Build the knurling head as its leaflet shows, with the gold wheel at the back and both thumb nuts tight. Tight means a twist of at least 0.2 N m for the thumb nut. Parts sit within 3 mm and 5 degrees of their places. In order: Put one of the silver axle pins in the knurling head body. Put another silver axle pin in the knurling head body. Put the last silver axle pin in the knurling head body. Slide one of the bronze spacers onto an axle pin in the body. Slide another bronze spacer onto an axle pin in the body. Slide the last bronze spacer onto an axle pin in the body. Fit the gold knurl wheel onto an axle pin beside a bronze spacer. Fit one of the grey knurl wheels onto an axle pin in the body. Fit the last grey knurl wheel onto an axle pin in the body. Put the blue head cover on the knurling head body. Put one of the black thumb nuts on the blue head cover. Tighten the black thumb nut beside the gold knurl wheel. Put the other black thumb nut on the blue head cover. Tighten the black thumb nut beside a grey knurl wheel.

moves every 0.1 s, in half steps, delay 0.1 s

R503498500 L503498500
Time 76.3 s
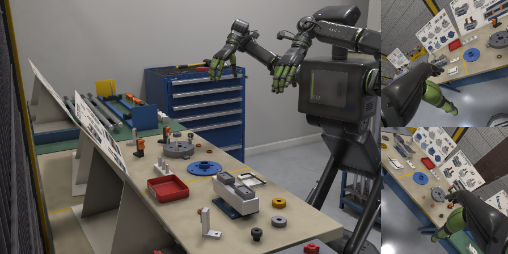C517 R531572646500600499425499433096t515488623i521606624m504606625r487607622l472604602e560544736 L577571577500600501574499567096t515512623i521394624m504394625r487393622l472396602e650539542

R503492500 L503492500
R503478500e500482500 L504478499e500480500
R504460499e500464500 L504462499e500462500
R504452499e500454500 L503452500e500454500
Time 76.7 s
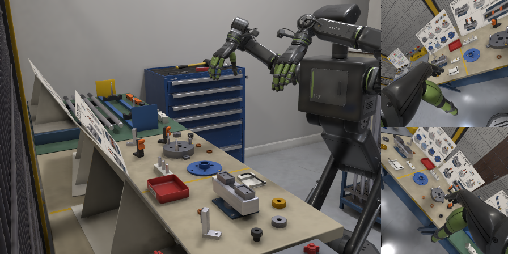C517 R531569646500600499425499433096t515488623i521606624m504606625r487607622l472604602e560542736 L578568577500600501574499567096t515512623i521394624m504394625r487393622l472396602e650538542

R504454499e500456500 L503454500e498456501
R503462500e498462501 L503462500e499460498
R503478500e498478501 L503478500e499476498
hold
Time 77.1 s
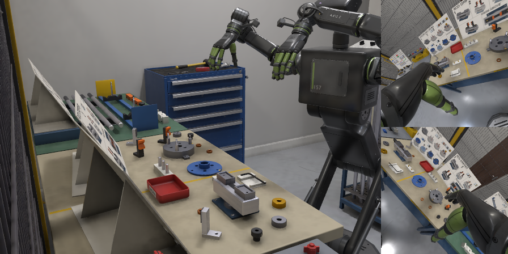C517 R531560646500600500425499433096t515488623i521606624m504606625r487607622l472604602e560531736 L577559577500600501574500567096t515512623i521394624m504394625r487393622l472396602e650527542

hold
L504496499
hold
hold
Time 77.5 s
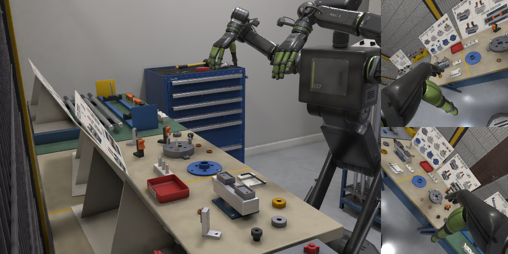C517 R531560646500600499425499433096t515488623i521606624m504606625r487607622l472604602e560532736 L577559577500600501574499567096t515512623i521394624m504394625r487393622l472396602e650527542

B503498497
B510493490
B521487481
B531480472
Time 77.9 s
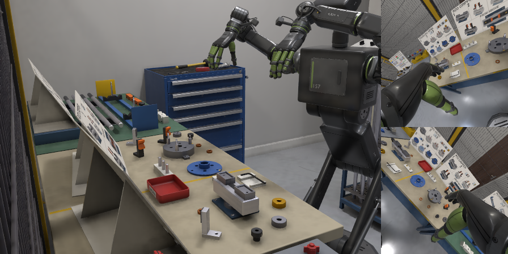C517 R529559648499600499424499435096t515488623i521606624m504606625r487607622l472604602e559531737 L574559578499600501576500565096t515512623i521394624m504394625r487393622l472396602e647527542

B539474465
B545469458
B549466453
R500498503 B551464451
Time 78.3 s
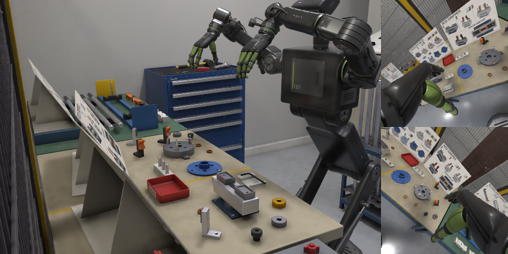C517 R507560659499600500417499444096t515488623i521606624m504606625r487607622l472604602e549531744 L544559585500600501583499556096t515512623i521394624m504394625r487393622l472396602e616527541

B552464451
B551465452
B548467455
B542471460
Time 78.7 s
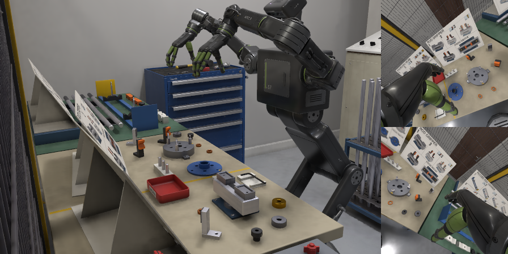C517 R479560681500600500409499458096t515488623i521606624m504606625r487607622l472604602e534532759 L503559602500600501591499542096t515512623i521394624m504394625r487393622l472396602e563527547

B535476468
B527482475
B516489484
B506496494
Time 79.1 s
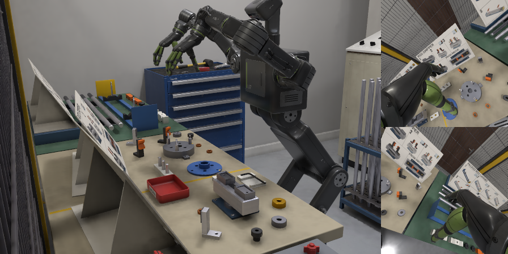C517 R468560693500600499406500465096t515488623i521606624m504606625r487607622l472604602e529532765 L486559612501600501594499535096t515512623i521394624m504394625r487393622l472396602e544527552

hold
hold
hold
hold
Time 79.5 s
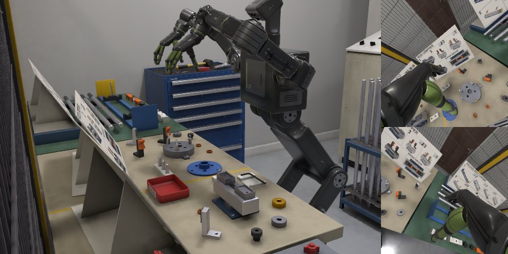C517 R470559693499600500406499466096t515488623i521606624m504606625r487607622l472604602e529531766 L487559612500600501594500535096t515512623i521394624m504394625r487393622l472396602e541527552

hold
hold
hold
hold
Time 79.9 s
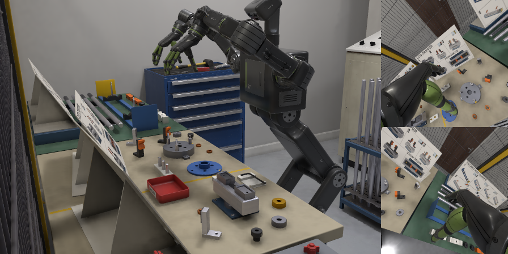C517 R468560693500600500406500466096t515488623i521606624m504606625r487607622l472604602e528531766 L485559612501600501594499534096t515512623i521394624m504394625r487393622l472396602e541527553

hold
hold
Lr500502500
Li501500500m501500500r500520501l501508504
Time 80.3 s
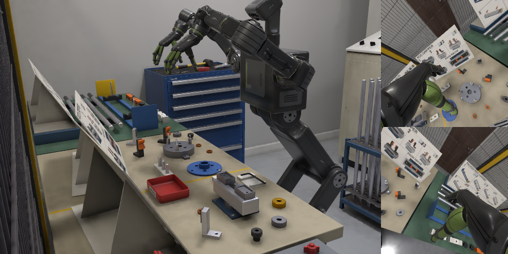C517 R468560693499600500406499466096t515488623i521606624m504606625r487607622l472604602e529531766 L486559612500600501594499534096t515512623i521394624m504394625r487393622l472396602e541527553

Li502500500r501551487l503537506
Li502500500m502500500r502561457l507561486
Lr502540448l506552460
Lr502513464l504525456
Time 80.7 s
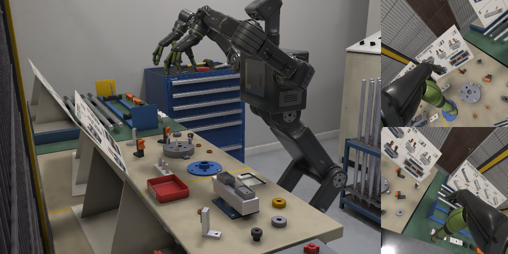C517 R468560693500600500406499466096t515488623i521606624m504606625r487607622l472604602e529531766 L486559612500600501594499534096t515512623i523395624m506394625r489456592l477450599e541527553

Lr501501488l500503475
Lr500500498l500500492
L502500496t500495501i500507501m500506500r500500496l500499495
L499506483t500488501i500515501m500512500
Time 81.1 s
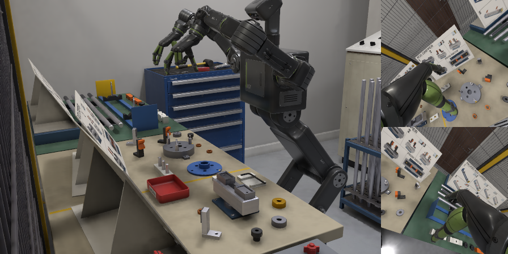C517 R468560693500600500406499466096t515488623i521606624m504606625r487607622l472604602e529531766 L486559612500600501594499534096t515512623i523395624m506394625r490460569l479462563e541527553

L496514462500502500500t500487501i501514501m500512500
L490526439500504500500t500487500i501511500m500512500
L486536422500504500500t500488500i500511500m500512500
L485544413500504500500t500487500i500511500m500512500
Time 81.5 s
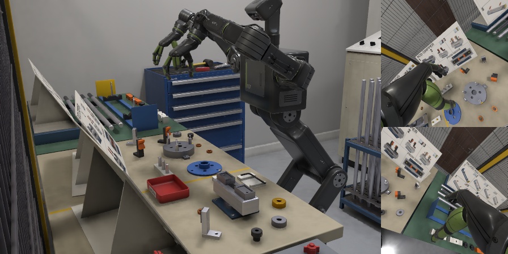C517 R468560693500600500406499466096t515488623i521606624m504606625r487607622l472604602e529531766 L484564603500600501594499533070t515496624i524413626m506410625r490460566l478461560e543531547

L483546414500504500500t500488500i500511500m500512500
L484550416500504500500t500489500i500512500m500512500
L486554417500504500500t500490500i500512500m500512500e539542456
L486558417501506502500t500491500i500506500m500510500
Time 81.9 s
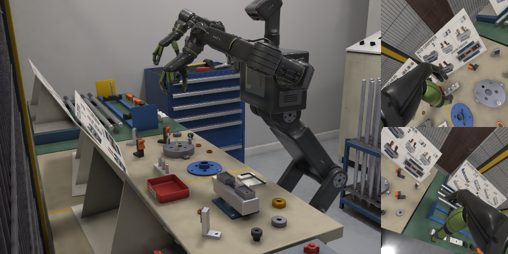C517 R468560693500600500406499466096t515488623i521606624m504606625r487607622l472604602e529532766 L479575584501600501595499530039t515481624i524428626m506426625r490460566l478461559e550542536

L485558420500506503500t500496500i500504500m500505500
L486562422498504501500t500497500m500503500
L486566424500504500500i500503499m500502499
L488572430500504500500t501489497i499506498m500506498r500499498l501500499
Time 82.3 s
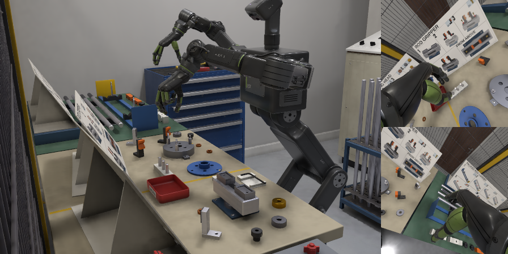C517 R468560693499600500406499466096t515488623i521606624m504606625r487607622l472604602e529532766 L475588567500600501597499526026t515475625i524434626m506433625r490460566l478461559e558552528

L489574435498504501500t500496499i500502499m500502499r500499500l501500500
L491580443498504501500t500491498i499504499m500504499r500500498l500500498e523534487
L493584452501504502500t499504501i500497501m500497501r500500501l500500501e520534489
L494584464501504502500l500500501e511534494
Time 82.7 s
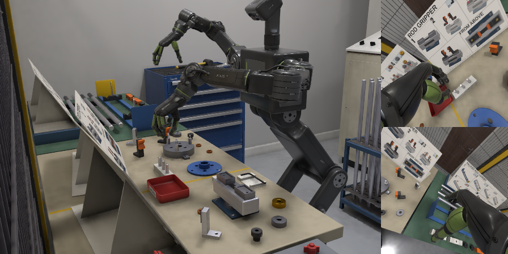C517 R468560693499600500406499466096t515488623i521606624m504606625r487607622l472604602e529532766 L472606553500600500597499523014t515467623i523438624m506438624r490460564l479461558e564560524

L497580477498504501500
L500566487498502501500t500502501
L502540496
L503520500
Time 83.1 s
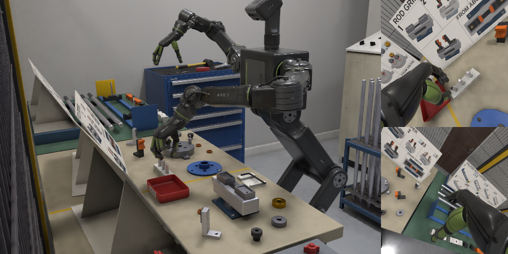C517 R468560693500600500406499466096t515488623i521606624m504606625r487607622l472604602e529532766 L471622548500600500598500521023t515472624i523435625m506434625r490460566l479461560e565567523

hold
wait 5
L503496500
hold
hold
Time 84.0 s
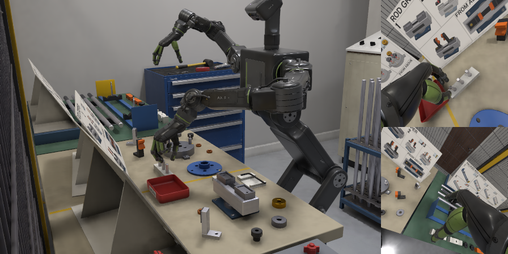C517 R468560693499600500406499466096t515488623i521606624m504606625r487607622l472604602e529532766 L472623548500600500598500521023t515472624i523435625m506434625r490460566l479461560e565568523

hold
L503506500500502500500
L503516500500504500500
L503522500
L501522502
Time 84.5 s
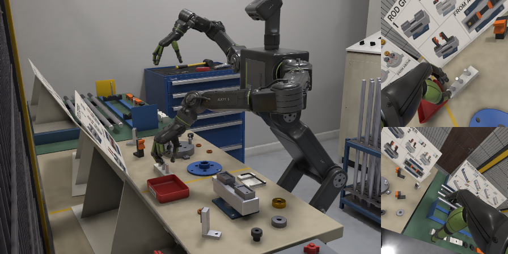C517 R468560693499600500406499466096t515488623i521606624m504606625r487607622l472604602e529531766 L472626548500600500598500520023t515472624i523435625m506434625r490460566l479461560e565569523

L501518502
L503516500
L503512500
hold
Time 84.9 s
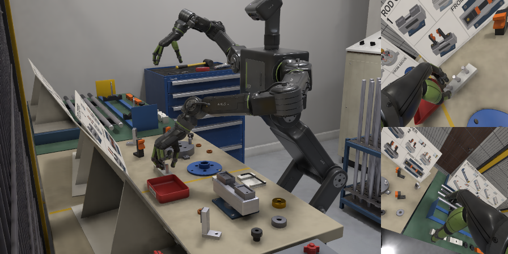C517 R468560693499600500406499466096t515488623i521606624m504606625r487607622l472604602e529531766 L472630549500600500598500520023t515472624i523435625m506434625r490460566l479461560e565571524

L502500499
hold
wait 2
Lt500494500i500504500m500504500
hold
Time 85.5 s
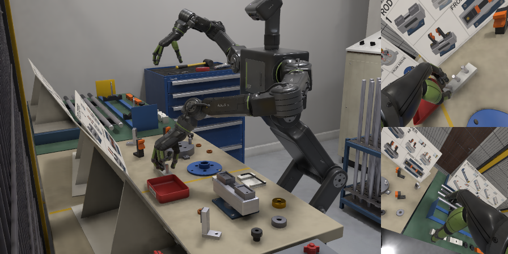C517 R468560693499600500406499466096t515488623i521606624m504606625r487607622l472604602e529532766 L472631548500600500598500520023t515472624i523435625m506434625r490460566l479461560e565572524

Lt500494500i500505500m500504500
Lt500495500i500505500m500504500
Lt500496500i500505500m500504500
Lm500504500
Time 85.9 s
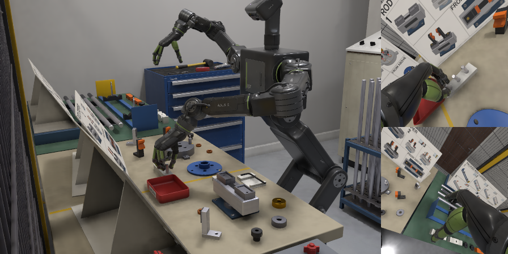C517 R468560693499600500406499466096t515488623i521606624m504606625r487607622l472604602e529532766 L472631548500600500598500520010t515465625i523440625m506439625r490460566l479461560e565572524

Lt501496498i500501499m500501499
Lt501491497i499503499m500502499r500500497l500500498
Lt501493498m500501499l501500497
Lt501493498i499505498m500502499r500500497
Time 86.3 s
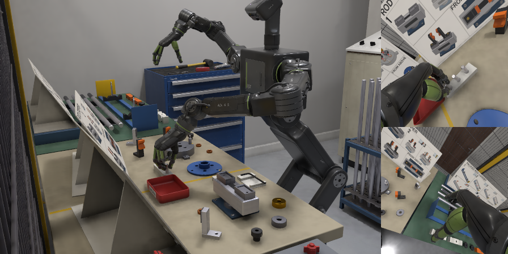C517 R468560693499600500406499466096t515488623i521606624m504606625r487607622l472604602e529532766 L472631548500600500598500520005t515462624i524442625m506442624r490460565l479461559e565572524

L501490502t501492497i499507497m500504498r500500497l501500497
L501478502t501489496
L503466500r500500497l500500498
L503458500t502489496i499507498m500504498r500500497l500500498
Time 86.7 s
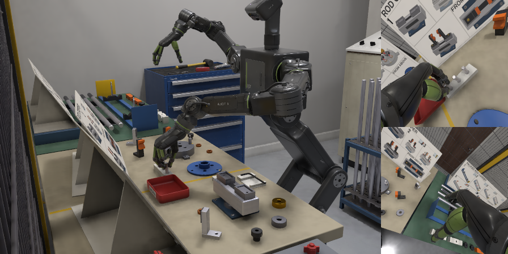C517 R468560693500600500406499466096t515488623i521606624m504606625r487607622l472604602e529532766 L471629549500600500598500519004t515461624i524443625m506443624r490460561l479461555e565571524

L504444512502502499500l500500498e499472498
L508428529500504500500r499499498l500499498
L515426552500506500500
L521436575500506500500
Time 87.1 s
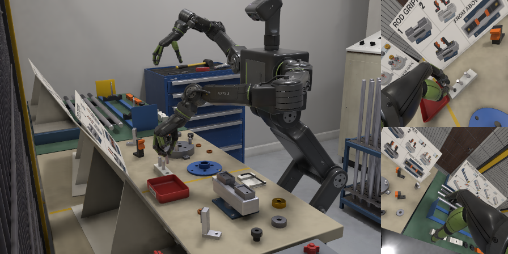C517 R468560693500600500406499466096t515488623i521606624m504606625r487607622l472604602e529532766 L472617552500600500598500518003t514460623i524442625m506443624r490460558l479460553e565566523

L525452593500508500500t502490497r500499499l500499499
L527468599500508500500t503489496i498508497m500505498
L528482603502508499500t503487496i498509497r500499499l500499499e462480520
L528494603502506499500t503485495i497510496m499506498r500499499
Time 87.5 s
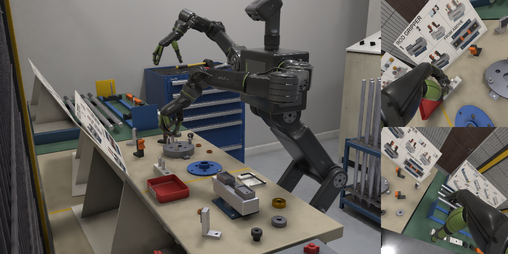C517 R468560693499600500406499466096t515488623i521606624m504606625r487607622l472604602e529532766 L477607570500600500599500512003t515460623i524442625m506443624r490458557l478459552e561562525

L529508602500506500500t503484494i497511496
L529520602500508500500m499507497r500499499
L526538591500508500500t503486495i498511496m500505498
L521556572502508499500t503488495i498510496m500504498
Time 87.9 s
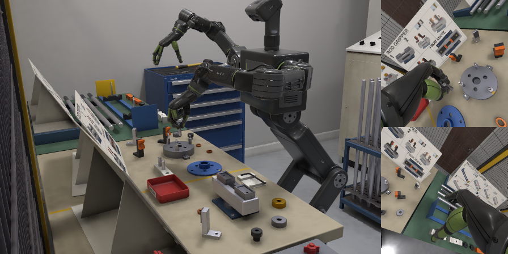C517 R468560693499600500406499466096t515488623i521606624m504606625r487607622l472604602e529532766 L483608593500600500600500507002t515460624i523442625m505445624r490458556l478458551e551560531

L517558550502506499500t502491497i499508497m501502499
L511550524501504502500t502494498i499507498m501501500
L507532505
L504514499m500501500e500500500
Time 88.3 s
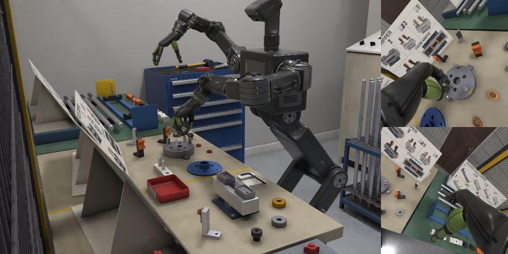C517 R468560693500600500406499466096t515488623i521606624m504606625r487607622l472604602e529532766 L486621605500600500600500503003t515461624i524442626m506444624r490457556l478458551e544568536

Lt501494498e500496500
Lt501495499i498506498m500501500
Lt501496499r500500501
Lm500500499
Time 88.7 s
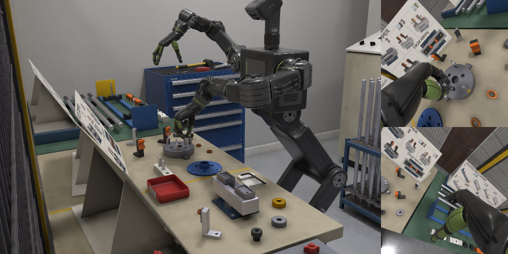C517 R468560693499600500406499466096t515488623i521606624m504606625r487607622l472604602e528531766 L486622605500600500600500503003t515461624i524442626m506444624r490457556l478458551e544568536

Lt501496499i499505498m500499500l501500501
Lt501497499i499504498r500501502l501501502
L502498499i499505498
L502502499t502496499
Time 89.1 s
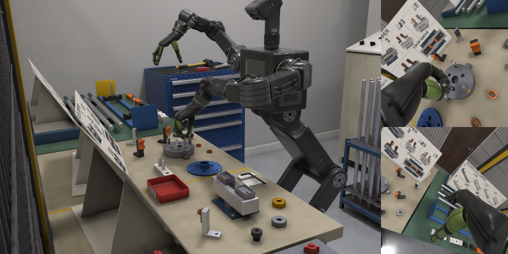C517 R468560693500600500406499466096t515488623i521606624m504606625r487607622l472604602e528531766 L486622605500600500600500503004t515462624i524443625m506443624r490458558l479459553e544568536

L500508497t502494498m500501499
L500510497t502493498i499506498r500499499l500499499
L502510499500498500500r499499498
L504512499t502492498i498507498m500502500l500499498
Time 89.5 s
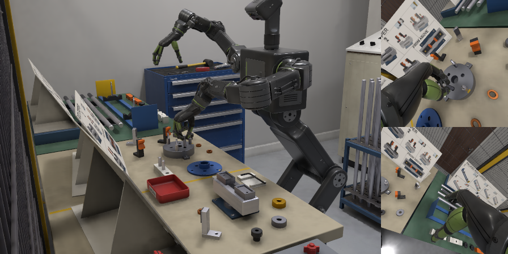C517 R468560693500600500406499466096t515488623i521606624m504606625r487607622l472604602e528531766 L486624604500600500600500503004t515462624i524443625m506443624r490458558l479459553e544569536

L504516499
L506516498
L503512498t502493498i499506498r500499499
L503506498t502495498i499505498m500501499
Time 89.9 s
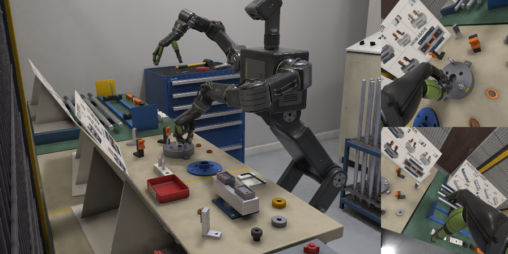C517 R468560693500600500406499466096t515488623i521606624m504606625r487607622l472604602e528531766 L487628604500600500600500504003t515461624i524443625m506444625r489457557l478458551e544571536

L503504500t501496499i499504499m500500499r500500501l500501501
Lt501497499i499503499m500499500r500501502l501501502
Li499504499r500501503l501501503
L503500498t501495498i499505498
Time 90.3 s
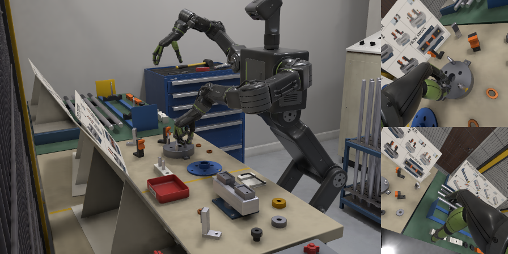C517 R468560693499600500406499466096t515488623i521606624m504606625r487607622l472604602e528531766 L487629604500600500600500504004t515462624i524443626m506443624r490457557l478459552e544572536

Lm500501500l500500501
hold
Lt501497500i499502500
L502498499t500500501i500500501m500499500
L502496499t500502500i500498500m500497500
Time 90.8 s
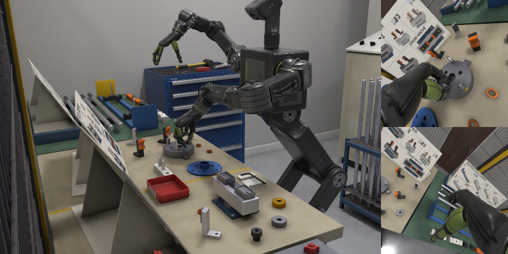C517 R468560693500600500406499466096t515488623i521606624m504606625r487607622l472604602e528531766 L487629604500600500600500504005t515462624i524443626m506443625r490458559l478459554e544572536

Lt500504500i500496500m500495500
L503486498t500509499i500492499m500492500r500501501l500500501
L504468499m500495501r500500502l501502503
L499454493t500505500i500496500r500500503l501501504e500468500
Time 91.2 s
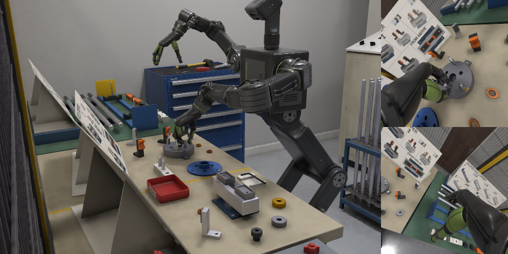C517 R468560693500600500406499466096t515488623i521606624m504606625r487607622l472604602e528531766 L487627604500600500600500504018t515469624i524437625m506436625r490458560l478459554e544571536

L492444483r500500503l501501504
L480454462l500500502
L466474435r500500502l500500502
L456492418
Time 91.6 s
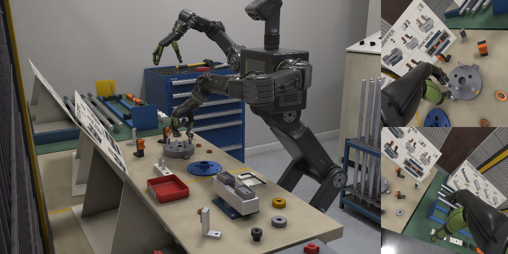C517 R468560693499600500406499466096t515488623i521606624m504606625r487607622l472604602e529531766 L483617599500600500600500503023t514472624i524434626m506435626r490458563l479461559e546565534

L453500412500500500500r500501501
L453504412r500501501
L455504414e517500489
L457508419r500501501e509502493
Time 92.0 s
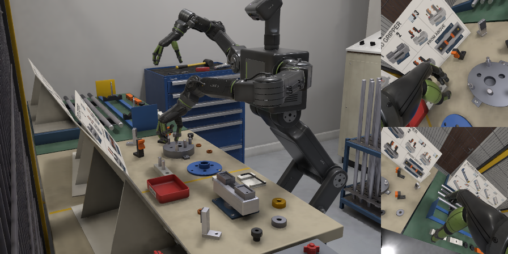C517 R468560693500600500406499466096t515488623i521606624m504606625r487607622l472604602e529531766 L472618580501600501600499503023t514472624i524434626m506435626r490459565l478461560e553565529

L460514424e505506496
L471522441
L484522467
L496518488
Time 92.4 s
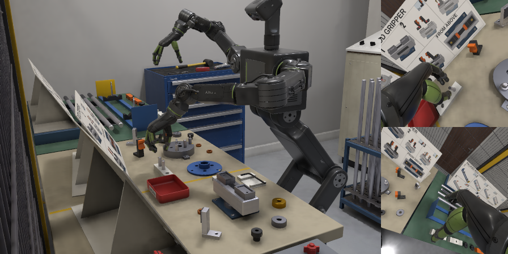C517 R468560693499600500406499466096t515488623i521606624m504606625r487607622l472604602e529532766 L464622565500600501600500503023t514472624i524434626m506435626r490460566l478461560e555566528

L500508497
hold
hold
hold
hold
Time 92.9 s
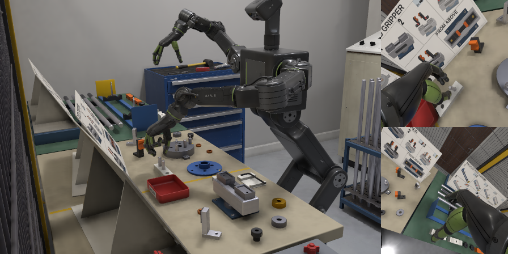C517 R468560693499600500406499466096t515488623i521606624m504606625r487607622l472604602e529532766 L464624565500600501600500504023t515472624i524434626m506435626r490460566l478461560e555568528

L501506502m500499500
L501516502499500498500
L501522502
L501520502
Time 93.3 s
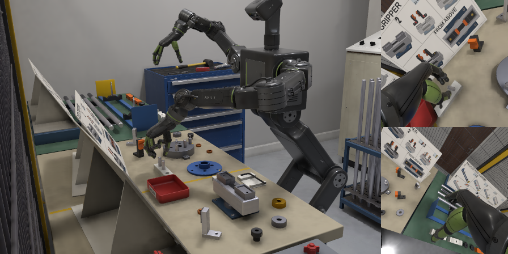C517 R468560693499600500406499466096t515488623i521606624m504606625r487607622l472604602e529532766 L464626565501600500600499503023t515472624i524434626m506434626r490460566l478461560e554569529

L503518500
L503516500
L502510499
L502504499
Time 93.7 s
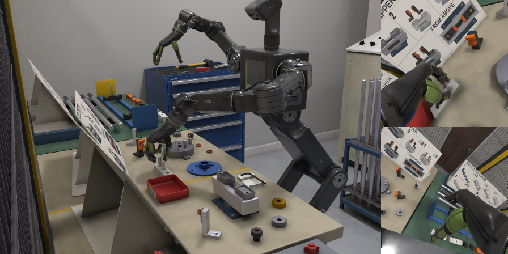C517 R468560693500600500406499466096t515488623i521606624m504606625r487607622l472604602e529532766 L464630565501600500600499504023t515472624i524434626m506434626r490460566l478461560e554571529

hold
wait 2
Lt500495500i500506500m500506500
hold
Lt500495500i500506500m500506500
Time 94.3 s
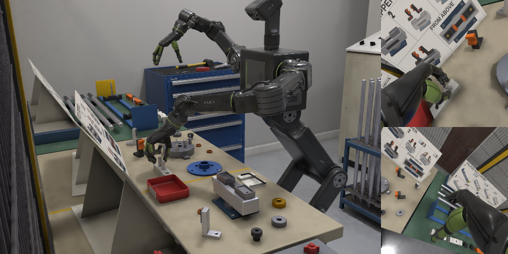C517 R468560693499600500406499466096t515488623i521606624m504606625r487607622l472604602e529532766 L464631565501600500600499504021t515471624i524436626m506435626r490460566l478461560e553571529

Lt500495500i500505500m500506500
Lt500495500
Lt501496499i499503499m500502499
Lt501491497i499506498m500504497r500500498l501500498
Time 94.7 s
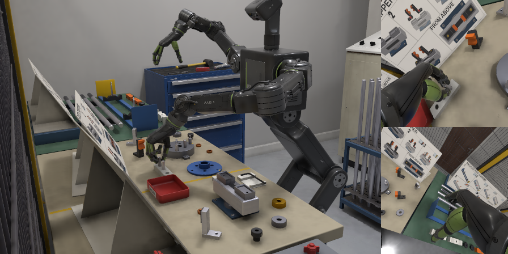C517 R468560693499600500406499466096t515488623i521606624m504606625r487607622l472604602e529532766 L464631565501600500600499504007t515465625i524443626m506443626r490460566l478461560e553571529

Lt501490496i499506498m500505497r500500497l501500497
L503492500t501489497i499507498m500505498r500500497
L503480500t501488496i498508497m500506498r500500497l501500497
L503468500t501487496r500500497
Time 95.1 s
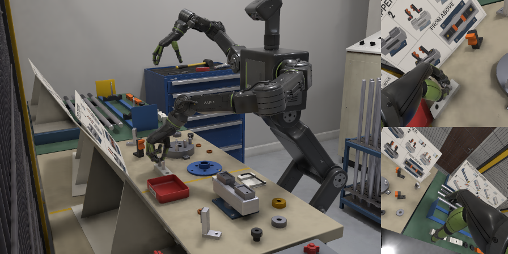C517 R468560693500600500406499466096t515488623i521606624m504606625r487607622l472604602e529532766 L464630565501600500600499504003t515462624i524444626m506445624r490460563l479461557e553571529

L503460500t501489496i498507497m500505498r500500497l500500498
L505456516t501491497i499505498m499503498r500500497l500500498
L510452545t501493498m499502499l500500498e487474506
L514458573t501494498i499504499m500502499r500499498l500499498e474476515
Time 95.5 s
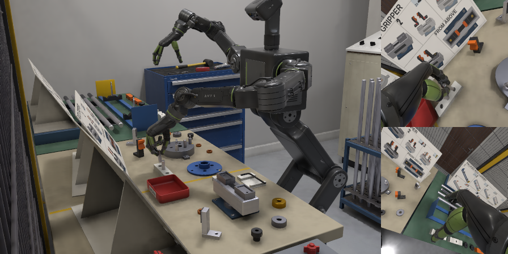C517 R468560693499600500406499466096t515488623i521606624m504606625r487607622l472604602e529532766 L464623566501600500600499504003t515462624i524444625m506445625r490460560l479461554e554568529

L518470590r500499498l500499498e468484520
L521482598i499505498e461490525
L522492602t500494498r500499499l500499499e456490532
L520502596
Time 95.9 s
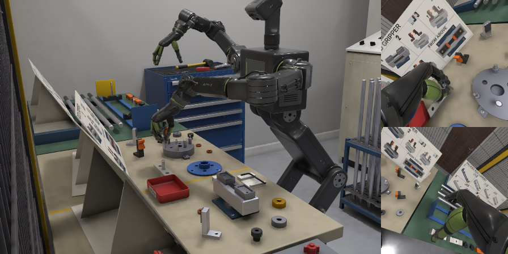C517 R468560693499600500406499466096t515488623i521606624m504606625r487607622l472604602e528531766 L468616588501600500600499504003t515463624i524444625m506445625r490459557l478460552e545563535

L522514589500500500500
L516518569t501492497m500503499r499498499l500499499
L510526538t501491497
L506522513i498505498
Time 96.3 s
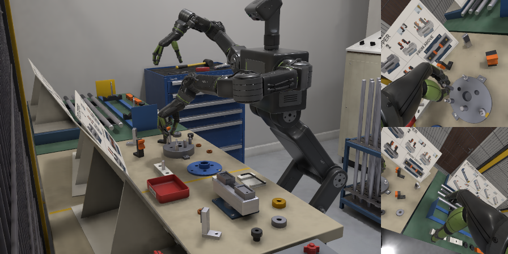C517 R468560693500600500406499466096t515488623i521606624m504606625r487607622l472604602e529532766 L471619604501600500600499504003t515463624i524444625m506445625r490458556l478459551e538565541

L504512502t501490497i498506498m499504498
hold
Li499507498
hold
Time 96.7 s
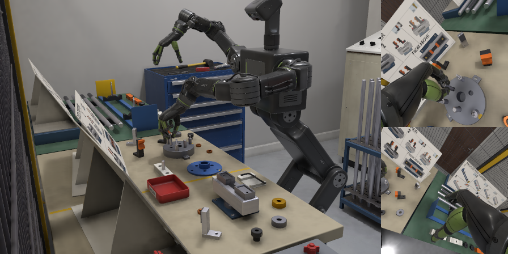C517 R468560693500600500406499466096t515488623i521606624m504606625r487607622l472604602e529531766 L472623606501600500600499504003t515462624i524444625m506445625r490457556l478458551e537567542

hold
Lt501491497i498506498
Lt501492497i498505498m500503499
Lt501493498
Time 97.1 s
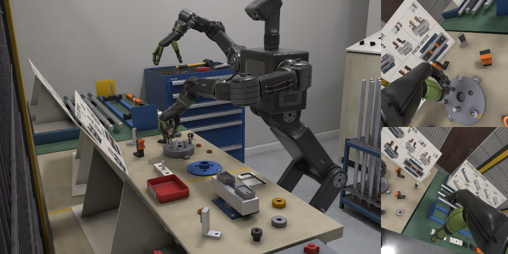C517 R468560693500600500406499466096t515488623i521606624m504606625r487607622l472604602e529532766 L472622606501600500600499504002t515462624i524444625m506445625r490457556l478458551e537567542

Lt501494498m501502499
hold
L503498498i499505498
hold
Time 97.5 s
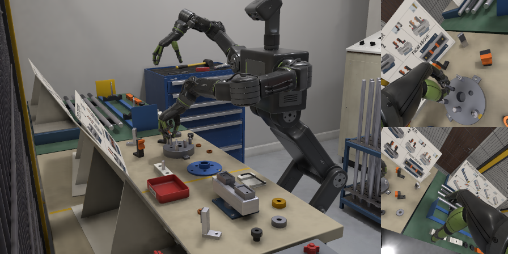C517 R468560693500600500406499466096t515488623i521606624m504606625r487607622l472604602e529532766 L472622606501600500600499504003t515463624i524444625m506445625r490457556l478458551e537567542

hold
Lt501492497
hold
L503500498t501491497i498506498m499503499
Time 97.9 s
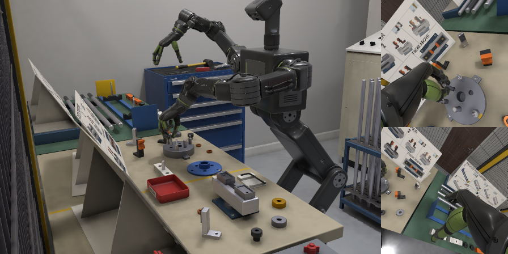C517 R468560693500600500406499466096t515488623i521606624m504606625r487607622l472604602e529532766 L472623606501600500600499504003t515462624i524444625m507444625r490457556l478458551e537567542

L503504500t501490497i498507498m499504499
L503510500500500503500t501489496i498508497m500505498
L503512500
L504512499t501490497i498507497m500504498
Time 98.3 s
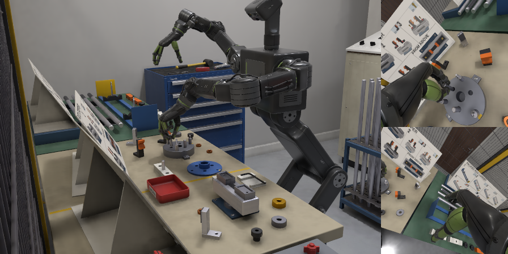C517 R468560693500600500406499466096t515488623i521606624m504606625r487607622l472604602e529531766 L472624606500600500600500504002t515462623i524444625m506445625r490457556l478458551e537568542

L504514499
L506516498
L504514499t501491497i499506498m500503499
L504508499m500502499
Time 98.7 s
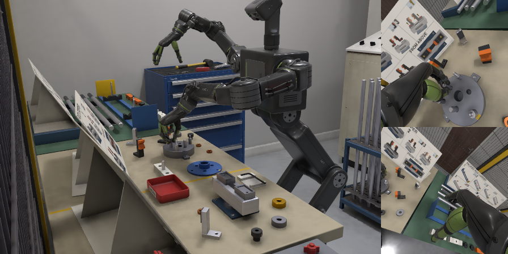C517 R468560693500600500406499466096t515488623i521606624m504606625r487607622l472604602e529532766 L472627606500600500600500504003t515462624i523444625m506445625r490457556l478458551e537570542

L504504499t501492497
L503502498t500493498i499505498
hold
hold
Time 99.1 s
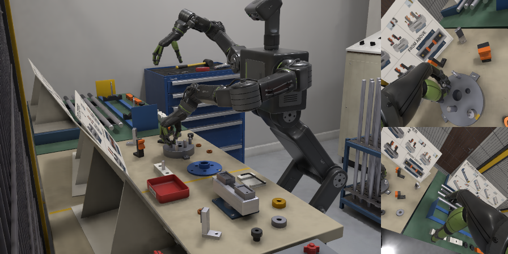C517 R468560693500600500406499466096t515488623i521606624m504606625r487607622l472604602e529532766 L472629606500600500600500504003t515462624i524444625m506445625r490457556l478458551e537571542

Lt500496499i499503499m500501500
L502498499t500500499i500500501m500500501
Lt500502500i500498500m500498500
L503492500t500504500i500496500m500496500
L503476500t500508500i500491499m500491499r500501502l500501501e500480497
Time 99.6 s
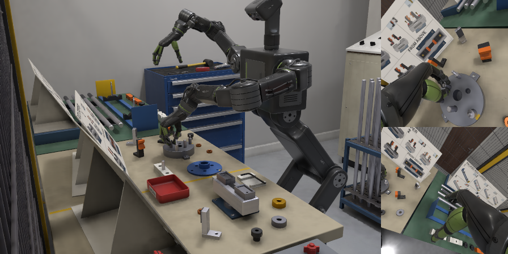C517 R468560693500600500406499466096t515488623i521606624m504606625r487607622l472604602e529531766 L472629606500600500600500504008t514465624i524442625m506443625r490457556l478458551e537571542

L502456493500504500500i500491500m500491500r501503503l501503503
L500442472500516500500i499495500m500495500r500502506l500501504
L498436446502528499500t501501501r500501504l501501503
L495446420502534499500l501501505
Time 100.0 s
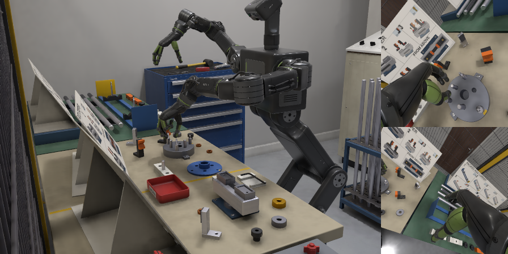C517 R468560693500600500406499466096t515488623i521606624m504606625r487607622l472604602e529531766 L472619602500600499600500495022t514471624i524434625m506435625r490460561l478460554e539566540

L493462404500536500500t501500500r500500502
L492478397500536500500r500500502l500500504
L491490395500536500500r500500502l500500502
L492504397500536500500r500500502
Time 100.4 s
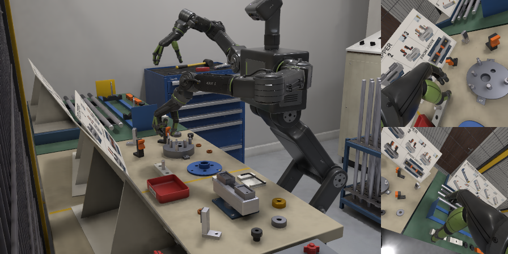C517 R468560693499600500406499466096t515488623i521606624m504606625r487607622l472604602e529531766 L470612581500600500595500470022t515471624i523434625m506435625r490460563l479461559e553563530

L493514398500538500500r500500502
L495528410500536500500r500500502
L496542424500532500500
L498544456500522500500e495524504
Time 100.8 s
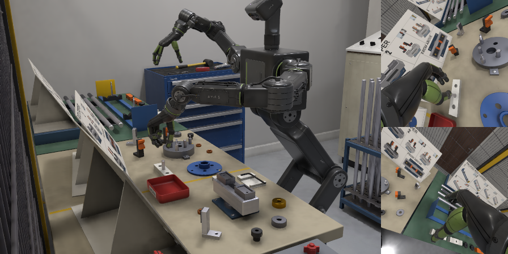C517 R468560693499600500406499466096t515488623i521606624m504606625r487607622l472604602e529532766 L468617560500600500584500446022t515472624i523434625m506435625r490460566l479461559e559568526

L500536484500514500500e495512504
L503520498e497510502
L503506500e498506501
hold
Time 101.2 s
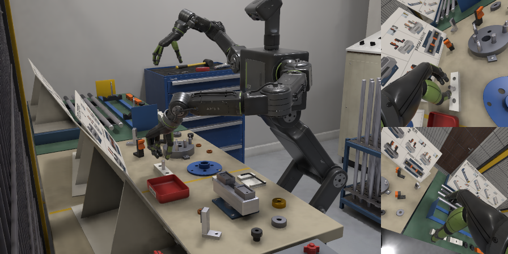C517 R468560693499600500406499466096t515488623i521606624m504606625r487607622l472604602e529532766 L468623556500600501579501438022t515472624i523434625m506435625r490460566l479461560e558572527

hold
hold
L503506500t500501500m500499500
L502514503
L502520503
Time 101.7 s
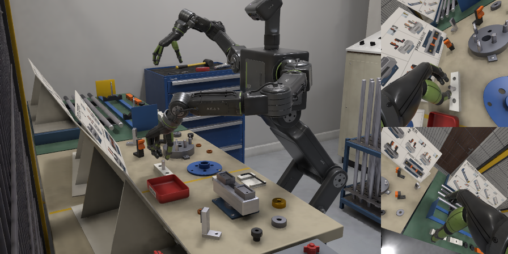C517 R468560693499600500406499466096t515488623i521606624m504606625r487607622l472604602e529532766 L468624556500600501579501438022t515472624i523434625m506435625r490460566l479461560e558572527

L501522502
L502518499
L502514499
L503508500
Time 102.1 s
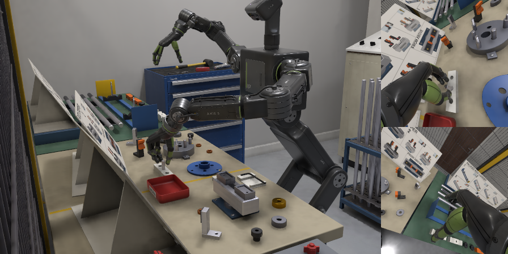C517 R468560693499600500406499466096t515488623i521606624m504606625r487607622l472604602e529532766 L467629557500600501579500438023t515472624i523434625m506434625r490460566l479461560e558575527

L503504500
hold
hold
hold
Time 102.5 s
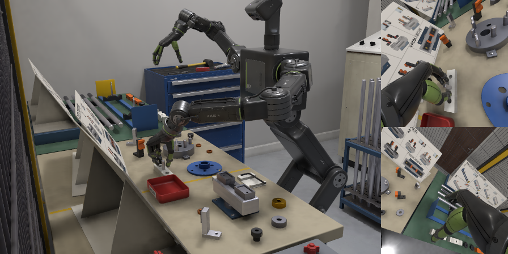C517 R468560693499600500406499466096t515488623i521606624m504606625r487607622l472604602e529532766 L468631557500600501579500438023t515472624i523434625m506434625r490460566l479461560e558575527

Lt500496500i500504500m500504500
hold
Li500505500m500504500
Lt500497500i500505500m500504500
Lt500497500i500505500m500504500
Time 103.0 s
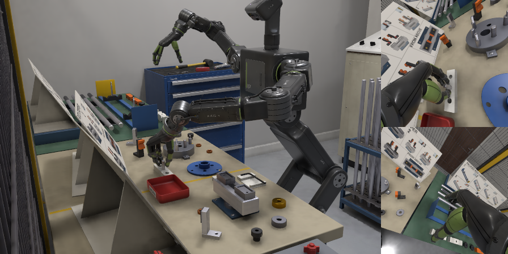C517 R468560693499600500406499466096t515488623i521606624m504606625r487607622l472604602e529532766 L468631557500600501579500438015t515469624i523439625m506438625r490460566l479461560e558575527

Lt500497500i500504500m500504500
Lt500497500m500503500
Lt500497500
Lt500499500i500502500
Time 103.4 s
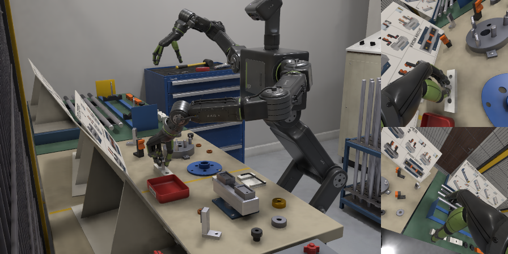C517 R468560693499600500406499466096t515488623i521606624m504606625r487607622l472604602e529532766 L468631557500600501579500439007t515465624i524444626m506443625r490460566l479461560e558575527

Lt500492497i499506498m500504498r500500498l500499498
Lt501485494i498509496m500507496r500500497l501500497
Lr500500497l501499497
L501492502t502486495m500508497r500500497l501499497
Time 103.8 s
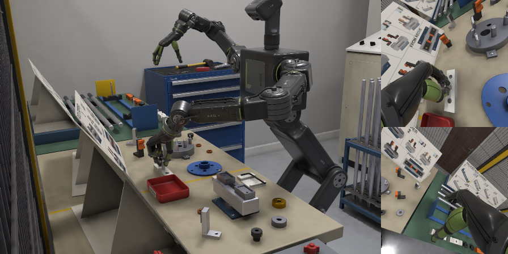C517 R468560693499600500406499466096t515488623i521606624m504606625r487607622l472604602e529532766 L468631557500600501579500438003t515463623i523446625m506444624r490460564l479461557e558575527

L501480502r500500497
L502468499500502500500r500500497l500500498
L502464499500504500500r500500497l500500498
L503454508500510500500t501490497i499505499m499506497l500500498
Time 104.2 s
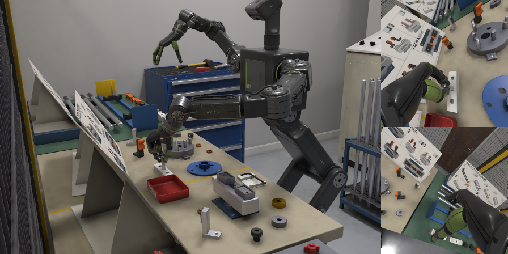C517 R468560693499600500406499466096t515488623i521606624m504606625r487607622l472604602e529532766 L467626557500600501578501438003t516463623i523446624m506444625r490460560l479460554e558574527

L506438523500520500500r500499497l500499498
L510430545500526500500l500499498e487470506
L516436566500530500500e479470509
L519448582500532500500t501491497m500505498r500499499l500499499e474476513
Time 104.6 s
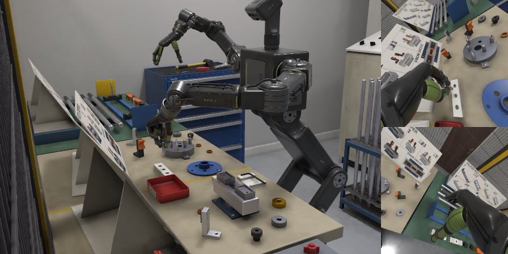C517 R468560693499600500406499466096t515488623i521606624m504606625r487607622l472604602e529532766 L469614564500600501568501426003t516463623i523446625m505444625r490459557l478459552e556570528

L519464589500532500500t501492497m500504498
L520476594500532500500r499499499
L522484595500532500500r499499499
L523492597502534499500
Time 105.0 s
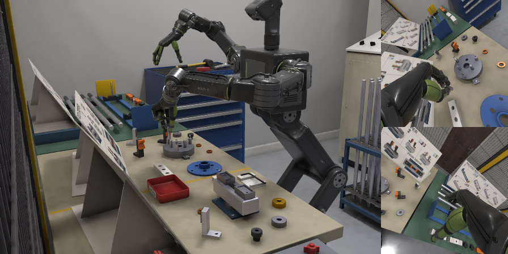C517 R468560693499600500406499466096t515488623i521606624m504606625r487607622l472604602e529532766 L473607583499600500548500412003t516463623i523446625m505444625r490458556l478458551e550566531

L523502597502534499500t501490497i499505498m500505498r500499500
L522514595500532500500e456502535
L521524591500532500500
L520536581500530500500
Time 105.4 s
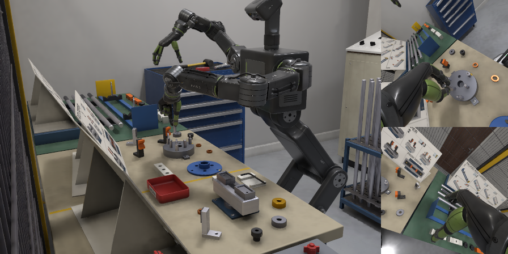C517 R468560693500600500406499466096t515488623i521606624m504606625r487607622l472604602e529532766 L477609604500600500524500403003t516463623i523446625m506444625r490457556l478458551e542567538

L516552566502528499500
L511554543503524500500
L506544518501514502500t500491497
L505528503501506502500
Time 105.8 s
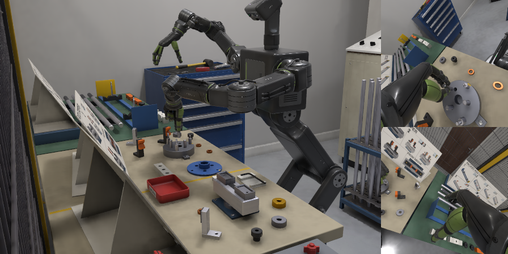C517 R468560693500600500406499466096t515488623i521606624m504606625r487607622l472604602e529531766 L480620617500600500505500400003t516463623i523446625m506444625r490457556l478458551e535573545

L503512498500502500500
hold
hold
Lt500493498i499504498m500504498
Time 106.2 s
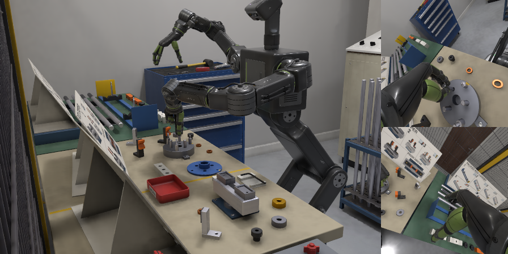C517 R468560693499600500406499466096t515488623i521606624m504606625r487607622l472604602e529531766 L480622617500600500503500400003t515463623i523446625m506444625r490457556l478458551e534575546

hold
hold
L504502499501500502500t501491498i499505499m500505498
L504506499t501490497
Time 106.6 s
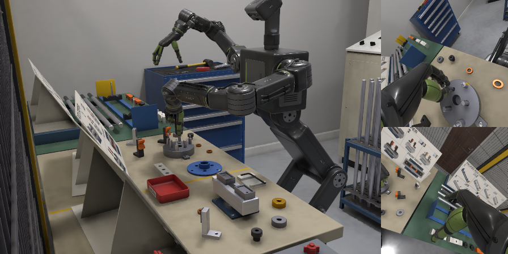C517 R468560693500600500406499466096t515488623i521606624m504606625r487607622l472604602e529531766 L480622617500600500503500400003t515463624i523446625m506444625r490457556l478458551e534575546

L504508499i499505498m500506497
L503510498t500492497m500506497
L503516498501500502500t500494498i499504498m500505498
L503518498i499503499
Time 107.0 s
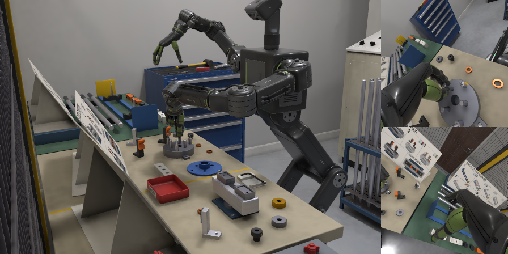C517 R468560693500600500406499466096t515488623i521606624m504606625r487607622l472604602e529531766 L480625617500600501503501400003t515463624i524446625m506444625r490457556l478458551e535577546

L503514498
L503508498e498500501
L503504498e498498501
L502500499e498498501
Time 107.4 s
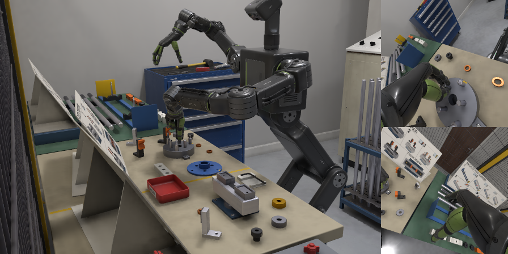C517 R468560693500600500406499466096t515488623i521606624m504606625r487607622l472604602e529531766 L480628617499600501503501400003t515463624i523446625m506444625r490457556l478458551e535578545

L502500499
hold
Lt500494498m500504498
hold
Lt500496499m500503499
Lt500498500i500501500m500501500
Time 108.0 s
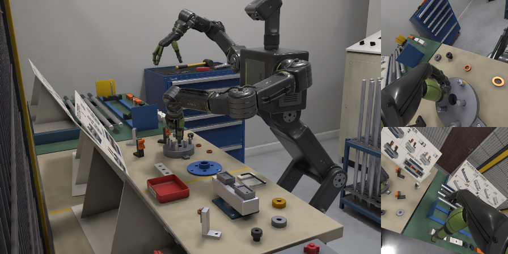C517 R468560693500600500406499466096t515488623i521606624m504606625r487607622l472604602e529531766 L480628617499600501504501400003t515463624i523446625m506444625r490457556l478458551e535578545

L504496499t500501500i500499500m500499500
L504494499t500503500i500496500m500497500
L502492499t500505500i500495500m500495500
L502476499t500508500i500489500m500491500r500501502l501502502
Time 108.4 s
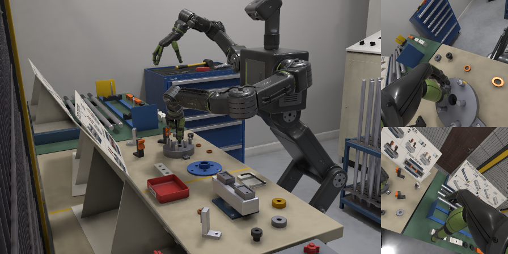C517 R468560693500600500406499466096t515488623i521606624m504606625r487607622l472604602e529531766 L480628617499600501503501400008t515466624i523444625m506442625r490457556l478458551e535578545

L506456501t500505500i500492500m500494500r500502506l500501503
L519436508r500501504l501502506
L532428515m501499500l500501504
L538446519r500500502e504468492
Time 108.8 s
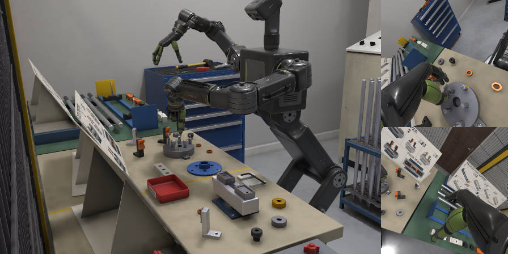C517 R468560693500600500406499466096t515488623i521606624m504606625r487607622l472604602e529531766 L483618618499600501503501400022t515472624i523435625m506435625r490459561l479460556e535574544

L534472517l500500502e502480496
L520490509r500500502e500494500
Lr500500502e498496501
Lr500500502l501500501
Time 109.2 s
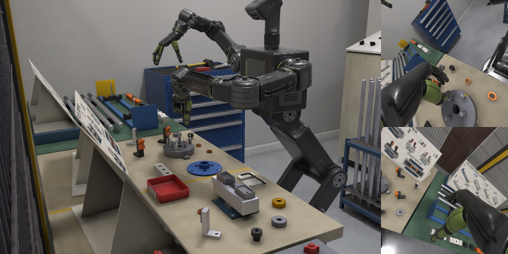C517 R468560693499600500406499466096t515488623i521606624m504606625r487607622l472604602e528531766 L488612621499600501503501400023t515472624i523435625m507434625r490459563l478460558e536570543

Lr500500502
hold
Lt500504501i500494502m499504498l500500501
Lt500516503i498481503m498516486
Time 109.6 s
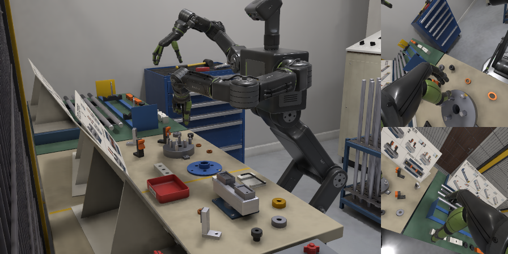C517 R468560693499600500406499466096t515488623i521606624m504606625r487607622l472604602e529531766 L488612621499600501503501400023t515472624i523434625m507435625r490459565l479461559e536569543

Lt500530501i497469500m499523467r500501501
Lt500533498i494469497m501517460
Lt500524496i494479496m501505470
Li495491497m501500485
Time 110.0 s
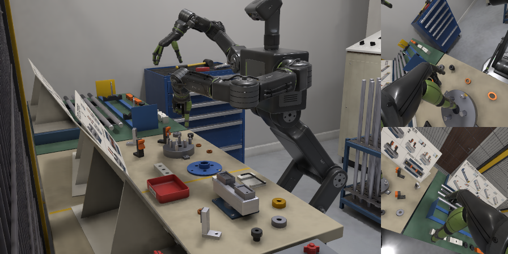C517 R468560693499600500406499466096t515488623i521606624m504606625r487607622l472604602e529531766 L488612621499600501503501400061t515505625i519399626m506458586r490460566l479461560e536569543

hold
Lm500499496
hold
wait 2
L510502503t501496501i500504501
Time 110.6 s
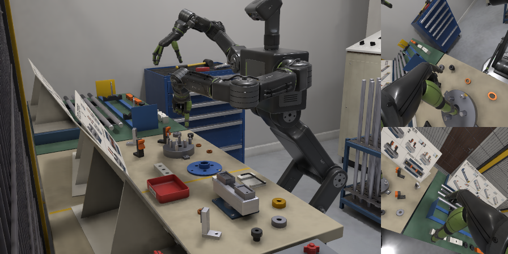C517 R468560693500600500406499466096t515488623i521606624m504606625r487607622l472604602e529531766 L488612621499600501503501400072t515512623i515394624m506456575r490460566l479461560e536569543

L515506506t501484501i500518499
L522514508t500484499i500517497
L524520511t500487495i500514490
L530530515t500490489i501512485
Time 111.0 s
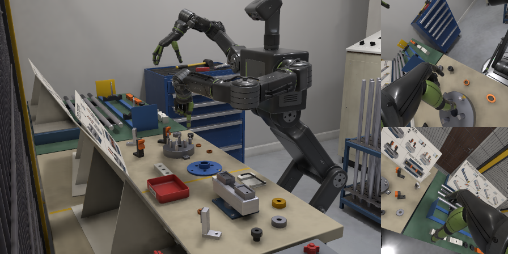C517 R468560693500600500406499466096t515488623i521606624m504606625r487607622l472604602e529531766 L491615623499600501503501400047t515496623i515413622m506456575r490460566l479461560e537571542

L531536516t501490485i501511488
L531544514t501489488i501510494
L526548510i500502498
L519550508t500497497i501503499
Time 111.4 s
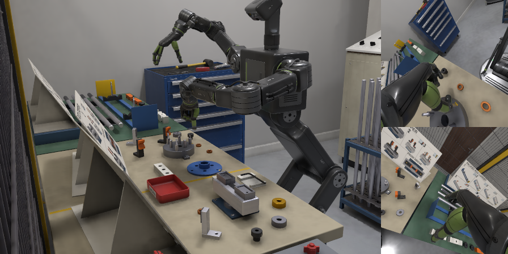C517 R468560693500600500406499466096t515488623i521606624m504606625r487607622l472604602e529531766 L496622626499600501503501400029t517484609i516426608m506456575r490460566l479461560e538574542

L515548506t500498499i500501499
L511540504t500498499i501504499m500500499r500500499l500500499
L506532501t500498500i500501500r500500499l500501500e500510503
L502522499t500498500i500503500
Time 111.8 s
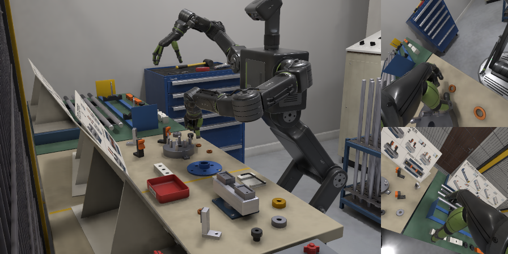C517 R468560693500600500406499466096t515488623i521606624m504606625r487607622l472604602e529531766 L499633628499600501504501400023t517480606i517429607m506456574r490460566l478461560e539580542

L502514499t501493499i501506499m500500497r500499498l501500498
L503508500t500499500i500499500m500500501r500500501l501500500
Lm500500501
Li499496501l500500501
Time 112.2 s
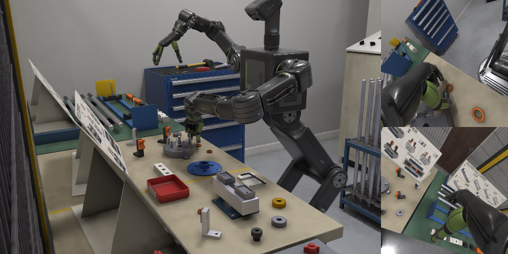C517 R468560693500600500406499466096t515488623i521606624m504606625r487607622l472604602e529531766 L499637628499600501504501400016t517475606i518433607m506456573r490459565l479461558e539581542

hold
hold
L500508497
L500516497499500498500
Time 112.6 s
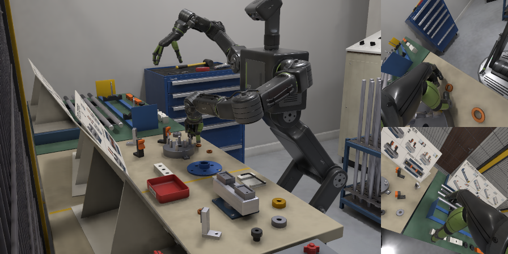C517 R468560693499600500406499466096t515488623i521606624m504606625r487607622l472604602e529531766 L499637628499600501504501400020t516477606i517429608m506456574r490460566l479461560e539581542

L502520499
L502520499
L502518499
L503516500
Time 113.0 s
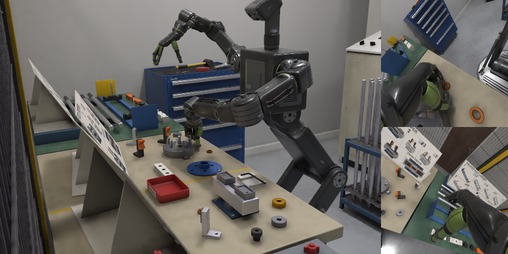C517 R468560693500600500406499466096t515488623i521606624m504606625r487607622l472604602e529531766 L499642627500600500504500400020t516478606i517429608m506456574r490460566l479461560e539584543

L503510500
L502504499
hold
hold
Lt501489500i501510501
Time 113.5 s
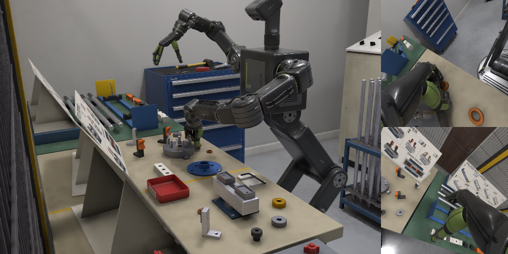C517 R468560693499600500406499466096t515488623i521606624m504606625r487607622l472604602e529531766 L499644628500600501504501400020t516478606i517429607m506456574r490460566l479461560e539585543

Lt500498500i500501500r500500499
Lt501496499i501503499m500500497r500500497l500499498
Lt501495498i501504498l501500497
L503496498m500500497r500500497l501500497
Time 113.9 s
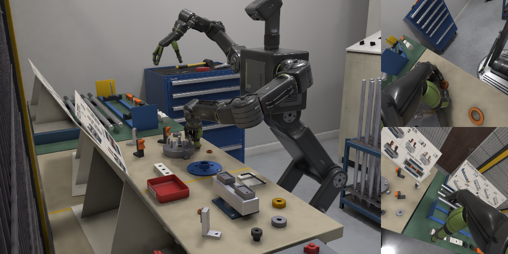C517 R468560693500600500406499466096t515488623i521606624m504606625r487607622l472604602e529531766 L499644628500600500504500400012t517472605i518434606m506456572r490460564l479461558e539585543

L504484499i500505499m500500497r500500497l501499498
L503468500t500495499i500505499m500500497r500500497l501500498
L502454499i501506499m500500497r500500497l500500498
L495440494500506500500t500494498m500500497r500500497l500500498
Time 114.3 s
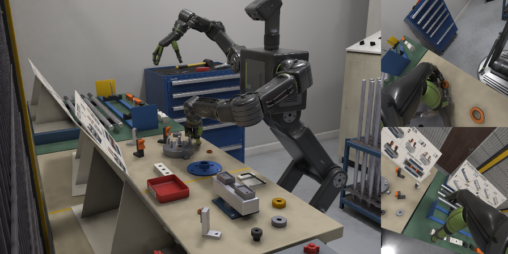C517 R468560693500600500406499466096t515488623i521606624m504606625r487607622l472604602e529531766 L499640628500600500504500400009t517470606i518435607m506456568r490460561l479460555e539584543

L483426488500516500500i501507498m500500497l500500498
L464432480500526500500t501496499i501505499m500500497r500499498l500499498e478466515
L444448471500530500500t501495498i501505498m500500497r500499498l500499498
L431468465500530500500t501496498m500499498
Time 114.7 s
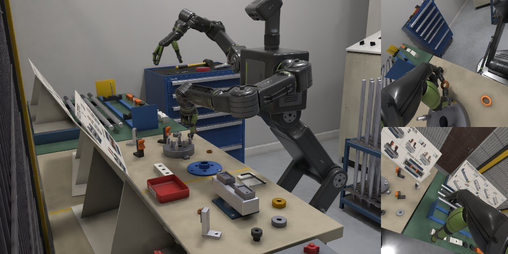C517 R468560693499600500406499466096t515488623i521606624m504606625r487607622l472604602e529531766 L493626624499600501489500401009t517470606i518436608m506456565r490460558l479460552e536577544

L431488465500528500500i500504498r499499499l500499499
L449506471500522500500
L475518484500514500500t500495498i501505498r500498499
L492516493498506501500t500496499
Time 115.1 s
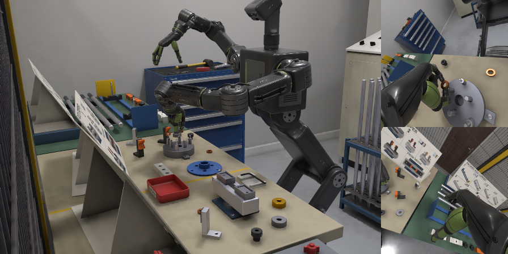C517 R468560693500600500406499466096t515488623i521606624m504606625r487607622l472604602e529531766 L479625618500600502470502405010t518470606i518436607m506455563r490458556l478459551e529578553

L500508497498502501500t500498500i501503499r500499500
Li500503499m500500501r500500501l500500501
Lt500497499m500500502r500500502
Ll501501502
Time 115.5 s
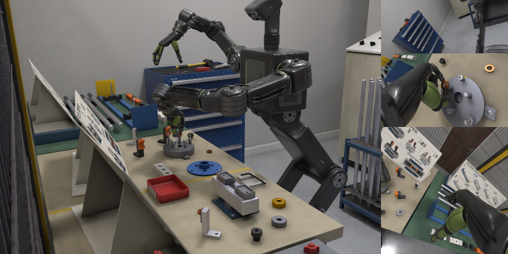C517 R468560693499600500406499466096t515488623i521606624m504606625r487607622l472604602e529531766 L479627618500600501469501405010t518471607i518436607m506455564r490458557l478458552e529578554

hold
hold
L502500499
L499504498
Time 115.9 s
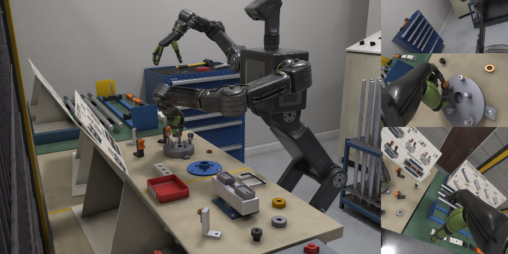C517 R468560693500600500406499466096t515488623i521606624m504606625r487607622l472604602e529531766 L479627618500600501469501405010t517471607i518436607m506455565r490457558l479459553e529578554

L502508499
L502512499
L502518499
L504524499
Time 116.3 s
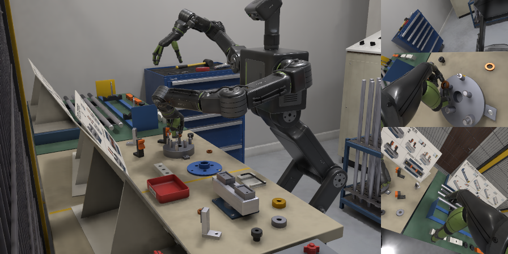C517 R468560693500600500406499466096t515488623i521606624m504606625r487607622l472604602e529531766 L478629618500600501470501405010t517471606i518436607m506455565r490457558l479459553e529579554

L504526499e501508502
L502524499
L502516499
L504510499
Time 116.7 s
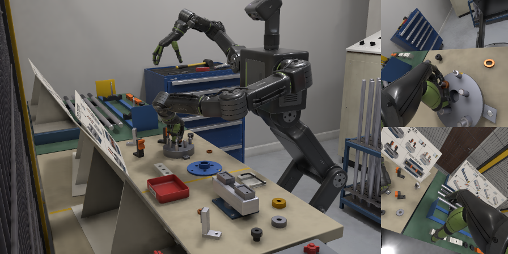C517 R468560693499600500406499466096t515488623i521606624m504606625r487607622l472604602e529531766 L478635618500600501470501405010t517471606i518436607m506455565r490457558l479459553e529581555

L503506500
L502502499
L502500499
Lm500501501r500501500
hold
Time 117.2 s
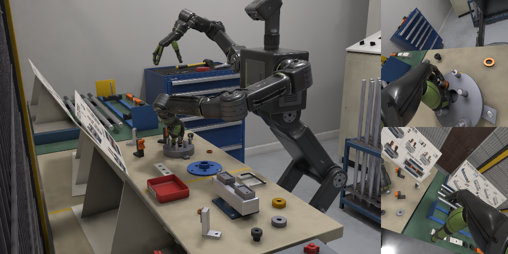C517 R468560693499600500406499466096t515488623i521606624m504606625r487607622l472604602e529531766 L479636618500600501470501405010t517470606i518436607m506456565r490458558l479459553e529582555

Li501504498l500500499
Lt500497499i501503499m500500499r500500499
Lt500499500i500501500l500499500
Lt500501500i500499500m500499500r500499500l500500501
Lt500504501i499497500m500500501r500500501
L502498499i500497500
Lt500503500
Li500499500
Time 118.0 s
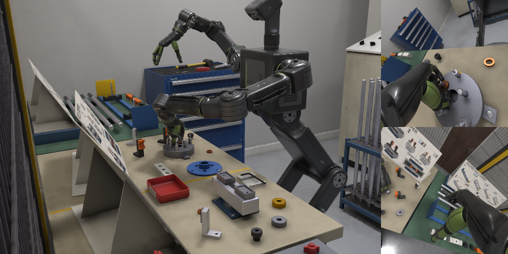C517 R468560693500600500406499466096t515488623i521606624m504606625r487607622l472604602e529531766 L478636618500600501470501405014t517473607i518433607m506456566r490458559l478459553e529582555

hold
L504496499
hold
L502492499m500500501r500500501l500500501
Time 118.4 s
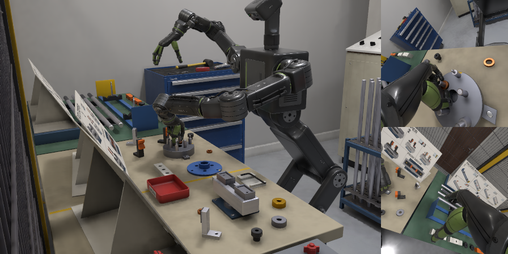C517 R468560693500600500406499466096t515488623i521606624m504606625r487607622l472604602e529531766 L479636618500600501470501405015t518475606i517433607m506456566r490458559l478459553e529582555

L502478499
L506460498i500499501m500500504r500500502l500500502
L525444493m500500505l500500502
L546436487m500500505r500500502
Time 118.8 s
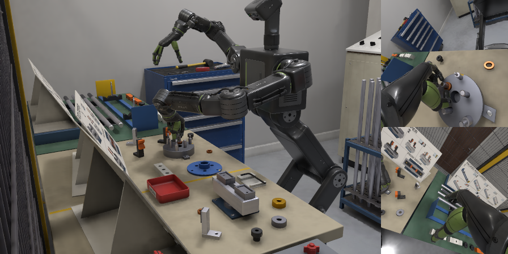C517 R468560693500600500406499466096t515488623i521606624m504606625r487607622l472604602e529531766 L479630617500600501470501405016t518475606i517432608m506456569r490458560l478460555e529580554

L569454478m500500504r499500502l500500502e541476445
L587478472e553486438
L596502470r500500502l500500502e561502439
L591526474m500500501r500500502e562512446
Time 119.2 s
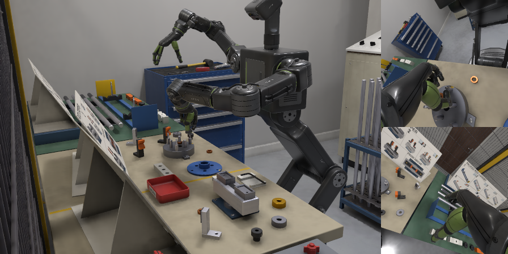C517 R468560693499600500406499466096t515488623i521606624m504606625r487607622l472604602e529531766 L495622612499600500470500405016t518475606i517432608m506456574r490458563l478460557e537576543

L575546479
L553558483r500501501l501501501
L531554491r500501501
L513540497
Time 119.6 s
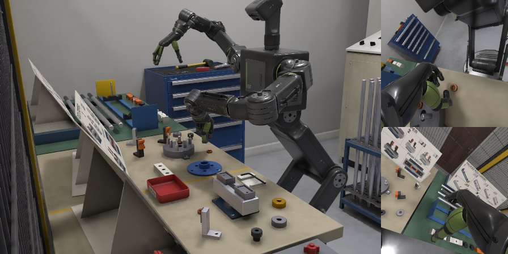C517 R468560693500600500406499466096t515488623i521606624m504606625r487607622l472604602e529532766 L509633608500600500470500405016t518475606i517432608m506456574r490459565l478460559e549580534

L503520500r500501501
L502508499
L502500499
hold
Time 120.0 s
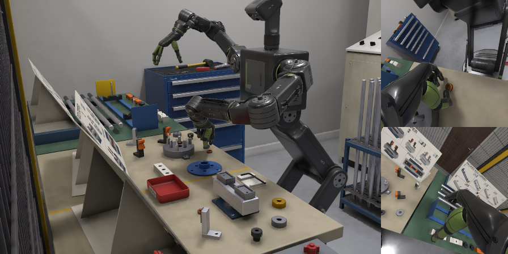C517 R468560693500600500406499466096t515488623i521606624m504606625r487607622l472604602e529531766 L510637608500600500470500405016t518475606i517432608m506456574r490460566l479461559e550583533

hold
L503506500t499503500i499497500
L500514500501502502500
L500520500
L502522499
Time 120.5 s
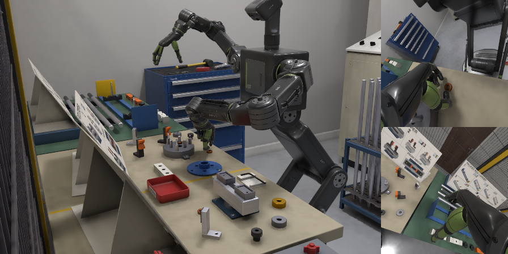C517 R468560693499600500406499466096t515488623i521606624m504606625r487607622l472604602e529532766 L510639608499600501469501405019t517477606i517429608m506456574r490460566l479461559e550584534

L502520499500498500500
L502514499
L504508499
L504504499
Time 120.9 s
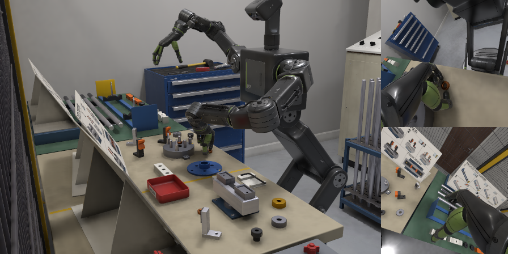C517 R468560693500600500406499466096t515488623i521606624m504606625r487607622l472604602e529532766 L509643608500600501470501405020t517477606i517429608m506456574r490460566l479461559e550586534

L503504498
hold
Li500499501
hold
Lt501494500i501505501
L503502498i500501501
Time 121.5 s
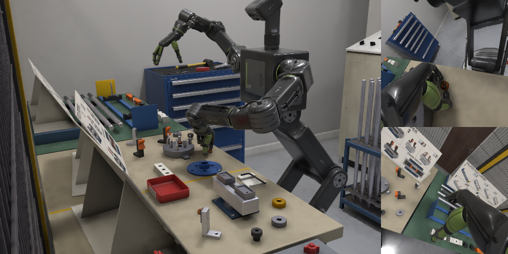C517 R468560693500600500406499466096t515488623i521606624m504606625r487607622l472604602e529531766 L509644608499600501470501405020t517477606i517429607m506456574r490460566l479461559e550586534

L503500498t500497499i500503499m500500499r500500499l500500499
Lt500496498i500505498m500500497r500500497l500500497
Lt500496498i501506498l501500497
Lt501495499m500500497r500500497
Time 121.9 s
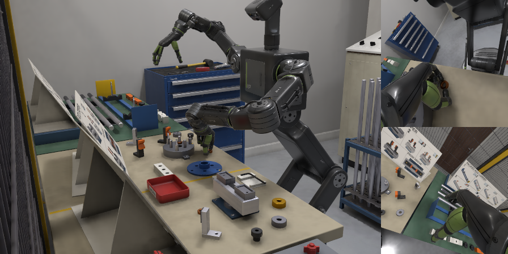C517 R468560693500600500406499466096t515488623i521606624m504606625r487607622l472604602e529532766 L509644608500600501470501405011t517471605i518434606m506456572r490460564l478461557e550587534

Lt501496499i501504499m500500497r500500497l501499498
Lt500496499i500505499m500500497l501499498
L502496499t500495499i501505499m500500497r500500497l500500498
L502486499i501506499m500500497l500500498
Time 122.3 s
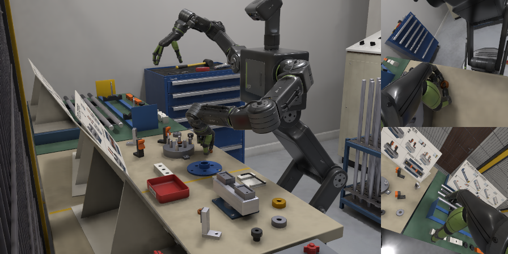C517 R468560693499600500406499466096t515488623i521606624m504606625r487607622l472604602e529532766 L509644608499600501470501405009t518470605i518435606m506456568r490460561l479460555e550587534

L502470499500498500500t501494498m500500497r500499497l500500498
L493450498500490500500i501507498m500500497l500499498e501472492
L479436496500480500500t501493498m500500497e498462491
L453434492500474500500t500493498m500499498r500499499l500499499
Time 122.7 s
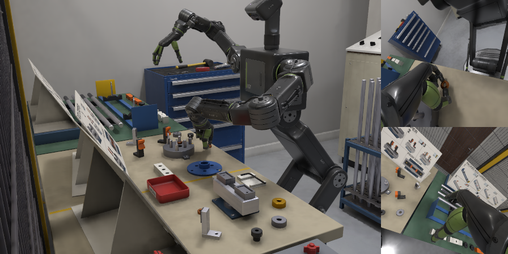C517 R468560693500600500406499466096t515488623i521606624m504606625r487607622l472604602e529531766 L508636608499600501475501403009t518470606i518436607m506456565r490459558l479459552e550583533

L429438487500470500500
L413456487500470500500
L414474489500472500500r499499499
L440496492501480502500e475492517
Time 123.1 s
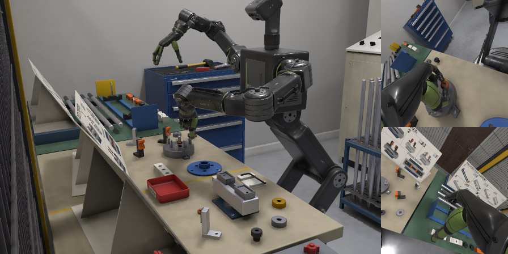C517 R468560693499600500406499466096t515488623i521606624m504606625r487607622l472604602e529531766 L492625606500600501496501400009t517470606i518436607m506455563r490459557l478459551e546577535

L467510493500488503500e489498509
L489510496
L499502498
hold
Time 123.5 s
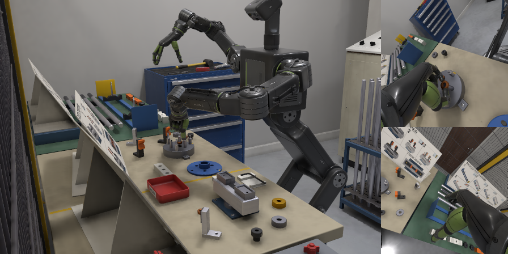C517 R468560693499600500406499466096t515488623i521606624m504606625r487607622l472604602e529531766 L485626605499600501504501400009t517470606i518436607m506455563r490458556l478459551e543577538

hold
hold
L503502498
L502506496500502500500
L502510496
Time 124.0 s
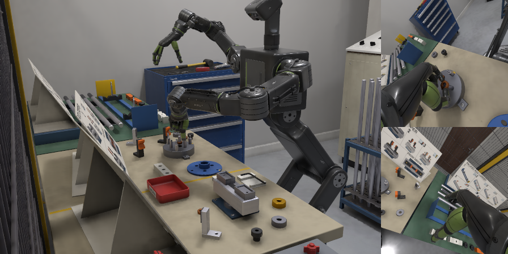C517 R468560693500600500406499466096t515488623i521606624m504606625r487607622l472604602e529532766 L485627604499600501503501400009t517470606i518436607m506455563r490458556l478459551e543577538

L502512499500500500500
L503514500
L504516499
L503518498
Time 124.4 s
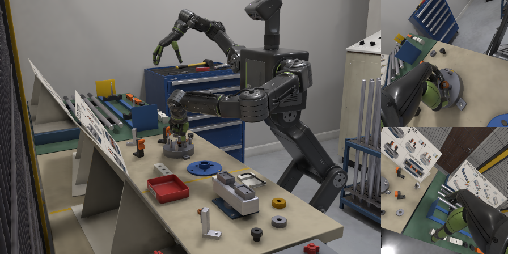C517 R468560693500600500406499466096t515488623i521606624m504606625r487607622l472604602e529532766 L485630604499600501503501400009t517470606i518436607m506455563r490458556l478459551e543579538

L502516499
L503516500
L503516500
L502514499
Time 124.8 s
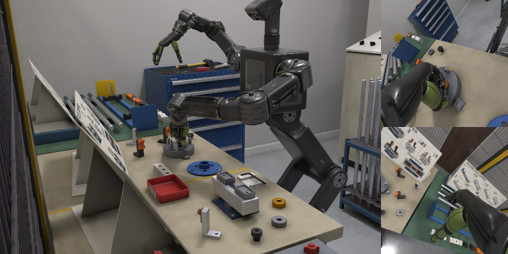C517 R468560693500600500406499466096t515488623i521606624m504606625r487607622l472604602e529532766 L485634604499600501503501400009t517470606i518436607m506455563r490458556l478459551e543581538

L502508499
L503504498
L503502498
hold
hold
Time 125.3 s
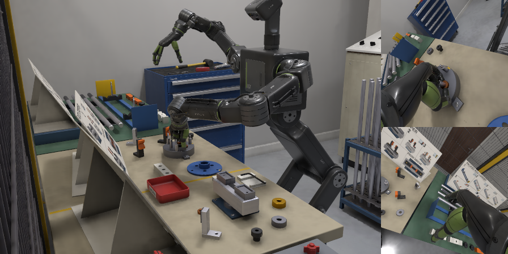C517 R468560693500600500406499466096t515488623i521606624m504606625r487607622l472604602e529532766 L484636604499600501503501400010t517470606i518436607m506455563r490458556l478459551e543582538

Lt501497499i501504499
Lt500499500i500501500
Lt500502500i500498500
Lt499504500i499496500
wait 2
L503498500
Li500498501
hold
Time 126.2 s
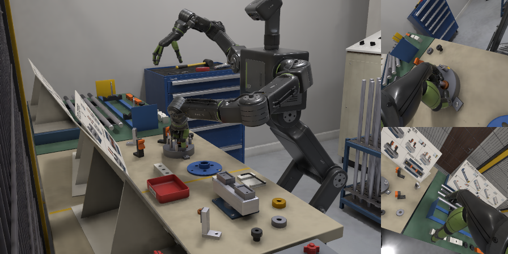C517 R468560693500600500406499466096t515488623i521606624m504606625r487607622l472604602e529531766 L485636604499600501504501400015t517474606i517433607m506455563r490458556l478459551e543582539

L502496499
L502486499i500498501
L502468499
L504452489500496500500i500501500m500501504r500502503l500501503
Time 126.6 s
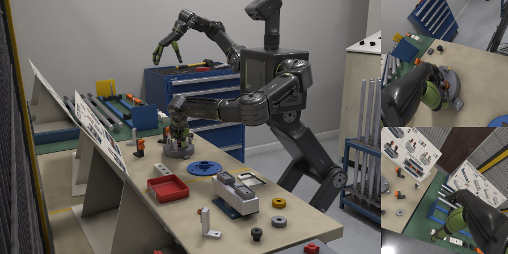C517 R468560693500600500406499466096t515488623i521606624m504606625r487607622l472604602e529532766 L485634604499600500503501400016t517474606i517431608m506455563r490458556l478459551e543582538

L508442471500490500500i500501500m500500506r500502506e518466478
L509452444501484502500m500500506r500500505e537470466
L513474416501476502500m500500506r500500503l501502503e556484458
L515488399502472499500m500501505r500500502l501502503e566494458
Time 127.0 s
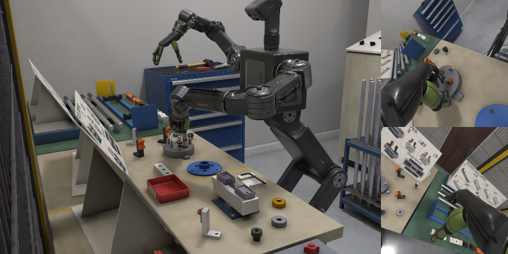C517 R468560693500600500406499466096t515488623i521606624m504606625r487607622l472604602e529532766 L486624596498600501513501401016t517474606i517432608m506456569r490459562l478460554e547576534

L515494394502470499500r500500502l501501503e569492461
L515498394500468500500m500500502r500500502
L515498396497470500500r500500502l500500502
L515498396499470498500r500500502
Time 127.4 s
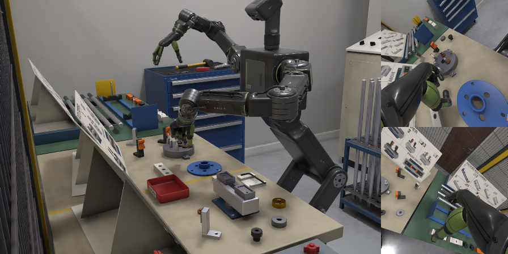C517 R468560693500600500406499466096t515488623i521606624m504606625r487607622l472604602e529532766 L489623573499600501535501406015t517474606i517432608m506456574r490460564l479461558e562574525

L515500396500470500500
L515502396500470500500
L514502395500470500500e547490488
L515502396500470500500
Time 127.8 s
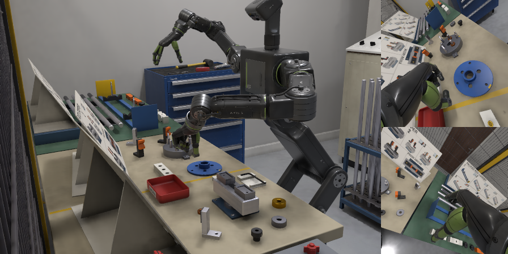C517 R468560693499600500406499466096t515488623i521606624m504606625r487607622l472604602e529532766 L491624550499600501556501417015t517474606i517432608m506456574r490460566l478461559e575574521

L513502398498470501500
L515506399497470500500
L515506399499470498500
L515508396500470500500
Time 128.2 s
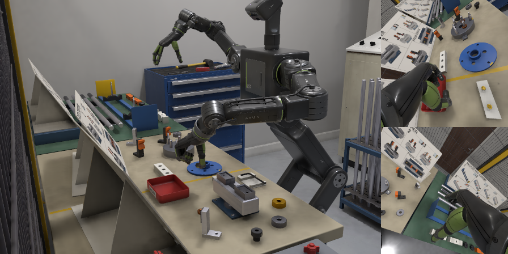C517 R468560693500600500406499466096t515488623i521606624m504606625r487607622l472604602e528531766 L494625527499600500573501432015t517474606i517432608m506456574r490460566l478461559e582573519

L515508396498470501500
L515512399498470501500e502500499
L515516399500470500500e493496501
L514520402498470501500e488504501
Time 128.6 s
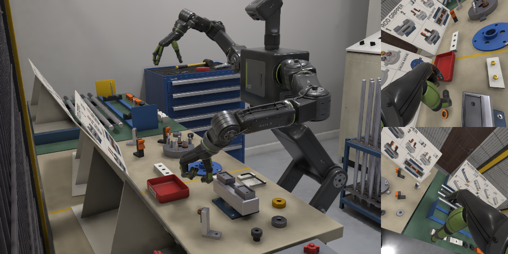C517 R468560693499600500406499466096t515488623i521606624m504606625r487607622l472604602e528531766 L497628504499600501587502450015t517474606i517432608m506456574r490460566l478461559e584574519

L512526412497472500500
L509532434497478500500
L507532467498486501500
L504524489498492501500
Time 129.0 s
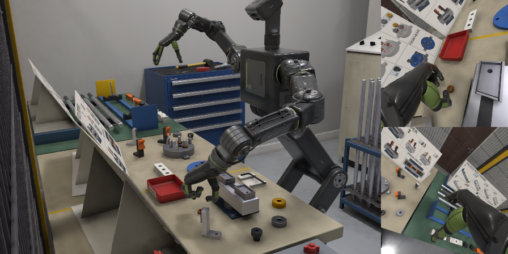C517 R468560693499600500406499466096t515488623i521606624m504606625r487607622l472604602e529531766 L499634487498600500595502467015t517474606i517432608m506456574r490460566l478461559e580576520

L503512498
hold
L500498503
hold
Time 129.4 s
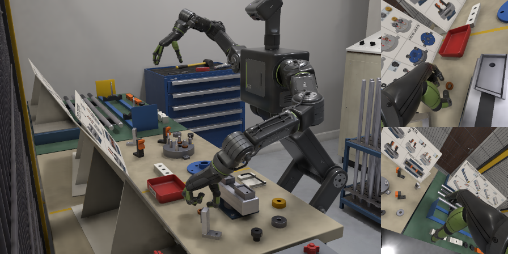C517 R469560693499600500406499466096t515488623i521606624m504606625r487607622l472604602e529531766 L499637486498600500595502470015t517474606i517432608m506456574r490460566l478461559e580577520

hold
hold
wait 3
L501496504
hold
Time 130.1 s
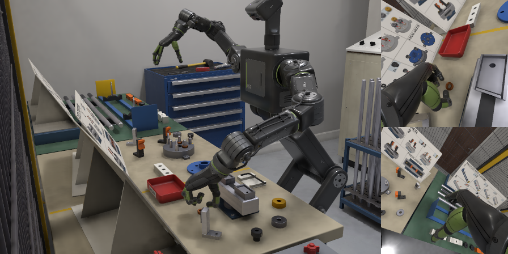C517 R468560693499600500406499466096t515488623i521606624m504606625r487607622l472604602e529531766 L499637486498600499595502470015t517474606i517432608m506456574r490460566l478461559e580577520

hold
hold
L501506502t500504500i499497500
L500514503502502499500
L498520504
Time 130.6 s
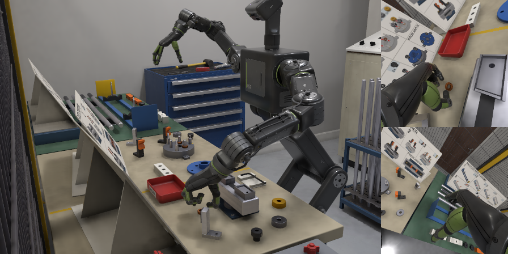C517 R468560693499600500406499466096t515488623i521606624m504606625r487607622l472604602e529531766 L499638486498600500595502469018t517476606i517430608m506456574r490460566l478461559e580578520

L498520504500500500500
L501518504
L502514503
L501508502
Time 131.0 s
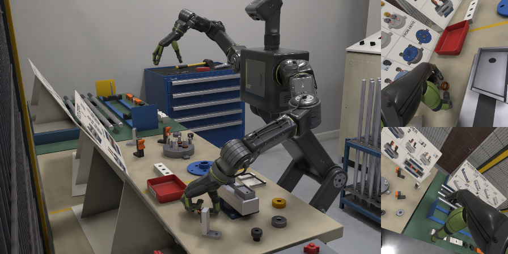C517 R468560693499600500406499466096t515488623i521606624m504606625r487607622l472604602e529531766 L499643487499600500595501469021t517478606i517429608m506456574r490460566l478461559e578580521

L503504500
hold
hold
L503502500t501494500i501505501
Lt500493500i500501500
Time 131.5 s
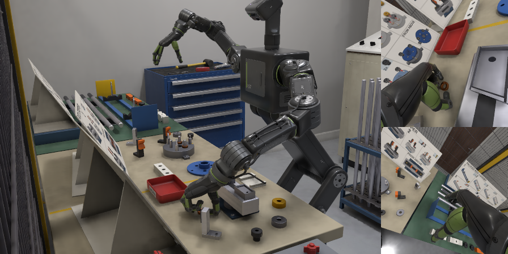C517 R468560693499600500406499466096t515488623i521606624m504606625r487607622l472604602e529531766 L498643487498600500595502469020t517478606i517429607m506456574r490460566l478461559e578580521

Lt500497499i500503499m500500499r500500499
Lt500496498i500505498m500500497r500500497l501499498
L503500500t501496499i501506499l501499497
Lt501496499i501505499m500500497r500500497
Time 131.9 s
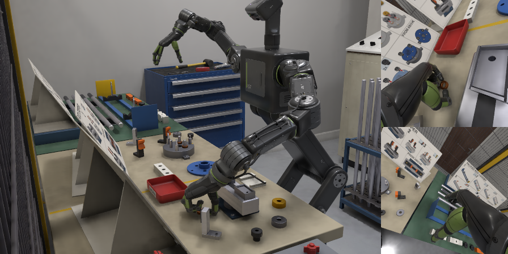C517 R468560693499600500406499466096t515488623i521606624m504606625r487607622l472604602e529531766 L499644487498600500595501469011t517472605i518434606m506456572r490460564l479461558e578580521

Lt501496499i501505499m500500497r500500497l501500498
L501496502t500495499m500500497l500500498
L501486502i500505499m500500497r500500497l500500498
L501474504t500494499i500506499m500500497l500499498
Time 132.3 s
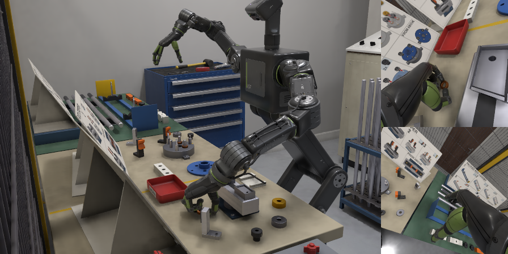C517 R468560693499600500406499466096t515488623i521606624m504606625r487607622l472604602e529531766 L499643487499600500595501469010t517470605i518435606m506456568r490460561l479460555e578580521

L498460520i501507498m500500497r500499497l500499498
L491454540500502500500t501494498m500500497l500499498
L485454568e529472492
L481460586500504500500t501493497m500499498r500499498l500499499e525474493
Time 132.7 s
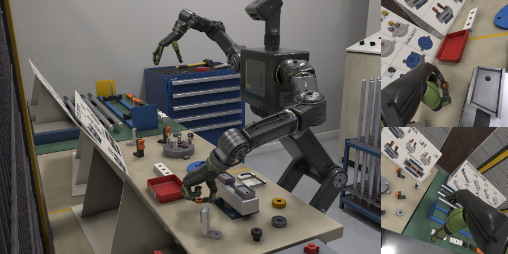C517 R469560693499600500406499466096t515488623i521606624m504606625r487607622l472604602e529532766 L497634495499600500595501468009t517470606i518436607m506456564r490459558l478459552e583575519

L479468596500504500500
L477472597500504500500
L477476597500504500500
L478476599501504502500
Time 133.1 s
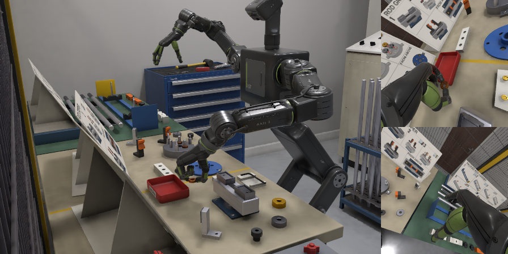C517 R468560693500600500406499466096t515488623i521606624m504606625r487607622l472604602e528531766 L492629516499600500594500465010t518470606i518436607m506455563r490458556l478458551e586573519

L478480599501504502500
L478482601502504499500e478490502
L477482600502504499500e474488503
L477482600500506500500e465492504
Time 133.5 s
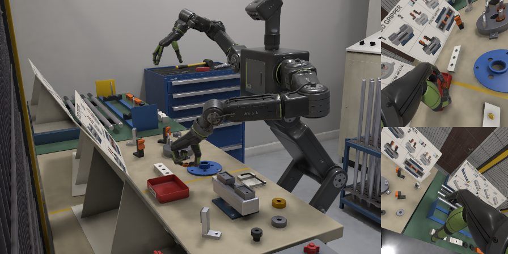C517 R468560693499600500406499466096t515488623i521606624m504606625r487607622l472604602e528531766 L487625535500600500593500463010t518470606i518436607m506455563r490458556l478458551e584571519

L478486599e464494506
L478486599500504500500
L480486600501504502500
L480486600501504502500
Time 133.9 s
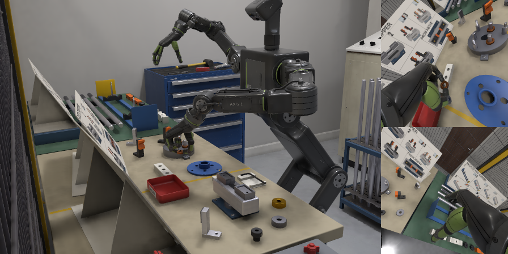C517 R468560693500600500406499466096t515488623i521606624m504606625r487607622l472604602e529532766 L482623557500600500591500460010t518470606i518436607m506455563r490458556l478458551e575570520

L480486600500504500500
L477488600500504500500e433490525
L477490597500504500500
L478490599500504500500
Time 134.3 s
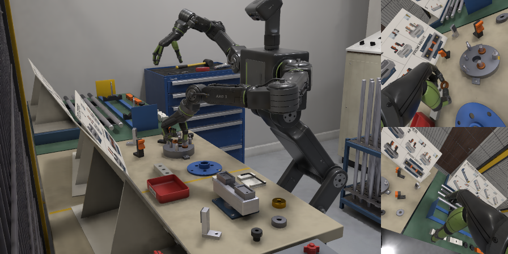C517 R468560693499600500406499466096t515488623i521606624m504606625r487607622l472604602e529531766 L477621578500600500590500457010t518470606i518436607m506455563r490458556l478458551e562569524

L480490600501504502500
L480492595501504502500
L484506579500504500500
L487522558
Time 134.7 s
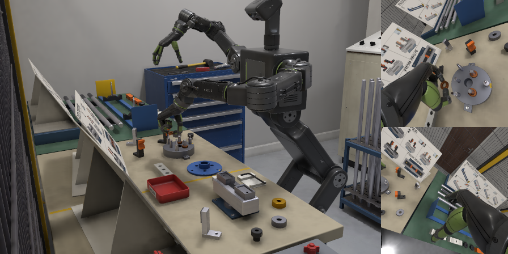C517 R468560693499600500406499466096t515488623i521606624m504606625r487607622l472604602e529532766 L472619600500600500589500454010t518470606i518436607m506455563r490458556l478458551e548569533

L495534529e478514520
L501532507501502502500e493514508
L504520499e502506499
Le500506500
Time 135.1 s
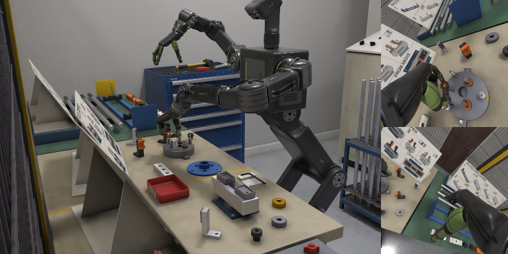C517 R468560693500600500406499466096t515488623i521606624m504606625r487607622l472604602e528531766 L471626605501600500588500453010t518470606i518436607m506455563r490458556l478458551e542572537

L502496499
hold
hold
hold
hold
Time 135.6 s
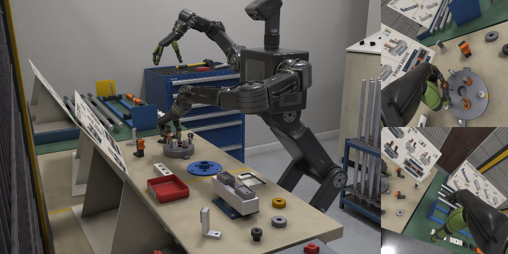C517 R468560693499600500406499466096t515488623i521606624m504606625r487607622l472604602e529532766 L471627605500600501588500453010t518470606i518436607m506455563r490458556l478458551e542572537

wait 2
L503498498t499494498i501508497r500499499
hold
L503498498
hold
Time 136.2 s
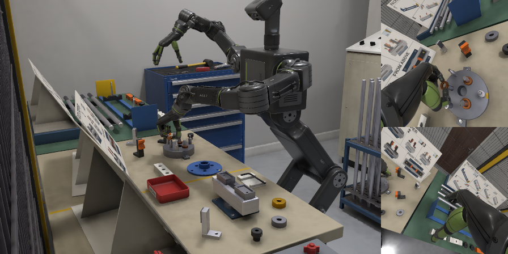C517 R468560693500600500406499466096t515488623i521606624m504606625r487607622l472604602e529532766 L471627605500600501588500453010t516470606i518436608m506455563r490457556l478458551e543572537

hold
L504500499
L507502499498500501500
L504506499
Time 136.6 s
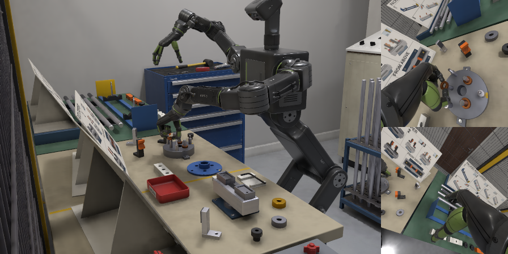C517 R468560693500600500406499466096t515488623i521606624m504606625r487607622l472604602e529531766 L471627605500600500588500453010t516470606i518436608m506455563r490457556l478458551e543573537

L503510498
L502514499500498500500
L503516500
L503518500
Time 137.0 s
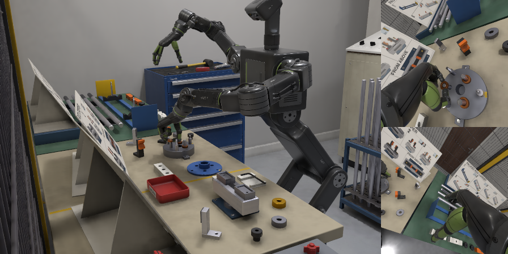C517 R468560693499600500406499466096t515488623i521606624m504606625r487607622l472604602e529532766 L471630605500600500589500454010t516470606i518436608m506455563r490457556l478458551e543574537

L504518499
L503516498
L502516499
L503512500
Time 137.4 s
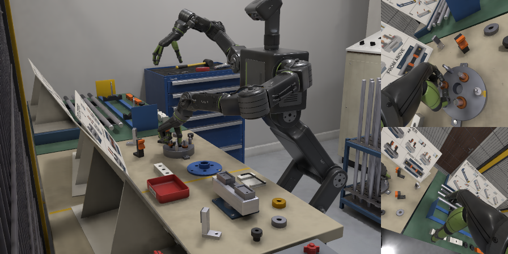C517 R468560693500600500406499466096t515488623i521606624m504606625r487607622l472604602e529532766 L471634605500600500589500454010t516470606i518436608m506455563r490457556l478458551e543576537

L503508500
L502504499
Lt501494498i501506497l500500499
Lt501496498i501505497
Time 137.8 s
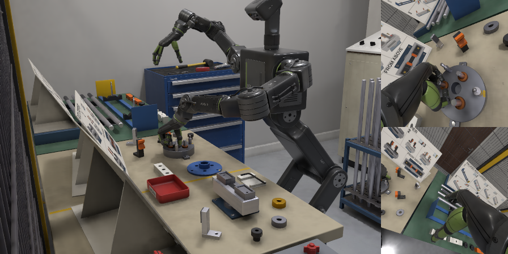C517 R468560693499600500406499466096t515488623i521606624m504606625r487607622l472604602e529531766 L471636605500600500589500454010t516470606i518436608m506455563r490457556l478458551e543578538

L503500498t501495498
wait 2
Lt501496499i501504499
Lt500499500i500502500
L503498500t500501500i500499500
Lt499504501i499497500
Li500497500
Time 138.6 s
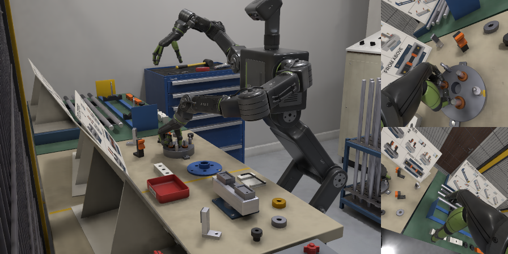C517 R468560693500600500406499466096t515488623i521606624m504606625r487607622l472604602e529531766 L472636605500600500589500454011t517471606i518435607m506455563r490457555l478458550e543578538

Lt500502500
hold
Lt500501499
hold
L502496499
L502492499i499499500
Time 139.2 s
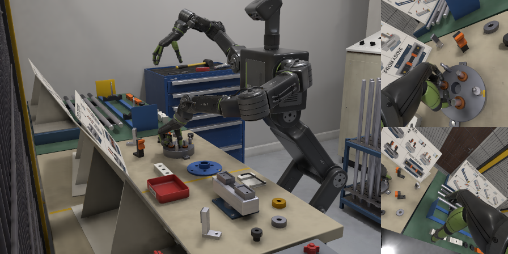C517 R468560693500600500406499466096t515488623i521606624m504606625r487607622l472604602e529532766 L472636605500600500589500454016t516474606i518433607m506455563r490457555l478458550e543578538

L502480499
L504462499i500500499
L508440494i500501500m500501504r500501502l500501501e504466492
L513426484t500500501i500500501m500500506r500502506l501502505e512458486
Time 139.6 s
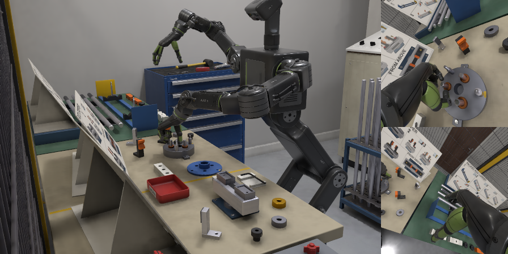C517 R468560693500600500406499466096t515488623i521606624m504606625r487607622l472604602e529532766 L472631605500600500589500454016t516474606i517432607m506455563r490457555l478458550e543576537

L525422467m500500506r500501504l501501504e529458475
L537432456m500500506r500501507l500500504e544462465
L542448447t501500500m500501505l500501504
L543464445r500501505l501501504
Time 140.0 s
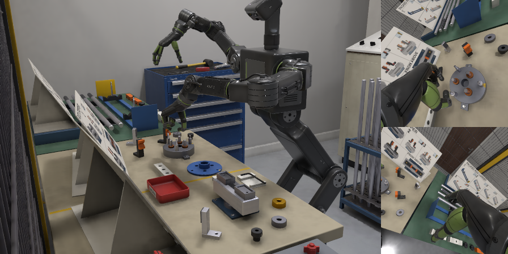C517 R468560693500600500406499466096t515488623i521606624m504606625r487607622l472604602e529531766 L477615598499600500589501454016t516474607i517432608m506456571r490459563l478460556e549567532

L535482457m500500502
L523496471
L512500486l500500501
hold
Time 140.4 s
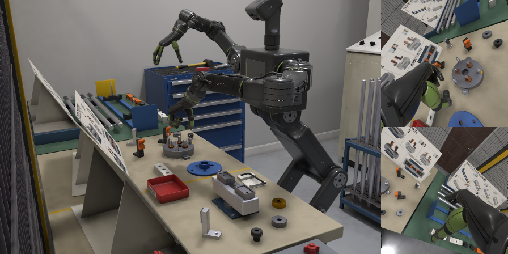C517 R468560693500600500406499466096t515488623i521606624m504606625r487607622l472604602e529532766 L484612589499600500589500454015t517474607i517432608m506456574r490460566l479461559e560565526

hold
hold
hold
Lt500503504i500496506m500500504
Lt500512513i500484515m499495523
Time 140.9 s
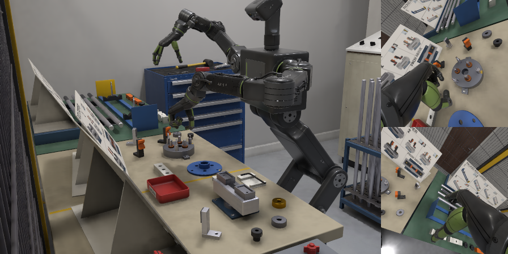C517 R468560693499600500406499466096t515488623i521606624m504606625r487607622l472604602e529532766 L484612589500600500589500454016t517474607i517432608m506456574r490460566l479461560e560565526

Lt500525517i503472516m498472544
Lt499531512i504473509m499449543
Lt499523503i506481501m500446524
Lt498512499m502467505
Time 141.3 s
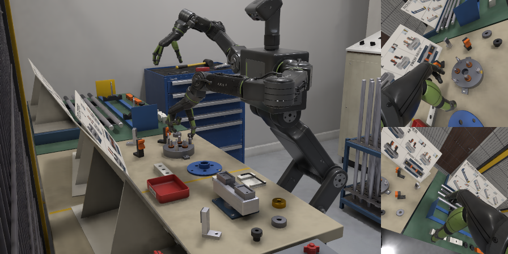C517 R468560693499600500406499466096t515488623i521606624m504606625r487607622l472604602e529532766 L484612589500600500589500454088t517507624i521397625m505409625r490460566l479461560e560565526

Lt498506499m502484500
hold
Lt500501500
Lt500498501i500501501m500501500
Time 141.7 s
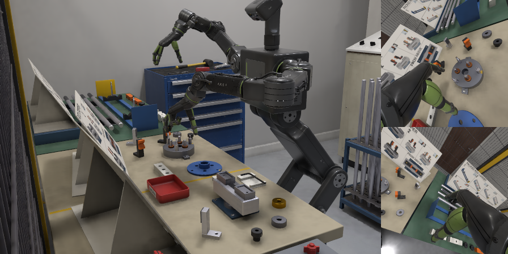C517 R468560693499600500406499466096t515488623i521606624m504606625r487607622l472604602e529532766 L484612589500600500589500454096t515512623i523394624m506394625r490460566l479461560e560565526

L511498489t500483502i500512501m500512500
L522498473t500489501i500513501
L538500452t500488500i501512500m500511500
L554502432t500491500i501511500m500512500
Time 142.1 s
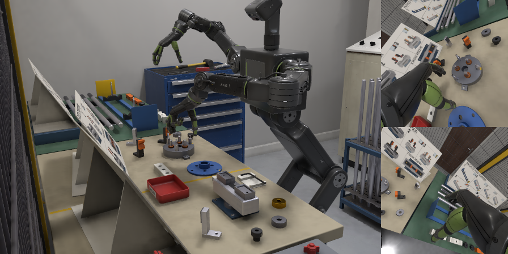C517 R468560693500600500406499466096t515488623i521606624m504606625r487607622l472604602e529532766 L487612586500600500589500454079t515500625i523407626m506405625r490460566l479461560e563565524

L562502420t500488500i500511500m500512500
L564504416t500495500i500504500m500510500
L565506415t500497500i500504500
L565506418t500500499i500501500m500501500
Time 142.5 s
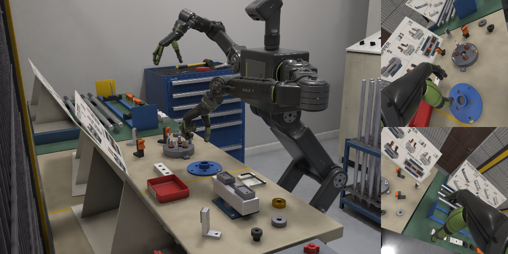C517 R469560693499600500406499466096t515488623i521606624m504606625r487607622l472604602e529532766 L500614568499600500589501454057t515489625i524417626m506418626r490460566l479461560e583567519

L565506415t500495500i500504500m500502500r500500499l500500499
L565508415t500498500i500501500m500501500r500499500l501500500
L565508415t500496500i500503500m500503499r500500499
L567508417t500501500i500499500m500500499r500500501l500500501
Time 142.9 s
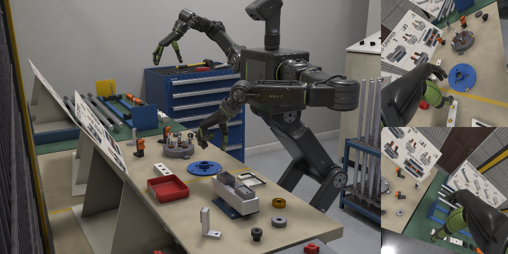C517 R468560693499600500406499466096t515488623i521606624m504606625r487607622l472604602e529532766 L514615550499600500589501454051t515486624i524420626m506420626r490460566l479461559e604567518

L565508418t500501500i500499500m500499500
L564510416t500501500
L562512418
L564512416r500500499
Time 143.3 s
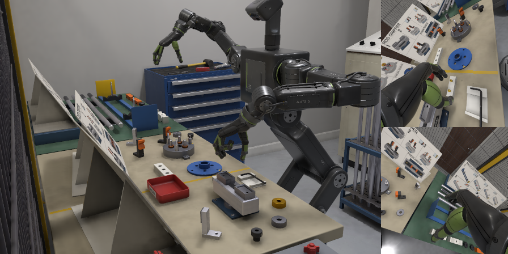C517 R469560693499600500406499466096t515488623i521606624m504606625r487607622l472604602e529532766 L529618529498600499589501454052t515487624i524420626m506420625r490460567l479461560e623565523

Re500498500 L567514417e539502517
L565516418
L561518419500500500500
L562522420
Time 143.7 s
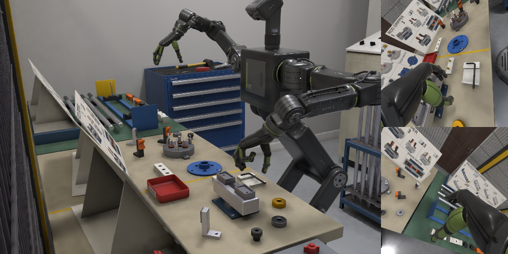C517 R469560693499600500406499466096t515488623i521606624m504606625r487607622l472604602e529531766 L542621513498600500589501454052t515486624i524420626m506419625r490460566l479461560e630565526

L559524423
L555530428
L540534448
L522534473
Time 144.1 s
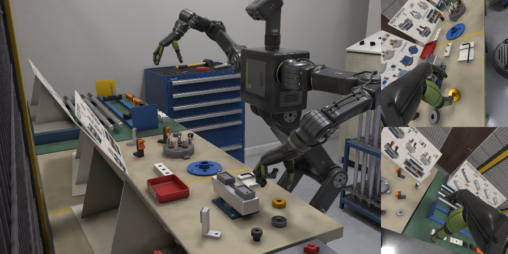C517 R469560693499600500406499466096t515488623i521606624m504606625r487607622l472604602e529531766 L554627496498600500589502454052t515486624i524420626m506419625r490460566l479461560e631565527

L508524491
L500510500
hold
hold
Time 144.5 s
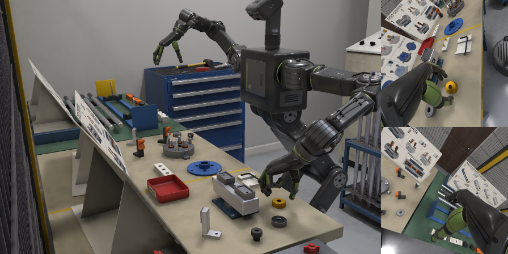C517 R469560693499600500406499466096t515488623i521606624m504606625r487607622l472604602e529531766 L556632494498600500589501454052t515486624i524420626m506419625r490460566l479461560e630565526

hold
L501498502
hold
L498500504
hold
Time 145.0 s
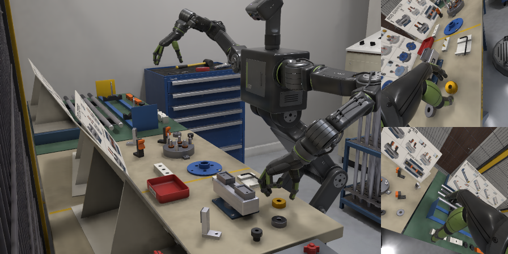C517 R469560693499600500406499466096t515488623i521606624m504606625r487607622l472604602e529531766 L556632494498600499589501454052t515486624i524420626m506419625r490460566l479461560e630565527

hold
hold
L498506504500502500500
L497514505
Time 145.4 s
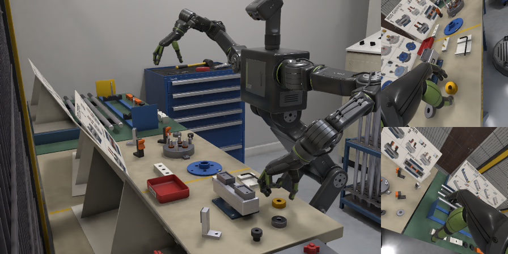C517 R469560693499600500406499466096t515488623i521606624m504606625r487607622l472604602e529531766 L556632495498600499589501454052t515486624i524420626m506419625r490460566l479461560e630565527

L498520504
L500520503501500502500
L498518501
L498514501
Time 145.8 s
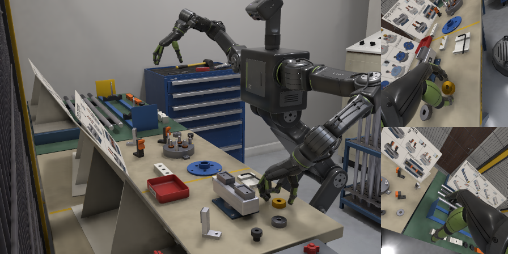C517 R469560693499600500406499466096t515488623i521606624m504606625r487607622l472604602e529531766 L555637495498600500588502453052t515486624i524420626m506419625r490460566l479461560e629566526

L500508503
L501504502
hold
hold
Lt500495500i500505500m500505500
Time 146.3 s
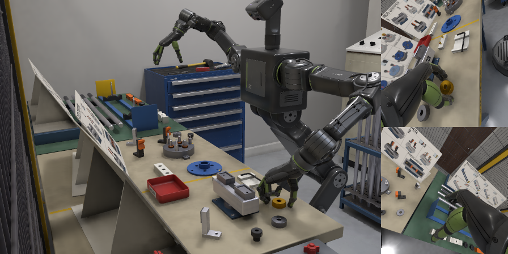C517 R469560693499600500406499466096t515488623i521606624m504606625r487607622l472604602e529531766 L555639495498600500588502453052t515486624i524420626m506419625r490460566l479461560e628566526

hold
L498500501i500505500m500505500
Lt500496500i500506500m500505500
Lt500496500m500505500
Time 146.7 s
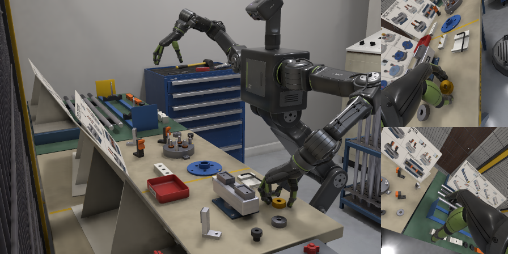C517 R469560693499600500406499466096t515488623i521606624m504606625r487607622l472604602e529531766 L555639495498600500588502453044t515484624i524425626m506425625r490460566l479461560e628566526

Lt500495500
Lt500495500
Lt500497500i500502500
L498498501t501491499i499505499m500504499r500500499l500500498
L498486501t501485497i499508498m500507498r500500497l501500497
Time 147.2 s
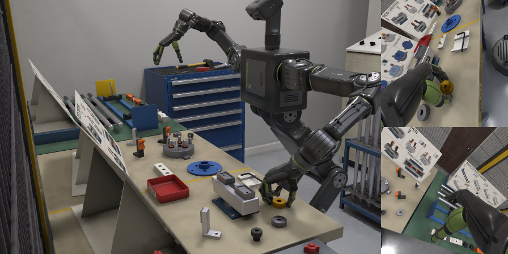C517 R469560693499600500406499466096t515488623i521606624m504606625r487607622l472604602e529531766 L555639495498600500588502453037t515481625i524430626m506429625r490460566l479461560e628566526

L497470502t501485497
L488448514t500487497i499508498m500507498r500500497l501499497
L478434530t500491498i499506499m500506499r500500497
L462432548t500493499i500505499m500505499l500500498
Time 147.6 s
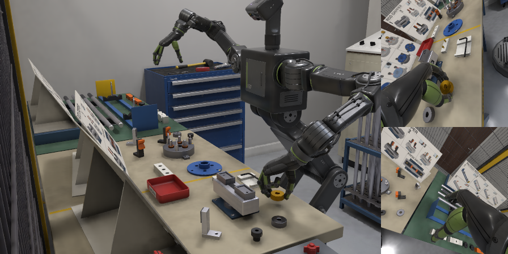C517 R469560693499600500406499466096t515488623i521606624m504606625r487607622l472604602e529531766 L554631497498600500588502453034t515479624i524431625m506430625r490460562l479460556e630565526

L450440565t501494499i500504499m500504499r500500497l500500498e506502501
L441450574t501495499m500503499r500499498e495506497
L440458578t501496500i499502500l500499499
L438466582m500502499r499499501l500500501
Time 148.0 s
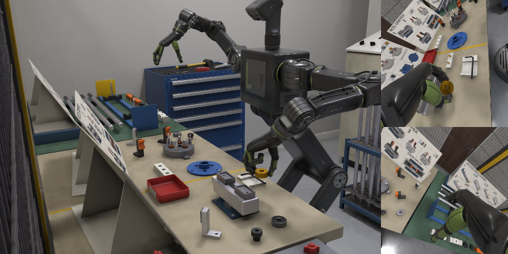C517 R469560693499600500406499466096t515488623i521606624m504606625r487607622l472604602e529531766 L543619511498600500588502453035t515481624i524432625m507431625r491460559l479460554e631565527

L438472582
L436476584m500501500r500500502l500500502
L436480584t500496500i500502500r500500502
L436482584t500497500r500500502
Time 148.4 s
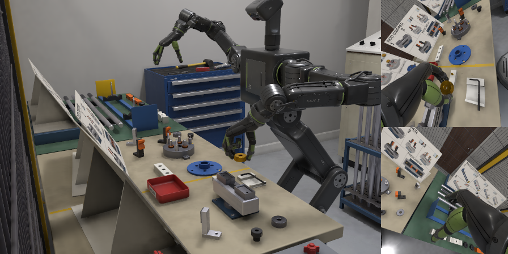C517 R469560693499600500406499466096t515488623i521606624m504606625r487607622l472604602e529531766 L529614529498600500588502453035t515481625i524431626m507430626r490459561l478460555e625565524

L438484582l501501501
L436488584i500502499r500500502l501501502
L436490586500500500500t500497499
L436492586e414498484
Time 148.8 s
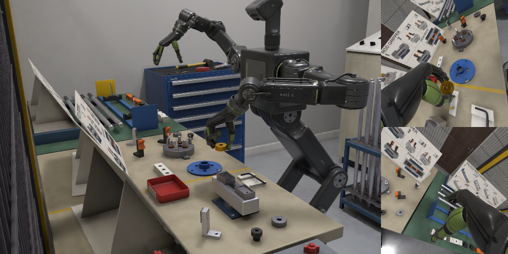C517 R469560693499600500406499466096t515488623i521606624m504606625r487607622l472604602e529531766 L515612547499600500588501453036t515481625i524431626m507430626r490459563l479461557e611566520

L438492582i500501500e409494491
L437494585r500500501e408496496
L439496584e401498504
L439498584e397496512
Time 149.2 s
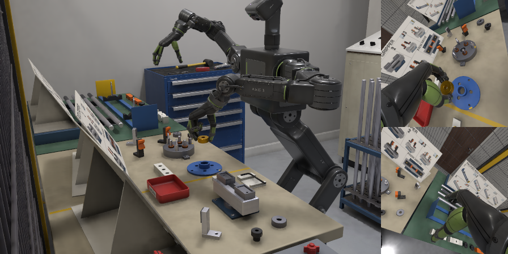C517 R468560693499600500406499466096t515488623i521606624m504606625r487607622l472604602e529531766 L500611568499600500588501453036t515481625i524431626m507430626r490459564l479461558e585566518

L439500584
L439502584t500498500
L439506584
L439508584
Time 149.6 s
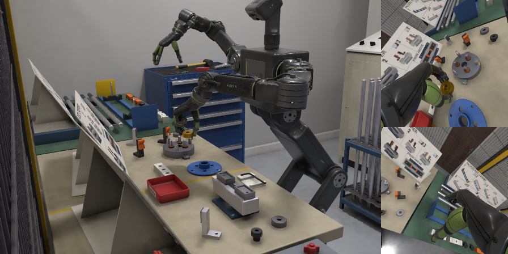C517 R468560693499600500406499466096t515488623i521606624m504606625r487607622l472604602e529531766 L487612584500600501588501453036t515481625i524431626m507430626r490459564l479461558e568566522

L440514583t500497500i499499500m500499500e408502548
L446522576t500497500i500497500m500498500r500500502l500500502e419502549
L452528566
L471532541i500499500
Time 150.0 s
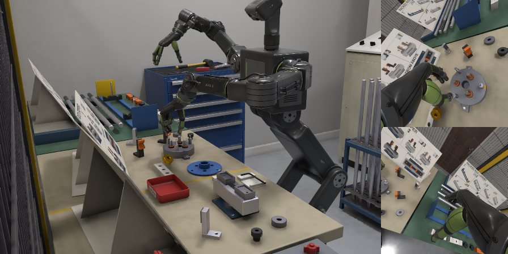C517 R468560693500600500406499466096t515488623i521606624m504606625r487607622l472604602e529531766 L474616602500600501588500453033t515478625i524430626m507430626r490459566l479461559e548567533

L488530517
L500520503
L504506499500500500500
hold
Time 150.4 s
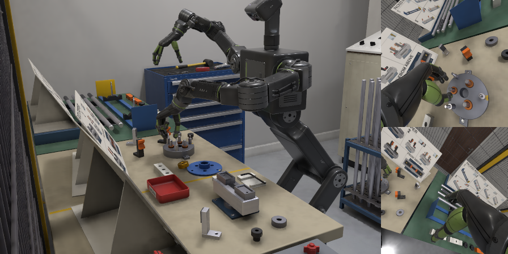C517 R468560693499600500406499466096t515488623i521606624m504606625r487607622l472604602e529531766 L471621606500600501588501453033t515477625i524429626m507429625r490459566l479461560e542570537

L502498499
hold
hold
hold
hold
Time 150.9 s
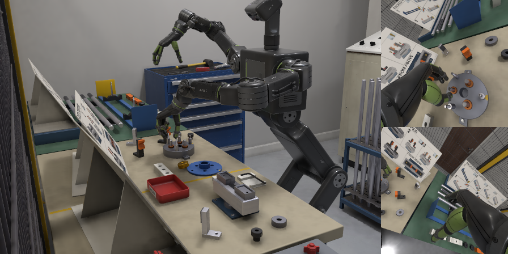C517 R468560693500600500406499466096t515488623i521606624m504606625r487607622l472604602e529532766 L471622606500600500588500453033t515477625i524429626m507429625r490459566l479461560e542570537

hold
L503498498
L505498496
hold
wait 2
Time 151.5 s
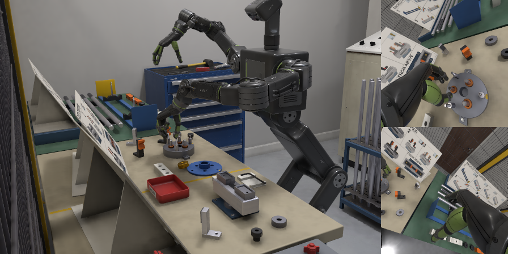C517 R468560693500600500406499466096t515488623i521606624m504606625r487607622l472604602e529532766 L471622606500600500588500453033t515477625i524429626m507429625r490459566l479461560e543570537

L502488496500506497500t500510500i500490500m500490500
L503478490499514496500
L507472479499522496500
L511472469501530494500
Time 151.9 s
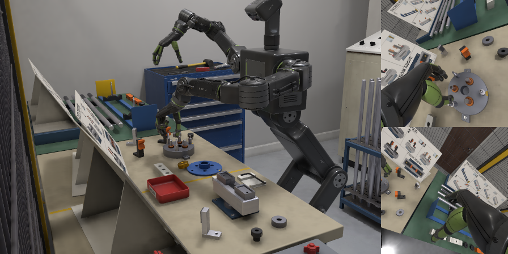C517 R468560693500600500406499466096t515488623i521606624m504606625r487607622l472604602e529532766 L472619604502600500585498447050t515485625i524421626m507420626r490459566l479461560e543569537

L514476456502534493500
L516482452502534493500
L517488451502534493500
L517492451502536493500
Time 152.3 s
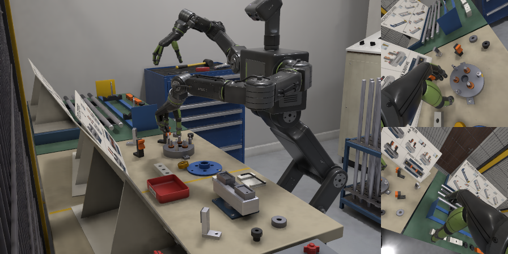C517 R468560693499600500406499466096t515488623i521606624m504606625r487607622l472604602e529532766 L474614595506600500569496427053t515487625i524419626m507419626r490459566l479461560e547568534

L516498449502536493500
L516504449502534493500e508506497
L516508449503534495500
L517512451503536495500
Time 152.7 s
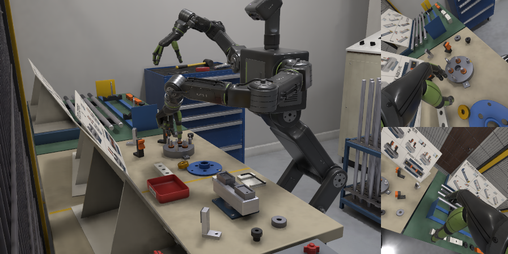C517 R468560693499600500406499466096t515488623i521606624m504606625r487607622l472604602e529531766 L478615583511599500544495411053t515487625i524419626m507419626r490459566l479461560e549571532

L517520454502536493500
L515522458505534493500
L513528462505534493500
L511532466505534493500
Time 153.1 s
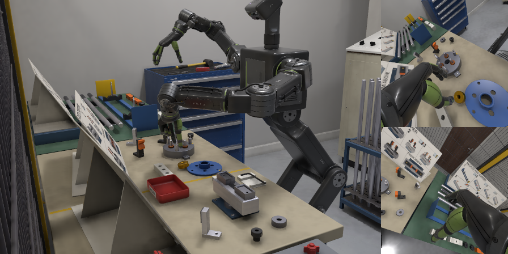C517 R468560693500600500406499466096t515488623i521606624m504606625r487607622l472604602e529531766 L481619574515599500522497403053t515487625i524419626m507419626r490459566l479461560e547574534

L510538474505534493500
L508540484505530493500
L505534493502522493500
L502526499501512494500
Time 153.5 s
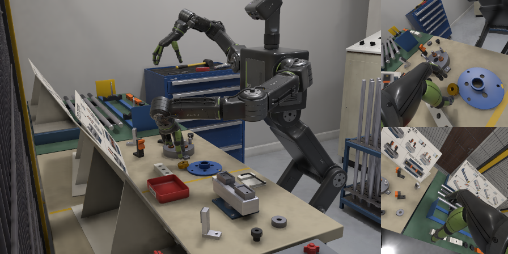C517 R468560693499600500406499466096t515488623i521606624m504606625r487607622l472604602e529531766 L482628570520598500499500400053t515487625i524419626m507419626r490459566l479461560e542578538

L502514499
hold
hold
hold
hold
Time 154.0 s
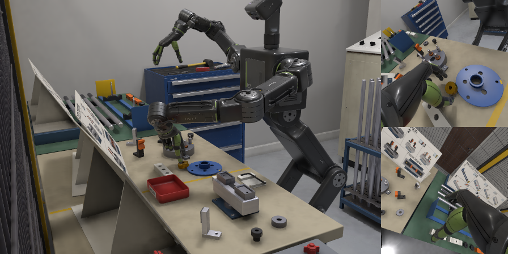C517 R468560693499600500406499466096t515488623i521606624m504606625r487607622l472604602e529531766 L482631569521598499496500400053t515487625i524419626m507419625r490459566l479461560e540580541

L504508502500502500500
L505516503
L507520502
L507520499
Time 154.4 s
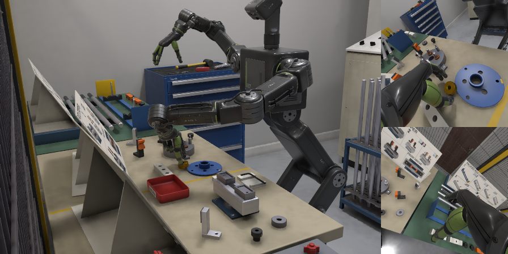C517 R468560693500600500406499466096t515488623i521606624m504606625r487607622l472604602e529531766 L483633570522598499495500400053t515487625i524419626m507419625r490459566l479461560e540581541

L509518498e500504497
L507516499
L504508499
L504504499
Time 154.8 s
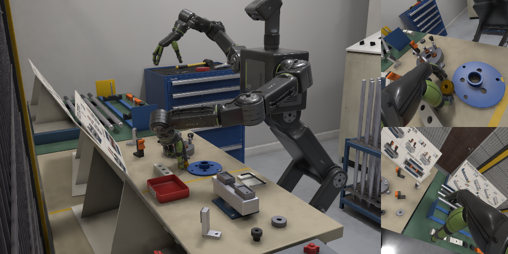C517 R468560693500600500406499466096t515488623i521606624m504606625r487607622l472604602e529532766 L484637570522598499495500400053t515487625i524419626m507419625r490459566l479461560e541582541

hold
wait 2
Lt500494500i500505500m500505500
hold
Li500505500m500505500
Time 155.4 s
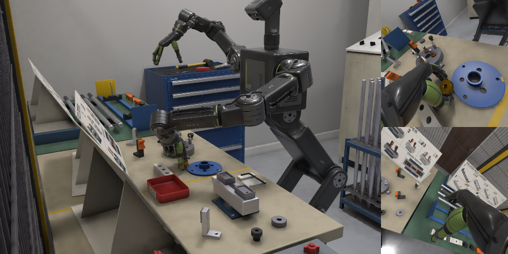C517 R468560693499600500406499466096t515488623i521606624m504606625r487607622l472604602e529531766 L484638570522598499495500400051t515486625i524421626m507420626r490459566l479461560e541582541

Lt499496500i500506500m500505500
Lt499496500m500505500
Lt500498500i500502500m500501500
Lt501492499i500504499m500504499r500500498l500500499
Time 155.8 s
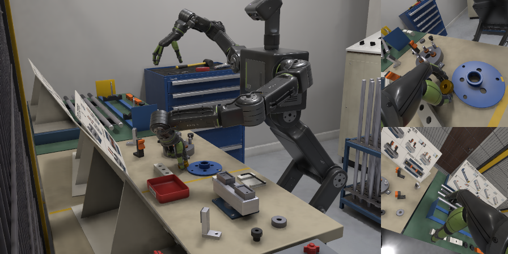C517 R468560693500600500406499466096t515488623i521606624m504606625r487607622l472604602e529531766 L484638570522598499495500400037t515480625i524428626m507428626r490459566l479461560e541582541

Lt501486497i499507498m500507498r500500497l500500497
L502492499t501484496i499508498m499508497l501500497
L503480500497498500500t501486497m499507498r500500497
L501466502497490502500t501488498r500500497l501499497
L501458504497480505500t501489498i499507499m500506499r500500497
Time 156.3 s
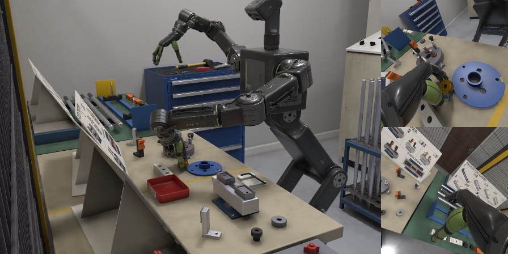C517 R468560693500600500406499466096t515488623i521606624m504606625r487607622l472604602e529531766 L484636570522598498495499400034t515478624i524429625m506429625r490459563l479461557e541582540

L497452510495472507500t501490498i499506499m500505499r500500497l500500498
L496448518495466507500t500491498i500504499m500504499r500500497l500500498
L493450526495464507500t500494499i500503500m500503499l500500498e521470478
L490456533493464508500t500495499m501502499r499499499l500499499
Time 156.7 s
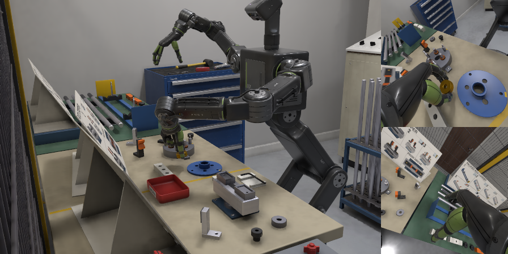C517 R468560693499600500406499466096t515488623i521606624m504606625r487607622l472604602e529532766 L483627572518598499515496401034t515478624i524429625m506429625r490459559l479460554e546578535

L489462541495464509500t500496499l500499500
L488468546496464508500i500502499r500499501l500500502
L486474547496462508500t500497500m500502500r500500502
L486480550496462508500t501494499i499502499r500500502
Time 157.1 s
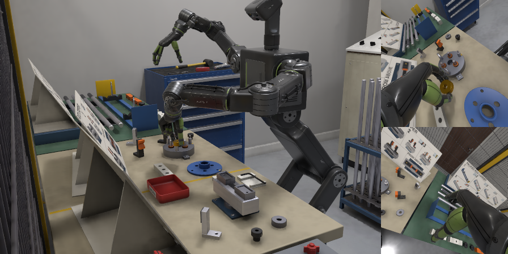C517 R468560693500600500406499466096t515488623i521606624m504606625r487607622l472604602e529532766 L480619581513599499541493409035t515479624i524429626m507429625r490459559l478459553e550572532

L487484551499464508500t501490499i499504500m499504499
L485488552499464508500t501489498i499505499m500505498r500499498l500499498
L485494552497462510500
L484498554499462508500t501493499i500504499m500504499r500499497e478478515
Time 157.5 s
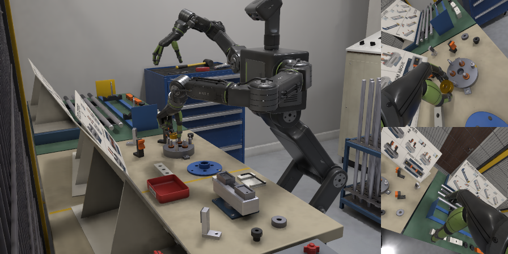C517 R468560693500600500406499466096t515488623i521606624m504606625r487607622l472604602e529531766 L476616592508600499565494424034t515478624i524429626m506429625r490459560l478459554e549569532

L487504551499464508500t500494499m500503499e474482518
L488512546498464507500r499500500
L492518535499470506500t500495499i499503500r500500501l501500501
L496520518502482506500l501501501
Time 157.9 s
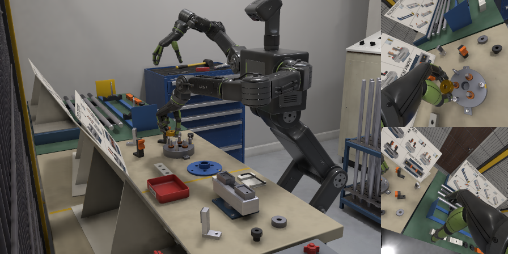C517 R468560693500600500406499466096t515488623i521606624m504606625r487607622l472604602e529532766 L473618603503600499584497445035t515478624i524429625m507429625r490458557l478459552e544566536

L502518506502492503500r500501501
L503508498501496502500m500502499r500501501l500501501
L503502498t501495499i500502499r500500501
Lr500500502l500500501
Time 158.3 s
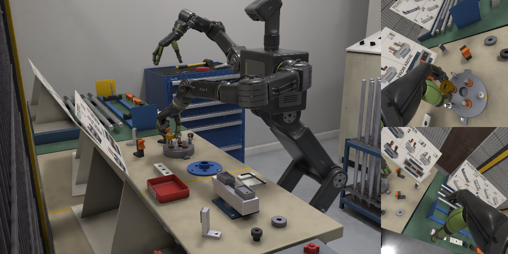C517 R468560693499600500406499466096t515488623i521606624m504606625r487607622l472604602e529532766 L472621606501600500588500453035t515479624i524429626m507429625r490459559l479460554e542568537

L503498500i500503499
Lt500491498i499505499m500504499r499500500
Lt501486498i499507499m500507499r500499498l500499499
Lt501485497i499508499m500507498r500499497l501499498
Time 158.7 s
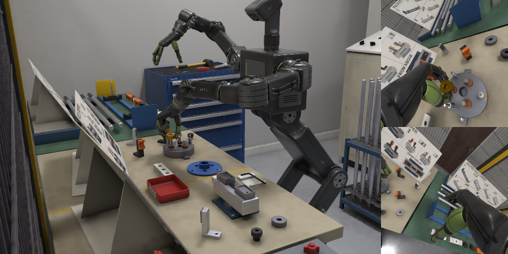C517 R468560693500600500406499466096t515488623i521606624m504606625r487607622l472604602e529532766 L472622606501600500588500453035t515478624i524429625m507429625r490459561l478460555e542568537

hold
L502500499t501490498i499505499m500505498r500499497l500499498
L502504499498502501500t500492499i499504499m500504499
L504508499t500494499i499503499m500503499r500500499
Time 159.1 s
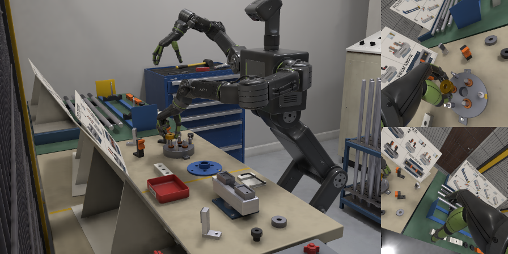C517 R468560693499600500406499466096t515488623i521606624m504606625r487607622l472604602e529532766 L472622606501600500588500453034t515478624i524429626m507429625r490458558l479459552e542568537

L504510499501500502500t500496499m500502499r500501502l501501501
L502512499501498502500i500502500m500502500r500501503l501501502
L502514499r500501503l501501503
L503516500t501492499i500504499m500504499
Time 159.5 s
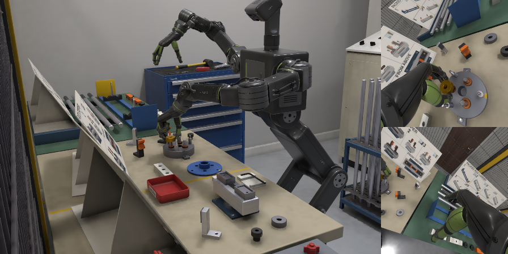C517 R468560693500600500406499466096t515488623i521606624m504606625r487607622l472604602e529532766 L472625606500600500588500453035t515479624i524429625m507429625r490458558l479459553e542570537

L503516500t501491499i499505499r500500499l500500499
L503512500t501492499i499504499
L502508499t501493499r500499498
L503504498t500494499i500503499m500503499
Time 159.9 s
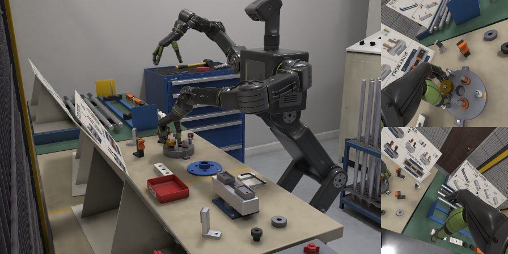C517 R468560693500600500406499466096t515488623i521606624m504606625r487607622l472604602e529532766 L472629606500600500588500453035t515479624i524429625m507429625r490458559l478459553e542572537

L503502498t500495499m500502499r500500501l500500501
hold
L502500499t500493499i499503500m500503499
Lt501490498i499504499m500504499
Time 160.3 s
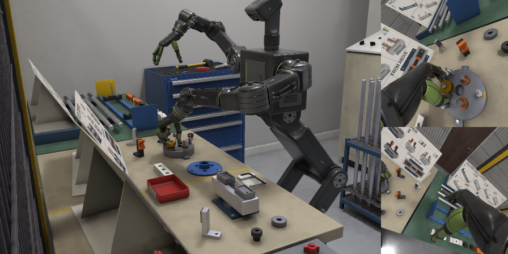C517 R468560693499600500406499466096t515488623i521606624m504606625r487607622l472604602e529532766 L472630606500600500588500453035t515479624i524429625m507429625r490458559l478459554e542573537

Lt501488498i499506499m499505499r500499498l501500499
Li499505499l500499498
Lt500494499i500503499m500502499r500500499l500500499
L503498500t500501500i500500501m501500500r500501501l500500501
Lt500503500i500498500m501498500
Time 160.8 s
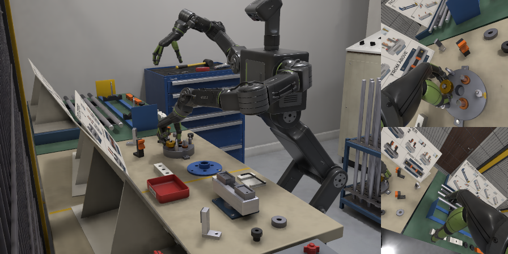C517 R468560693499600500406499466096t515488623i521606624m504606625r487607622l472604602e529532766 L472630606500600500588500453034t515478624i524429625m506429625r490457558l478459552e542573537

L503496500t500504500i500496500m500496500r500500501
L503484498t500504500i500496500m500496500
L503464498t500502500i500496500m500497500r500500502l500501501e502474496
L502446509500502500500m500498500r500501504l501502503
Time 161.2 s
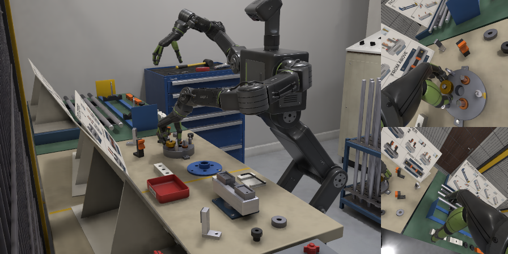C517 R468560693500600500406499466096t515488623i521606624m504606625r487607622l472604602e529532766 L472628606500600500588500453042t515483624i524426625m507425625r490458559l478459553e542572537

L503432526500508500500r500501505l501501504
L505438555500516500500r500501504l500501504
L506460582500520500500l500500502
L507480599500522500500r500500502l500500502
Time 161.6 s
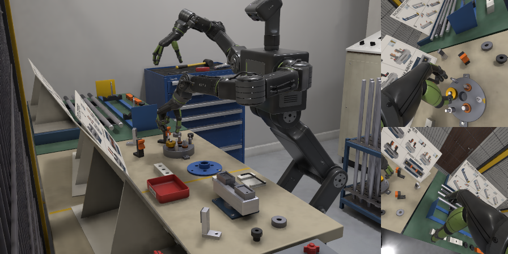C517 R468560693499600500406499466096t515488623i521606624m504606625r487607622l472604602e529532766 L472616612499600500585500448045t515483624i524423625m507423625r490459564l479461558e539565540

L508492603500524500500e451490557
L510500607500526500500
L511508604500524500500
L511520601501524502500
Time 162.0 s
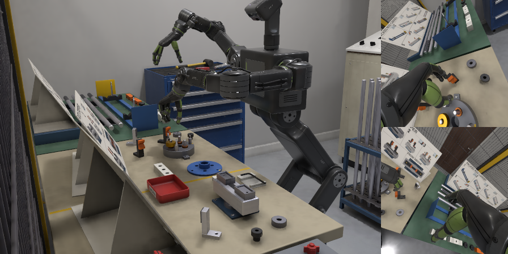C517 R468560693500600500406499466096t515488623i521606624m504606625r487607622l472604602e529531766 L473614635500600500574500433045t515483624i524423625m507423625r490459566l479461559e528564553

L510528599501524502500
L508542591501524502500
L507556573501522502500
L506558549501518502500e486532544
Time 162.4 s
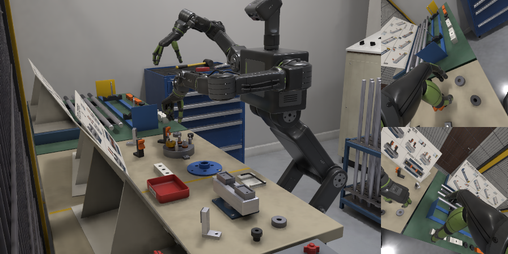C517 R468560693499600500406499466096t515488623i521606624m504606625r487607622l472604602e529531766 L475621657500600500561500421045t515483624i524423625m507423625r490459566l479461560e520569568

L505546522501510502500
L504530505500506500500
L503514498
hold
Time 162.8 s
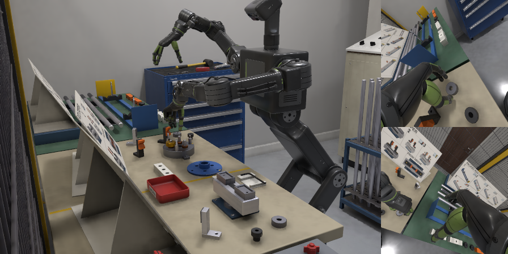C517 R468560693499600500406499466096t515488623i521606624m504606625r487607622l472604602e529531766 L475632663500600500553500415045t515483624i524423625m507423625r490459566l479461560e519575575

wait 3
L502498499
hold
hold
L503506500t500503500i500496500m500496500
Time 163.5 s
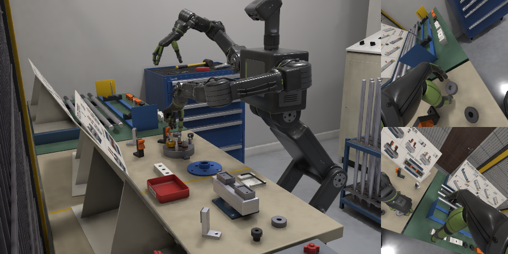C517 R468560693500600500406499466096t515488623i521606624m504606625r487607622l472604602e529531766 L475632663500600500553500415045t515483624i524423625m507423625r490459566l479461560e519575575

L503514500
L503520500503500500500t500503500
L503520500503498500500
L503518498
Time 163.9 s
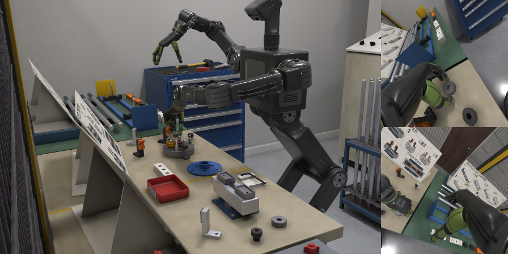C517 R468560693500600500406499466096t515488623i521606624m504606625r487607622l472604602e529531766 L475636664500600501553501415052t515486624i524420625m507420625r490459566l479461560e519577575

L504514499
L502510499
L502504499
hold
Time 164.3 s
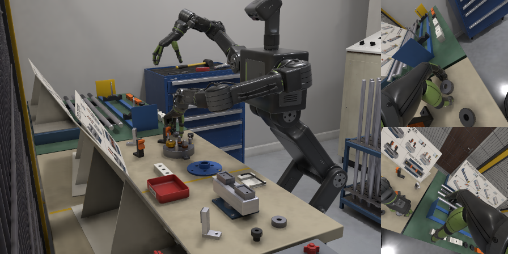C517 R468560693500600500406499466096t515488623i521606624m504606625r487607622l472604602e529531766 L475639663500600501554501416052t515487624i524420625m507419625r490459566l479461560e519580575

hold
Lt500494500i500505500m500505500
hold
Li500505500m500505500
Lt500496500i500505500m500505500
Lt500496500i500505500m500505500
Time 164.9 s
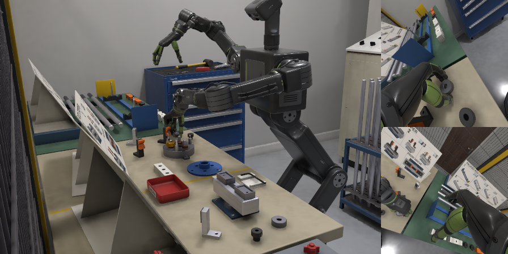C517 R468560693499600500406499466096t515488623i521606624m504606625r487607622l472604602e529531766 L475639663500600501554501416043t515482624i524424625m507424625r490459566l479461560e519580575

Lt500496500
Li500501500m500501500
Lt501491498i499503499m499503499r500500498l500500498
Lt502484497i499507499m499506498r500500497l501500497
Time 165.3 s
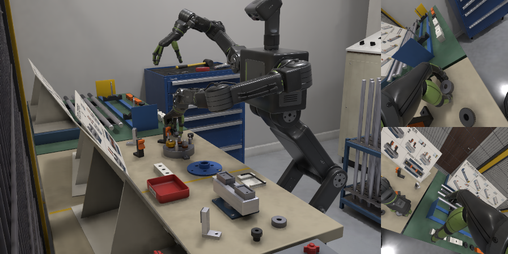C517 R468560693500600500406499466096t515488623i521606624m504606625r487607622l472604602e529531766 L475639663500600501554500416036t515479624i524429625m506429625r490459566l479461559e519580575

Lt501484497m500507498
L503492500t501484496i499509498m500509497r499500497l501499497
L503478500t501485497m500509498r499500497
L504456492t501487497i499508498m500507498r500500497l500500498
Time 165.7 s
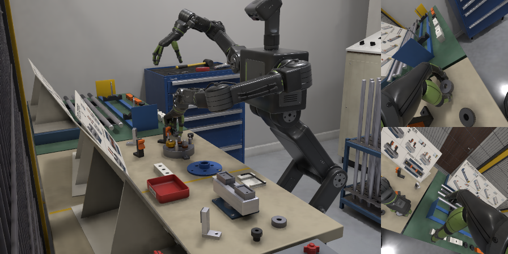C517 R468560693500600500406499466096t515488623i521606624m504606625r487607622l472604602e529531766 L475637664500600501554501416033t515478624i523429625m506430625r490459561l479460555e519579575

L507436477t500489498i500507499m500506499r500499497l500500498
L510430454t500490498i500505499m500505499l500500498
L515434429t500492498m500504499r500499497l500499498e520458441
L518444410t500494499i499504499m500503499l500499498
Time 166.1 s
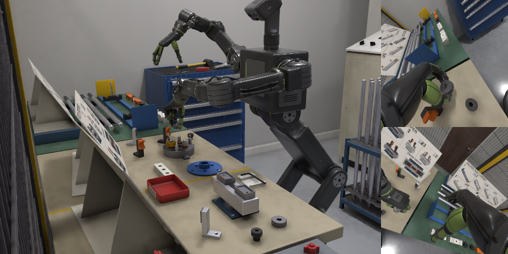C517 R468560693500600500406499466096t515488623i521606624m504606625r487607622l472604602e529531766 L476626657499600501554501416034t514478624i524429625m506429625r490459559l479460553e520574569

L519456401t501495499i499503499r500499499l500499499
L520468400t501493499
L522478399t501492499i499504500m500504499
L521486397t501490498i499505499m500505498e560494427
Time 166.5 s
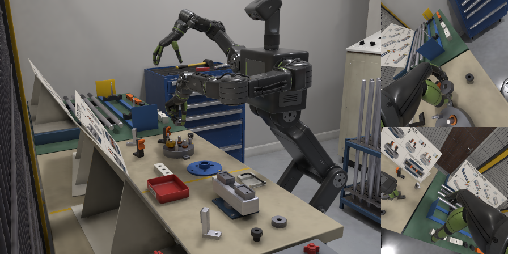C517 R468560693500600500406499466096t515488623i521606624m504606625r487607622l472604602e529531766 L480617635499600501554501416035t515479624i524429625m506430625r490458557l478459552e529569552

L521492394t501489498r500499499e565496431
L521498397t500490499i500505499l500499499e564506442
L518506404m500504499e561512452
L515518425e548508464
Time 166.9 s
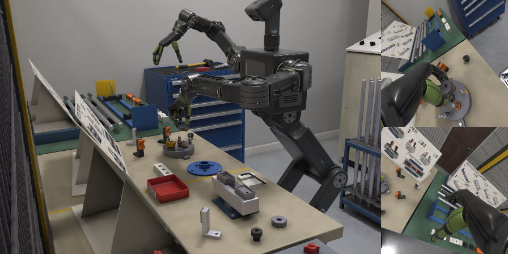C517 R468560693499600500406499466096t515488623i521606624m504606625r487607622l472604602e529532766 L484616613499600501554502416034t515479624i524430625m507430625r490457557l478458551e543569536

L511528453t501492498i499504499e531512478
L506520482t501494499i499503500m500503500l501501501
L503506495t501496499i500502500m500502500r500501501
L502500499r500501502l501501502
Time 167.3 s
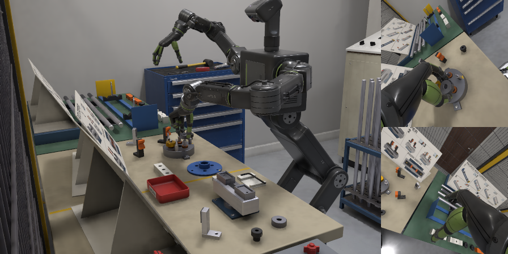C517 R468560693500600500406499466096t515488623i521606624m504606625r487607622l472604602e529532766 L486621605499600501554501416035t515479624i524429626m507429626r490457556l478458551e551571531

Lt500497499i500502499m500502499r500501503l500501503
Lm500501499r500501503l500501503
Lt500497500r500501503l500501503
Lt500493499i499503500m500503499
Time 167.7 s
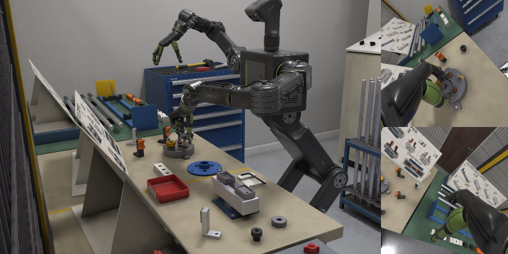C517 R468560693500600500406499466096t515488623i521606624m504606625r487607622l472604602e529532766 L486621604499600501554501416036t515480624i524429625m507429625r490459560l478460555e551571531

Lt501488498i499505499m500506498r499500500l501500500
Lt501484497i499508499m499507498r499499497l501499498
L503500500t501487497i499507498
L501504502500502500500t501489498i499506499m500505499r500499497l500499498
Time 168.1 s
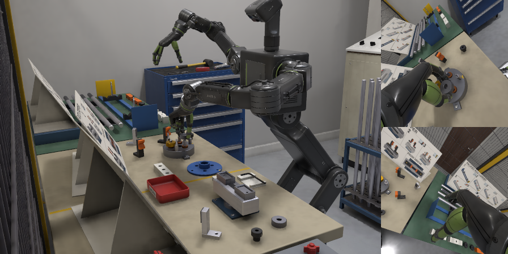C517 R468560693500600500406499466096t515488623i521606624m504606625r487607622l472604602e529532766 L486621604499600501554501416034t515478624i524430625m506430625r490458560l479460554e551571531

L501508502t500491499i499505499m500504499r500499497l500500498
L500510500t500492499i500504499l500500498
L502512499t500493499i500504499l500499498
L504514499t500494499i500503499m500503499l500499500
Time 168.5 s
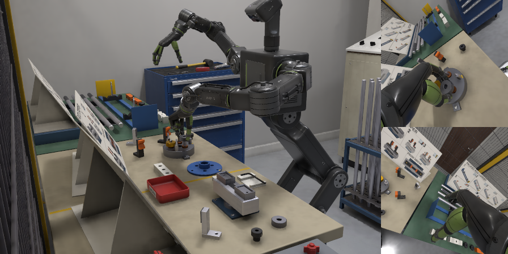C517 R468560693500600500406499466096t515488623i521606624m504606625r487607622l472604602e529532766 L485624605499600501553501415034t514479624i524430625m506430625r490457557l478459552e550572531

L504516499t500496499i499502499m500502499r500500502l501500501
L503516500i499502500r500501503l501501502
L502514499t501495499r500501503l501501502
L502510499t501491499i500504500m500504499
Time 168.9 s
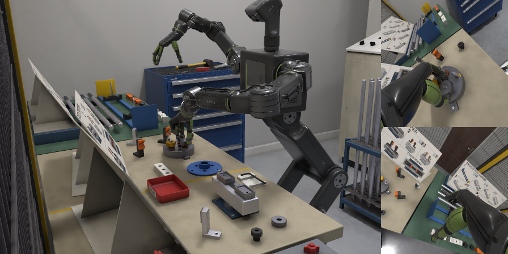C517 R468560693499600500406499466096t515488623i521606624m504606625r487607622l472604602e529532766 L485628605499600501553501415035t514480624i523429625m506430625r490458559l479459553e550574532

L502504499t501488498i500506499m500506499r500500499l500500499
L503502500r500499498l500499498
Lt500490499m500505499r500499497
Lt500493499i499504499m500504499
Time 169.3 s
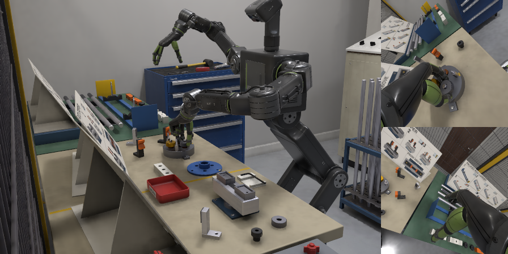C517 R468560693499600500406499466096t515488623i521606624m504606625r487607622l472604602e529532766 L485629605499600501553501415034t514479624i524430625m506430625r490458558l478459552e550575532

Lt501494499i499503499m500503499r499500500
Lt501495499i500502499m500502499r500501502l501501501
Lt501496500i500501500r500501503l501501502
Lt500498500m500501500r500500501l500500501
Lt500499500i500501500m500500501r500499498l500499499
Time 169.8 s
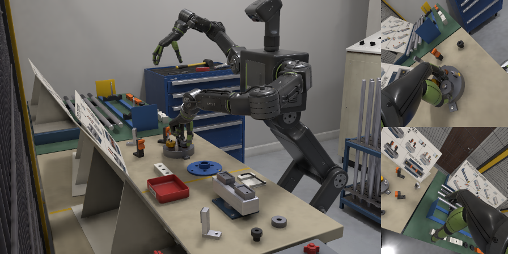C517 R468560693500600500406499466096t515488623i521606624m504606625r487607622l472604602e529532766 L485629605499600501553501415035t514480624i524430625m506430625r490458559l479459553e550575532

L503496498t500502500i500498500m500498500r500500498
Lt500504500i500496500m500496500r500500499
L502484499500498500500t500505500i500494500m500494500r500501502l500501501
L503466498t501502500m500495500r500500503l500500503
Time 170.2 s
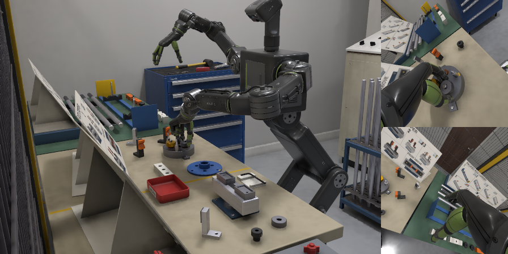C517 R468560693500600500406499466096t515488623i521606624m504606625r487607622l472604602e529532766 L486629605499600501553501415039t514482625i524428625m506428625r490458557l478459552e550575532

L511450481500492500500r500501504l500502505
L524442453500484500500t501499500r500500504l500501503
L535444429500478500500e569468461
L543454415500476500500r500500502l501500502e583472460
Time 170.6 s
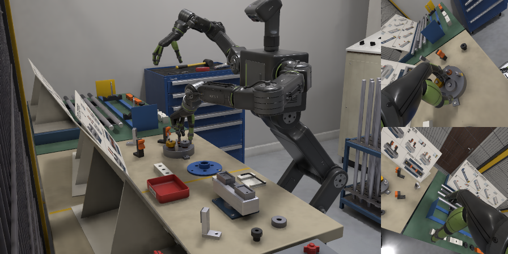C517 R468560693500600500406499466096t515488623i521606624m504606625r487607622l472604602e529532766 L488620600500600500558501419046t515484625i524423625m506423625r490459562l478460556e555571528

L546468410500476500500r500500502e591484464
L545474406500478500500e593492472
L547478404500478500500r500500502l500500501e595496478
L548482406500478500500r500501501e596496486
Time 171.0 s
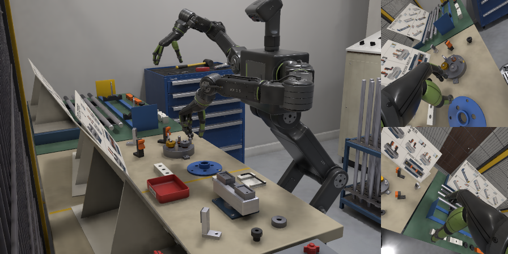C517 R468560693499600500406499466096t515488623i521606624m504606625r487607622l472604602e529532766 L497612581499600501572501431046t515484625i524423625m506423625r490459564l479460558e575567520

L546486407500476500500r500501501l500501501e591496492
L547488404499476498500
L548490403499476498500
L548494406500478500500
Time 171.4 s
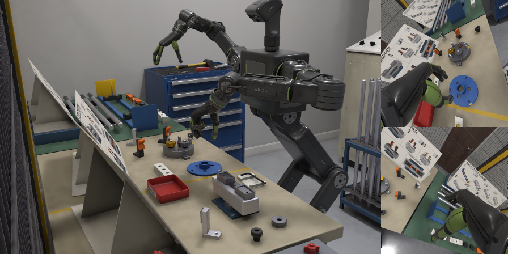C517 R468560693499600500406499466096t515488623i521606624m504606625r487607622l472604602e529532766 L507609560498600500583501445046t515484625i524423625m506423625r490460566l478461559e596566518

L545494406500478500500
L546496407499476498500
L547498404499476498500
L545498406500478500500
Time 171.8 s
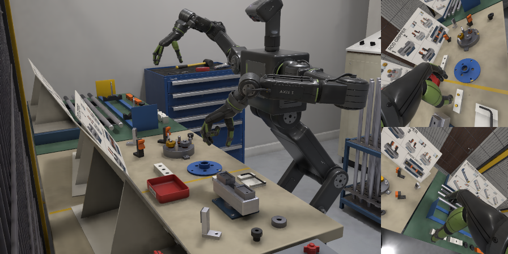C517 R469560693499600500406499466096t515488623i521606624m504606625r487607622l472604602e529532766 L517608539498600500592501460046t515484625i524423625m506423625r490460566l478461559e612567520

L547500404500478500500
L546504407500476500500
L547506404499476498500
L545506406499476498500
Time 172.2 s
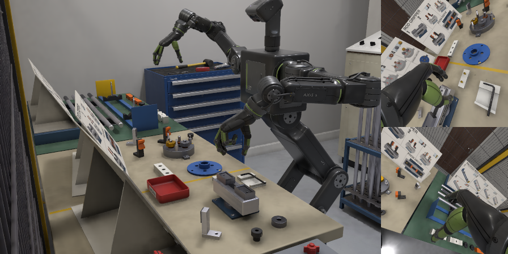C517 R469560693499600500406499466096t515488623i521606624m504606625r487607622l472604602e529532766 L527608518498600500597502477046t515484625i524423625m506423625r490460566l478461559e623566523

L545508408500478500500e522504508
L545512406500476500500e518506506
L546516407500476500500e511504504
L545518408499478498500e506500501
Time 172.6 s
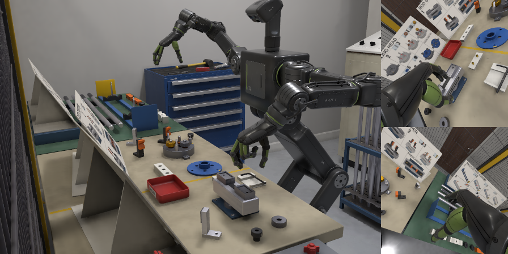C517 R469560693499600500406499466096t515488623i521606624m504606625r487607622l472604602e529532766 L537611497498600500600502494046t515484625i524423625m506423625r490460566l478461559e628567525

L543524410499478498500e500500497
L542532411497476500500e495500497
L535546429498478501500e492500496
L526566452500482500500e492502496
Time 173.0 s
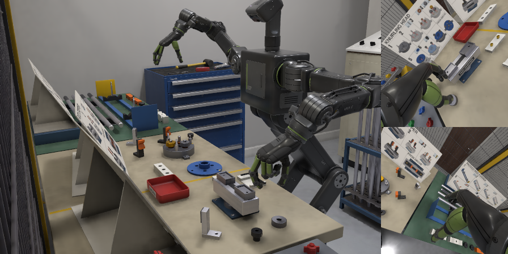C517 R469560693499600500406499466096t515488623i521606624m504606625r487607622l472604602e529532766 L548618475498600500599502514046t515484625i524423625m506423625r490460566l478461559e627567525

L516568475499488498500e492504496
L505552493
L500530500
L500514503
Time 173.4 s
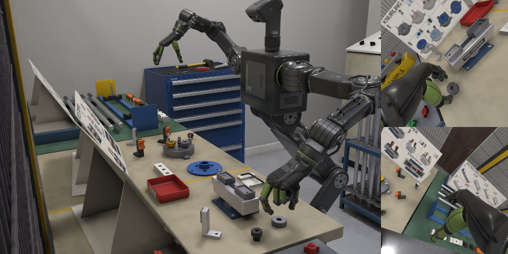C517 R469560693499600500406499466096t515488623i521606624m504606625r487607622l472604602e529532766 L551630469499600500598501521046t515484625i524423625m506423625r490460566l478461559e625568524

hold
hold
hold
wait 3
L495498504
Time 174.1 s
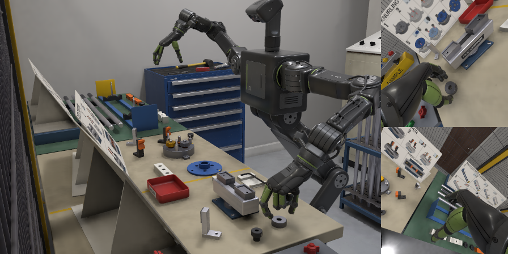C517 R469560693499600500406499466096t515488623i521606624m504606625r487607622l472604602e529532766 L551632469499600500598501521046t515484625i524423625m506423625r490460566l478461559e625568524

hold
hold
L500496503
hold
Lt500502500i500498500m500498500e497486500
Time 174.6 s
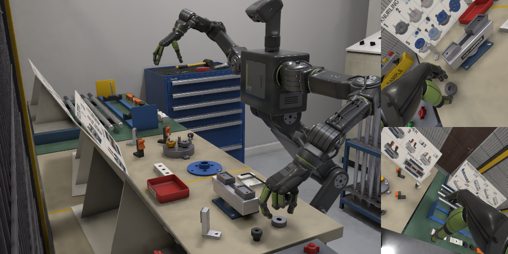C517 R469560693499600500406499466096t515488623i521606624m504606625r487607622l472604602e529532766 L550632470499600500598501521046t515484625i524423625m506423625r490460566l478461559e625568524

L498504501t500503500i500497500m500497500
L499512498
L500520500
L500520500
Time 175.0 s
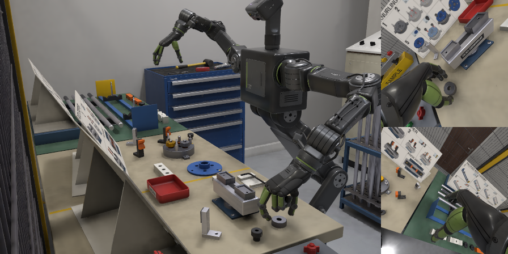C517 R469560693499600500406499466096t515488623i521606624m504606625r487607622l472604602e529531766 L550634469499600500598501521051t515486625i524420625m506420625r490460566l478461559e624566524

L501520502
L501516502
L500510503
L500504503
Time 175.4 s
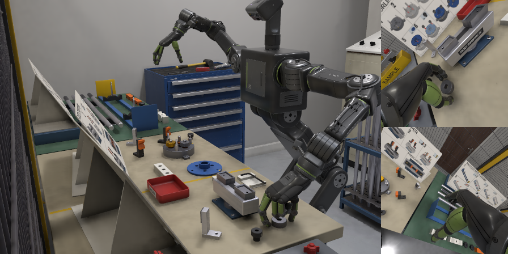C517 R469560693499600500406499466096t515488623i521606624m504606625r487607622l472604602e529531766 L550638469499600500598501521051t515486625i524420625m506420625r490460566l478461559e623567523

hold
hold
Lt500494500i500505500m500505500
hold
Lt500494500i500505500m500505500
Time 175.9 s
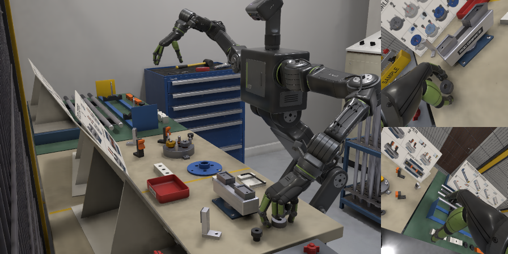C517 R469560693499600500406499466096t515488623i521606624m504606625r487607622l472604602e529531766 L550638469499600500598501521047t515484625i524423625m506422625r490460566l478461559e623567523

Lt500495500i500505500m500505500
Lt500497500i500501500m500501500
L498500501500500503500t501490498i499504499m500504499r500500498l501499499
Lt501484497i499508499m500508498r500500497l501500497
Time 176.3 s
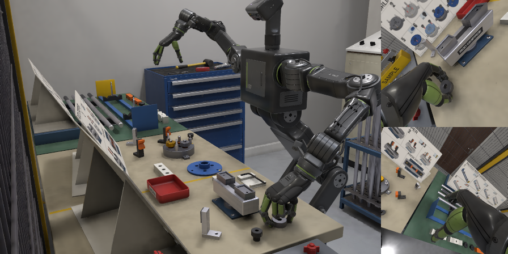C517 R469560693499600500406499466096t515488623i521606624m504606625r487607622l472604602e529531766 L550638470499600500598501521038t515480625i524427625m506427625r490460566l478461559e623567523

L500500500500500500500t502482496i499509499m500509498r500500497l501500497
L500496500t501483496i499509498r500500497l501500497
L498482501t501485496i499508498r500500497
L498464501t501488498i499506499m500506499r500500497l500500498
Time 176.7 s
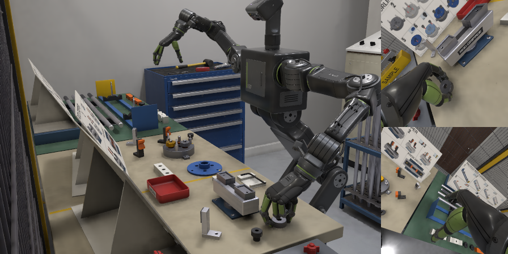C517 R469560693499600500406499466096t515488623i521606624m504606625r487607622l472604602e529531766 L550638469498600500598502521033t515477624i524429625m506429625r490460562l479461556e623567523

L498440501t500491498i499505499m500505498r500500497l500500498
L497424505500502500500t500492499m500504499l500500498
L491416517500508500500t500494499i500503499m500503499r500499498l500499498
L481424538500516500500t500495499
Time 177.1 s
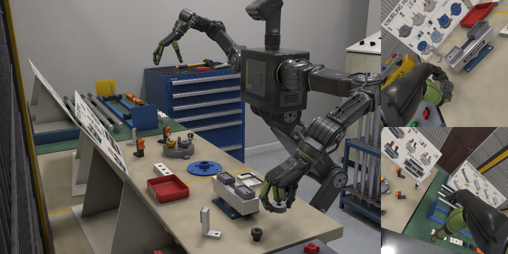C517 R469560693499600500406499466096t515488623i521606624m504606625r487607622l472604602e529531766 L550625470498600500598502520034t515478624i523429625m506429625r490460559l479461553e625566524

L468442563500526500500i500502500m500502499r499498500l500499500
L459462583500532500500t501494499
L454474593500534500500t501491499i499504500m500504499
L455478594500534500500i499505499r500499499l500499499
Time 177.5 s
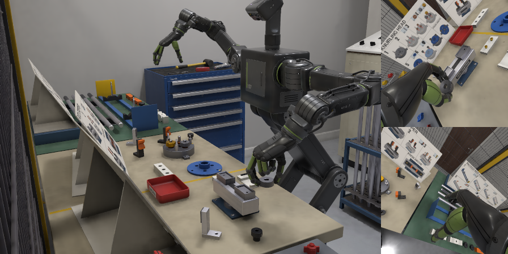C517 R469560693499600500406499466096t515488623i521606624m504606625r487607622l472604602e529531766 L543615485498600500600502500035t515478624i524429626m506428625r490458558l478460553e627565525

L453482596502536499500r500499498
L454486597502536499500t500494499i500504499m500503499
L453488596501534502500t500495499i500502499r500501500l501500501
L453488596501534502500t500496499m500502499r500501502l501501502
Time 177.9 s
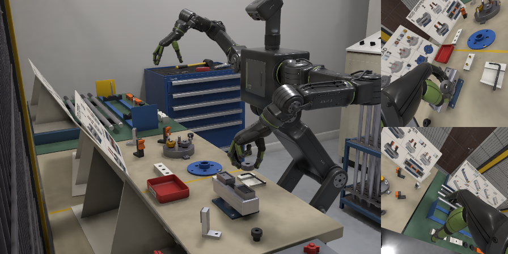C517 R469560693499600500406499466096t515488623i521606624m504606625r487607622l472604602e529531766 L533612505499600500596501473035t515478625i524429625m506428625r490457557l478459552e625565524

L453490596500536500500t500497499m500502500r500501503l501501503
L455492594500534500500t500494499
L455492594502534499500t501490498i499504500m500504499
L454494597503534500500t501487497i499506499m500506498r500499498l500499498
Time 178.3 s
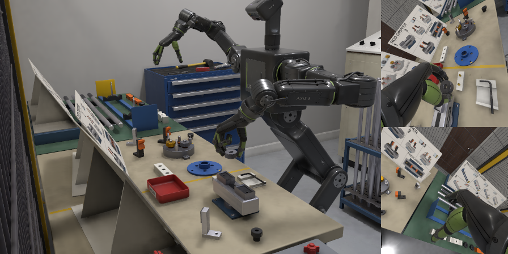C517 R469560693499600500406499466096t515488623i521606624m504606625r487607622l472604602e529531766 L523610526499600500586501449035t515478624i524429625m506428626r490459560l479460555e617566521

L454496597501534502500t501488498e438500486
Re500496500 L455496594500534500500t501490498m500505498r500499497e432496488
L455496594500534500500t501492499i499505500l500499498e423500490
L456498596500534500500i499504500m500504499r500499498e418502493
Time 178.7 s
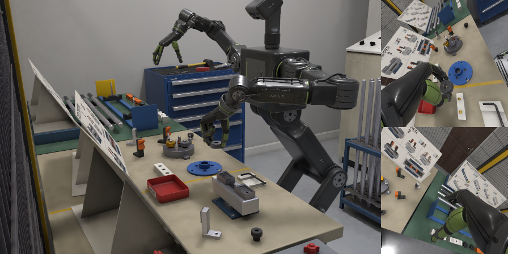C517 R469560693499600500406499466096t515488623i521606624m504606625r487607622l472604602e529531766 L513610547499600501570501429034t515478624i524429625m506429625r490457558l478459552e603566518

L456496596501534502500t500492499l500500499e413500500
L456498596501534502500t500494499i500503499m500503499l500501500
L456502596500534500500t500495499i500502499m500502499r500501502l501501501
L456502596500534500500t500496499r500501503l501501502
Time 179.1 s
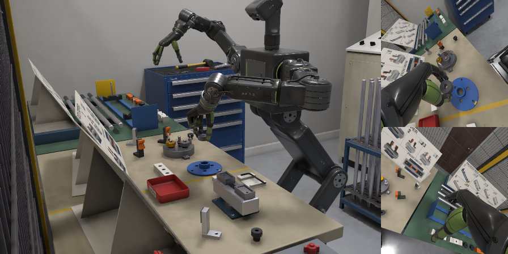C517 R468560693499600500406499466096t515488623i521606624m504606625r487607622l472604602e529531766 L503610568499600501549501413035t515478624i524429626m506429625r490457556l478459551e584566519

L455502594501534502500m500502500r500502504l501501503
L458504595501534502500t501494499i500503499m500503499e399500537
L459506593500534500500t501490498i499505499m500505499r499500500
L458506595501534502500t501488498i499506499m500506498r500499498l500499498
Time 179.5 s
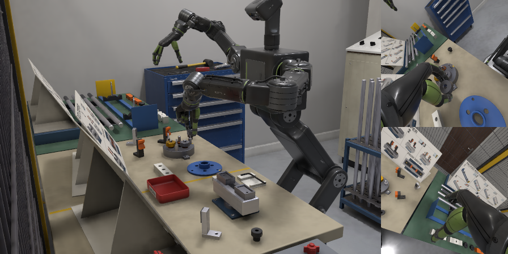C517 R468560693499600500406499466096t515488623i521606624m504606625r487607622l472604602e529531766 L493611589500600501525501403035t515479624i524429625m506428625r490459560l479460554e562568525

L458510595501534502500t501487498r500499497
L458514589500534503500t501488498e414510568
Re497502500 L460520585500532503500t501490498i499505499m500505499r500499498l500499498e420510573
L467526572500528500500t500492498i499504499m500504499e435514569
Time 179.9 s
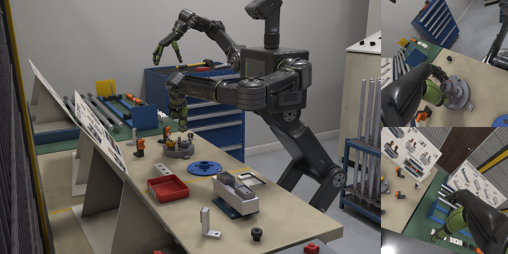C517 R468560693499600500406499466096t515488623i521606624m504606625r487607622l472604602e529531766 L483614609499600501499501400034t515478624i524429625m506429625r490458558l478459552e541570538

L483532544500518500500t500494499m500503499e460522547
L494522518501510502500i500503499r500500501l501501501e482510522
L501516502t501493499e495508507
Lt501491499i500504500m500504499
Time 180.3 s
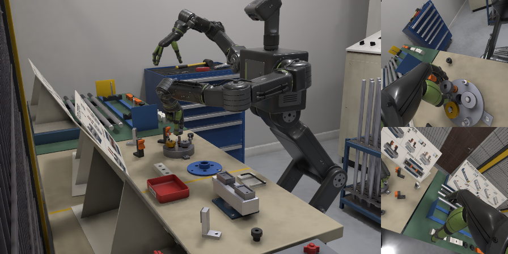C517 R468560693500600500406499466096t515488623i521606624m504606625r487607622l472604602e529532766 L479621617500600501486501401035t515478624i524429625m506429625r490457557l479459551e531573549

Lt501490498i499505499r500500499
L503500500i499505499l500499499
Lt500492499i499504499
Lt500493499
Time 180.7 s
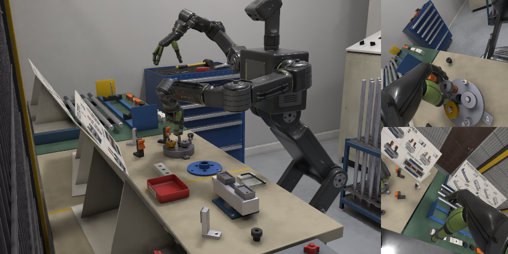C517 R468560693499600500406499466096t515488623i521606624m504606625r487607622l472604602e529532766 L479621618500600502487502401034t515478624i524429625m506428625r490457557l478459551e531573549

L503496498t500494499r500500501l500500501
Li500503500m500503499
Lt500495499l500501502
Lr500501501
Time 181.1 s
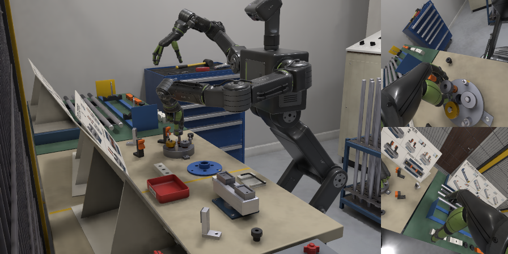C517 R468560693500600500406499466096t515488623i521606624m504606625r487607622l472604602e529532766 L479621617500600502487502401035t515478625i524429625m506429625r490457558l478458552e531573549

L503496498t500496499i499502499m500502499r500501502l501501502
L505496496r500501502
Lr500501502l501501502
Lt501492499i500503500m500503500
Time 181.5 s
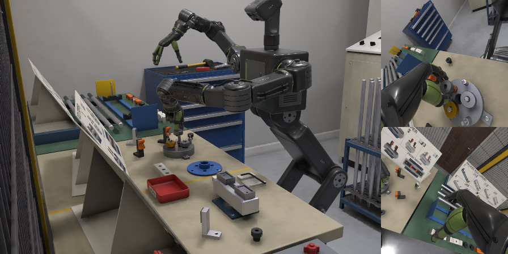C517 R468560693500600500406499466096t515488623i521606624m504606625r487607622l472604602e529532766 L479621617500600502487502401035t515479624i524429625m506428625r490459560l479460554e531573549

L504498499t501487498i500506499m500506499r500500499l500500499
Lt501483497i499508499m500508498
L504500499t501487498i499507499m500507498r500499497l500499498
L507504499498502501500t501491498i499505499m500505498l500499498
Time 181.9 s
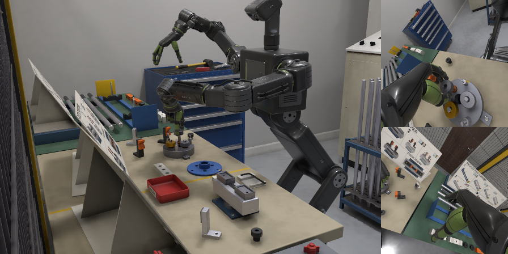C517 R468560693500600500406499466096t515488623i521606624m504606625r487607622l472604602e529532766 L479621617500600502487502401033t515477624i524429625m506428625r490459559l479460554e532573549

L508508501t501493499i499504499m500504499
L506510501t500495499i499503499m500503499r499499499
L502512499t500496499i499502499m500502499r499500501l500500501
L502514499t500496499r500500502l501501502
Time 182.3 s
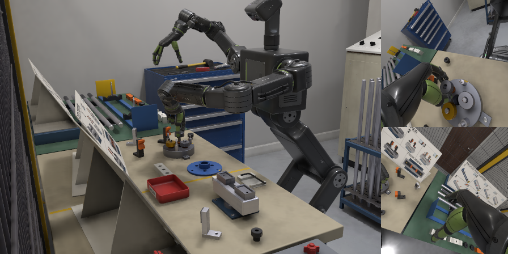C517 R468560693499600500406499466096t515488623i521606624m504606625r487607622l472604602e529532766 L480624617500600501486501401035t515479625i524429625m506429625r490458557l478459552e532575549

L503516500501500502500t500497500i500501500r500501503l501501503
L504516499t501492499i500503500m500503499
L503514498t501488498i500505500m500505499r500500499l500499500
L502510499i499505499l500499498
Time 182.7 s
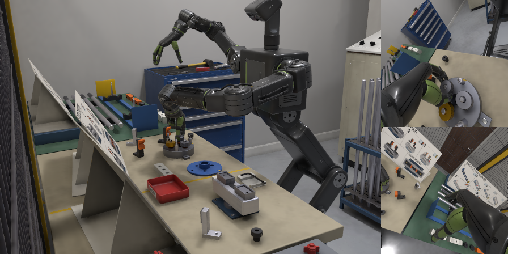C517 R468560693500600500406499466096t515488623i521606624m504606625r487607622l472604602e529532766 L480628617499600501486501401035t515478625i524429625m506429625r490459560l479460555e532577549

L502506499t500492498i499504499m500504499r500499497
Lt500494499i499503499m500503499
Lt500495499r499500500
L504500499t500496499m500502499r500500502l500500501
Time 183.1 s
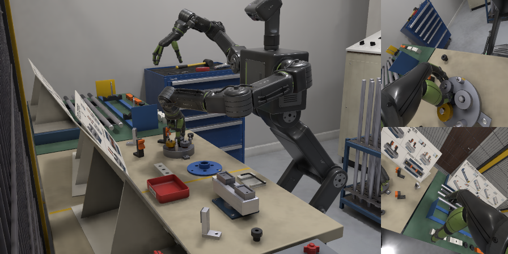C517 R468560693499600500406499466096t515488623i521606624m504606625r487607622l472604602e529532766 L480629617499600501486501401035t515478624i524429625m506428625r490458558l478459553e532578549

Lt500495499m500503499
Lt501493499r500500501
L502498499t501488498i500505499m500505499r500500499l501500500
Lt500494499i500502499m500502499r500500499
Lt500501500i499500500m500500499r500499500l499500500
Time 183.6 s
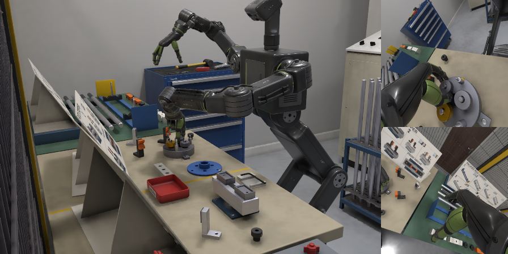C517 R468560693499600500406499466096t515488623i521606624m504606625r487607622l472604602e529532766 L480629617499600501486501401034t515478624i524429625m506429625r490458559l478459554e532578549

L502496499t500503500i500498500m500498500r500500501l499500500
Lt500505500i500496500m500496500
L503486498i500496500
L503470498500498500500m500497500r500501501l501500501
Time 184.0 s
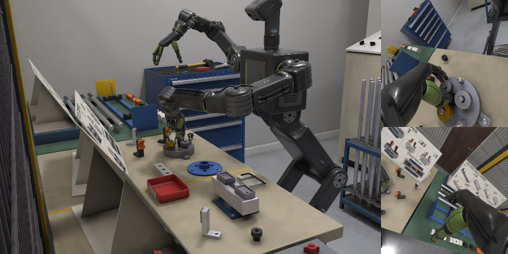C517 R468560693500600500406499466096t515488623i521606624m504606625r487607622l472604602e529532766 L480629617499600501486501401040t515481624i524427625m506426625r490458560l477459554e532578549

L510456484500494500500i500498500r500500502l501501503
L522448460500490500500r500500503l501501503e529466462
L532452434500488500500r500500503l501501503
L540466418500486500500l501501503
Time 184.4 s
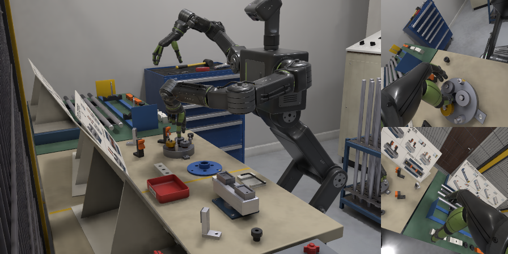C517 R468560693500600500406499466096t515488623i521606624m504606625r487607622l472604602e529532766 L483619611499600501491501400045t515484624i524424625m506424625r490458562l478460557e538571541

L543480412500484500500r500500502l500500502
L542488411500484500500l500500502
L542496411500486500500r500501501l500500501e574494452
L543504412499486498500r500501501e575496459
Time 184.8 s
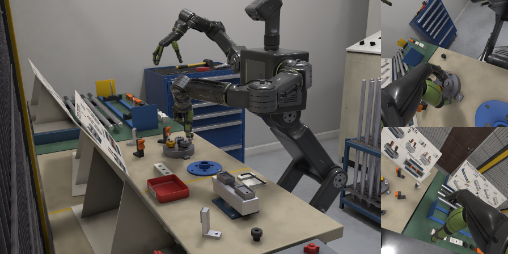C517 R468560693499600500406499466096t515488623i521606624m504606625r487607622l472604602e529532766 L490616595498600501502501400045t515484624i524424625m506424625r490458564l479461559e550571531

L543512410499484498500e580500462
L542520411500486500500r500501501
L539534421502486499500
L533542436500486500500
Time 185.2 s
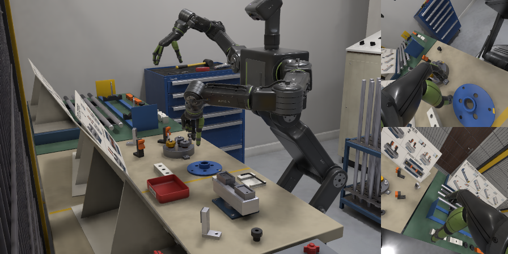C517 R468560693500600500406499466096t515488623i521606624m504606625r487607622l472604602e528532766 L499619575498600500513501401045t515484624i524424625m506424625r490460566l479461560e567571523

L522546457500490500500
L512542480500494500500
L506528495t500499500
L503510500
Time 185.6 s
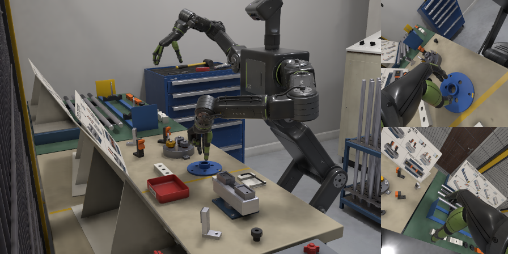C517 R468560693499600500406499466096t515488623i521606624m504606625r487607622l472604602e528531766 L504628565498600501521501402045t515484624i524424625m506424625r490460566l479461560e577574520

L500502500
hold
hold
hold
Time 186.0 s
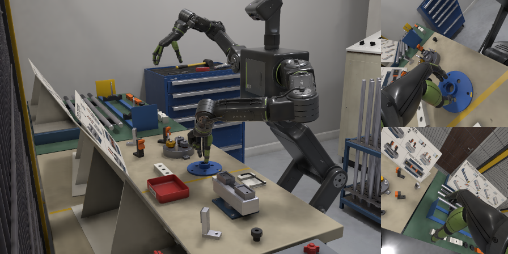C517 R468560693499600500406499466096t515488623i521606624m504606625r487607622l472604602e528531766 L504630565498600501521501402045t515483624i524424625m506424625r490460566l479461560e577575520

hold
hold
L502498503
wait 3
L501506502t500504500i500496500m500496500
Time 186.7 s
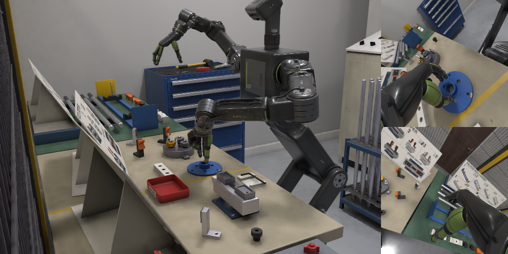C517 R468560693499600500406499466096t515488623i521606624m504606625r487607622l472604602e528531766 L504630565498600501521501402045t515483624i524424625m506424625r490460566l479461560e576575520

L501514502
L501518502499500498500
L501520502499498498500
L501518502500498500500
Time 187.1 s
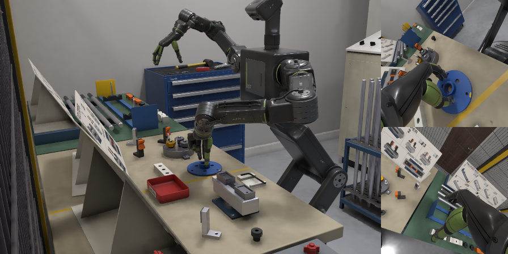C517 R468560693499600500406499466096t515488623i521606624m504606625r487607622l472604602e528531766 L504633566499600500521500402052t515487624i524420625m506420625r490460566l479461560e576576521

L502514499
L502508499
L503504500
hold
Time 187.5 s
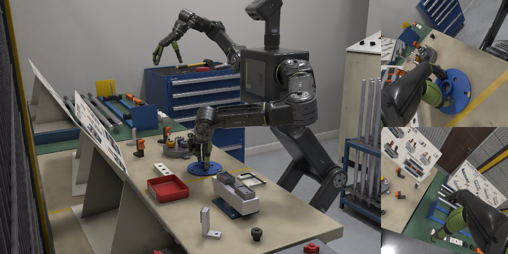C517 R468560693499600500406499466096t515488623i521606624m504606625r487607622l472604602e528531766 L504636565499600500522501402052t515487624i524420625m506420625r490460566l479461560e576578521

hold
hold
Lt500494500i500510500m500510500
hold
Lt500494500i500505500m500504500
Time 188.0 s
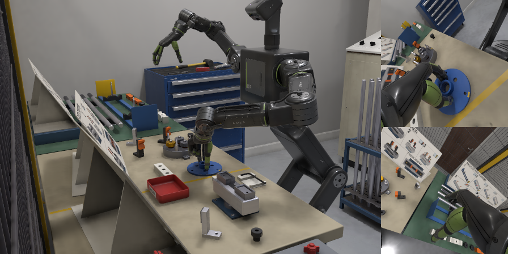C517 R468560693499600500406499466096t515488623i521606624m504606625r487607622l472604602e528531766 L504637566499600500522501402044t515484624i524425625m506425625r490460566l479461560e576578521

Lt500496500i500503500m500503500
Lt500496500
Lt501495499
Lt502481496i499508499m500507498r500499498l500500498
Lt503470490i498514496m499513495r500500497l501500497
L501492502t503471491m499514495r500500497
L501478502500498500500t502473492i498515496m499515495r500500497l501499497e499488498
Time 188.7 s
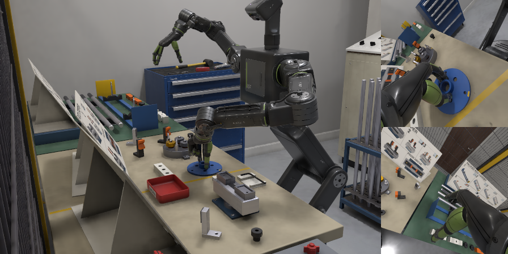C517 R468560693499600500406499466096t515488623i521606624m504606625r487607622l472604602e528531766 L504637565499600500522501402033t515478624i524430625m506429625r490460564l479461558e576578521

L500460503500490500500t502476494i498514497m500513496r500500497e505480496
L496446508500480500500t501479495i499512498m500511497r500500497l500500498e509476495
L491438520500474500500t501484496i499509498m501508498r500500497l500500498
L483436534500468500500t500488497i499506498m501506498l500500498
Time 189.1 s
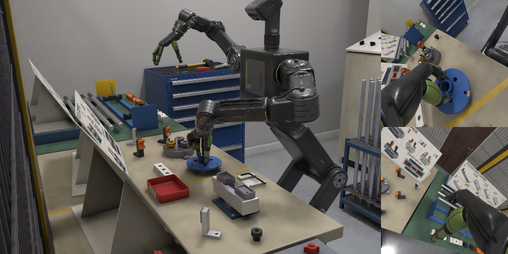C517 R468560693499600500406499466096t515488623i521606624m504606625r487607622l472604602e529531766 L503630566499600500529501404033t515478624i524430626m506430625r490460561l479460555e577574520

L475440545500464500500t500491499i499505499m500505499r500499497l500499498
L469448555500464500500t500493499i500504499m500504499l500499498
L467458562500464500500t501492499
L464466567498464501500r499498499l500499499e455474510
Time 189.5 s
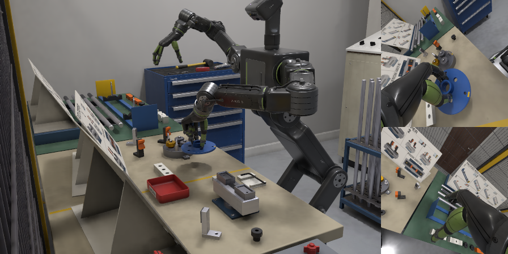C517 R468560693499600500406499466096t515488623i521606624m504606625r487607622l472604602e528531766 L498618575500600500552500415034t514479625i524430625m506430626r490459557l479459552e574570520

L464474567500464503500t501492499
L463478570501462502500t500493499r500499500l500500501
L463484570500464500500i499503500m500503499r500500501
L463490570500464500500
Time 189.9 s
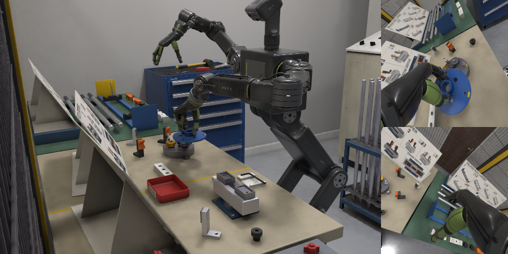C517 R468560693499600500406499466096t515488623i521606624m504606625r487607622l472604602e529532766 L490612590500600500573500432035t515480625i524431625m506430626r490458557l478458551e563565524

L465496569501464502500
L467502564501466502500t500494499r500500501
L474508551500472500500t500495499i500503499m500503499l501501501e443496540
L487516528500482500500t500496499i500502499m500502499r500501502l501501502e467502523
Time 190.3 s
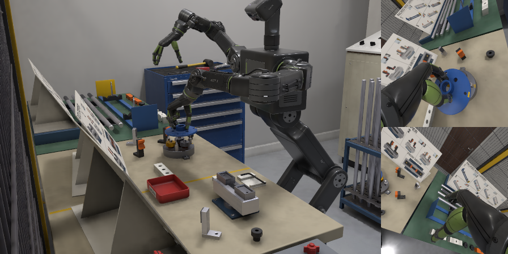C517 R468560693499600500406499466096t515488623i521606624m504606625r487607622l472604602e529532766 L481612605500600500588500453035t515480625i524430626m507429626r490458558l478459552e548563533

L496514511501490502500r500501502e486506511
L501508502t501493499i499503499m500503499e497502502
L505504496t501490498i499504499m500505499r500499500
L503500498t500500501i500498501m500499501r500501503l500501503
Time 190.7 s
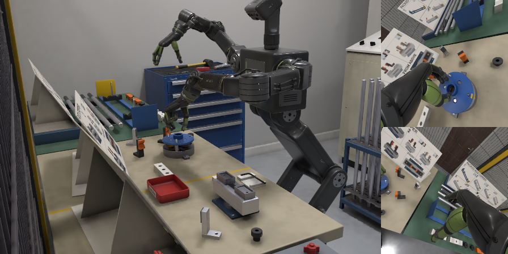C517 R468560693500600500406499466096t515488623i521606624m504606625r487607622l472604602e529532766 L479616609500600501592500461029t515476624i524432625m506431625r490459560l479460554e543563536

Lr500501503
Lt500505501
Lt500502500i500499500r500500502l500500502
Lr500500502
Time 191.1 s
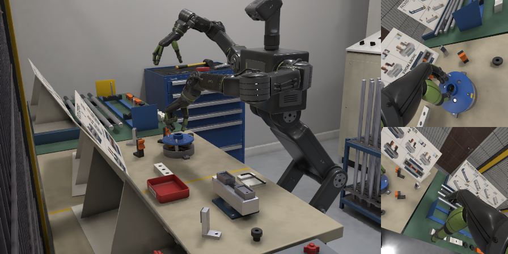C517 R468560693500600500406499466096t515488623i521606624m504606625r487607622l472604602e529532766 L479616609500600500592500461030t515476624i524430626m507431626r490460563l478461557e543563536

Lr500500502l500500502
Lr500500502
Lt500510500i500491500m500490500
hold
L502500499500498500500l501500500
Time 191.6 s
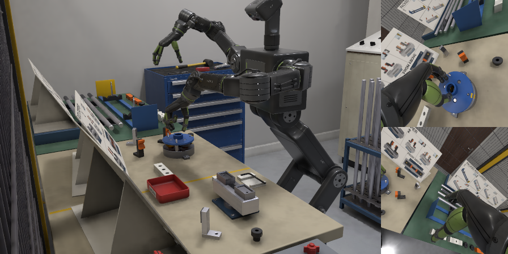C517 R468560693500600500406499466096t515488623i521606624m504606625r487607622l472604602e529532766 L479616609500600500592500461041t515481624i524425626m507425626r490460566l478461559e543563536

L502502499
L503506498
L503508498
L503510498
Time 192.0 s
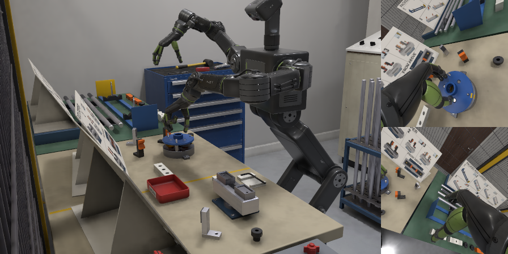C517 R468560693500600500406499466096t515488623i521606624m504606625r487607622l472604602e529532766 L479617609500600500593500462050t515486624i524421626m507421626r490460566l479461559e543564536

L503514498
L502516499
L503518500
L503516500
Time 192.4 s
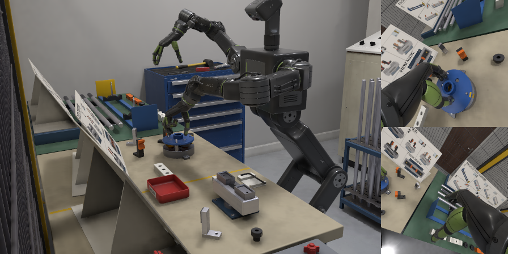C517 R468560693499600500406499466096t515488623i521606624m504606625r487607622l472604602e529532766 L479620609500600500593500462050t515486624i524421626m507421626r490460566l479461559e543566536

L503512498
L503506498
hold
hold
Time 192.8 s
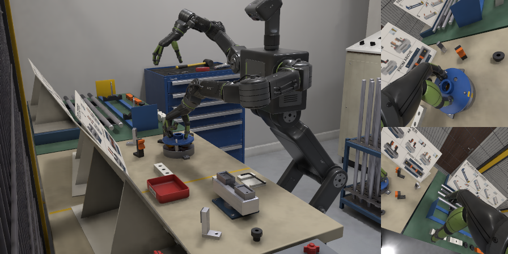C517 R468560693499600500406499466096t515488623i521606624m504606625r487607622l472604602e529532766 L479623609500600500593500462050t515486624i524421626m506421626r490460566l479461559e543568536

hold
L502500499
Lt500494500i500505500m500505500
Lm500505500
Lt500495500i500506500m500505500
Lt500496500i500506500m500505500
Lt500496500m500505500
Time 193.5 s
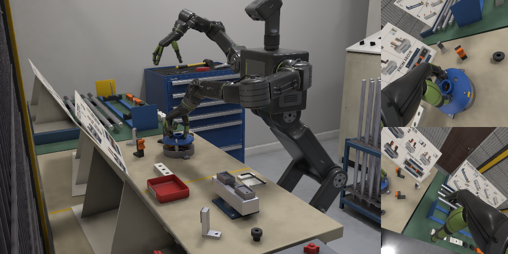C517 R468560693500600500406499466096t515488623i521606624m504606625r487607622l472604602e529532766 L479623609500600500593500462040t515481624i524426626m506426625r490460566l479461559e543568536

Lt500500499i500501500m500501500
Lt501488497i499507498m500505498r500500499l500500499
Lt502476494i499513497m499510496r500500497l500500497
Lt503470491i498516496m499514495
Lr500500497l501500497
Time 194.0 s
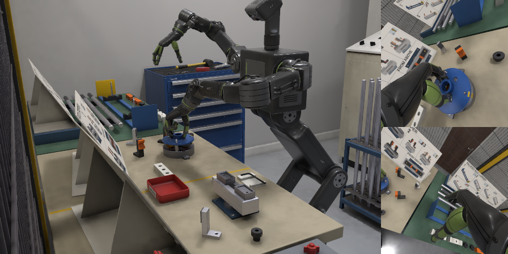C517 R468560693500600500406499466096t515488623i521606624m504606625r487607622l472604602e529532766 L479623609500600501593500462033t515478624i524430625m506430625r490460564l479461557e543568536

Lt503472492i498516496r500500497
Lt502475493i498514496m500512496r500500497l501499498
L502498499498498501500t502479494i499512497m500510497r500500497l500500498
L503500500t502483496i499510498m500508498r500500497l500500498
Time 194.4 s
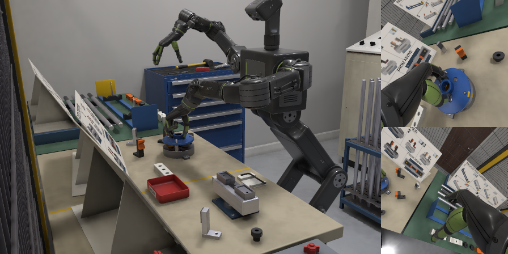C517 R468560693499600500406499466096t515488623i521606624m504606625r487607622l472604602e529532766 L479623609500600500593500462032t515477624i524430625m506430625r490460560l479460555e543568536

Lt501486497i499508498m500506498l500500498
L502502499t501488498i499507499m500505499r500499498l500499498
Lt501490498i499506499m500504499
Lr499499499l500499499
Lr499499499l500499499
Lt502487498i499507499m500505499
Lt502485497m500506498r500499499
Lt501492499i499504499m500503499
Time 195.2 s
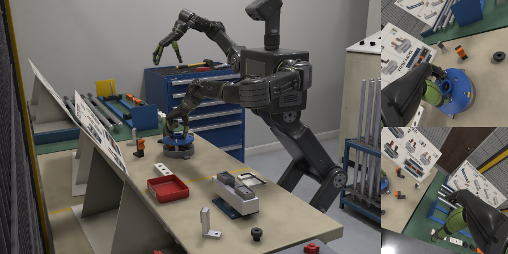C517 R468560693500600500406499466096t515488623i521606624m504606625r487607622l472604602e529532766 L479623609500600500593500463033t515479624i524430626m506430625r490458556l478459551e543568536

Lt499500500i500500499m500499500r500501500
L503500498t500502500i500498500m500497500r500501501
L503498498t500504500i500496500m500496500
L503486498t500504500i500496500m500496500
L503468498i500496500
L509452480501494502500t500501500i500497500m500497500r500500502l500501502
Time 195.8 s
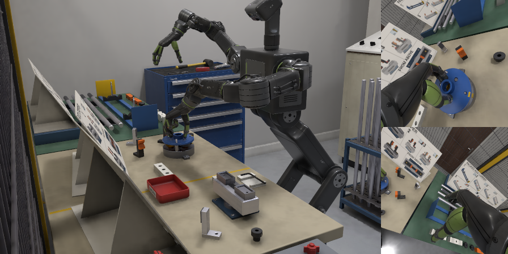C517 R468560693500600500406499466096t515488623i521606624m504606625r487607622l472604602e529532766 L479622609500600500593500463043t514483624i524426625m506425625r490459557l478459551e543567536

L520446451501484502500r500500504l500502505
L529452424500476500500t501500500r500501503l500501504e557468463
L535464409500474500500r500501505
L537474405502476499500r500500504l500500502
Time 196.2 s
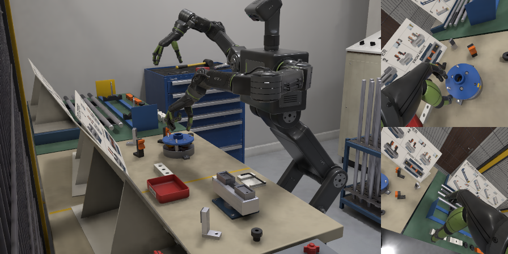C517 R468560693499600500406499466096t515488623i521606624m504606625r487607622l472604602e529532766 L483612597499600500597501476045t515483624i524424625m506423625r490460561l478460555e551562531

L534480402500476500500
L534486402499474498500r500500502
L536488400499474498500r500500502l501500502e583494473
L537490402500476500500
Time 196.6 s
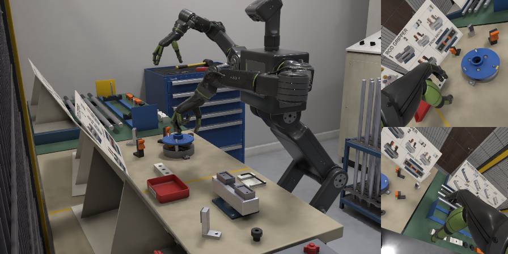C517 R468560693499600500406499466096t515488623i521606624m504606625r487607622l472604602e529532766 L491608575500600500600500495045t515483624i524424625m506423625r490460565l478460557e569561522

L536490400500474500500
L537494402499474498500l500500501
L536494400500474500500
L536496400500474500500
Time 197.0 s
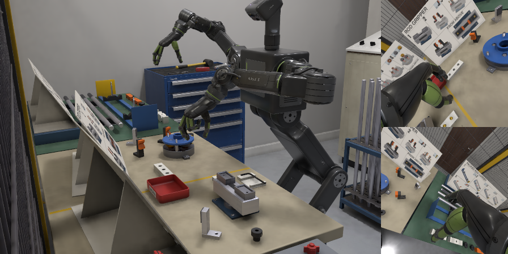C517 R468560693500600500406499466096t515488623i521606624m504606625r487607622l472604602e529532766 L498606554499600500599501514045t515483624i524424625m506423625r490460566l479460559e586562518

L536498403500476500500
L536498400500476500500
L536500400497474500500
L536502403497474500500
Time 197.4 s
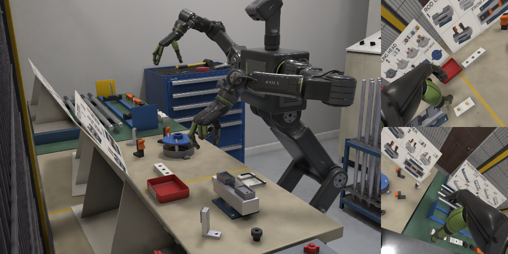C517 R469560693499600500406499466096t515488623i521606624m504606625r487607622l472604602e529532766 L506606532499600501595501532045t515483624i524424625m506423625r490460566l479460559e601564518

L534504402500474500500
L536504400500474500500
L534506402500474500500
L536508403500474500500
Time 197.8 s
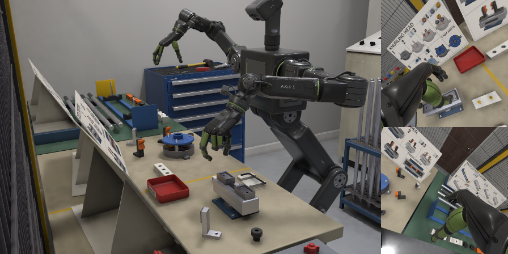C517 R469560693499600500406499466096t515488623i521606624m504606625r487607622l472604602e529532766 L513608510499600501586501550045t515484624i524424625m506423625r490460566l479460559e610565519

L536510403497476500500
L536510403497476500500
L536512403500474500500
L536516403500474500500
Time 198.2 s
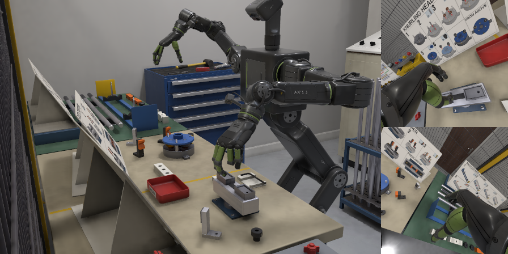C517 R469560693499600500406499466096t515488623i521606624m504606625r487607622l472604602e529532766 L521610488499600500576500566045t515484624i524424625m506423625r490460566l479460559e613566520

L534520404498474501500
L532524406497474500500
L532530408499474498500
Re500500500 L530540418500476500500e475498494
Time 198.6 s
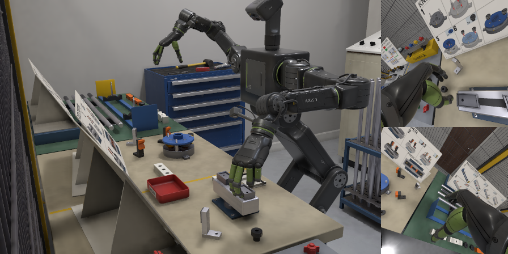C517 R469560693499600500406499466096t515488623i521606624m504606625r487607622l472604602e529532766 L529616464499600501559500581045t515484624i524424625m506423625r490460566l479460559e610567520

L525550429498476501500
L517548448497480500500
L510546477497488500500
L502530496498494501500
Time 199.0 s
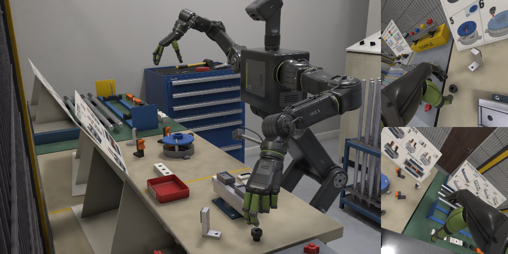C517 R469560693499600500406499466096t515488623i521606624m504606625r487607622l472604602e529532766 L533626453499600501548500588045t515484624i524423625m506423625r490460566l479460559e606567519

L500512503
L500502503
hold
hold
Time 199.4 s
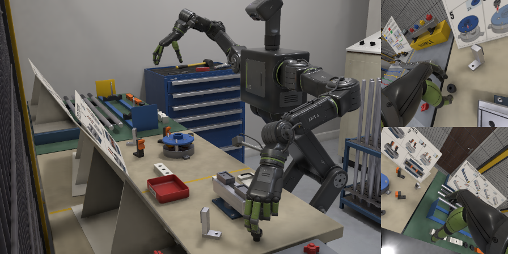C517 R469560693499600500406499466096t515488623i521606624m504606625r487607622l472604602e529532766 L533630453499600500546500589045t515484624i524424625m506423625r490460566l479460559e605568519

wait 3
L500496503
hold
L500496503
hold
hold
L502504503500502500500t500496500i500503500m500504500
L502514503t500491499i499504500m500504499r500500499
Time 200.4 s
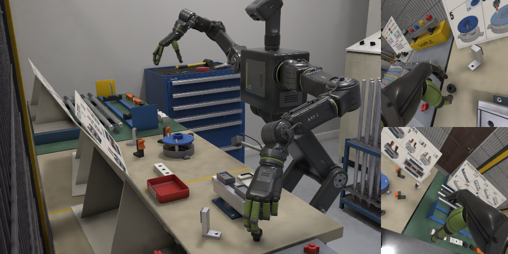C517 R469560693499600500406499466096t515488623i521606624m504606625r487607622l472604602e529532766 L533629453499600500547500589045t515483624i524424625m506423625r490460566l479460559e605568519

L502520503t500497500i500503500m500503500r500501500
L500520503t501489498i499506499m500505499r500500499l500500499
L500518503500498500500t500502500i500500501m501500500r500500501l500501500
L500514503t500503501i500498501
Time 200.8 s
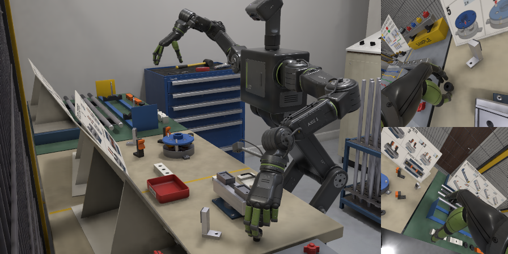C517 R469560693499600500406499466096t515488623i521606624m504606625r487607622l472604602e529532766 L533634453499600501547500588030t516474623i523430625m506429624r490460565l478460559e604568519

L501508502m500498501
L501504502
Lt500501500
hold
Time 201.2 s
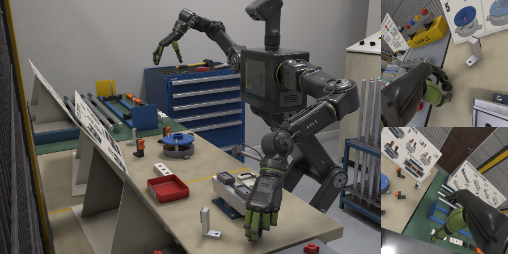C517 R469560693499600500406499466096t515488623i521606624m504606625r487607622l472604602e529532766 L533636453499600501546500589038t515479625i524427626m506427625r490460566l478461559e604569518

hold
Lt500495500i500507500m500505500
hold
Lt500495500i500507499m500505500
Lt500496500i500504499m500505500
Lt500496500
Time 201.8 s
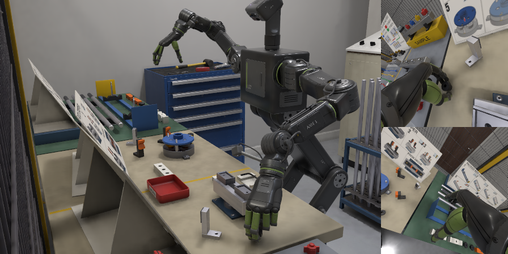C517 R469560693499600500406499466096t515488623i521606624m504606625r487607622l472604602e529532766 L533636453499600501546500589027t515475624i524433626m506432625r490460566l478461559e604569518

Lt500495499i500504500m500502499r500500499
Lt501489497i499507499m500504498r500500497l501499498
Lt501485495i499509497m500507497l501499497
L501490502t501487496i499508497m500506498r500500497
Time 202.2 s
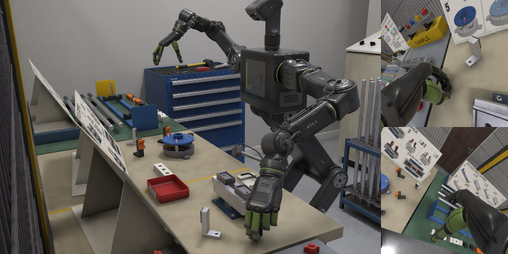C517 R469560693499600500406499466096t515488623i521606624m504606625r487607622l472604602e529532766 L533636453499600501546500589021t515472624i524436626m506435625r490460565l479461559e604569518

L501474502i499509498m500507498r500500497l501500498
L500452503t501487497r500500497l500500498
L496430508t502486496r500500497l500500498
L488420527500502500500t502487497m500506498r500500497l500500498
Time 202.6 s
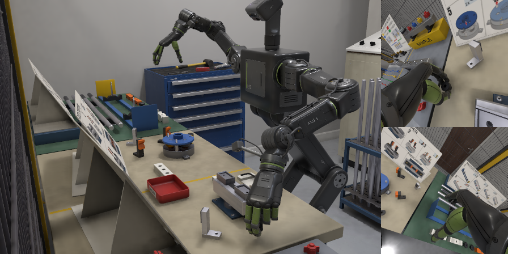C517 R469560693499600500406499466096t515488623i521606624m504606625r487607622l472604602e529532766 L533631453499600501546500589020t515471624i524437626m506436625r490460561l479460555e605568519

L478424556t501490498i499506498m500504499l500499498
L470438578499502498500t501492498i499505498m500502499r500499497l500499498
L464450593499504498500t501494499i499504499r500499498
L461460599500504500500t501496499i499503499m500501499r499498499
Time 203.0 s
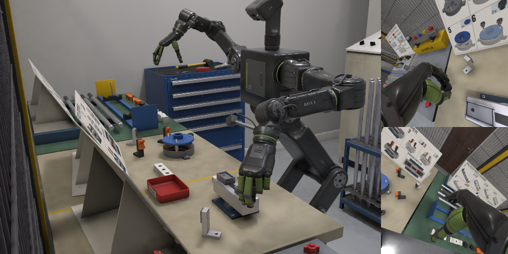C517 R469560693499600500406499466096t515488623i521606624m504606625r487607622l472604602e529532766 L529616463499600500548501588020t515472624i524437625m506436625r490460558l479460553e609566519

L461468599t501497499r499499501l500500501
L461474599502502499500i499503499m500501500r500499502l500500502
L458478602502504499500t501494499i499504499r500500502e476490496
Re500498500 L458482602t501490498i499505498m500503499e471488495
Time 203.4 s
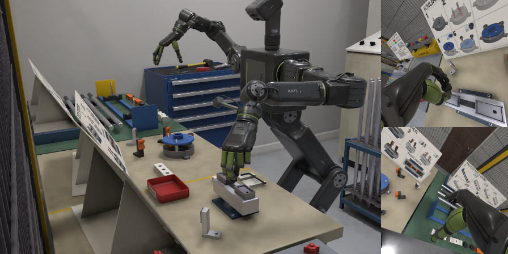C517 R469560693499600500406499466096t515488623i521606624m504606625r487607622l472604602e528531766 L520609488499600500550501587022t515473624i524437625m506436625r490458559l478459553e607565519

L460484601500504500500t502487497i499507498m500504498r500499499l501500499e463490496
L461486602t501489497r500499498l500499498e458492495
L459484603502504499500m500504499r500499497
L461488602t501490498l500499498
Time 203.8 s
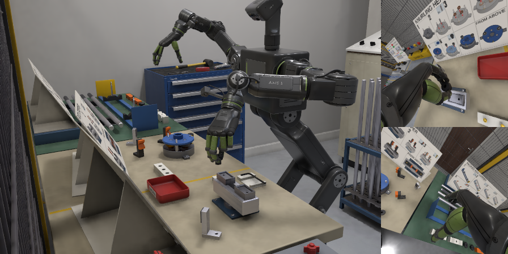C517 R468560693499600500406499466096t515488623i521606624m504606625r487607622l472604602e529531766 L512606507499600499552501586020t516472624i524437625m507436625r490458558l478459553e600563518

L461492602502504499500t501491498m500503499
L460492601i499506498e427488504
L459492603501504502500t501492498e419484510
L463494601t501493499i499505499m500502500e420482515
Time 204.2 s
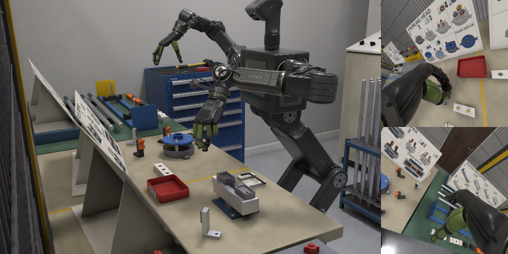C517 R468560693499600500406499466096t515488623i521606624m504606625r487607622l472604602e529531766 L503604529500600500554500584021t515472624i524437625m507436625r490457556l478458551e585561518

L461494602500502500500t501494499l500500501
L461496602502504499500
L461498602502504499500t501495499i499504499m500501500r500500501l501501501
L463500601t501496499i499503499r500501502l501501502
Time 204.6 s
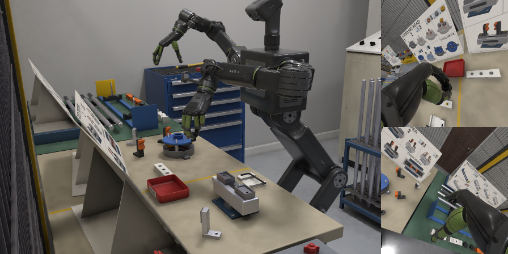C517 R468560693499600500406499466096t515488623i521606624m504606625r487607622l472604602e529532766 L494603552500600500556500583021t515472624i524437626m507436625r490457556l478458552e566558523

L463500601500504500500t501497499m500500499r500501503l501501502e408488552
L463502601t501498499i500502499r500501503l500501503e413484558
L463502601501504502500r500501503e420472566
L463506601t500494499i500503499m500501500e423474574
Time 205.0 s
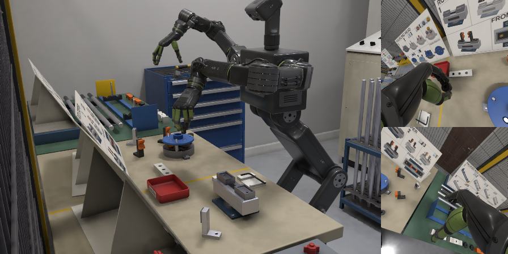C517 R468560693499600500406499466096t515488623i521606624m504606625r487607622l472604602e529531766 L485604574500600500558500582022t516473624i524436625m507435625r490458560l479460554e547555534

L461506599500504500500t501489498i499506499m499503499r499500500e428468583
L463510598t501484496i499509498m499506498r500499498l501500499e433480586
L463512598501504502500t502484495i498510497m500507497r500499497l501499498e439498587
L464520597501504502500t501487496i498509497m500506498e446512583
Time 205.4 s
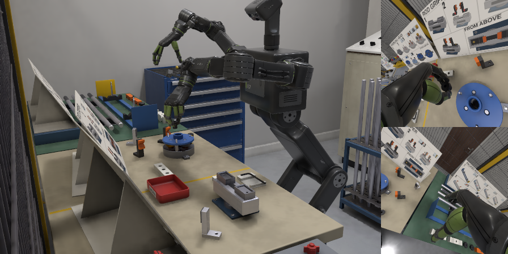C517 R468560693499600500406499466096t515488623i521606624m504606625r487607622l472604602e529531766 L476606596501600500559499581020t516471624i524436626m506436625r490459561l478460555e531550552

L468526589t501490498i499508498m500504499r500499497l500499498e453518583
L476530570500502500500t501491498i499507498l500500498
L487532538t501492498i499506498m500503499l500499498
L497524512501502502500t501494499i499505499m500502500
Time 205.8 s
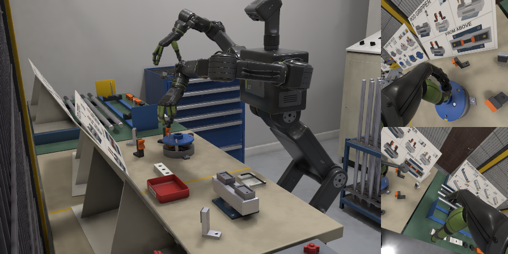C517 R468560693499600500406499466096t515488623i521606624m504606625r487607622l472604602e529531766 L469613616502600500561499579020t515472624i524437626m506436625r490458557l478459552e520554571

L503512500t501495499i499504499m500501500l500500501
Lt501496499i499503499r500501502
L502498499t501497499m500500499r500501503l501501503
Lr500501504l501501503
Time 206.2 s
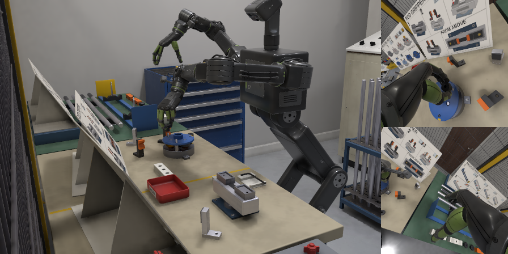C517 R468560693499600500406499466096t515488623i521606624m504606625r487607622l472604602e529531766 L468615617501600501561499579021t515472624i524437626m506436625r490458557l478459552e520555571

Ll501501503
Lt501492499i499504499m500502500
L503498498t501488497i499506498m500504499r500500499l500500499
Lt501485496i499508497m500506498r500500497l500500498
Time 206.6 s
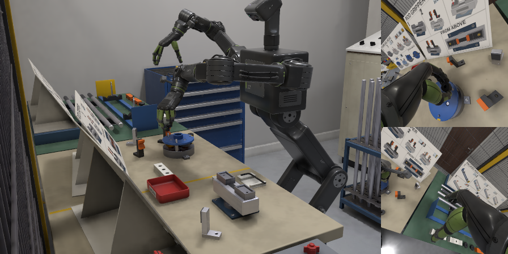C517 R468560693500600500406499466096t515488623i521606624m504606625r487607622l472604602e529531766 L468615617501600501562499579022t516473624i524437625m506436625r490459561l479460556e520555571

Lt501488497i499508498m500505499
Lt501490498i499507499m500504499r500499497l500499498
L505498496t501492498i499506499m500503499l500499498
Lt501493498i499505498m500502499
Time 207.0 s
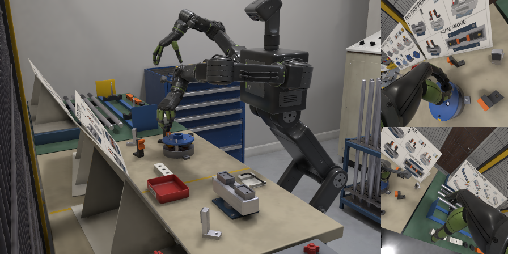C517 R468560693499600500406499466096t515488623i521606624m504606625r487607622l472604602e529531766 L468615617501600501561499579020t515472624i524437626m506436625r490459558l479460553e520555571

Lt501495499i499504499m500501500
Lt500496499r499500501l500500501
Li500503499r500500502l501501502
Lt500497500m500501500r500501503l501501503
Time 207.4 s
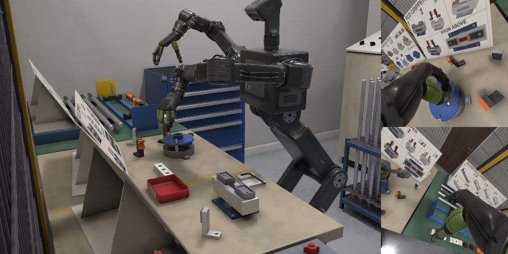C517 R468560693500600500406499466096t515488623i521606624m504606625r487607622l472604602e529531766 L469615617501600501561499579021t515472624i524437626m506436626r490458557l478459552e520556570

L503502500t501498500r500501503
L503508500i499502500r500501503l500501502
L502512499m500500499l500501502
L502510499r500500502
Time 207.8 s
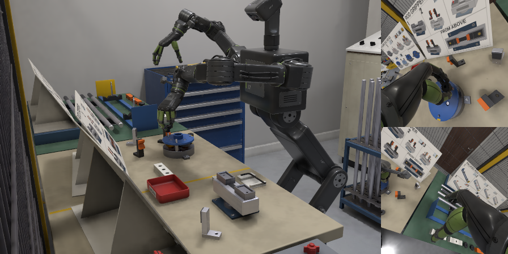C517 R468560693499600500406499466096t515488623i521606624m504606625r487607622l472604602e529531766 L469616617501600501561499579022t515473625i524437625m506436626r490459561l479460555e520556571

L503508500t500498499r500500502l500500502
L504504499i500502499
L503504498
L503506498t500494499i500503499m500501500
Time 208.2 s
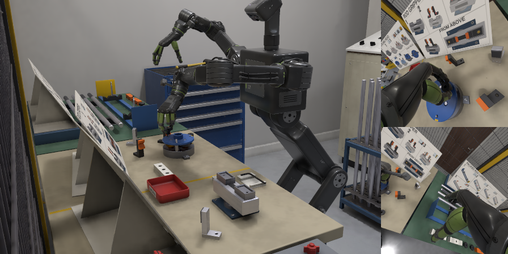C517 R468560693500600500406499466096t515488623i521606624m504606625r487607622l472604602e529531766 L469619617501600501562499579023t515474624i524437626m506435625r490459563l478461558e520557571

L503506498t501490498i499505499m500503499r500500499l501500498
Lt501485497i499507498m500506498r500500497
L504500499l501499498
Lt501489497m500504499r500500497l501499498
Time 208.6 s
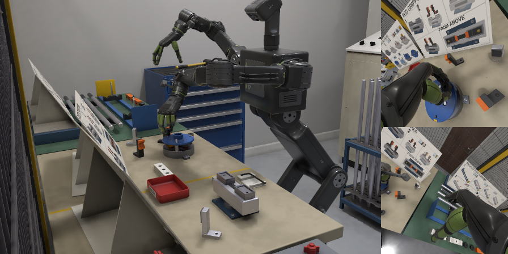C517 R468560693499600500406499466096t515488623i521606624m504606625r487607622l472604602e529531766 L469620617501600501562499579020t515472624i524437626m506436625r490459562l479461556e520558571

Lt501492498i499505498m500503499r500500497l500499498
L502500499t501495499i499504499m500502500l500500498
Lt500496499m500501500r499499498l500499498
Lt500496499i499503499r499499500l500499500
L503500498500512500500t501497500m500501500r500499502l500500501
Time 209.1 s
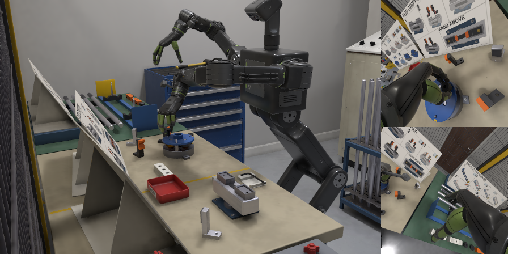C517 R468560693499600500406499466096t515488623i521606624m504606625r487607622l472604602e529531766 L469620617501600501561499579021t515472624i524437625m506436625r490459558l479459553e520558571

L503500498500528500500i499502500r500500503l500501502
L503500498501556502500t500495499i499503499e519490457
L503500498501584502500t499496499
L503498498502596499500t499497499i500503499l501500501
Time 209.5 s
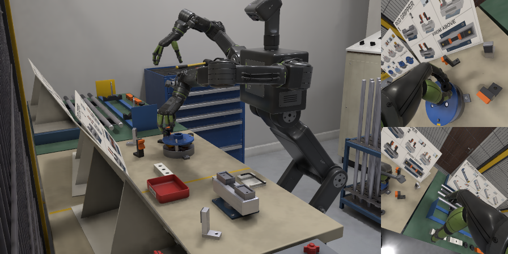C517 R468560693500600500406499466096t515488623i521606624m504606625r487607622l472604602e529531766 L469620617501600500577499563022t516473625i523436626m506436626r490459561l478460555e522557565

L502498496502600499500r500500501e546500426
L503498498502598499500
L503498498500596500500t498495499i499504499m500501499e539498449
L503498498503586500500r500500499e528490468
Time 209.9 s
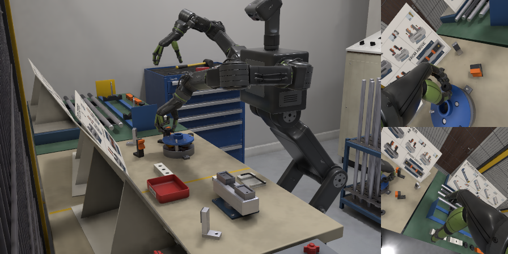C517 R468560693500600500406499466096t515488623i521606624m504606625r487607622l472604602e529531766 L469620617502600500600498496022t516473624i524436625m506436626r490459562l479460556e531557550

L502498496503578500500t499495499i499505499l500500499
L502498496503572500500t499494499i499506499m500502500r500500498
L502498496503570500500m500503499r500499498l500500498
L500496497503568500500r500499498l500499498e498554497
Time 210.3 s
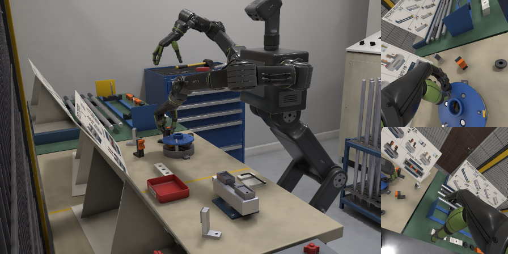C517 R468560693500600500406499466096t515488623i521606624m504606625r487607622l472604602e529531766 L468620617501600500580499440021t516472624i524435626m506435625r490459561l479460555e535557545

L500496500501570502500t499496499m500502499e489576509
L500498500500580500500t499497499i500505499m500501500l501500500e478586530
L500496497502590499500t499498499i500504499r500501501l501501502
L500496497502594499500r500501503
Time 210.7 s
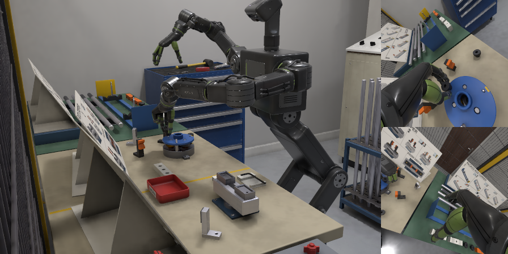C517 R468560693500600500406500466096t515488623i521606624m504606625r487607622l472604602e529532766 L468620616501600500537500407021t516472625i524436626m506436625r490458559l478459553e533572547

L502498499502598499500t499499500i499504499m500501500l500501502
L502498499502600499500r500501503l500500502e443484599
L503498498500598500500l500500502
L503496498500584500500t500499500
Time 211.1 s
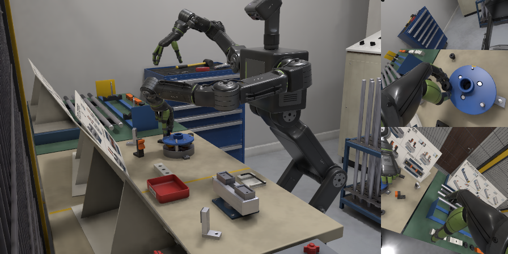C517 R468560693500600500406499466096t515488623i521606624m504606625r487607622l472604602e529531766 L468620617502600501466502406022t515472624i524435626m506436626r490459562l479460556e522574564

L503496498500564500500e471476589
L502498496500536500500r500500501
L502496496498512501500l500500501
hold
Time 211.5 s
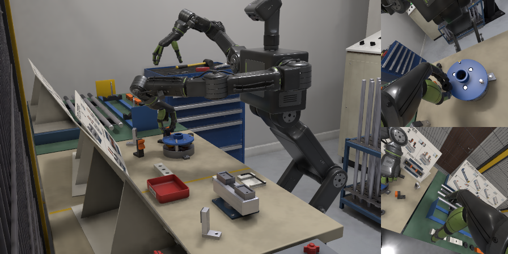C517 R468560693499600500406499466096t515488623i521606624m504606625r487607622l472604602e529531766 L468620617501600501427502432023t515472625i524434626m506435626r490460564l479460557e516570582

Li500504499
L502498496500498500500i500503499m500500499
L502498496500486500500i500501500
L503498498498470501500t500501500i499499500m500499500
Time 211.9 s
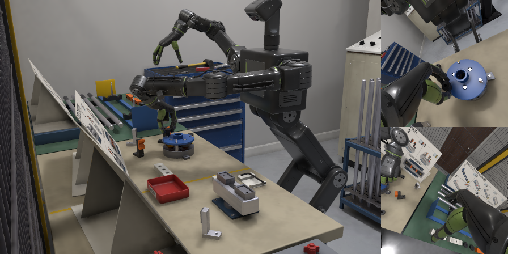C517 R468560693500600500406499466096t515488623i521606624m504606625r487607622l472604602e529531766 L468620617502600501427502432023t515472625i525434626m506435626r490460564l478460558e516570581

L502498496498442501500t500504500i499497500m500498500
L502498496500412503500t500506500i500495500m500496500e540508392
L503498498501400502500t500504500i500495499m500495500r500500501
L504496499501396502500t500501500i500497499m500497500l500500501e553488399
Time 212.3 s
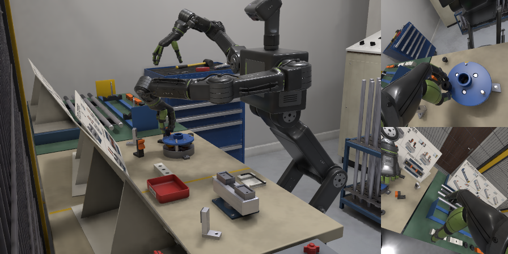C517 R468560693500600500406499466096t515488623i521606624m504606625r487607622l472604602e529531766 L468620616501600500459500409030t515476625i524431626m506432626r490460564l478460558e521571566

L506498501501396502500i500500499m500499500r500500501
L507496502501400502500r500500501e548460434
L504494502502412503500i500502500m500501500l501501501
L503496500502426503500e523442477
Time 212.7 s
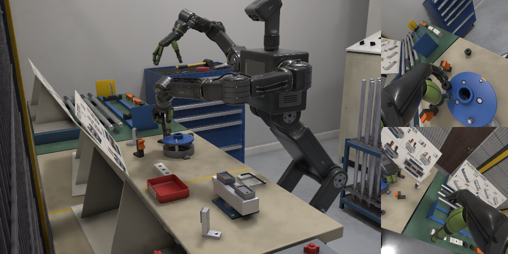C517 R468560693499600500406499466096t515488623i521606624m504606625r487607622l472604602e529532766 L468619616502600499533499406033t515477625i524429625m506429626r490460565l478460559e532566548

L504500499501434502500
L504498499501434502500
L504498499501434502500e501466507
L504496502500436500500e493502508
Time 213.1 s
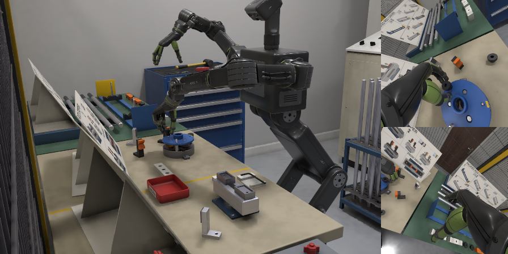C517 R468560693500600500406499466096t515488623i521606624m504606625r487607622l472604602e529531766 L468620616501600501576500435032t515477625i524430625m506430626r490460566l479461560e535553546

L504498502500428500500e486534508
L503498500498414501500
L500496500500404503500
L501496502500400503500
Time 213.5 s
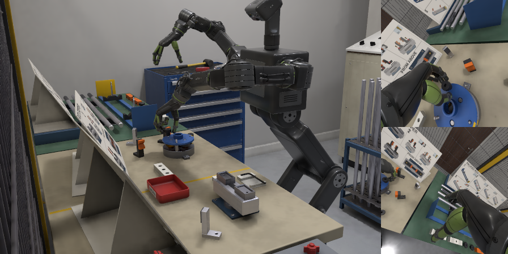C517 R468560693499600500406499466096t515488623i521606624m504606625r487607622l472604602e529531766 L469620616501600501599499486032t515477625i524430625m506430626r490460566l479461560e532556549

L501498502498398501500e451498580
L503498500497396500500
L503498500497398500500e460496588
L504500499499396498500
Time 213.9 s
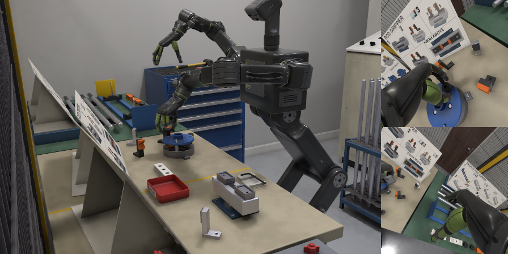C517 R468560693499600500406499466096t515488623i521606624m504606625r487607622l472604602e529531766 L468620617500600501576499565032t515477625i524430625m506430626r490460566l479461560e521556568

L503498500499396498500
L503498500499396498500
L504498499498406501500
L504498499498426501500e491508556
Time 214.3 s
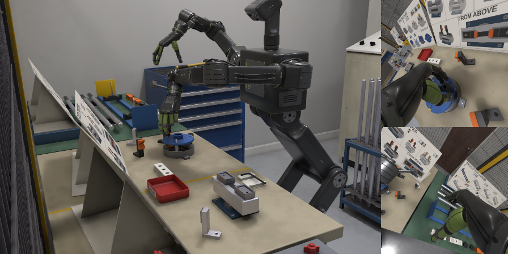C517 R468560693499600500406499466096t515488623i521606624m504606625r487607622l472604602e529531766 L468620617501600501518499598032t515477625i524430625m506430626r490460566l479461560e516561581

L504498499500452500500
L502496499500476500500e499496521
hold
hold
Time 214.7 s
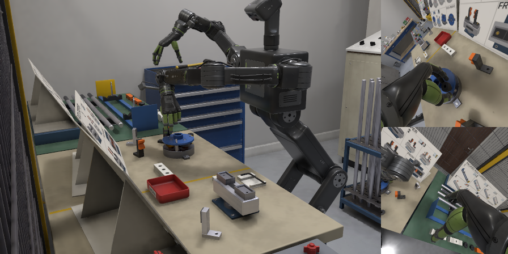C517 R468560693499600500406499466096t515488623i521606624m504606625r487607622l472604602e529531766 L468620617501600500478500598032t515477625i524430625m506430626r490460566l479461560e515562589

hold
Lt500494500i500505500m500506500
hold
Lt500498500i500501500m500502500
Lt501492498i499503499m500503498r500500499l500500499
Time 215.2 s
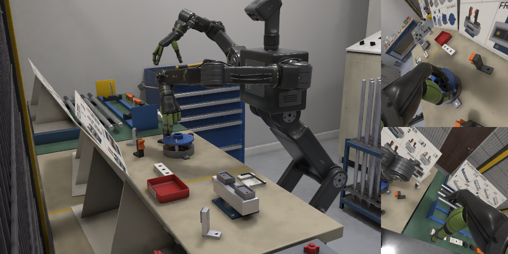C517 R468560693500600500406499466096t515488623i521606624m504606625r487607622l472604602e529531766 L468620617501600500478500598024t515473625i524434625m506434626r490460566l479461560e515562589

Lt501488496i499505498m500506497r500500497l500500497
Lt501493498i499503499m500504498l501500497
L504498499500506500500t500492498i500502500m500504499r500500497
L504498499500520500500t501490497i500503499m500505498r500500497l501499497
L504498499500544500500t501487497i499505499m500506498
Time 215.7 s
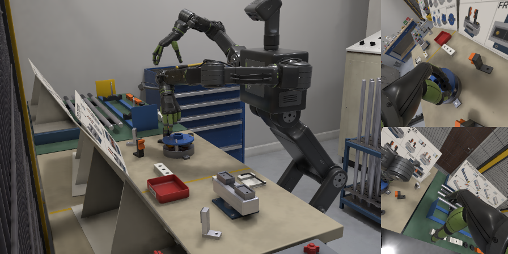C517 R468560693500600500406499466096t515488623i521606624m504606625r487607622l472604602e529531766 L468620617501600500480500598021t515471624i523435625m506435625r490460563l479461557e515562589

L503498498502576499500r500500497l500500498e509488450
L503498498502598499500t499488497i499506499m500507498r500500497l500500498e514498430
L503498498502604499500t499487496l500500498e521504420
L503498498502606499500r499499498l500499498
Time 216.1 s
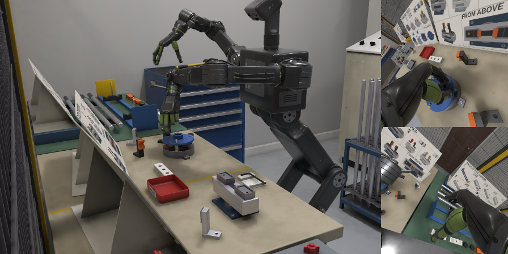C517 R468560693499600500406499466096t515488623i521606624m504606625r487607622l472604602e529531766 L469620617501600500541499591020t516471624i523436625m506435625r491460559l479460553e518560574

L503498498502606499500
L503498498502606499500t498488497i500504499m499505498l500499499
L502498496502606499500t498489497r500499499l500499499e547496417
L502498496503606500500t498490497i500503499m500504498
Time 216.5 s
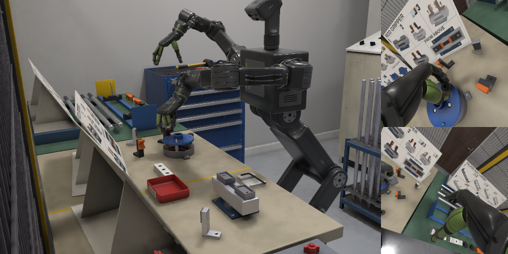C517 R468560693500600500406499466096t515488623i521606624m504606625r487607622l472604602e529531766 L469620617502600500590498543020t516471624i523436625m506435625r490459557l479459552e524559560

L502498496503600500500t498491498m500504499r500499499l500499499
L502498496502592499500t498492498r500498499
L499498496502582499500t498491498e525506470
L499498496504576499500i499504499m500505498
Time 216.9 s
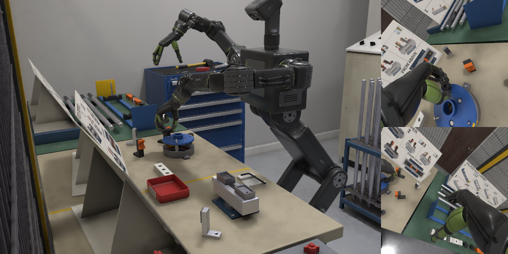C517 R468560693500600500406499466096t515488623i521606624m504606625r487607622l472604602e529531766 L469620617501600499595498469021t516470624i524435625m506435625r490458556l478458551e533560547

L499498496504572499500t498492498
L498498497502572499500
L499498498502572499500t497493498m500504499e486528514
L499498498503576498500
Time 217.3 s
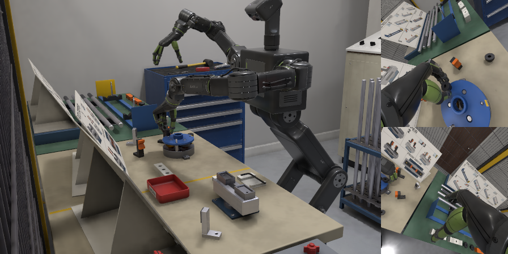C517 R468560693499600500406499466096t515488623i521606624m504606625r487607622l472604602e529531766 L469619617501600499564499423021t516471624i524435625m506435625r490457556l478458551e535564545

L498498497503584498500
L499498498502594499500i500503499
L499498498500602497500e443510586
L497498500500608497500
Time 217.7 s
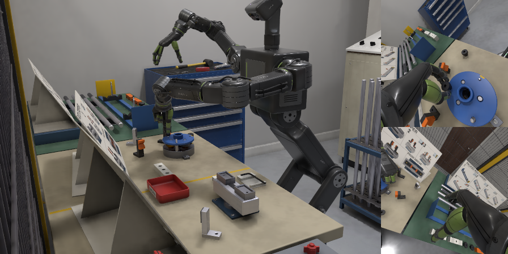C517 R468560693499600500406499466096t515488623i521606624m504606625r487607622l472604602e529531766 L468619616500600500507500400021t515471624i524435625m506435625r490457556l478458551e529572553

L498496501500608497500
L501496502502604496500t499492498i498506499
L503496500500586497500i498507498
L504496499499562498500m500505498
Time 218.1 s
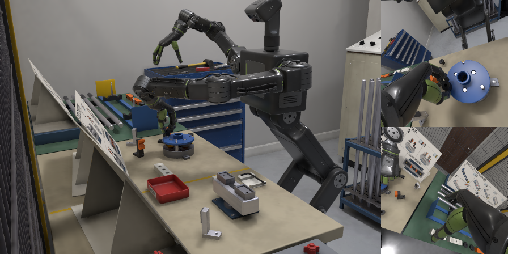C517 R468560693499600500406499466096t515488623i521606624m504606625r487607622l472604602e529532766 L468620617500600500433501426021t514470624i524434625m506435625r490457556l478458551e517571578

L504496499499534498500
Lm500504498
Lt500492498
hold
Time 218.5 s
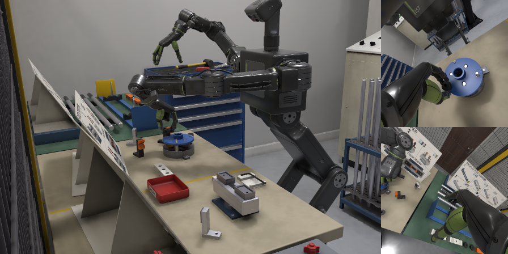C517 R468560693499600500406499466096t515488623i521606624m504606625r487607622l472604602e529532766 L468620617501600500414501449020t514470624i524434625m506435625r490457556l478458551e515570591

L504496499500498500500t500494498i499506499m500504499
L503496498500486500500t500498500i500502500m500501500
L503496498500468500500t500501500i500499500m500499500
L503498498498436501500t500503500i500497500m500497500e516506411
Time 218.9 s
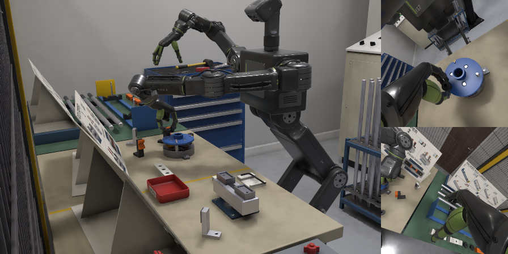C517 R468560693500600500406499466096t515488623i521606624m504606625r487607622l472604602e529532766 L468620617501600500416501445021t514470624i524433625m506434625r490457556l478458551e515570589

L503498498498408501500t500504500i500496500m500497500
L506498498501396502500m500497500e546510372
L506498501501392502500t500503500i500499500
L506498501501392502500t501502500i500501500r500501502l500501501e554494401
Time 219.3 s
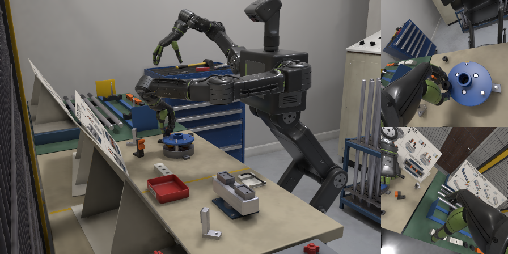C517 R468560693500600500406499466096t515488623i521606624m504606625r487607622l472604602e529532766 L467620616500600499462499408029t513474624i524429626m506431626r490457556l478458551e521572566

L506498501501394502500r500502506l501502505
L504496499504406502500t501501500r500501504l500502504e541466439
L503498500504416502500r500503504l501501506
L504498499501422502500r500502504
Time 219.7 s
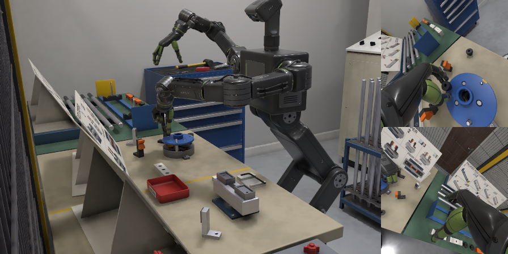C517 R468560693500600500406499466096t515488623i521606624m504606625r487607622l472604602e529532766 L468619616501600500544499410031t514476624i524430625m506430625r490459561l478460555e534565546

L504498499500428500500l501500504
L504498499500430500500l500500502e504470499
L503498500501430502500r500499502e498504501
L501498502500422503500e486520514
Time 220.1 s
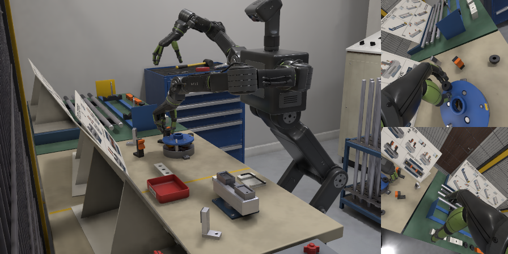C517 R468560693500600500406499466096t515488623i521606624m504606625r487607622l472604602e529532766 L469620616502600500580499440031t514476624i524430625m506430625r490461564l479461559e535559545

L500496500498414501500
L502496499498406501500
L503496500498398501500
L501498502498392501500e448500579
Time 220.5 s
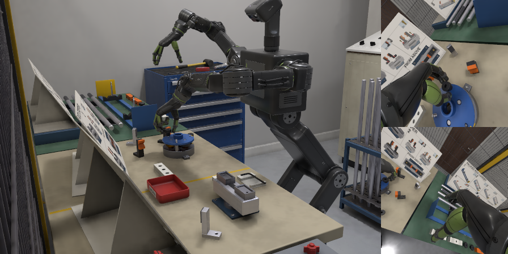C517 R468560693500600500406499466096t515488623i521606624m504606625r487607622l472604602e529532766 L469620616502600501600498498031t514476624i524430625m506430625r490460566l479461560e531561550

L501500502498392501500
L503500500498392501500e455504592
L504500499497392500500e462502594
L504496499497392500500
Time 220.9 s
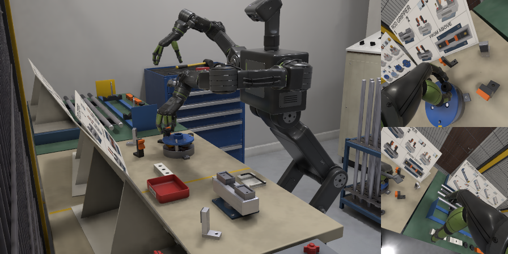C517 R468560693500600500406499466096t515488623i521606624m504606625r487607622l472604602e529532766 L468620617500600502571499571031t514476624i524430625m506430625r490460566l479461560e521562567

L503496500497392500500e475518588
L503498500499406498500e484502576
L503498500500426500500e490486561
L504496499500456500500
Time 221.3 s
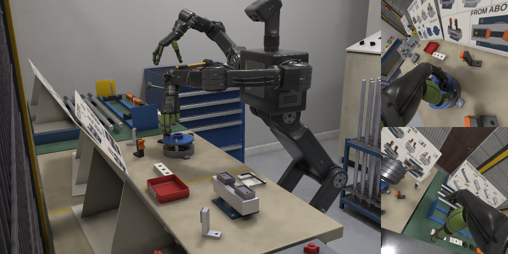C517 R468560693499600500406499466096t515488623i521606624m504606625r487607622l472604602e529531766 L468620617501600501501499600031t514476624i524430625m506430625r490460566l479461560e516564585

L504496499500482500500
hold
hold
L502498499i500502500m500502500
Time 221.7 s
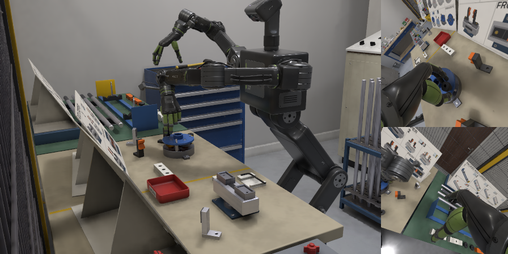C517 R468560693499600500406499466096t515488623i521606624m504606625r487607622l472604602e529531766 L468620617501600501480500598031t514476624i524430625m506430625r490460566l479461560e515563589

Lt501496500i500505500m500505500
Li500505500m500505500
hold
Lt500499500
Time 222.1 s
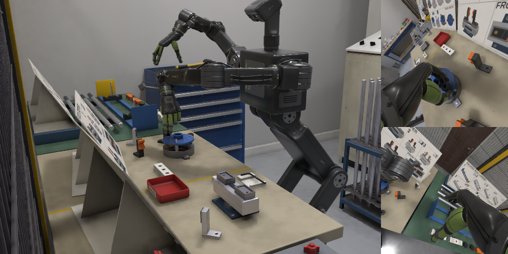C517 R468560693500600500406499466096t515488623i521606624m504606625r487607622l472604602e529531766 L468620617501600500481500598023t515473624i524435626m506434626r490460566l479461560e515563589

Lt500494499i499504499m500504498r500500498l500500498
Lt501489497i499506498m500506497r500500497
L503498500500508500500t501489497l501500497
L503498498500522500500t501488497i499507498m500507498r500500497e503484490
L503498498500550500500r500500497l501499498
L503498498500582500500r500500497l500500498e511492443
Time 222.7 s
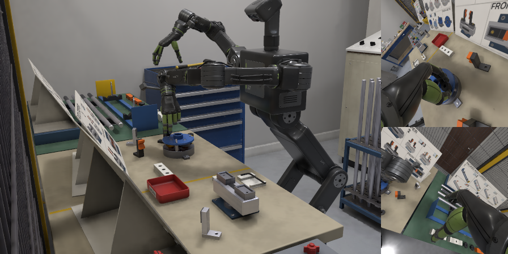C517 R468560693500600500406499466096t515488623i521606624m504606625r487607622l472604602e529532766 L468620617501600500488500599020t516471624i524436625m506435625r490460562l479460557e515561588

L503498498502600499500r500500497l500500498
L502498496502604499500e525472425
L502498496500606500500r500499497l500499498e531482417
L503498498500606500500t499489497i499505499m500505498l500499498
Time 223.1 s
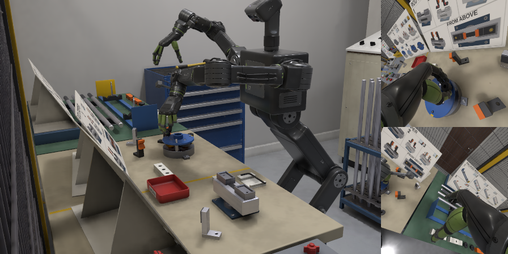C517 R468560693499600500406499466096t515488623i521606624m504606625r487607622l472604602e529532766 L468620617501600501555499583020t516472624i524437625m506436625r491460559l479460554e519557573

L502498496502604499500t499490498i500504499m500504499l500499498
L502498496502606499500t499492498m500503499r499499499e548498419
L502498496502602499500t498493498i500503499l500499499
L502498496502594499500t498494498m500502499r499498500
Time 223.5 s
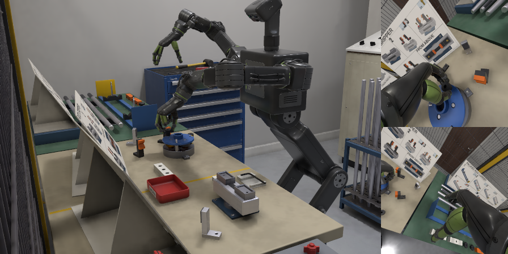C517 R468560693500600500406499466096t515488623i521606624m504606625r487607622l472604602e529532766 L469620617501600500598499518021t516472624i524437625m506436625r490459557l478459552e528557555

L502500496502588499500t498496499i499502500
L501500494503580500500t498495499i499503499r500500501l501501501e523506471
L501498494504572499500t499492498i499505499m500505499
L499498496502570499500r500500499
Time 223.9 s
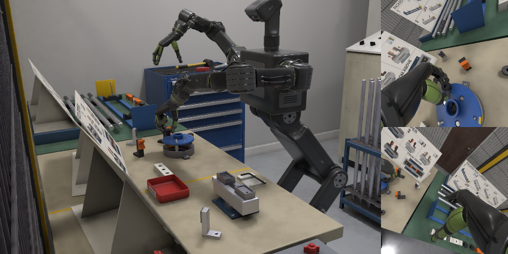C517 R468560693500600500406499466096t515488623i521606624m504606625r487607622l472604602e529532766 L469620617500600500588500453021t516472624i524436626m506435625r490457557l478458552e535558545

L499498496502570499500r500499499l500499499e494546502
Re501502502 L499498498502570499500t498493498m500504498e487572510
L499498498503574498500t498495499i499504499m500503499
L500498497502584496500i499503499m500502499
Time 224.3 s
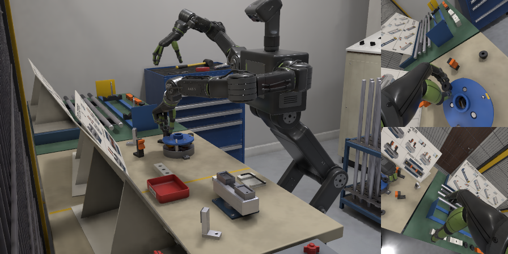C517 R468560693499600500406499466096t515488623i521606624m504606625r487607622l472604602e529532766 L468619617500600500552500415021t516472624i524436626m506436626r490457557l478458551e534568545

L499498498500594497500r500500501l500501501
L499498498502600499500t497496499
L502498499502604496500r500501501
L502498499500606497500t498496499i499506499l501500501
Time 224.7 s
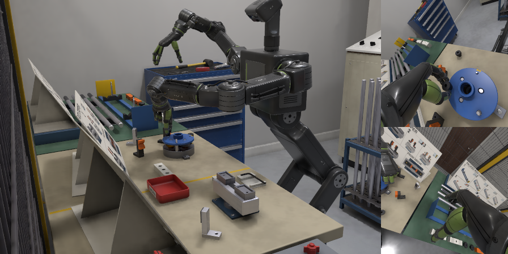C517 R468560693499600500406499466096t515488623i521606624m504606625r487607622l472604602e529532766 L468620616500600500486500401021t515471624i524434626m506436625r490457557l478459552e526575558

L502498499500606497500t500495499m500503499e451466638
L503498498500588497500i499507498
L503496498499562498500i500506498r500499500
L505496496499534498500t500498499i500506498m500502499
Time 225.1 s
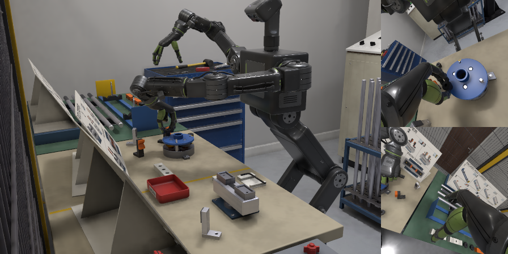C517 R468560694499600500406499466096t515488623i521606624m504606625r487607622l472604602e529531766 L467620617500600502420501440021t514470624i524434626m506436625r490458558l479459553e515570588

hold
Lt501497499i499507498
Lt501493499i498509498m500504499
L503496495499496498500i499507499l500500499
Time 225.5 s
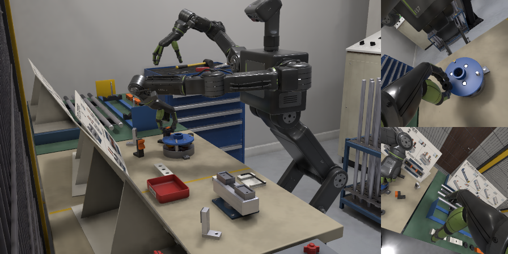C517 R468560693499600500406499466096t515488623i521606624m504606625r487607622l472604602e529531766 L468620617501600501414501449021t514470623i525434626m506436625r490457558l479459553e515570591

L503496495499486498500t500498500i500502500m500501500l500500499
L505496496500468500500t500502500i500499500m500499500l500500501
L503498495498438501500t500504500i500497500m500497500l500500501e520508405
L503498495498410501500t501504499i500496499m500497499
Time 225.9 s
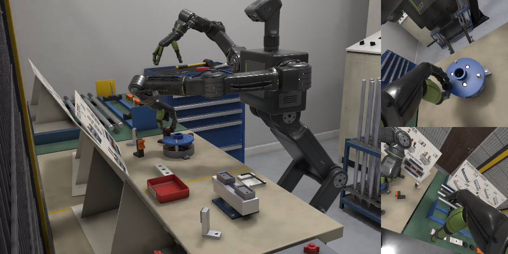C517 R468560694500600500406499466096t515488623i521606624m504606625r487607622l472604602e529531766 L467620617501600501420501440022t513471624i525433626m506435626r490457558l478459552e516570586

L506498498502398499500e543506377
L506498501502394499500t500501500
L506496501502394499500
L506494501503396500500m500499500
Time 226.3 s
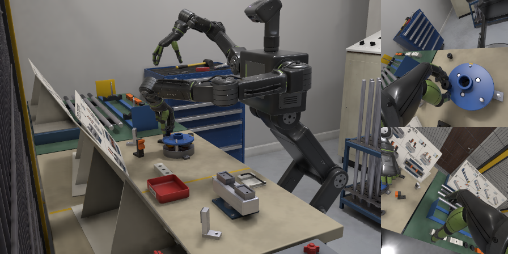C517 R468560693500600500406500466096t515488623i521606624m504606625r487607622l472604602e529532766 L468620616500600499478499402029t514474623i525429625m506431625r490457558l478459553e524571560

L506496501503406500500t501501500i499500500r500502503l500500502e543464438
L503498500501414502500i499501500r500501504l500500503e531438462
L502498499501422502500t501502500r500500504l501502504
L504500499503428500500t500501501r500499503
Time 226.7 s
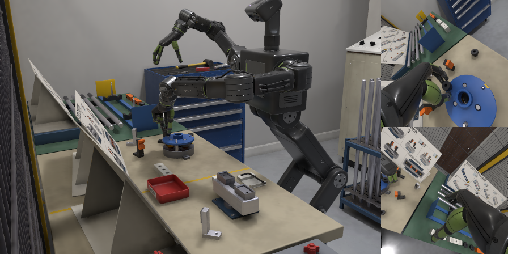C517 R468560693499600500406499466096t515488623i521606624m504606625r487607622l472604602e529532766 L468619616501600500547499412030t514475624i524429625m506430625r490459561l478459555e533563546

L504496499501432502500t500501501r500500502l501501503
L504498499500432500500r500500502l500500502e499474506
L503498500500426500500r500501501e489516509
L501498502500422500500r500501501l500500501e481532515
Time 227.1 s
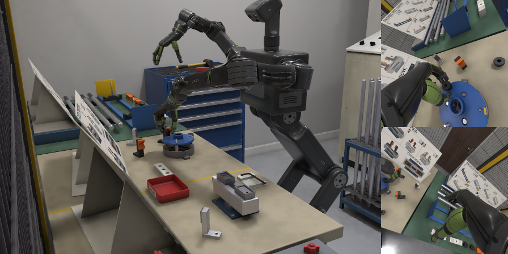C517 R468560693499600500406499466096t515488623i521606624m504606625r487607622l472604602e529532766 L469620616501600500585500447031t515476624i524430625m506430625r490458564l479461559e535554546

L500498500498414501500r500501501
L501496502498404501500
L501496502498398501500r500501501
L503498500498396501500e452500578
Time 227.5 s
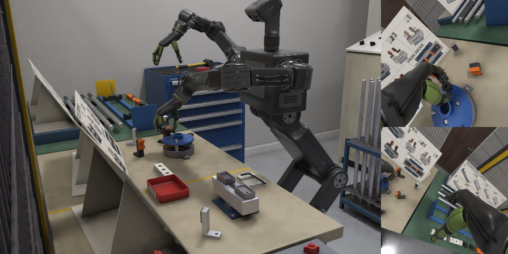C517 R468560693500600500406499466096t515488623i521606624m504606625r487607622l472604602e529532766 L469620616501600501600499509031t515476625i524430625m506430625r490459565l479461560e529558552

L503500500498396501500e454494590
L502498499497396500500e459494593
L502498499497396500500
L504498499499396498500
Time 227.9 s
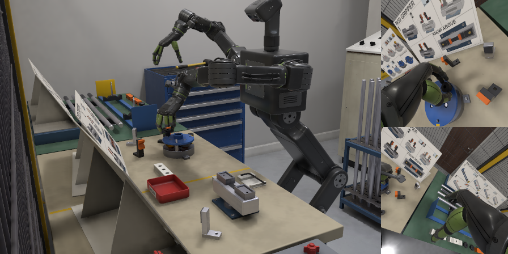C517 R468560693499600500406499466096t515488623i521606624m504606625r487607622l472604602e529532766 L468620617500600501565499576031t515476625i524430625m506430625r490460566l479461560e520557570

L506498501499410498500
L506498501499430498500
L504498499500458500500
hold
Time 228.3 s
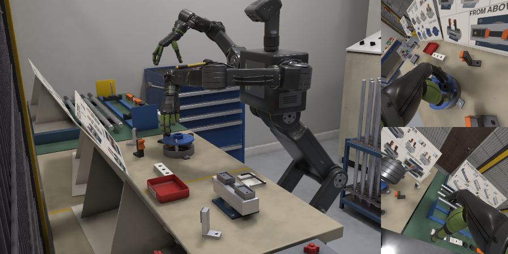C517 R468560693500600500406499466096t515488623i521606624m504606625r487607622l472604602e529531766 L468620617501600500505500600031t515476625i524430625m506430625r490460566l479461560e516563584

hold
hold
Lt500497500i500502500m500502500
Lt500494500i500505500m500504500
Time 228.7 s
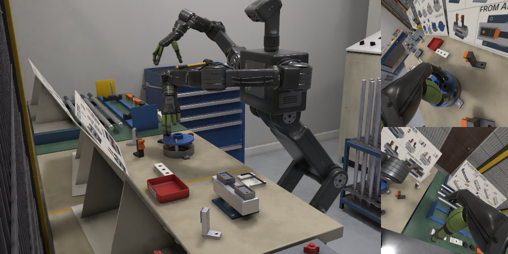C517 R468560693499600500406499466096t515488623i521606624m504606625r487607622l472604602e529531766 L469620617501600501498499600031t515476625i524430625m506430625r490460566l479461560e516564585

Lm500504500
Lt500498500i499500500m500501500
Lt501493498i499501499m500502499r500500499l500500499
L503498498500510500500t502486496i499505499m500505498r500500497l500500497
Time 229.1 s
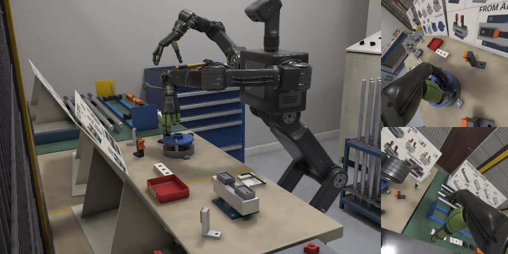C517 R468560693500600500406499466096t515488623i521606624m504606625r487607622l472604602e529532766 L468620617501600501498499600024t515472625i523433625m506434625r490460566l479461560e516564585

L502498499500524500500t502481494i499508498m499508497l501500497
L503498498500550500500r500500497
L502498496500580500500t501481494i499508498m500508497r500500497l501499498
L502498496502596499500r500500497l501500498
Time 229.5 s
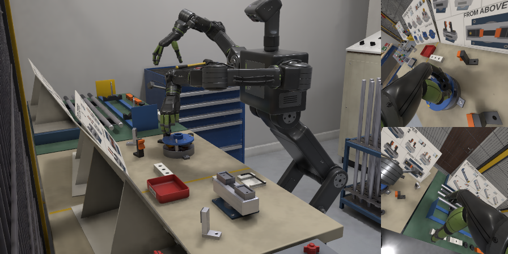C517 R468560693500600500406499466096t515488623i521606624m504606625r487607622l472604602e529531766 L468620617501600500526499597020t516470624i523435625m505435624r490460562l479461556e516563581

L502498496502602499500t500482494r500500497l500500498e529476421
L502498496503604500500t500483495i500506498m500507498r500500497l500500498
L502498496503604500500t500484495m500506498l500500498
L501498494500604500500t499485496i499505499r500499498l500499498e545494421
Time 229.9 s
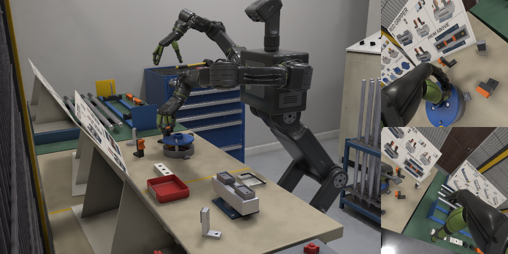C517 R468560693499600500406499466096t515488623i521606624m504606625r487607622l472604602e529531766 L469620617501600501586498552020t516470624i524436625m506435624r491460559l479460554e522558564

L501498494500604500500t499486496i499504499m500505498
L501498494503596500500t499487496m500504499l500499499
L501498494503588500500t499488497i499504499r499499499l500499499e533496458
L499498496503582500500m500503499
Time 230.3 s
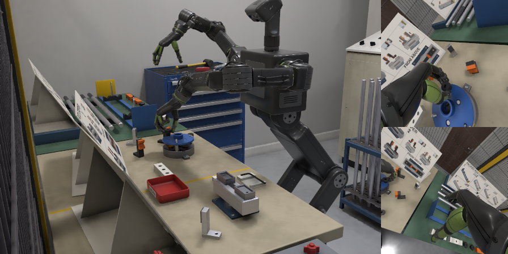C517 R468560693500600500406499466096t515488623i521606624m504606625r487607622l472604602e529532766 L469620617501600500598499480020t516471624i524436625m506435625r491459557l479459552e532559549

L499498496503576500500t498489497r499499499
L499498496503572500500r500498499
L499498496502572499500t498490497i500504499
L499498498502572499500e491534507
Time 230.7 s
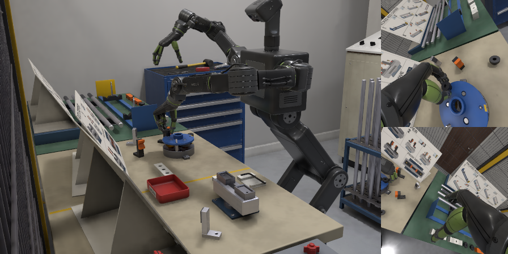C517 R468560693499600500406499466096t515488623i521606624m504606625r487607622l472604602e529532766 L469620617501600500572499431021t516470624i523435625m506435625r490458556l478458551e535560544

L499498498503574500500
L499498498503580500500
L499498498502592499500
L498498501502600499500t497489497i499506499m500505499
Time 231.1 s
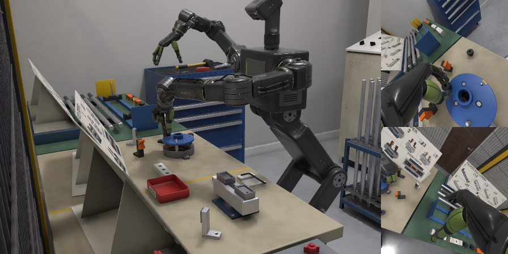C517 R468560693500600500406499466096t515488623i521606624m504606625r487607622l472604602e529531766 L468620616501600500522500402021t516470624i524434625m506435625r490457556l478458551e532568548

L498498501502602499500
L500498500502602499500t497488497i498507498
L500498500502604499500t497490497
L501498502502594499500t497492497i499505498m500504498
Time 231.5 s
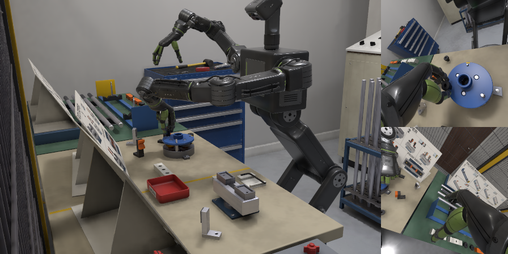C517 R468560693499600500406499466096t515488623i521606624m504606625r487607622l472604602e529531766 L468620616501600501448501414020t515469624i524434625m507434625r490457556l478458551e521572567

L501498502499574498500t497494498
L503496500499548498500
L503496500500522500500t499490497i499508498m499507498
Lt500485495i498511497m499509497
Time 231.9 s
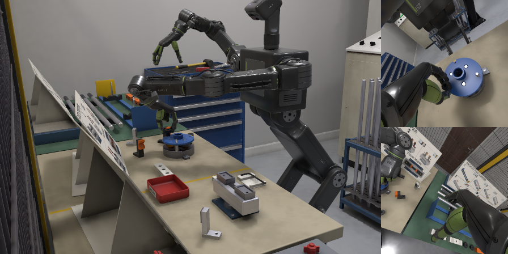C517 R468560693500600500406499466096t515488623i521606624m504606625r487607622l472604602e529531766 L468620617502600501415502447021t514469624i524433625m507434625r490457556l478458551e515570591

Lt500484495m500510497
Li498511497
L503496500500492500500t500492498i499506499m500505499
L503496500500478500500t500501500i501500500m499500500
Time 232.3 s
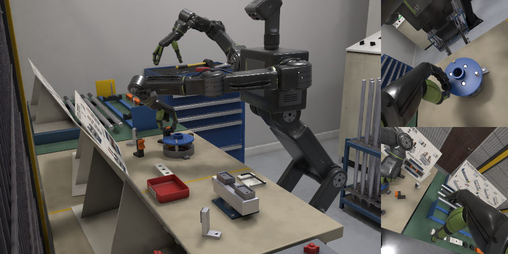C517 R468560693499600500406499466096t515488623i521606624m504606625r487607622l472604602e529531766 L468620617501600501415501448020t515469624i524434625m507434625r490457556l478458551e515570592

L502498499498454501500t500502500i500498500m499498500e511502430
L502498499498424501500t500503500i500496500m500496500
L506498498500402500500
L506498498501392502500m500499500e552514369
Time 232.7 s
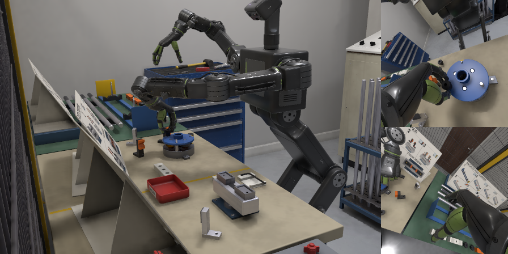C517 R468560693500600500406499466096t515488623i521606624m504606625r487607622l472604602e529531766 L467620616501600499444500417026t514471624i524430625m506431625r490457556l478458551e517571577

L506496501501390502500t500503500i500501500r500501502l500501501
L506496501501390502500r500502504
L506496501502398503500t501503501r500501503l500502505e551482426
L506498501504410502500i499500500r500501506l500501504
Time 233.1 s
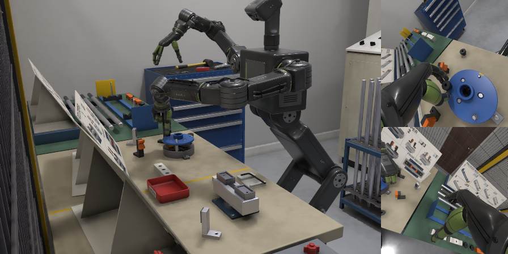C517 R468560693499600500406499466096t515488623i521606624m504606625r487607622l472604602e529531766 L468620616501600499520499402029t514474624i524430625m506430625r490459559l478460552e529572553

Re500496500 L503496500504420502500t500502500m500499500e525458467
L503500500500426500500t500501500r500501505l501500502
L503496500500428500500r500500502
L506496501501430502500r500500502l501500502e500502500
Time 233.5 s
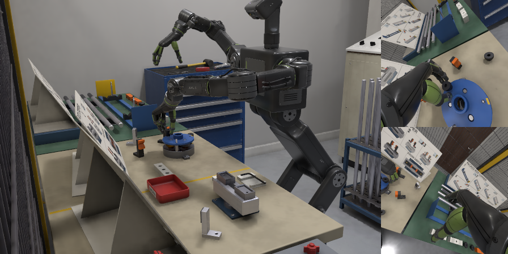C517 R468560693500600500406500466096t515488623i521606624m504606625r487607622l472604602e529531766 L468620616502600500572499430031t515476624i523430625m506430625r490460565l478461557e535563544

L504498499500426503500l500500502e494530505
L502498499498418501500
L500496500500410500500l500500501
L501498502500402500500
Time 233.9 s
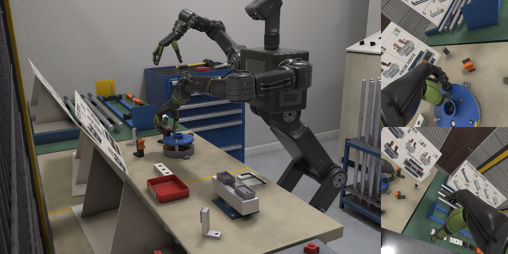C517 R468560693499600500406499466096t515488623i521606624m504606625r487607622l472604602e529531766 L469620616501600501598499481031t515476624i523430625m506430626r490460566l478461559e534565546

L501500502498394501500e451500570
L503498500497390500500
L503498500497390500500e451508592
Re500498500 L503500500497390500500e456488596
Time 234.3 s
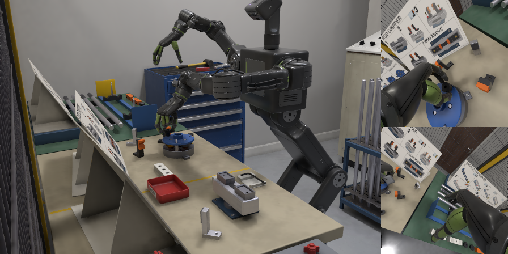C517 R468560693500600500406499466096t515488623i521606624m504606625r487607622l472604602e529531766 L468620617501600502583498556031t515476624i523430625m506430626r490460566l479461559e524566559

L503498498497394500500e464468597
L504496499497412500500
L504494499499434498500
L504496499499462498500e492502535
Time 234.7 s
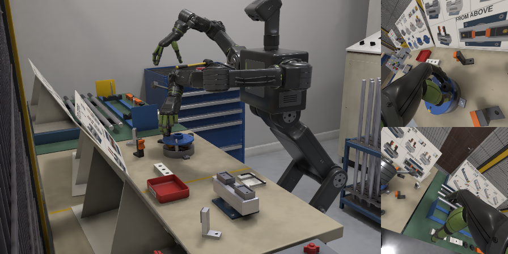C517 R468560693500600500406499466096t515488623i521606624m504606625r487607622l472604602e529531766 L468620617500600501526499597031t515476624i523430625m506430626r490460566l479461559e517563578

hold
L502498499
hold
Lt500495500i500505500m500505500
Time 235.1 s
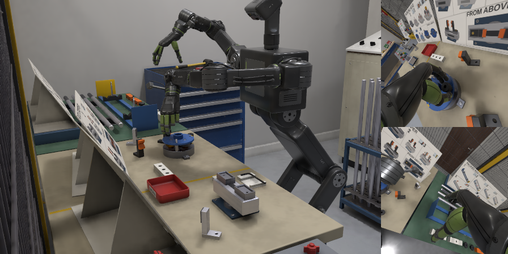C517 R468560693500600500406499466096t515488623i521606624m504606625r487607622l472604602e529530766 L468620617501600500515500599031t515476624i523430625m506430626r490460566l479461559e516563582

hold
Lt500498500i500502500m500502500
Lt500495499i500502499m500502499r500500499
Lt501488497i500505499m500505498r500500497l500500498
Lt502481494i499508498m500508497
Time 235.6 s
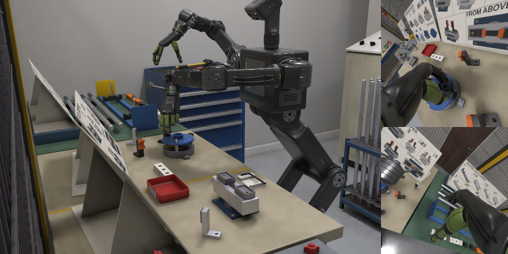C517 R468560693499600500406499466096t515488623i521606624m504606625r487607622l472604602e529530766 L468620617501600500515500599024t515473624i523435625m506434625r490460566l479461559e516563582

Lt502481494i499508498r500500497l501500497
L503498498501512502500i499508497m500508497r500500497
L503498498501528502500t501483495i499508498r500500497l501499498
L503498498502558499500t501484495i499507498r500500497l500499498
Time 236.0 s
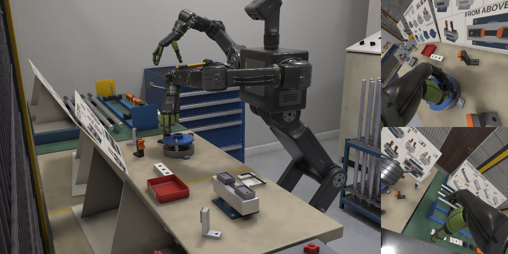C517 R468560693500600500406499466096t515488623i521606624m504606625r487607622l472604602e529530766 L468621617501600500519500598020t516470624i524436625m506435625r490460562l479461556e516563581

L503498498502586499500t500485496m500507498r500500497l500500498
L503498498502602499500t500486496i499506498m500506498l500500498e527480425
L502498496502604499500t500487497i499505499m500505499r500499498l500499498
L502500496502604499500t500489497i499504499m500504499l500499498e542484418
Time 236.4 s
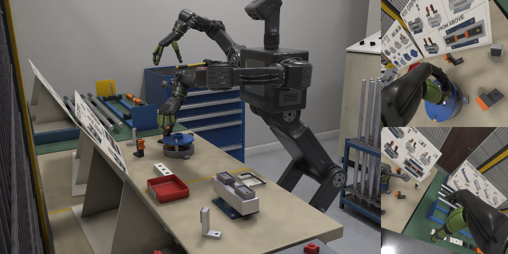C517 R468560693499600500406499466096t515488623i521606624m504606625r487607622l472604602e529530766 L469620617501600501569499572020t516471624i524437625m506436625r490460559l479460553e520560568

L502498496502604499500t499490497m500503499r499499498
L503498498502604499500t499491498i499503499m500502499r499499499l500499499
L500500497503602500500t498492498i500503499m500501499e543504441
L500500497503590500500m500502499r500498499e533494458
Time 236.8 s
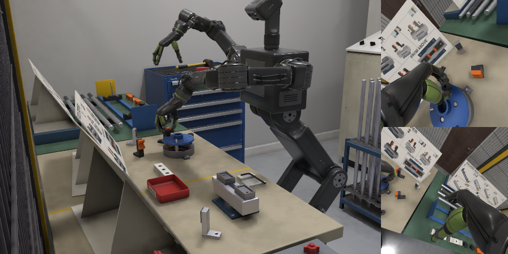C517 R468560693500600500406499466096t515488623i521606624m504606625r487607622l472604602e529531766 L469620617502600500600498502021t516471624i523436625m506436625r490459557l478459551e530559551

L502498496503578500500t498491497m500503499
L500498497502574499500t499489497i499505499m500504499
L500498497502570499500t499488497i499506499m500505499
L500498497503570500500t499486496i499507498m500506498
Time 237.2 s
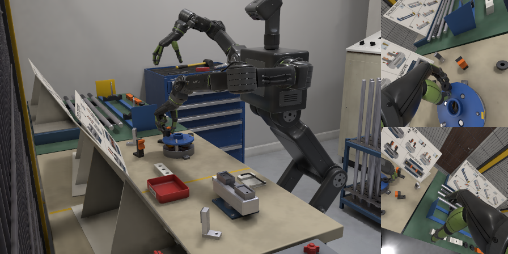C517 R468560693500600500406499466096t515488623i521606624m504606625r487607622l472604602e529531766 L469620617502600500582498443020t516471624i524436625m506435625r490457556l478458551e535559545

Re500500500 L499498498503572500500e489532511
L499498498502580499500t499488497i499506498m500505498
L499498498502586499500t499490498i499505499m500504499
L499498498502592499500
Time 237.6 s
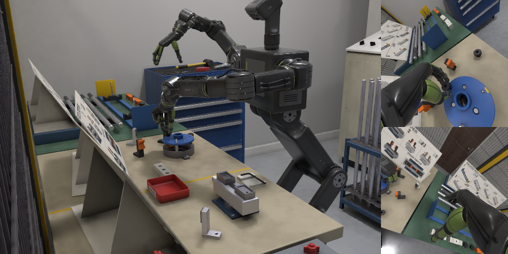C517 R468560693499600500406499466096t515488623i521606624m504606625r487607622l472604602e529531766 L468620616501600499532499405020t516470624i524436625m506436625r490457556l478458551e531568549

L499498498500598497500t498492498i499505499m500503499e451520580
L498498501500602497500t497494498i499504499m500503499
L498498501502604499500t497496499i499503499m500502499
L501498502503590498500t497497499r500501501l501501501
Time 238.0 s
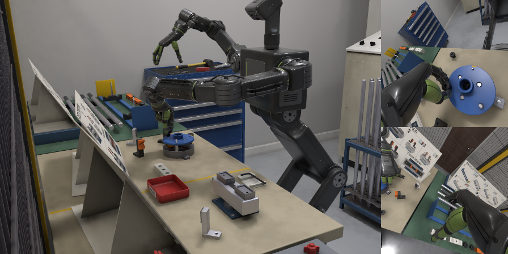C517 R468560693499600500406499466096t515488623i521606624m504606625r487607622l472604602e529530766 L468620616501600499470499405021t516470624i524435626m506435625r490457556l478458551e523571563

L503498500500570497500i499505499r500501502l501501502
L504496499499544498500t499495499i499506499
Lt500493498i499507498m500503499
L503498498r500499499l500500499
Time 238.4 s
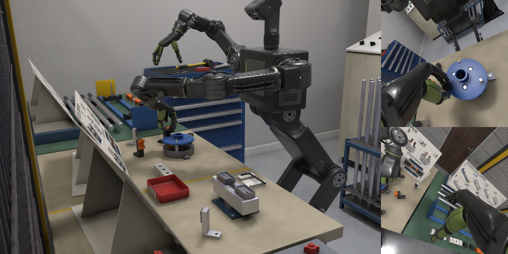C517 R468560693500600500406499466096t515488623i521606624m504606625r487607622l472604602e529530766 L468620617501600500426501433021t514471624i524434626m506435625r490458558l479459553e516570582

hold
Lt501494499i499506499m500502500
L503496498500490500500t500498500i499503500m500501500
L503496498500476500500t500501500i500499500m500499500r500501501l500500501e508498468
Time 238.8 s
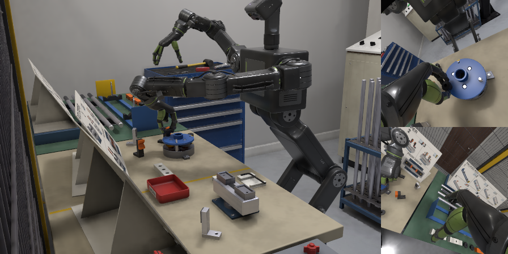C517 R468560693499600500406499466096t515488623i521606624m504606625r487607622l472604602e529530766 L468620617501600500425501434021t514470624i524434625m506435625r490457557l478459552e516570583

L503498498498450501500t500502500i500497500m500498500
L503498498498418501500t501504500i500496500m500496500e533504400
L503498498501400502500
L504498499501396502500t500503500e555498395
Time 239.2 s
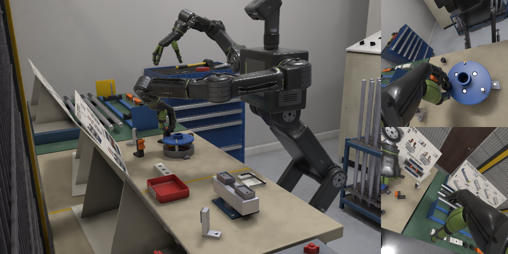C517 R468560693500600500406499466096t515488623i521606624m504606625r487607622l472604602e529530766 L467620616501600499454499411026t514473624i524431626m506432625r490458558l478459553e520571569

Re496506501 L506498501501396502500t500502500r500500502l501502502
L504496502502400503500l501501504e545462428
L504498502501408502500r500503504l500500503
L504494502501422502500t501501500r500503504l500500503e526440472
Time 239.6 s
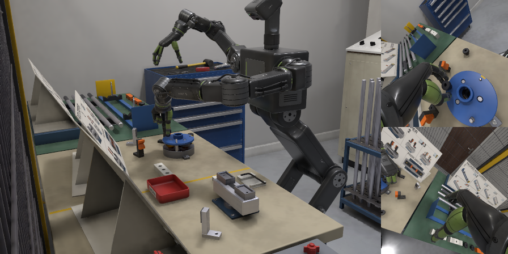C517 R468560693500600500406500466096t515488623i521606624m504606625r487607622l472604602e529532766 L468620616502600499529499404031t514476624i524430626m506430625r490458560l479460555e531567549

L504498499501432502500
L503498498500432503500r500500502l500500502
L504498499500434503500l500500502
L504498502500436500500r500499501e495496507
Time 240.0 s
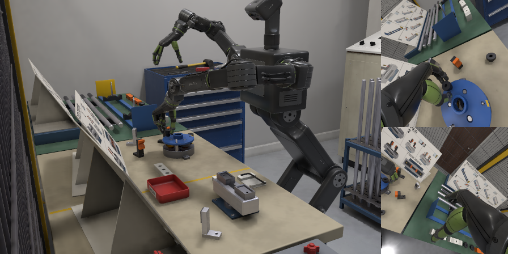C517 R468560693500600500406499466096t515488623i521606624m504606625r487607622l472604602e529531766 L468620616501600500575499434032t515477624i524430626m506430625r490461564l478460558e534554546

L504498502500430500500r500499501e490536503
L502498499500416503500r500499501
L500498500500404503500r500500501
L501498502498398501500
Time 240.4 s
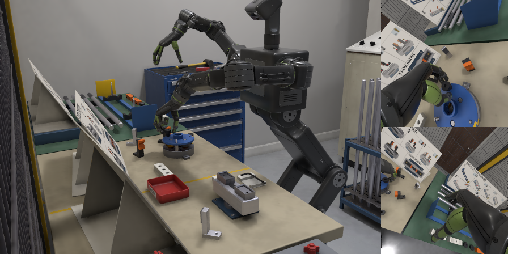C517 R468560693499600500406499466096t515488623i521606624m504606625r487607622l472604602e529531766 L469620616502600500598499482032t515476624i524430626m506430625r490460565l478460559e532556548

L501498502498396501500e453498576
L500498500498396501500
L502498499498396501500e458498589
L504498499497398500500
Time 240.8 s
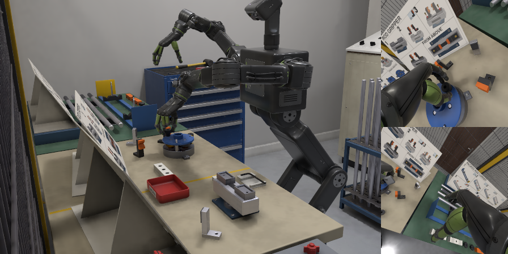C517 R468560693500600500406499466096t515488623i521606624m504606625r487607622l472604602e529531766 L468621617501600501578499563032t515476624i524430626m506430625r490460566l478460559e521557568

L504496499497402500500
L506498501499418498500
L504498499500442500500
L504498499500472500500
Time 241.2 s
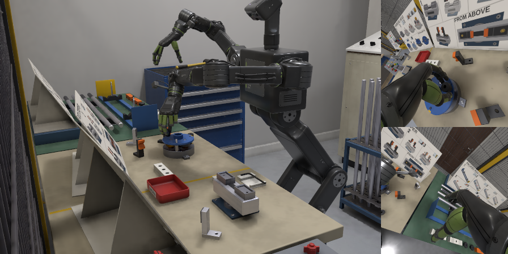C517 R468560693500600500406499466096t515488623i521606624m504606625r487607622l472604602e529531766 L468621617501600501528499596032t515476624i524430626m506430625r490460566l478460559e517560579

hold
hold
hold
Lt500495500i500506499m500505500
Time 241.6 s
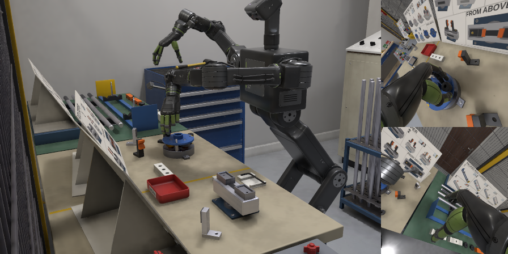C517 R468560693499600500406499466096t515488623i521606624m504606625r487607622l472604602e529531766 L469621617501600501516499599032t515476624i524430626m506430625r490460566l478460559e516562582

hold
L502498499
Lt500497499i499501500m500501499
Lt501492498i499503499m500504498r500499498l501500498
Lr500500497
L502498499500502500500t501492498i499504499l501500497
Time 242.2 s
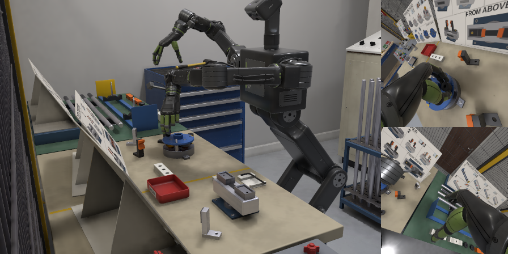C517 R468560693499600500406499466096t515488623i521606624m504606625r487607622l472604602e529531766 L469621617501600501516499599022t515472624i524435625m506434625r490460565l479460559e516562582

L502498499500516500500t501490497i499505499m500505498r500500497
L502498499500536500500t501489497r500500497l500500498
L502498496500566500500r500500497l500500498
L502498496500592500500t500488497i500506498m500506498r500500497l500500498
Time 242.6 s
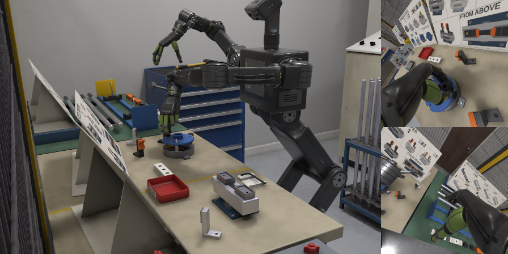C517 R468560693500600500406499466096t515488623i521606624m504606625r487607622l472604602e529531766 L469621617501600500529499596021t516471624i523436625m506435625r491460561l479460556e517561579

L502498496500602500500t500487496i500507498m500507498l500499498e530476422
L502498496502602499500t500484495r499499498l500499498
L500498497502604499500t501482494i499507498m499507497l500499498
L500498497503602500500r500499498l500499498e546498423
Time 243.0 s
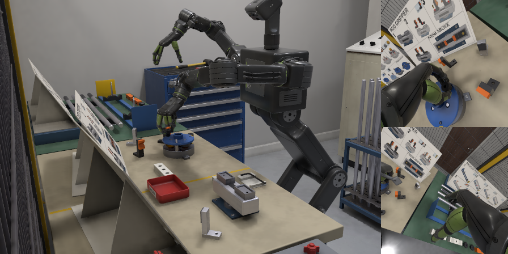C517 R468560693499600500406499466096t515488623i521606624m504606625r487607622l472604602e529531766 L469621617501600500585499552020t516471624i524437625m507436625r490460558l479459553e523557563

L502498496503602500500m500507498r500499499
L501498494502598499500t500482495e542496444
L499498496502586499500r500498499e530492464
L499498496503576500500t499484495
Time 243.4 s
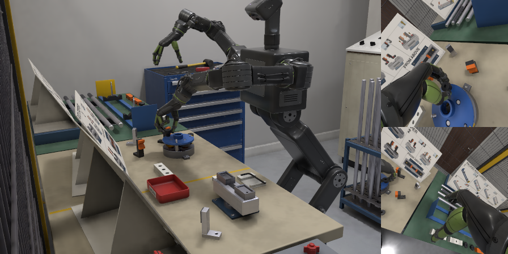C517 R468560693500600500406499466096t515488623i521606624m504606625r487607622l472604602e529531766 L469620617501600500598499479020t516471624i524436625m506436625r490459557l478458551e532556548

L499498496503568500500t499486496i499506499m499506498
L499498496501566502500t498488497i499505499m499505499
L499498498501566502500t498489497m500504499e499552496
L499498498502570499500t498491498i499504499m500503499e492574506
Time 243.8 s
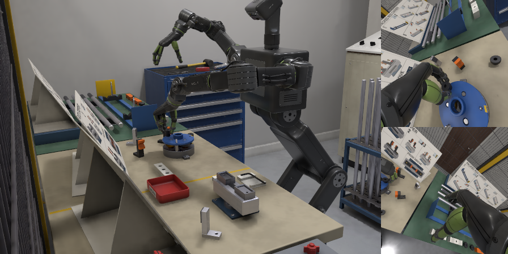C517 R468560693499600500406499466096t515488623i521606624m504606625r487607622l472604602e529531766 L468620617500600500573500432020t516471624i524436625m506436625r490457556l478458551e535559545

L498498497502578499500t498492498i499503499m500502499e480576526
L499498498502586499500t497494498i499502499m500501499
L499498498502594499500t497495498r499500500
L499498498502600499500t497494498i499504499r499500501l500500501
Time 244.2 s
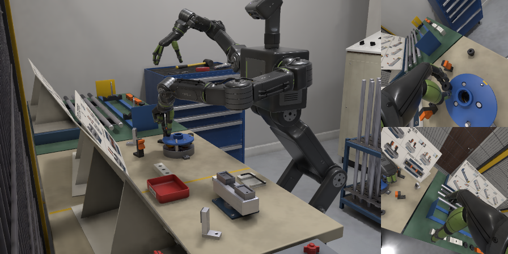C517 R468560693499600500406499466096t515488623i521606624m504606625r487607622l472604602e529531766 L468620616500600500524500403021t516471624i524435625m506435625r490457556l478458551e531572550

L500498500502604499500t499490498i499507499m500504499
L503498500500602497500t500485496i499512497m500507498
L504496499500588497500t501485495r500500499l500500499e453470611
L504498499500568497500t501487496i498511497m500507498
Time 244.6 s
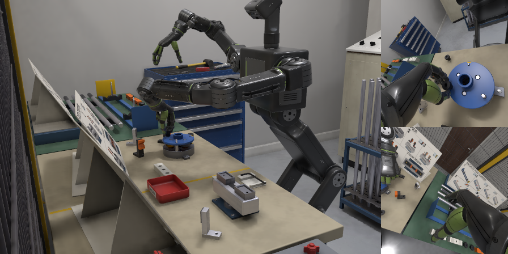C517 R468560693500600500406499466096t515488623i521606624m504606625r487607622l472604602e529531766 L467620617500600501451501413019t514469624i524433626m506436625r489457557l478458552e520574570

L503496498500538500500t502490498i498509498m500505499
L505496496500514500500t502492498i498508498m500504499
Lt501494499i499507498m500502499r500499500
Lt501496499i499506498m500502499
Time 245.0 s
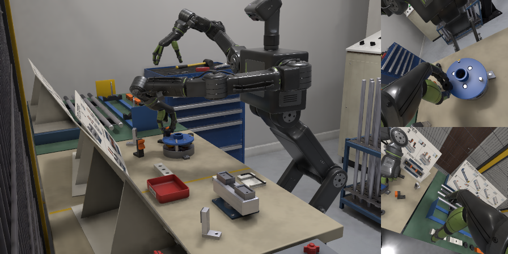C517 R468560693499600500406499466096t515488623i521606624m504606625r487607622l472604602e529531766 L467620617500600502425502434020t514470624i524434626m506437626r490458556l478458551e516570582

Lt501498500i500505499m500501499
L503498498497488500500t501499500i500502500m500501500r500501500
L503498498497474500500t500500499i500499500m500499500
L503498495500444500500t500502500i499497500m500498500e521502427
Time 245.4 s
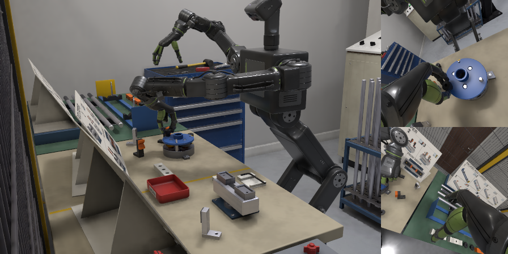C517 R468560693500600500406499466096t515488623i521606624m504606625r487607622l472604602e529531766 L467620617501600501427501431021t514470624i524433626m506436625r490457556l478458551e516570581

L505500496501414502500t500504500i499495500m500496500
L503498498501398502500t500504500m500496500
L504498499501392502500e555496395
L505496503503398500500t501502500i500500499m500498500r500501502l500501501
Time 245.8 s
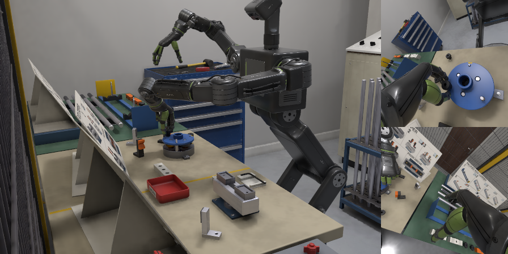C517 R468560693500600500406500466096t515488623i521606624m504606625r487607622l472604602e529531766 L467621616500600500475500403029t513474624i523428626m506431626r490458556l478458551e524571561

L505496503503404500500i500501500l501503503e543460435
L504496502501412502500i500501500r500501506l501502505
L504496499501424502500i500501500r500501504
L504498499501432502500e516444488
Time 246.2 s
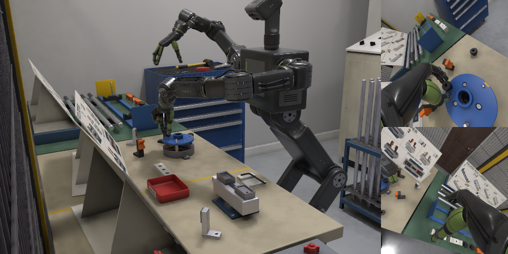C517 R468560693500600500406499466096t515488623i521606624m504606625r487607622l472604602e529531766 L468620616501600500545499410032t514476624i523429626m506429626r490459559l478461554e533563547

L504498499501434502500r500500502l501500502
L504498499501436502500t501501501r500500502e499464508
L504498502500436500500r500500502l500500502e495490509
L503496500500432500500r500500502l500500502
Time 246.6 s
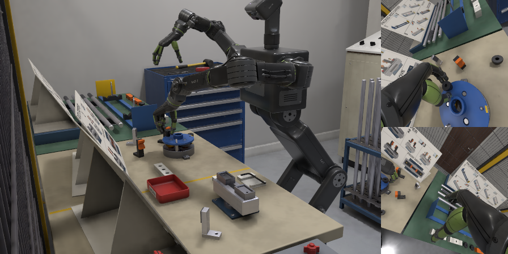C517 R468560693500600500406499466096t515488623i521606624m504606625r487607622l472604602e529531766 L468621616500600500582500442031t514476624i523429626m506429626r490460563l479461557e535553546

L503496500501424502500r500500502
L500496500501414502500r500500502
L501498502498404501500e459494558
L501498502498398501500
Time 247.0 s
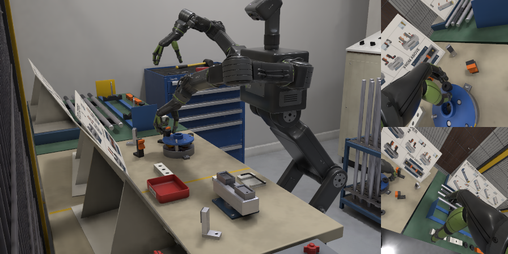C517 R468560693499600500406499466096t515488623i521606624m504606625r487607622l472604602e529531766 L468620616501600501600499495032t515477625i523429626m506429626r490460565l478461559e531553551

L501498502498396501500e453500583
L503500500500396500500
L504498499499408498500
L504498499499430498500e476510563
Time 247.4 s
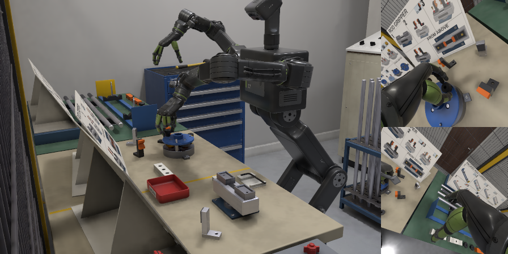C517 R468560693500600500406499466096t515488623i521606624m504606625r487607622l472604602e529531766 L468621617500600501575499566032t515477625i523429626m506429626r490460566l478461559e521553567

L504498499499458498500
L504498499500482500500
L504498499500496500500
hold
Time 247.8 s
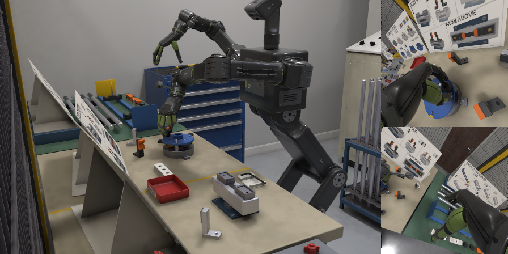C517 R468560693500600500406499466096t515488623i521606624m504606625r487607622l472604602e529531766 L468621617500600501548499588032t515477625i523429626m506429626r490460566l478461559e518555576

Lt500496500i500503500m500503500
Lt500494500i500506500m500506500
Lt500494500m500506500
Lt500498499m500503499
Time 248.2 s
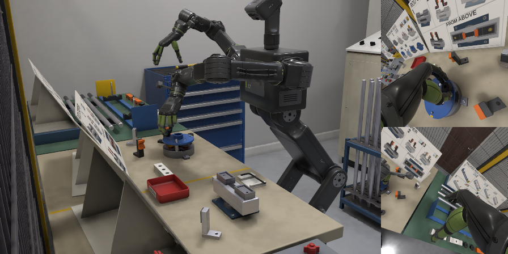C517 R468560693500600500406499466096t515488623i521606624m504606625r487607622l472604602e529531766 L468621617501600500548499588027t515474625i523432626m506432626r490460566l478461559e518555576

Lt501488497i500504499m500504498r500500499
Lt502479493i499508497m500508496r500500497l501500497
Lt503471489i498512495m499512494
L503498498500510500500t503471489m499512495r500500497
L502498496500524500500t503470488i498512496m499513495r500500497l501499498
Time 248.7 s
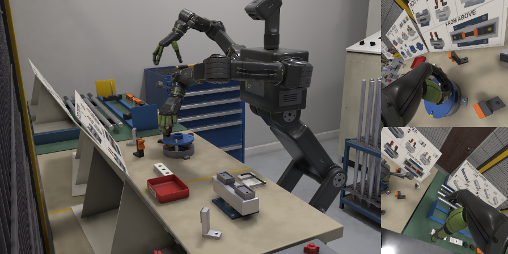C517 R468560693499600500406499466096t515488623i521606624m504606625r487607622l472604602e529531766 L469621617501600501548499588019t515470624i523437625m506436625r490460563l479461557e518555576

L502498496500552500500t503470487i498513495m500514494l501499498
L501498494500582500500t502470488i499513496m500512495r500500497l500500498
L501498494500600500500t502472488l500500498e538484422
L501498494501606502500t501473489i499512496m500511495r500499497l500500498
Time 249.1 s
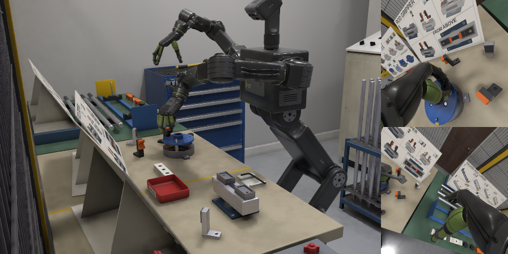C517 R468560693499600500406499466096t515488623i521606624m504606625r487607622l472604602e529531766 L469621617501600500577499564019t516470624i523436624m505437624r490460560l479460554e522553567

L501498494502606499500t500474490i498510497m500510496l500499498
L501498494502606499500t499476491m500509496r500499498e547504430
L501498494501594502500t499477492i498510497m500508497l500499499e537490453
L501498494501578502500t499478492i499510497r499499499l500499499
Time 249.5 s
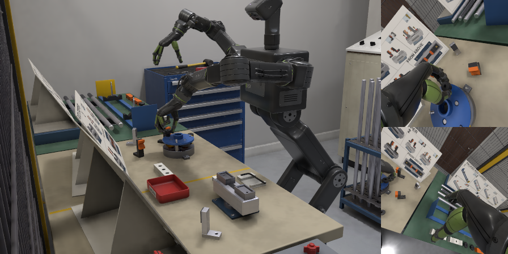C517 R468560693500600500406499466096t515488623i521606624m504606625r487607622l472604602e529531766 L469621617502600500600498490019t517470624i523436625m505437624r490459557l479460552e531553551

L501500494500570500500
L499498496501566502500t498479493r500499499
L499498496503564500500r500499499
L499498496502564499500e496534498
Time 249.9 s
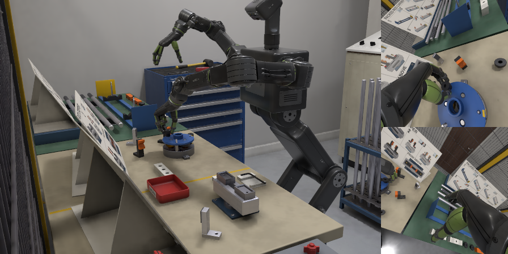C517 R468560693499600500406499466096t515488623i521606624m504606625r487607622l472604602e529531766 L469620617500600500580500440019t517470624i524436625m505436625r490458556l478459551e535553546

L499498496500566500500
L499498498501574502500
L499498498503582500500
L498498497502592499500e459542555
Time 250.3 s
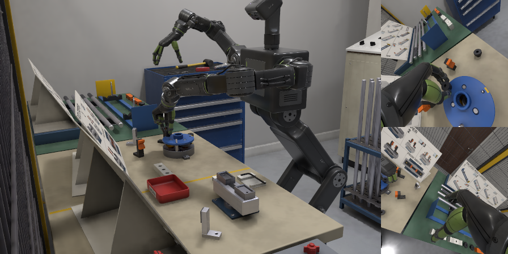C517 R468560693499600500406499466096t515488623i521606624m504606625r487607622l472604602e529531766 L468620617500600500541500409019t516470624i524436625m506436625r490457556l478459551e533563547

L499498498500600500500
L497498500500604500500
L497498500502606499500e446502619
L500498500502592499500t497480492i498512496
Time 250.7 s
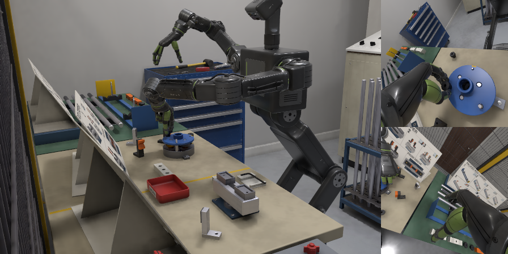C517 R468560693499600500406499466096t515488623i521606624m504606625r487607622l472604602e529531766 L468620616500600501470501404019t517469624i524435625m506436625r490457556l478459551e523570562

L500498500500570500500
L500498500500544500500t497479492m500511496
Lt498477491i497513495m500512495
Lt498476491i497514495
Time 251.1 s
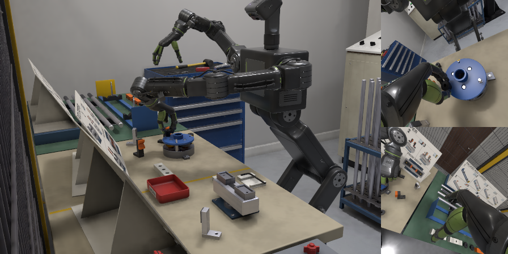C517 R468560693499600500406499466096t515488623i521606624m504606625r487607622l472604602e529531766 L468621616501600502426502433019t516469624i524435625m506435625r490457556l478459551e516569581

hold
Lt499477491
L501496502498492501500t499489497i499506498m500506498
L501494502498478501500t500501500i500499500m500499500
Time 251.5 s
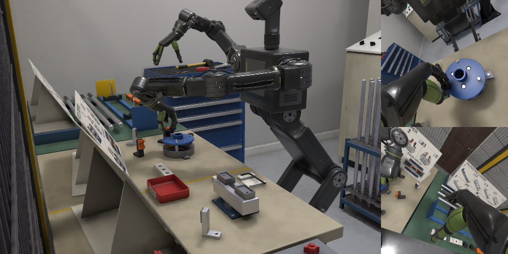C517 R468560693499600500406499466096t515488623i521606624m504606625r487607622l472604602e529531766 L468621616501600502425502434019t516469624i523435625m506435625r490457556l478459551e516569582

L500496500501446502500t500502500i500497500m500497500e521498427
L502498499501412502500t500504500i500496500m500496500
L505496496500394500500m500497500
L506496498501390502500e557488391
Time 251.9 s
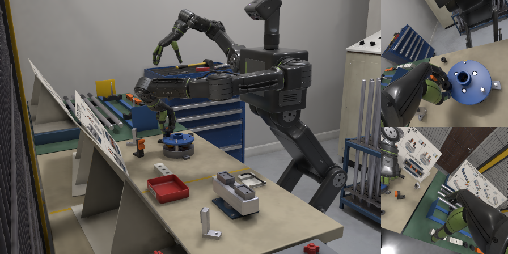C517 R468560693500600500406499466096t515488623i521606624m504606625r487607622l472604602e529531766 L467621616500600500455500410025t516471624i524431625m506432625r490457556l478459551e521569567

L506496501501396502500
L504496502501406502500t500501500r500500501e544456440
L504498502501416502500t500502500i500502500r500501502l500501501
L504498499501428502500i500501500r500501504l500501503e522438480
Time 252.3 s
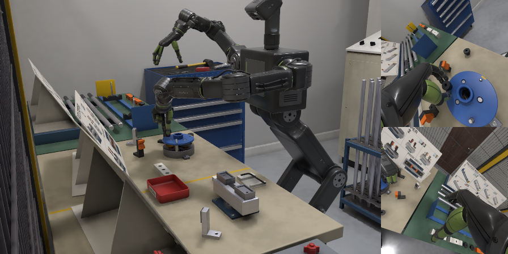C517 R468560693499600500406499466096t515488623i521606624m504606625r487607622l472604602e529531766 L468620616501600500530500405028t515473624i524430625m506431625r490457556l478459551e531564549

L504498499501444502500t500502500r500503504l501503504
L503498498501470502500i500499500m501499500r500501506l501501505
L503498500
L502498499500498500500r500499503l500500502
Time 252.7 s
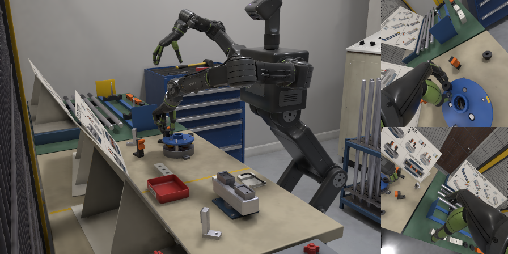C517 R468560693500600500406499466096t515488623i521606624m504606625r487607622l472604602e529531766 L468620616500600501565500424030t515476624i524431625m506430625r490460562l479461555e534553546

Lr500500502l500500502
Lr500500502
Lt500496500i500504500m500505500l500500502
hold
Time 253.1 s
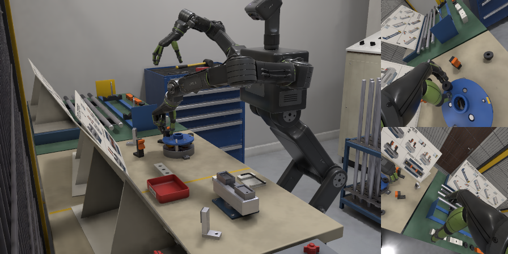C517 R468560693500600500406499466096t515488623i521606624m504606625r487607622l472604602e529531766 L468620616500600501566500425031t515476624i524430625m507430625r490460565l478461559e534553546

Li500504500m500505500
Lt500497500i500504500m500504500
Li500499500
Lt500492498i499504499m499504498l501500499
Lt502477492i498511496m499510495r500500497l501500498
Lt503473490i498514496m499512495l501500497
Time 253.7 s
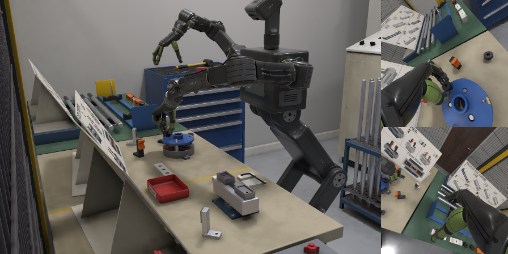C517 R468560693500600500406499466096t515488623i521606624m504606625r487607622l472604602e529531766 L468620616500600501566500425022t515472624i524433625m506436625r490459566l479461559e534553546

L503496500500504500500t503475491m500511495r500500497
L504496502500516500500t503474490i498515495m500512495r500500497l501500497
L504496502500530500500t503475491i498515496r500500497
L504496502500554500500t503476491i499513496m500510496r500500497l500500498
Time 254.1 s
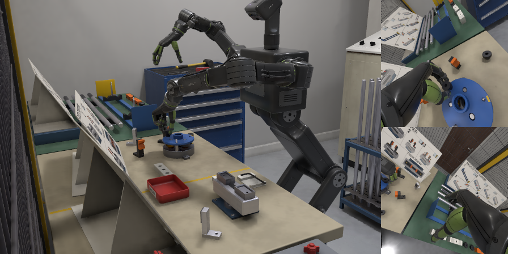C517 R468560693500600500406499466096t515488623i521606624m504606625r487607622l472604602e529531766 L468620616500600500559500420018t515470624i523435625m506438624r490460562l479461555e534556546

L504496502502574499500t502475491i498514496m500511496r500500497l500500498
L504498502502590499500t502473489i498515495l500499498
L504498502502602499500t501474490r500499497l500499498
L506498501502608499500t499477491i499514495m500509496e445524595
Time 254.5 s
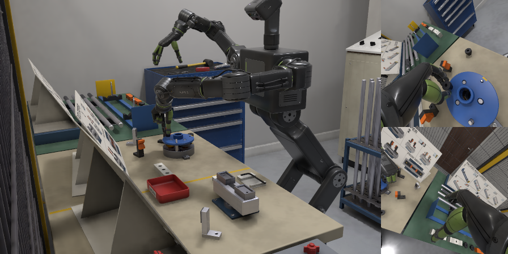C517 R468560693500600500406499466096t515488623i521606624m504606625r487607622l472604602e529531766 L467620616500600500515500401018t518470624i523434625m506439625r490460559l479461553e529566551

L507498499500612500500t497478492i499513496m500507497l500499499
L507498499499600498500t495480493m500506497r499499499
L509496498499578498500t494481493m500504498l500499499
L512496496497552500500t496482494m500501500r500498499l500499499
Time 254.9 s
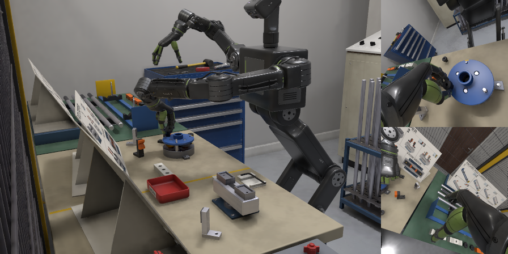C517 R468560694500600500406499466096t515488623i521606624m504606625r487607622l472604602e529530767 L467621617500600502442502419016t518469624i524433625m506442623r490459557l479459551e519569573

L511496491t501482494i498515496
hold
L510496490497502500500t504484496i499512497
Lt504486496i500510497m501497501
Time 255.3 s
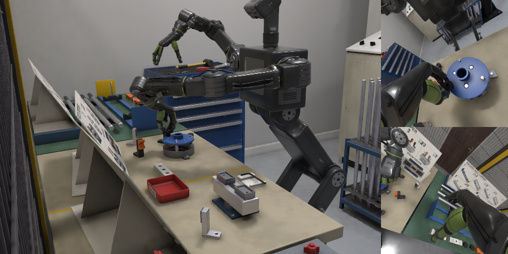C517 R468560693500600500406499466096t515488623i521606624m504606625r487607622l472604602e529530766 L467621618500600502425502434014t512468623i523435625m506444623r490457556l478458551e516569582

Lt504488497i500509498m501497502
Lt502493498i499504499m500499500
Lt500499500i499500500m499502499
L505496491t500501500i499498500m500500499
Lt501503500i500496500m500498500
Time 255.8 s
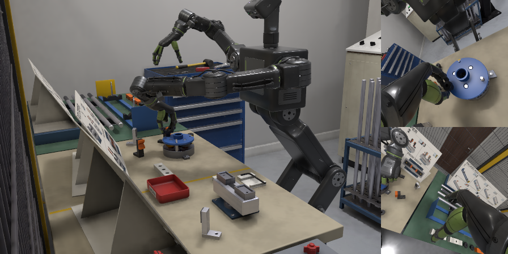C517 R468560693500600500406499466096t515488623i521606624m504606625r487607622l472604602e529530766 L467621618500600502425502434017t511470624i523434626m505442624r490457556l478458551e516569582

Lt502506500i500493500m500490500r500501502l500501501
Lt504507500i501496500m501488501r500504503l501502505
L503498495t503504501i501499500m501488501r500501505l500501504
Lm501495501r500501503l501502504
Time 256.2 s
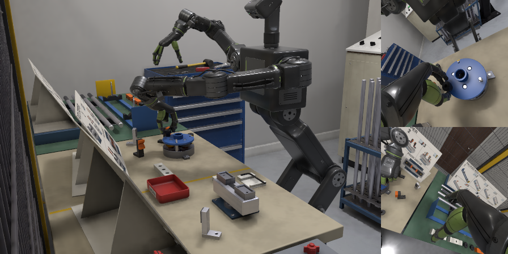C517 R468560693499600500406499466096t515488623i521606624m504606625r487607622l472604602e529530766 L468620617500600502425502434031t513476624i523428626m506433624r490459558l478460552e516569582

Lt501500500m500500501r499499505l500501504
Lm500502500l501501504
L502496499r500499503l500500503
L503494498r500500502
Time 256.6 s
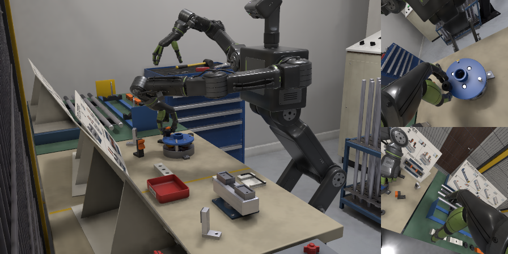C517 R468560693500600500406499466096t515488623i521606624m504606625r487607622l472604602e529530767 L468620617500600501425501434034t515477624i524429626m506428626r490459563l479461558e516569582

L504486499
L504472499500498500500r500501501
L507464505500488500500r500501501
L513464513500476500500
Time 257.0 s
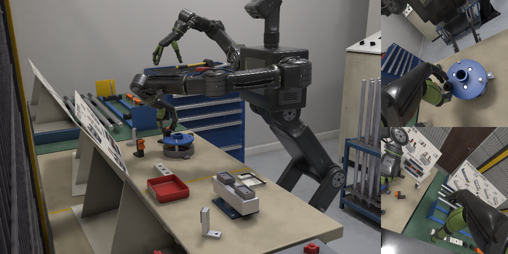C517 R468560693500600500406499466096t515488623i521606624m504606625r487607622l472604602e529530767 L468616617500600501426501433034t515477624i524429626m506429625r490459565l478461559e517567580

L520470522500468500500
L525478531500464500500
Re500500500 L529486536500462500500e517494454
L529490536501464502500
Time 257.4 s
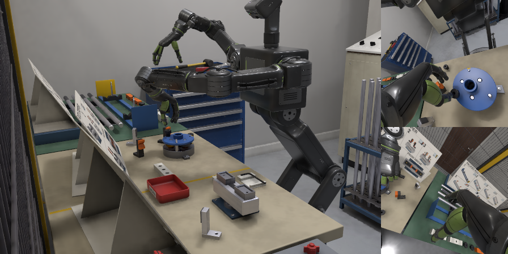C517 R468560693500600500406499466096t515488623i521606624m504606625r487607622l472604602e529530767 L471611622500600500441501419034t515477624i524429626m506429625r490460566l478461559e519566572

L529494536501464502500
L528498539501462502500
L528502539500462500500
L529504536500464500500
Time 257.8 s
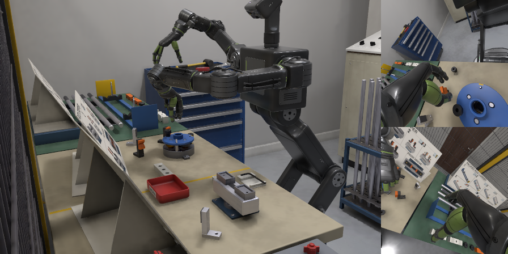C517 R468560693500600500406499466096t515488623i521606624m504606625r487607622l472604602e529530767 L477610630500600500466500406034t515477624i524429626m506429625r490460566l478461559e523565563

L529506536503464500500e511490476
L529508536503464500500
L527510535500464500500
L527514535500464500500
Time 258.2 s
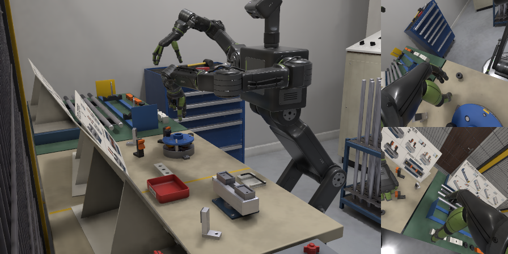C517 R468560693500600500406499466096t515488623i521606624m504606625r487607622l472604602e529530767 L482612638500600500493500400034t515477624i524429626m506429625r490460566l478461559e525563558

L525518531501462502500
L524522530501462502500
L523528525501464502500e498474507
L521532524501464502500e494470515
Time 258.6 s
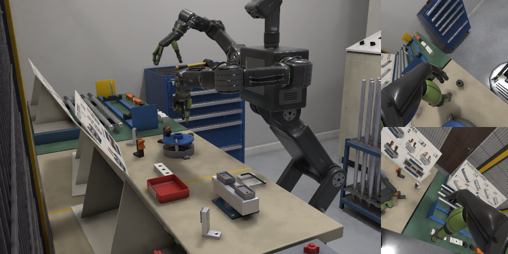C517 R468560693500600500406499466096t515488623i521606624m504606625r487607622l472604602e529530767 L487616646500600500521500402034t515477624i524429626m506429625r490460566l478461559e526560557

L516536518500464500500e492476519
L511538511500466500500
L508534507501472502500
L505526503501482502500
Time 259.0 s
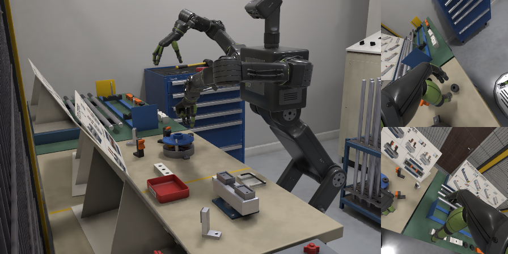C517 R468560693500600500406499466096t515488623i521606624m504606625r487607622l472604602e529530766 L490625650500600500546500411034t515477624i524429626m506429625r490460566l478461559e524555560

L503518500500492500500
L502508499500496500500
hold
hold
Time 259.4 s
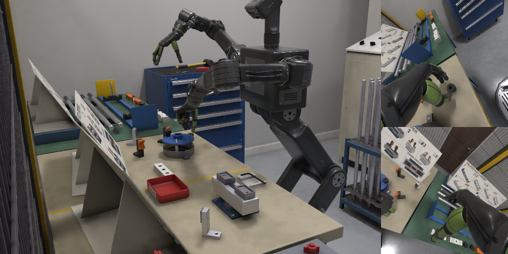C517 R468560693500600500406499466096t515488623i521606624m504606625r487607622l472604602e529530766 L491629651500600500553500415034t515477624i524429626m506429625r490460566l478461559e524557561

hold
hold
L504506499500502500500t500502500i500498499m500498500
L504516499
L503520500i500498500
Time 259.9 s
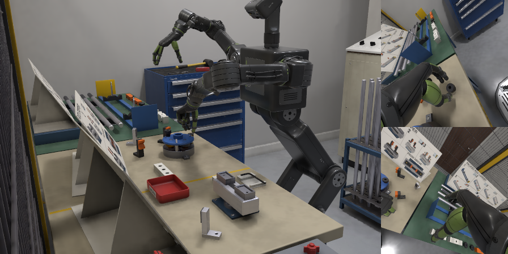C517 R468560693499600500406499466096t515488623i521606624m504606625r487607622l472604602e529530766 L491630651500600500553500415035t515478624i524428625m506428625r490460566l478461559e524558561

L503520500
L503518500
L502516499
L502510499
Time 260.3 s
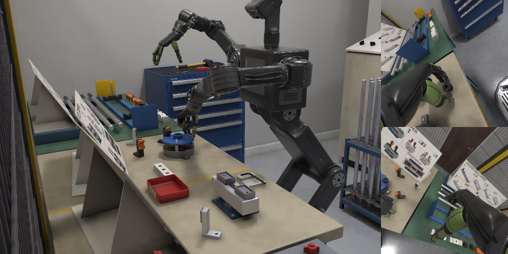C517 R468560693500600500406499466096t515488623i521606624m504606625r487607622l472604602e529530766 L491635651500600500553500415038t515479624i524426625m506427625r490460566l478461559e523561562

L503504498
hold
hold
L503498500
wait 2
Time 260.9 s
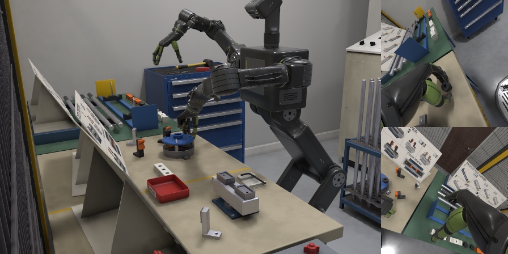C517 R468560693499600500406499466096t515488623i521606624m504606625r487607622l472604602e529530766 L491636651500600500553500415038t515479624i524427625m506427625r490460566l478461559e523563562

hold
Lt500495500i500505500m500505500
hold
Lt500495500i500505500m500505500
Lt500496500i500505500m500505500
Lt500497500
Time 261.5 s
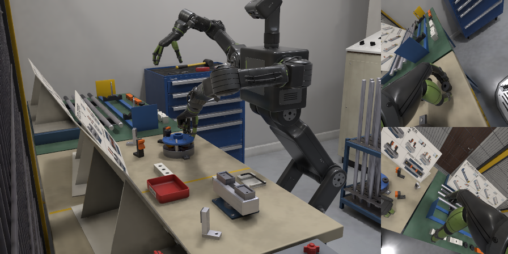C517 R468560693499600500406499466096t515488623i521606624m504606625r487607622l472604602e529530766 L491636651500600500553500415028t515474624i524431625m506432625r490460566l478461559e523563562

Lm500501500
Lt501491498i499504499m500504499r500500498l501500498
Lt501483495i499508497m500507497r500500497
L502492499500498500500t501483494i499509497m500508496r500500497l501499497
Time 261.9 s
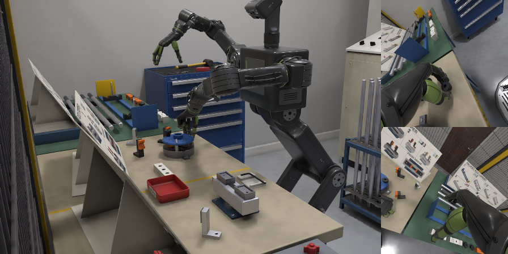C517 R468560693500600500406499466096t515488623i521606624m504606625r487607622l472604602e529530766 L491636651500600500553500415022t515472624i524435625m506435625r490460566l479461559e523563562

L502480499t501484495m499509496r500500497
L502464496501492502500m499509497r500500497l501500498
L501452489501482502500t502483495i498509498r500500497l500500498
L498444478500474500500r500500497l500500498
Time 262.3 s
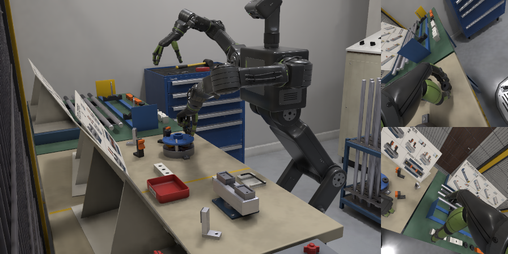C517 R468560693500600500406499466096t515488623i521606624m504606625r487607622l472604602e529530766 L491632651500600501555501417020t515470624i524436625m506436625r490460562l479460556e524561561

L494440464500468500500
L490444449500466500500t502486496i499508497m500507497r500499497l500499498e523460471
L488452440500466500500t501488497i499507498m500506498l500499498
L488460436500466500500t501490497i499506498l500499498
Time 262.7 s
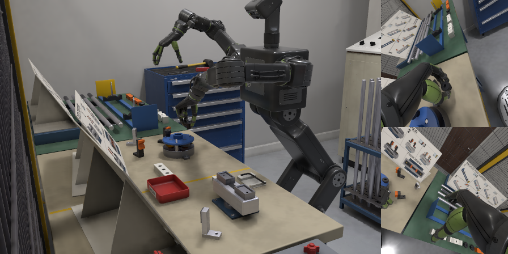C517 R468560693500600500406499466096t515488623i521606624m504606625r487607622l472604602e529530766 L489621643499600501573501431020t515470624i524436625m506436625r490460559l479460553e528554555

L485468430500464500500t501490498i499505499r500499499
L486474427499466498500m500505499l500499499
L486480427499466498500t501490498r500499499
L485484426500466500500t501491498i499504499m500504499r499499499
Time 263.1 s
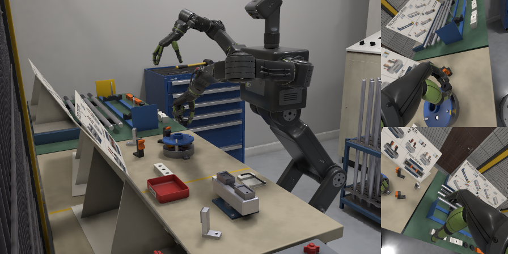C517 R468560693500600500406499466096t515488623i521606624m504606625r487607622l472604602e529530766 L486614628500600501588500453020t515471624i524436625m506436625r490459557l478459551e535550547

L485486426500466500500t500494498i499503499m500503498r499498499e530490471
L486490424498466501500t500496499i499502499m500502499r500499501l501500501e529490475
L485496423498464501500t500497499r500500502l501501502e527496476
L485502426500466500500t500494499i500503499r500501503
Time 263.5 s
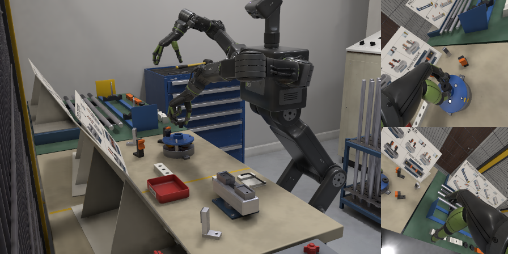C517 R468560693499600500406499466096t515488623i521606624m504606625r487607622l472604602e529530767 L482611612500600501597500477021t515472624i524436625m506435625r490457556l478458551e541548540

L485504430500468500500t501490498i500505499m500505498r500500501
L491510446500474500500t501487497i499506499m500506498r500500499l500500499
L496516470498484501500t501488497r500499498
L500516487497494500500t501490497l500499499
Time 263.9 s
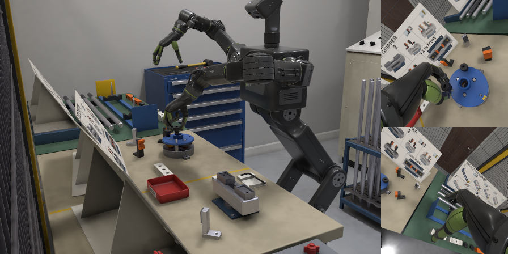C517 R468560693499600500406499466096t515488623i521606624m504606625r487607622l472604602e529530767 L479613598500600501600500500020t515471624i524436625m506435625r490458558l479459553e546550536

L502510496499498498500t501492498i499505499m500505499r500499499l500499499
Lt500494499i500504499m500504499
Lt500494499i500503499m500503499
Lt500496499r500501501l501501501
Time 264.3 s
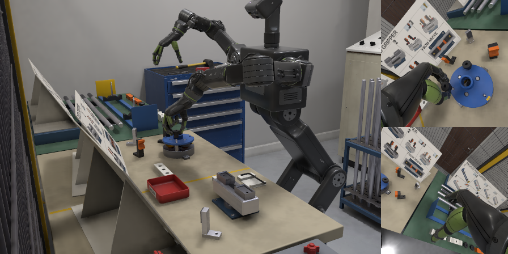C517 R468560693500600500406499466096t515488623i521606624m504606625r487607622l472604602e529530767 L478615596501600500600499504021t515471624i524436626m506436626r490457557l478458551e546551536

Lt500496499i499502499m501502499r500501502l501501502
Lt500497499i499501499r500501503l501501503
Li500501500m500501499r500501503l500501503
Lt501494499i500502500m500502499
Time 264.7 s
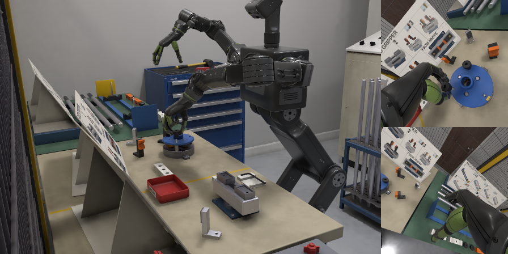C517 R468560693499600500406499466096t515488623i521606624m504606625r487607622l472604602e529530767 L478615596500600500600500504022t514472624i524436625m507436625r490458559l479459553e546551536

L503502500t501490498i499504499m500505498
L503506500t501489497i499505498r500499498l500499498
L503510500501500502500t501491498i499505499l501499498
L503512500r500499497l501499498
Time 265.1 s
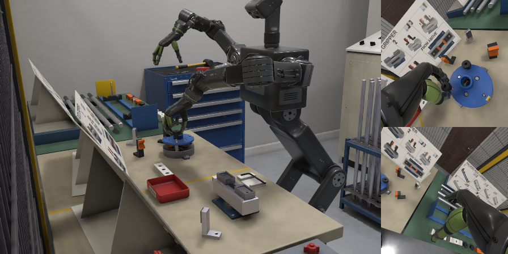C517 R468560693499600500406499466096t515488623i521606624m504606625r487607622l472604602e529530767 L478616597500600500600500503021t515471624i524436625m507435625r490458560l478460554e546552536

L504510499l500499498
L502506499t501492498i499504499r499499498
L502504499t501494499i500503499m500504499
L503504500t501495499m500503499r500501500
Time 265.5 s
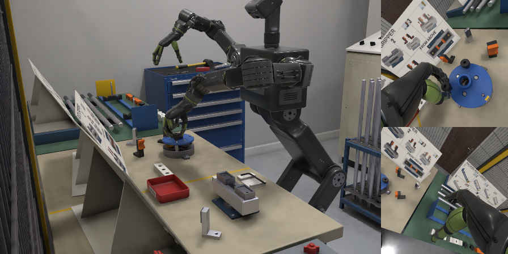C517 R468560693500600500406499466096t515488623i521606624m504606625r487607622l472604602e529530767 L478618597500600501600500504021t515471624i524436626m507436625r490457557l478458552e545553535

L503504500i500502499r500501502l501501501
L503504498t500496499m500502499l501501502
L503504498r500501503l501501503
Lt501495499
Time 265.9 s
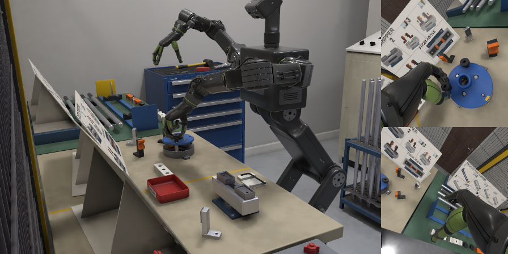C517 R468560693500600500406499466096t515488623i521606624m504606625r487607622l472604602e529530767 L478620596500600501600500504021t515472624i524436625m507435625r490458558l479459553e545554535

L503500500t501492498i499504499m499504499r500500501
Lt501489497i499505499m499506498r500499498l500499498
Lt501489497
L502500499500506500500i499505499r500499497
L502500496500520500500l500500498
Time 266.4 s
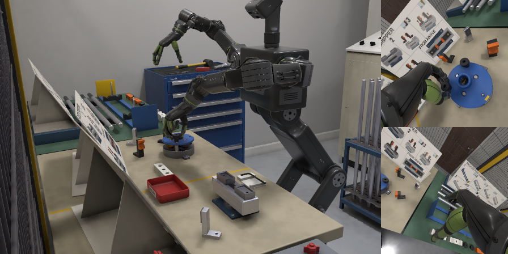C517 R468560693499600500406499466096t515488623i521606624m504606625r487607622l472604602e529530767 L478620597500600501600500504020t515471624i524436625m506436625r490458559l478459553e545554535

L502500496500538500500r500499498
L502500496500556500500t501490498e521484488
L502500496500570500500m500504499
L502500496500570500500t500491498
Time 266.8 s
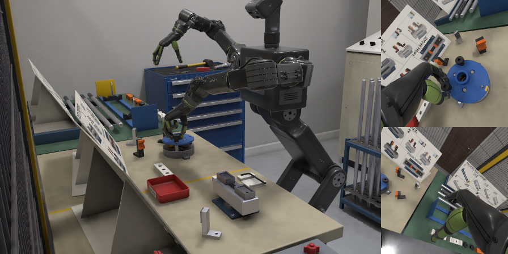C517 R468560693499600500406499466096t515488623i521606624m504606625r487607622l472604602e529530767 L478620596500600500597500477020t516471624i524436625m506436625r490457556l478459551e549553533

L502500496502566499500i499504499l500499500
L500500497502564499500t499493498m500503499e501532494
L500500497500566500500t499494498i500503499r500500501l501500501e495556497
L500498497501572502500t499495499m501502500r500501501
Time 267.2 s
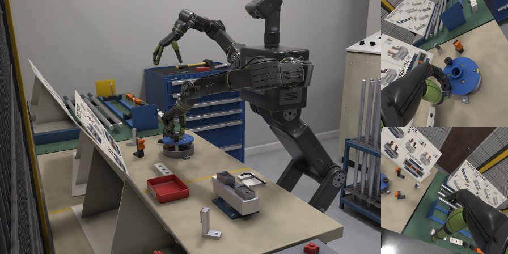C517 R468560693499600500406499466096t515488623i521606624m504606625r487607622l472604602e529530767 L478619596500600501574500433021t516471624i524436625m506436625r490457556l478458551e550555532

L502498499502574499500t499493498r500501502l501501502
L502500499502582499500t499491498i499505499m500504499r500501500l500500501
L502500499502594499500r500500499l500500499
L502498499500604500500t498492498e430518563
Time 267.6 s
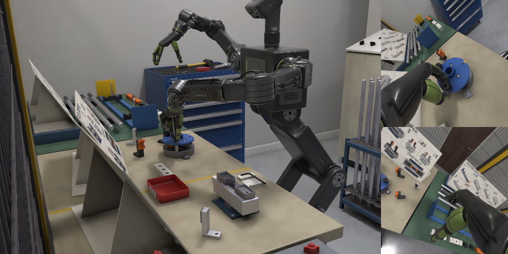C517 R468560693499600500406499466096t515488623i521606624m504606625r487607622l472604602e529530767 L478619596500600501527501404021t516471624i524436625m506436625r490458558l479459553e545565535

L500498500500606500500
L500498500499606498500t498494499i499504499
L500498500499606498500m500503499l500500501e434496593
L500498500499606498500t498495499i499503499r500500501
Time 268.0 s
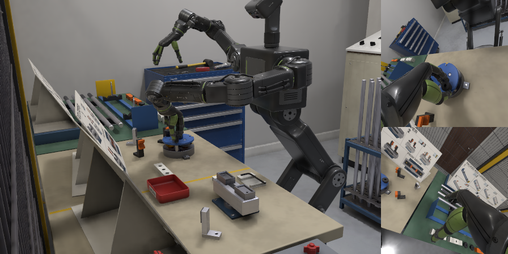C517 R468560693499600500406499466096t515488623i521606624m504606625r487607622l472604602e529530767 L477620596500600501452501412021t516471624i524435626m506436625r490458557l478459551e530568550

L502498499499606498500t498496499m500502499
L502498499499606498500t498497499i500503499r500501502l501501502e460478582
Re500502500 L500498500499606498500r500501503l501501502e472456571
L502496499497596500500t498496499i499504499e483456552
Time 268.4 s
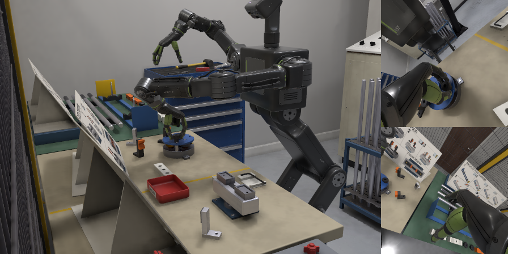C517 R468560693500600500406499466096t515488623i521606624m504606625r487607622l472604602e529530766 L477620597501600501402501482021t515471624i524435625m506435625r490458558l479459553e519563572

L502496499497574500500t499493499i499506499m500505499r499500500
L502498499500548500500t500491498i499507499r499499498l500499499e497484515
L502498499500522500500t500492498m500505498l500499498
Lt500495499i499505499m500504499r500499498
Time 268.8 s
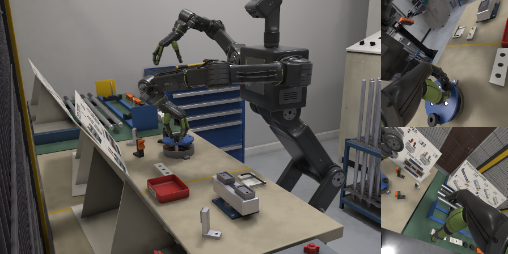C517 R468560693500600500406499466096t515488623i521606624m504606625r487607622l472604602e529530766 L478620597501600501405501530020t514470624i524435626m506436626r490458559l478459553e518559576

Lt500496499i499504499m500503499
L500498497t500498499i499503499m500502499r500500501l500500501
L500496497498492501500t500499499i500502499m500501499r500500501l500500501
L500496497498480501500t500499500i500501500m500501500l501500500
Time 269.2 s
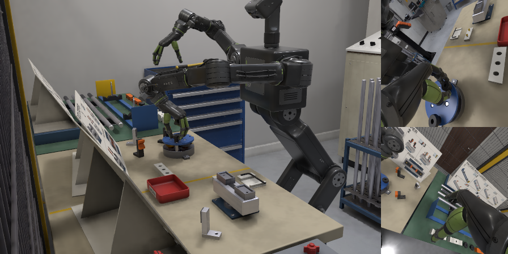C517 R468560693499600500406499466096t515488623i521606624m504606625r487607622l472604602e529530766 L478620597501600500405501530021t514471624i524434626m506435625r490458558l478459553e518559576

L502496496501454502500t500502500i500498500m500499500r500500499l500500499
L502496496500422503500t500504500i500496500m500497500e509508475
L503496498498402501500t501505500i500495499m500496499r500501501l500501501
L503496498500396500500m500496499r500502503
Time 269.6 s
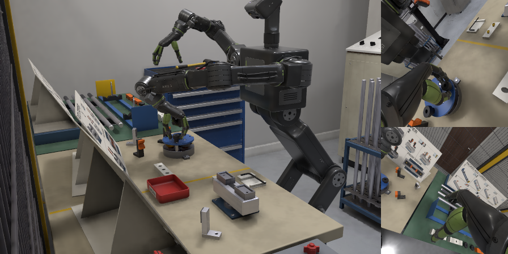C517 R468560693500600500406499466096t515488623i521606624m504606625r487607622l472604602e529530766 L477620597500600500401500487027t514474624i524431626m506432626r490458558l478459552e519560573

Re498500501 L503498498501394502500i500499500m500498500r500503504l501502503e535504424
L503498498501394502500r500502503l501502503
L505498496501396502500i499501500r500500502l501502503e556492410
L506498498501396502500r500500502l500500502
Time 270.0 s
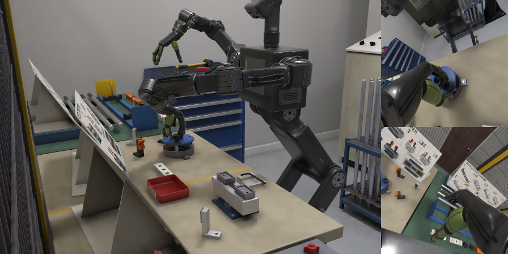C517 R468560693499600500406499466096t515488623i521606624m504606625r487607622l472604602e529530767 L477619596501600500439501420032t515476624i524429626m506429625r490461562l479461556e525561557

L504496499501394502500r500500502l500500502e568484418
L504498499500396503500r500500502
L504498499500400503500l501500502e562464446
L506498501501406504500r500499501
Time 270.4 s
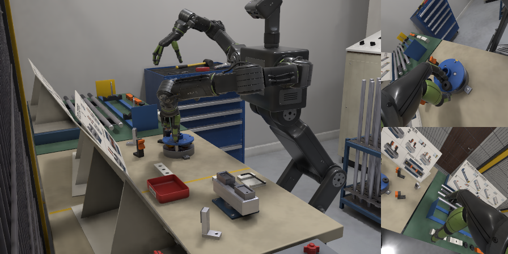C517 R468560693500600500406499466096t515488623i521606624m504606625r487607622l472604602e529531767 L477619596501600500513500401032t515476624i523430625m506429625r490461564l479462558e539558540

L506498501502416503500r500499501l500499501e538436483
L504498499501432502500
L503496498500444503500r500500501
L503498500498452501500e496418537
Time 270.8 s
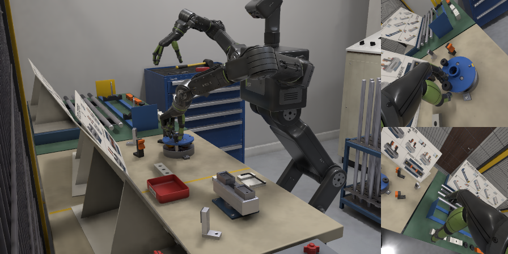C517 R468560693500600500406499466096t515488623i521606624m504606625r487607622l472604602e529530767 L478619596500600501566500425032t515476624i523430625m506429625r490460566l479461559e548545536

L503498500500454500500
L503496498500458500500
L505496496500466500500e486426570
L504498499500470500500e492468535
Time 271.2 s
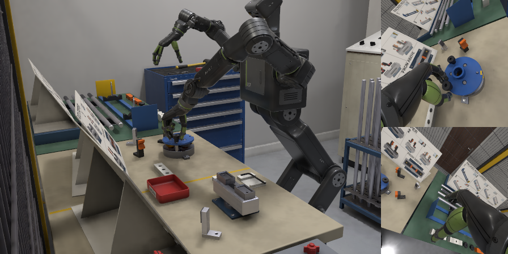C517 R468560693500600500406499466096t515488623i521606624m504606625r487607622l472604602e528530767 L478619596500600500586500449032t515476624i523430625m506429625r490460566l479461559e546526547

L504500502500470500500
L500498500501470502500
L500498497501472502500
L502496499501472502500
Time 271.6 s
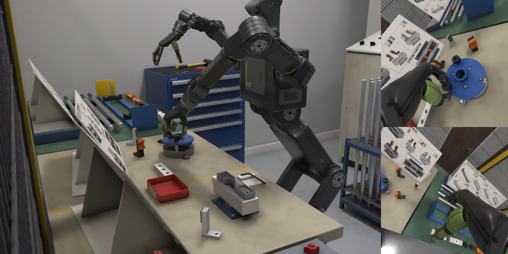C517 R468560693499600500406499466096t515488623i521606624m504606625r487607622l472604602e528530766 L478620596500600501595500469032t515476624i523430625m506429625r490460566l479461559e545525548

L501498502498462501500
L502498503498434501500
L502498503501410502500e460528524
L501498502501398502500
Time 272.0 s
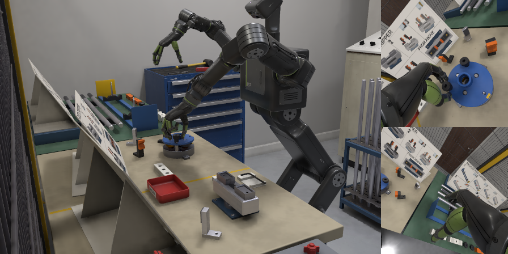C517 R468560693499600500406499466096t515488623i521606624m504606625r487607622l472604602e528530767 L478619597500600501598500518032t515476624i523430625m506429625r490460566l479461559e541531548

L503500500500394500500
L501498502498394501500e439522568
L502498503498396501500e443556550
L504500502500396500500
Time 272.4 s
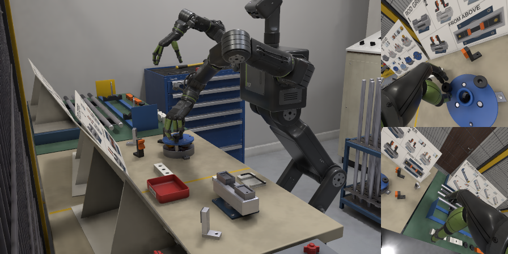C517 R468560694499600500406499466096t515488623i521606624m504606625r487607622l472604602e528530767 L478619597499600500557500582032t515476624i523430625m506429625r490460566l479461559e529538560

L504502499500402500500
L504500499500418500500
L504500499500444500500e482510535
L503498500500472500500
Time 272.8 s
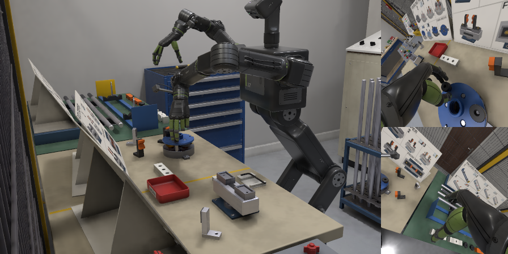C517 R468560693500600500406499466096t515488623i521606624m504606625r487607622l472604602e529530766 L478620597500600500503500600032t515476624i523430625m506429625r490460566l479461559e523544567

hold
hold
hold
Lt500496500i500505500m500505500
hold
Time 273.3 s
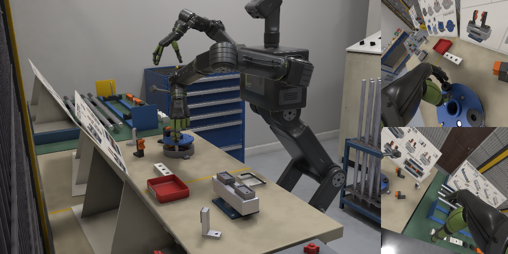C517 R468560693499600500406499466096t515488623i521606624m504606625r487607622l472604602e529530766 L478620597500600500496500600032t515476624i523430625m506430625r490460566l479461559e522544570

Lt500496500i500505500m500505500
Lt501499500i500501500m500501500
Lt501494498i500503499m500503498r500500499l500500499
Lt501487496i499506498m500507497r500500497l501500497
Lt502482494i499508497m500509496
Lt501484495r500500497l501499497
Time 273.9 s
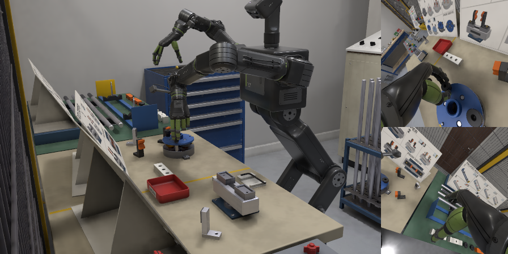C517 R468560693500600500406499466096t515488623i521606624m504606625r487607622l472604602e529530767 L478620597500600500496500600021t515471623i523435625m506435625r490460565l479461558e522544570

L503498498500504500500t501484496i499508498m500509497r500500497
L503498498500516500500r500500497l500500498
L503498495500536500500t501484495r500500497l500500498
L503498495499568498500t501484495r500500497l500500498
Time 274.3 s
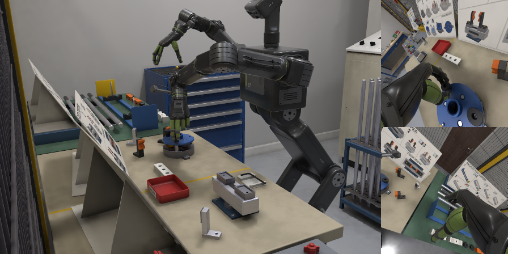C517 R468560693500600500406499466096t515488623i521606624m504606625r487607622l472604602e529530767 L478620597500600500502500600020t515470624i523436625m506435625r490460561l479460555e523543569

L502498496499592498500t501485495i499507498m500507497r500499497l500499498e533474451
L502498496500602497500t500486496l500499498
L502498496500606497500i499505499m500506498
L502498496500606500500t500486496r500499499l500499499e557490427
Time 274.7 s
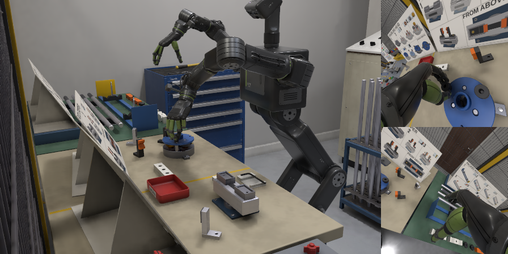C517 R468560693499600500406499466096t515488623i521606624m504606625r487607622l472604602e529530766 L478620597500600500560500580020t516471624i523436625m506436625r490459558l479459552e529539559

L503498495500604500500
L502498493499604498500t500487496m500505498r499499499e560500434
L501500494499600498500r499499499
L502500493500580500500t499489497e538492470
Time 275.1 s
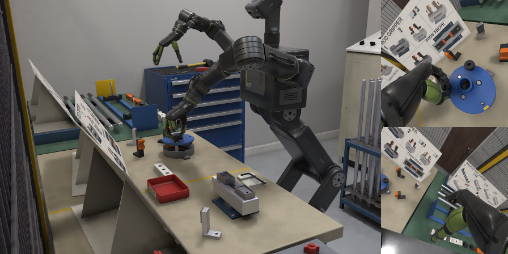C517 R468560693500600500406499466096t515488623i521606624m504606625r487607622l472604602e528530767 L478620597501600499599500514020t516471624i523436625m506436625r490458557l478458551e542538544

L502500493502564499500r500499499e524478491
L502500493502558499500t498488497
L502500493500554500500e509496495
L501500494500552500500r500499500e508532478
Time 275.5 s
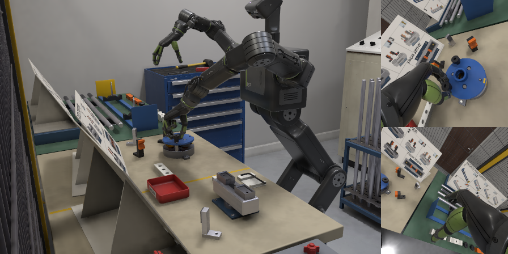C517 R468560693500600500406499466096t515488623i521606624m504606625r487607622l472604602e528530767 L478620597500600499592500461020t517471624i523435625m507435625r490458556l478458551e547535540

L499500496500550500500e507566467
L499500496502548499500e507582467
L500500497502552499500t497490497m499505499e501590476
L499498498502566499500e489604489
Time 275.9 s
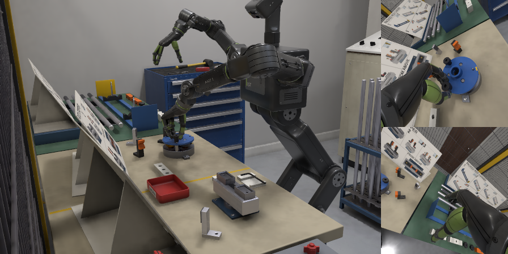C517 R468560693499600500406499466096t515488623i521606624m504606625r487607622l472604602e528530767 L478619597499600499571500430020t517471624i523435625m507435625r490457556l478458551e549546535

L499498498500578497500e477600506
L499500496502590499500t498490497i500504498m500504498
L500500497502600499500t498491498i500504499m500503499
L499498498500606497500
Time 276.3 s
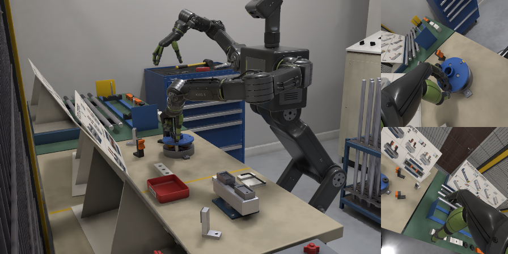C517 R468560693500600500406499466096t515488623i521606624m504606625r487607622l472604602e528531767 L478619596499600499523499403020t516471624i523435625m506436625r490457556l478458551e544565536

L499498498500606497500t498488496i499507498m500506497e427504578
L500498500499606498500
L500498500499606498500t498489497i499508498m500508498e434488593
L500496500499604498500t499487497i499509498m500509498
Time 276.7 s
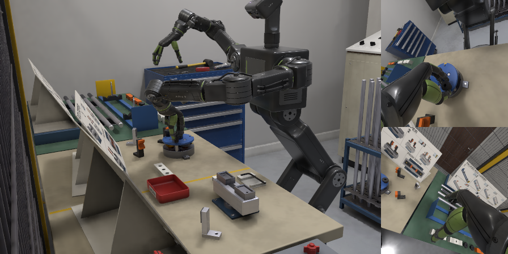C517 R468560693499600500406499466096t515488623i521606624m504606625r487607622l472604602e529530767 L477620596499600500447499415020t515469623i524435625m506435625r490457556l478458551e530567551

L500496500499606498500t499484495i498511497m500510497
L503498500499608498500t499486496i498509498m500509497e465484576
L503498500499604498500t499490497i499507498m500507497e476466563
L502498499498590497500t499493498i499505499m500506498e483464549
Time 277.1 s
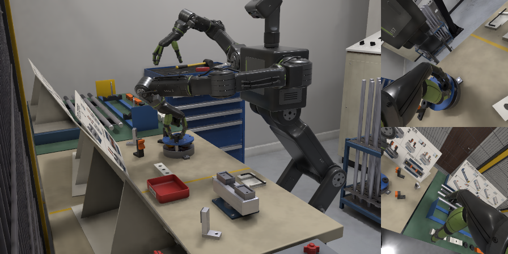C517 R468560693499600500406499466096t515488623i521606624m504606625r487607622l472604602e529530767 L477620596499600501401499488020t515469624i524435625m506435626r490457556l478458551e519563571

L502498499499572498500t499495499i499504499m500504499
L502498499499544498500t500496499i499503499
Lt500497499m500503499r500501501l500500501
Lr500501502l501501502
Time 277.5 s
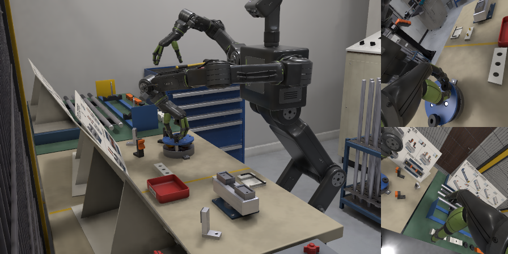C517 R468560693500600500406499466096t515488623i521606624m504606625r487607622l472604602e528530767 L478620597500600500405500532021t514471624i524435625m506434626r490457556l478458551e518560575

Lm500504499r500501502
Lt500494498i499504499m500505498
L502498499501490502500t500497500i500502500m500502500l500500499
L502498499501476502500t500501500i500499500m500499500r500500499
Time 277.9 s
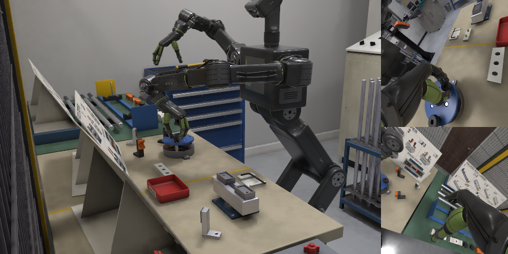C517 R468560693500600500406499466096t515488623i521606624m504606625r487607622l472604602e528530767 L478620597500600500405500532021t514471624i524435625m506434626r490458558l479459553e518560575

L503498498500446503500t500503500i500497500m500497500e503502490
L503498498500414503500t500505500i500496500m500496500l500499500
L503496498501396502500m500497500
Re499500498 L503498498501390502500t500502500m500498500e528510435
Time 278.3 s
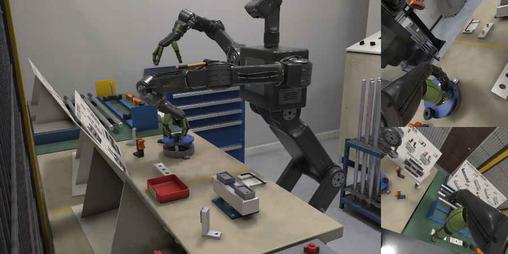C517 R468560693500600500406499466096t515488623i521606624m504606625r487607622l472604602e528530767 L477620596499600500400499493027t514474624i524432625m506431626r490458557l478459552e519561571

L505500496501390502500t501501500r500500503l500500502
Re501502502 L503498498501390502500m500500499r500501504l501502505e552498411
L504498499502390503500
L504496499502392503500r500500502l500500503e567486414
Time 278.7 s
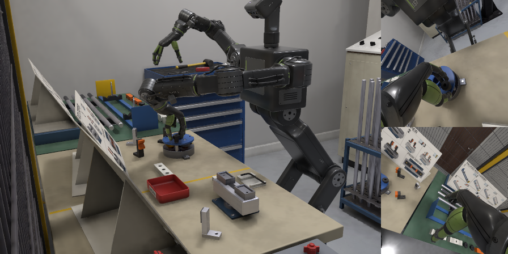C517 R468560693499600500406499466096t515488623i521606624m504606625r487607622l472604602e529530767 L477620596499600499438499421031t514476624i524431626m506429626r490459560l478459554e527562555

L504498499502392503500r500500502l500500502
L504498499502390503500r500500502e570470434
L506498501502398503500r500500502
L506498501501414504500r500500502l500501501e540446476
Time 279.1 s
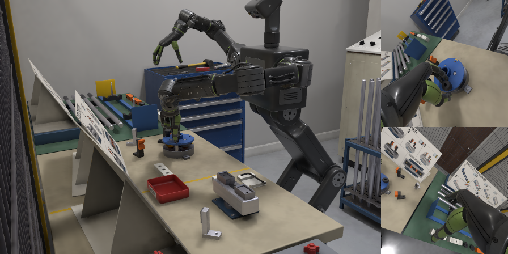C517 R468560693500600500406499466096t515488623i521606624m504606625r487607622l472604602e529530767 L477620596500600499515499401031t514476624i524430626m506430625r490459563l478460558e542557538

L504498499500422503500
L504496499501438502500e513428510
L504498499501454502500r500501501l501500501e501426524
L503498498500460503500
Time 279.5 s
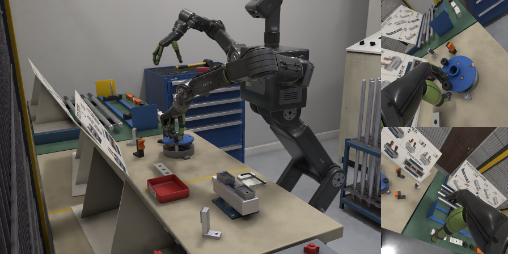C517 R468560693500600500406499466096t515488623i521606624m504606625r487607622l472604602e529530767 L478620596500600499570500428031t514476624i524430626m506430625r490459565l478461559e548540537

L503496498498462501500
L504498499500462500500
L504498499500460500500e492466532
L504500502500452500500e500518490
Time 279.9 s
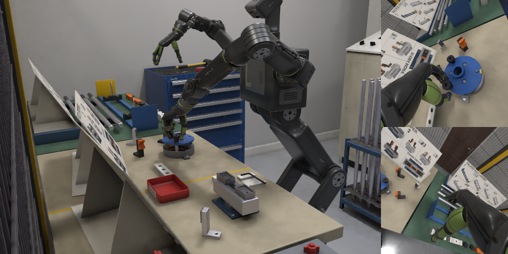C517 R468560693500600500406499466096t515488623i521606624m504606625r487607622l472604602e529530767 L478620596499600499585500448031t514476624i524430626m506430625r490460566l479461560e546528545

L501500502501442502500e498552468
L499496498502436503500e490556475
L500496500501424504500
L501498502500408503500
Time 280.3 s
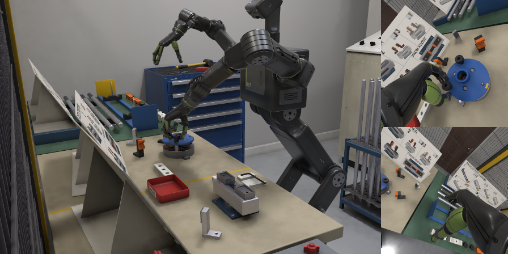C517 R468560693499600500406499466096t515488623i521606624m504606625r487607622l472604602e529530766 L478620596500600500599500486031t514476624i524430626m506430625r490460566l479461560e545535542

L501498504500396503500e438500564
L502498503501390502500
L501498502500388500500e438508580
L503500500500390500500e442534569
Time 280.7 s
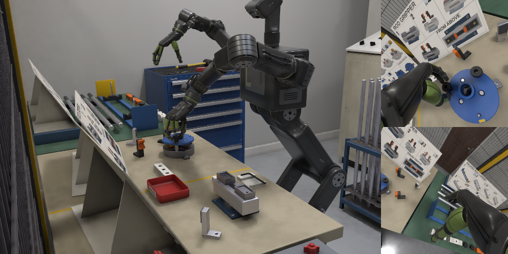C517 R468560694499600500406499466096t515488623i521606624m504606625r487607622l472604602e529530767 L478620596499600500575500566031t514476624i524430626m506430625r490460566l479461560e531538556

L503500500498402501500
L504500499500422500500
L506498501500452500500
L506498501500480500500
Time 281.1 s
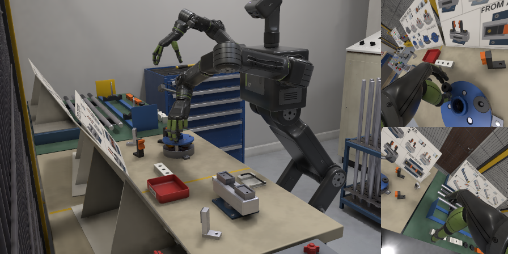C517 R468560693500600500406499466096t515488623i521606624m504606625r487607622l472604602e529530766 L478620596500600500524500597031t514476624i524430626m506430625r490460566l479461560e525544564

hold
hold
hold
Lt501496500i500505500m500505500
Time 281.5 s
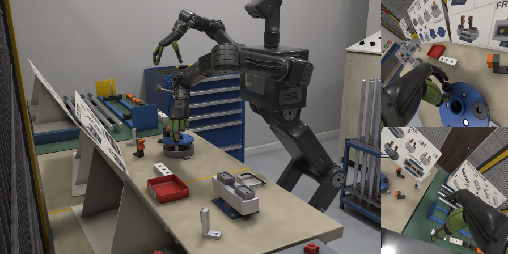C517 R468560693499600500406499466096t515488623i521606624m504606625r487607622l472604602e529530767 L478620597500600500515500599031t514476624i524430626m506430625r490460566l479461560e524545565

hold
Lm500505500
Lt500499500m501500500
Lt501493499i499504499m500502499r500500499l500500499
Lt501486496i499507497m500505497r500500497l500500497
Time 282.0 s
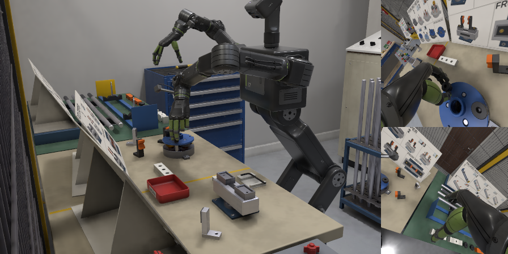C517 R468560693500600500406499466096t515488623i521606624m504606625r487607622l472604602e529530767 L478620597500600500515500599024t515473624i524435626m506434625r490460566l479461560e524545566

Lt502482494i498509497m500507497
Lr500500497l501500497
L502498499500506500500t502482495i499510498m500507498r500500497
L500498497500520500500r500500497l501499498
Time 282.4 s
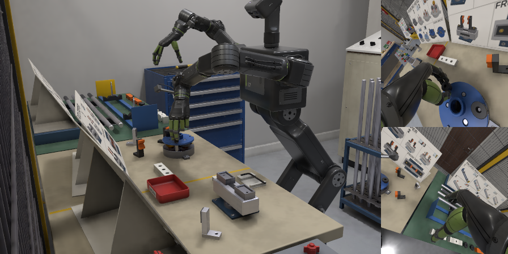C517 R468560693500600500406499466096t515488623i521606624m504606625r487607622l472604602e529530767 L478620597500600500516500599020t515471623i523436625m507436624r490460562l479461556e524545566

L500498497500548500500r500500497l500500498
L500498497499580498500t501484495i498508497m499506498r500500497l500500498
L500498497500602497500t501487497i498506498m499504499l500500498e544478440
L500498497500608497500t501489497i499504498m500503499r500499498l500499498
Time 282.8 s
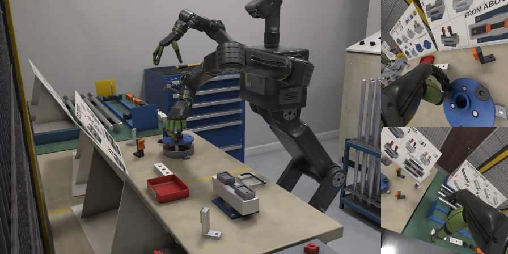C517 R468560693499600500406499466096t515488623i521606624m504606625r487607622l472604602e529530766 L478620597500600499557500582020t515472624i524437625m506437624r491460559l479461554e527543560

L503498498500610500500t501490498i499504499m500501500e561492426
L503498498500612500500t501491498l500499499
L502500496500604497500t500491498r499499499l500499499
L502500496500590497500e546498458
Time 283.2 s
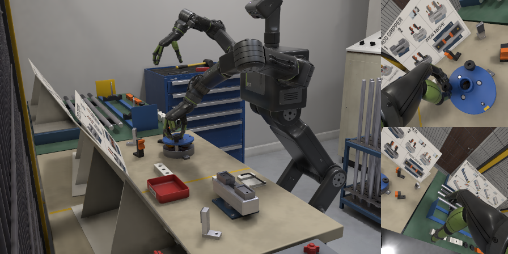C517 R468560693499600500406499466096t515488623i521606624m504606625r487607622l472604602e529530766 L478620597500600499599500514021t516472624i523436625m506437625r491459557l479459552e540540544

L502500496502580499500t498492498i500505499r499499499l500499499e532478482
L502500496502570499500r500498499
L503500495502558499500t498493498
L501500494500552500500i499504499
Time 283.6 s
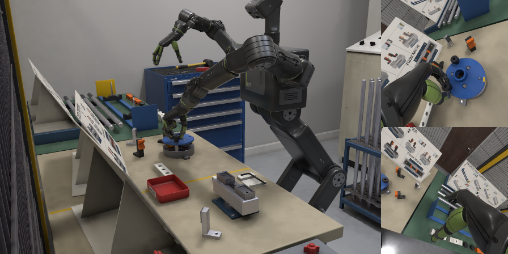C517 R468560693500600500406499466096t515488623i521606624m504606625r487607622l472604602e529530767 L478620597500600499591499457021t516472624i524436626m506436625r490458556l478458551e547537539

L499500496500550500500t498494499e507552474
L500500497502554499500e507586467
L500500497503562498500t498492498m501501499e500600474
L500500497502566499500t498493498
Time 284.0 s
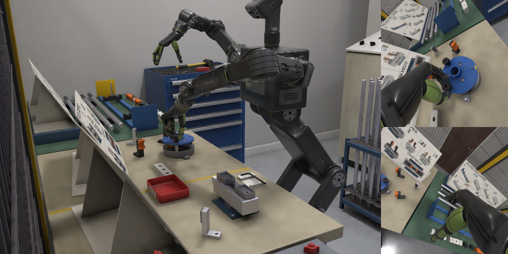C517 R468560693499600500406499466096t515488623i521606624m504606625r487607622l472604602e529530766 L478620596499600499567500426021t515472624i524436626m506436625r490457556l478458551e549547534

L500500497502574499500t498495499r500500501l500500501
L500500500500588497500t498495499
L500500500500600497500t498493498i499507498m500503499
L502500499500606497500e431526565
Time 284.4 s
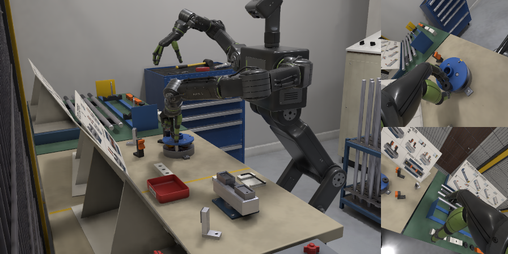C517 R468560693499600500406499466096t515488623i521606624m504606625r487607622l472604602e529530767 L477620596499600499513499401021t514471624i524435626m507436624r490457557l478458552e543561536

L502498499500610497500t500493498m500502500r500500499l501500499
L502498499499612496500
L502498499499612496500t500493498i498509498m500503499e431496600
L502498499499612496500
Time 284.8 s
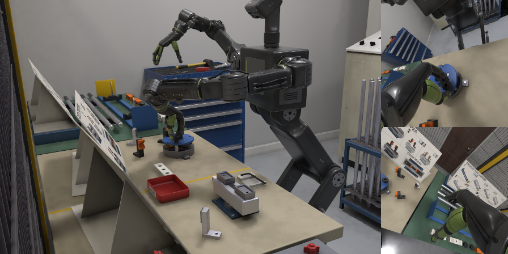C517 R468560693499600500406499466096t515488623i521606624m504606625r487607622l472604602e529530767 L477620596499600500436499423020t514470624i524434626m507435625r490457556l478458551e529566552

L503498498499610498500t501494499
L503498498499610498500e469488573
L502498496498606497500t501495499i499508498e478468563
L500498497498584497500i499507498
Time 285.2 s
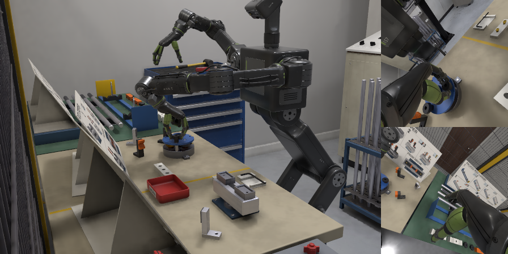C517 R468560693499600500406499466096t515488623i521606624m504606625r487607622l472604602e529530766 L477620597499600501400499495020t514470624i524434626m507435625r490457556l479458551e520564570

L500498497497560500500t502496499i499506498m500502499
L500498497498532501500t502497499
Lr499500501l500500501
Lt503494499i499508498m500504499
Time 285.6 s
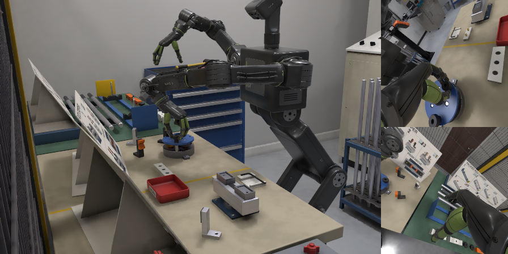C517 R468560693499600500406499466096t515488623i521606624m504606625r487607622l472604602e529530766 L478620597499600501405499532021t513470624i524434626m506435625r490457556l478458551e518560575

L500498497t503490497i499510497m500506498
L500498497500496500500t502492498i499508498m500505499
L500498497500484500500t501498500i500502500m500501500e498498504
L502498496500466500500t500502500i500498500m500498500
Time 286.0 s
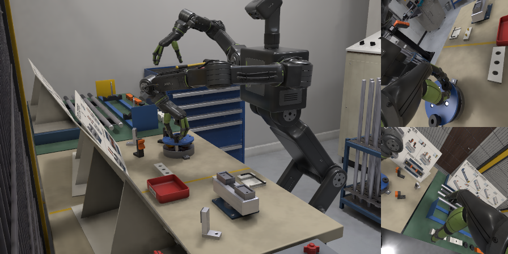C517 R468560693499600500406499466096t515488623i521606624m504606625r487607622l472604602e529530766 L478620597500600501405500530020t513470624i524434626m506435625r489457557l478458552e518560575

L500498497500436500500t500504500i500496500m500496500
L502498499501408502500t500504500e509514470
L503498498500396503500
L504498499501396502500e529506434
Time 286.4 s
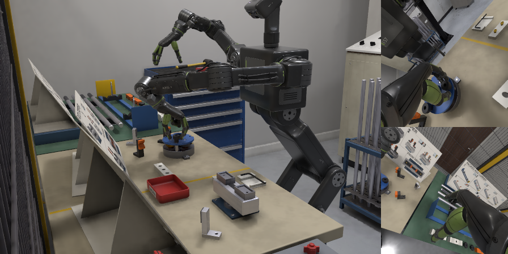C517 R468560693500600500406499466096t515488623i521606624m504606625r487607622l472604602e529530766 L477620596499600500403499477029t513474624i524430626m506430625r489457557l478458552e519562571

L504498499501396502500m500500499
L504496499501394502500i500499500m500501499e553498412
L504498499502394503500r500501501l500501501
L504498499502394503500t501501500e564488416
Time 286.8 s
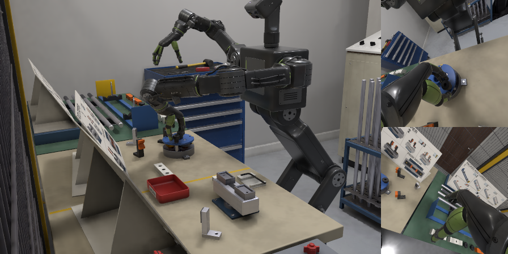C517 R468560693500600500406499466096t515488623i521606624m504606625r487607622l472604602e529530767 L477620596499600499447498415030t513475624i524430626m506431624r489457557l478458552e527562554

L506498501504394502500m500499501r500500502l500500502
L506498501502394503500t502501501i500501500r501503504l501502505e567470437
L506498501501402502500r500501506l501501503
L506496501502412503500t501501500l500500503e541446475
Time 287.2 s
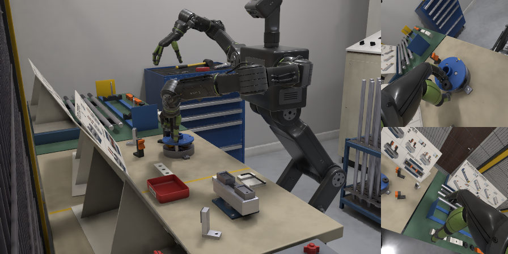C517 R468560693500600500406500466096t515488623i521606624m504606625r487607622l472604602e529530767 L477620596499600498523498403031t514476624i524430626m506430625r490460561l478460556e541558538

L504496502502426503500r500499503l500500502
L503498500501440502500r500500502
L503500500500450500500r500500502e500424526
L504498499501454502500l501500501
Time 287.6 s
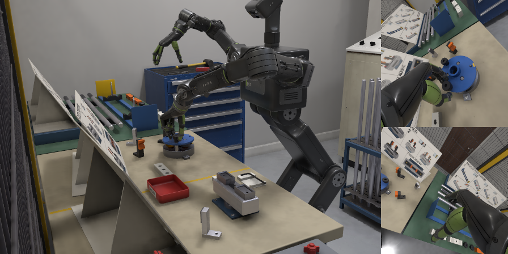C517 R468560693499600500406499466096t515488623i521606624m504606625r487607622l472604602e529530767 L477620596500600499568500427032t515476624i524430626m506430625r490460565l478460558e548546535

L503496498500454503500r500500501
L504496499500458500500e487432548
L504498499502460499500l500501501e493476521
L503500500500462500500e498516491
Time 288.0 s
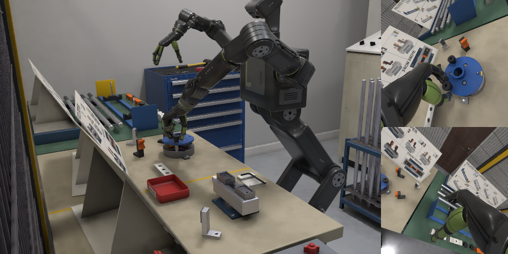C517 R468560693499600500406499466096t515488623i521606624m504606625r487607622l472604602e529530767 L478620597500600499588500452032t515477624i524430626m506430625r490460566l479460559e546528545

L502498499501460502500e501538476
L500496500501460502500e498540478
L501498502500444503500e485542491
L501498502500418503500
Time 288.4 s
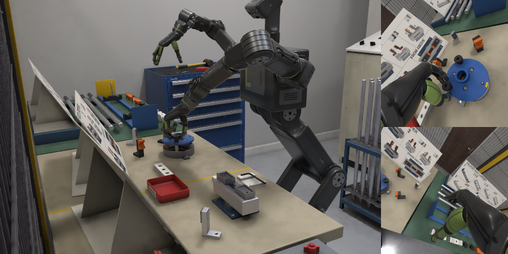C517 R468560693500600500406499466096t515488623i521606624m504606625r487607622l472604602e529530766 L478620596500600500598500481032t515477624i524430626m506430625r490460566l478461560e546534542

L501498502500404503500e449510542
L502498503501398502500
L501498502501394502500e437502575
L501500502498394501500
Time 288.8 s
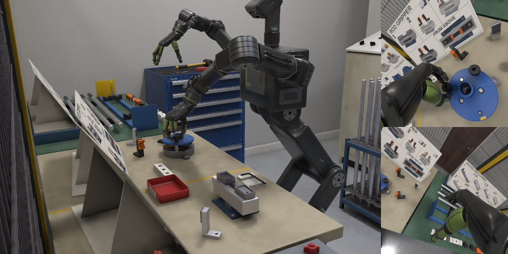C517 R468560693499600500406499466096t515488623i521606624m504606625r487607622l472604602e529530767 L478620597500600501586500551032t515477624i524430626m506430625r490460566l478461560e537538549

L503498500498396501500e446536563
L506498501500396500500
L504500499502408499500e463524557
L503500500500428500500
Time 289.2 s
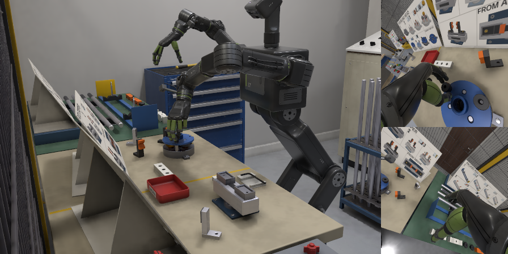C517 R468560693499600500406499466096t515488623i521606624m504606625r487607622l472604602e529530766 L478620597500600500525500597032t515477624i524430626m506430625r490460566l478461560e526544562

L503498500500454500500
hold
hold
Li500503499m500501500
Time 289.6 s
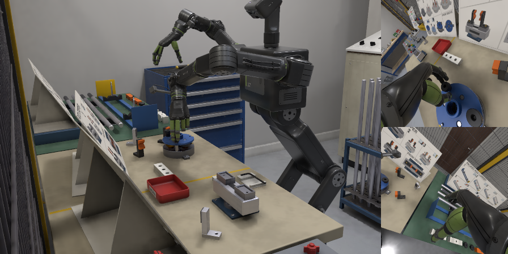C517 R468560693500600500406499466096t515488623i521606624m504606625r487607622l472604602e529530766 L478620597500600500498500600032t515477624i524430626m506430625r490460566l478461560e522546568

Lt500496500i500506499m500505500
Li500505500
Lt500496500m500504500
Lt500501500i500499500m500501500
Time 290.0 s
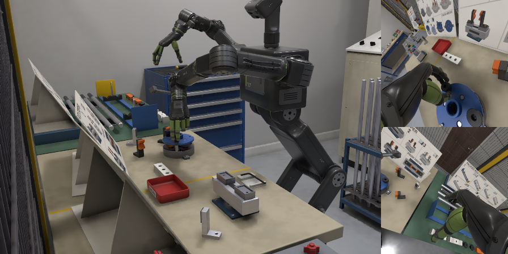C517 R468560693499600500406499466096t515488623i521606624m504606625r487607622l472604602e529530766 L478620597500600500498500600024t515473624i524435625m506434625r490460566l478461560e522546568

Lt501493499i499503499m500504499r500500499l501500499
Lt501486496i499506498m500507497r500500497l501500497
Lt501491498i499504499m500505498
Lt501491498i499504499m500505498r500500497l501500497
L503496498500508500500t501490498i499505499m499506498r500500497l501499497
L503496498500522500500t501488497i499507499m499508498
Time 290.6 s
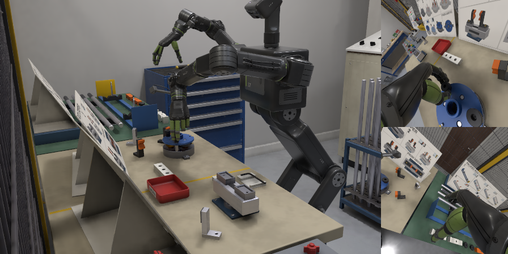C517 R468560693500600500406499466096t515488623i521606624m504606625r487607622l472604602e529530767 L478621597500600500498500600021t515471624i523436625m506435625r490460563l479461557e522546568

L503496498500548500500r500500497l500500498
L503498498500578500500t500489497i500506498m500506498l500500498e527472460
L503498498500598500500t499492498i500504499m501504498r500499497l500500498
L503498498500604500500t499494499i500503499m501503499l500499498
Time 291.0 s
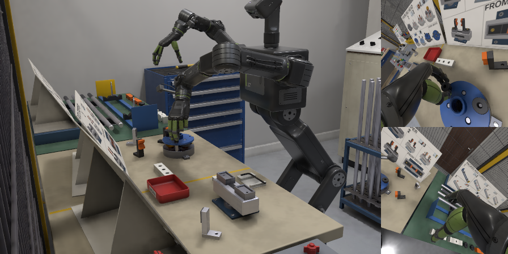C517 R468560693500600500406499466096t515488623i521606624m504606625r487607622l472604602e529530767 L478620597500600500534500594020t516472624i524437625m505436625r490460560l479460554e526543563

L502498496502604499500i499502500e554486429
L502498496500604497500m500503499r500499499l500499500
L503498498500604500500t498495498i500501499m500502499r500499500
L505498496500604500500t498496499i500501499m500501499r500499501l500500502e561502439
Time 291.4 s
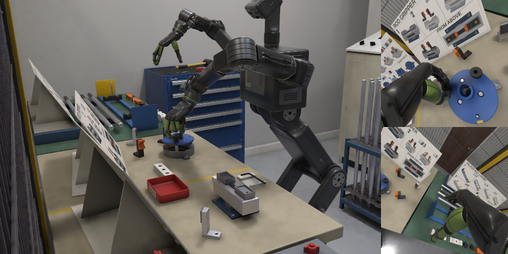C517 R468560693499600500406499466096t515488623i521606624m504606625r487607622l472604602e529530767 L478620597501600500594499534021t516472625i524436626m506436625r490459557l479459552e540540544

L503498495502592499500t498497499r500500502
L502498496502572499500t498496499i499503499m500503499r500501503l500501502e529484482
L502498496502558499500t499492498i499506499m500505499r500500501
L503498498502554499500t500487497i499509498m499507498r499499499l500500499
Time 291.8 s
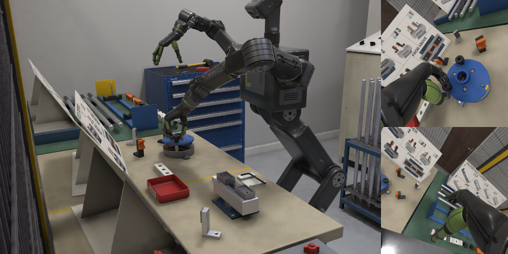C517 R468560693500600500406499466096t515488623i521606624m504606625r487607622l472604602e529530767 L478620596500600500597500477022t515472624i524435625m507436625r490459560l478460554e547538539

L502498496502552499500t500487496i499510497r499499498e509512488
L500498497502550499500t500489497i499508498r500499497l501499498e507546477
L502498499502548499500t500492498i499506498m500504498l501499498e506574469
L502498499503548500500t500493499i499505499m501503499r500499498e503582475
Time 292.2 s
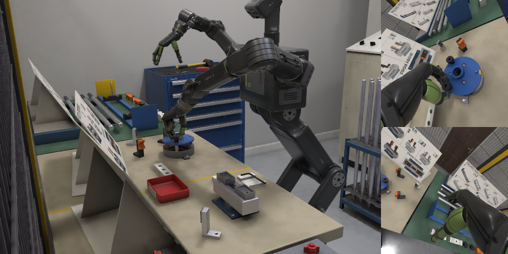C517 R468560693500600500406499466096t515488623i521606624m504606625r487607622l472604602e529530767 L478620596500600500580500441020t514471624i524435625m506437625r490458558l478460553e548541536

L500498500502560499500t500494499m501502499l500499499e493594485
L501498502502574499500t500495499e482606499
L503500500502582499500t500496499i499504499m500502499r500501501l500500501
L502498499500594500500t500497499i499503499m500501499r500501502l500501502
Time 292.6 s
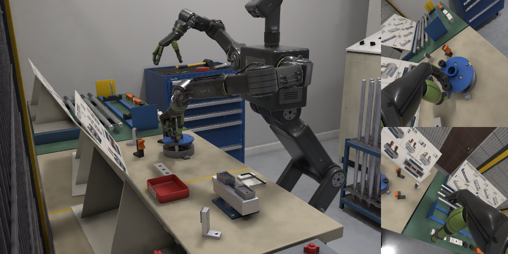C517 R468560693499600500406499466096t515488623i521606624m504606625r487607622l472604602e529530767 L477620596501600500547500412021t514472624i524435626m507436625r490457556l478458551e547561533

L502498499500602500500t500498499r500501503l501501503
L502498499502606499500m500501500r500501503l501501503
L502498499500606500500t500495499i499506499m500503500e429504581
L502496499500604500500t500490498i499508498m500505499r500500499l500500499e430488589
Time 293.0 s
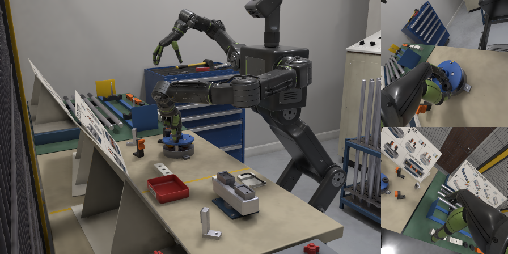C517 R468560693499600500406499466096t515488623i521606624m504606625r487607622l472604602e529530767 L477620596500600501466501406022t515472624i524435626m507436625r490459560l479460554e531569549

L502496499497604500500t501487497i499509498m499506498r500499498
L502496499497606500500t500489498i499507498r500499497l500499498
L502496499497606500500t500492498i499506498m500503498l500499498e460482585
L500498497497606500500t500495499i499505499m500502499r500499498e469466570
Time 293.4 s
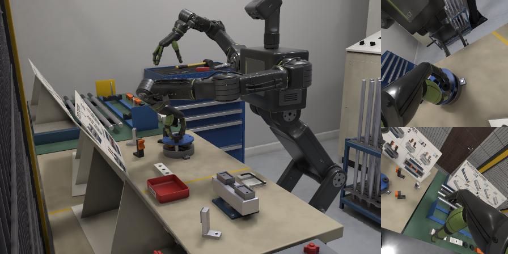C517 R468560693499600500406499466096t515488623i521606624m504606625r487607622l472604602e529530766 L477620597500600501414501449020t515471624i524435626m506437626r490458558l478459553e522568563

L502496496497600500500t499497499i500504499m500501500r499500500e479456557
L502496496497582500500t499499500i500504499r500501501l501501501e490464536
L502498496498560501500i500504499m500501500r500501503l501501503
L500498497498532501500t500499500i499503499r500501503
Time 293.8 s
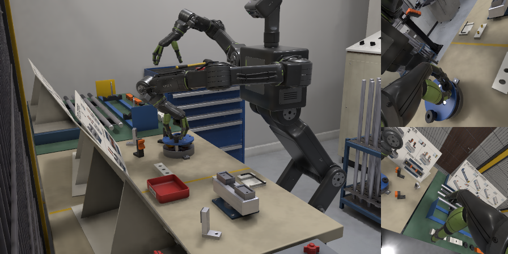C517 R468560693500600500406499466096t515488623i521606624m504606625r487607622l472604602e529530767 L478620597501600501402501518022t515471624i524434626m506435626r490458557l478459552e518560575

Lt500500499r500501503l500501503
L500498497r500501503
Li500503499l500501502
L500498497498496501500t500499500l500500501
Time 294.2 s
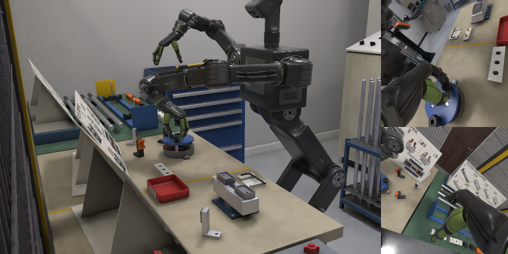C517 R468560693499600500406499466096t515488623i521606624m504606625r487607622l472604602e529530767 L478620597501600501405501532023t515472624i524434626m506435626r490459562l479460556e518560575

L502498496498486501500i500501500m500501500r500500499l500500499
L502498496500466503500t500501500i500499500m500499500e501504494
L502498496500434503500t500504500i499496500m500496500
L502498496500408503500t500505500i499495500m500496500e512508467
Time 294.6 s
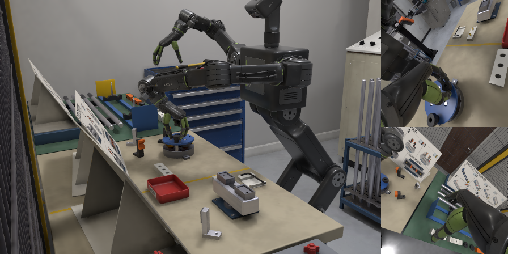C517 R468560693500600500406499466096t515488623i521606624m504606625r487607622l472604602e529530767 L478620597501600500402501520023t514472624i524434626m506434626r490460562l478461556e518560575

L503498498501396502500t500502500
L503496498501394502500t500501500i500499500m500498499r500500502l501500502
L503496498501394502500e538502419
L503498498501392502500r500500502
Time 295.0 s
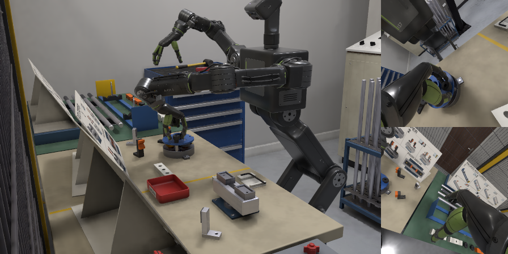C517 R468560693500600500406499466096t515488623i521606624m504606625r487607622l472604602e529530766 L477620596500600500414500449031t514476624i523429626m506430626r490460562l478461556e522562564

L504498499501394502500t501500501r500500502l500500502e560488412
L504502499501394502500r500500502
L504498499500394503500r500500502l500500502
L504496499500396503500e568464438
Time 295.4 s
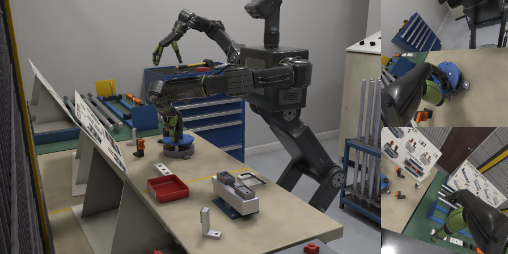C517 R468560693500600500406500466096t515488623i521606624m504606625r487607622l472604602e529530767 L477620596501600500477500403032t515476625i523429626m506430625r490460565l479461558e534560545

L504498499501402502500
L506498501502410503500
L506498501501426504500e528432493
L504496499500444503500
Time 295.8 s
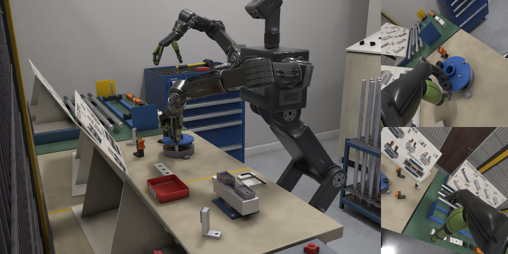C517 R468560693500600500406499466096t515488623i521606624m504606625r487607622l472604602e529530767 L477620596501600500549500413032t515476625i523429626m506429625r490460566l479461560e546551535

L502498499498454501500
L503500500500456500500e490414546
L504498499501456502500
L503494498498460501500e482406580
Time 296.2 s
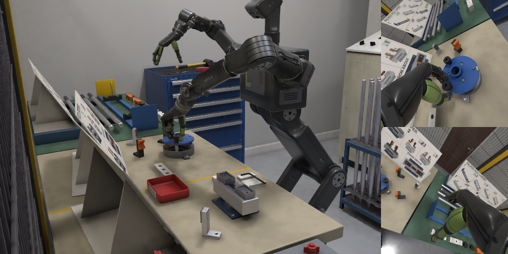C517 R468560693500600500406499466096t515488623i521606624m504606625r487607622l472604602e529530767 L478620596500600500578500437032t515476625i523429626m506429625r490460566l479461560e547535541

L504496499500466500500e488448553
L504500499500470500500e496490511
L503500498500470500500
L500498497501470502500
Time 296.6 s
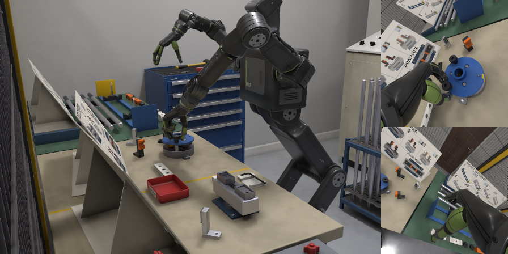C517 R468560694499600499406499466096t515488623i521606624m504606625r487607622l472604602e529530767 L478620597500600500591500459032t515476625i523429626m506429625r490460566l479461560e545522551

L502498499501470502500
L501496502500470500500
L501496502500448500500e483512508
L502498503500418503500
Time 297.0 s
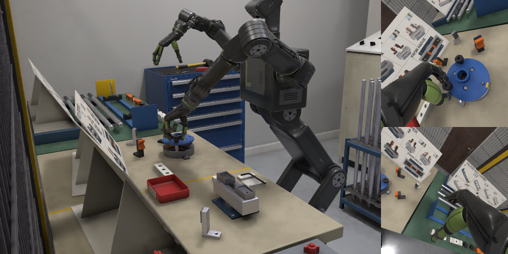C517 R468560693500600500406499466096t515488623i521606624m504606625r487607622l472604602e529530767 L478620596500600500598500481032t515476625i523429626m506429625r490460566l479461560e545527547

L502498503500400503500e452526536
L501500502500396503500
L501500502498394501500
L501498502500394500500e443548553
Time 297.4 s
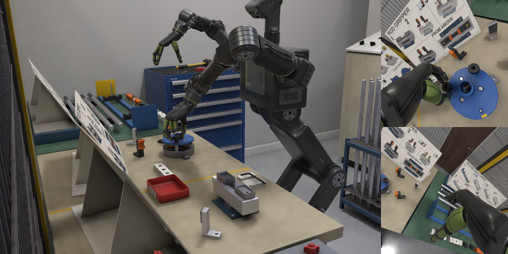C517 R468560693499600500406499466096t515488623i521606624m504606625r487607622l472604602e529530767 L478620597499600501588500548032t515476625i523429626m506429625r490460566l479461560e536532554

L504498502500408500500e455560533
L507502499500430500500
L506500498500458500500
L504498499500482500500
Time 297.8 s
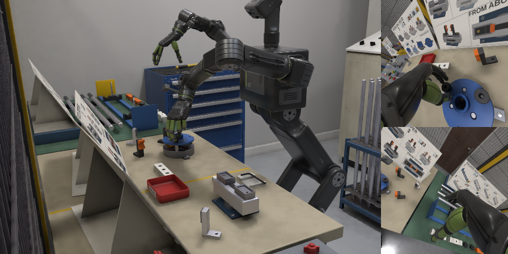C517 R468560693500600500406499466096t515488623i521606624m504606625r487607622l472604602e529530766 L478620597500600500539500592032t515476625i523429626m506429625r490460566l479461560e526541563

hold
hold
Lt500496500i500503500m500502500
Lt500495500i500506500m500505500
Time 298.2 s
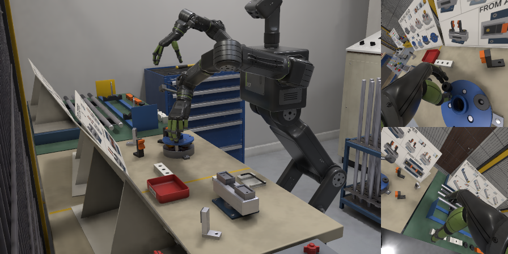C517 R468560693499600500406499466096t515488623i521606624m504606625r487607622l472604602e529530766 L478620597500600500531500595032t515476625i523430626m506430625r490460566l479461560e525541564

hold
Lt500498499i500501499m500500499
L502498499500502500500t500493498i500502499m500501499r500500499l500500499
L502500499500510500500t501489497i500504499m500502499r500500497l501500497
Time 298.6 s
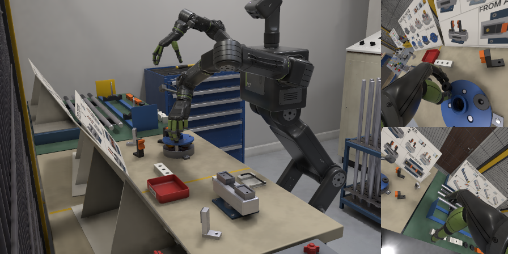C517 R468560693500600500406499466096t515488623i521606624m504606625r487607622l472604602e529530766 L478620597500600500532500595024t515473625i523434625m506433625r490460566l479461560e525542564

L500500497500524500500t501488497i499505499m500504499
L499498496500552500500t501487496i499506498m500504498r500500497l501499497
L499498496499584498500t501484495i499506498m500505498r500500497e536484449
L502498496499602498500t501482494i499507498m500505498l500500498
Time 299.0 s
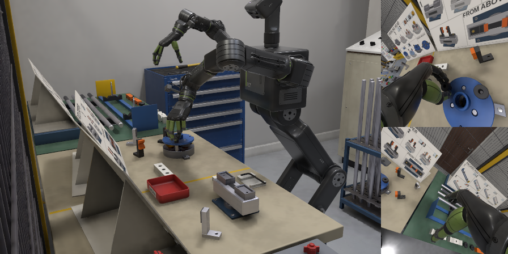C517 R468560693499600500406499466096t515488623i521606624m504606625r487607622l472604602e529530766 L478621597500600500557500582020t515471624i523436625m506435624r490460562l479460556e528541560

L501498494500606500500t501481494r500500497l500500498e560490424
L501498494500606500500l500500498
L501498494500606500500r500499497l500499498e561498439
L501498494500594500500l500499498
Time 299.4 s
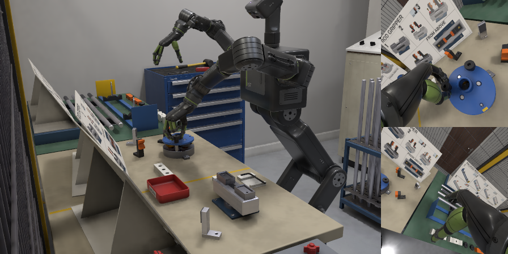C517 R469560693499600500406499466096t515488623i521606624m504606625r487607622l472604602e529530766 L478621597500600499599500517020t516470624i523436625m506435624r490460559l479460553e539539546

L499498496500574500500
L499498496500562500500r499499499l500499499e516476498
L501498494502558499500
L498498494500552500500e506494498
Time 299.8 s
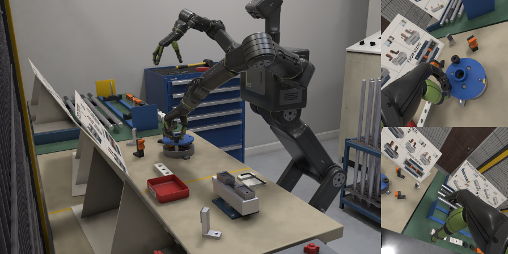C517 R468560693499600500406499466096t515488623i521606624m504606625r487607622l472604602e529530767 L478620597500600500591500458020t516469624i523435625m506435624r490458557l478458552e547534541

L496498495500548500500t499483494i499509497m500506498r500499499l500500499e507538477
L498498497500546500500e507568467
L498498497503546500500e507582467
L497498500503554500500e499596476
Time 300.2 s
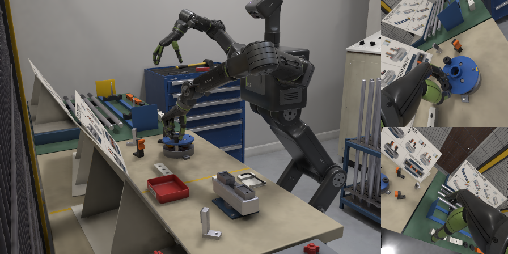C517 R468560693499600500406499466096t515488623i521606624m504606625r487607622l472604602e529530767 L478620597500600499574499432020t516470624i524435625m506435624r490458556l478458551e548542537

L497498500500570500500e490598490
L497498500500580500500
L497496500502590499500
L497496500502602499500
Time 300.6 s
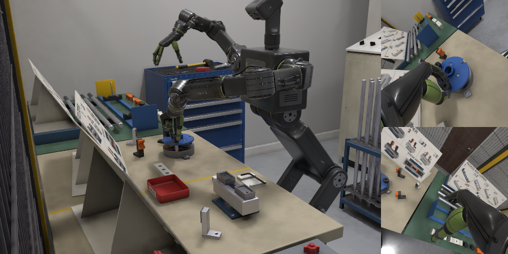C517 R469560693499600500406499466096t515488623i521606624m504606625r487607622l472604602e529531766 L478620596499600499529499404019t516470624i524435625m506435624r490457556l478458551e546560534

L497498500502606499500e426522568
L498496501502608499500
L498496501500608500500
L498496501499606498500t498484495e433494596
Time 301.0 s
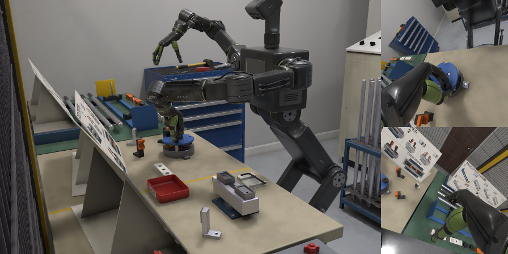C517 R468560693499600500406499466096t515488623i521606624m504606625r487607622l472604602e529530766 L477620596499600500452500412019t516469623i524435625m506435624r490457556l478458551e532566547

L500496503499606498500
L500496503499606498500
L501496502499606498500e467486574
L501496502499606498500e477472561
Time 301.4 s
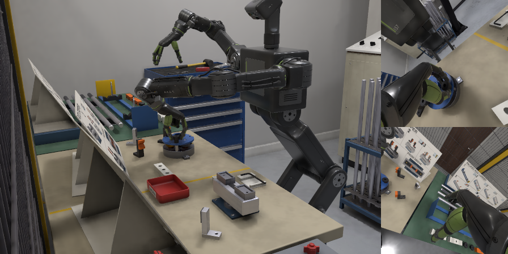C517 R468560693500600500406499466096t515488623i521606624m504606625r487607622l472604602e529531766 L477621596499600501404500472019t515469623i524435625m506434624r490457556l478458551e521566566

L501496502499588498500e488466543
L503496500499566498500
L503496500500538500500
hold
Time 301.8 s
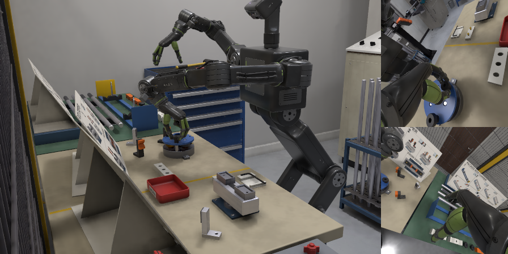C517 R468560693500600500406499466096t515488623i521606624m504606625r487607622l472604602e529530766 L477621597500600501405500530020t514469623i524435625m506434624r490457556l478458551e518560575

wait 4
L503496500t502485496
hold
hold
L503496500500486500500t501491498i499505499m500504499
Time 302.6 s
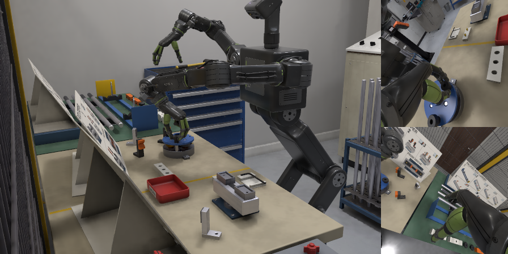C517 R468560693500600500406499466096t515488623i521606624m504606625r487607622l472604602e529530766 L477621597500600501405500532020t514469624i524435625m506434624r490457556l478458551e518560575

L503496500500468500500t500499500i500501500m500501500
L503496500501440502500t500502500i500498500m500498500
L503496500500412503500t500503500i500497500m500497500e510508471
L503498498500400503500
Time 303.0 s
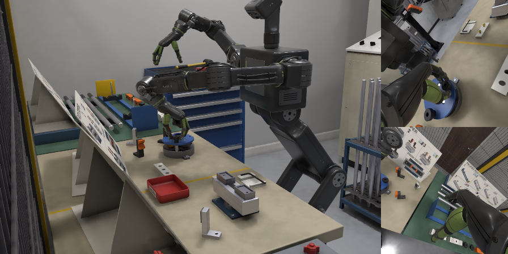C517 R468560693500600500406499466096t515488623i521606624m504606625r487607622l472604602e529530766 L477621597499600501400499499024t514470624i524432625m506432625r490457556l478458551e518562573

L502498496501398502500m500501500
Re501500502 L503500495501398502500e536504423
L505498496501398502500m500501500
L503498498501396502500e559492413
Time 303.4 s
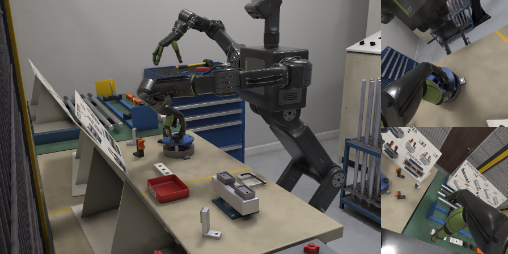C517 R468560693500600500406499466096t515488623i521606624m504606625r487607622l472604602e529530767 L477620596499600499429499430026t514472624i524431625m506432625r490457556l478458551e524563560

L504498499502398503500t500503500r500500501l500500501
L504498499501398504500m500499500r500500503l500501504
L506500498501400502500t501503500r500501503l501503504e568476434
L506498498502418503500t501502500i500499500m500498500r500502506l501501504
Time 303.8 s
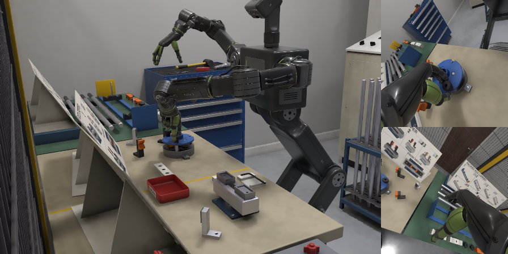C517 R468560693500600500406499466096t515488623i521606624m504606625r487607622l472604602e529530767 L477620596500600499499499400028t514475624i524431625m506431625r490458558l478459553e537561542

L504498499502440503500
L503498500501466502500r500500504l500500502
Lr500500502l500500502
Lr500500502
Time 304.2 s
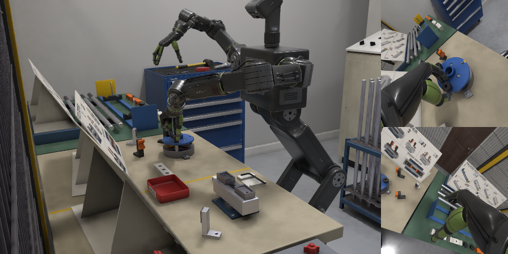C517 R468560693499600500406499466096t515488623i521606624m504606625r487607622l472604602e529530767 L477620597499600500536500407031t515476624i524430625m506430625r490459564l478460557e545556535

Lr500500502l500500502
hold
Lr500500501
L503500498l501500501
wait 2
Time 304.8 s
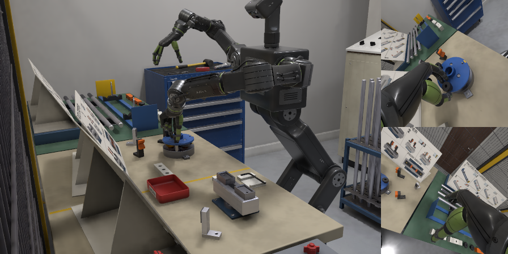C517 R468560693499600500406499466096t515488623i521606624m504606625r487607622l472604602e529530767 L477620596499600500536500407031t515476624i524430625m506430625r490459566l478460559e545556535

hold
Lt500496500i500504500m501504500
hold
Lt500496500i500504500
Lt500499500i499500500m500499500
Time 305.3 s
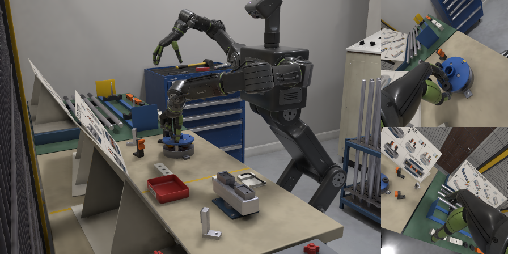C517 R468560693500600500406499466096t515488623i521606624m504606625r487607622l472604602e529530767 L477620596499600500535500407025t515473624i524433625m507433625r490459566l479460560e545556535

Lt501493498i499503499m499502499r500500499l500500499
Lt501486496i499506498m499506498r500500497l500500497
Lt502482495i499509498m499508498
Lr500500497l501500497
L503496500500506500500t502482495i499510498r500500497
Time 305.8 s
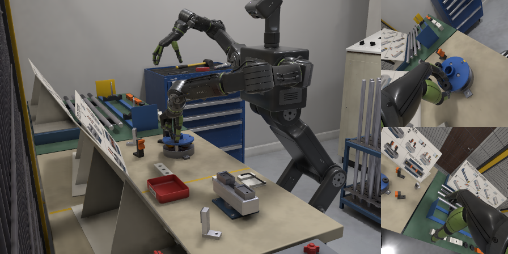C517 R468560693499600500406499466096t515488623i521606624m504606625r487607622l472604602e529530767 L477620596499600500535500407020t515470624i524434625m506436624r490460563l479460557e545556535

L503496500500520500500m500506498l501499498
L503498500500542500500t501483495r500500497l500500498e478514517
L502498499499570498500t501486495i498509497m501505498l500500498
L502498499499588498500t501488497i499507498m501503499r500499497l500500498
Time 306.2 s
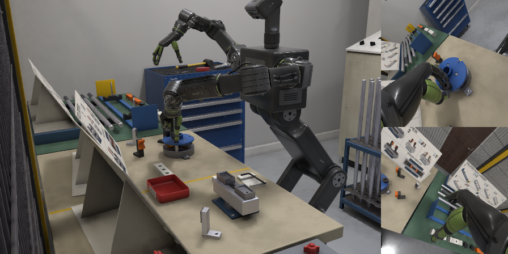C517 R468560693500600500406500466096t515488623i521606624m504606625r487607622l472604602e529530766 L477620596499600500513500401019t515469624i524434625m505436624r490460560l479460554e543558537

L502498499499592498500t501491497i499506498l500499498e436520564
L502498499499594498500t500493498m500502499r500499498
L503498498499594498500t500495499i499505499l500499499
Re502502499 L504498499499592498500t500494498i499506498r499499499l500499499e450500578
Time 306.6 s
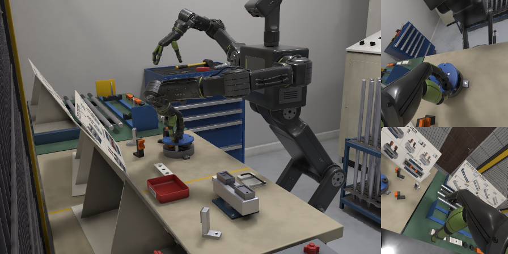C517 R468560693499600500406499466096t515488623i521606624m504606625r487607622l472604602e529529767 L477620596499600500446500416020t516470624i524433625m506435624r490459557l478459552e530563550

L503498498497594500500t500490497i499508498m500505499
L503498498497592500500t501489497r500499499
L503498498499592498500t501487497i498509498m500506498r500499499e474490567
L503498498499584498500t502487496
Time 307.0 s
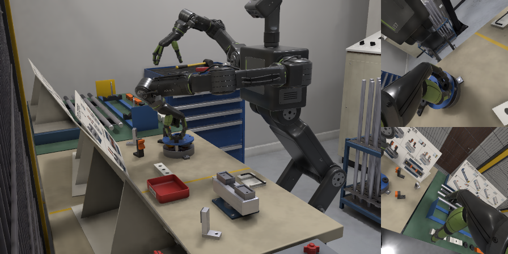C517 R468560693499600500406499466096t515488623i521606624m504606625r487607622l472604602e529529767 L477621597499600501405499470020t515470624i524434625m506435625r490458556l478458551e521563566

L503496498499570498500
L502496496500546500500
L502498496498520501500t501490497i499507498m500504498
Lt501489497i499508498m500505498
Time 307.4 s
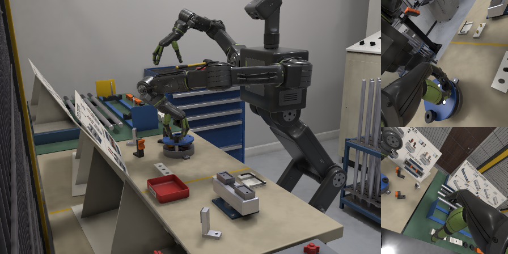C517 R468560693499600500406499466096t515488623i521606624m504606625r487607622l472604602e529530766 L478621597500600501401500514020t515470624i523434625m506436624r490457556l478458551e518561573

Lt502489497
Lt502488497
L502498496500492500500t501494499i500504499m500503499
L502496496501478502500t500500499i500499500m500501500
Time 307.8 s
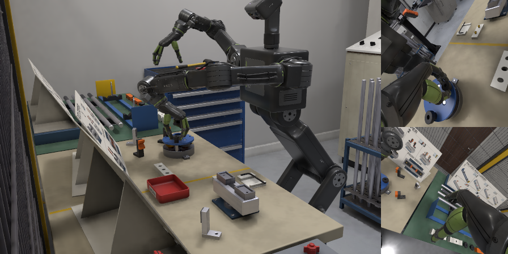C517 R468560693500600500406499466096t515488623i521606624m504606625r487607622l472604602e529530766 L478621597500600500401500515020t514470624i523434625m506435624r490457556l478458551e518561574

L502496496501456502500t500502500i500498500m500498500
L502498496501428502500t501504500i500496500m500496500e512506470
L502500499501410502500
L502498499501404502500
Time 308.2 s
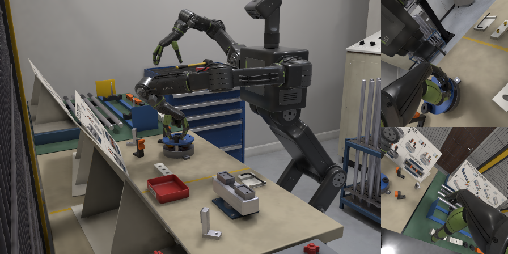C517 R468560693500600500406499466096t515488623i521606624m504606625r487607622l472604602e529530766 L477620596499600500403499475027t514473624i523431625m506431625r490457556l478458551e519562570

Re498504501 L504500499501404502500e537504427
L504496499502404503500
L504496499502404503500e554492419
L503496500504404502500t500501500m500501500r500501501l500501501
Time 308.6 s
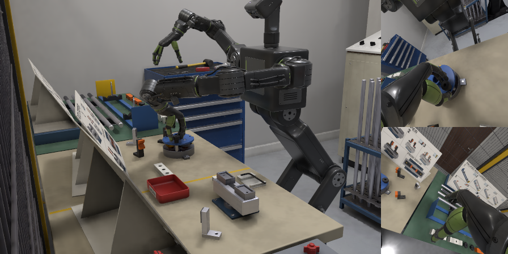C517 R468560693500600500406499466096t515488623i521606624m504606625r487607622l472604602e529530767 L477620596499600499442498418029t514474624i523430626m506431625r490457556l478458551e527563555

L503496500504404502500m500500501r500503503l500500503
L503496500502404503500m500499500l500500503e562482436
L503498500501412502500t500501500r500501505l500501503
L504496502504428502500r500500505l500501503e542470467
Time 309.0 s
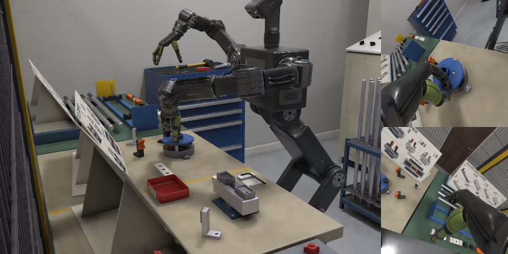C517 R468560693499600500406499466096t515488623i521606624m504606625r487607622l472604602e529530767 L477620596499600498516498401030t514475624i523430626m506430625r490460560l478459554e542558538

L504498502504452502500t501501501r500500503l501502504
L503496500503478500500r500500502
L503496500r500500502l501501503
Lr500500502
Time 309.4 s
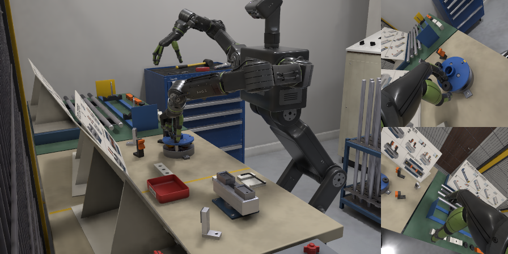C517 R468560693500600500406499466096t515488623i521606624m504606625r487607622l472604602e529530766 L477620596500600500537500407032t515476625i523430626m506430625r490460564l479461558e545555535

Lm500500501r500500502
Lt500494500i500505500m500504501
hold
Lt500494500i500506500m500506500
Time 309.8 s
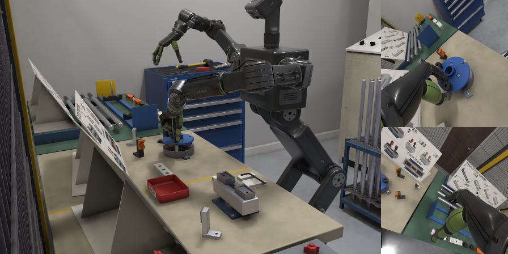C517 R468560693500600500406499466096t515488623i521606624m504606625r487607622l472604602e529530766 L477620596500600500537500407026t515473625i523432626m506432626r490460566l479461560e545555535

Lt500492498i500504499m500504498
Lt502478492i499511496m500509495r500499498l500500498
Lt504468486i498516494m499514493r500500497l501500497
L503498500500508500500t503472488i498514495m499511495r500500497
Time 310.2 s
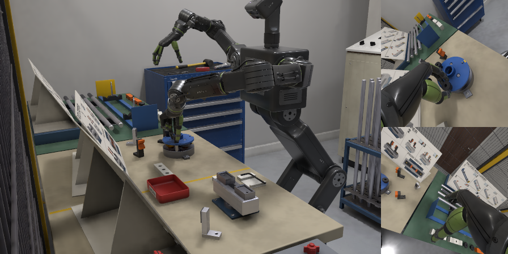C517 R468560693500600500406499466096t515488623i521606624m504606625r487607622l472604602e529530767 L478620596500600500537500407019t515470624i524435625m506436624r490460565l479461558e546555535

L503496500500520500500t503472488i497515495m500512495r500500497l501499497
L501496502498544501500t503472489r500500497
L501498502500570500500t503473490m500512496r500500497l500500498e456526535
L503498500500588500500t503474490m500511496r500500497l500500498
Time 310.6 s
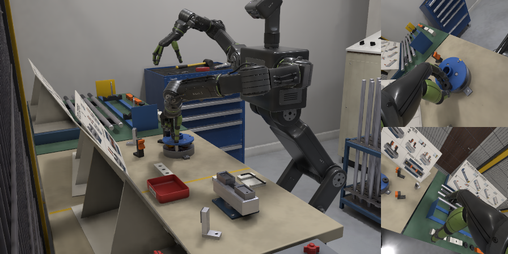C517 R468560693499600500406499466096t515488623i521606624m504606625r487607622l472604602e529530767 L477620596499600500514500401019t515469624i524434625m506436624r490460561l479460555e543558537

L503498500500594500500t502476491i498514496m500510496l500500498
L502498499499594498500t502478492i499513496m500509496r500499498l500499498e434514575
L502498499499594498500t502480493i499512497m500508497r500499498l500499498
L502498499499594498500t501482494e445502585
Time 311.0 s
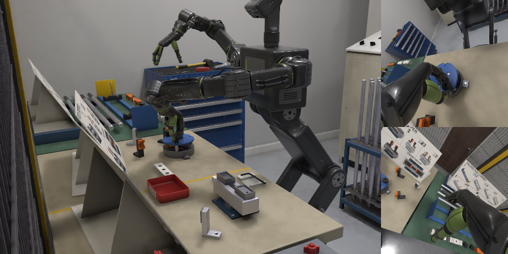C517 R468560693499600500406499466096t515488623i521606624m504606625r487607622l472604602e529530767 L477620596499600501446500416019t516469624i524434625m506436625r490459558l479460552e531563549

L503498498499592498500m500507497r499499499l500499499
L503498498497594500500i498511497
L503498498497594500500t499483495r500499499e472490568
L505498496499586498500t499482494i498512496r500498499
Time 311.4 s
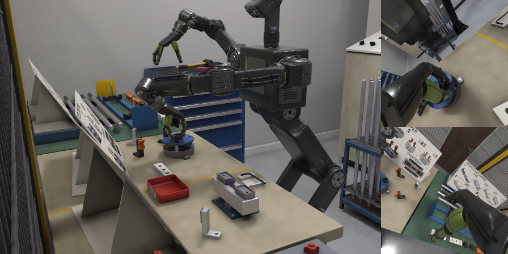C517 R468560693499600500406499466096t515488623i521606624m504606625r487607622l472604602e529529767 L477621597499600501404500471019t518469624i524434626m506437624r490459557l478459551e521564566

L503498495499570498500t498480493i498514496m500507498
L502498493499548498500
L502498493498520501500t495480493m500505499
L502498493
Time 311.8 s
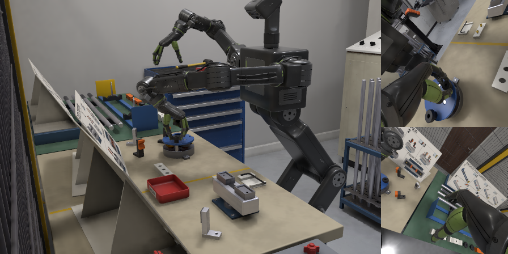C517 R468560693500600500406499466096t515488623i521606624m504606625r487607622l472604602e529530766 L477621597501600501401501514018t520469624i524434626m506438624r490457556l478458551e518562574

Lt493481493i499513496
hold
L501498494500494500500t497491498i499506499m501503499
L502498493500480500500t501500500i499500500m500501500
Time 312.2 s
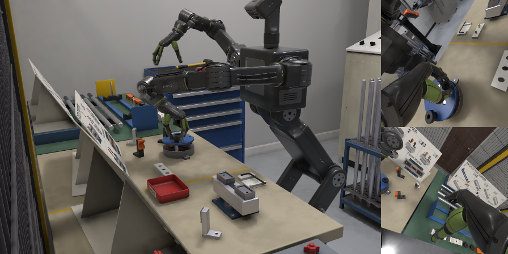C517 R468560693500600500406499466096t515488623i521606624m504606625r487607622l472604602e529530766 L477621597500600501401500514018t519469624i524434626m505437625r490457556l478458551e518562574

L503498495500454503500t501502500i499498500m500498500e503500485
L502498496500420503500t501504500i500496500m500496500
Re500502500 L502498496500396503500t499505500i500495500m500495500r500501502l500501501e524506440
L502500496500388503500t497505500i500497500m501496500r500503503l500501504
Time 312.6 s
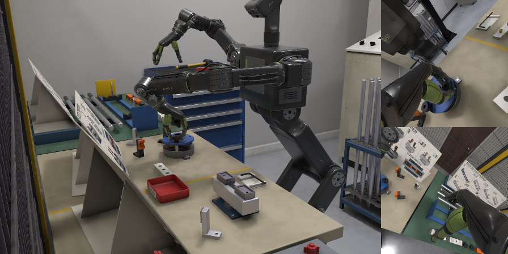C517 R468560693499600500406499466096t515488623i521606624m504606625r487607622l472604602e529529766 L477621596500600500404500471026t520473624i524431626m505433625r490457556l478458551e519562570

Re501504502 L503496498502388503500i500500499r500501505l500501503e549500410
L504496499502388503500t497501500r500501503l501501505
L506496501502400503500i500501500r500500502l500500503
L504496502504420502500r500500502l500500503e548492439
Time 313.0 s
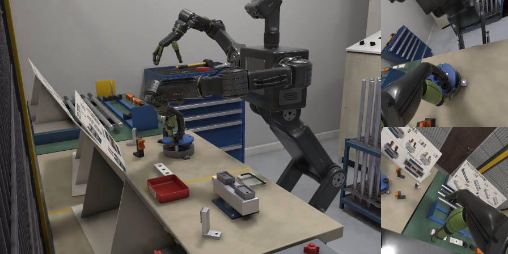C517 R468560693499600500406499466096t515488623i521606624m504606625r487607622l472604602e529530766 L477620596499600499455499411031t516476624i524430625m506430625r490459561l478460556e529563552

L501496502503450500500r500500502
L501496502503478500500r500500502
L503498500r500500502l501500501
Lr500500502
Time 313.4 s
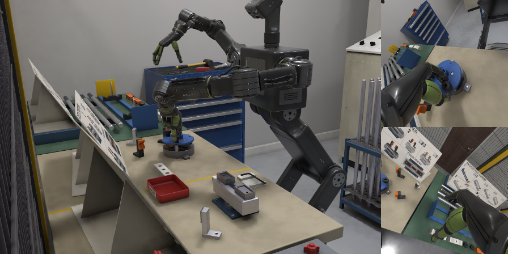C517 R468560693500600500406499466096t515488623i521606624m504606625r487607622l472604602e529530767 L477620596499600500484500401032t515476625i524430626m506430626r490459563l478460558e536561543

Lr500500502
Lt500495500i500505500m500505500r500501502l500501501
hold
Lt500495500i500506500m500506500
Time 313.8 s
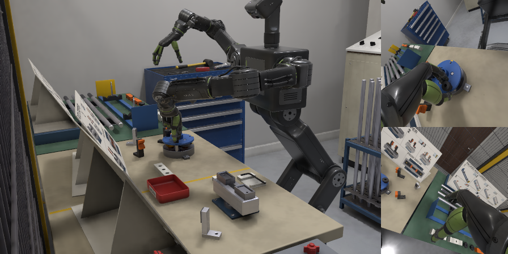C517 R468560693500600500406499466096t515488623i521606624m504606625r487607622l472604602e529530767 L477620596499600501484500401025t515473625i524433626m506433626r490460566l478461560e537561543

Lt500497499i500503499m500502499
Lt501486496i499507498m500506497r500499498l501500498
Lt502476491i498512496m500511495r500500497
L502498499500506500500t503472489i498515495m500513494r500500497l501500497
L502498499500520500500t503472488i498516494r500500497
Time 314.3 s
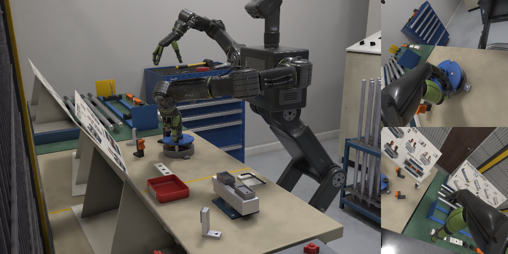C517 R468560693499600500406499466096t515488623i521606624m504606625r487607622l472604602e529530767 L477620596499600501484500401019t516469624i524435625m506436625r490460564l479461558e537562543

L502498499500546500500t503472488i497517494m499514494r500500497l501500497
L502498499498580501500t502471488r500500497e448506564
L503498498497602500500t500472489r500500497l500500498
L503498498499610498500t496473489m500511495r500500497l500500498e439502597
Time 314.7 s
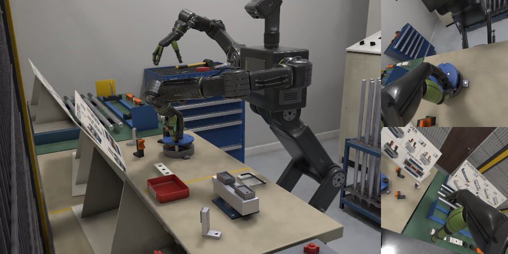C517 R468560693500600500406499466096t515488623i521606624m504606625r487607622l472604602e529530767 L477621597498600501435499424017t522468623i523433625m505439624r490460560l479461554e527563555

L506498495499610498500t493476490i499519494m501508497l500499498
L506498495497610500500t489479491i499516495m501506497r500499498l500499498e464492580
L505498493497598500500t487480492i499517495m501505498e474490561
L503498495499578498500t486482494i498515496l500499499e485490542
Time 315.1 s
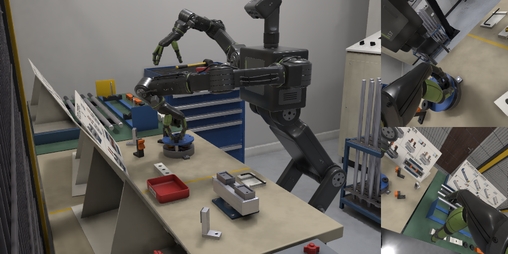C517 R468560694499600500406499466096t515488623i521606624m504606625r487607622l472604602e529529766 L477621597499600501401499484016t525467623i524434625m505437624r491460557l479460552e520563568

L502498499499550498500t486484494i499512496m501510496r499499499
L501498507500522500500t487486494i499505498m501512495l500499499
Lt488488496i500501500m501509497r499499499l500499499
Lt489490496i500499500m500511496r500498499
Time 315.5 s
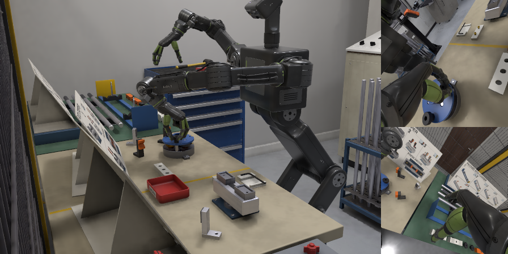C517 R468560693500600500406500466096t515488623i521606624m504606625r487607622l472604602e529530766 L477621595500600500401500514014t519466623i523441624m506434625r490459556l478459551e518561573

Lt489488495i500501500m500513495
Lt494494498m500507498r500499500
Lt500499500i500501500m500501500r500501500
Lt500502500i500498500m500498500
L502498509t499504500i500496500m500496500r500501500
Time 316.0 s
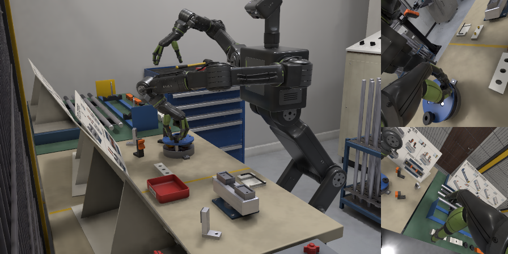C517 R468560693499600500406499466096t515488623i521606624m504606625r487607622l472604602e529530767 L477621595500600500401500514015t521467624i524440624m507433626r490457556l478458551e518561574

Lt496512500i500489500m500490499r500501502l500501502
Lt495524500i501477500m500482499r500501504l500501503
Lt496520500i500475499m500487499l501503504
Lt497511500i499487500r500501506l501501505
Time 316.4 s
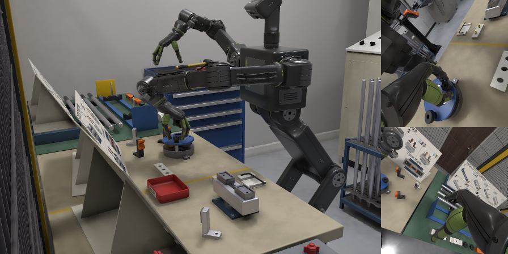C517 R468560694500600500406499466096t515488623i521606624m504606625r487607622l472604602e529530767 L477621597500600501401500515041t518480624i525426625m507422625r490459558l478459552e518561574

Li499499500
Li499504501r500500504l500500503
Lr500500502
Lr500500502l500500502
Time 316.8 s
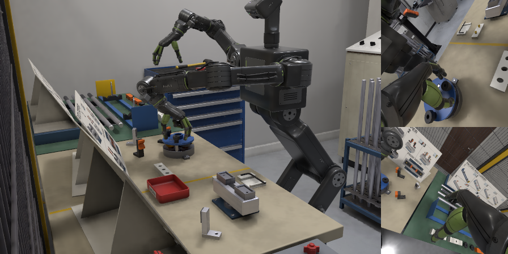C517 R468560693500600500406499466096t515488623i521606624m504606625r487607622l472604602e529530766 L477621597500600501401500514061t515491624i523416625m507415625r490460565l478461558e518561574

L503496498
L503494498
L504486499
L503470500e501476504
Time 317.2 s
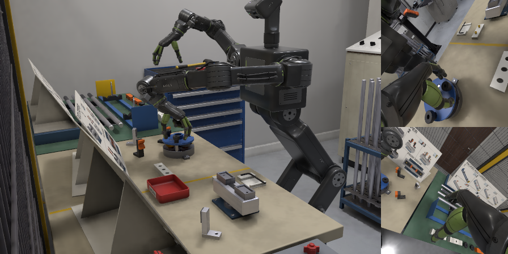C517 R468560693500600500406499466096t515488623i521606624m504606625r487607622l472604602e529530766 L477620596500600501401500514060t515491624i523416625m507415625r490460566l478461559e518561574

L503456498501494502500e504462499
L506446495501482502500e505460493
L514444489500470500500e512464480
L522442483502466499500e517470466
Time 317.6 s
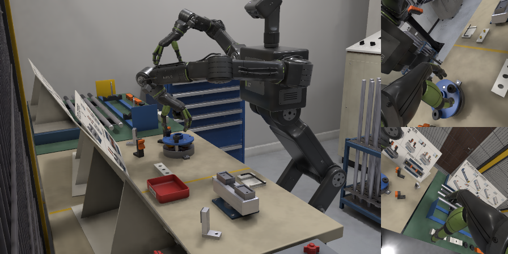C517 R468560693499600500406499466096t515488623i521606624m504606625r487607622l472604602e529529766 L478610596499600501400499505060t515491624i523416625m507415625r490460566l478461559e519554572

L529446475503466500500e524470453
L533452471503466500500
L536460469502466499500
L536464469502468499500
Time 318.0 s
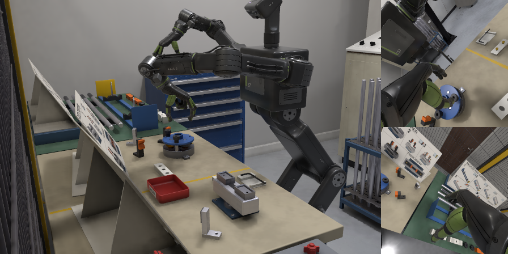C517 R468560693500600500406499466096t515488623i521606624m504606625r487607622l472604602e529530766 L484600591499600502402499480060t515491624i523416625m507415625r490460566l478461559e525547562

L532472472502474499500
L525484480502482499500
L516494488500490500500
L508496494500496500500
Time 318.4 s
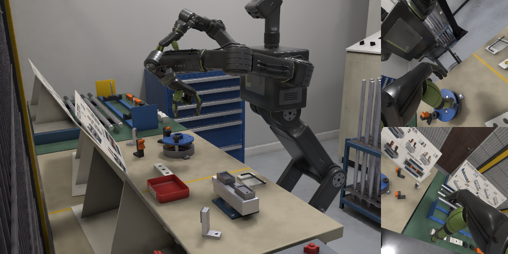C517 R468560693499600500406499466096t515488623i521606624m504606625r487607622l472604602e529530767 L490595586499600503407500462060t515491624i523416625m507415625r490460566l478461559e532544551

hold
hold
hold
hold
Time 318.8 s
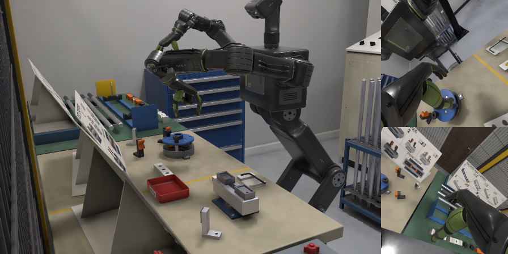C517 R468560693500600500406499466096t515488623i521606624m504606625r487607622l472604602e529530767 L490595585499600503408500462060t515491624i523416625m507415625r490460566l478461559e533544551

hold
hold
hold
hold
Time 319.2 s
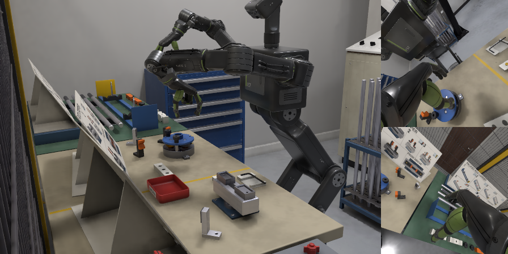C517 R468560693499600500406499466096t515488623i521606624m504606625r487607622l472604602e529530767 L490595585499600503407500462060t515491624i523416625m507415625r490460566l478461559e533544551

done
